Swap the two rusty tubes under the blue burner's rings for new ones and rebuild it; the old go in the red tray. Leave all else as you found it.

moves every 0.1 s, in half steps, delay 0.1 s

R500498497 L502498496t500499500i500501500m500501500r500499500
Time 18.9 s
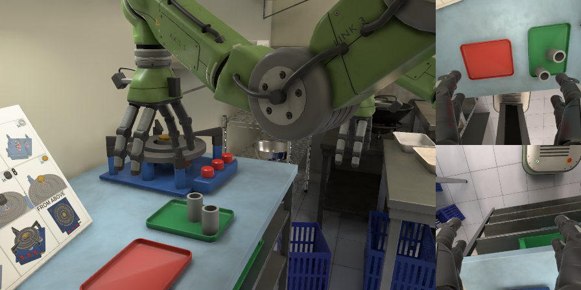C517 R583563456500600500449500414126t518426647i518574647m482574647r482426647e620519391 L474545398500600500551500586126t518574647i518426647m482426647r482574647e524510347

R496496495t500506500i500494500m500494500r500506500 L502498496505500506500t500494500i500506500m500506500r500494500
R489490496501502502500t500512500i500489500m500489500r500511500 L503498495514498514500t500488500i500512500m500512500r500488500
R478484492t500511500i500489500m500489500r500511500 L507498489522490518500t500489500i500511500m500511500r500489500
R468476489502504503500t500509499i500490499m500490499r500510499 L509498480527480522500t500491500i500511500m500511500r500489500
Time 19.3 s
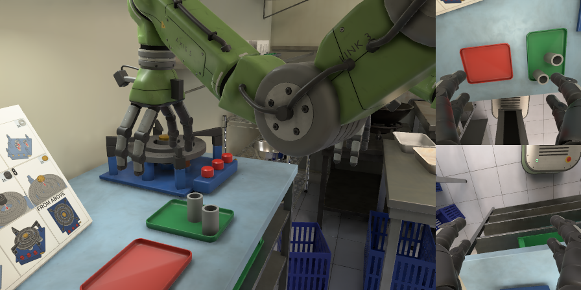C517 R582562456500600500448500415114t518435647i518565647m482565647r482435647e619518391 L474545399493600506550498586113t518564647i518436647m482436647r482564647e526514345

R458472485502506503500t500506500i500490500m500490500r500510500 L510498474525468516500t500494500i500510500m500510500r500490500
R448468483504508505500t500505500i500496500m500496500r500504500 L510500471518458506500t500495500i500504500m500504500r500496500
R440466479504506505500t500505500i500496500m500496500r500504500 L509500467513446494500t500495500i500504500m500504500r500496500
R437466476502506506500t500505501i500484500m500484500r500516500 L511502463513436487500t500500501i500509500m500509500r500491500
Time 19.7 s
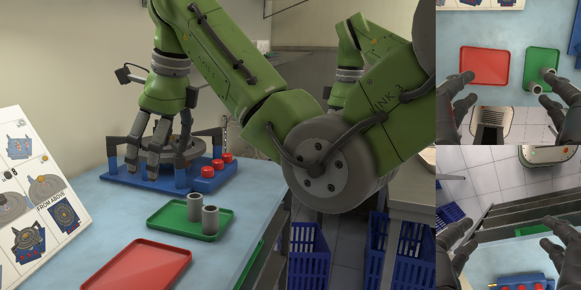C517 R572556454497600503444501417096t518444647i518555647m482555647r482445647e617517392 L475544394481596519528487595095t518556647i518445647m482445647r482555647e532526338

R449472477502506506500t500497500i500498500m500498500r500502500 L510500464511440488500t500487501i500529498m500529498r500471498
R464480480501506504500t500501500 L509500473507456492500t500499500i500499500m500499500r500501500
R475486484502504503500 L508500478505468493500t500501499
R477488487502504503500 L508498481505472493500
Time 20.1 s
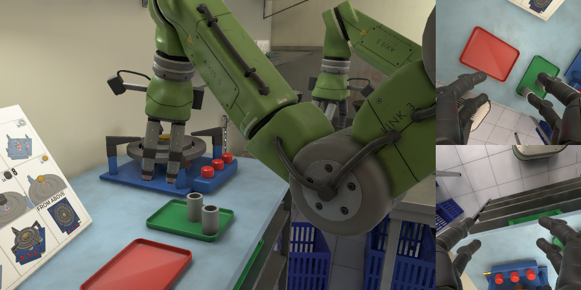C517 R562551450495600504441500419090t518446647i518551647m482551647r482449647e614516393 L477545388481596519489479597077t518550648i518457647m482457647r482543647e534529333

R477490487 L508498481505472493500
R473488483500504503500 L508498478504464492500
R458486472501506504500 L509498467507448489500
R446482464505508506500 L514500456510432487500
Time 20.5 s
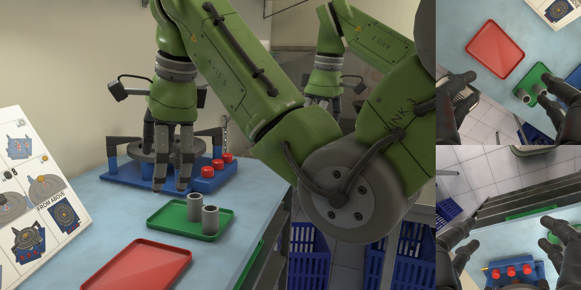C517 R556549447494600505439500421090t518447647i518553647m482553647r482447647e612516394 L478545384482597518465477591089t518553647i518447647m482447647r482553647e536530331

R442484456505508506500 L516502449512426483500
R443486454505508506500 L516500449512424483500
R444490452504508505500 L516500449510424484500
R449494456504508505500 L517502451509424483500
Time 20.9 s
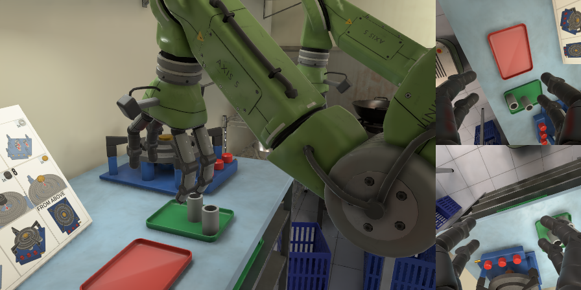C517 R543546438491599509434501425090t518447647i518553647m482553647r482447647e609514393 L481545374483597517421476557090t518553647i518447647m482447647r482553647e540528324

R457496462502506506500 L517502451509424483500
R468498469502506506500e479528499 L517500451509424483500e523484468
R478498476e481532502 L516500449509424483500e522482470
R488498484 L516498449507426479500e520472471
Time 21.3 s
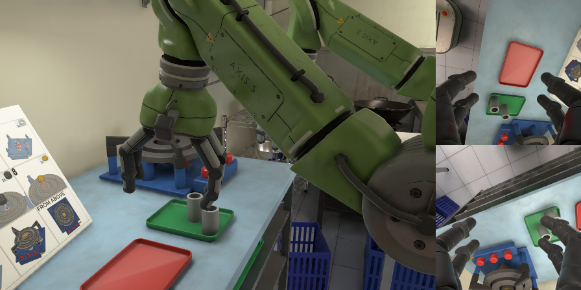C517 R535546431488599512430500428090t518447647i518553647m482553647r482447647e605515391 L484546364485597517402483505090t518553647i518447647m482447647r482553647e545527317

R497498492 L517496451504430476500e520458474
R500498497 L518492455500440474500e517446476
L517490466497456477500e513438484
L513486477493474478500e507430492
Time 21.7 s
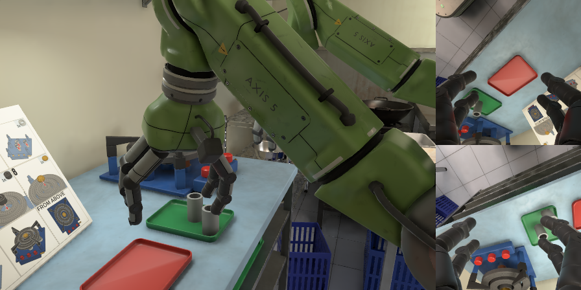C517 R533545430488599512430500428090t518447647i518553647m482553647r482447647e603517391 L486547355484597520409494458090t518553647i518447647m482447647r482553647e550531311

L510486487489490480500e500428497
Le497426500
Le499426498
Le499428498
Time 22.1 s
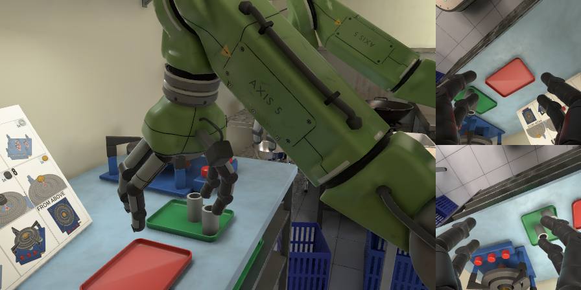C517 R533546430488599512430500428090t518447647i518553647m482553647r482447647e603517392 L486547354484597520412495453090t518553647i518447647m482447647r482553647e551531310

L510484487491494482500e499428498
Le499428498
R505496496 Le498426501
Le495426504
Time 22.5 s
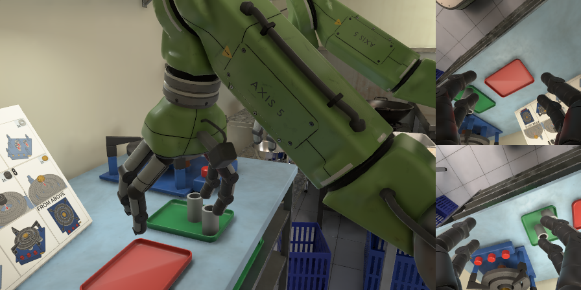C517 R533545430488599512430500428090t518447647i518553647m482553647r482447647e603517392 L487547353484597521413497451090t518553647i518447647m482447647r482553647e551531309

Le495426504
Le497426502
Le497426502
hold
hold
Le497426502
Le498422501
L506486495486502483500e501412502
Le506402498
L506486498e510392497
Le510390497
Le510390497
Le510390497
Le510390497
Le510390497
Le510390497
Le510390497
Le510390497
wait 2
Le510390497
Le510390497
Le510390497
Le510390497
Le510390497
Le510390497
Le510390497
Le510390497
Le510390497
Le510390497
Le510390497
Le510390497
Le510390497
Le510390497
Le510390497
Le510390497
Le510390497
Le510390497
Le510390497
Le510390497
L502498499500500500500
hold
B501499500
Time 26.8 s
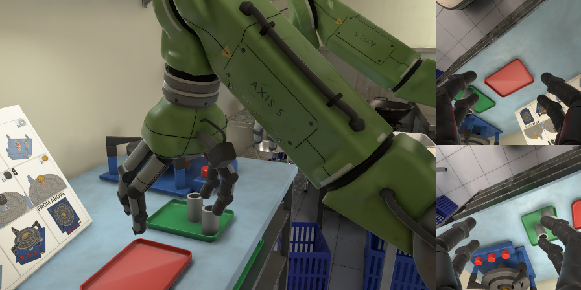C517 R534545430488599512430500428090t518447647i518553647m482553647r482447647e604517391 L486547353484597520413497451090t518553647i518447647m482447647r482553647e551531309

B503494501
B507486503
B512478505
B517471506
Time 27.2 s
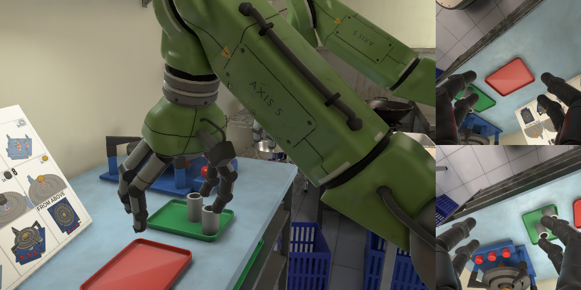C517 R533545432488598512431501428090t518447647i518553647m482553647r482447647e604517394 L486547355484597521413497450090t518553647i518447647m482447647r482553647e551531312

B521464507
B524457508
B527452509
B530447510
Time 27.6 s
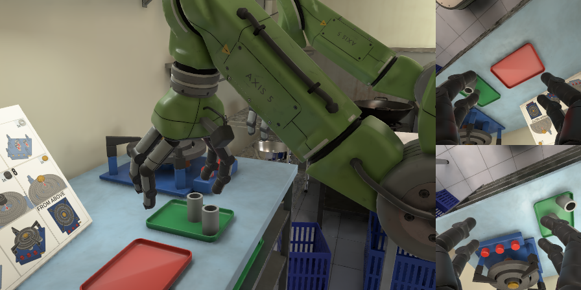C517 R531545450488599512432500426090t518447647i518553647m482553647r482447647e602517411 L486547372484597520414497448090t518553647i518447647m482447647r482553647e552531327

B533443511
B535440512
B536438512
B536437512
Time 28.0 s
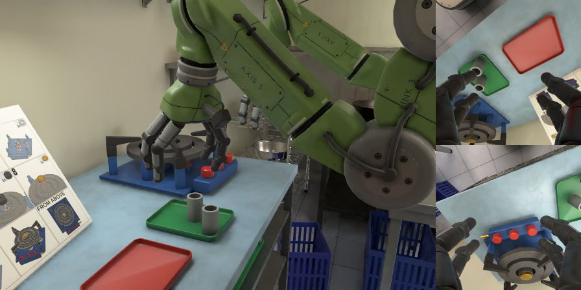C517 R528545474487599511435500424090t518447647i518553647m482553647r482447647e600517437 L485547395483597520416497445090t518553647i518447647m482447647r482553647e552531352

B537436513
B536437513
B535439512
B533442511
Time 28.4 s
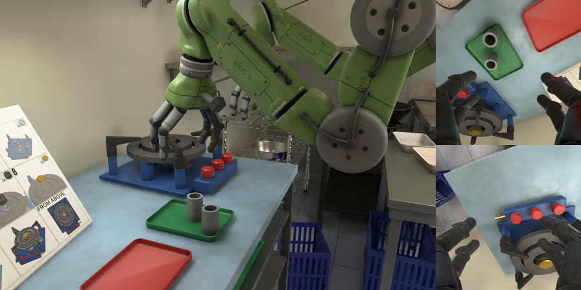C517 R523545502487599510437500422090t518447647i518553647m482553647r482447647e597517467 L483547421483597519418496442090t518553647i518447647m482447647r482553647e552531380

B532445511
B529449510
B526454509
B522461508
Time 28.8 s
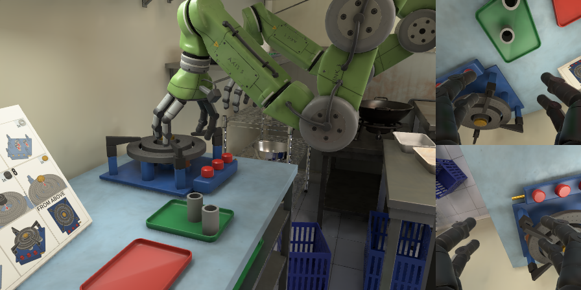C517 R518545525487599510440500420090t518447647i518553647m482553647r482447647e593517493 L481547443482597518420496440090t518553647i518447647m482447647r482553647e551531405

B519468507
B515475505
B510482503
B505490502
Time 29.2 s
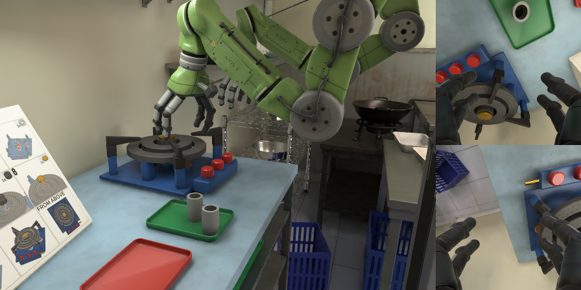C517 R515545538486599510441500419090t518447647i518553647m482553647r482447647e590517508 L479547456482597518421496439090t518553647i518447647m482447647r482553647e550531419

hold
hold
hold
hold
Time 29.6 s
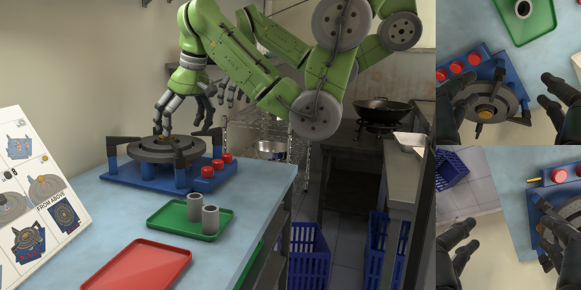C517 R515545539486599510442500419090t518447647i518553647m482553647r482447647e590517511 L479547456482597518421496438090t518553647i518447647m482447647r482553647e550531422

hold
hold
hold
hold
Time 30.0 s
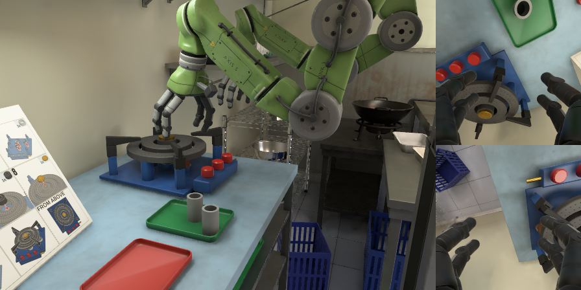C517 R514545539486599510442500419090t518447647i518553647m482553647r482447647e589517511 L479547456482597518421497438090t518553647i518447647m482447647r482553647e549531422

hold
hold
R498494494500492500500t500503500i500498500m500498500r500502500 L489492509501490502500t500497500i500501500m500501500r500499500
R491488489500484497500t500508500i500493500m500493500r500507500 L472486525501478502500t500491500i500507500m500507500r500493500
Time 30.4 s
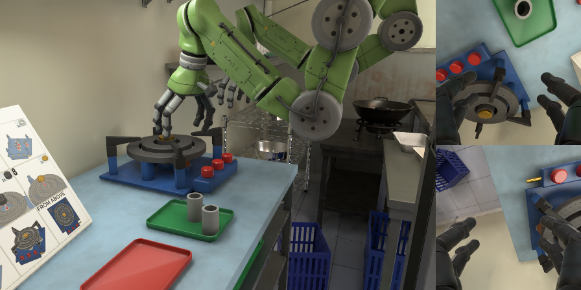C517 R515545539486599510442500419090t518447647i518553647m482553647r482447647e589517511 L479547456481597518422497438089t518553647i518447647m482447647r482553647e549531422

R482486481499474496500t500512500i500489500m500489500r500511500 L450482543501464502500t500488500i500511500m500511500r500489500
R476486476499464493500i500489500m500489500r500511500 L434480555502452503500i500511500m500511500r500489500
R471484470498456491500i500488500m500488500r500512500 L423478564504442505500t500495500i500511500m500511500r500489500
R468480467498452491500t500503500i500488500m500488500r500512500e469456499 L418476568502438506500t500497500i500512500m500512500r500488500
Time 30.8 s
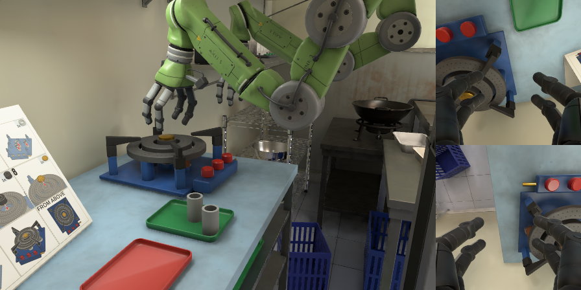C517 R510543535489599507461502408067t518459647i518542647m482542647r482458647e586513511 L467544466476596513442497418067t518541647i518458647m482458647r482542647e541528428

R466478463498450491500t500505500i500488500m500488500r500512500 L417474569503438508500t500495500i500512500m500512500r500488500
R469480464498448491500t500510500i500495500m500495500r500505500 L417472569503438508500t500491500i500505500m500505500r500495500
R467480462499448493500t500504500 L415474570505436506500
R469480464499450493500t500510498i500485496m500485496r500515496 L418474570505438506500t500490498i500515496m500515496r500485496
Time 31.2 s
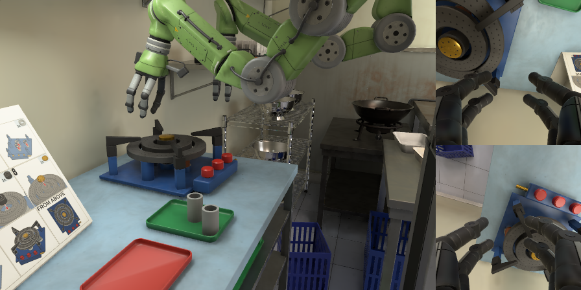C517 R503539527494600502497502400048t518467647i518531647m482531647r482469647e578504511 L449539480470595502484497401048t518534647i518469647m482469647r482531647e528517441

R471480467498456494500t500503500i500497500m500497500r500503500e463452496 L420476566503442508500t500498500i500503500m500503500r500497500
R475484472498462494500t500508498i500491498m500491498r500509498 L428478560503446508500t500493498i500508498m500508498r500492498
R483488478499472496500t500500501i500505501m500505501r500495501 L447482545503458508500t500500501i500495501m500495501r500505501
R490492485500480497500 L467486529504472505500
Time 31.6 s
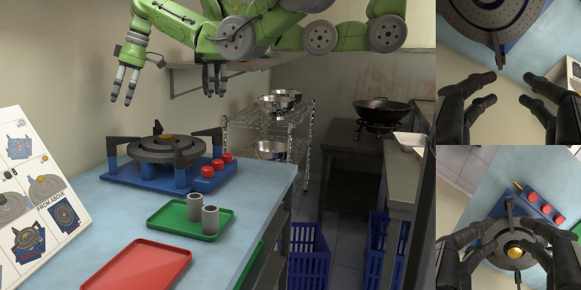C517 R496536521499600500527501404033t518474646i518522645m482522645r482478645e572496510 L432535493469594490525498403033t518526646i518477645m482477645r482523645e515496454

R498494491t500498501 L484492512504486505500t500502501
L497494502502496503500
R503496498498500501500
hold
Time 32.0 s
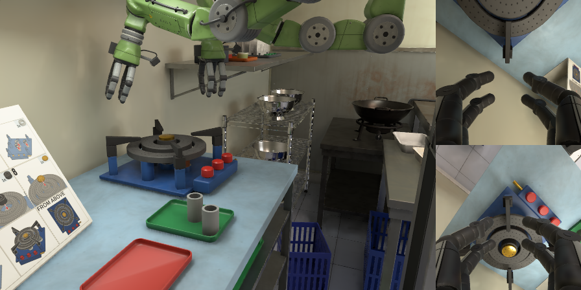C517 R496535519500600500533500406039t518472647i518527646m482527646r482473646e570494509 L429534496468594488534500406039t518528647i518472646m482472646r482528646e511486458

hold
R503500500
hold
L505500496
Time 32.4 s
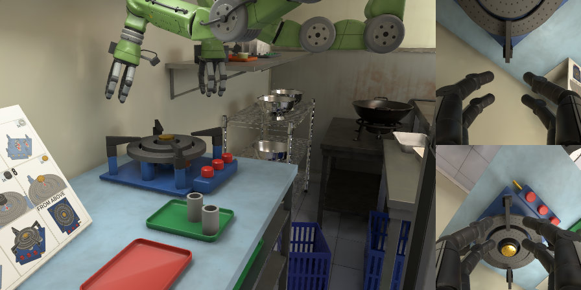C517 R496535520500600500533500406040t518472647i518527646m482527646r482473646e570494509 L429534496468594489533500406039t518528647i518472646m482472646r482528646e511486458

L508500494
hold
L505500496
hold
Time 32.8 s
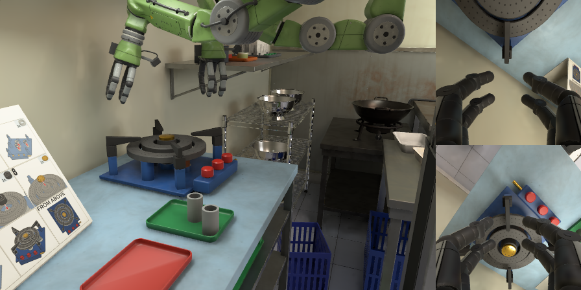C517 R496535519500600500533500406040t518472647i518527646m482527646r482473646e570494509 L429534496468594489533500406039t518528647i518472646m482472646r482528646e512487458

hold
R502500499 L504500499
R502510499e493512501 L504510499e498508501
R502526499e494528502 L503524498e497524500
R503542498e496544501 L503540498e497540500
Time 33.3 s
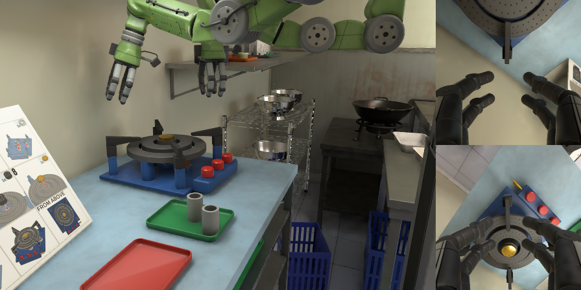C517 R495535520500600500533500406040t518472647i518527646m482527646r482473646e570495510 L429535496468594489533500406039t518528647i518472646m482472646r482528646e512488458

R502552499e496550501 L503550498e497544500
R502558499e497554500 L503558498e500544500
R503552500e496550501 L503552498e499540498
R504542499e496544501 L503542498e497536500
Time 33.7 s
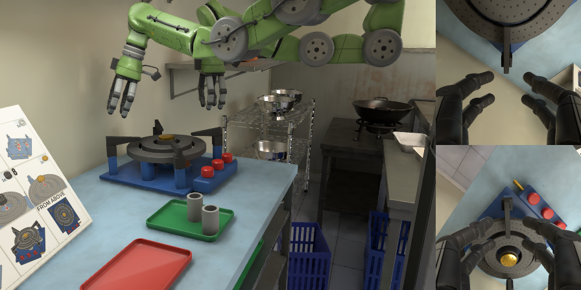C517 R495546519500600500533500406040t518472647i518527646m482527646r482473646e570505509 L429546496468594488533500406039t518528647i518472646m482472646r482528646e512498458

R504536499e496538501 L504534499e498536501
R503534498e496538501 L504532499e497538502
R502526499e493532501 L503524498e496532501
L503512498
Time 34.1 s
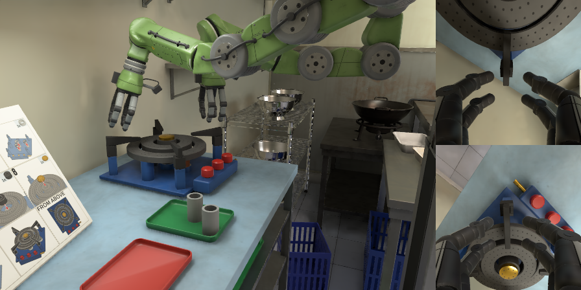C517 R496555519500600500533500406040t518472647i518527646m482527646r482473646e570514509 L429555496468594489533500406039t518528647i518472646m482472646r482528646e512507458

hold
hold
hold
hold
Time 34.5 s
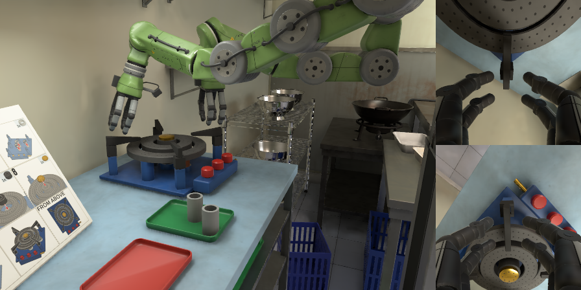C517 R495556519500600500533500406040t518472647i518527646m482527646r482473646e570516509 L429556496468594489533500406039t518528647i518472646m482472646r482528646e512509458

R503506500t500504500i500497501m500497501r500502501 L502506499t500496499i500503500m500503500r500497500
R504516502t500505500i500496501m500496501r500504501 L503514500t500495499i500504500m500504500r500496500
R505524503t500505500i500495500m500495500r500505500 L504522502t500495500i500504500m500504500r500496500
R505528503502500499500t500505500i500494500m500494500r500506500 L504526502t500496500i500504500m500504500r500496500
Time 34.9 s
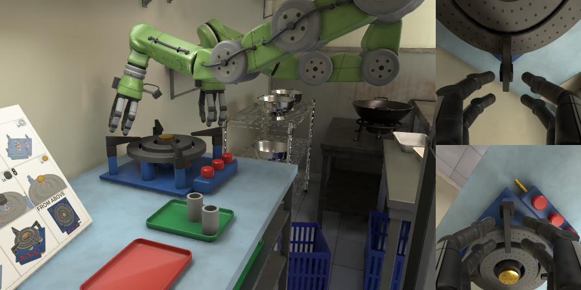C517 R496558520500600500533500406034t518475647i518526647m482526647r482474647e570517510 L429558496468594488533500406034t518525646i518474646m482474646r482526646e512509458

R504530502t500505500i500494500m500494500r500506500 L504528502t500496500i500504500m500504500r500496500
R503530498t500505500i500495500m500495500r500505500 L503526500t500496500i500504500m500504500r500496500
R502524499t500505500i500494500m500494500r500506500 L504522499t500496500i500504500m500504500r500496500
R502518499t500505500i500494500m500494500r500506500 L503516498t500496500i500504500m500504500r500496500
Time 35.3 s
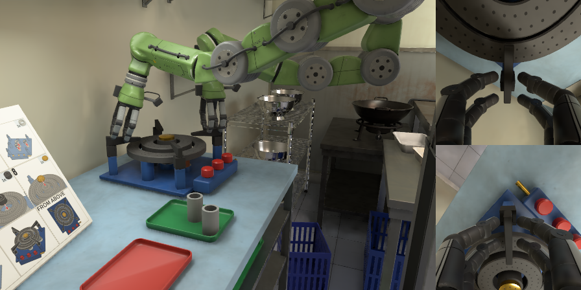C517 R496564520500600500533500406021t518482647i518519647m482519647r482481647e570520510 L429564497468594488533500406024t518519646i518479646m482479646r482521646e512509458

R502508499t500505500i500494500m500494500r500506500 Lt500496500i500504500m500504500r500496500
Rt500505500i500494500m500494500r500506500 Lt500496500i500504500m500504500r500496500
Rt500504498i500493497m500493497r500507497 Lt500496500i500504500m500504500r500496500
Rt500515493i500478489m500478489r500522489 Lt500496500i500504500m500504500r500496500
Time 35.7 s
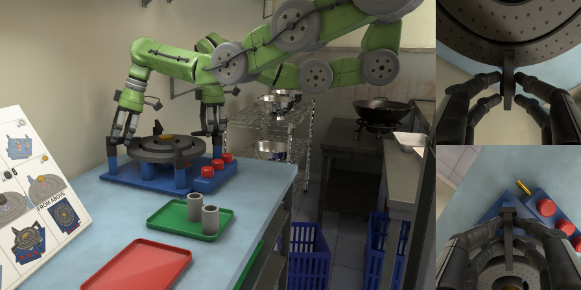C517 R496567520500600500533500406010t518487647i518513647m482513647r482487647e571522509 L429566497468594489533500406014t518514646i518484646m482484646r482516646e512510458

Rt500524486i500467479m500467479r500533479 Li500504500m500504500r500496500
Rt500524486i500467479m500467479r500534479 Lt500501500i500504500m500504500r500496500
Rt500524486i500466478m500466478r500534478 L503496498t500494498i500509497m500508497r500492497
Rt500526484i500463475m500463475r500537475 L503494498t500481490i500526486m500525486r500475486
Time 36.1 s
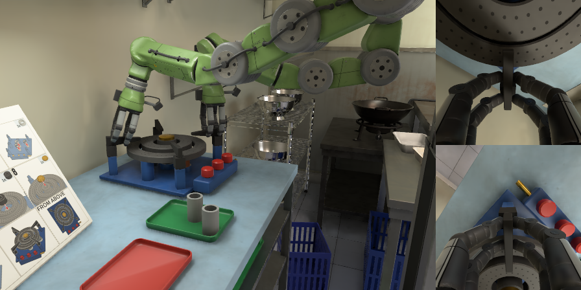C517 R496567520500600500533500406006t518489646i518511646m482511646r482489646e571522509 L429566497468594489533500406010t518512647i518486647m482487647r482513647e512510458

Rt500527483i500461473m500461473r500538474 Lt500470482i500538474m500539474r500462474
Ri500461472r500539473 L503492498t500471482i500539473m500539474r500462474
Rt500528483i500460472m500460472 Li500539473m500538473r500462474
Ri500460471m500460471r500539472 Li500539472m500539473
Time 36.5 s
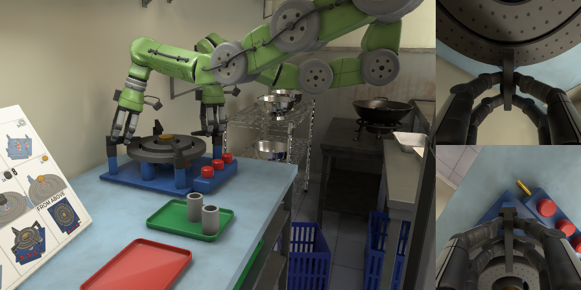C517 R496567520500600500533500406005t518490645i518511646m482511646r482489645e571522509 L429566497468594489533500406005t518510645i518488646m482489645r482510645e512510458

Lt500472482i500540472
Lr500462473
R504494499 L506494498
R504480499 L506480498t500471482i500541471m500540472r500461473
R503466500 L505464496
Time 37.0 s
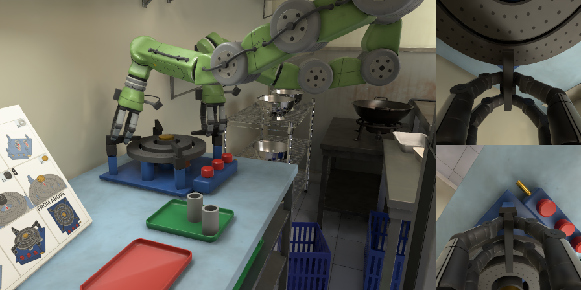C517 R496567520500600500533500406005t518490645i518511646m482511646r482489645e571522509 L429565497468594489533500406005t519510645i518489646m482489645r482510645e512510458

R502460499500502500500 L505456496500504500500
R504462499500506500500 L505462496500508500500
R503476500500518500500 L505476493500518500500
R501490504500532500500 L504488489500530500500
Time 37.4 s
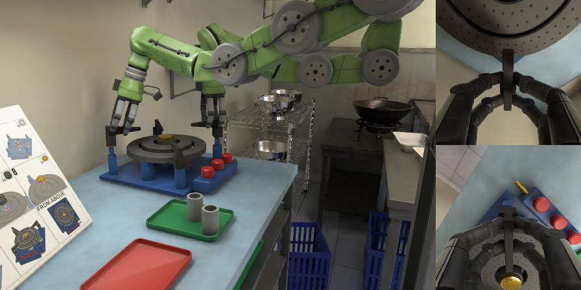C517 R496559520500600500530500405005t518490645i518511646m482511646r482489645e570518510 L429558497467594490529500404005t519510645i518488646m482489645r482510645e512510458

R501498507500550500500 L503496485500548500500
R500496510500562500500 L503498482500562500500
R505498509500570500500 L502498480500572500500
R506496511500574500500e499492506 L499496480500574500500e498516478
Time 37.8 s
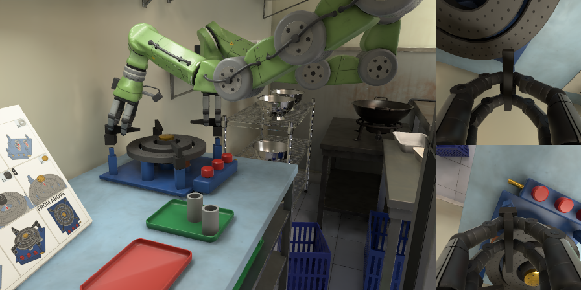C517 R496559522500600500493500400005t518490645i518511646m482511646r482489645e569519510 L430558494466594503493500400005t519510645i518488646m482489645r482510645e514518453

R507496509500574500500e501488504 L498496481501574502500e491514466
R507496509500574500500e499494506 L496496483501574502500
R509498508501574502500e501502504 L493498482500576500500e489496483
R509496508501574502500e501500504 L490496485500574500500
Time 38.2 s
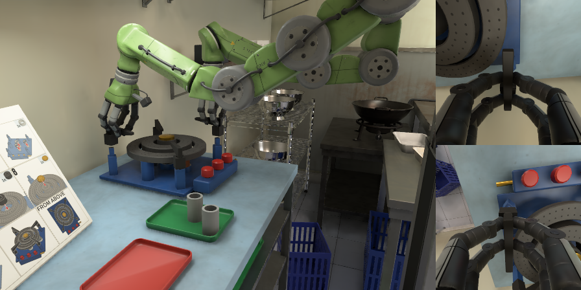C517 R497559524500600500442500418005t518490645i518511646m482511646r482489645e570519511 L428558491472594520443500418005t519510645i518488646m482489645r482510645e513522445

R511498507500572500500e501502504 L492498486500572500500
R511496507500568500500 L491494489501568502500
R511498504500552500500e504496502 L493496491501554502500e481472492
R510498503500536500500 L497496492500536500500e478468495
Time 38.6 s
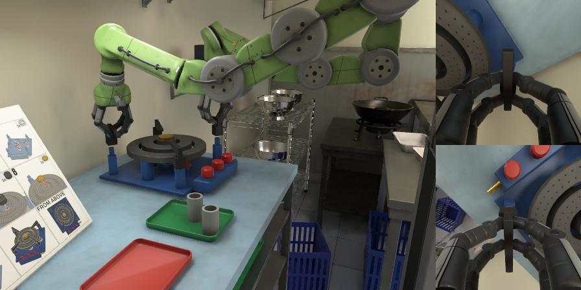C517 R498559526500600500410500456005t518490645i518511646m482511646r482489645e571519512 L426558489485594531410500456005t519510645i518488646m482489645r482510645e507516441

R507498502500518500500 L502494496500518500500
hold
R504498499
R503496500500500500500
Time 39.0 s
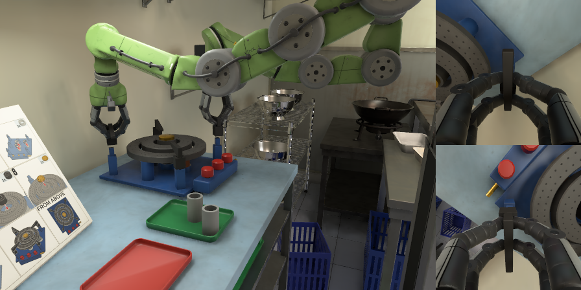C517 R499559526500600500406500467005t518490645i518511646m482511646r482489645e572519512 L426558489489594533406500467005t519510645i518488646m482489645r482510645e504513440

hold
hold
R501498494 L500504497500502500500
R500502490 L498510497500504500500
R499506493 L499510496
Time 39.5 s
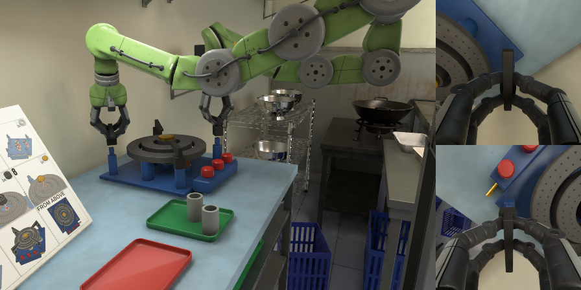C517 R499559526501600500406501467005t518490645i518511646m482511646r482489645e572519512 L426558489489594533406500467005t519510645i518488646m482489645r482510645e504513440

R500510497 L503508498
R502512499 L504512499
R504514499 L504514499
R504518499 L504516499
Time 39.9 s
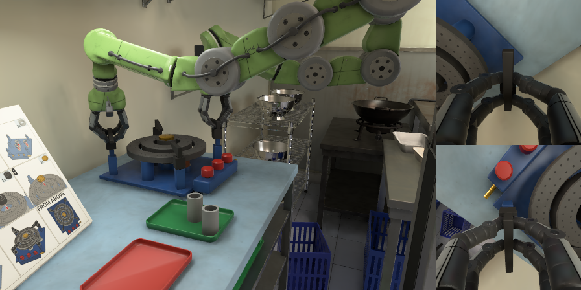C517 R498562525501600500406501467005t518490645i518511646m482511646r482489645e571520511 L425561489489594533405500468005t519509645i518488645m482489645r482510645e504512440

R504520499 L503518498
R503516500 L504516499
R503510500 L504510499
R502504499 L504504499
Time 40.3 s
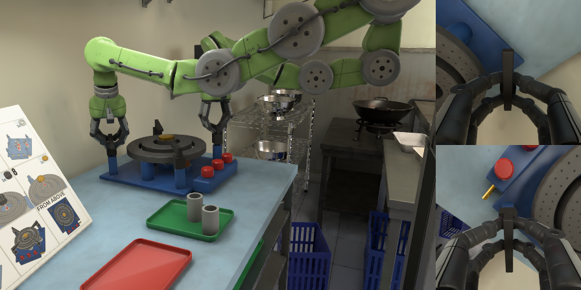C517 R499566525501600500406501467005t518490645i518511646m482511646r482490645e572523511 L425566489489594533405500468005t519509645i518488646m482489645r482510645e504513440

hold
hold
Rt500522488i500467479m500468480r500531481 Lt500478488i500533480m500532481r500470482
Rt500508497i500488495m500488495r500512495 Lt500492496i500512495m500512495r500489495
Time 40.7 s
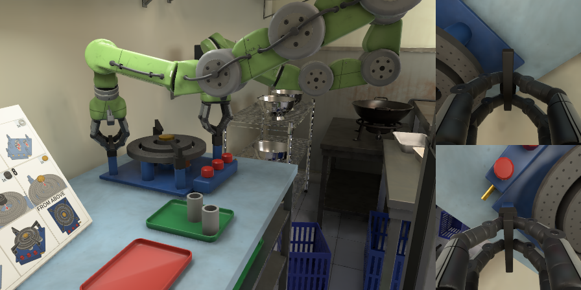C517 R498567525500600500406501467005t518490645i518511646m482511646r482489645e572524511 L425566489489594533405500468005t519510645i518488646m482489645r482510645e504513440

Rt500499500i500501500m500500501r500500501 Lt500501500i500500501m500500501r500500501
R503496500t500499500m500501500r500499500 L504498499t500501500i500499500m500499500r500501500
Rt500499499i500501499m500501499r500499499 Lt500501500i500499500m500499500r500501500
R503494500t500499499i500501499m500501499r500499499 L502496499t500501499i500498499m500498499r500501499
R502480499t500495500i500506500m500506500r500495500 L502484499t500505500i500495500m500495500r500505500
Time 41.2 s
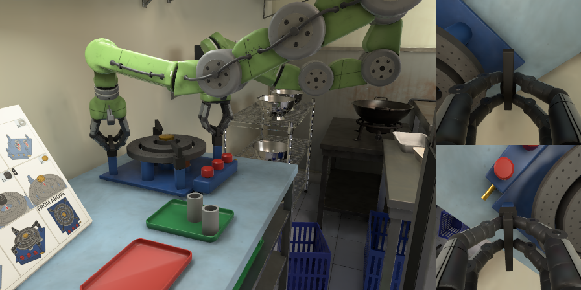C517 R498567525500600500406500467011t518487646i518513646m482513646r482487646e572524511 L425566489489594533405500468010t519512646i518486646m482487646r482513646e504513440

R503466498t500487500i500512500m500512500r500487500 L504466499t500513500i500487500m500487500r500513500
R503454498t500487501i500513501m500513501r500487501 L504452499t500514501i500487501m500487501r500513501
R501452502 L506450498
R491464505503500500500m500505500e486466501 L512460496497500500500i500496500e494490502
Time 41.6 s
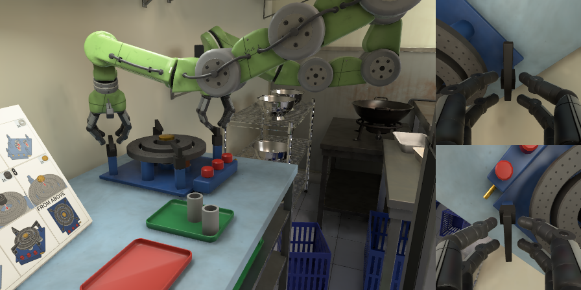C517 R498561525500600500406500467032t518475646i518523646m482523646r482476646e572520511 L425561489489594533405500468032t519524646i518476646m482476646r482523646e504512440

R478480507506500501500e474476503 L523474494496500501500i500499500r500502500
R453492512511500504500 L541488490495498504500
R431498519513500507500 L559496484494498505500r500501500
R412500524516500508500 L579500478491498507500
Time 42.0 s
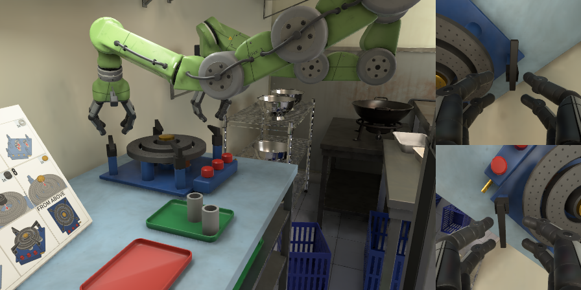C517 R493556527499600504406501467039t518472646i518527647m482528646r482473647e567515512 L429555487487594531405498468040t519528646i518472647m482472647r482527646e507516440

R400500529520500509500 L594498474488498507500
R394500531523500510500 L603498472485498507500
R396500529522500511500e423460500 L598498473487498506500e536534500
R413498526519500511500 L582500478486498501500e546538499
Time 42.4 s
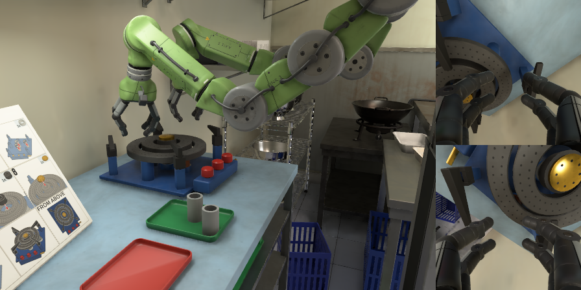C517 R473557533496598517406502467040t518472646i518528647m482528646r482472647e550512512 L447555482480595523406489466040t519528646i518472647m482472647r482528646e520532438

R432498521516498510500e470486498 L566502483488498497500e531518501
R442500518512498508500 L557504485487500493500
R454498513509500508500 L550502489487500487500
R471500508507500505500 L547506488486500483500
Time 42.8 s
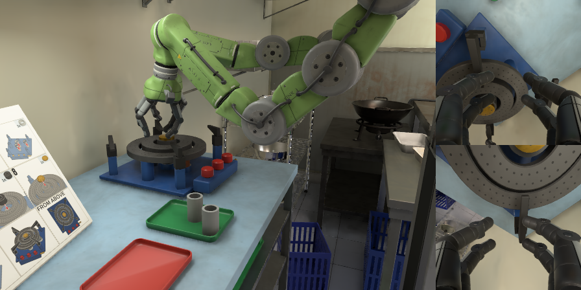C517 R456557538492596528406502467040t518472646i518528647m482528646r482472647e539504512 L461555477480597515407486466040t519528646i518472647m482472647r482528646e529538437

R479500506505500503500 L544502488485500481500
R484498505504498505500 L542500489485500481500
R491498502 L534500491488500482500
R498500501501500502500 L525502493490500485500
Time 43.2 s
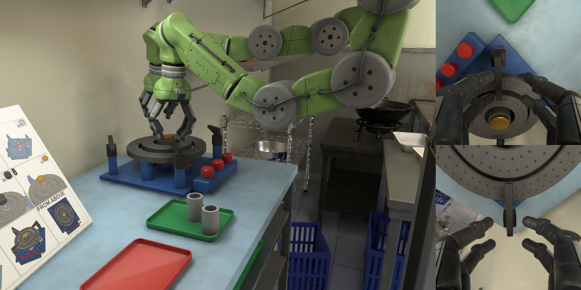C517 R450557540490594532406501467040t518472646i518528647m482528646r482472647e534499512 L470556474492600505406494467040t519528646i518472647m482472647r482528646e535528436

L515500496494500489500
hold
L503498500
hold
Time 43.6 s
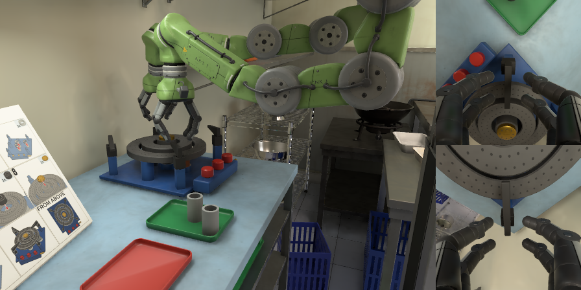C517 R450557540489594532406501467040t518472646i518528647m482528646r482472647e534498512 L473557473500600500406501467040t519528646i518472647m482472647r482528646e535522436

hold
hold
R507496502
L501498502
R506498501
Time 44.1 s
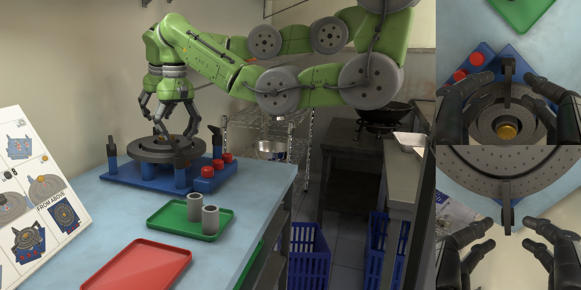C517 R450557540489594532406501467040t518472646i518528647m482528646r482472647e534499512 L473557473500600500406501467040t519528646i518472647m482472647r482528646e535522436

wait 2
Ri500499500r500501500 Li500501500m500501500
R507504499t500505500i500495500m500495500r500505500 L504506499t500496500i500505500m500505500r500495500
R507512499 L504514499i500505500
R506522498t500505500i500495500r500505500 L503522500t500496500i500505500m500505500r500495500
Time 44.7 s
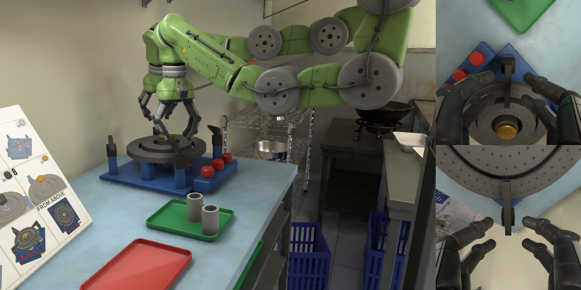C517 R450557540489594532406501467037t518473646i518526647m482527646r482474647e534499512 L473557474500600500406500467037t519527646i518473647m482474647r482527646e535522436

R504526499500500503500t500505500i500495500m500496500r500505500 L503526500498500501500t500496500i500505500m500505500r500495500
R504528499t500505500i500495500m500496500r500505500 L503530500t500496500i500505500m500505500r500495500
R504526499t500505500i500495500m500496500r500505500 L503528500t500496500i500505500m500505500r500495500
R504520499t500505500i500495500m500496500r500506500 L503522500t500496500i500505500m500505500r500495500
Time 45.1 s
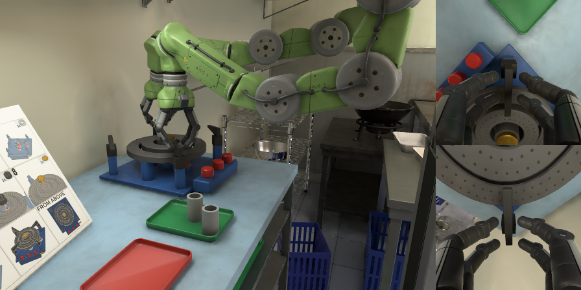C517 R450563540488594532406500467024t518481646i518520647m482521646r482480647e535502512 L474563474500600500406500467025t519521646i518480647m482480647r482520646e536527436

R504516499t500505500i500495500m500496500r500506500 L504516499t500496500i500505500m500505500r500495500
Rt500505500i500495500m500496500r500506500 L504508499t500496500i500505500m500505500r500495500
R504500499t500505500i500495500m500496500r500505500 Lt500496500i500505500m500505500r500495500
Rt500499500i500495500m500496500r500501500 Lt500496500i500505500m500505500r500495500
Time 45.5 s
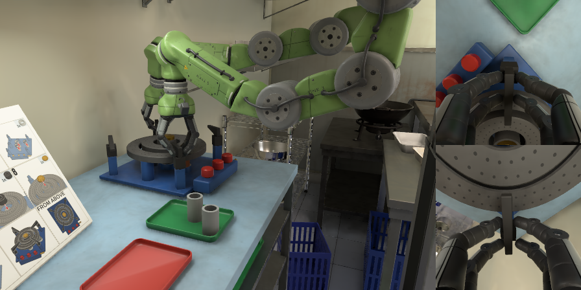C517 R450566540488594532406500467012t518487647i518514647m482517646r482487647e535503512 L474567474500600500406500467014t519516646i518486647m482486647r482514647e536530436

Ri500499500m500496501 Lt500496501r500501500
Ri500500499m500496500 Lt500494497i500511495m500511495r500489495
Rt500507498i500489496m500492497r500511496 Lt500482490i500528484m500528484r500471484
R506496501t500520491i500471485m500475486r500529485 L502496499t500473483i500539473m500539473r500459473
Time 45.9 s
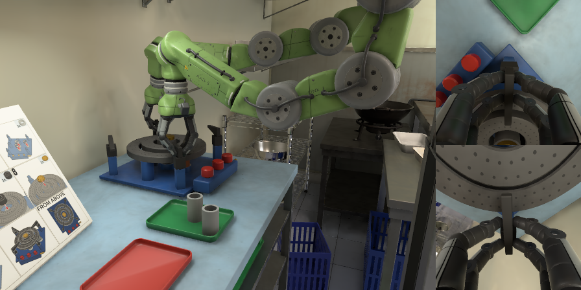C517 R450566540488594532406499467011t518486647i518513647m482513647r482487647e535503512 L474567474500600500406500467008t519513647i518489647m482489647r482513647e536530436

R506480501t500530483i500459472m500462473r500542471 L502480499
R504464499t500529482i500458470m500461472r500542470 L502464499t500472482i500541470m500541469r500458470
R504454499501498502500t500527484i500461473m500463475r500539473 L502458499501498502500t500471482i500542469m500543468r500458469
R507462499500492500500t500525485i500462475m500466477r500537475 L502462499501494502500i500543468m500543467r500457468
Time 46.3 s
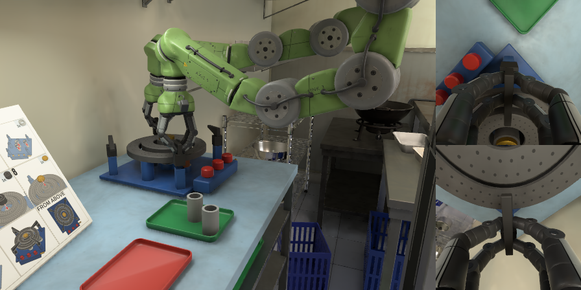C517 R450564540488594532406500467005t519489646i518511646m482511646r482490646e535503512 L473564474500600500406500467005t519511645i518490646m482490646r482511646e536528436

R508474501500482500500t500524486i500463476m500466479r500536476 L500476497500482500500t500471481i500543466m500544466
R511488504500470500500i500464477r500535477 L498488497500468500500
R513496507500452500500t500524487 L496494495498452501500
R516498510500436500500m500467479 L496496495500438500500
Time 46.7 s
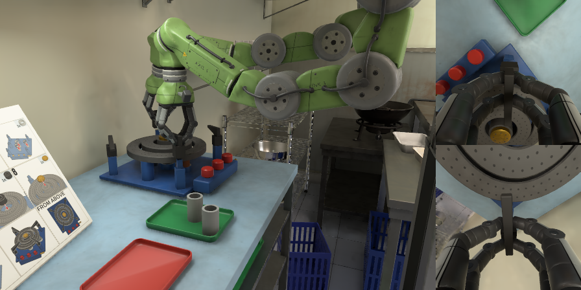C517 R451558540484594530411499455006t518489646i518511646m482511646r482490646e538505512 L473559473500600500411500455005t519511645i518490646m482490646r482511646e535524436

R517496512500428500500t500523487 L495496494500430500500
R516496513500426500500m500467480r500535478 L495496491500426500500
R512496516501426502500 L497496490500426500500
R510498515501426502500 L496498488500426500500
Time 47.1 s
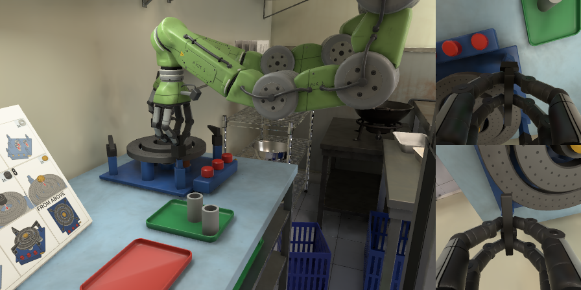C517 R453558543472594519442499418006t518489646i518511646m482511646r482490646e546513516 L471559472500600500442500419005t519511645i518490646m482490646r482511646e534524436

R508498517500426500500 L497498487500426500500
R507496518500426500500 L500496487500426500500
R504496517500428500500 L503496488500428500500
R502496516500432500500 L504496489500432500500
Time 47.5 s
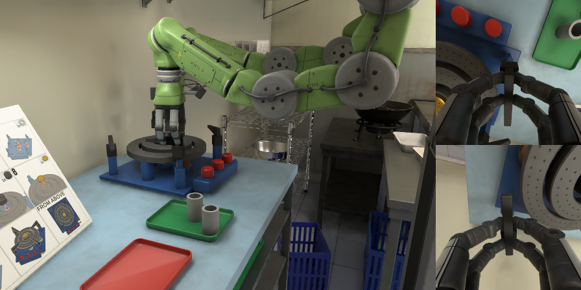C517 R454559546466594502492499400006t518489646i518511646m482511646r482490646e549514523 L470559470500600500491500400005t519511645i518490646m482490646r482511646e534524435

R503496510500446500500 L503498490500446500500
R503494508501464502500 L502498493500464500500
R504496502501482502500 L503496495500482500500
hold
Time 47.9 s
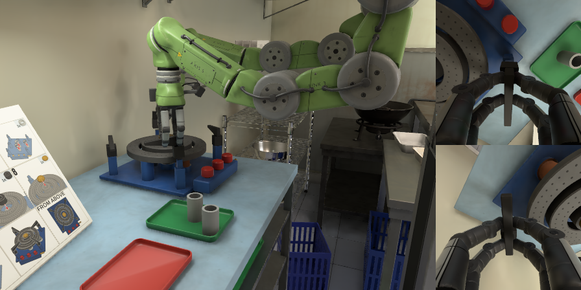C517 R454559548468594489531499405006t518489646i518511646m482511646r482490646e547509528 L470559468500600500530500405005t519511645i518490646m482490646r482511646e534524434

R503496498 L503496498
hold
hold
R506500501499502498500 L504500502
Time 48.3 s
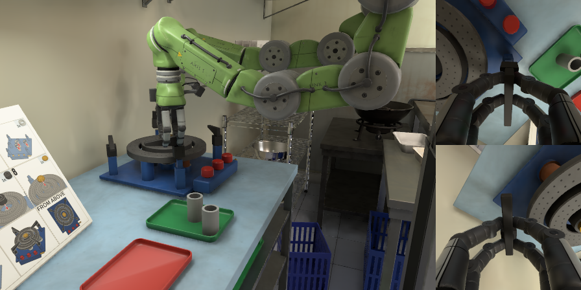C517 R454559548468594489533500406006t518489646i518511646m482511646r482490646e546509528 L470559468500600500533500406005t519511645i518490646m482490646r482511646e534524434

R507504502 L505504503500500503500
R507506502502502499500 L505506503e502508503
R504508499 L506508501e501504502
R503510498 L504510499e502504499
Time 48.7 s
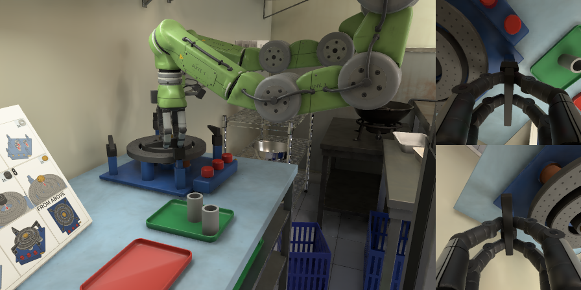C517 R454560549469594489532500405006t518489646i518511646m482511646r482490646e547509528 L471560469499600500533500406005t519511645i518490646m482490646r482511646e535525434

R503516498 L503516498e502506499
R503518500 L503518498e502506499
R504518499m500468481r500534478 L503520498e503506498
R504514499 L502514499
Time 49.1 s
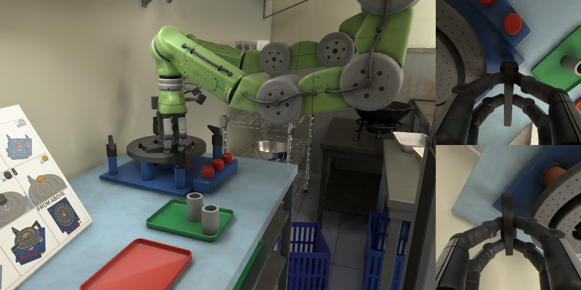C517 R454564549469594489532500405006t518489646i518511646m482511646r482490646e547511528 L471564469499600500533500406005t519511645i518490646m482490646r482511646e536526434

R504510499 L503510500
R504504499
R504500499 L503500498
hold
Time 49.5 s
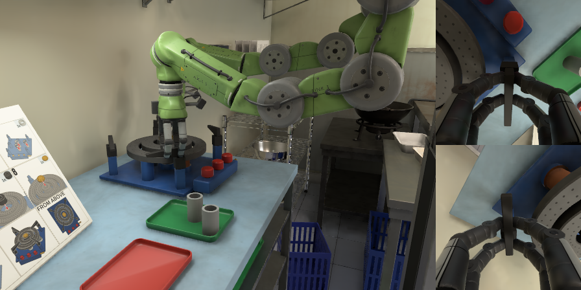C517 R454567549469594489532500405006t518489646i518511646m482511646r482490646e547512528 L471567469499600500533500406005t519511645i518490646m482490646r482511646e536528433

hold
Rt500518491i500471484m500475487r500527485 Lt500477487i500535477m500536476r500465477
Rt500506498i500489496m500491497r500510496 Lt500492496i500513494m500514494r500486494
R503496498t500499500i500501500m500501500r500499500 L503496500t500501500i500500501m500500501r500500501
Rt500499500i500501500r500499500 Lt500501500i500499500m500499500r500501500
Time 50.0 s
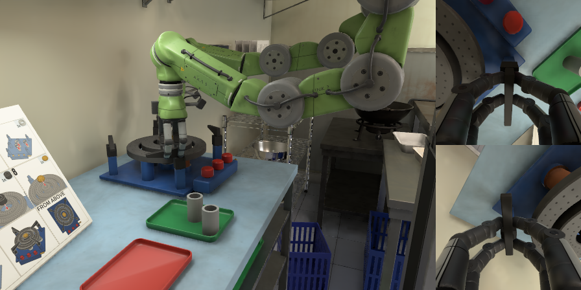C517 R454566549469594489532500405007t518488646i518511647m482512646r482489647e547512528 L471567469499600500533500406007t519512645i518489646m482489646r482512646e536528433

Rt500499499i500501499m500501499r500499499 Lt500501499i500499499m500499499r500501499
R503494500t500499499i500502499m500502499r500499499 L502496499t500501499i500498499m500498499r500501499
R503482500t500495500i500507500m500506500r500494500e497496502 L502482499t500505500i500493500m500493500r500506500e497482500
R504468499t500488500i500512500m500511501r500487500e497498502 L502468499t500514501i500486500m500486500r500513500e497468500
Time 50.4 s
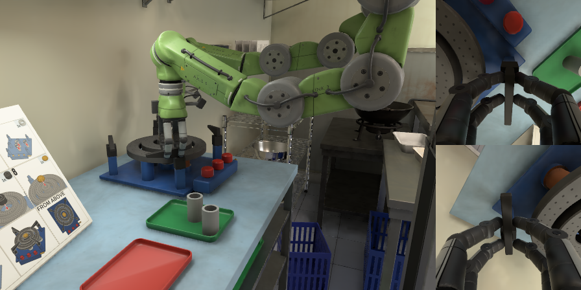C517 R454566549469594489532500405012t518486646i518514646m482514646r482486646e547512528 L471566469499600500533500406012t519515645i518487646m482487646r482515646e536527433

R503456498t500487500i500513500m500512501r500486500e496500501 L503456498t500517501i500483500m500483500r500517500e496460501
R505454496t500492500i500509500r500491500 L504452499t500518501i500481500m500481500r500518500
R512464496499502498500m500505500 L502458506500504500500t500517500i500481500m500482500r500518500
R521478494499506496500 L498472514500508500500t500518500i500481500m500482500r500518500
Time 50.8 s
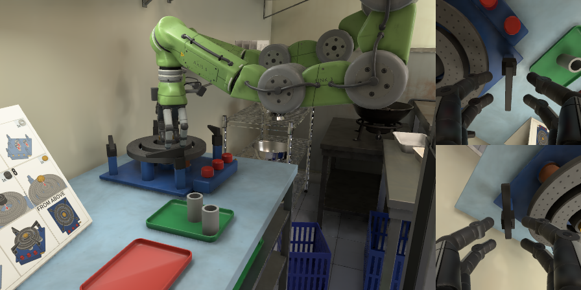C517 R455557548468594489532500405038t518473646i518527646m482526647r482473646e546512528 L471557469499600500533500405052t519535646i518467646m482467647r482534646e536520433

R538490487500512490500 L494486528500516500500t500518500i500482500m500482500r500518500
R556496481502518486500 L491494543500524500500t500518500i500482500m500481500r500518500
R578498476502526480500 L487498564500538500500t500517500i500482500m500481500r500518500
R594496471503532478500 L484500582500548500500t500516501i500482500m500482500r500518500
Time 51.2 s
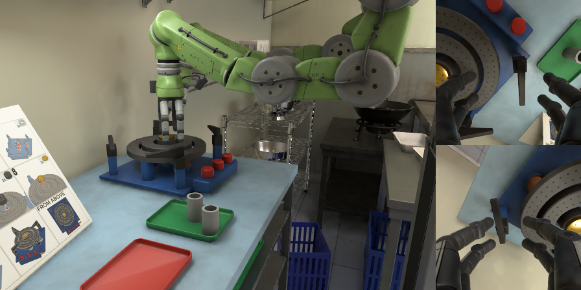C517 R464556546474596493522498402039t518473646i518528646m482528647r482473647e550515526 L469555476500600500519500402099t519559646i518444647m482444647r482556647e533517437

R603496466501534476500 L482498596502556499500t500513500i500485500m500485500r500515500
R603496466502534473500 L482498599503558500500t500506500
R598498468502534473500 L481498595502554503500
R586498470501530476500 L482500583502548503500
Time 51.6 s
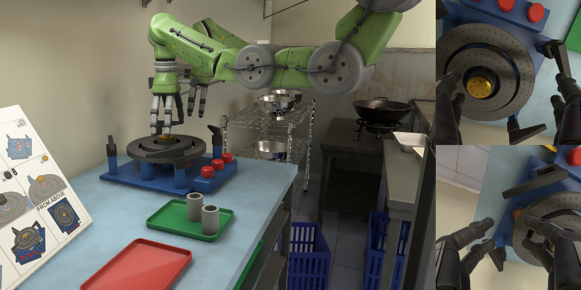C517 R485555539488599499497498400039t518473646i518528646m482528646r482473647e560521520 L465555496501600499480500402126t519574647i518426646m482426647r482574647e525511449

R567498478501522482500 L487498564503538500500
R544498485499514486500 L492498542503526500500
R524498491500508490500 L497498518
L501500504502504503500
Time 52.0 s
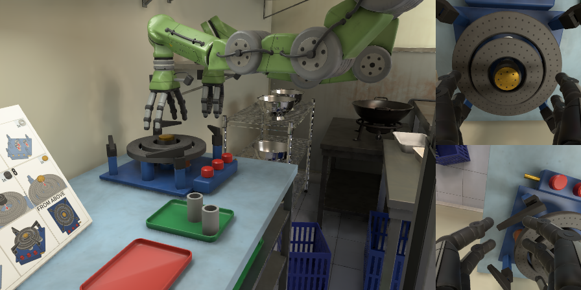C517 R497554536499600500482500402039t518473646i518528646m482528646r482473647e567519516 L462555508501600499457500410126t519574647i518426647m482426647r482574647e520504458

hold
hold
R503500498
hold
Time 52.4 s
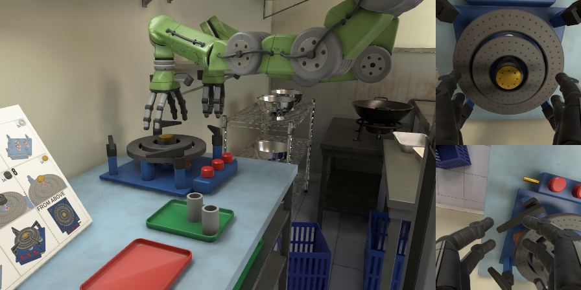C517 R497554535500600500482500402039t518473646i518528646m482528646r482473647e567518516 L462556508500600500456500410126t519574647i518426647m482426647r482574647e521504458

L502498496
hold
hold
hold
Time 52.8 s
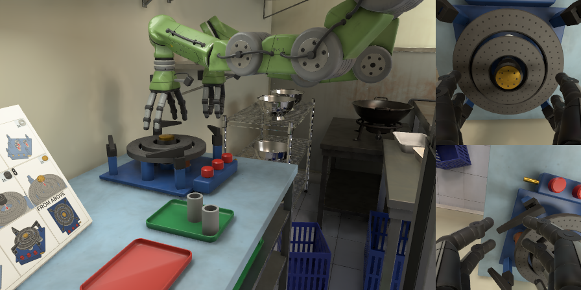C517 R497555535500600500482500402039t518473646i518528646m482528647r482473647e567518516 L462555508500600500456500410126t519574647i518426647m482426647r482574647e521504458

Lt500502499i500498499m500499499r500501499
Lt500509495i500491496m500491495r500509495
Lt500518488i500481489m500481489r500519489
Lt500523484i500476485m500476485r500524485
Lt500518486i500481486m500481486r500520486
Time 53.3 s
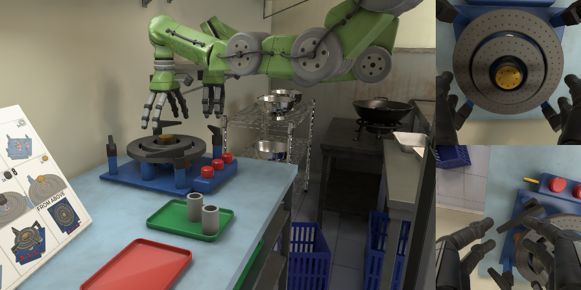C517 R497555535500600500482500402039t518473646i518528646m482528647r482473647e567518516 L462555508500600500456500410126t519588638i518413640m482413640r482587640e521504458

Li500489491m500489491r500511491
hold
Lt500500499
hold
L500510497t500494504i500507504m500506504r500494504
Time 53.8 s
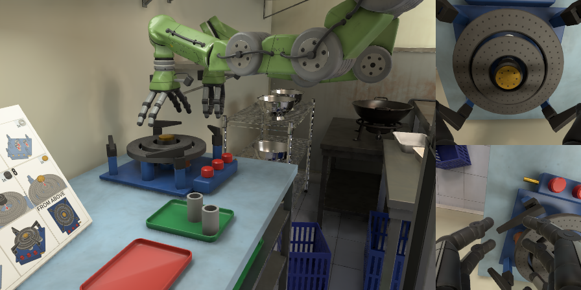C517 R497555535500600500482500402039t518473646i518528646m482528646r482473647e567518516 L462555508500600500456500410126t519601627i518398629m482398629r482602629e521504458

L502528499t500489509i500512507m500512507r500488507
L503546498t500494504i500510507m500510507r500490507
L502558499500500500500t500499501i500501501m500501500r500499500
L502558499t500498502i500502501m500502501r500498501
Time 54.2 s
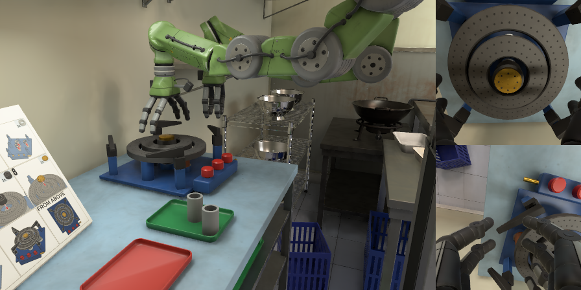C517 R497555535500600500482500402039t518473646i518528646m482528647r482473647e567518516 L462561508500600500456500410126t519592634i518408635m482408635r482592635e521507458

L502550499t500489507i500521509m500517508r500483508
L503532498t500499501i500499499m500501500r500499500
L503514498t500497502i500505503m500507504r500493504
Lt500503499i500492496m500494497r500507497
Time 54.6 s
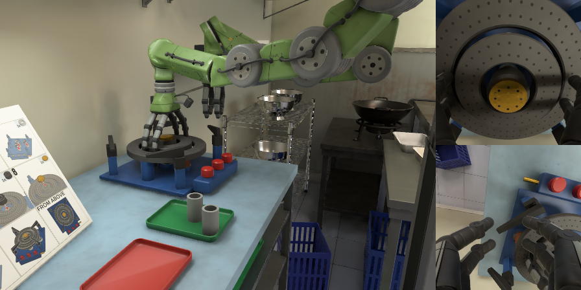C517 R497555535500600500482500402039t518473646i518528646m482528647r482473647e567518516 L462572508500600500457500410126t519587638i518418641m482416639r482583639e521511458

L503498498r500504498
Li500495497
Lt500494504i500505504m500505504r500494504
Lt500488508i500511508m500511508r500488508
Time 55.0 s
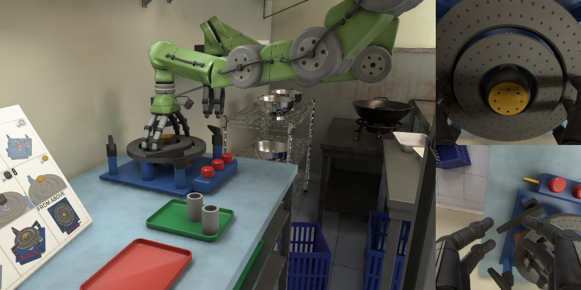C517 R497555535500600500482500402039t518473646i518528646m482528647r482473647e567518516 L462572508500600500457500410126t519590637i518411637m482411637r482589637e521512458

Lt500487508i500512508m500512508r500488508
Lt500490506i500507504m500511506r500489506
Lt500489504i500522507m500521507r500480507
Lt500474506i500545508m500544508r500457508
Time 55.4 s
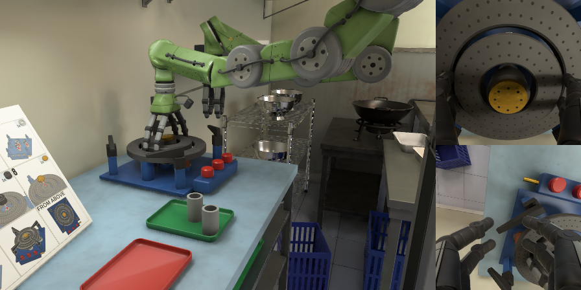C517 R497555535500600500482500402039t518473646i518528646m482528647r482473647e567518516 L462571508500600500457500410126t519579644i518419643m482419643r482580643e521511458

Lt500461507i500564505m500564505r500438505
R502498499 Lt500461506i500562504m500562504r500438504
L502496496i500561504m500561504
L502482496t499461506
L502462496
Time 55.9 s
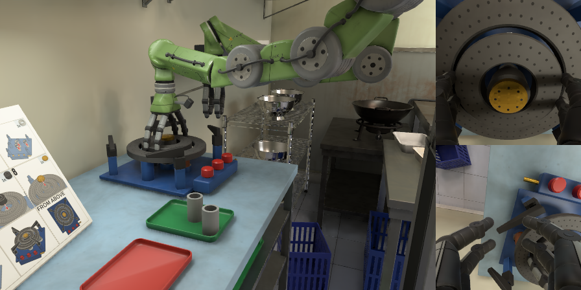C517 R497555535500600500482500402039t518473646i518528646m482528647r482473647e567518516 L462571508500600500456500410126t519578644i518422644m482422644r482578644e521511458

L502442499500500500500t499463507i500559505m500559505r500441505
L502428493500502500500t499465507i500555506m500555506r500445506
L499416486500508500500t499467506i500552506m500552506r500448506
L490418472500516500500t499469507i500550507m500550507r500450507
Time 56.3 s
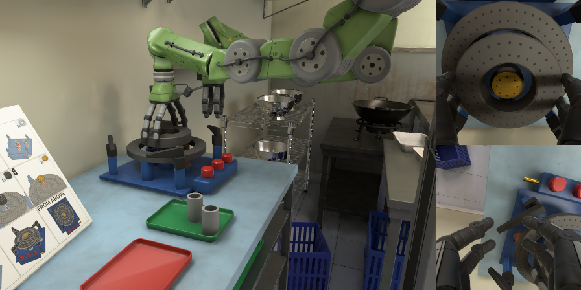C517 R497555535501600500482500402039t518473646i518528646m482528646r482473647e567518516 L461561507501600500455500411126t519578644i518422644m482422644r482578644e521508458

L482430458500528500500t499470507i500548507m500548507r500452507
L477454442500536500500i500547507m500547507
L472468433500542500500i500546507m500546507r500453507
L467482424500548500500
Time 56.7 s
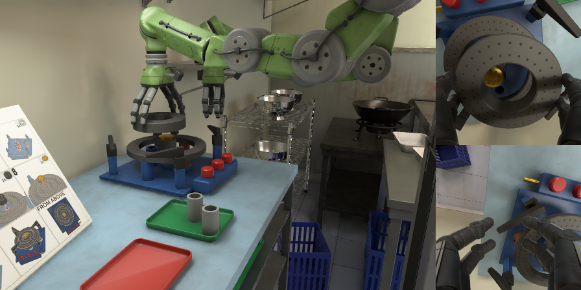C517 R497555535500600500482500402039t518473646i518528646m482528646r482473647e567518516 L457550498500600500437500422126t519578644i518422644m482422644r482579644e519502454

L465488418500552500500
L466492412500554500500i500547507m500547507r500452507
L465490411500556500500e483484460
L465492411498556501500t499468507i500548507m500548507r500451507
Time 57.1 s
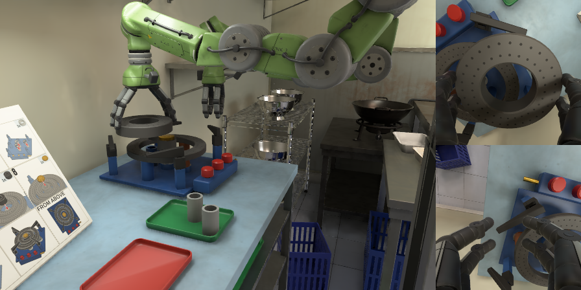C517 R497555535500600500482500402039t518473646i518528646m482528646r482473647e567518516 L450550481501600500413501451126t519578644i518422644m482422644r482579644e517501445

L464492413498556501500
L467494417500554500500
L469490422501550502500
L474496432500544503500e482498471
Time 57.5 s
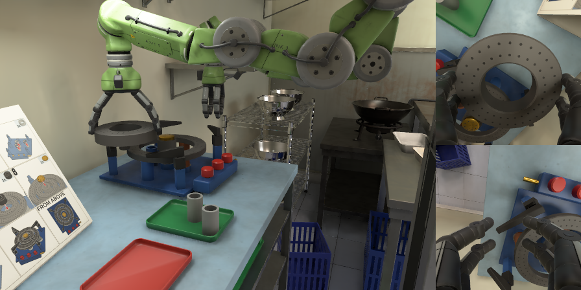C517 R497555535501600500482500402039t518473646i518528646m482528647r482473647e567518516 L441550464501600500401501490126t519578644i518422644m482422644r482579644e513498437

L479506442498536501500e481510477
Re494500502 L485520456500528500500e483518482
Re494496502 L491532469500520500500e490520487
L498548484500512500500
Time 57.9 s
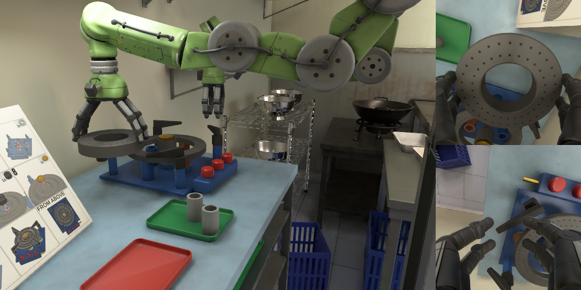C517 R497555535501600500482500402039t518473646i518528646m482528647r482473647e567518516 L436554452501600500401501515126t519578644i518422644m482422644r482579644e510500431

L502560493
L504568499i500547507m500547507
L506574501
L506564501
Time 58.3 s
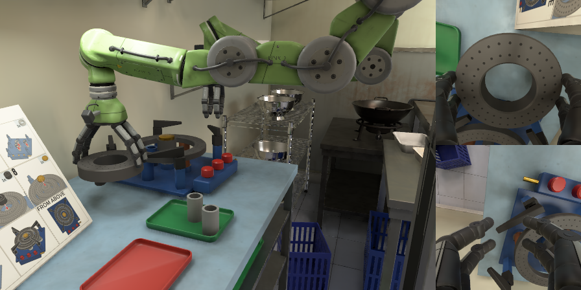C517 R497555535500600500482500402039t518473646i518528646m482528646r482473647e568518516 L436568451501600500402501519126t519578644i518422644m482422644r482579644e510506430

L506546501
L504522502
L504504502
L503494500
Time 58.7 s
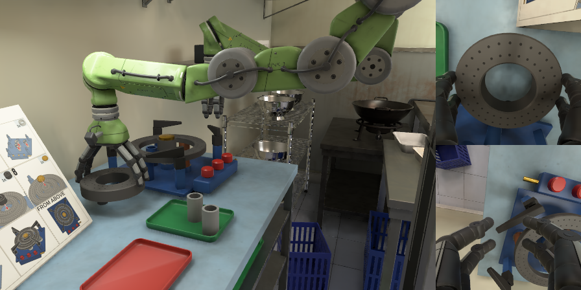C517 R497555535501600500482500402039t518473646i518528646m482528647r482473647e568518516 L436578451501600500402501518126t519578644i518422644m482422644r482579644e510512430

hold
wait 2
L506490501
L507490502
hold
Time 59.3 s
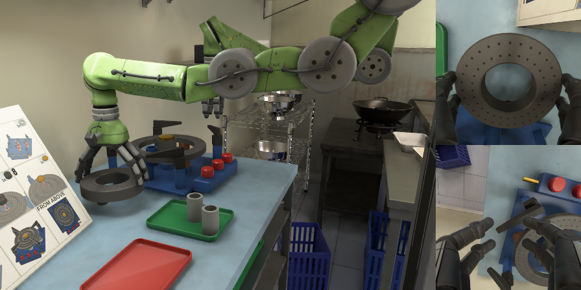C517 R497555535501600500482500402039t518473646i518528646m482528647r482473647e567518516 L436578451501600500402501518126t519578644i518422644m482422644r482579644e511512430

L504490502
hold
hold
R491498489500496500500t500496500i500503500m500503500r500497500 L503506500
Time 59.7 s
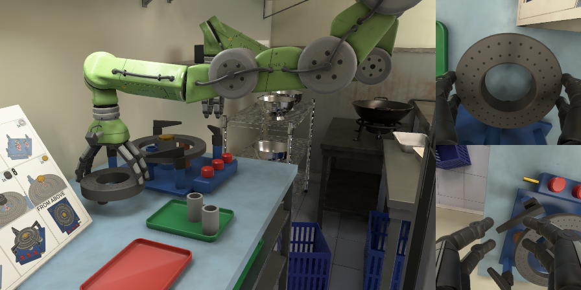C517 R497555535501600500482500402039t518473646i518528646m482528647r482473647e567518516 L436578451501600500402501518126t519578644i518422644m482422644r482579644e511512430

R473498476500490500500t500491500i500509500m500509500r500491500e475488494 L503520500
R452500459500484500500t500486500i500514500m500514500r500486500e458480490 L506528501500502503500e494500502
R434500446500480503500t500484500i500517500m500517500r500483500 L503524500
R422500434500478503500t500483500i500518500m500518500r500482500 L503518500
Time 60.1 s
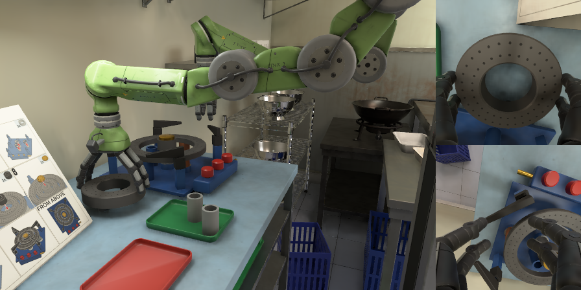C517 R489555529501600500490500401062t518461646i518538647m482538647r482462647e563516515 L436583451500600500402500519126t519578644i518422644m482422644r482579644e511513430

R417500431500476503500t500483500i500518500m500518500r500482500 L503510500
R417498431500476503500t500488500i500513500m500513500r500487500 L506500501t499467507i500546507m500546507r500450507
R423498436500476503500 L506496501
R440498448500480503500
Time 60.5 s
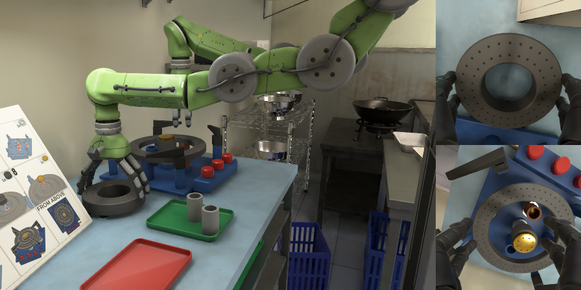C517 R471556515502600500507500400101t518442646i518558647m482558647r482442647e548511510 L436587451500600500402500519126t519578644i518422644m482422644r482579644e511514430

R457500462498486504500
R474508477498492504500
R488514489500496503500
R499512496500498503500
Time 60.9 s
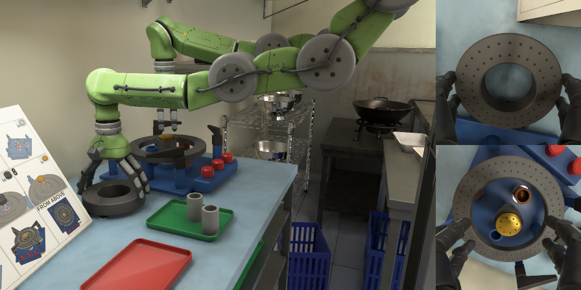C517 R462557508501600500516500401103t518441646i518559647m482559647r482441647e539504506 L436587451500600500402500519126t519578644i518422644m482422644r482579644e511514431

hold
hold
hold
hold
hold
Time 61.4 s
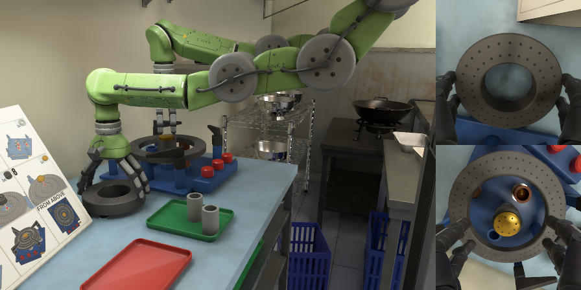C517 R462558508500600500516500401103t518441646i518559647m482559647r482441647e539505506 L436587451500600500402500519126t519578644i518422644m482422644r482579644e511514430

R505496503
hold
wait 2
R507510502 L504496499t500483505i500523506m500523506r500475507
R505526503 Lt499500500i500500501m500500501r500500501
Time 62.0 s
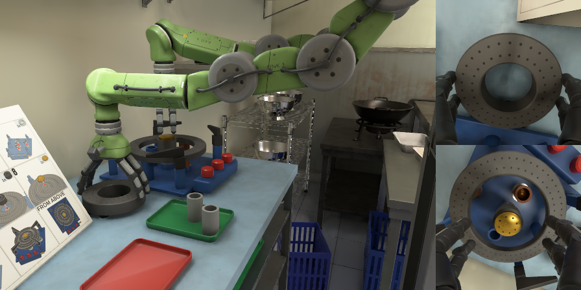C517 R462558508500600500516500401103t518441646i518559647m482559647r482441647e539505506 L436587451500600500402500519126t519578644i518422644m482422644r482579644e511514430

R505544503 Lt500501500i500499500m500499500r500501500
R505554503 Lt500502500i500499499m500499499r500501499
R507560502 Lt500501500i500499499m500499499r500501499
R506558501 L506496501t500502499i500498498m500498498r500502498
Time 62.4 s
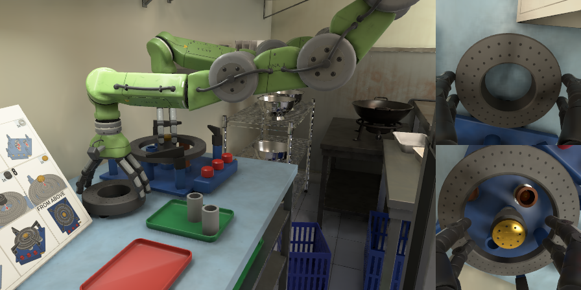C517 R462568508501600500516500401103t518441646i518559647m482559647r482441647e539509506 L436586451499600500402499519126t519581643i518420643m482419643r482581643e511514430

R503554500 L506482501t500508494i500492494m500492494r500509493
R504546502 L503466500t500512491i500486491m500486491r500514491
R506534501 L503448500t500510492m500488492r500512492
R506524501 L506436501i500494496m500494496r500506496
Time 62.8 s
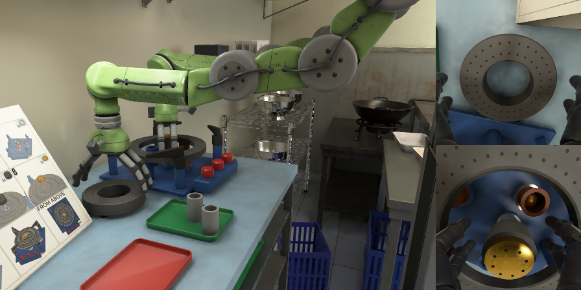C517 R462579508501600500516500401103t518441646i518559647m482559647r482441647e539512506 L436582451499600500402499519126t519591636i518409636m482409636r482592636e511513430

L506426501t500501499i500500499m500500499r500500499
R504502502 L504424502i500501500
L503422500499496498500
L508426501500490497500
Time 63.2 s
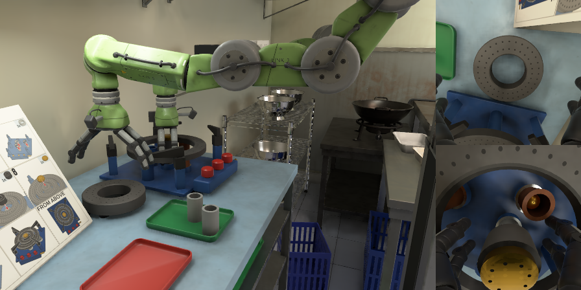C517 R462582508500600500516500401103t518441646i518559647m482559647r482441647e540513506 L436567451499600500402499519126t519593634i518407634m482407634r482593634e512508430

L514436502502478499500
L521454501499466498500r500501500
L526474500499458498500
L528488500499452498500
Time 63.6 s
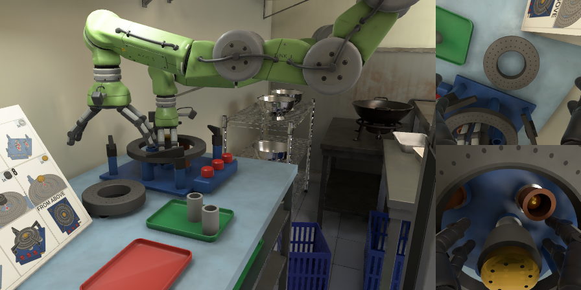C517 R462582509500600500516500401103t518441646i518559647m482559647r482441647e540513506 L439556451500600500400500500126t519593634i518407634m482408634r482593634e513504430

L531496501499446498500
L532496502499442498500
L534496501500442500500
L534496501500442500500
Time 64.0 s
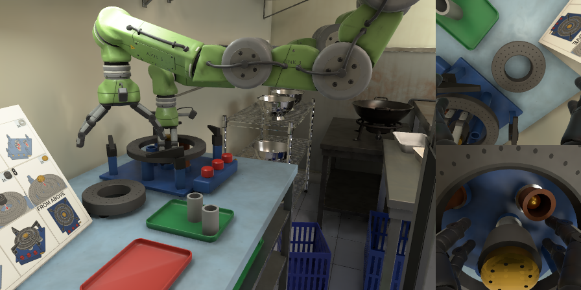C517 R462582509500600500516500401103t518441646i518559647m482559647r482441647e540513506 L444555451500600500408500461126t519593634i518407634m482408634r482594634e517507430

L534496501500444497500
L530496502500450497500
L523498500499462498500
L516498500500474500500
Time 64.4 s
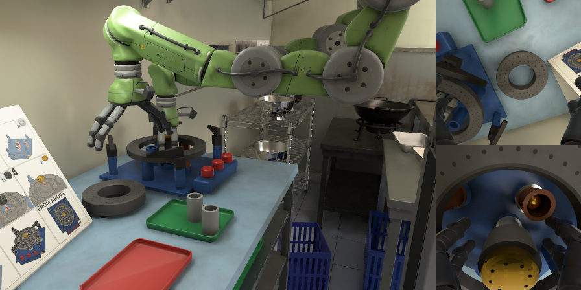C517 R462582509500600500516500401103t518441646i518559647m482559647r482441647e540513506 L450554451500600500429500429126t519593634i518407634m482408634r482594634e522511429

L508498501500488500500
hold
hold
hold
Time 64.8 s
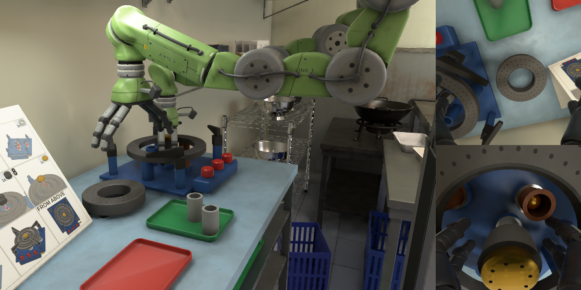C517 R462582509500600500516500401103t518441646i518559647m482559647r482441647e540513506 L451554451500600500435500424126t519593634i518407634m482408634r482594634e523512429

hold
L503500500
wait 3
Rt500498502i500505501m500506501r500495501
Rt500490499i500514497m500514497r500487497
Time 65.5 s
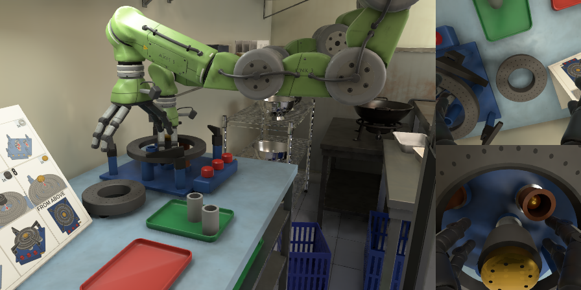C517 R462582509500600500516500401103t518440646i518560647m482560647r482441647e540513506 L451555451500600500435500424126t519593634i518407634m482408634r482594634e523513429

Rt500482494i500520493m500520493r500480493
Rt500479492i500520492m500520492r500480492
Rt500485494i500517493m500517492r500483493
Rt500488495i500518491m500518491r500481491
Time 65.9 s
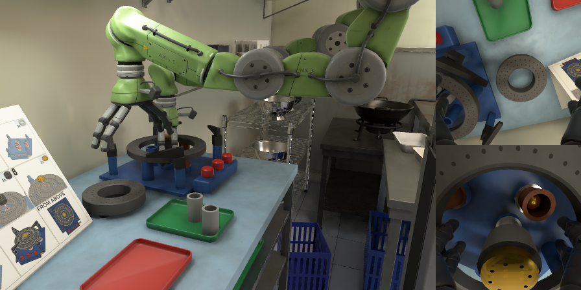C517 R462582508500600500516500401126t518425643i518575643m482577643r482426644e540513506 L451555451500600500435500424126t519593634i518407634m482408634r482594634e523513429

Rt500484492i500519490m500518490r500481490
Rt500479488m500519490r500481490
Rt500478486m500519489r500481489
Rm500519489r500481489
Rt501475485i500519490m500519489r500481489
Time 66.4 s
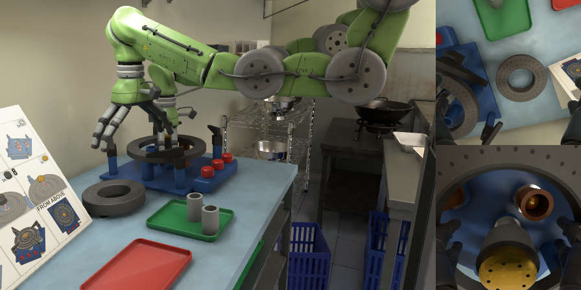C517 R462582508501600499516499401126t518428644i518574645m482576644r482422643e539512506 L451555451500600500435500424126t519593634i518407634m482408634r482594634e523513429

R504498505503500500500
hold
Lt500496503i500503502m500503503r500498501
R502488506 Lt500491507i500508506m500509507r500492505
R502478506 Lt500487508i500512508m500512508r500489507
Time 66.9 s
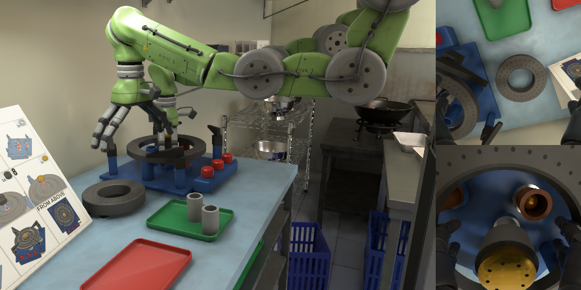C517 R462582508501600498516498401126t518428643i518572646m482574645r482419642e539513506 L451555451500600500435500424126t519592635i518408635m482408635r482593634e523513429

R502468506 Lt500488508i500512509m500514509r500489508
R502456506 Lt500490506i500512507m500513506r500489507
R502440506 Lt500492504i500513505m500512504r500488506
R503430508 Lt500493502i500515503m500511502r500487504
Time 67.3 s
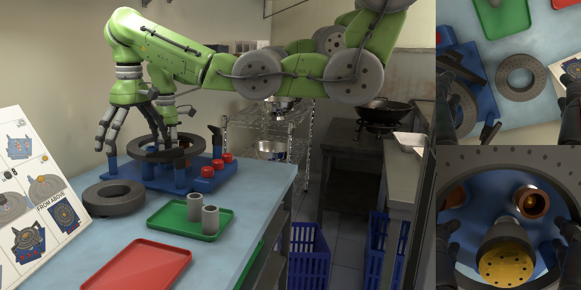C517 R462580508502600500517500401126t518427643i518571646m482573646r482419642e540513506 L451555451500600500435500424126t519577645i518421644m482423645r482581643e523513429

R503424508 Lt500494501i500511501m500511501r500489502
R501422502 Lt500496500i500511500m500513501r500490501
R499418498e490460500 Lt500495500i500510500m500512500r500488500e493502501
R499428498e491462502 Lt500492500i500511500m500511500r500489500e494504502
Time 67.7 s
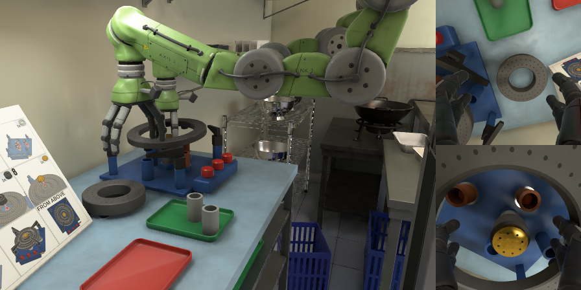C517 R463568509501600500516500401126t518426643i518570646m482571646r482418642e540510506 L452554452500600500435500424115t519569647i518438647m482438647r482566647e523512429

R504442505 Lt500490500i500511500m500511500r500489500
R513454510 Lt500491500i500511500m500511500r500489500
R521464519 Lt500491500i500511500m500511500r500489500
R526472526 Lt500491500i500511500m500511500r500489500
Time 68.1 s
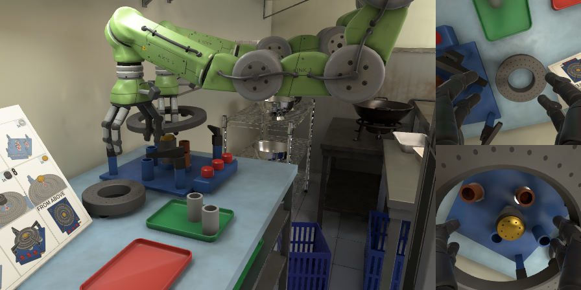C517 R463559510501600500516500401126t518426643i518570647m482571646r482418642e540506507 L451555451500600500435500424090t519557647i518451647m482452647r482552647e523513429

R532480533 Lt500491500i500510500m500505500r500488500
R537484540 Lt500491500i500505500m500505500r500495500
R544486549 Lt500491500i500503500m500504500r500495500
R551486554 Lt500491500r500497500
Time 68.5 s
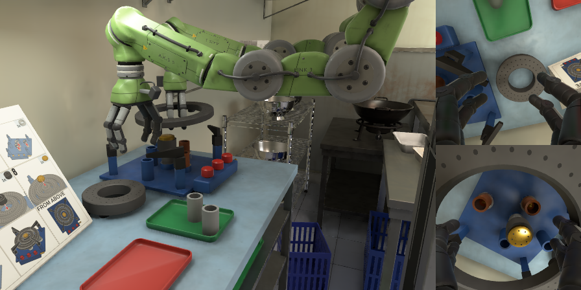C517 R469557516501600500516500401126t518426643i518570647m482571646r482418642e545509509 L451555452500600500435500424067t519546647i518463647m482461647r482539647e523513429

R553486557 Lt500498499i500507499m500507499r500493499
R553486557 Lt500487498i500523495m500522495r500476495
R553488557 Lt500498500i500501500m500501500r500498500
R553486557 Lt500499500i500493501m500493501r500507501
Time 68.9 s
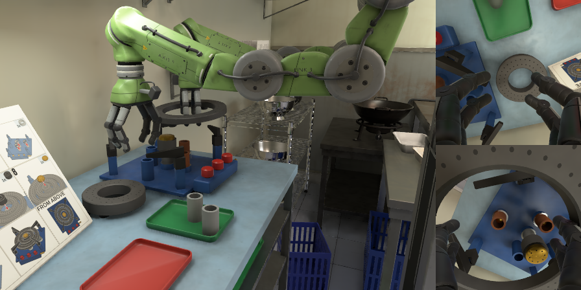C517 R480557528500600500517500401126t518426643i518570647m482571646r482418642e554514514 L451555452500600500435500424049t519537646i518472646m482472646r482529646e523513429

R552486556 Lm500488502r500512502
R551486554
R546488548
R540488540
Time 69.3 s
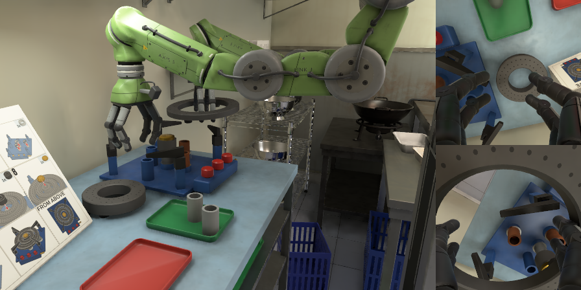C517 R490557539500600500517500401126t518426643i518570647m482571646r482418642e562516518 L451555452500600500435500424054t519535646i518466647m482465647r482535647e523513429

R529486530 Li500499500
R520486522
R510486510
hold
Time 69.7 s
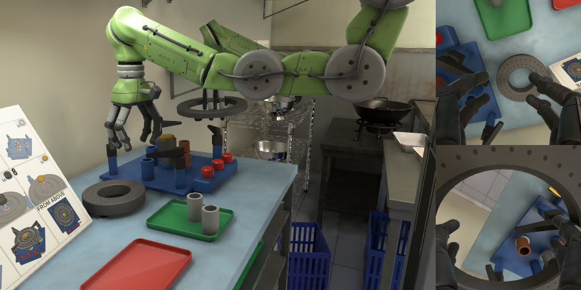C517 R497557546501600500516499401126t518426643i518570647m482571646r482418641e566516521 L451555452500600500435500424055t519535646i518465647m482465647r482535647e523513429

hold
hold
hold
hold
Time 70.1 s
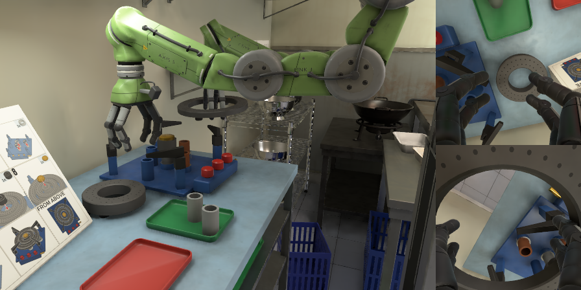C517 R497556547501600500516500401126t518426643i518570647m482571646r482418641e566516521 L451555452500600500435500424055t519535646i518465647m482465647r482535647e523513429

R502488496 L505496496
hold
L505498496
hold
hold
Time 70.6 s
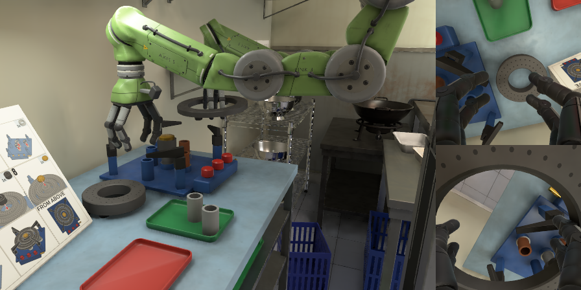C517 R497556546501600500516500401126t518426643i518570647m482571646r482418641e566516521 L451555451500600500435500424055t519535646i518465647m482465647r482535647e523513429

B500499500
B499491499
B497477498
B494463498
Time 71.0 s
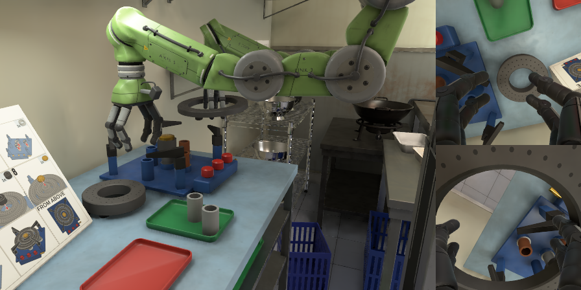C517 R497556547501600500516500401126t518426643i518570647m482571646r482418642e567516522 L452555453500600500435501424055t519536646i518465647m482465647r482535647e523513430

B493455497
B493455497
B495463497
R498490491 B497478498
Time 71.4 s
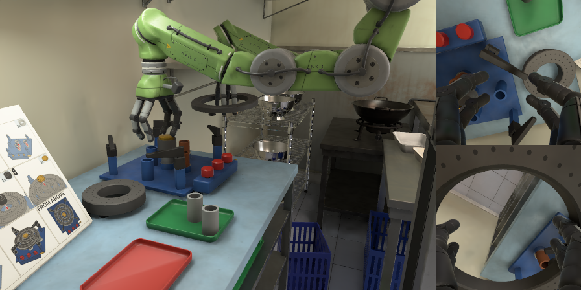C517 R509556566500600500515499401126t518426643i518570647m482571646r482418641e576516537 L463554472500600499434499425055t519536646i518465647m482465647r482535647e532513445

hold
hold
hold
hold
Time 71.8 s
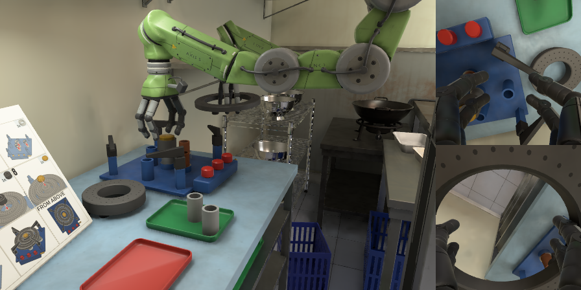C517 R509556567501600500515500401126t518425643i518570647m482571646r482417641e579516541 L463555473500600500434500425055t519536646i518465647m482465647r482535647e535513450

Re502492503
R513492513500500503500
hold
hold
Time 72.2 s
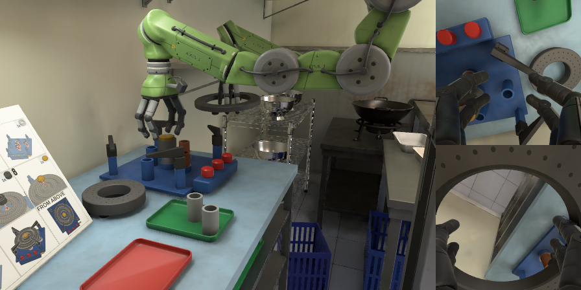C517 R510556569500600500515500401126t518425643i518570647m482571646r482417641e580516541 L464554474500600500434500425055t519536646i518465647m482465647r482535647e535513450

hold
R498488491
L503498498
L512498516500494500500
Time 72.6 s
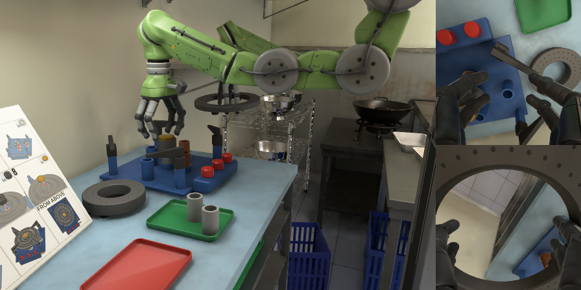C517 R510556568500600500515500401126t518425643i518570647m482571646r482417641e580516541 L463555473500600500434500425055t519536646i518465647m482465647r482535647e535513450

R507490502 L521498539500488500500
L530500566500482500500
L536500584501476502500
L536504584501474502500
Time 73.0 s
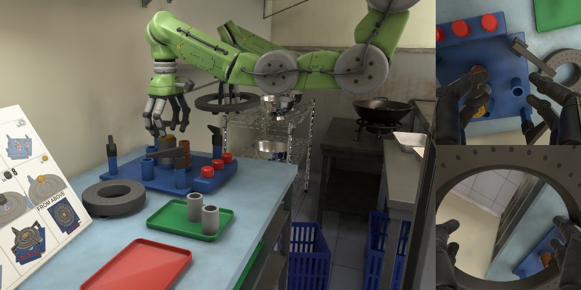C517 R510556568500600500515500401126t518425643i518570647m482571646r482417641e580516541 L468555484500600500442500419055t519536646i518465647m482465647r482535647e536514453

R502490496 L532510572500478500500
L526526556502482499500
L521542542503486500500
L513546523
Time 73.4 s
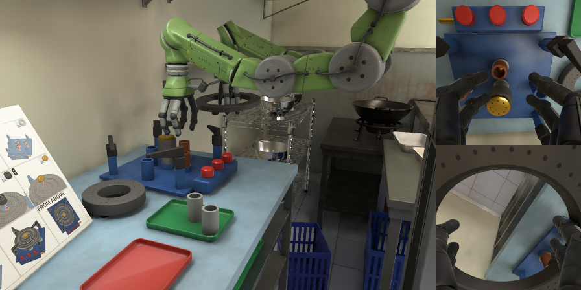C517 R510556568500600500515500401126t518425643i518570647m482571646r482417641e580516541 L473560498501600500455500411055t519536646i518465647m482465647r482535647e538517460

L509540508
L504522499
hold
hold
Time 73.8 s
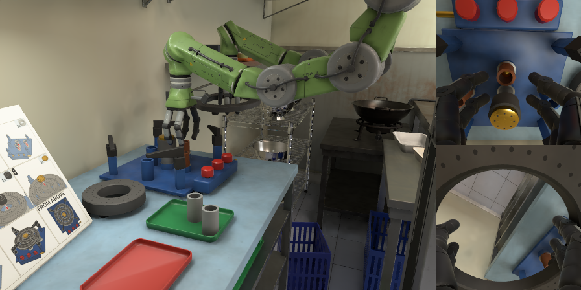C517 R510556568500600500515500401126t518425643i518570647m482571646r482417641e580516541 L474567501500600501457500410055t519536646i518465647m482465647r482535647e539523461

L503498495
L505500496t500498500i500503500m500503500r500497500
L504514499500498500500t500495500i500505500m500505500r500495500
L507530502i500505500m500505500r500495500
L507544502498500501500t500495500i500505500m500505500r500495500
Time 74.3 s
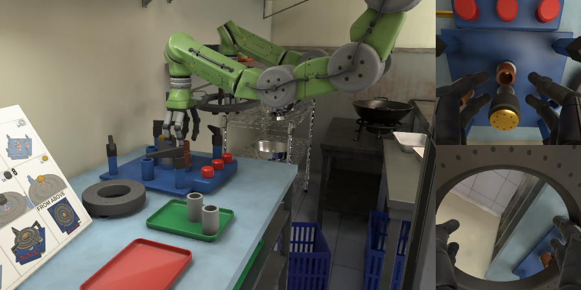C517 R510556568500600500515500401126t518425643i518570647m482571646r482417641e580516541 L474568501500600501457501410050t519533646i518467647m482467647r482533647e539523461

L507548502t500495500i500505500m500505500r500495500
L506544501500500500500t500495500i500505500m500505500r500495500
L503534498t500495500i500505500m500505500r500495500
L502520496t500496500i500505500m500505500r500495500
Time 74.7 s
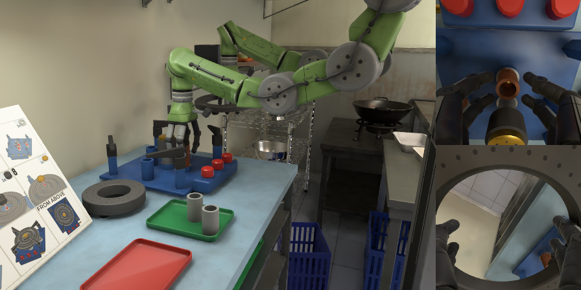C517 R510556568500600500515500401126t518425643i518570647m482571646r482417641e580516541 L475578502500600500457500410038t519527646i518473647m482473647r482527647e540527461

L503506498t500496500i500505500m500505500r500495500
Lt500496500i500505500m500505500r500495500
Lt500496500i500505500m500505500r500495500
Lt500496500i500505500m500505500r500495500
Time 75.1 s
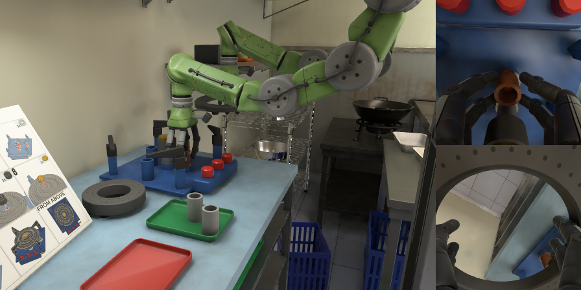C517 R510556568500600500515500401126t518425643i518570647m482571646r482417641e580516541 L475581502500600500457500410027t519521646i518479647m482479647r482521647e540528461

Lt500496500i500505500m500505500r500495500
Lt500496500i500505500m500501500r500495500
Lt500496501i500505500r500500499
Lt500496501i500502500
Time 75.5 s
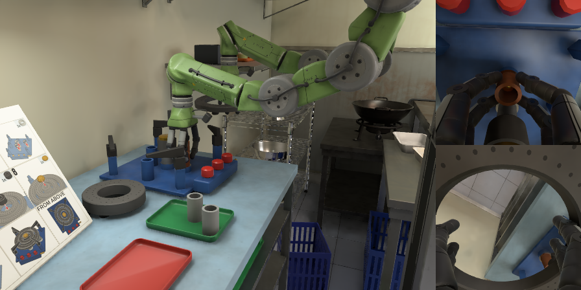C517 R510556568500600500515500401126t518425643i518570647m482571646r482417641e580516541 L475581502500600500457500410016t519516646i518484647m482482647r482517647e541529461

Lt500495500i500500499
Lt500496498i500506498m500506498r500494499
Lt500492496i500514495m500514495r500487496
Lt500489494i500520491m500520492r500482493
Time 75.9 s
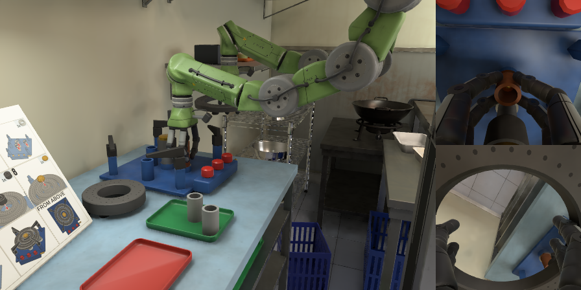C517 R510556568500600500515500401126t518425643i518570647m482571646r482417641e580516541 L475581502500600500457500410012t519513647i518485647m482482647r482517646e541529461

L503492498t500492496i500515494m500515494r500486495
L503474498
L502454496i500512495m500513495
L502436496
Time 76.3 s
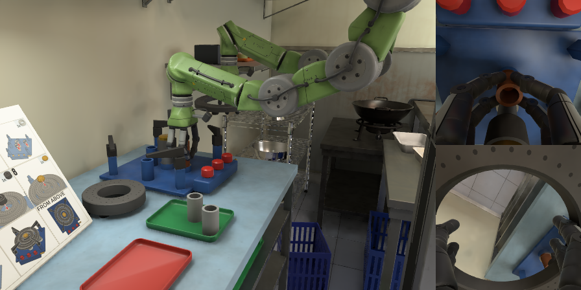C517 R510556568500600500515500401126t518425643i518570647m482571646r482417641e580516541 L475579502500600500457500410004t520509645i518489646m482485646r482516646e541528461

L505424496t499493497i500513494m500514494r500484493
L503410498t499492496i500515493m500516493r500482492
L503402495t499491496i500517492m500518492r500480491
L500404484500498500500
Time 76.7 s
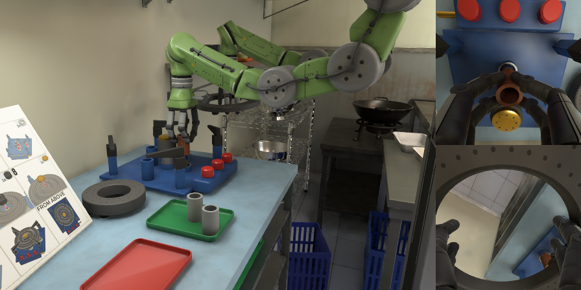C517 R510556568500600500515500401126t518425643i518570647m482571646r482417641e580516541 L475565501500600500457500410003t520509645i518489645m482485646r482516646e539522462

L499418467500496500500i500517492
L497438441499494498500
L496458421499492498500
L494478405500490500500
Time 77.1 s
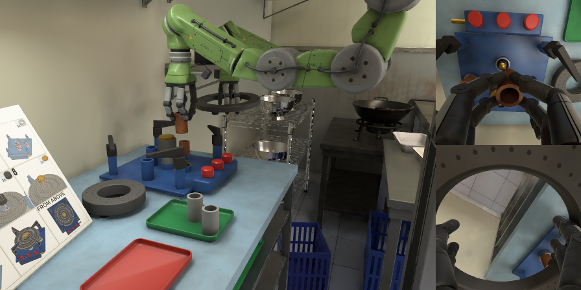C517 R510556568500600500515500401126t518425643i518570647m482571646r482417641e580516541 L474548495500600500459500409002t520508644i518490645m482485646r482516646e539512459

L493490395500488500500
L493496385499486498500
L492498381499486498500
L491498379499486498500
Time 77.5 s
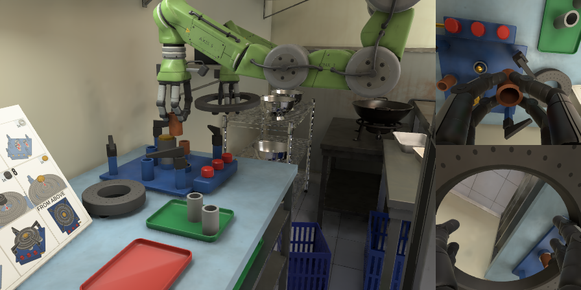C517 R510556568500600500515500401126t518425643i518570647m482571646r482417641e580516541 L472546475500600500467500406002t520508644i518490645m482485646r482516646e541511450

L491498379500486500500
L494498380500486500500
L494498380498488501500
L492496381497488500500
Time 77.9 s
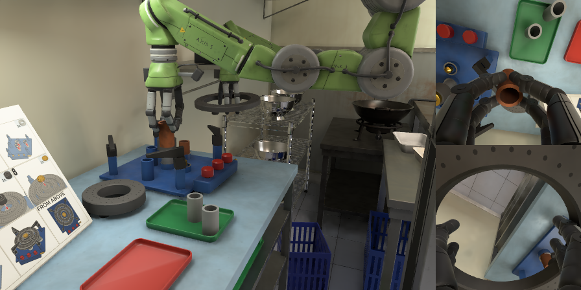C517 R510556568500600500515500401126t518425643i518570647m482571646r482417641e580516541 L470546450500600501477501403002t520508644i518490645m482486646r482516646e542511439

L492496381497486500500
L493498383500486500500
L492498384498486501500
L492498384498486501500
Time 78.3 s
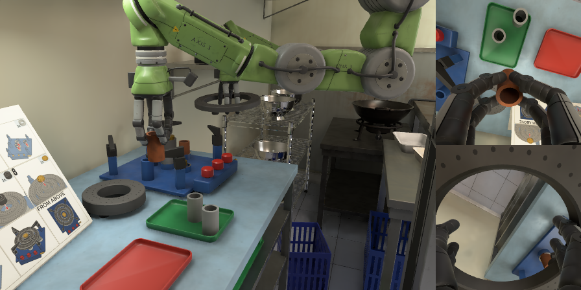C517 R510556568500600500515500401126t518425643i518570647m482571646r482417641e580516541 L467546426500600501486501401002t520508644i518490645m482486646r482516646e540510430

L493496383498486501500
L493496383500486500500
L495496384498488501500
L494498390498488501500
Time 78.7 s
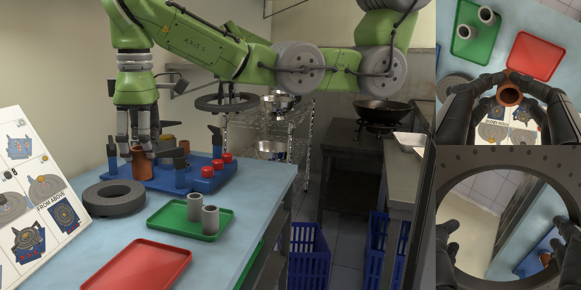C517 R510556568500600500515500401126t518425643i518570647m482571646r482417641e580516541 L465546401501600501496501400002t520508644i518490645m482486646r482516646e535509419

L495508397498488501500
L495526407498488501500
L497548423498490501500
L499568447
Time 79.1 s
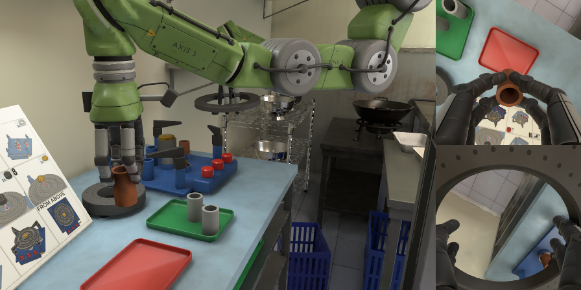C517 R510556568500600500515500401126t518425643i518570647m482571646r482417641e580516541 L462549379501600501505501400002t520508644i518490645m482486646r482516646e530508408

L501574469498496504500
L501562489
L504542499
L504518505498500501500
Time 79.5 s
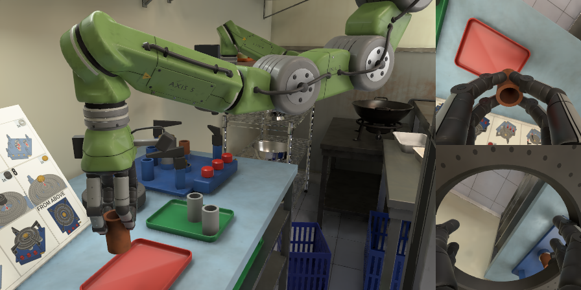C517 R510556568500600500515500401126t518425643i518570647m482571646r482417641e580516541 L462564371500600501508501400002t520508644i518490645m482486646r482516646e530515405

hold
L504496502
hold
hold
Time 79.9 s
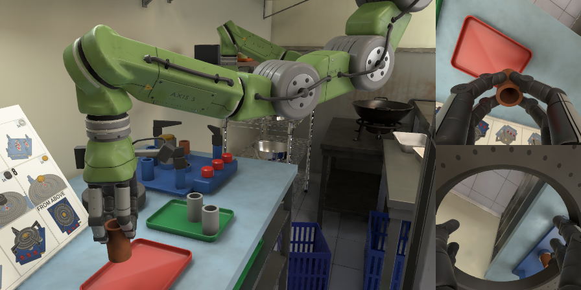C517 R510556568500600500515500401126t518425643i518570647m482571646r482417641e580516541 L462567371500600501508501400002t520508644i518490645m482486646r482516646e530517405

hold
L504496505
hold
hold
hold
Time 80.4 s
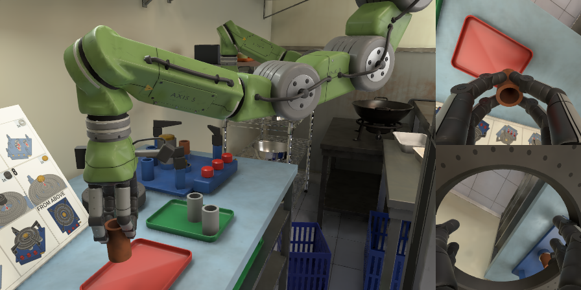C517 R510556568500600500515500401126t518425643i518570647m482571646r482417641e580516541 L461567372500600501508501400002t520508644i518490645m482486646r482516646e530517405

L507508502498500501500
L508524504497500502500
L512546508497502502500
L510556510497502505500
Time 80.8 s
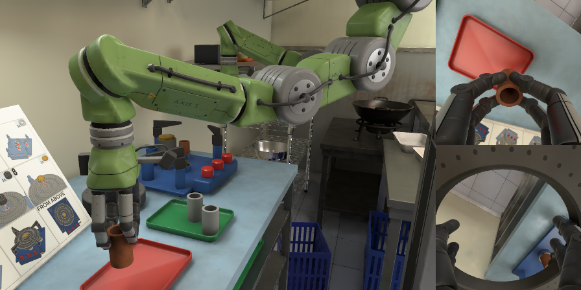C517 R510556568500600500515500401126t518425643i518570647m482571646r482417641e580516541 L462571372499600499508499400002t520508644i518490645m482486646r482516646e531519406

L510558510
L507546505497500502500
L505534503
L504522502
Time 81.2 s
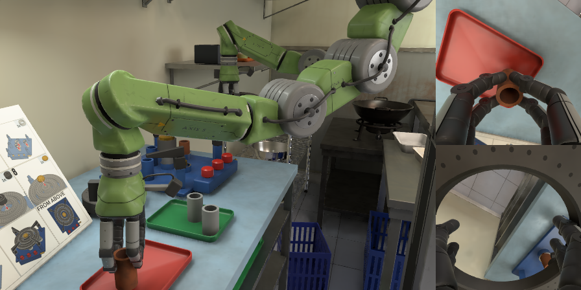C517 R510556568500600500515500401126t518425643i518570647m482571646r482417641e580516541 L463582374498600497507498400002t520508644i518490645m482486646r482516646e534526408

L504508499
hold
hold
hold
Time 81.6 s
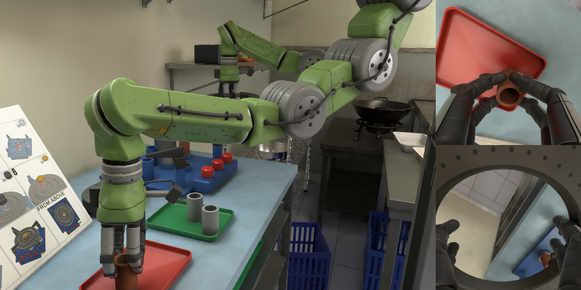C517 R510556568500600500515500401126t518425643i518570647m482571646r482417641e580516541 L463584374497600497507497400002t520508644i518490645m482486646r482516646e534527409

Lr500480492
L506502501t499501499i500507496m500509496r500489495
Lt499516502i500489501m500492500r500506500
Lt499526503i500476502m500480501r500518501
L506500501t499525502i500474502m500478501r500519501
L504494499i500483500m500485500r500515500
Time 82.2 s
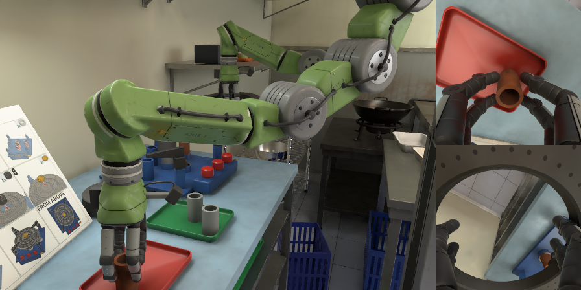C517 R510556568500600500515500401126t518425643i518570647m482571646r482417641e580516541 L463585374498600497507497400037t519528647i518475647m482474646r482527647e535527409

L503480500t500504500i500493500m500494500r500506500
L503462500i500499500m500499500
L504440499
L506424501
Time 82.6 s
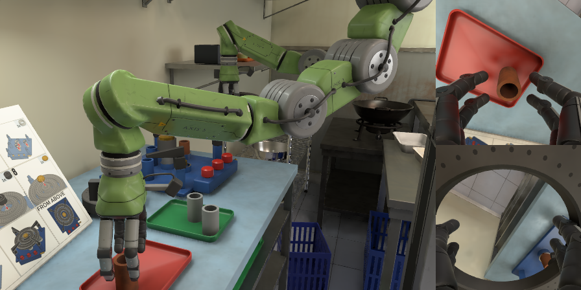C517 R510556568500600500515500401126t518425643i518570647m482571646r482417641e580516541 L463580374497600497507497400056t519536647i518464647m482464646r482536647e534526409

L506414508500502500500
L509416518500504500500
L517426535502510499500
L527438553502516499500
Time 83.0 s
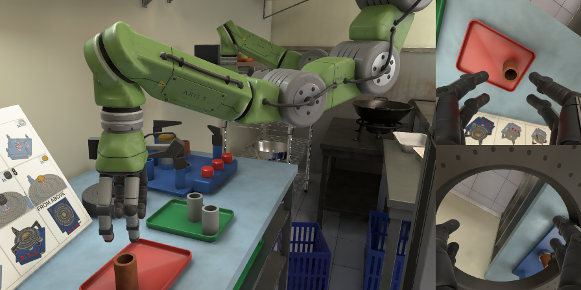C517 R510556568500600500515500401126t518425643i518570647m482571646r482417641e580516541 L464563376497600497505497400055t519536647i518464647m482464646r482536647e534521409

L532460569500520497500
L536478581502524496500
L542490592502526496500
L544496598503528498500
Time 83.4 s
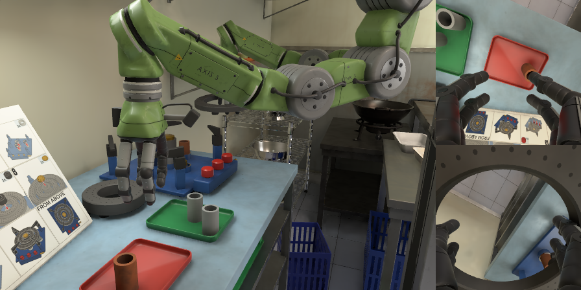C517 R510556568500600500515500401126t518425643i518570647m482571646r482417641e579516541 L470556391497600498490497401055t519536647i518464647m482464646r482536647e540519416

L547498603503530498500
L547498603502530496500
L543500599502530496500
L541502593503528495500
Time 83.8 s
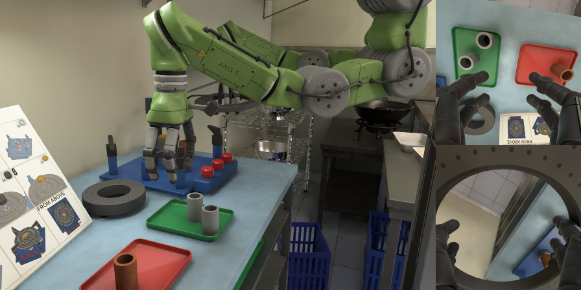C517 R510556568500600500515500401126t518425643i518570647m482571646r482417641e579516541 L479556412498600499470498405055t519536647i518464647m482464646r482536647e550521425

L536510581503524498500
L533522571503520498500
L527542553503516498500
L519556536502512499500
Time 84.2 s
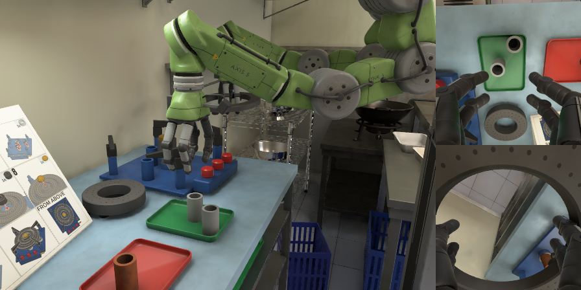C517 R510556568500600500515500401126t518425643i518570647m482571646r482417641e579516541 L486559428499600500454499411055t519536647i518464647m482464646r482536647e558523431

L511554517502506499500
L505540506
L503522500
hold
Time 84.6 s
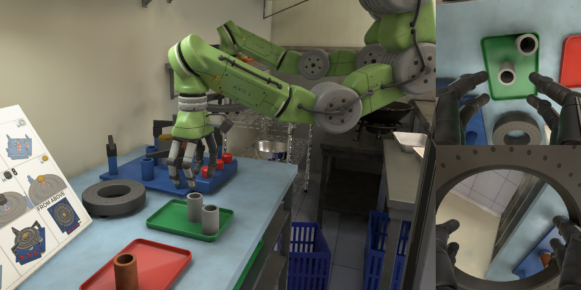C517 R510556568500600500515500401126t518425643i518570647m482571646r482417641e579516541 L487569432500600500451500413055t519536647i518464647m482464646r482536647e561530433

hold
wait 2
L503498498
hold
L502500496
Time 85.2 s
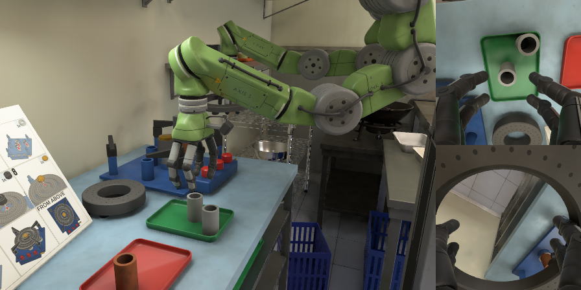C517 R510556568500600500515500401126t518425643i518570647m482571646r482417641e579516541 L487570432500600501451501413055t519536647i518464647m482464646r482536647e561531433

hold
L503498498
hold
L504500499t500497500i500503500m500503500r500497500
L506514501t500495500i500505500m500505500r500495500
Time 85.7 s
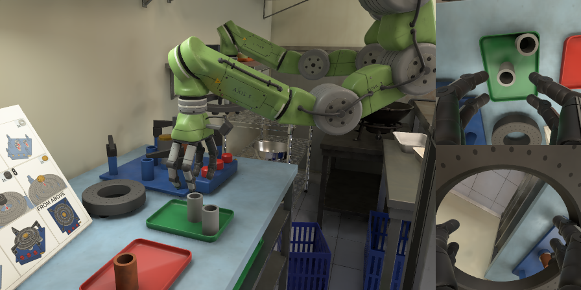C517 R510556568500600500515500401126t518425643i518570647m482571646r482417641e579516541 L487570432500600501451501413055t519536647i518465647m482464646r482536647e561531433

L505530503t500495500i500505500r500495500e507512502
L505544503498502501500t500494500i500505500m500505500r500494500e510514503
Re496494501 L504550502t500494500i500505500m500505500r500494500e507522502
L506546501t500494500i500505500m500505500r500494500
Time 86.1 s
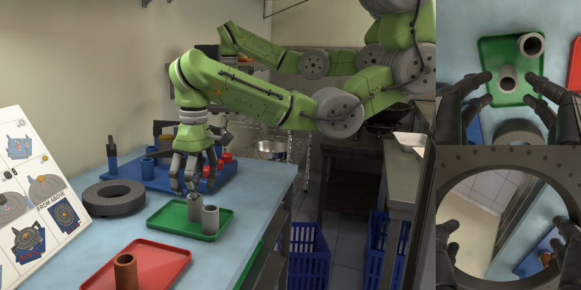C517 R510556568500600500515500401126t518425643i518570647m482571646r482417641e579516541 L487577432500600500451500413042t519529647i518470647m482470646r482530647e562533433

L503534500t500494500i500505500m500505500r500494500
L502518499t500494500i500505500m500505500r500494500
Lt500494500i500505500m500505500r500494500
L504498499t500494500i500505500m500505500r500494500
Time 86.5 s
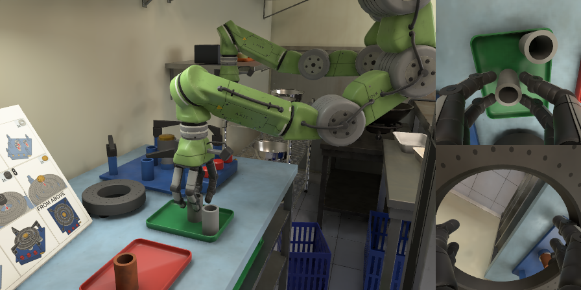C517 R510556568500600500515500401126t518425643i518570647m482571646r482417641e580516541 L487584432500600500451500413028t519521647i518476647m482476646r482523647e563537433

Lt500494500i500505500m500505500r500494500
Lt500494500i500505500m500505500r500494500
Lt500494500i500505500m500505500r500499499
Lt500499500i500505500m500502500
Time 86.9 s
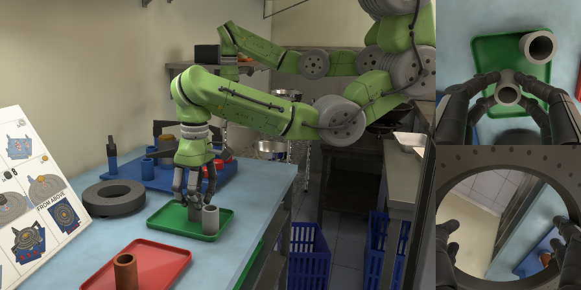C517 R510556568500600500515500401126t518425643i518570647m482571646r482417641e580516541 L488584433500600500451500413015t519514647i518482647m482481647r482517647e564537433

Li500506500m500499500
Lt500496498i500503499m500504499r500497499
Lt500490496i500509496m500512496r500489497
Lt500487495i500513494m500516494r500484495
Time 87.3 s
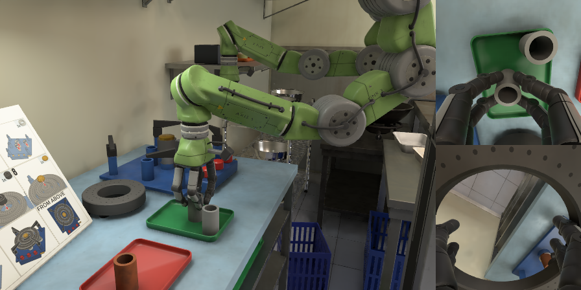C517 R510556568500600500515500401126t518425643i518570647m482571646r482417641e580516541 L488584433500600500451500413011t519512647i518486647m482482647r482517646e564537433

L502490499i500513494r500486495
L503474498
L503452498500500503500
L504430499499500506500i500512495m500515494r500486494
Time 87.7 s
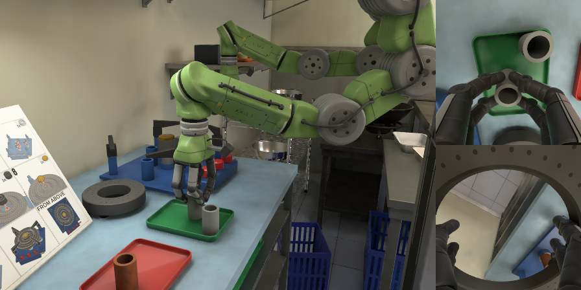C517 R510556568500600500515500401126t518425643i518570647m482571646r482417641e580516541 L487581432500600500451500413003t520507645i518488645m482484646r482515646e563536433

L502412506501500507500t499492496i500514494m500517493r500484493
Re496498501 L501398517500498510500t499490495i500516493m500518492r500482492e497448505
L496396534500498510500m500519492r500481492
L492402555502498509500
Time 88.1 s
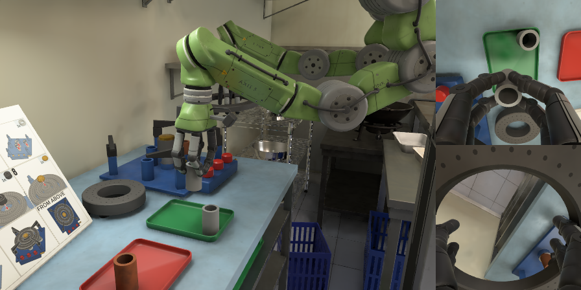C517 R510556568500600500515500401126t518425643i518570647m482571646r482417641e579516541 L487562435493600500451496413002t520507645i518488645m482484646r482515646e564529433

L489420576501498504500
L484438592
L481460605500498497500
L480478610502496496500
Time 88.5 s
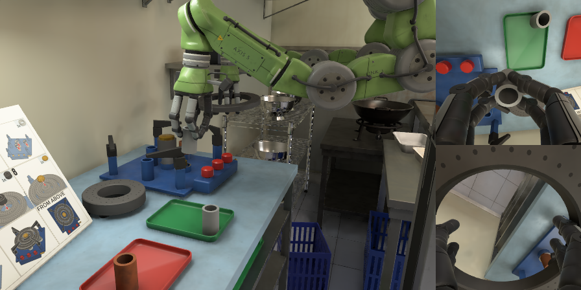C517 R510556568500600500515500401126t518425643i518570647m482571646r482417641e579516541 L484548452491600499452495412001t520506645i518489645m482484646r482515646e560519438

L482488612502496496500
L480494610503496495500
L482496609503498495500
L483498603502498496500
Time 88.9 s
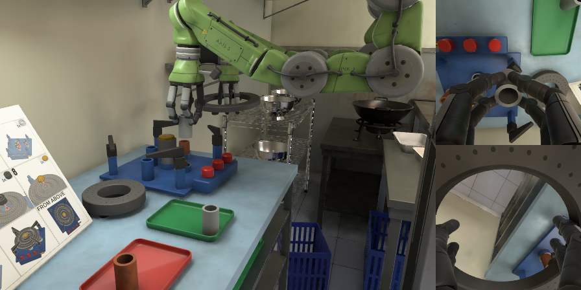C517 R510556568500600500515500401126t518425643i518570647m482571646r482417641e580516541 L479546475495600499455497411001t520506645i518489645m482484646r482515646e550515447

L485504596502498496500
L486518585502498496500
L490536567503498498500
L493552546504498499500
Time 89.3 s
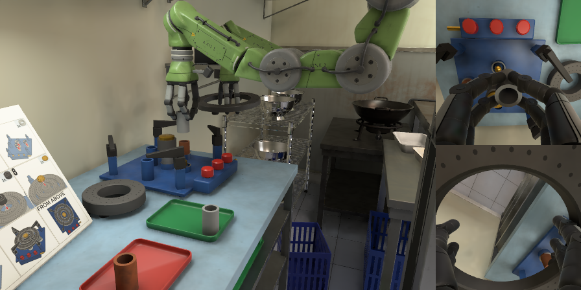C517 R510556568500600500515500401126t518425643i518570647m482571646r482417641e580516541 L475549495499600499456499410001t520506645i518489645m482484646r482515646e540513459

L497562525503498500500
L500568510
L503564500
L502552496
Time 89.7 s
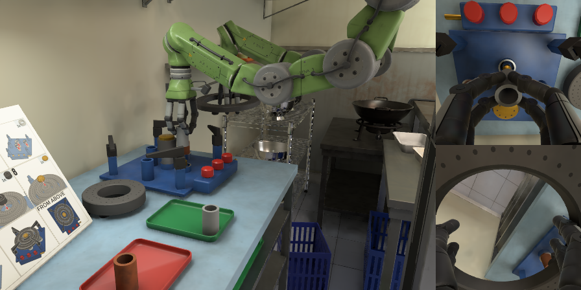C517 R510556568500600500515500401126t518425643i518570647m482571646r482417641e580516541 L474562501500600499457500410001t520506645i518489645m482484646r482515646e537522463

L503534495
L503514495
hold
hold
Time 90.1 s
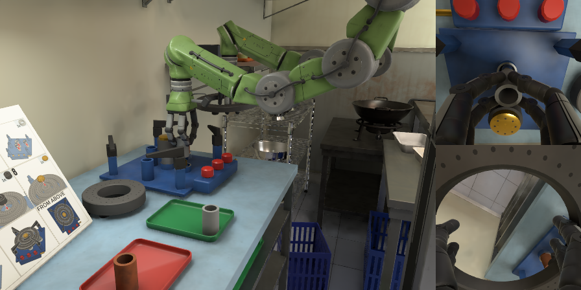C517 R510556568500600500515500401126t518425643i518570647m482571646r482417641e580516541 L474569501500600500457500410001t520506645i518489645m482484646r482515646e539527462

hold
hold
hold
L502496496
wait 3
L506500498506500501500
L508506497511500501500
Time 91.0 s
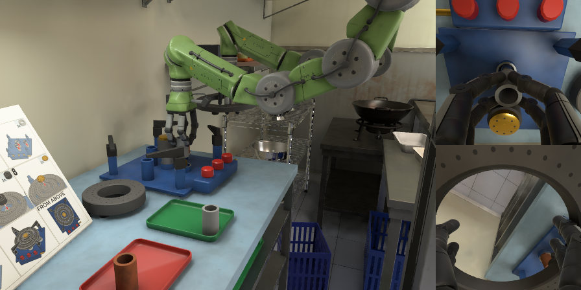C517 R510556568500600500515500401126t518425643i518570647m482571646r482417641e580516541 L474569501500600500457500410001t520506645i518489645m482484646r482515646e539527462

L507514492514500499500
L503518490515500496500
L501518492510500497500
L501516494506500498500
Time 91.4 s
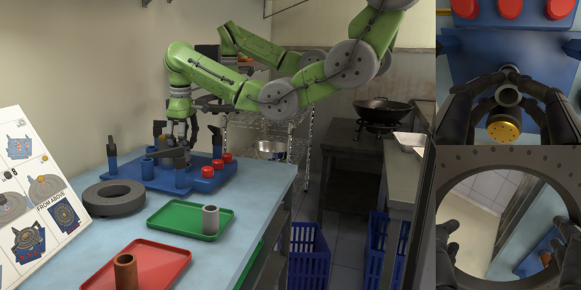C517 R510556568500600500515500401126t518425643i518570647m482571646r482417641e580516541 L475573500501599510457510410001t520506645i518489645m482484646r482515646e540530459

L503512498
L504510499500500503500
L512506498498500514500
L517504499496498527500
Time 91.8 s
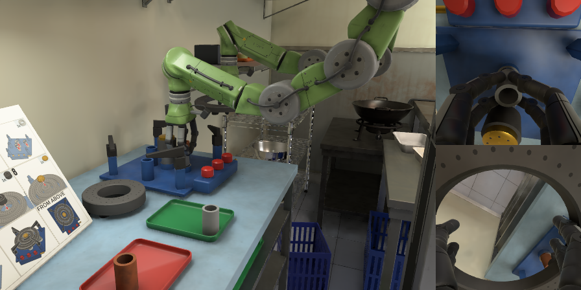C517 R510556568500600500515500401126t518425643i518570647m482571646r482417641e580516541 L474576500501599511457510410001t520506645i518489645m482484646r482515646e540532458

L517500505487498526500
L512498508477498516500
L502496512471500502500
L494498512473500488500
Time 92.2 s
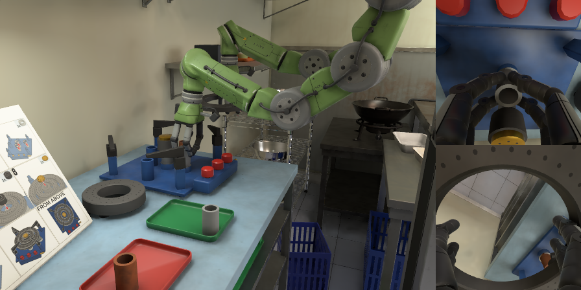C517 R510556568500600500515500401126t518425643i518570647m482571646r482417641e580516541 L476577501486599499458494410001t520506645i518489645m482484646r482515646e547536459

L491498505488498479500
L492498496504498476500
L496496485518500483500
L502496483523500497500
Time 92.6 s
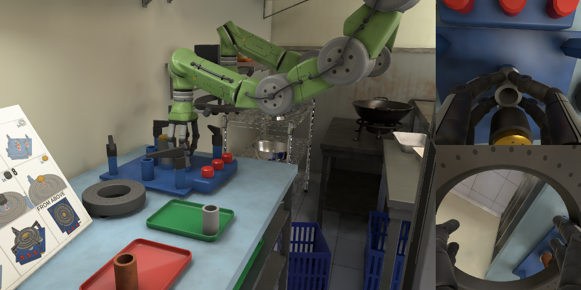C517 R510557568500600500515500401126t518425643i518570647m482571646r482417641e580516541 L474577503500600493457494410001t520506645i518489645m482484646r482515646e539528464

L508500488515500509500
L512504496503500513500
L508508501498500507500
L503512500497500500500
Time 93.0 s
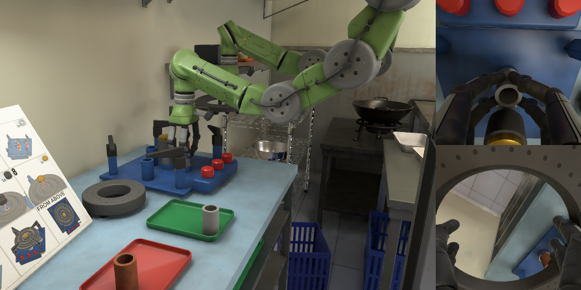C517 R510556568500600500515500401126t518425643i518570647m482571646r482417641e580516541 L475578501496600501457499410001t520506645i518489645m482484646r482515646e542532460

L500512500
L503508498
L505502496
hold
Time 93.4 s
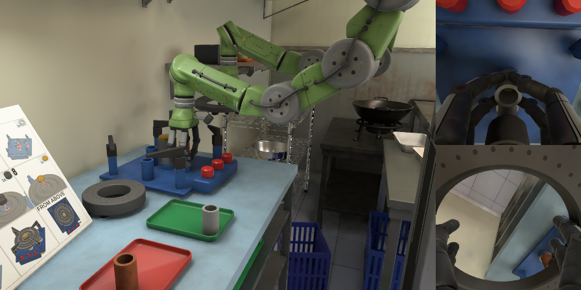C517 R510557568500600500515500401126t518425643i518570647m482571646r482417641e580516541 L475581502497600500457499410001t520506645i518489645m482484646r482515646e542533461

hold
hold
hold
Lt499500499i500507497m500510496r500490496
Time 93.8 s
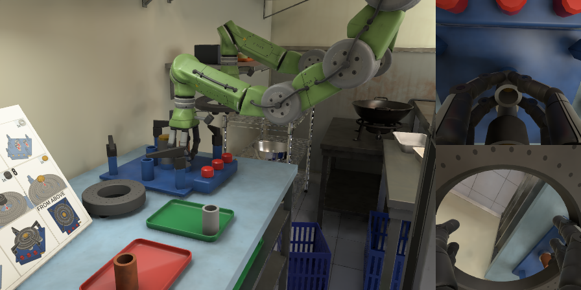C517 R510556568500600500515500401126t518425643i518570647m482571646r482417641e580516541 L475581502497600500457499410001t520506645i518489645m482484646r482515646e542533461

Lt499517502i500489501m500493500r500507500
Lt499527502i500477502m500482501r500519501
Lt499527501i500475501m500480500r500520500
L503494498t499515500i500484500m500485500r500515500
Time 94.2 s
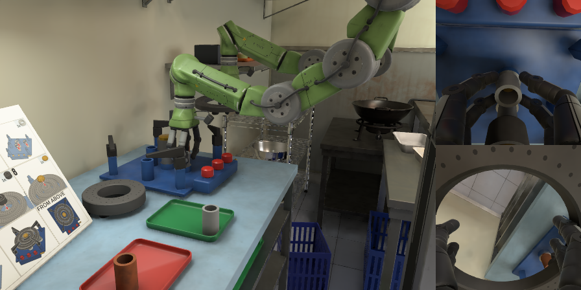C517 R510556568500600500515500401126t518425643i518570647m482571646r482417641e580516541 L475581502497600500457499410037t519527647i518474647m482474647r482526647e542533461

L503478498t499505500i500494500m500494500r500506500
L503460498i500499500
L502438496t500499500
L503422498
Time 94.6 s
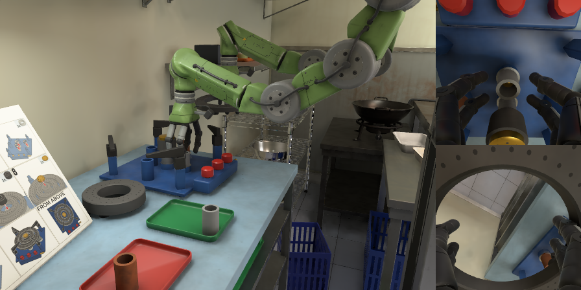C517 R510556568500600500515500401126t518425643i518570647m482571646r482417641e580516541 L475576502497600501457499410056t518536647i518464647m482464646r482536647e542532461

L501418504499504498500
L501424514499508498500
L499438531499518498500
L497454548499528498500
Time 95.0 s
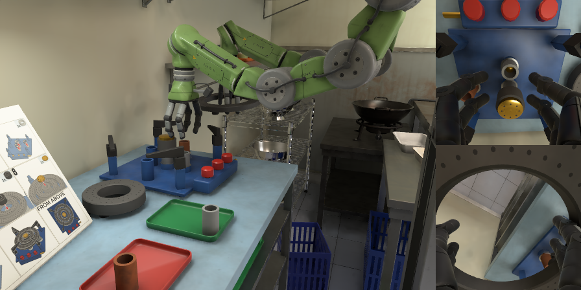C517 R510556568500600500515500401126t518425643i518570647m482571646r482417641e580516541 L475560504497600500454499411055t518536647i518464647m482464647r482536647e539524463

L496472565500536497500
L494486576500540497500
L496498575502540499500
L496506569502538499500
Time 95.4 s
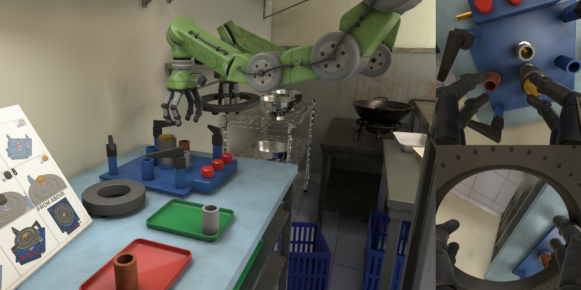C517 R510556568500600500515500401126t518425643i518570647m482571646r482417641e580516541 L473556518499600500432499427055t518536647i518464647m482464647r482536647e534516472

L500522554502532499500
L500536541501524502500
L502544522501514502500
L502540506
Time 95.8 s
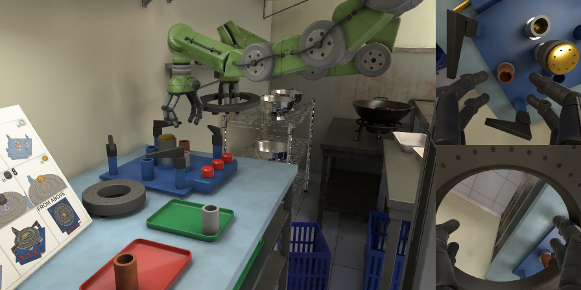C517 R510556568500600500515500401126t518425643i518570647m482571646r482417641e580516541 L472562530501600499418500442055t518536647i518464647m482464647r482536647e531510479

L503524498
hold
hold
hold
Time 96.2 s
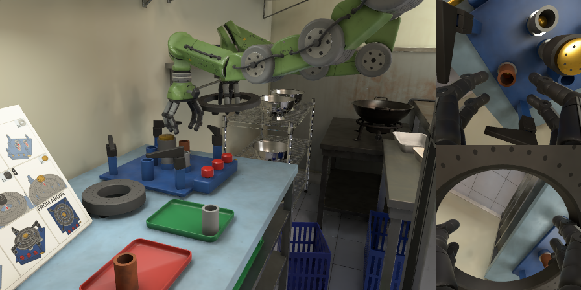C517 R510556568500600500515500401126t518425643i518570647m482571646r482417641e580516541 L472566530500600500418500443055t518536647i518464647m482464647r482536647e531511480

L504516499501500502500t500497500i500503500m500503500r500497500
L504534499t500495500i500505500m500505500r500495500
L504548499t500495500i500505500m500505500r500495500
L504548499t500495500i500505500m500505500r500495500
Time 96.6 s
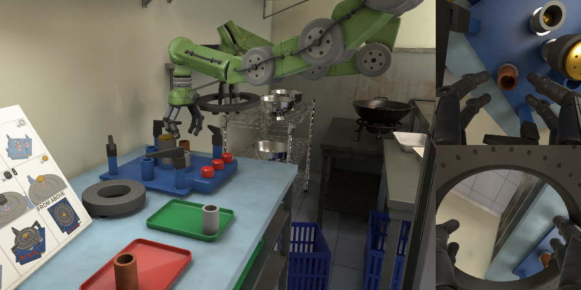C517 R510556568500600500515500401126t518425643i518570647m482571646r482417641e580516541 L472571531500600500418500443048t518532647i518467647m482467647r482533647e532513480

L504544499t500495500i500505500m500505500r500495500
L503534498t500495500i500505500m500505500r500495500
L503518495t500495500i500505500m500505500r500495500
Lt500495500i500505500m500505500r500495500
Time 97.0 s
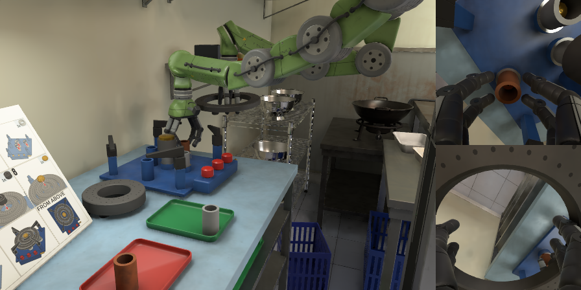C517 R510556568500600500515500401126t518425643i518570647m482571646r482417641e580516541 L473580531500600500418500443036t518526647i518473647m482473647r482527647e532514480

Lt500495500i500505500m500505500r500495500
L505496496t500495500i500505500m500505500r500495500
Lt500495500i500505500m500505500r500495500
Lt500495500i500505500m500505500r500495500
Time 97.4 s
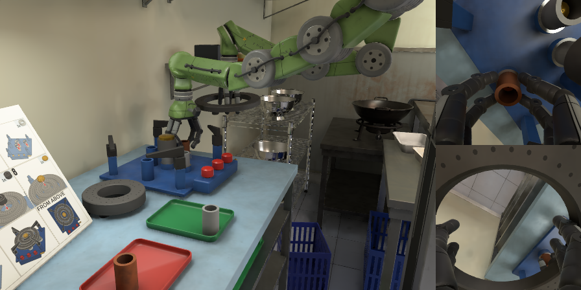C517 R510556568500600500515500401126t518425643i518570647m482571646r482417641e580516541 L473581531500600500418500443024t518519647i518479647m482479647r482521647e532514480

Lt500495500i500505500m500505500r500495500
Lt500495500i500505500m500505500r500494500
Lt501500500i500505500m500502500r500494500
Lt500501500i500506500m500500499r500500499
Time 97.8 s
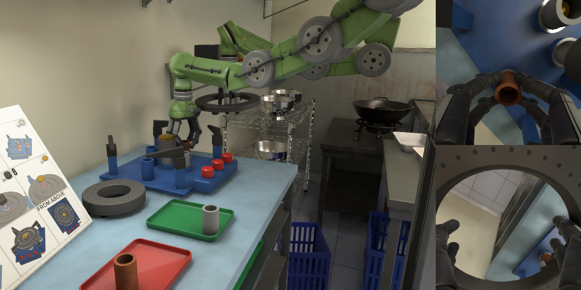C517 R510556568500600500515500401126t518425643i518570647m482571646r482417641e580516541 L473581531500600500418500443014t518514647i518484647m482483647r482516647e532514480

Lt500494498i500507497m500508497r500492497
Lt500488495i500514493m500516494r500485493
Lt500487495i500516492m500518493r500481492
hold
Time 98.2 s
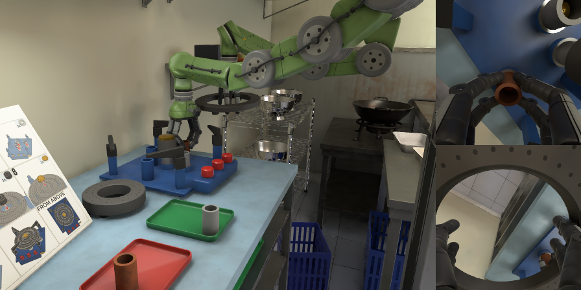C517 R510556568500600500515500401126t518425643i518570647m482571646r482417641e580516541 L473581531500600500418500443009t519512646i518487646m482485646r482515646e532514480

L502494496
L503478495t499491496m500517493
L503460495i500515493r500482492
L505440496
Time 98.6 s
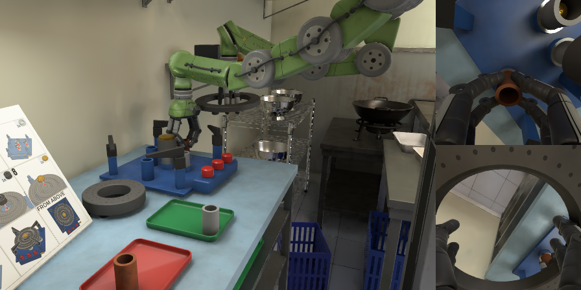C517 R510556568500600500515500401126t518425643i518570647m482571646r482417641e580516541 L472578531500600500418500443006t520510645i518488646m482485646r482515646e532514480

L503428495t499490495i500517492m500518492r500480491
L504410492m500519492
L503400485500498500500
L503400469500492500500
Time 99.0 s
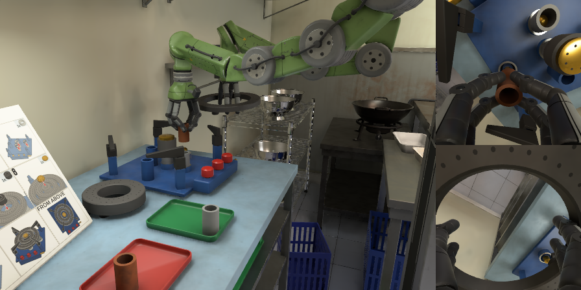C517 R510556568500600500515500401126t518425643i518570647m482571646r482417641e580516541 L473563530499600501418500443004t520509645i518489645m482486646r482515646e532512480

L503410446499486498500
L502432422499480498500
L501454405499474498500
L501478392500470497500
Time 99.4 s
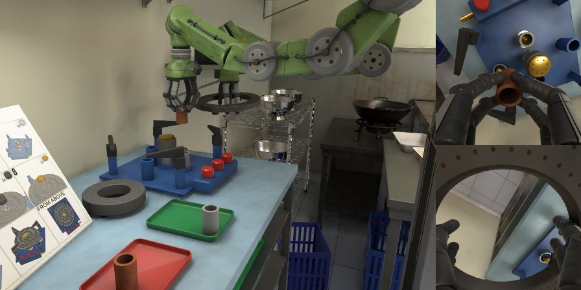C517 R510556568500600500515500401126t518425643i518570647m482571646r482417641e580516541 L472547519499600501425500434004t520509645i518489645m482486646r482515646e532509475

L502490383500468497500
L501498376499466498500
L501498376499464498500
L501498376498464497500
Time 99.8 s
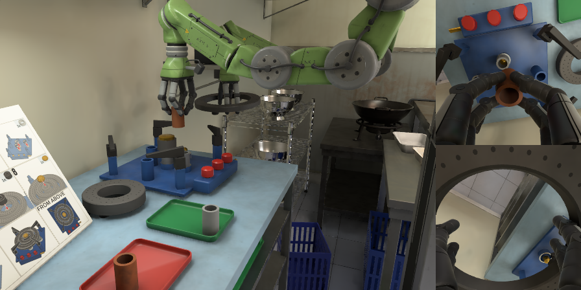C517 R510556568500600500515500401126t518425643i518570647m482571646r482417641e580516541 L472546496499600502442501418004t520509645i518489645m482486646r482515646e535512462

L501498376498466497500
L501498376499466498500
L501500376499464498500
L501498376497464500500
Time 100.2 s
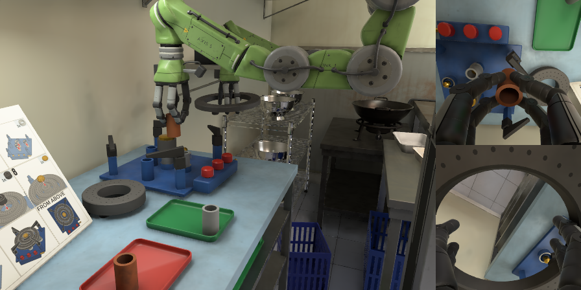C517 R510556568500600500515500401126t518425643i518570647m482571646r482417641e580516541 L471546471499600502464501407004t520509645i518489645m482486646r482515646e540512449

L501498376497464500500
L501498376499464498500
L502500378499466498500
L502500378499466498500
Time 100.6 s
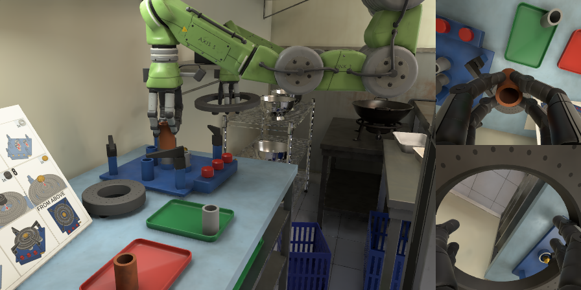C517 R510556568500600500515500401126t518425643i518570647m482571646r482417641e580516541 L471546446500600501489501401004t520509645i518489645m482486646r482515646e543512439

L502498378499466498500
L501496379497466500500
L502498381497466500500
L501500386498466501500
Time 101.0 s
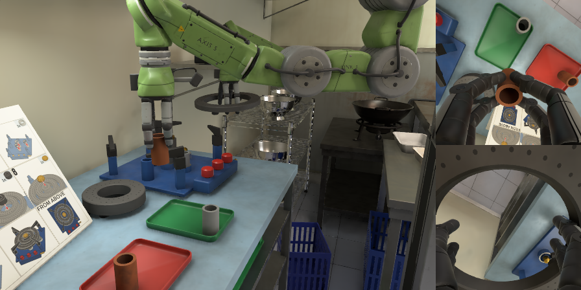C517 R510556568500600500515500401126t518425643i518570647m482571646r482417641e580516541 L470546421500600501513501401004t520509645i518489645m482486646r482515646e542511429

L502504393498468501500
L502520403498472501500
L504540415500476500500
L504562438500482500500
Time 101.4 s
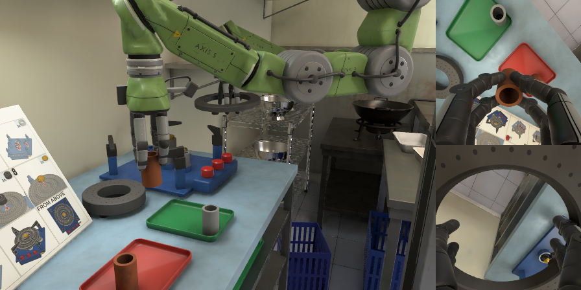C517 R510556568500600500515500401126t518425643i518570647m482571646r482417641e580516541 L470550399500600501535501406004t520509645i518489645m482486646r482515646e540513420

L504574461498488501500
L505568483
L505550496
L504524502
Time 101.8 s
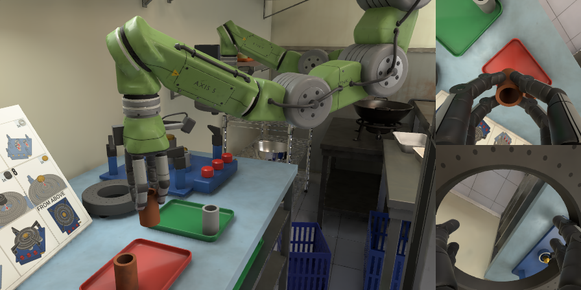C517 R510556568500600500515500401126t518425643i518570647m482571646r482417641e580516541 L469564391501600501542501409004t520509645i518489645m482486646r482515646e539523416

L505506503
hold
hold
hold
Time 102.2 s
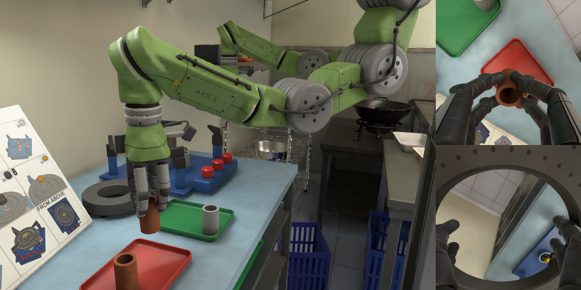C517 R510556568500600500515500401126t518425643i518570647m482571646r482417641e580516541 L470566392500600501541501409004t520509645i518489645m482486646r482515646e540526416

hold
L504496502
L504496505
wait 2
Le505450503
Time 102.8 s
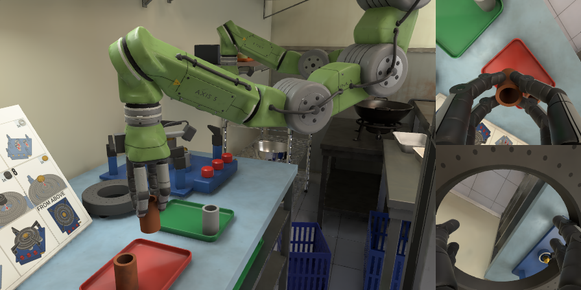C517 R510556568500600500515500401126t518425643i518570647m482571646r482417641e580516541 L470566392500600501541501409004t520509645i518489645m482486646r482515646e540526417

hold
L504502499
L504516502498500501500
L505534503498500504500
L505554503497500505500
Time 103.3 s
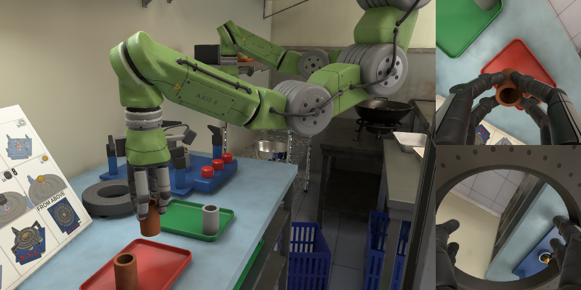C517 R510556568500600500515500401126t518425643i518570647m482571646r482417641e580516541 L469569392500600500541500409004t520509645i518489645m482486646r482515646e540527417

L505560503497500505500
L505554503497500505500
L506542501
L506530501
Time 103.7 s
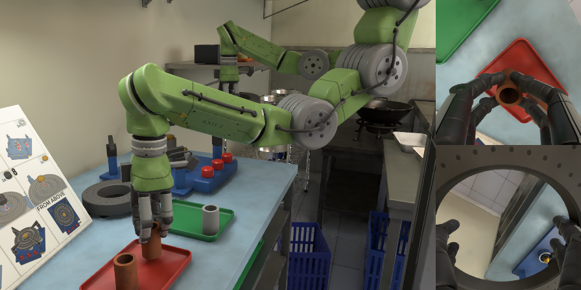C517 R510556568500600500515500401126t518425643i518570647m482571646r482417641e580516541 L470581393497600498541499409004t520509645i518489645m482486646r482515646e543534419

L504516499
hold
L506504501
hold
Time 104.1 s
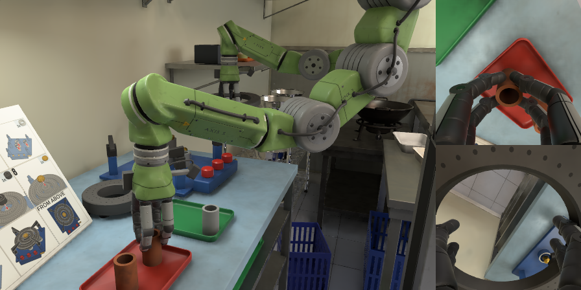C517 R510556568500600500515500401126t518425643i518570647m482571646r482417641e580516541 L470584393496600498541500409003t520509644i518489645m482486646r482515646e544536419

hold
Lt499493497i500513494m500515493r500482492
Lt499505500i500500499m500502498r500495497
Lt499520502i500483502m500486501r500513500
L504502499t499526502i500476502m500479501r500519500
Lt499523501i500476501m500479501r500521500
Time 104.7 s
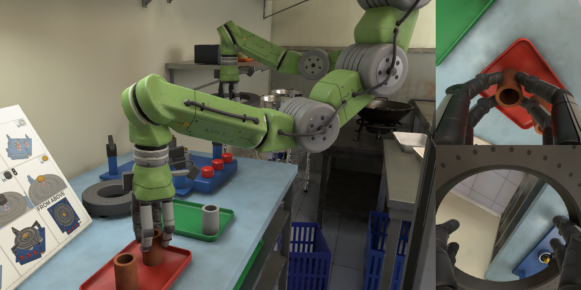C517 R510556568500600500515500401126t518425643i518570647m482571646r482417641e579516541 L470585393496600498541500409024t519521646i518481646m482480646r482521646e545536419

L504494499t499510500i500488500m500488500r500511500
L506482501t499502500i500496500m500496500
L503466500
L503444500r500499500
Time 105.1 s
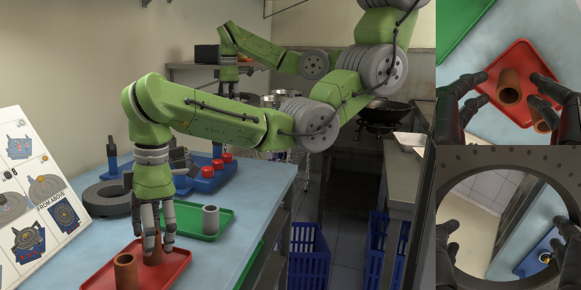C517 R510556568500600500515500401126t518425643i518570647m482571646r482417641e579516541 L470583393496600498541500409056t518536646i518464647m482464646r482536646e545536419

L504428499
L508418504
L513418510500504500500
L527424522500510500500
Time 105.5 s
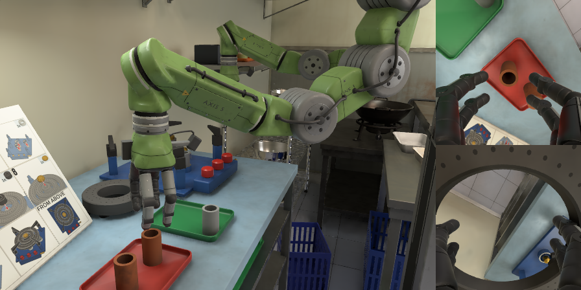C517 R510556568500600500515500401126t518425643i518570647m482571646r482417641e579516541 L470568394496600498541500409056t518536646i518464647m482464646r482536646e543531419

L542436533500514500500
L555454546500520500500
L562472553502522499500
L568488556502524499500
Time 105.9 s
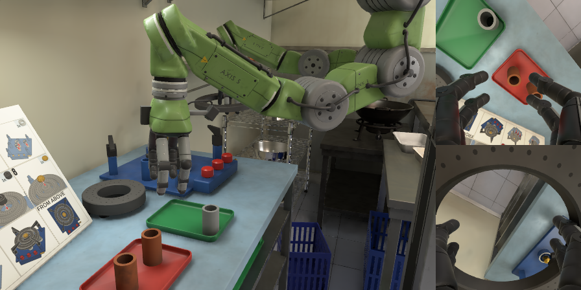C517 R510556568500600500515500401126t518425643i518570647m482571646r482417641e579516541 L479557401494600498530500405056t518536646i518464647m482464646r482535646e549526422

L566498557500524500500
L561510554502524499500
L553522544502520496500
L542540533502514493500
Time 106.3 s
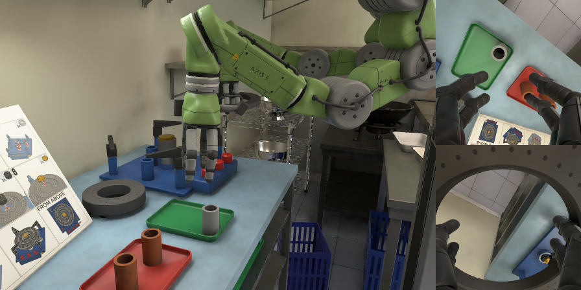C517 R510556568500600500515500401126t518425643i518570647m482571646r482417641e579516541 L491557412493600499514500401056t518536646i518464647m482464646r482535646e563527428

L529554523503510490500
L516552513503506490500
L508538504502504493500
L504520499
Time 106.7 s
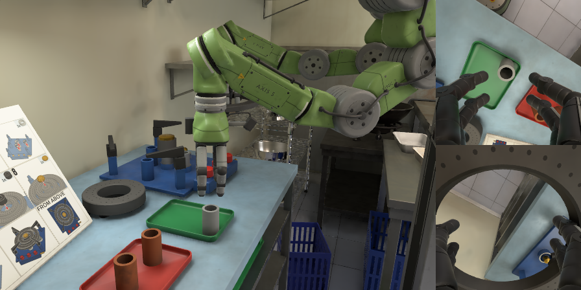C517 R510556568500600500515500401126t518425643i518570647m482571646r482417641e579516541 L496567417499600500508500400056t518536646i518464647m482464646r482535646e568532430

hold
hold
hold
hold
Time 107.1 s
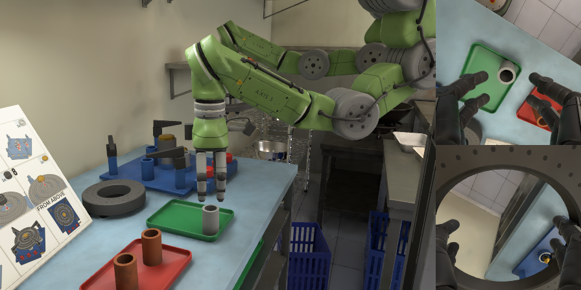C517 R510556568500600500515500401126t518425643i518570647m482571646r482417641e579516541 L496569417500600500508500400056t518536646i518464647m482464646r482535646e568533430

hold
L503500498
hold
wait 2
L504514502t500495500i500505500m500505500r500496500
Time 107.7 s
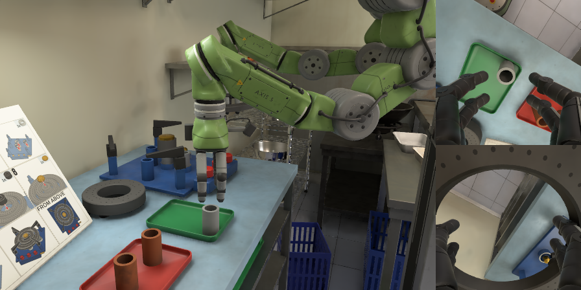C517 R510556568500600500515500401126t518425643i518570647m482571646r482417641e579516541 L496569417500600500508500400056t518536646i518464647m482464646r482535646e568533430

L505534503e505516503
L505548503t500495500i500505500m500505500r500495500e511516504
Re496494501 L505552503t500495500i500505500m500505500r500496500e511520504
L504548502498498501500t500495500i500505500m500505500r500496500
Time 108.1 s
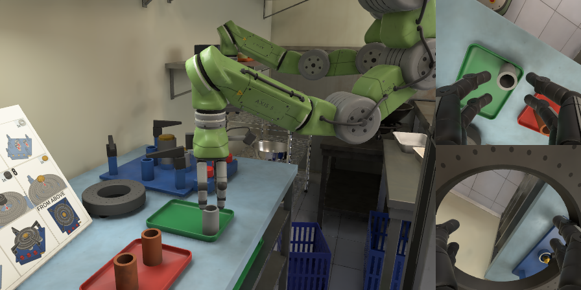C517 R510556568500600500515500401126t518425643i518570647m482571646r482417641e579516541 L496575417500600500507500400046t518531646i518468647m482469647r482532646e569535430

L503538500t500495500i500505500m500505500r500496500
L503520500t500495500i500505500m500505500r500496500
L504506499t500495500i500505500m500505500r500496500
Lt500495500i500505500m500505500r500496500
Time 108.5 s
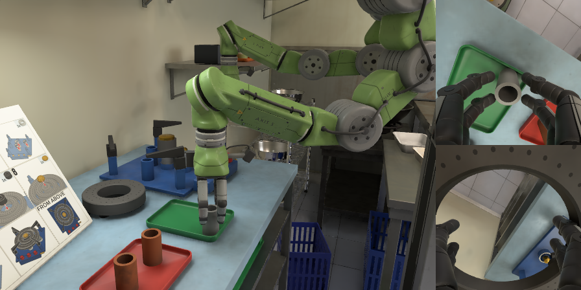C517 R510556568500600500515500401126t518425643i518570647m482571646r482417641e579516541 L496584418500600500508500400034t518524646i518474647m482475647r482527646e571539431

Lt500496500i500505500m500505500r500496500
Lt500496500i500505500m500505500r500496500
Lt500496500i500505500m500505500r500496500
Lt500496500i500505500m500505500r500496500
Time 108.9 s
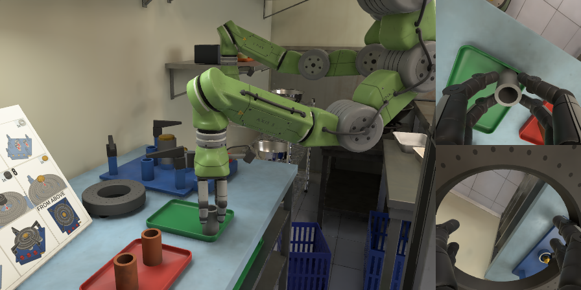C517 R510556568500600500515500401126t518425643i518570647m482571646r482417641e579516541 L497584418500600500508500400022t518519646i518480647m482480647r482522646e571540431

Lt500496500i500505500m500501500r500496500
Lt500496500i500505500m500499500r500496500
Lt500501500i500506500r500496501
Lt500499499i500502499m500502499r500501500
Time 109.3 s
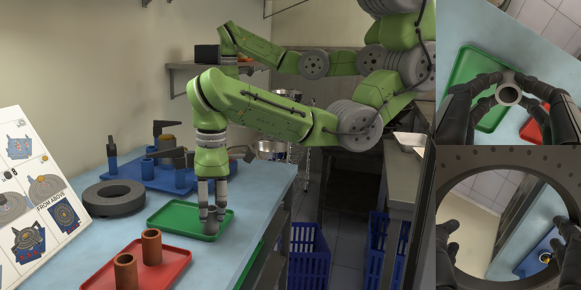C517 R510556568500600500515500401126t518425643i518570647m482571646r482417641e579516541 L497584418500600500508500400013t518515647i518485647m482482647r482518646e571540431

Lt500494498i500508497m500510497r500494498
Lt500489496i500515493m500516494r500486494
Lm500514495
Li500512495r500486495
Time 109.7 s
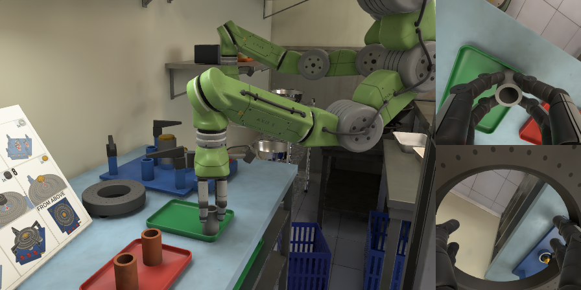C517 R510556568500600500515500401126t518425643i518570647m482571646r482417641e579516541 L497584418500600500508500400008t518513646i518489646m482484646r482517646e571540431

L503490498m500513495
L503474498i500510496
L502454499
L500432500501500504500t500492497i500511495m500514494r500486494
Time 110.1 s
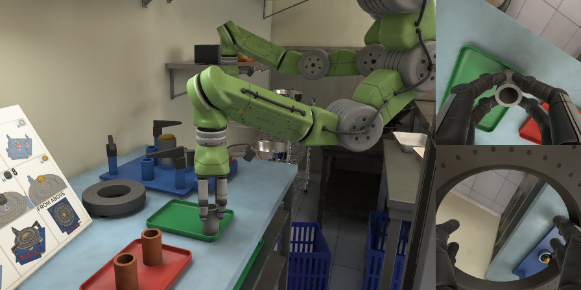C517 R510556568500600500515500401126t518425643i518570647m482571646r482417641e579516541 L497582418500600500508500400006t518512646i518489646m482484646r482516646e571539431

L499416506501502507500t500491496i500513494m500516493r500484493
L494400515497506510500t500489495i500515493m500518492r500482492
L489396532497510510500i500516493m500519492r500481492
L483402552499514508500
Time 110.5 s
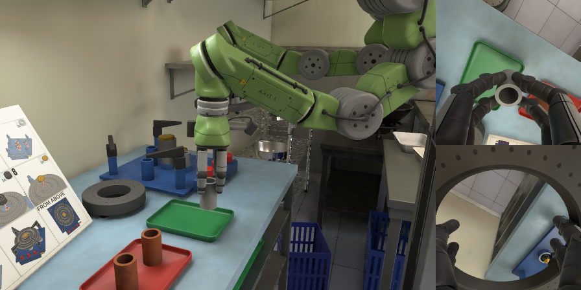C517 R510556568500600500515500401126t518425643i518570647m482571646r482417641e579516541 L496566419495600499507500400005t519511645i518490645m482485646r482516646e570532431

Re496498501 L479418573501520507500i500516492r500482492e486438514
L478438591499524506500
L477458603500526503500
L479478609500528500500
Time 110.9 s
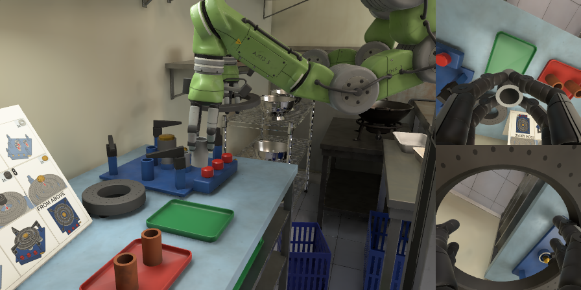C517 R510556568500600500515500401126t518425643i518570647m482571646r482417641e579516541 L491549434490599499493499400000t520508644i518492645m482486646r482517646e567520433

L482486612500530497500
L486494611501530494500
L486496608501530494500
L486496608501530494500
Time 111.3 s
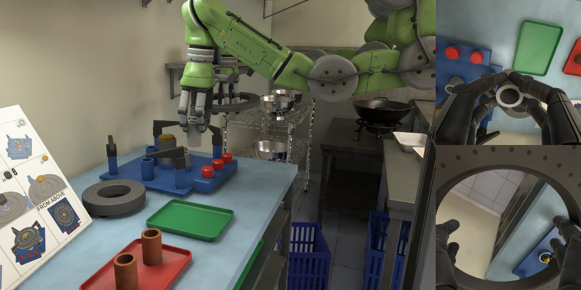C517 R510556568500600500515500401126t518425643i518570647m482571646r482417641e579516541 L486546457492600500473498404000t520508644i518492645m482486646r482517646e560516440

L485496609501532494500
L484496608500532497500
L481496607502530499500
L479496609502530499500
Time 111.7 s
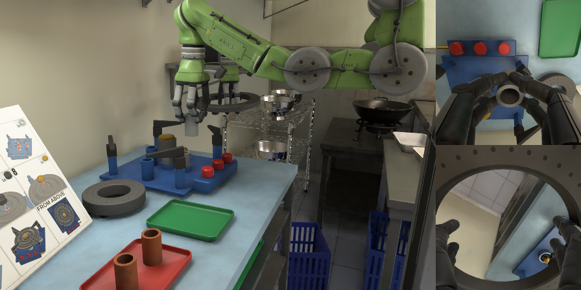C517 R510556568500600500515500401126t518425643i518570647m482571646r482417641e579516541 L483546480497600500452499412000t520507644i518492645m482486646r482517646e550512450

L478496610502530499500
L478496610503530500500
L479496606503528500500
L480496597501528502500
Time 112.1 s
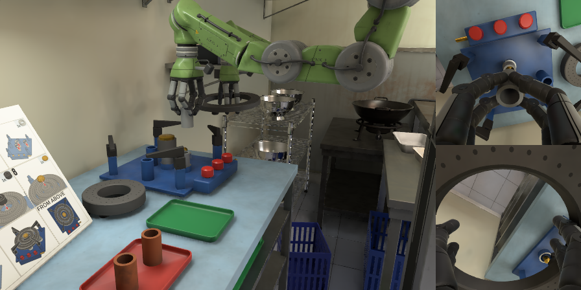C517 R510556568500600500515500401126t518425643i518570647m482571646r482417641e580516541 L478546503499600500434500425000t520507644i518492645m482486646r482517646e540508463

L481504589501526502500
L484518579503522500500
L487536564503518500500
L491550543504512502500
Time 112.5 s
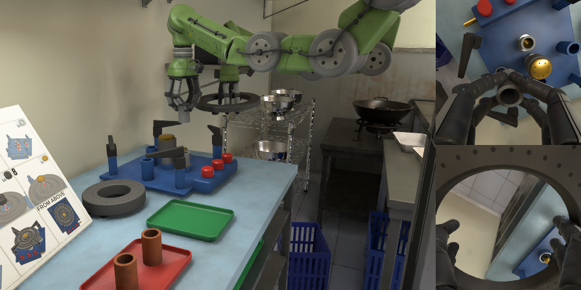C517 R510556568500600500515500401126t518425643i518570647m482571646r482417641e580516541 L474548523501600499422500438000t520507644i518492645m482486646r482517646e533503476

L496562524504508502500
L499566508
L502562499
L501552494
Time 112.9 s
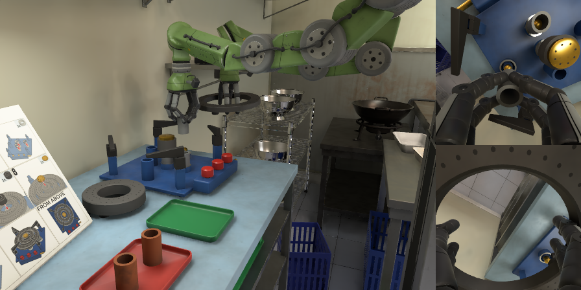C517 R510556568500600500515500401126t518425643i518570647m482571646r482417641e580516541 L472561531501600500418501443000t520507644i518492645m482486646r482517646e531506480

L502534493
L502514493
hold
hold
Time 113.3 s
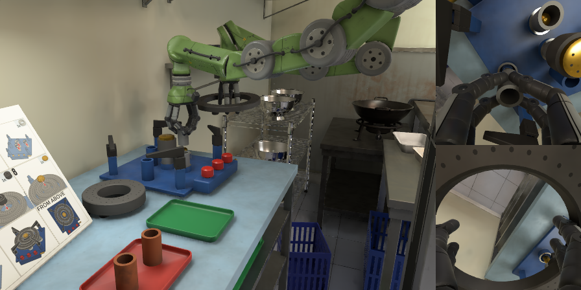C517 R510556568500600500515500401126t518425643i518570647m482571646r482417641e580516541 L472569531501600500418501443000t520507644i518492645m482486646r482517646e531509480

hold
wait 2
L503494495
L504494492
hold
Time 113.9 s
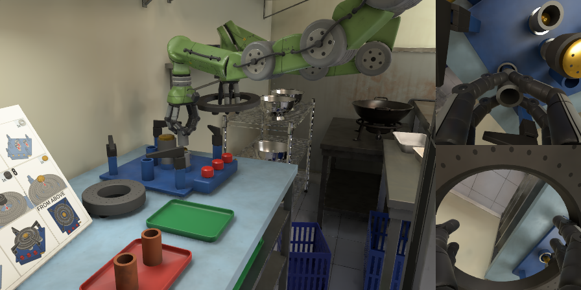C517 R510556568500600500515500401126t518425643i518570647m482571646r482417641e580516541 L472569530500600501418501443000t520507644i518492645m482486646r482517646e531509479

hold
hold
L506500498504500499500
L509506498510500497500
L503512495512500493500
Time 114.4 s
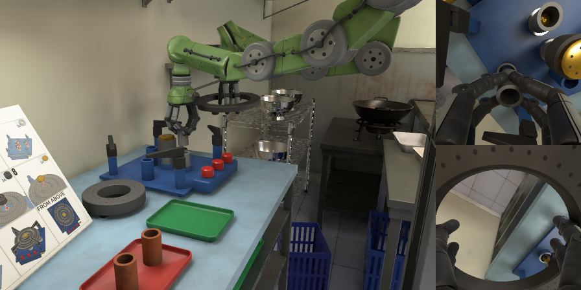C517 R510556568500600500515500401126t518425643i518570647m482571646r482417641e580516541 L472569530501600502418502443000t520507644i518492645m482486646r482517646e532510479

L498518491511500488500
L499516493508500491500
L502516493
L503512495
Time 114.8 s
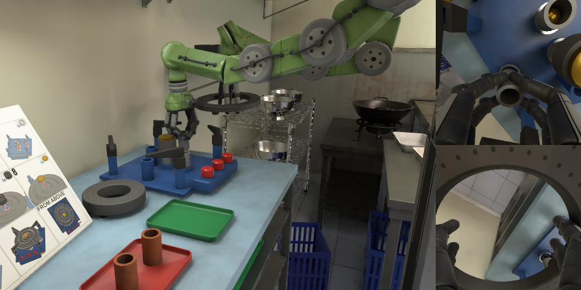C517 R510556568500600500515500401126t518425643i518570647m482571646r482417641e580516541 L472573530507599509418511444000t520507644i518492645m482486646r482517646e530511477

L505510496502500503500
L511506494506500513500
L517504492509498524500
L519500495501498530500
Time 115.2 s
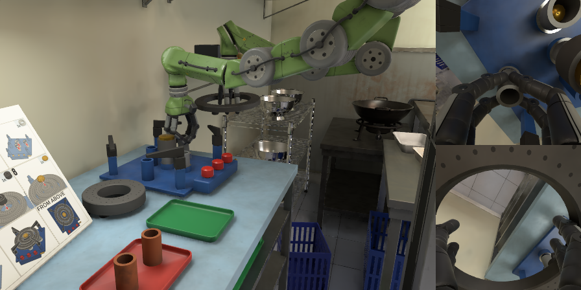C517 R510557568500600500515500401126t518425643i518570647m482571646r482417641e580516541 L472576530504599511418509444000t520507644i518492645m482486646r482517646e532515475

L517498502488500527500
L510498510477500516500
L503500513471498502500
L495498509477498487500
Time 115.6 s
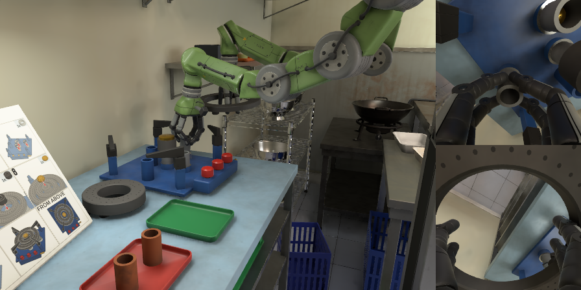C517 R510556568500600500515500401126t518425643i518570647m482571646r482417641e580516541 L475577530487599505418492443000t520507644i518492645m482486646r482517646e540522475

L491496502490500477500
L493494491508500478500
L498494484520500487500
L504498486517500499500
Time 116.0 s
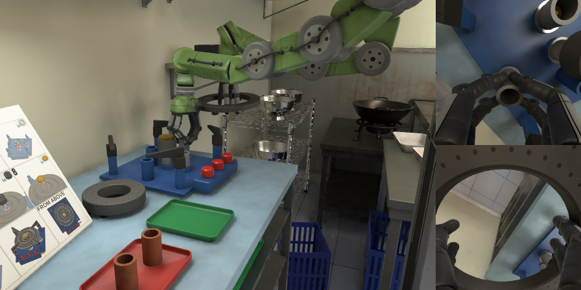C517 R510557569500600500515500401126t518425643i518570647m482571646r482417641e580516541 L473577532499600496418497444000t520507644i518492644m482486646r482517646e532510482

L510502490507500509500
L509508495
L506510498498500504500
L502512499
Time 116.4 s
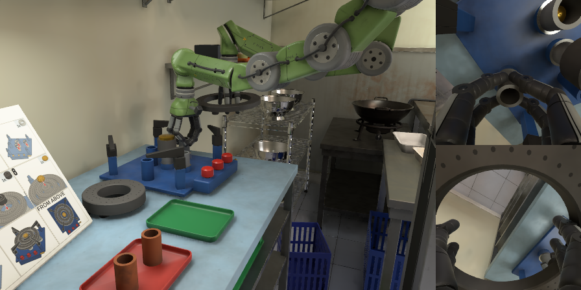C517 R510556568500600500515500401126t518425643i518570647m482571646r482417641e580516541 L473578530497600504418500443000t520507644i518492644m482486646r482517646e535516477

L503510498
hold
L505498493500500500500
hold
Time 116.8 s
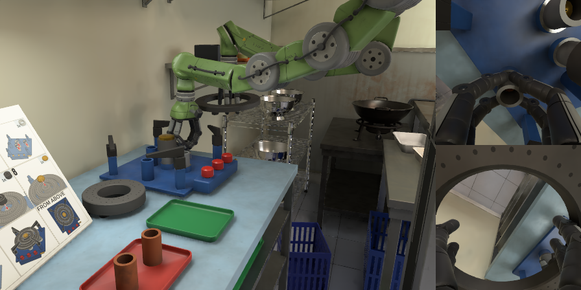C517 R510557568500600500515500401126t518425643i518570647m482571646r482417641e580516541 L473581531496600503418499443000t520507644i518492644m482486646r482517646e534516478

hold
Li500513494m500517493r500481493
Lt499502500i500504497m500508496r500489496
L503496495t499517502i500486501m500492500r500505499
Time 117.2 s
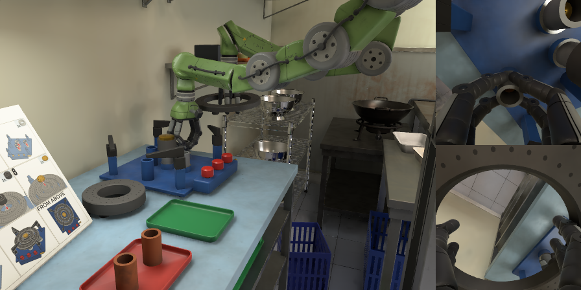C517 R510556568500600500515500401126t518425643i518570647m482571646r482417641e580516541 L473581531497600502418499443000t520507644i518492644m482486646r482517646e534516478

Lt499526503i500474503m500480501r500516501
Lt499526502i500472502m500479501r500519500
L503492498t499513501m500484501r500515501
L503480498t500504500i500493500m500494500r500506500
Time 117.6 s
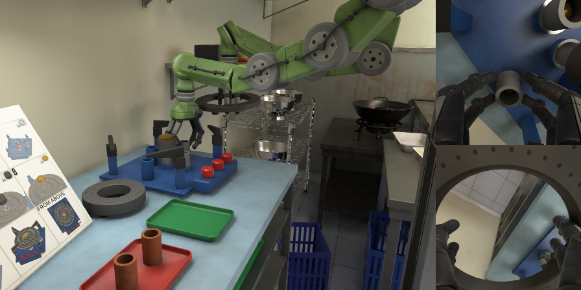C517 R510556568500600500515500401126t518425643i518570647m482571646r482417641e580516541 L473581531497600502418499443044t519532647i518471647m482470646r482530647e534516478

L503464498r500501500
L503442495
L503422495
L502408496
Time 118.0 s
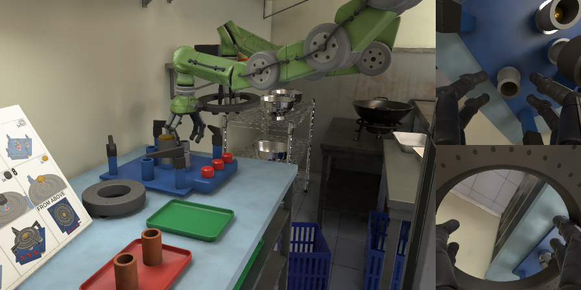C517 R510556568500600500515500401126t518425643i518570647m482571646r482417641e580516541 L473575531497600503418499443056t519536647i518464647m482464647r482536646e535515478

L503408498
L503426498
L505448496
L503474495
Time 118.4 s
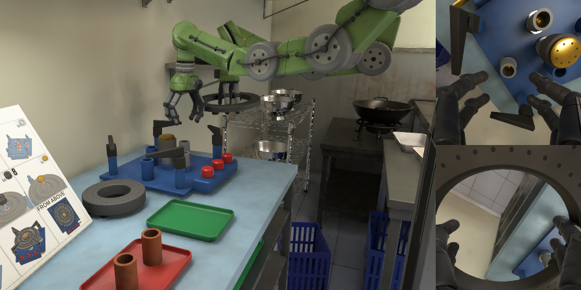C517 R510556568500600500515500401126t518425643i518570647m482571646r482417641e580516541 L473557531496600503418498443056t519536647i518464647m482464647r482536646e534509479

L502488496
hold
hold
hold
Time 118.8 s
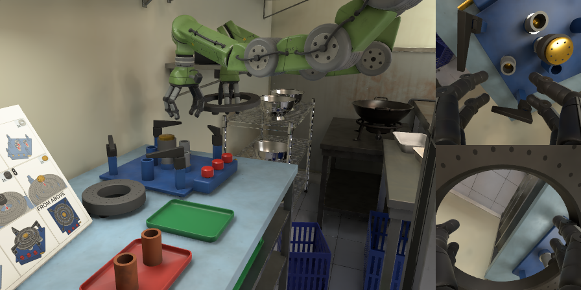C517 R510556568500600500515500401126t518425643i518570647m482571646r482417641e580516541 L473554531497600502418499443056t519536647i518464647m482464647r482536646e533507479

B501509500
B504523502
B506538503
B507546504
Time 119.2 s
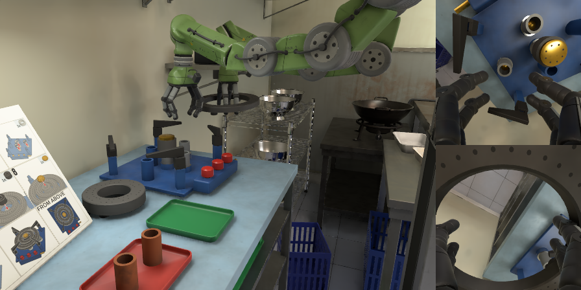C517 R508557565500600499515499401126t518425643i518570647m482571646r482417641e577516538 L471554527496600502418498443056t519536647i518464647m482464647r482536646e531507475

B507546504
B505537504
B503521502
hold
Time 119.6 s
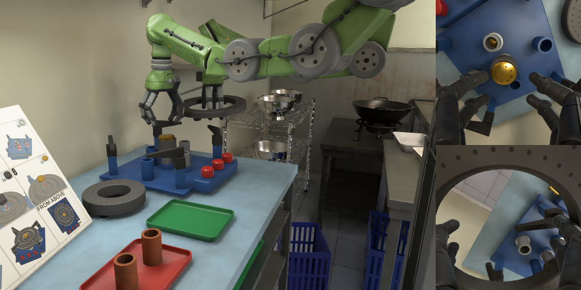C517 R495556544501600501517501401126t518425643i518570647m482571646r482417641e567516522 L458555506497600503418500442056t519536647i518464647m482464647r482536646e521507459

hold
hold
hold
hold
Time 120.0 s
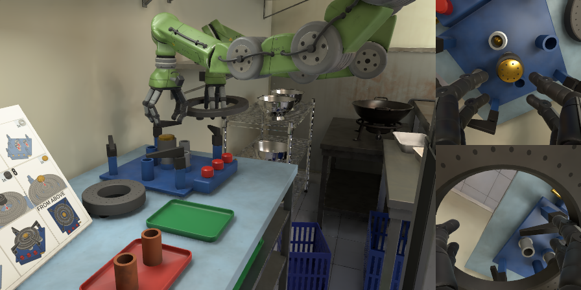C517 R498557549500600500516500401126t518425643i518570647m482571646r482417641e567516521 L461554511496600502418498443056t519536647i518464647m482464647r482536646e521507458

hold
hold
hold
hold
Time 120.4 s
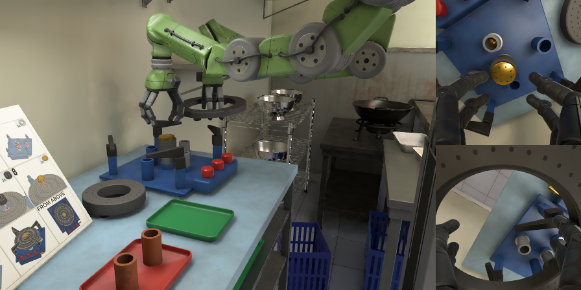C517 R496556545501600500517500401126t518425643i518570647m482571646r482417641e566516520 L459554507497600503418499442056t519536647i518464647m482464647r482536646e521507457

hold
R497490490 L499498483500506500500
R486488476 L486498457500514500500
R473488460500500503500 L474498429500526500500
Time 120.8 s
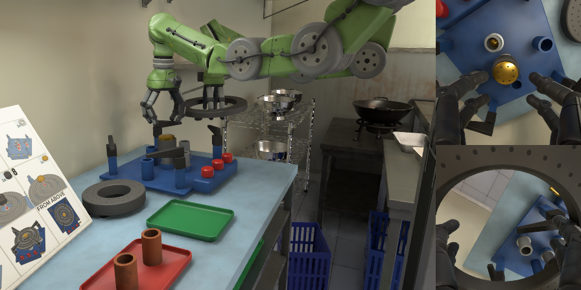C517 R496557546500600500516500401126t518425643i518570647m482571646r482417641e566516520 L460554507497600502417498445056t519536647i518464647m482464647r482536646e521507457

R463488450 L465498408499534498500
R458490444497500502500 L463500396499540498500
R455486441497498502500 L461500393497542500500
R454488439497498505500 L461500393496542498500
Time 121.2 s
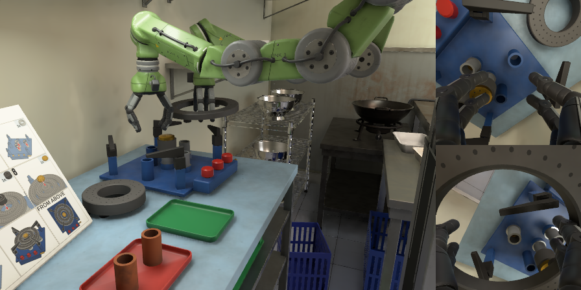C517 R487556536500600498516499401126t518425643i518570647m482571646r482417641e561516518 L452555488498600503406499467056t519536647i518464647m482464647r482536646e518509448

R453488441 L462498395496542498500
R453488441497500505500 L463498399497542500500
R453486438 L466500402497540500500
R453486438497500505500 L470506414497534500500
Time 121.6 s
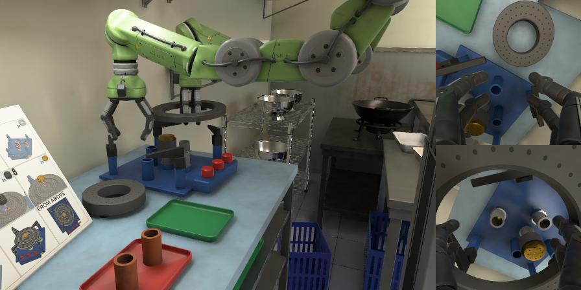C517 R477556524498600496517497401126t518425642i518570647m482571646r482417641e553514514 L443555467499600501400499497056t519536647i518464647m482464647r482536646e515507438

R455488441497498505500 L475516427497528500500
R463488450 L483534447498520501500
R470488460498498504500 L490548465498514501500
R477492467498500504500 L497548480498508501500
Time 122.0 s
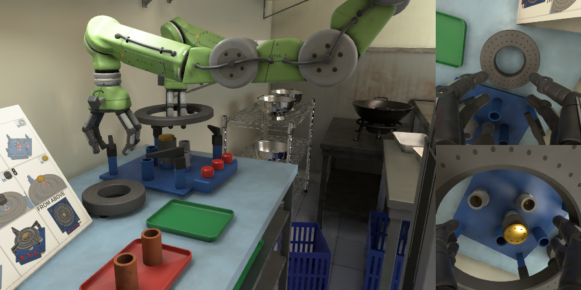C517 R467556513497600495517496402126t518425642i518570647m482571646r482417641e546511510 L437561453500600500401500515056t519536647i518464647m482464647r482536646e511507432

R483500475498500504500 L502538493
R490512485 L506520498
R495520491 L507506499500500500500
R502530496
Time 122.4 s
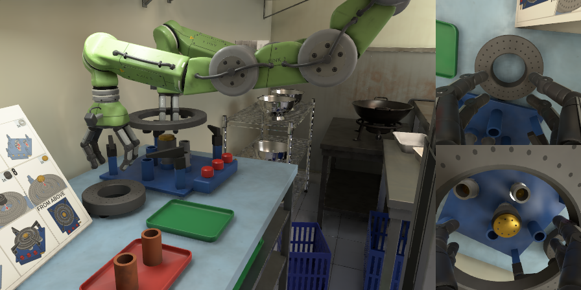C517 R463560508496600494517495402126t518425642i518570647m482571646r482417641e543510508 L436568452500600500402500518056t519536647i518464647m482464647r482536646e511511431

R504536499500500503500
R506540501
R506540501
R504530502
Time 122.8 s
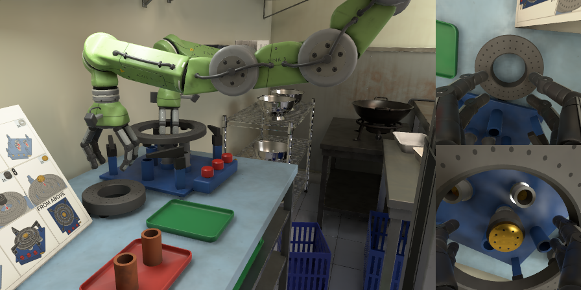C517 R463570507495600494517495402126t518425642i518570647m482571646r482417641e543513507 L436568452500600500402500518056t519536647i518464647m482464647r482536646e511511431

R503520500
R503504500
hold
R506488501
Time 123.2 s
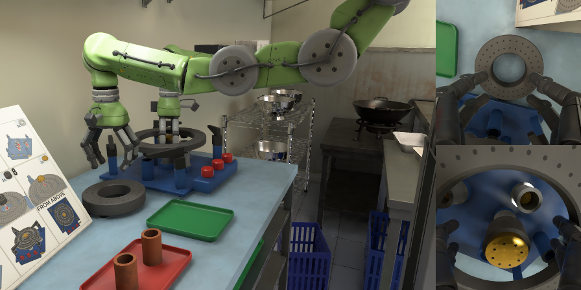C517 R462575507495600493517494402126t518425642i518570647m482571646r482417641e544515507 L436568452500600500402500518056t519536647i518464647m482464647r482536646e511511431

hold
Lt500503500i500497500m500497500r500503500
R503496498 Lt500508500i500492500m500492500r500508500
R503504498502502503500 Lt500513500i500487500m500486500r500513500
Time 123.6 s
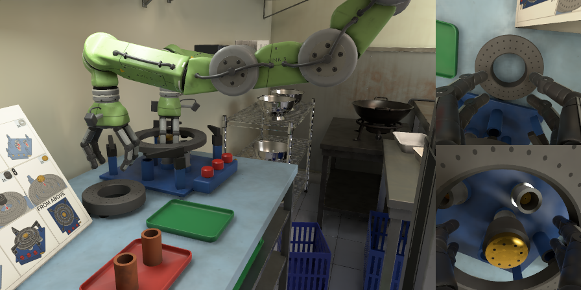C517 R463575507495600494517495402126t518425642i518570647m482571646r482417641e544516507 L436568452500600500402500518059t519537647i518463647m482463647r482537646e511511431

R505506496 Lt500516500i500484500m500483500r500517500
R506502498 Lt500517500i500482500m500482500r500518500
R504496499 Lt500518500i500482500m500482500r500518500
R504496502 Lt500516500i500482500m500483500r500518500
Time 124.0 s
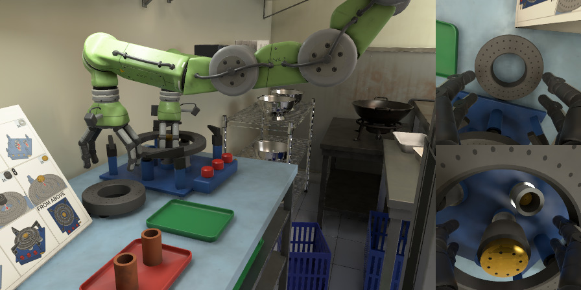C517 R462578507494600494516496401126t518425642i518570647m482571646r482417641e545517507 L436568452500600500402500518099t519558647i518443647m482442647r482557647e511511431

R504498502 Lt500515498i500483497m500483497r500517497
R504500502 Lt500513496i500483494m500483494r500517494
R506500501 Lt500517492i500483491m500483491r500517491
R506500501 Lt500517489i500483489m500484489r500516489
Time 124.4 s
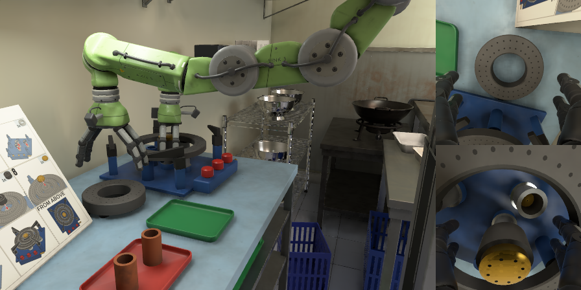C517 R462580507494600494517496401126t518425642i518570647m482571646r482417641e544517507 L436568452500600500402500518126t519578644i518421643m482421643r482579643e511511431

Lt500513491i500489492m500489492r500511492
Lt500506495
hold
R504490499
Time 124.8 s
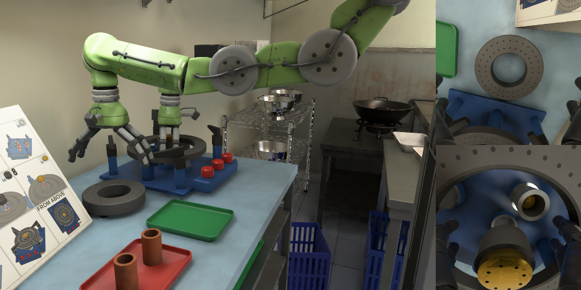C517 R462581507494600495516496401126t518425642i518570647m482571646r482417641e545518507 L436568452500600500402500518126t519593634i518407634m482408634r482592634e511511431

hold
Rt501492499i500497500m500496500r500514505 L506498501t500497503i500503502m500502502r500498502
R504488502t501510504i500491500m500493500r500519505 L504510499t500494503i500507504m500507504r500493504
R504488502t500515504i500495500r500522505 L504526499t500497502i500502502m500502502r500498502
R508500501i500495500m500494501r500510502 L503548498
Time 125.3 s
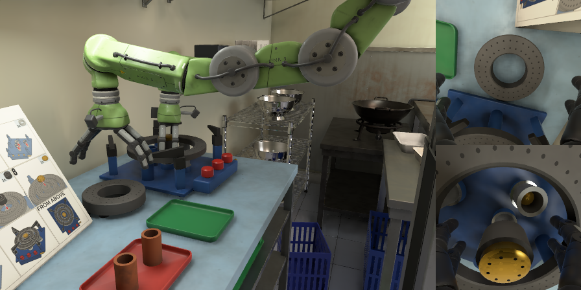C517 R462579507493600495517496401120t519429645i518564647m482566646r482431645e544517507 L436570452500600500402500518126t519589636i518411637m482411637r482589637e511511431

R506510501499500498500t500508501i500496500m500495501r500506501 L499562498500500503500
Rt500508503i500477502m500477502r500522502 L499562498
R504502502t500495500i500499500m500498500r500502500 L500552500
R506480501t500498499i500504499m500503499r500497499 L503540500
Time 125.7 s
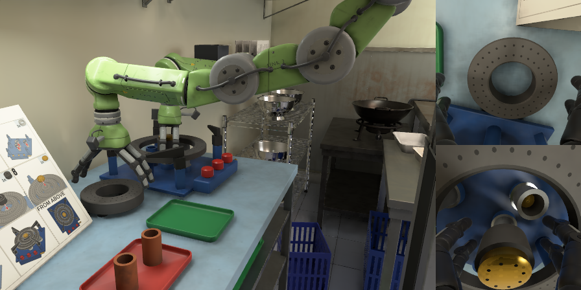C517 R462581507494600494517495401093t518442648i518551648m482551648r482449648e544517507 L436582451500600500402500518126t519590636i518410636m482410636r482590636e511515431

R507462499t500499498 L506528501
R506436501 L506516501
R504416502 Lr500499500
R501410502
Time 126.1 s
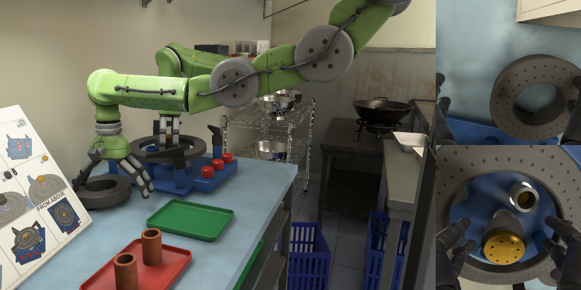C517 R463571507493600494517495401103t518440647i518559647m482559647r482441647e545516507 L436587451498600500402499518126t519591635i518410636m482410636r482593635e511517431

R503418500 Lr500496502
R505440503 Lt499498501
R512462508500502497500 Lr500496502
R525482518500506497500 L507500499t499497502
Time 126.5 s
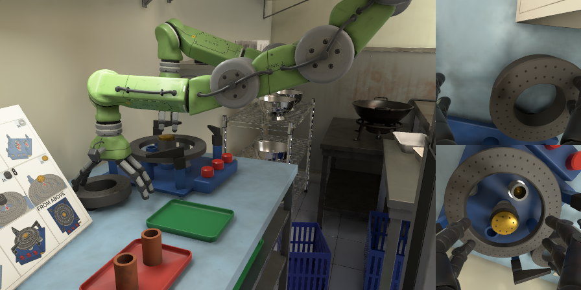C517 R463557507493600494516495401103t518440646i518559647m482559647r482441647e543511507 L435588451498600500402498518126t518591635i518410636m482410636r482592635e511517430

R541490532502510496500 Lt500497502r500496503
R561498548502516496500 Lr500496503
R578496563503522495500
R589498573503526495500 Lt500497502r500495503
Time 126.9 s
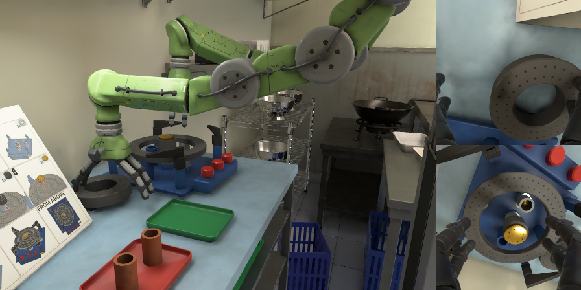C517 R472555515494600496507496400103t518440646i518559647m482559647r482441647e548514510 L435587451498600500402498518126t518591636i518410636m482410636r482591636e511517430

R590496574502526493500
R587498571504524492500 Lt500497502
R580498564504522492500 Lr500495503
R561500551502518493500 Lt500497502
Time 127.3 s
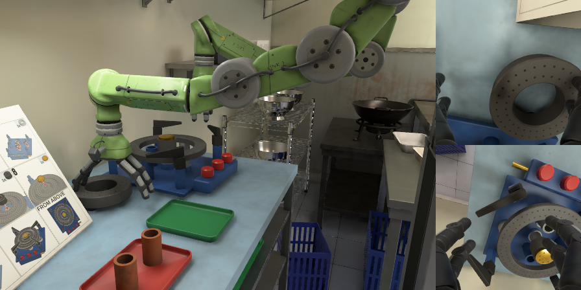C517 R490554529497600499489498401103t518440646i518559647m482559647r482441647e561519514 L436587451498600500402498518126t518590636i518410636m482410636r482591636e511517430

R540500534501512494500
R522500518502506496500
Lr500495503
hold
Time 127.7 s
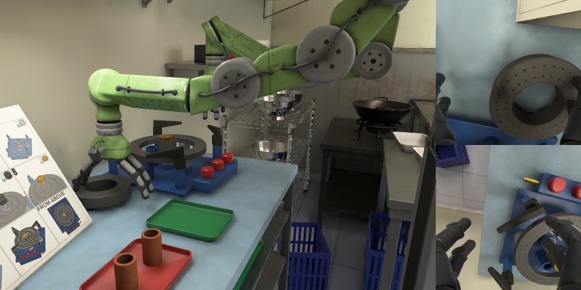C517 R498554536499600500482499402103t518440646i518559647m482559647r482441646e568519516 L435587451498600500402498518126t518590636i518410636m482410636r482590636e511517430

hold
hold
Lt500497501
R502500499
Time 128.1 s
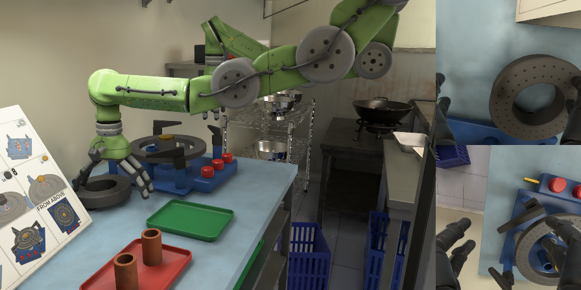C517 R498554536500600500482500402103t518440646i518559647m482559647r482441647e568519516 L435587451497600500402498518126t518590636i518410636m482410636r482590636e511517430

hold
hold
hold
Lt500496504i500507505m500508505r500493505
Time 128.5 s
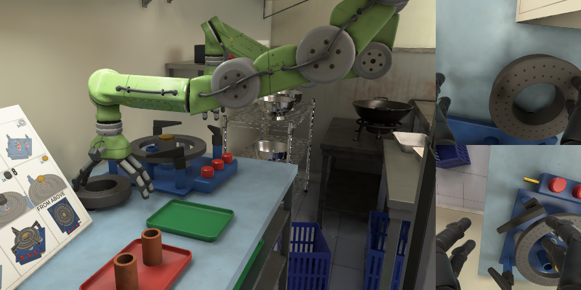C517 R497555536500600500482500402103t518440646i518559647m482559647r482441647e568519516 L435587451497600500402498518126t518589636i518410636m482410636r482590636e511517430

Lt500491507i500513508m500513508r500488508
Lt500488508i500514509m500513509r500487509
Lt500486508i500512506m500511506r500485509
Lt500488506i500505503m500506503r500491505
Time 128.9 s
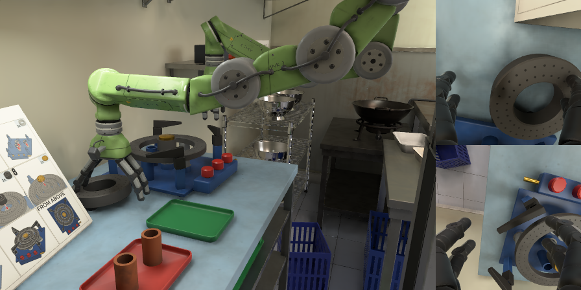C517 R497555536500600500482500402103t518440646i518559647m482559647r482441647e568519516 L435587451497600500402497518126t518584641i518422644m482421644r482583642e511517430

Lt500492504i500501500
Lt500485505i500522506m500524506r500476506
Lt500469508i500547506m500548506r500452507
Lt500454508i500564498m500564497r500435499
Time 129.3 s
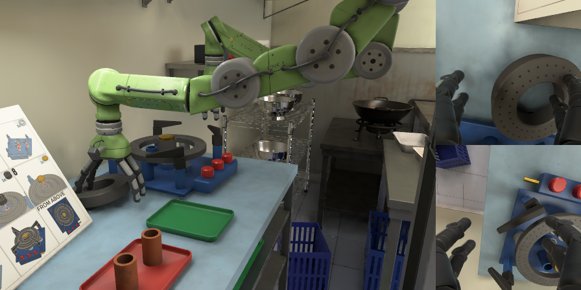C517 R497555536500600500482500402103t518440646i518559647m482559647r482441647e568519516 L435587452497600500402497518126t518580643i518437650m482438650r482564649e511517430

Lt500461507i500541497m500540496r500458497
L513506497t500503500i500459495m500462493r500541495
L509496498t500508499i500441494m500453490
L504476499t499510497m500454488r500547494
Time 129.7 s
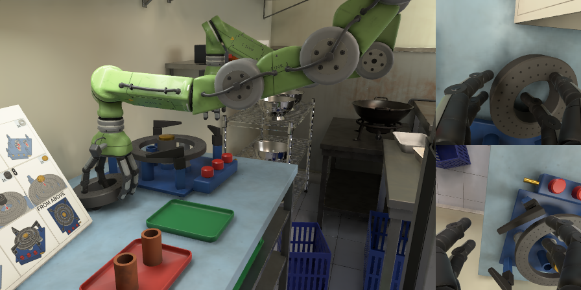C517 R498554535500600500482500402103t518440646i518559647m482559647r482441647e568519516 L436585451496600500402496519097t519568648i518455653m482448652r482544653e512518430

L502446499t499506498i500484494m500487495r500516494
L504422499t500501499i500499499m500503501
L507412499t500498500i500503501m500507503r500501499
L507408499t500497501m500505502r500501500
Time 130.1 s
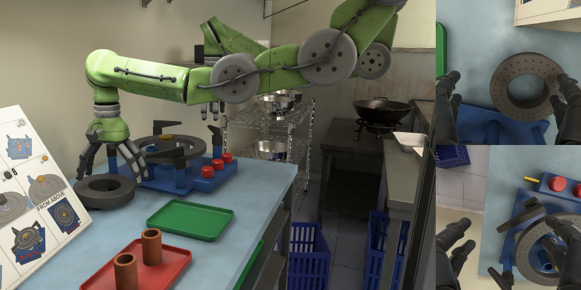C517 R497555536500600500482500402103t518440646i518559647m482559647r482441647e568519516 L436574451498600500402498518126t518575646i518426646m482423645r482572646e512515430

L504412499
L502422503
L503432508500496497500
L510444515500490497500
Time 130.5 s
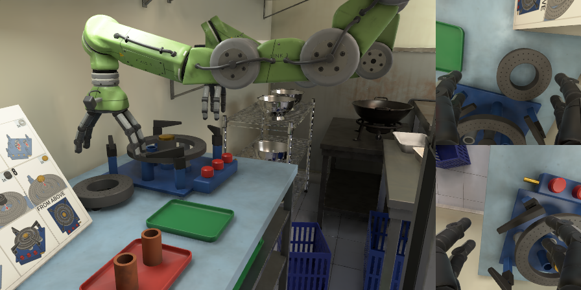C517 R498555535500600500482500402103t518440646i518559647m482559647r482441647e568519516 L436557452499600500402499518126t518573647i518427646m482427646r482573646e511508431

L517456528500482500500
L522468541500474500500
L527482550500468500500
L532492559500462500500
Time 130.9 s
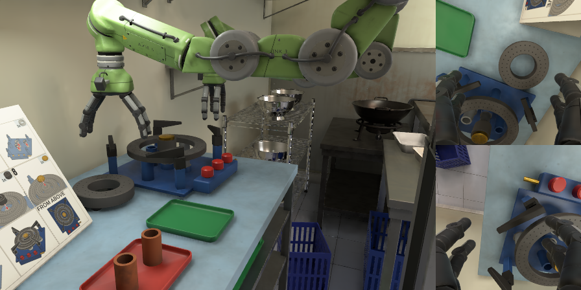C517 R497555535500600500482500402103t518440646i518559647m482559647r482441647e568519516 L439549458499600500400499503126t518573647i518427646m482427646r482573646e511504433

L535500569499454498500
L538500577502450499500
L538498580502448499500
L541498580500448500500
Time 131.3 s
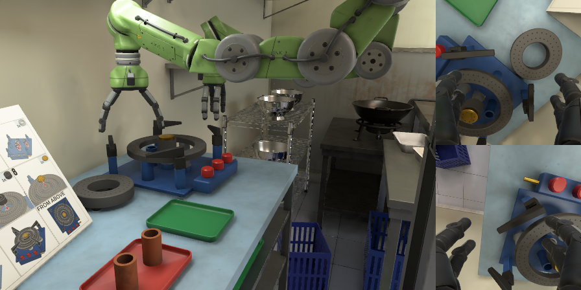C517 R497555536500600500482500402103t518440646i518559647m482559647r482441647e568519516 L446549473499600500405499470126t518573647i518427646m482427646r482573646e514506440

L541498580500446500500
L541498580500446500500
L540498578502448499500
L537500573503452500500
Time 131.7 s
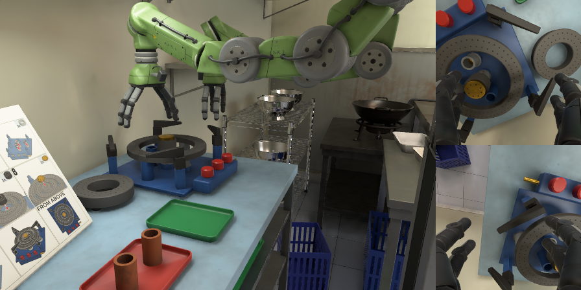C517 R497555536500600500482500402103t518440646i518559647m482559647r482441647e568519516 L454549490500600499423499436126t518573647i518427646m482427646r482573646e517507449

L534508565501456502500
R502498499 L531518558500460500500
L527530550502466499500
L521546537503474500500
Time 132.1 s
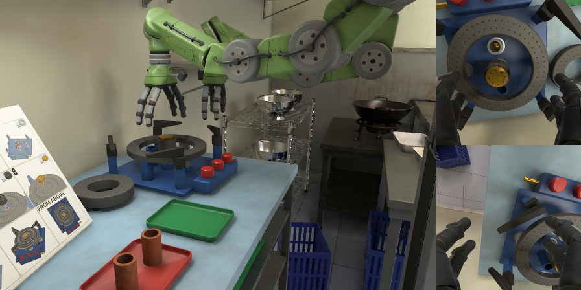C517 R497555536500600500482500402103t518440646i518559647m482559647r482441647e568519516 L460552504500600499447499415126t518573647i518427646m482427646r482573646e519508456

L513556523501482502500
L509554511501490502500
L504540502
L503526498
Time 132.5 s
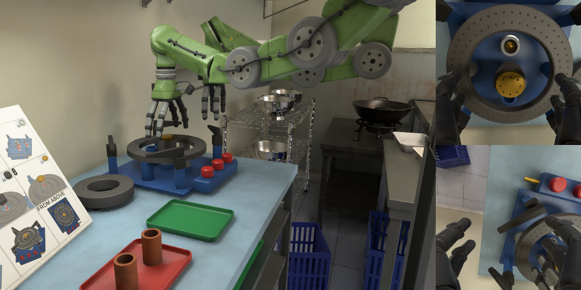C517 R497555536500600500482500402103t518440646i518559647m482559647r482441647e568519516 L463563509500600499457499410126t518573647i518427646m482427646r482573646e521512459

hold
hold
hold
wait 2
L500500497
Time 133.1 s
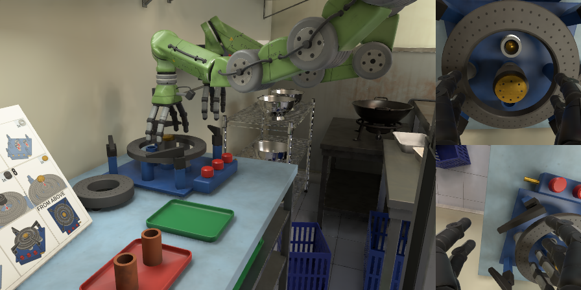C517 R497555536500600500482500402103t518440646i518559647m482559647r482441647e568519516 L463565509499600500457500410126t518573647i518427646m482427646r482573646e521514458

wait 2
L502498496
hold
L502496496t500503499i500497499m500498499r500503499
L502482499t500509496i500492496m500492496r500508496
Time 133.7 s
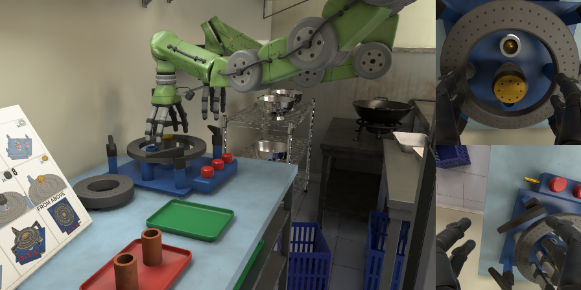C517 R497555536500600500482500402103t518440646i518559647m482559647r482441647e568519516 L462566508500600500457500410126t518573647i518427646m482427646r482573646e521514458

L500466497500502500500t500514492i500487492m500487492r500513492
L496454488500508500500t500517489i500483489m500483489r500517489
L488454476500516500500t500512491
L480468462500524500500t500506495
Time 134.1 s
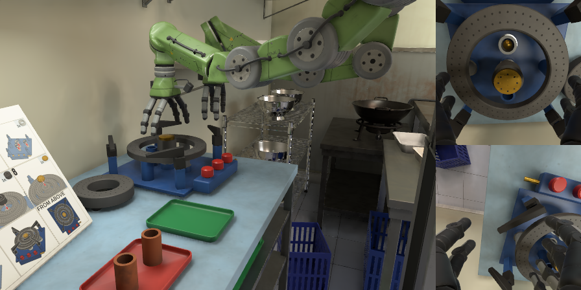C517 R497555536500600500482500402103t518440646i518559647m482559647r482441647e568519516 L461559507499600500453500412126t518590637i518412638m482412638r482588638e520512458

L471482451499532498500
L460494434499542498500
L452496423500552500500
L447500414500558500500
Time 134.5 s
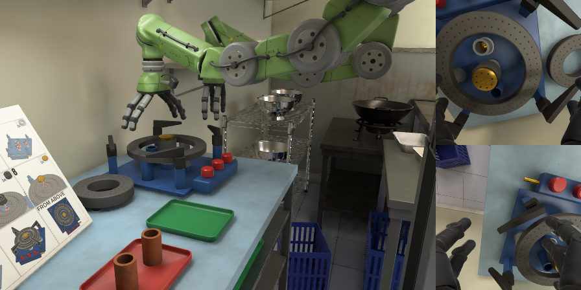C517 R497555536500600500482500402103t518440646i518559647m482559647r482441647e568519516 L454556496500600500432500427126t518593634i518407635m482407634r482593635e517510454

L445496411500562500500
L445498408500564500500
L443496410498564501500
L445498411498562501500
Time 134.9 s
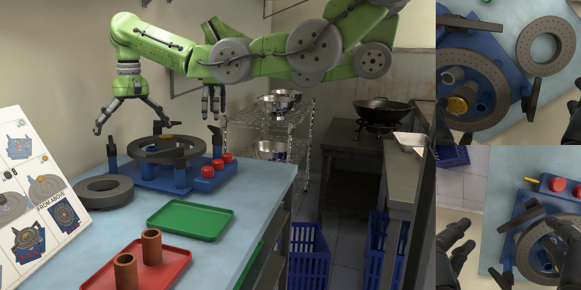C517 R497555536500600500482500402103t518440646i518559647m482559647r482441647e568519516 L442556478500600500407500464126t518593634i518407635m482407634r482593635e511508445

L447498414500558500500
L456500425500550500500
L463502440500542503500
L474516454500532503500
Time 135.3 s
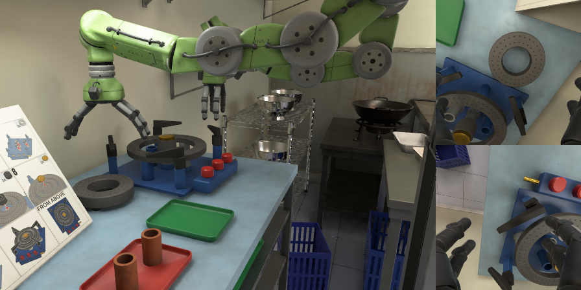C517 R497555536500600500482500402103t518440646i518559647m482559647r482441647e568519516 L431556462501600500400501503126t518593634i518407634m482407634r482593635e504502437

L483528465498524501500
L491536479498514501500
L497534492501506502500
L502520499
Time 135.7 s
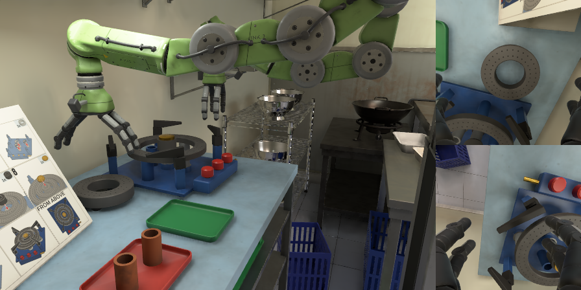C517 R497555536500600500482500402103t518440646i518559647m482559647r482441646e568519516 L427562455500600500402500518126t518593634i518407634m482407634r482593635e501501434

hold
hold
hold
hold
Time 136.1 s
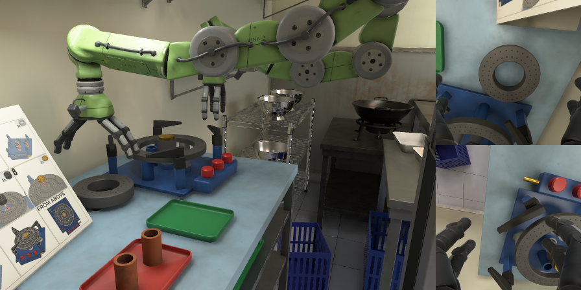C517 R497555536500600500482500402103t518440646i518559647m482559647r482441647e568519516 L426564455500600500402500518126t518593634i518407634m482407634r482593635e501502434

hold
L506500501
hold
L506498501
hold
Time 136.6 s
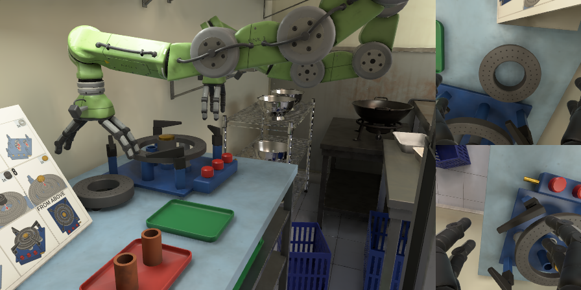C517 R497555536500600500482500402103t518440646i518559647m482559647r482441647e568519516 L427564456500600500402500518126t518593634i518407634m482407634r482593635e502503434

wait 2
L504502499
R503496500e494502502 L504512499e494504502
Re491504502 L504522499e494514502
Re493504501 L504528499e494520502
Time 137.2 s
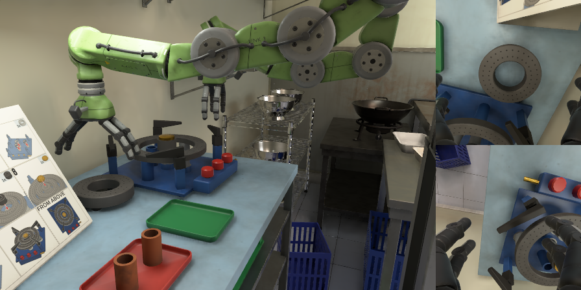C517 R497554536500600500482500402103t518440646i518559647m482559647r482441647e568519516 L427565456500600500402500518126t518593634i518407634m482407634r482593635e502503434

Re494500502 L503526500e496520501
Re496500501 L504520499e496516501
Re496500501 L504512499e496510501
Re496500501 L504508499e496506501
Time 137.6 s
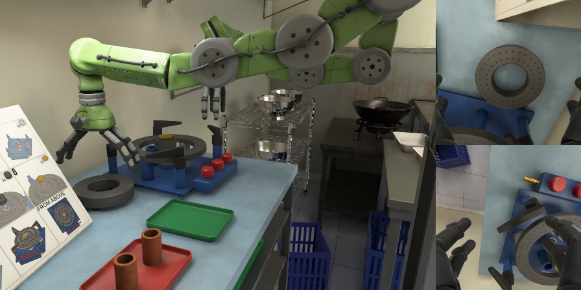C517 R497554536500600500482500402103t518440646i518559647m482559647r482441647e567519516 L427571456500600500402500518126t518593634i518407634m482407634r482593635e502508434

Re494500502 L504506499e494504502
L504504499e497510502
L504508499e497514502
R503500500 L504512499e497514502
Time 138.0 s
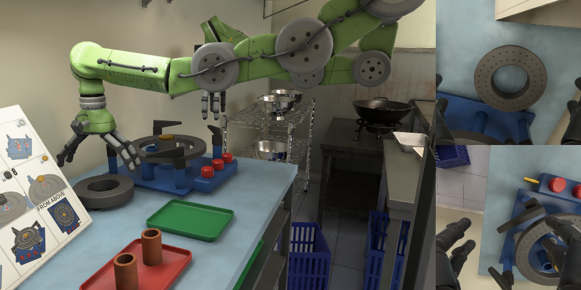C517 R497554536500600500482500402103t518440646i518559647m482559647r482441647e567520516 L427573456500600500402500518126t518593634i518407634m482407634r482593635e502510434

L504512499e497510502
L504510499e497506502
Le496502501
L503502500
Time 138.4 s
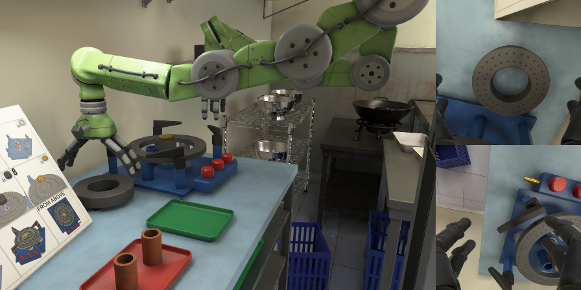C517 R497555536500600500482500402103t518440646i518559647m482559647r482441647e567520516 L427576456500600500402500518126t518593634i518407634m482407634r482593635e502514434

hold
R502500499
hold
hold
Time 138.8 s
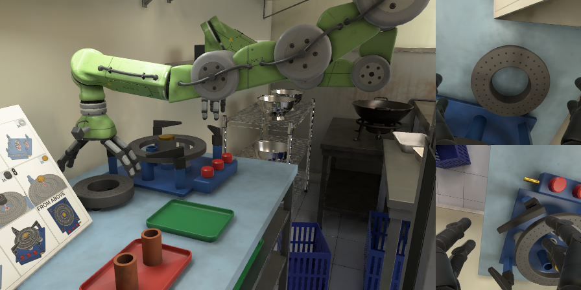C517 R497555536500600500482500402103t518440646i518559647m482559647r482441647e567520516 L427576456500600500402500518126t518593634i518407634m482407634r482593635e502514434

hold
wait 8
L504502505500496500500t500498502m500501501
L503508508500492500500t500492505i500508505m500509506r500492505
L504512512500488500500t500497502i500502501m500502502r500499501
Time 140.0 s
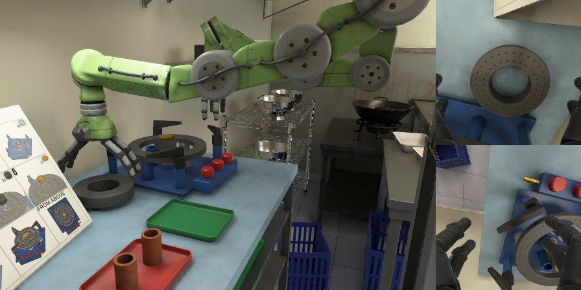C517 R497555536500600500482500402103t518440646i518559647m482559647r482441647e567520516 L427577456500600500401500517126t518592635i518407635m482408635r482593635e501514434

L504516515498486501500t500495503i500507504m500507504r500493504
L502518516498486501500t500502499i500499499m500498498r500501499
L503520513500488500500
L503522508501492502500
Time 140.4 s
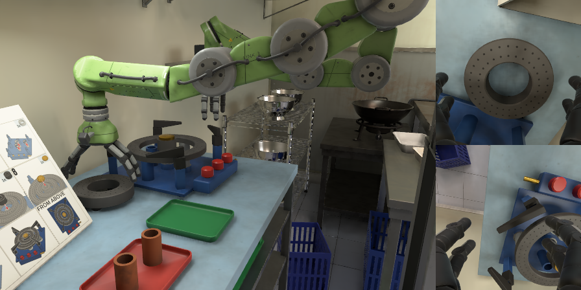C517 R497555536500600500482500402103t518440646i518559647m482559647r482441647e567520516 L426581459500600499400500507126t518588637i518412637m482413638r482588637e501512436

L504528502
L504528499501498502500
L504520499
L504512499
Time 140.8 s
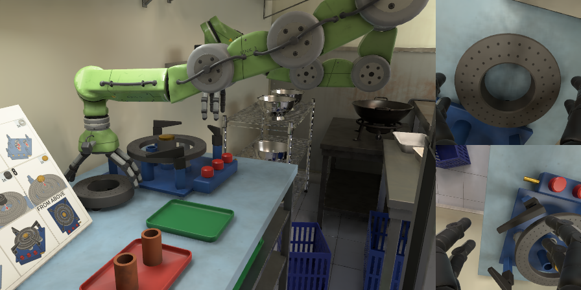C517 R497555536500600500482500402103t518440646i518559647m482559647r482441647e567520516 L426587460500600500400500504126t518590636i518410636m482410636r482590636e500510437

hold
hold
hold
hold
hold
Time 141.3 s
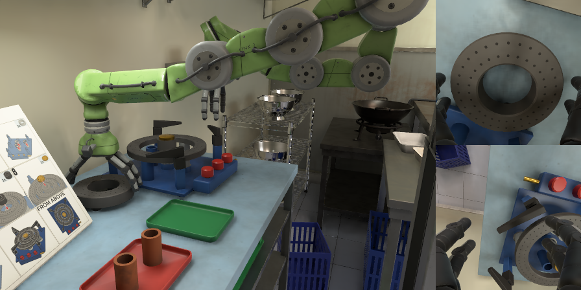C517 R497555536500600500482500402103t518440646i518559647m482559647r482441647e567520516 L426588460499600500400499504126t518590636i518410636m482410636r482590636e499509437

L509496498
hold
hold
hold
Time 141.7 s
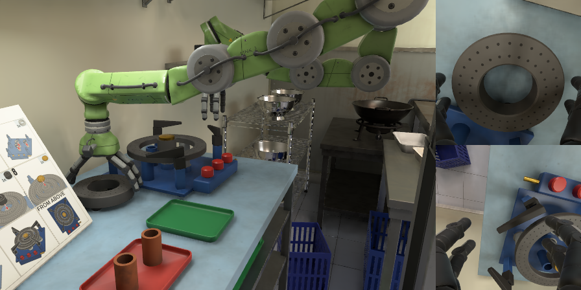C517 R497555536500600500482500402103t518440646i518559647m482559647r482441647e567520516 L426588460499600500400499504126t518590636i518410636m482410636r482590636e500511437

Lt500494505i500504504m500504504r500495504
Lt500488508i500510507m500510507r500489507
Lt500486508i500512508m500512508r500488508
Lt500489505i500513507m500513507r500488507
Lt500496501i500509503m500508503r500493503
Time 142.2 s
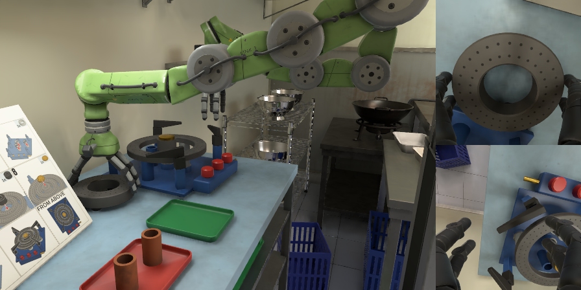C517 R497555536500600500482500402103t518440646i518559647m482559647r482441647e567520516 L426588460499600500400499504126t518580643i518418642m482418642r482581642e500511437

Lt500482505i500531508m500530508r500471507
Lt500466507i500553507m500553507r500448507
Lt500461507i500559506m500558506r500441506
Li500558505r500442505
hold
L506492498t500461506
L506482498
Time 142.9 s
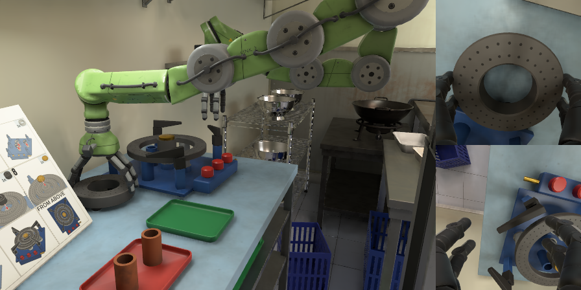C517 R497555536500600500482500402103t518440646i518559647m482559647r482441647e567520516 L426588460499600500400499504126t519578644i518422643m482421643r482578643e500511437

L508474497
L509466493
L519468485
L527468479
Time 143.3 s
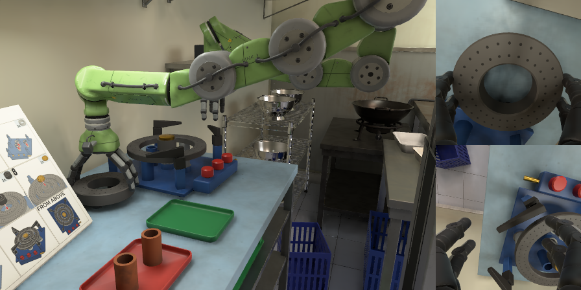C517 R497555536500600500482500402103t518440646i518559647m482559647r482441647e567520516 L427585460499600500400499504126t519578644i518422643m482421643r482578643e502515436

L532474472
L535476470
L533482471499500498500
L525484477
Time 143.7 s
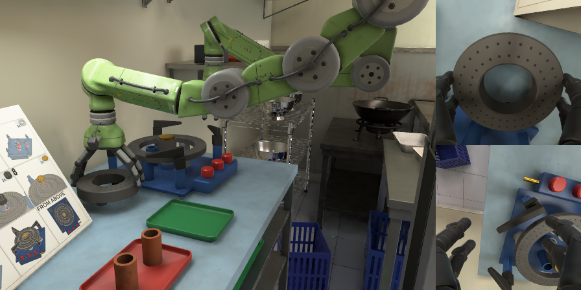C517 R497555535500600500482500402103t518440646i518559647m482559647r482441647e567520516 L433582454499600500400499504126t519578644i518422643m482421643r482578643e508524432

L517486486
hold
L504492499
hold
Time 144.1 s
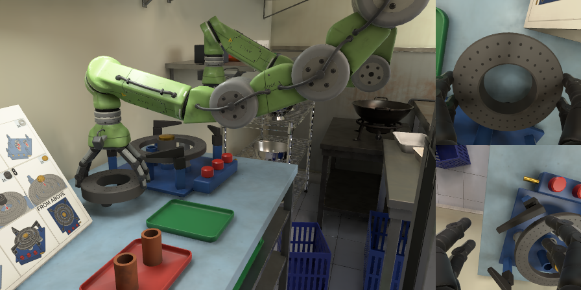C517 R497555535500600500482500402103t518440646i518559647m482559647r482441647e567520516 L436580451499600500400499504126t519578644i518422643m482421643r482578643e511527430

hold
L504476499
L504458499i501558505r501444505
L503434500
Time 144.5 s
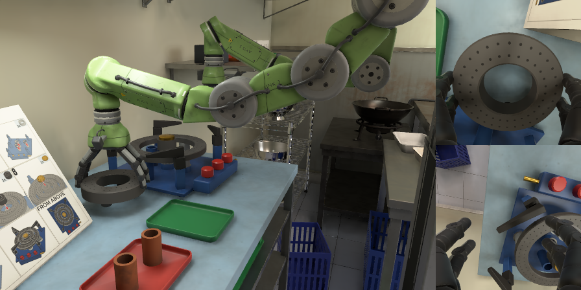C517 R497555536500600500482500402103t518440646i518559647m482559647r482441647e567520516 L436580451500600500400500504126t519578644i518422643m482421643r482578643e511527430

L503422500
L503412500t499460506i501558505m501557505r501444505
L504412502
L507418505500498500500
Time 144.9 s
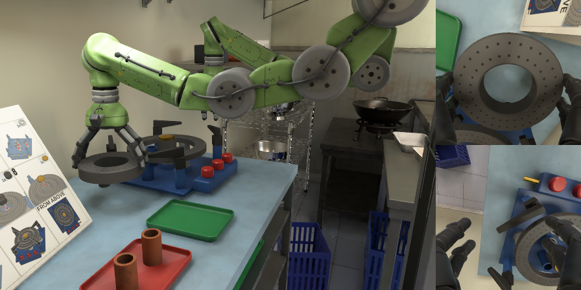C517 R497555535500600500482500402103t518440646i518559647m482559647r482441647e567520516 L436566451499600500400499504126t519578644i518422643m482421643r482578643e509521431

L507428509500494500500
L515442522500488500500
L520452535500480500500t499460507i501558506m501556506r501444506e498470520
L526470548499474498500i501558506m501556506r501444506
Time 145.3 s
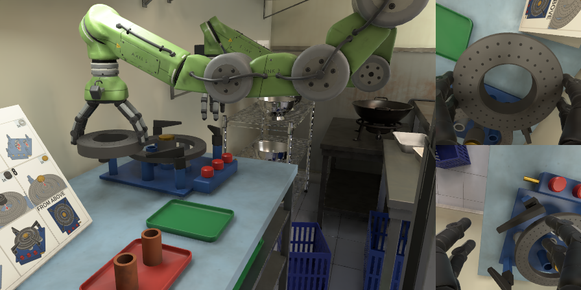C517 R497555535500600500482500402103t518440646i518559647m482559647r482441647e567520516 L437552453499600500400499499126t519578644i518422643m482421643r482578643e509514432

L528480554500470500500i501557506m501556506r501444506
L534490565502464499500i501557506m501556506r501444506
L539490574500456500500i501557506m501556506r501444506
L542492582500454500500i501557506m501556506r501444506
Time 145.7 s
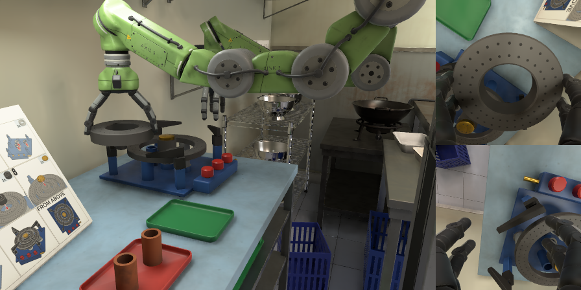C517 R497555536500600500482500402103t518440646i518559647m482559647r482441647e567520516 L442549464499600500403499477126t518578644i518422643m482421643r482578643e511513437

L542492582500454500500t499459507i501557506m501556506r501444506
L541492580502454499500i501557506m501556506r501445506
L541492580503454500500i501557506m501556506r501445506
L541492577501456502500i501557506m501556506r501445506
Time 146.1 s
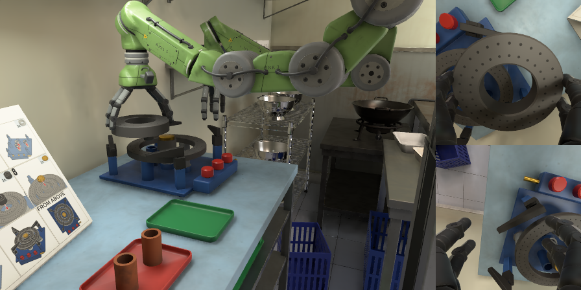C517 R497555536500600500482500402103t518440646i518559647m482559647r482441647e567520516 L450549481500600499416499446126t518578644i518422643m482421643r482578643e514514446

L540492576500456500500i501557506m501556506r501445506
L538500570500458500500i501557506m501556506r501445506
L534508565503462500500i501557506m501556506r501445506
L530524553503468500500i501557506m501556506r501445506
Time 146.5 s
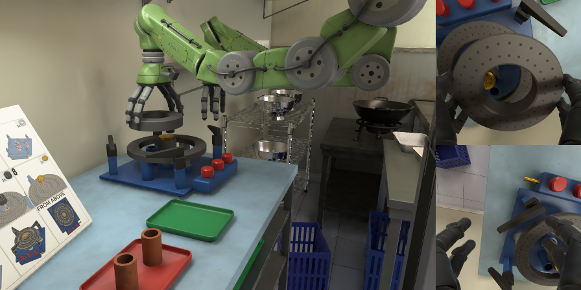C517 R497555536500600500482500402103t518440646i518559647m482559647r482441647e567520516 L457550497500600499438499422126t518578644i518422643m482421643r482578643e516515455

L524536543501476502500i501557506m501556506r501445506
L518548526501484502500i501557506m501556506r501445506
L511550514503490500500i501557506m501556506r501445506
L508544504i501557506m501556506r501445506
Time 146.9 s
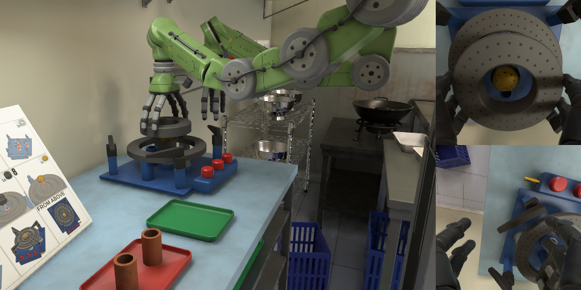C517 R497555536500600500482500402103t518440646i518559647m482559647r482441647e567520516 L462558507500600499454499411126t518578644i518422643m482421643r482578643e519519460

L503528498t499458507i501557506m501556506r501445506
L502512496501500502500i501557506m501556506r501445506
Li501557506m501556506r501445506
Li501557506m501556506r501445506
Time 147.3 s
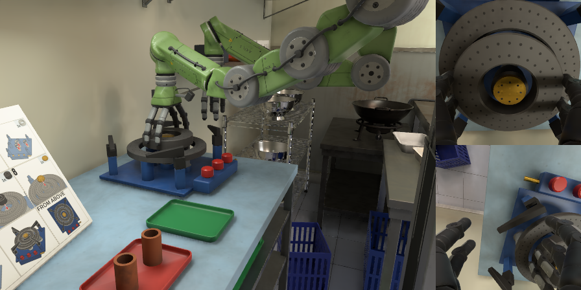C517 R497555536500600500482500402103t518440646i518559647m482559647r482441647e567520516 L463567508500600500456500410126t518578644i518422643m482421643r482578643e520523459

Li501557506m501556506r501445506
Li501557506m501556506r501445506
Li501557506m501556506r501445506
L500492497i501557506m501556506r501445506
L499492496i501557506m501555506r501445506
Li501557506m501555506r501445506
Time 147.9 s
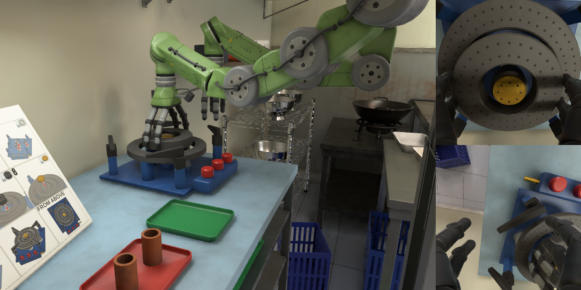C517 R497555536500600500482500402103t518440646i518559647m482559647r482441647e567520516 L462567508500600500456500410126t518578644i518422643m482421643r482578643e520523459

Li501557506m501555506r501446506
Li502557506m502555506r502446506
Li502557506m502555506r502446506
Rt500508500i500494500m500494500r500506500 L503494498i502557506m502555506r502446506
Rt500513500i500489500m500489500r500512500 L503500498498498501500i502557506m502555506r502446506
Rt500512500i500488500m500488500r500512500 L503504498497498500500i502557506m502555506r502446506
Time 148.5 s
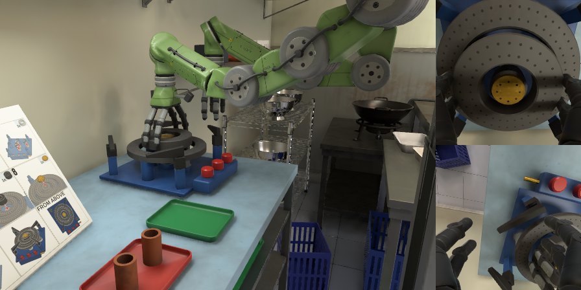C517 R497555536500600500482500402095t518445647i518556647m482556647r482444646e567520516 L462567508500600500456500410126t518578644i518422643m482421643r482578643e520522459

Ri500488500m500488500r500512500 L503502498t499457507i502557506m502555506r502446506
Rt500503500i500488500m500488500r500512500 L503500498i502557506m502555506r502446506
Rt500503500i500488500m500488500r500512500 L505502496i502557506m502555506r502446506
Rt500506500i500488500m500488500r500512500 L505502496i502557506m502555506r502446506
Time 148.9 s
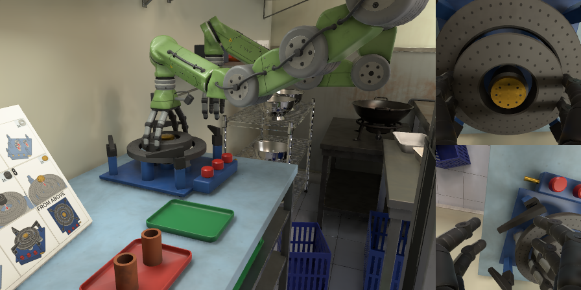C517 R497555536500600500482500402071t518454647i518541647m482540647r482460646e567520516 L462569508500600499457499410126t518578644i518422643m482421643r482578643e520522459

Rt500508500i500489500m500489500r500510500 L503502498i502557506m502555506r502446506
Rt500511500i500495500m500495500r500505500 L503504498i502557506m502555506r502446506
Rt500512500i500496500m500496500r500504500 L503504498i502557506m502555506r502446506
Rt500504500i500492499m500492499r500508499 L503502498i502557506m502555506r502446506
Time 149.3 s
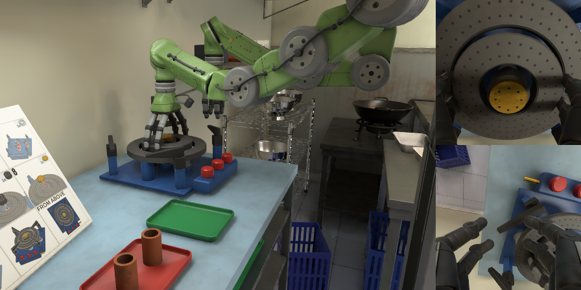C517 R497555536500600500482500402049t518465647i518530647m482530647r482470647e567520516 L462572508500600499457499410126t518578644i518422643m482421643r482578643e520523459

Rt500514496i500475492m500475492r500525492 Li502557506m502555506r502446506
Rt500501500i500499500m500499500r500501500 Li502557506m502555506r502446506
Rt500500501i500508502m500508502r500492502 Li502557506m502555506r502446506
Li502557506m502555506r502446506
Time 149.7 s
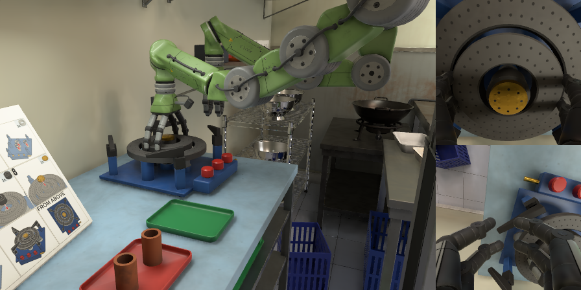C517 R497555536500600500482500402029t518474646i518519644m482518645r482482644e567520516 L462572508500600499457500410126t518578644i518422643m482421643r482578643e520523459

L503502498t499478506i501528507m501528507r501473507
Lt499500500i500500501m500500501r500500501
L503500498t500501500i500499500m500499500r500501500
Lt500501500i500499499m500499499r500501499
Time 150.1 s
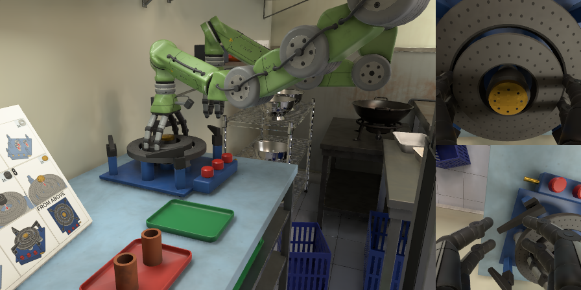C517 R497555536500600500482500402040t518472647i518528647m482527647r482472647e567520516 L462572508500600499457499410126t518579643i518420643m482419642r482580643e520523459

Lt500501500i500499499m500499499r500501499
Lt500502499i500498498m500498498r500502498
L503492498t500510493i500490493m500490493r500510493
L503478498t500514489i500483489m500483489r500514491
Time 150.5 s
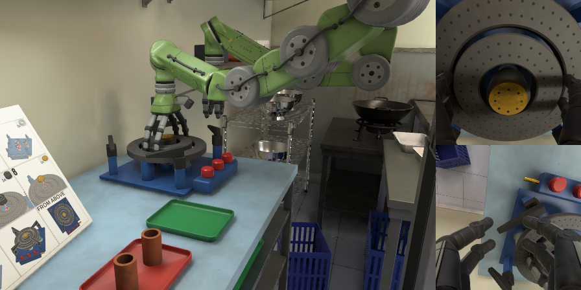C517 R497555536500600500482500402040t518472647i518528647m482528647r482472647e567520516 L462572508500600499457499410126t518582642i518418641m482417641r482582641e520523459

L503466498t500509493i500487492m500487492r500510494
L503462498t500502499i500496498m500496498r500504498
L503472498t500498502i500502501m500502501r500498501
Li500505503m500504503r500497502
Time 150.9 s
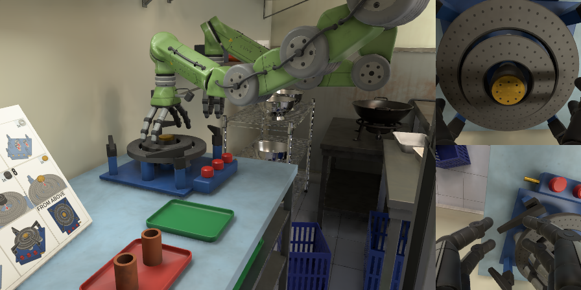C517 R497555536500600500482500402040t518472647i518528647m482528647r482472647e567520516 L462566508500600499457499410126t518593635i518405633m482404633r482594634e520522459

Lm500505503
L502498496m500503502
hold
hold
L503494498t500494504i500506504m500506504r500493504
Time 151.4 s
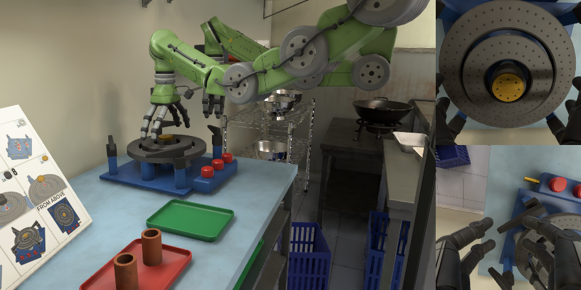C517 R497555536500600500482500402040t518472647i518528647m482528647r482472647e567520516 L462565508500600499457499410126t518591636i518409636m482409636r482591636e519521460

L503488498t500488508i500511508m500512508r500488508
L503484498t500488508i500512508m500513508r500488508
L503480498t500489507i500512507m500512507r500489507
L503476495500498500500t500491504i500512505m500511504r500488504
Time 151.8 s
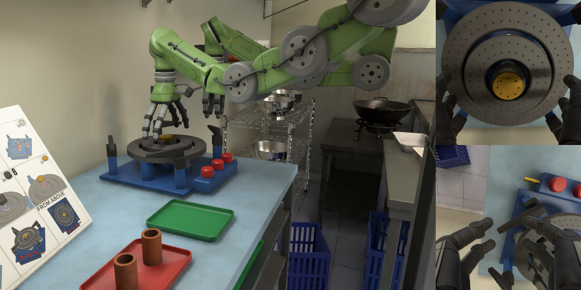C517 R497555536500600500482500402040t518472647i518528647m482528647r482472647e567520516 L462563508500600499457499410126t518581643i518418642m482419642r482581642e519520460

L504474492500496500500t500492502i500511503m500510503r500488503
L504478486500494500500t500494500i500510501m500510501r500489501
L505478483500494500500t500496500i500512500m500513500r500489500
L507482479500492500500t500496500i500511500m500511500r500489500
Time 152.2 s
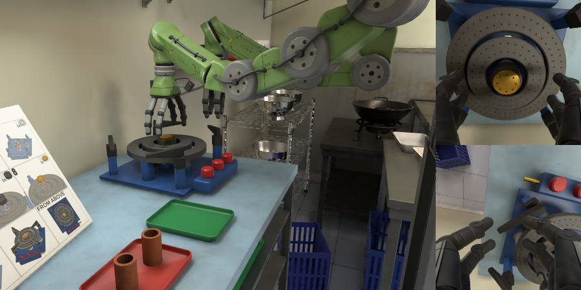C517 R497555536500600500482500402040t518472647i518528647m482528647r482472647e567520516 L462559507500600499459499409121t518570647i518432647m482432647r482567647e519520460

R499498498 L508486478500490500500t500492500i500511500m500511500r500489500
R488498502500496503500 L508490475500488500500t500490500i500512500m500512500r500489500
R472500507499490506500 L508492475500486500500t500490500i500511500m500512500r500489500
R452500513499482508500 L507496474500486500500t500491500i500511500m500512500r500489500
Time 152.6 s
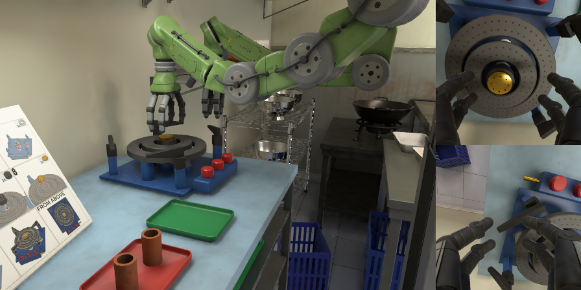C517 R496555536499600500483499402040t518472647i518528647m482528647r482472647e566520517 L463556503500600499466499406097t518560647i518447647m482447647r482552647e519521457

R434500520500476513500 L507498474500486500500t500491500i500512500m500512500r500489500
R417500525500470516500 L509498470499484498500t500491500i500512500m500512500r500489500
R409502527501468517500 L509498467499484498500t500491500i500512500m500512500r500488500
R406500526499466518500 L511500463500480500500t500491500i500511500m500506500r500489500
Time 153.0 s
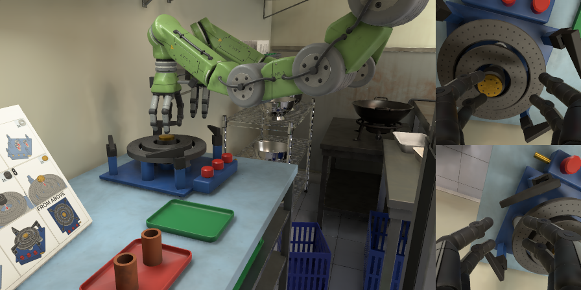C517 R483556540493600498499498400040t518472647i518528647m482528647r482472647e556521520 L464556498500600499476499403071t518548647i518461647m482462647r482539647e522521453

R407500525499466518500 L513500459500478500500t500491500i500505500m500505500r500495500
R416498523499470518500 L514500456500476500500t500489500i500504500m500504500r500496500
R427500520499474518500 L512500454500476500500t500488500
R444500516500480516500 L512500454499476498500t500492498i500515496m500514496r500485496
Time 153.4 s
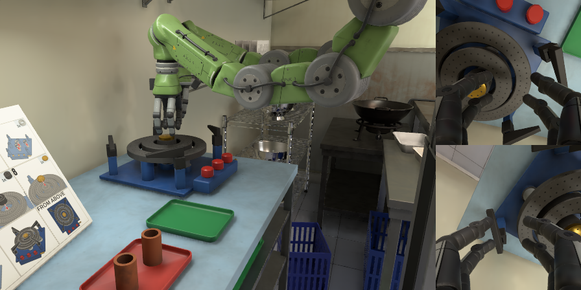C517 R463556545484599494523498403041t518472647i518528647m482528647r482472647e544515526 L466556490499600500491500400050t518536647i518470647m482470647r482530647e525522448

R463498511502486512500 L512500454499476498500t500498500i500501500m500501500r500499500
R484498505501494507500 L514500456500474500500t500499500
L512500454500474500500
L512500457499478498500r500503500
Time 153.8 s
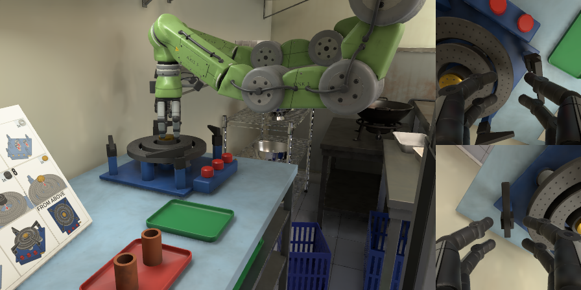C517 R454557548478597492533500406041t518472647i518528647m482528647r482472647e540510528 L468556480499600500509500400038t518529647i518475646m482474646r482525646e530522441

L511500463499480498500
L509500467500482500500
L508500471500484500500
L507500477500488500500
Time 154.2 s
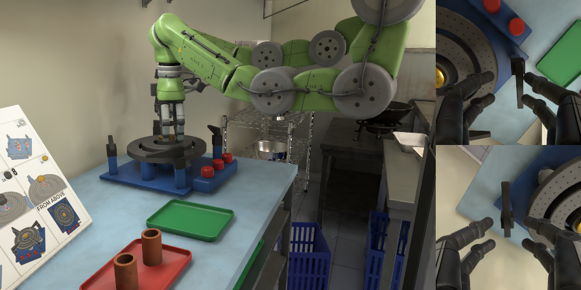C517 R454557548477597492533500406041t518472647i518528647m482528647r482472647e540510528 L470557473499600500524500403040t518528646i518472647m482472647r482528647e533522436

Re498498501 L508500481500490500500e505490491
L506500485500492500500
L504498489500494500500
hold
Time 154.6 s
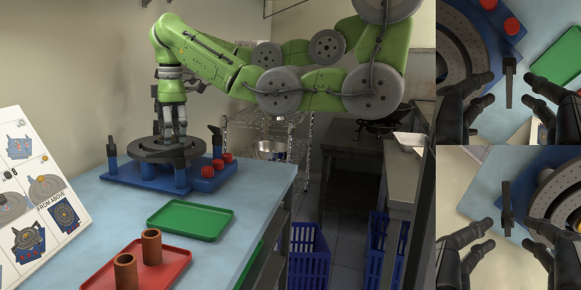C517 R454556548477597492533500406041t518472647i518528647m482528647r482472647e540510528 L471557468499600500532501405040t518528646i518472647m482472647r482528646e535521434

hold
hold
hold
hold
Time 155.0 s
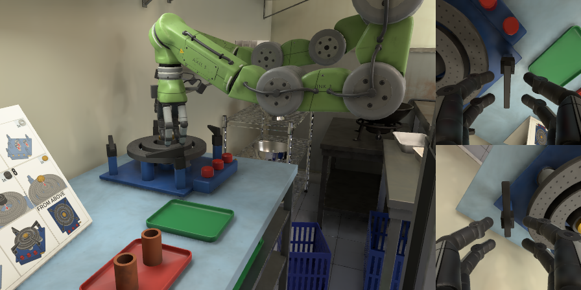C517 R454557548477597492533500406041t518472647i518528647m482528647r482472647e540510528 L471557468500600500533500406040t518528646i518472647m482472647r482528646e535522433

R504496499 L503500500
hold
R503498500
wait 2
R504506499t500503500i500497500m500497500r500503500 L503504500t500497500i500503500m500503500r500497500
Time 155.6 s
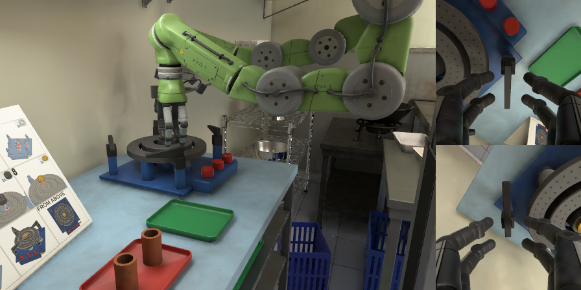C517 R454556548477597492533500406041t518472647i518528647m482528647r482472647e540510528 L471557468500600500533500406040t518528646i518472647m482472647r482528646e535522433

R504514499t500505500i500495500m500495500r500505500 L503512500t500495500i500505500m500505500r500495500
R503522500t500505500i500495500m500495500r500505500 L502522499499500498500t500495500i500505500m500505500e497508502
R503526500t500505500i500495500m500495500r500505500 L500526500t500495500i500505500m500505500r500495500e498504501
R503530500t500505500i500495500m500495500r500505500 L500528500t500495500i500505500m500505500r500495500e502506499
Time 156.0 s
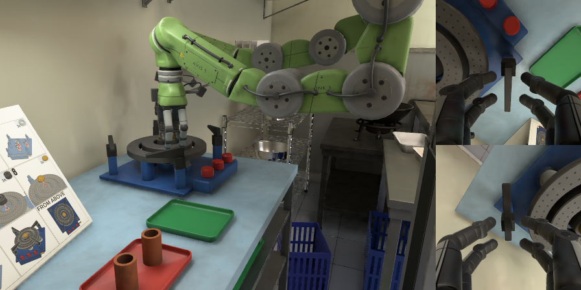C517 R454559548477597492533500406032t518476647i518524647m482524647r482476647e541511528 L471560468500600500533500406031t518524646i518476647m482476647r482524646e535523434

R503530500t500505500i500495500m500495500r500505500 L503528500t500495500i500505500m500505500r500495500
R503522500t500505500i500495500m500495500r500505500 L504522499t500495500i500505500m500505500r500495500
R503514498t500505500i500495500m500495500r500505500 L502514499t500495500i500505500m500505500r500495500
R503508498t500505500i500495500m500495500r500505500 L502506499t500495500i500506500m500505500r500495500
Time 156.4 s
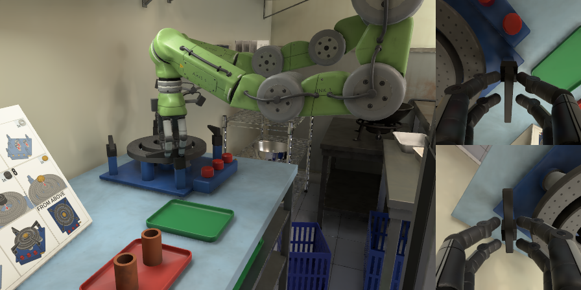C517 R454565549477597492533500406020t518483647i518518647m482518647r482482647e541513528 L471566468500600500533499406019t518517646i518482647m482482647r482519646e536525433

Rt500505500i500495500m500495500r500505500 Lt500495500i500506500m500505500r500495500
R504498499t500505500i500495500m500495500r500505500 Lt500495500i500506500m500506500r500495500
Rt500506498i500492497m500492497r500508497 Lt500501500i500503500m500506500r500495500
Rt500518491i500475487m500474486r500525487 Lt500493497i500510496m500509496r500491497
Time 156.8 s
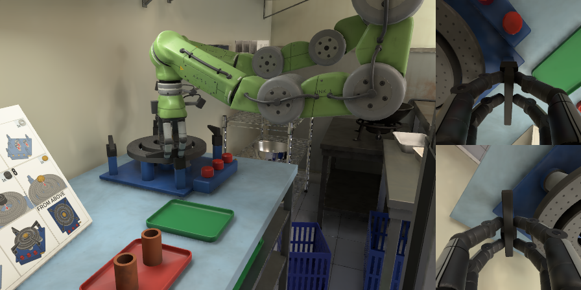C517 R454567549477597492533500406010t518488647i518513647m482513647r482487647e541514528 L471567468500600500533500406009t518513647i518487647m482487647r482513647e536526433

Rt500526484i500465477m500464476r500535477 Lt500480489i500528484m500527484r500473485
Rt500523486i500469481m500468480r500531481 Lt500469481i500542470m500540470r500459471
R504492499t500522487m500469481r500530482 L503494498t500466478i500544465m500543466r500456466
R504478499t500523487i500467480m500466479r500532480 L503480498t500467479i500544466m500543467
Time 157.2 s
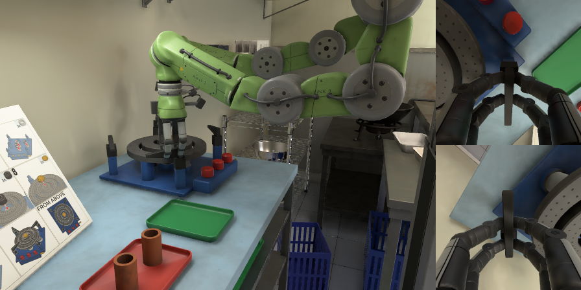C517 R454567549477597492533500406006t518490646i518511646m482511646r482490645e541514528 L471567468501600500533499406005t518511646i518490646m482490646r482511646e536526433

R504462499t500525485i500464477m500464476r500535477 L503464498t500468479
R504456499t500526484i500464476e495486504 L503458500r500457468e494462502
R505462496500506500500m500463476e494492502 L503462500500506500500e497458502
R503474495500518500500e494496499 L504476502500518500500e497466502
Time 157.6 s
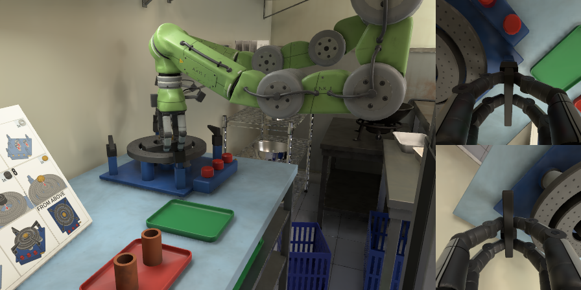C517 R454562549477597492533500406006t518490646i518511646m482511646r482490645e541513528 L471561468500600500533500406005t518511646i518490646m482490646r482511646e536522433

R504490492500532500500m500463475r500536476 L502490503500532500500e497480502
R503496488500548500500 L502498509500550500500
R503498485500562500500 L502498509500564500500
R502496483500572500500 L503498510500570500500
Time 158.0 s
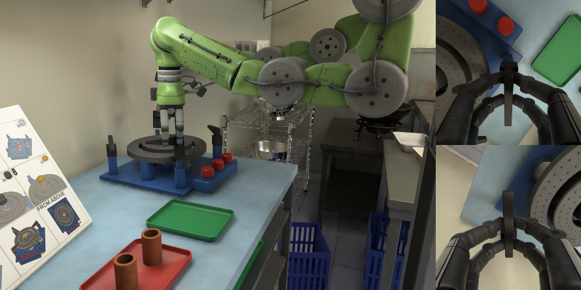C517 R454559547476597497511500401005t518490646i518511645m482511646r482490645e541514526 L471559470500600500511500401005t518511645i518490646m482490646r482511646e536517434

R502498483500574500500 L506496511500574500500
R499496483500574500500 L507496509501574502500
R498496484500574500500 L509496508501574502500
R494494487500574500500 L510496510500574500500
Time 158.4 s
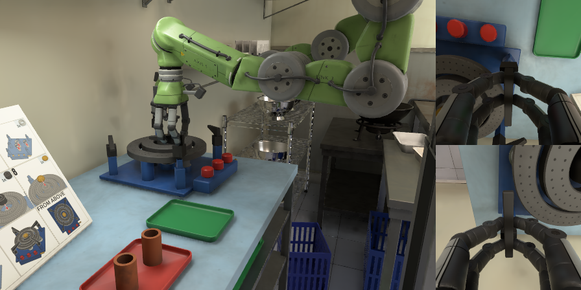C517 R454559545478597509460500408005t518490646i518511645m482511646r482490645e541516521 L471559472500600499460499408005t518511645i518490646m482490646r482511646e537514434

R494496487500574500500 L509496508500574500500
R493496488500572500500 L511498507500572500500
R493496491500568500500 L512498506500566500500
R495494494501554502500 L511496504500552500500e501500502
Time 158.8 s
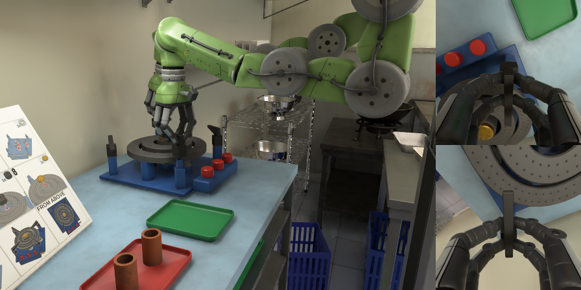C517 R452559542486597519419500441005t518490646i518511645m482511646r482490645e536510517 L473559474500600500419500441005t518511645i518490646m482490646r482511646e538512434

R499494496501536502500 L510496503500536500500
R503496495500518500500 L506498501500518500500
R503492498 L503494500
hold
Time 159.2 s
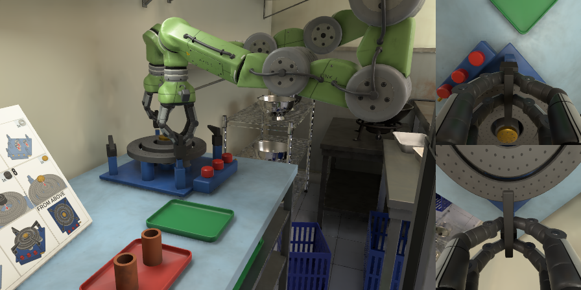C517 R450559541492597523406501466005t518490646i518511645m482511646r482490645e532503516 L474559475500600500406500467005t518511645i518490646m482490646r482511646e539512435

hold
hold
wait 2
R507496499
hold
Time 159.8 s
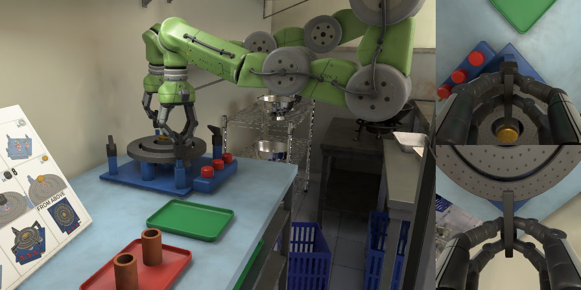C517 R450559541492597523406500467005t518490646i518511645m482511646r482490645e532503516 L474559474500600500406500466005t518511645i518490646m482490646r482511646e539512435

hold
Ri500463475
hold
R506498498 L503500498501502502500
R503502495498500501500 L502504496503504500500
R503506495498498501500 L503506495
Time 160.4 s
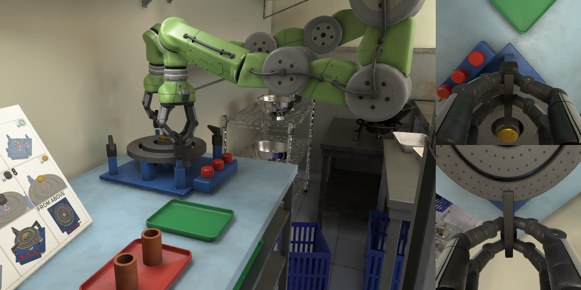C517 R450559541492597523406500467005t518490646i518511645m482511646r482490645e532504516 L474559474500600500406500467005t518511645i518490646m482490646r482511646e539512434

R505506496 L502508496
R506510498 L502510499
R504512499 L503514500
R504516499 L504516499501500502500
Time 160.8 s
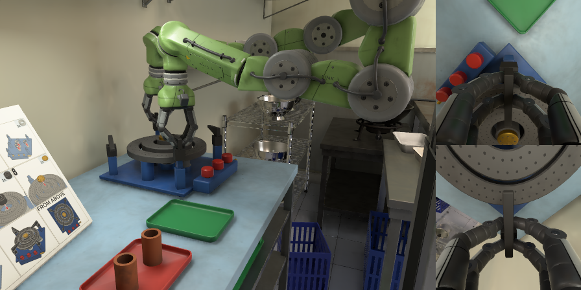C517 R450561541492597522406500466005t518490646i518511645m482511646r482490645e532504516 L474561474500600501405500468005t518511645i518490646m482490646r482511646e539513434

R506518498 L504520499
R506516498 L504518499
R507514499 L503514500
R507508499 L503506500
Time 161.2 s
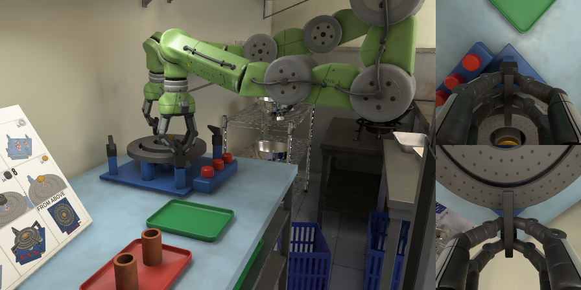C517 R450565541492597522406500466005t518490646i518511645m482511646r482490645e532505516 L474566474499600501405500468005t518511645i518490646m482490646r482511646e540516433

hold
hold
Rt500520489i500471483m500470483r500528484 L503500500t500476486i500536476m500535477r500465477
Rt500507497i500489496m500489496r500510496 L502498499t500491496i500514494m500513494r500487494
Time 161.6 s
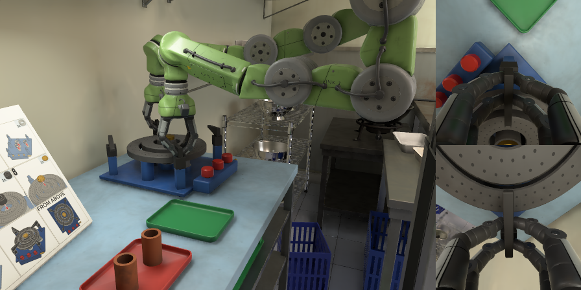C517 R450567541492597522406500466006t518490646i518511645m482511646r482490645e532505516 L474567474499600501405500468005t518511645i518490646m482490646r482511646e540517433

Rt500499500i500501500m500501500r500499500 Lt500501500i500500501m500500501r500500501
Rt500499500 Lt500501500i500499500m500499500r500501500
R504496499t500499500i500501500m500501500r500499500 Lt500501500i500499500m500499500r500501500
R504494499t500498499i500501499m500501499r500499499 L503496500t500501499i500498499m500499499r500501499
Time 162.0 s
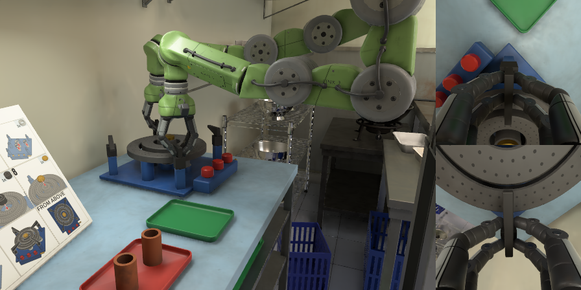C517 R450567541492597522406500466010t518488646i518514646m482513646r482487646e532505516 L474567474499600501405500468010t518513646i518487647m482488647r482514647e540517433

R504480499t500495500i500505500m500505500r500495500 L503482500t500505499i500493499m500494499r500505499
R504464499t500488500i500512500m500511500r500487500 L504466499t500513500i500487499m500487499r500512499
R507452499t500487501i500513501m500513501r500486501 L504452499t500513501i500486500m500486500r500513500
R510450500 L500450500i500491501m500490501
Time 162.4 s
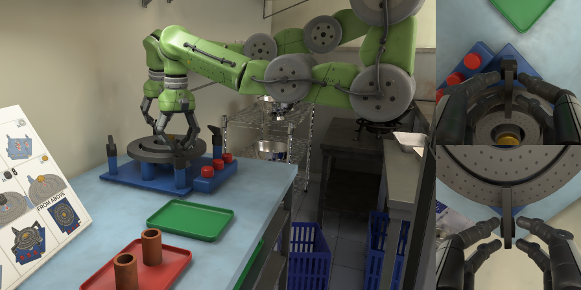C517 R450562541492597522406500466027t518478646i518521646m482521646r482479646e532504516 L474562474499600502405500468028t518523646i518479646m482479646r482521646e540515433

R517462496499500498500m500505500 L490462503r500504501
R529480492496502498500e511518501 L475478507503500500500
R553496486495502497500 L453492515507500502500
R573498480492500496500 L432498521510500503500
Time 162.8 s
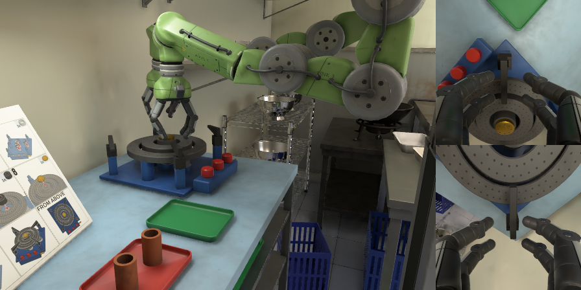C517 R454555540492598520406499466039t518472647i518528647m482527647r482472647e534507516 L470556475499600503405500468039t518528646i518472647m482472647r482528647e537510435

R596504472488500494500 L413502526512500506500e426506523
R606502469485502494500 L398500530513500507500
R612504467485502491500 L391500530516498508500
R612504467484502490500 L392498532516498508500
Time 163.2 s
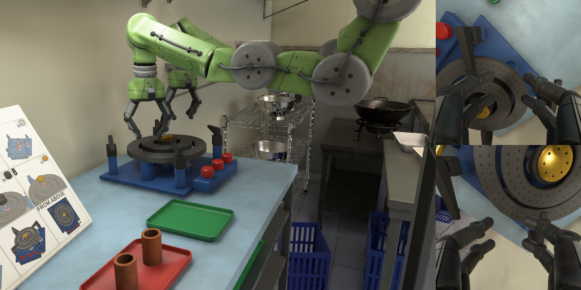C517 R473556533493599512406498466040t518472647i518528647m482528646r482472647e546522514 L451556481497599510405501468040t518528646i518472647m482472647r482528647e523509439

R608504468484502490500 L396498529516498508500
R600504471485502491500 L406498526515500509500
R578502479489500493500 L429498520512500508500
R553502486492500493500 L453498515509498508500
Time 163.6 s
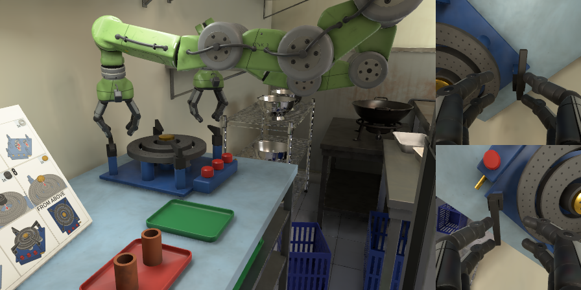C517 R494557527497600502406498467040t518472647i518528647m482528646r482472647e564524513 L430556487495598520405501468040t518528646i518472647m482472647r482528647e506500443

R527502492 L476500509
R510502497
hold
L502498499
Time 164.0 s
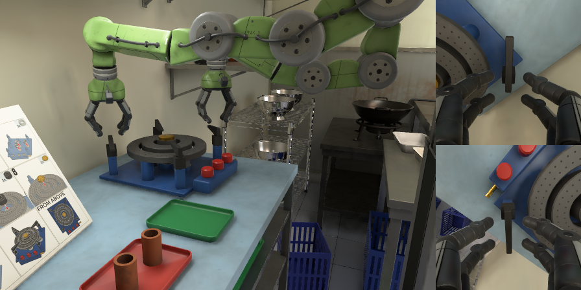C517 R499557525499600500406499467040t518472647i518528647m482528646r482472647e570523512 L425557489492597522406500467040t518528646i518472647m482472647r482528647e501495444

R504498499
hold
L506498498
hold
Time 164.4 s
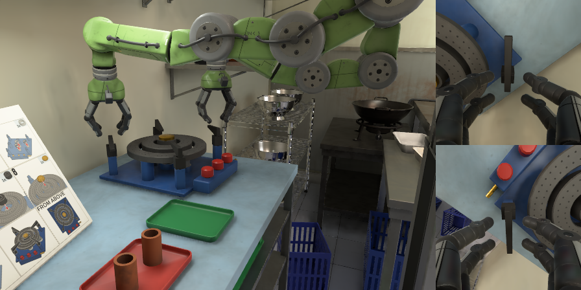C517 R499557525500600500405500467040t518472647i518528647m482528646r482472647e570522512 L425556489492597523406500467040t518528646i518472647m482472647r482528647e501496444

hold
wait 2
R502500499
R500500500 L506498498
hold
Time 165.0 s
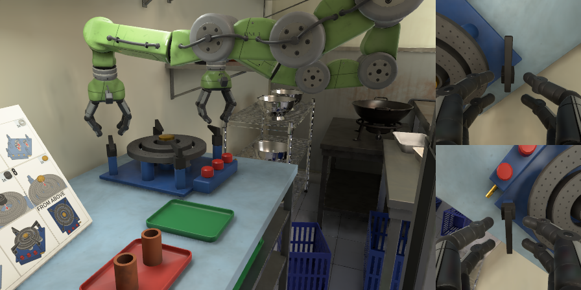C517 R499557525500600500405500467040t518472647i518528647m482528646r482472647e570522512 L425557489492597523406500467040t518528646i518472647m482472647r482528647e501496444

hold
hold
R504504499t500503500i500497500m500497500r500503500 L504502499t500498500i500504500m500503500r500497500
R504512499t500505500i500495500m500495500r500505500 L504510499t500496500i500506500m500505500r500495500
R503522500t500505500i500495500r500505500 L504520499t500496500m500505500r500495500
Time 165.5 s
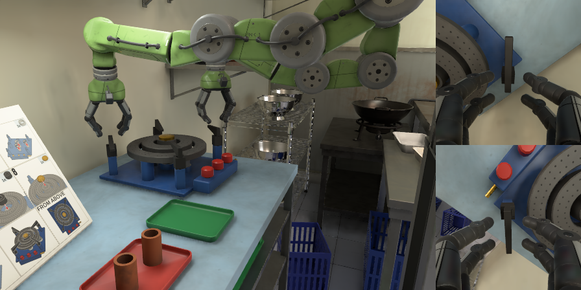C517 R498557525500600500405500467039t518473647i518527647m482527646r482472647e570523512 L425557489492597523406500467038t518528646i518473647m482473647r482527647e501496444

R503528500t500505500i500495500m500495500r500505500 L504526499t500496500i500506500m500505500r500495500
R503530500t500505500i500495500m500495500r500505500 L504528499t500496500i500506500m500505500r500495500
R502526499t500505500i500495500m500495500r500505500 L506528498t500496500i500506500m500505500r500495500
R502520499t500505500i500495500m500495500r500505500 L506522498t500496500i500506500m500505500r500495500
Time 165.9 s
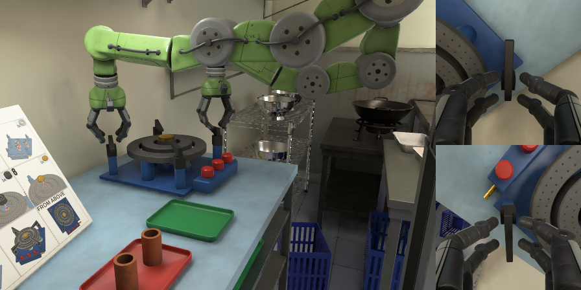C517 R499563525500600500405500467025t518480647i518521647m482521646r482479647e570527512 L425562489492597523406500467025t518522646i518480647m482479647r482521647e501498444

R503514498t500505500i500495500m500495500r500505500 L506516498t500496500i500506500m500505500r500495500
R504508499t500505500i500495500m500495500r500505500 Lt500496501i500506500m500505500r500495500
Rt500505500i500495500m500495500r500505500 Lt500496501i500506500m500505500r500495500
Rt500504500i500495500m500495500r500505500 Lt500495500i500501499m500505500r500495500
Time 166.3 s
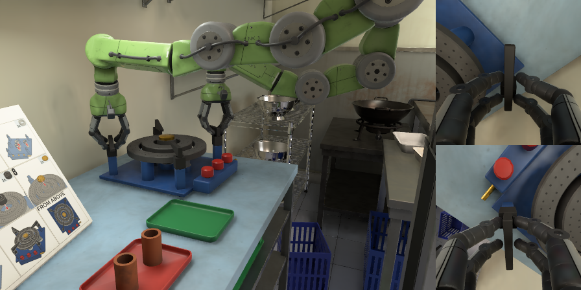C517 R499567525500600500405500467013t518486647i518515647m482515647r482485647e570530512 L425566489492597523406500467014t518517647i518487647m482485647r482515647e501500444

Rt500501499i500498499m500499499r500501499 Lt500494500m500505500r500499500
Rt500513494i500482491m500482492r500517492 Lt500498499i500504499m500502499r500498499
Rt500523487i500468481m500468481r500531482 Lt500487494i500523490m500520490r500479490
R503494500t500528483i500463475m500463475r500536476 L504496499t500475486i500539476m500536477r500463477
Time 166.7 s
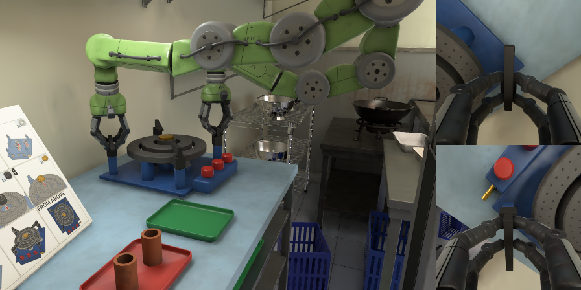C517 R499567525500600500405500467008t518489646i518512646m482512646r482488646e570530512 L425566489492597523406500467009t518513647i518487647m482488647r482513647e501500444

R503480500i500463475r500536476 L504480499t500467478i500547463m500545465r500454465
R502464499i500462475m500463476 L504464499i500545464m500544466
R502458499500498500500t500528483i500461473m500462474r500537475 L506456498501498502500
R502462499500492500500t500528482i500460472m500461473r500538474 L506460498501492502500r500456466
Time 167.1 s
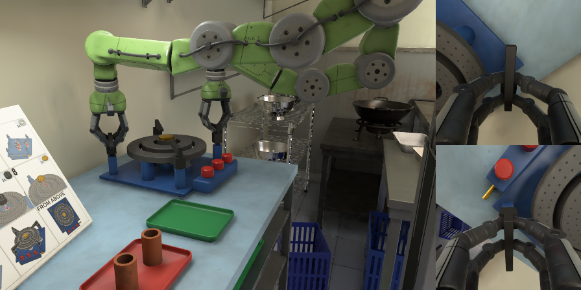C517 R499564525500600500405500467006t519490646i518511646m482511645r482490645e570528512 L425563489492597522406500467005t518511646i518490646m482490646r482511646e502499444

R502476499500482500500 L508476501502482499500
R499490496500470500500 L510488503502470499500
R496496495500452500500 L514498504500452500500
R495496494501436502500t500529482i500459471m500460472r500539473 L515496509498436501500
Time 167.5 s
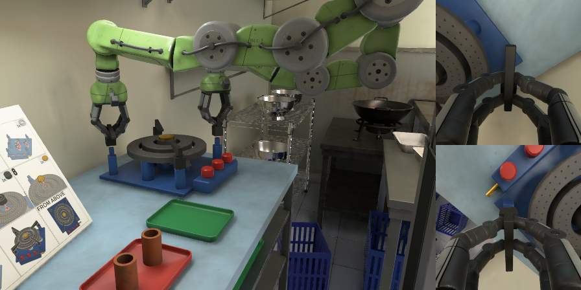C517 R498559525500600500410500456005t519490645i518511646m482511645r482490645e570524512 L426558489489597522410500456005t518511646i518490646m482490646r482511646e503500444

R495496491501428502500 L516496510500428500500
R497496490501426502500 L516496510500426500500
R497496490500426500500 L514498512500426500500
R497498490500426500500 L511496514500426500500
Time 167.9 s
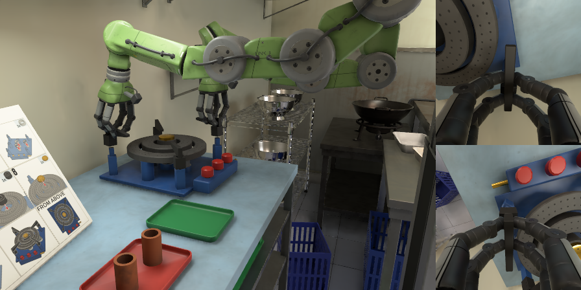C517 R496559524500600500442500418005t519490645i518511646m482511645r482490645e569521511 L428558491480597514442500418005t518511646i518490646m482490646r482511646e509507447

R498498488500426500500 L507496515500426500500
R501498489500426500500 L506496513500426500500
R503496488501430502500 L504496512501428502500
R504496489500434503500e512452496 L503494513501432502500e495486517
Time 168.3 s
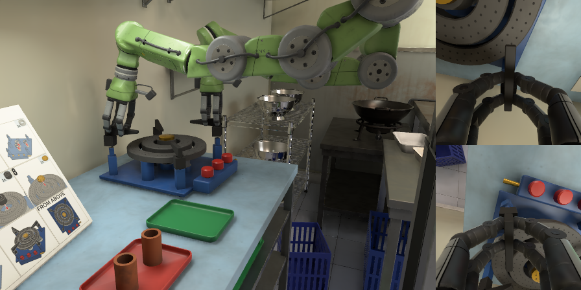C517 R496559521500600500492500400005t519490645i518511646m482511645r482490645e569519510 L429558494476597502492500400005t518511646i518490646m482490646r482511646e510506452

R504496492500448500500 L505496509500448500500
R504496492500464500500t500528482r500538474 L505494506500464500500
R503496495500482500500 L504496502500482500500
hold
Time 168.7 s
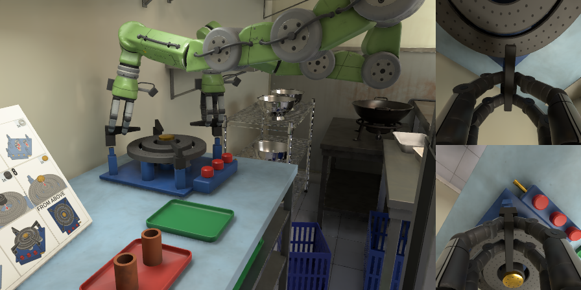C517 R496559520500600500530500405005t519490645i518511646m482511645r482490645e571512509 L429558496477597493530500405005t518511646i518490646m482490646r482511646e508501457

hold
hold
hold
hold
R504502502498498501500 L507500499500498500500
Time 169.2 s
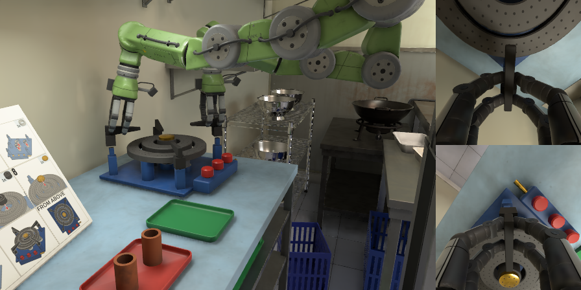C517 R496559520500600500533500405005t519490645i518511646m482511645r482490645e571512509 L428558497477597492533500405005t518511646i518490646m482490646r482511646e508500458

R505506503 L506504501
R505510503500498500500 L506506501500498500500
R503510500 L506506498
R502512499 L506512498
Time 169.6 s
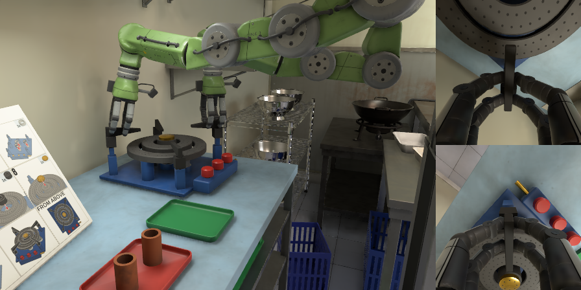C517 R496561520500600499534499406005t519490645i518511646m482511645r482490645e572513510 L429560497477597492534500406005t518511646i518490646m482490646r482511646e507500458

R503514498 L505514496
R503518498 L506516498
R504518499 L506518498
R503516500 L506514498
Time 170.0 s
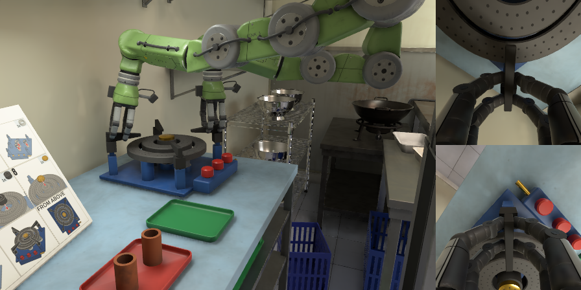C517 R496565520500600500534499406005t519490645i518511645m482511645r482490645e572515510 L429564497477597492534500406005t518511646i518490646m482490646r482511646e507500458

R502512499 L508510497
R502504499 L508504497
hold
hold
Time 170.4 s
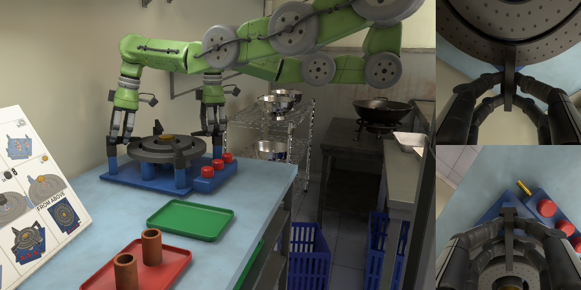C517 R496567520500600500534500406005t519490645i518511645m482511645r482490645e572517510 L428566497477597492534500406005t518511646i518490646m482490646r482511646e507501458

Rt500522487i500467479m500468480r500531481 L506498498t500476486i500537475m500536476r500465477
Rt500508496i500487495m500488495r500512495 Lt500491496i500514494m500514494r500486494
Rt500499500i500500501m500500501r500500501 Lt500501500i500500501m500500501r500500501
Rt500499500i500501500m500501500r500499500 L508496497t500501500i500499500m500499500r500501500
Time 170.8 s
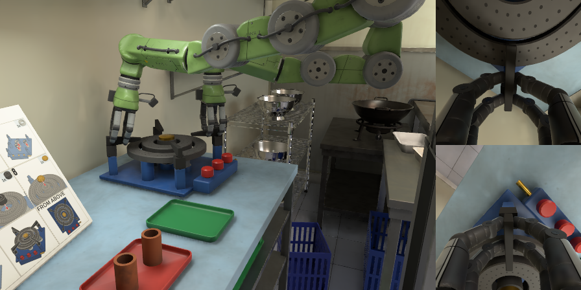C517 R496567520500600499534500406007t519489646i518512646m482512646r482489646e572517510 L428566497477597492534500406007t518512646i518490647m482489646r482512646e507500458

R503498498t500499500i500502500m500501500r500499500 Lt500501499i500498499m500499499r500501499
R502496499t500499499i500502499m500502499r500499499 L505494496t500501499i500498499m500498499r500501499
R502484499t500495500i500505500m500505500r500495500 L505482496t500505500i500494500m500494500r500505500
R503468500t500487500i500511500m500512500r500487500 L505466496t500511501i500487500m500487500r500512500
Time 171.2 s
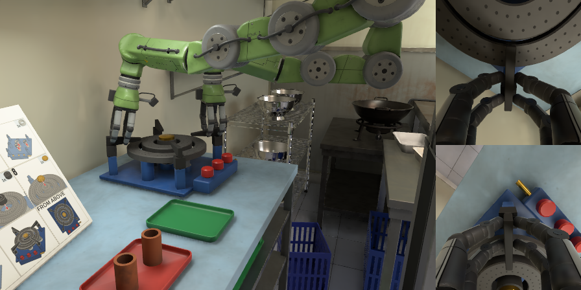C517 R496567520500600499534499406012t519486645i518514646m482514646r482486646e572516510 L429566497477597492534500406012t518515646i518487647m482487646r482514646e507501458

R504454499t500483501i500516501m500516501r500483501 L505456496t500516501i500484500m500484500r500515500
R504448499t500482501i500518501m500519501r500481501 L505450496t500517500i500482500m500482500r500517500
R504454505500502503500t500483500i500519500m500519500r500482500e494488505 L511462491500506500500t500517500i500482500m500482500r500518500
R504460515499506506500t500483500i500519500m500519500r500482500 L519476485500512500500t500517500i500482500m500482500r500518500
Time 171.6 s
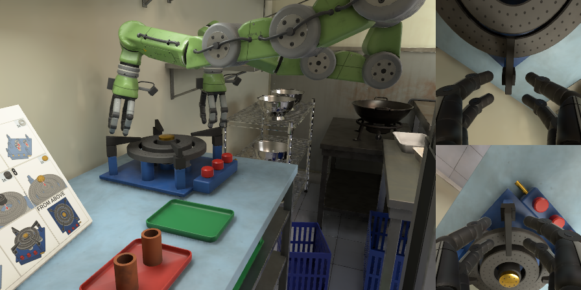C517 R496557520499600499534500406050t519466647i518532647m482533647r482467647e572512510 L429557497477597493533501406049t518534647i518468647m482468647r482532647e507500458

R505460529497512510500t500483500i500519500m500519500r500482500 L528484475499524498500t500518500i500482500m500482500r500519500
R507452541497518515500t500483500i500518500m500518500r500481500e508508519 L540482463499536498500t500518500i500482500m500482500r500518500
R507444551495522519500t500483500i500518500m500518500r500482500 L551478452499548498500t500518500i500482500m500482500r500518500
R510442554495524519500t500485500i500518499m500518499r500482499e506514523 L560476444499556498500t500514500i500482499m500482499r500518499
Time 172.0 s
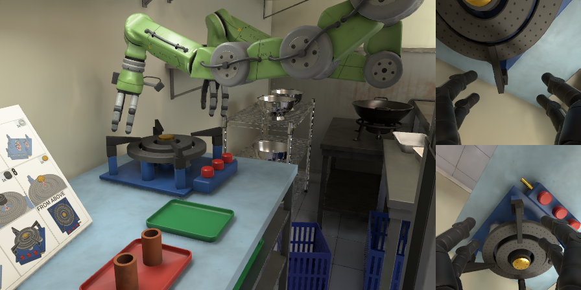C517 R497548527490599498524500403096t519444647i518556647m482556647r482444647e574512512 L435553491476597497513501401095t518557647i518446647m482445647r482555647e512510453

R508452545497520515500t500486500i500515499m500515499r500485499 L564474442498560497500t500513499i500483499m500483499r500517499
R505468529499514511500 L562476440498562497500t500507500
R503484513t500495500i500504500 L561476441498562497500t501505500m500495500r500505500
R501492504500502503500 L561476441496562495500
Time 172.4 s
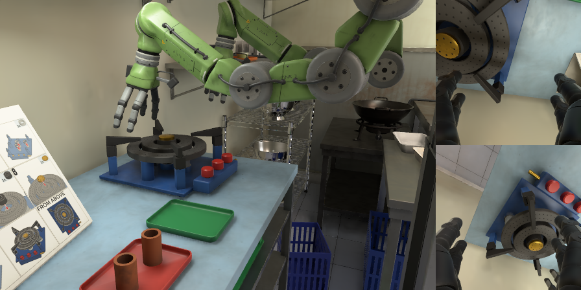C517 R498540536480598497512500401126t519427647i518573646m482574646r482427646e575514516 L448548480477597507470500404126t518572647i518426646m482426646r482574646e522520443

L561474441496562495500t500501500
L559474443498560497500
L557476447498558497500
L554478452498552497500
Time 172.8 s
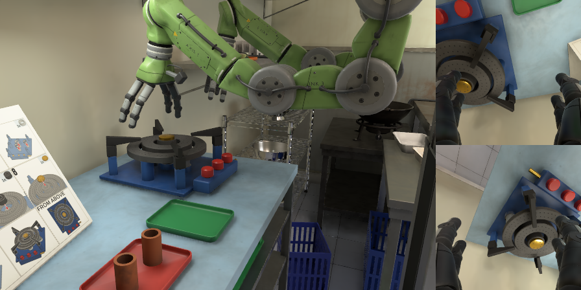C517 R497539536479598497512500401126t519426647i518574647m482574646r482426646e575514516 L460542468482597515433499426126t518574647i518426646m482426646r482574646e531521433

L541484462498540497500
L526490474499528496500
L513496487499514496500
hold
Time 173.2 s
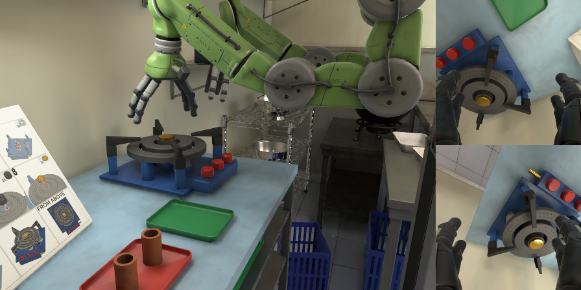C517 R497539536479598497511500401126t519426647i518574647m482574646r482426646e575514516 L467539462488598518416500446126t518574647i518426646m482426646r482574646e537517427

hold
hold
hold
hold
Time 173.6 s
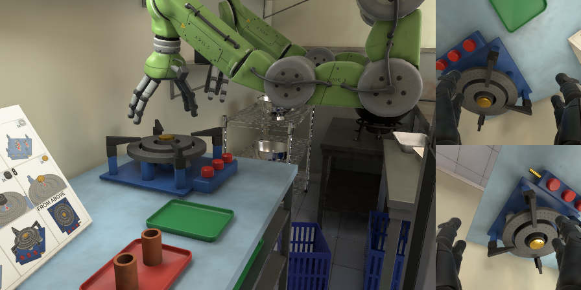C517 R497539536479598497512500401126t519426647i518574647m482574646r482426646e575514516 L467540461489598518416500446126t518574647i518426646m482426646r482574646e537516426

hold
hold
hold
L503498500
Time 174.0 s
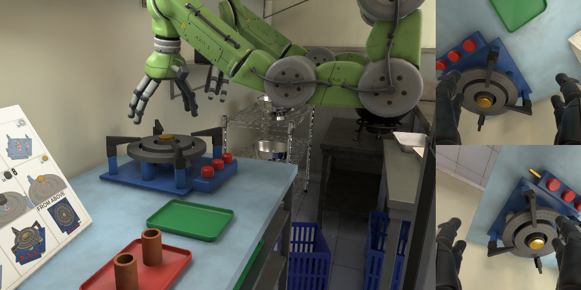C517 R497539536479598497512500401126t519426647i518574647m482574646r482426646e575514516 L467540461489598518416500446126t518574647i518426646m482426646r482574646e537516426

hold
hold
hold
hold
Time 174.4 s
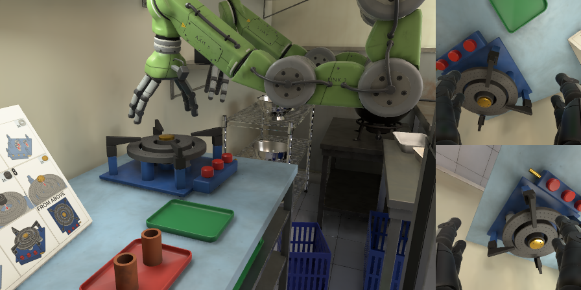C517 R497539536479598497512500401126t519426647i518574647m482574646r482426646e575514516 L468539461489598518416500446126t518574647i518426646m482426646r482574646e538516426

done
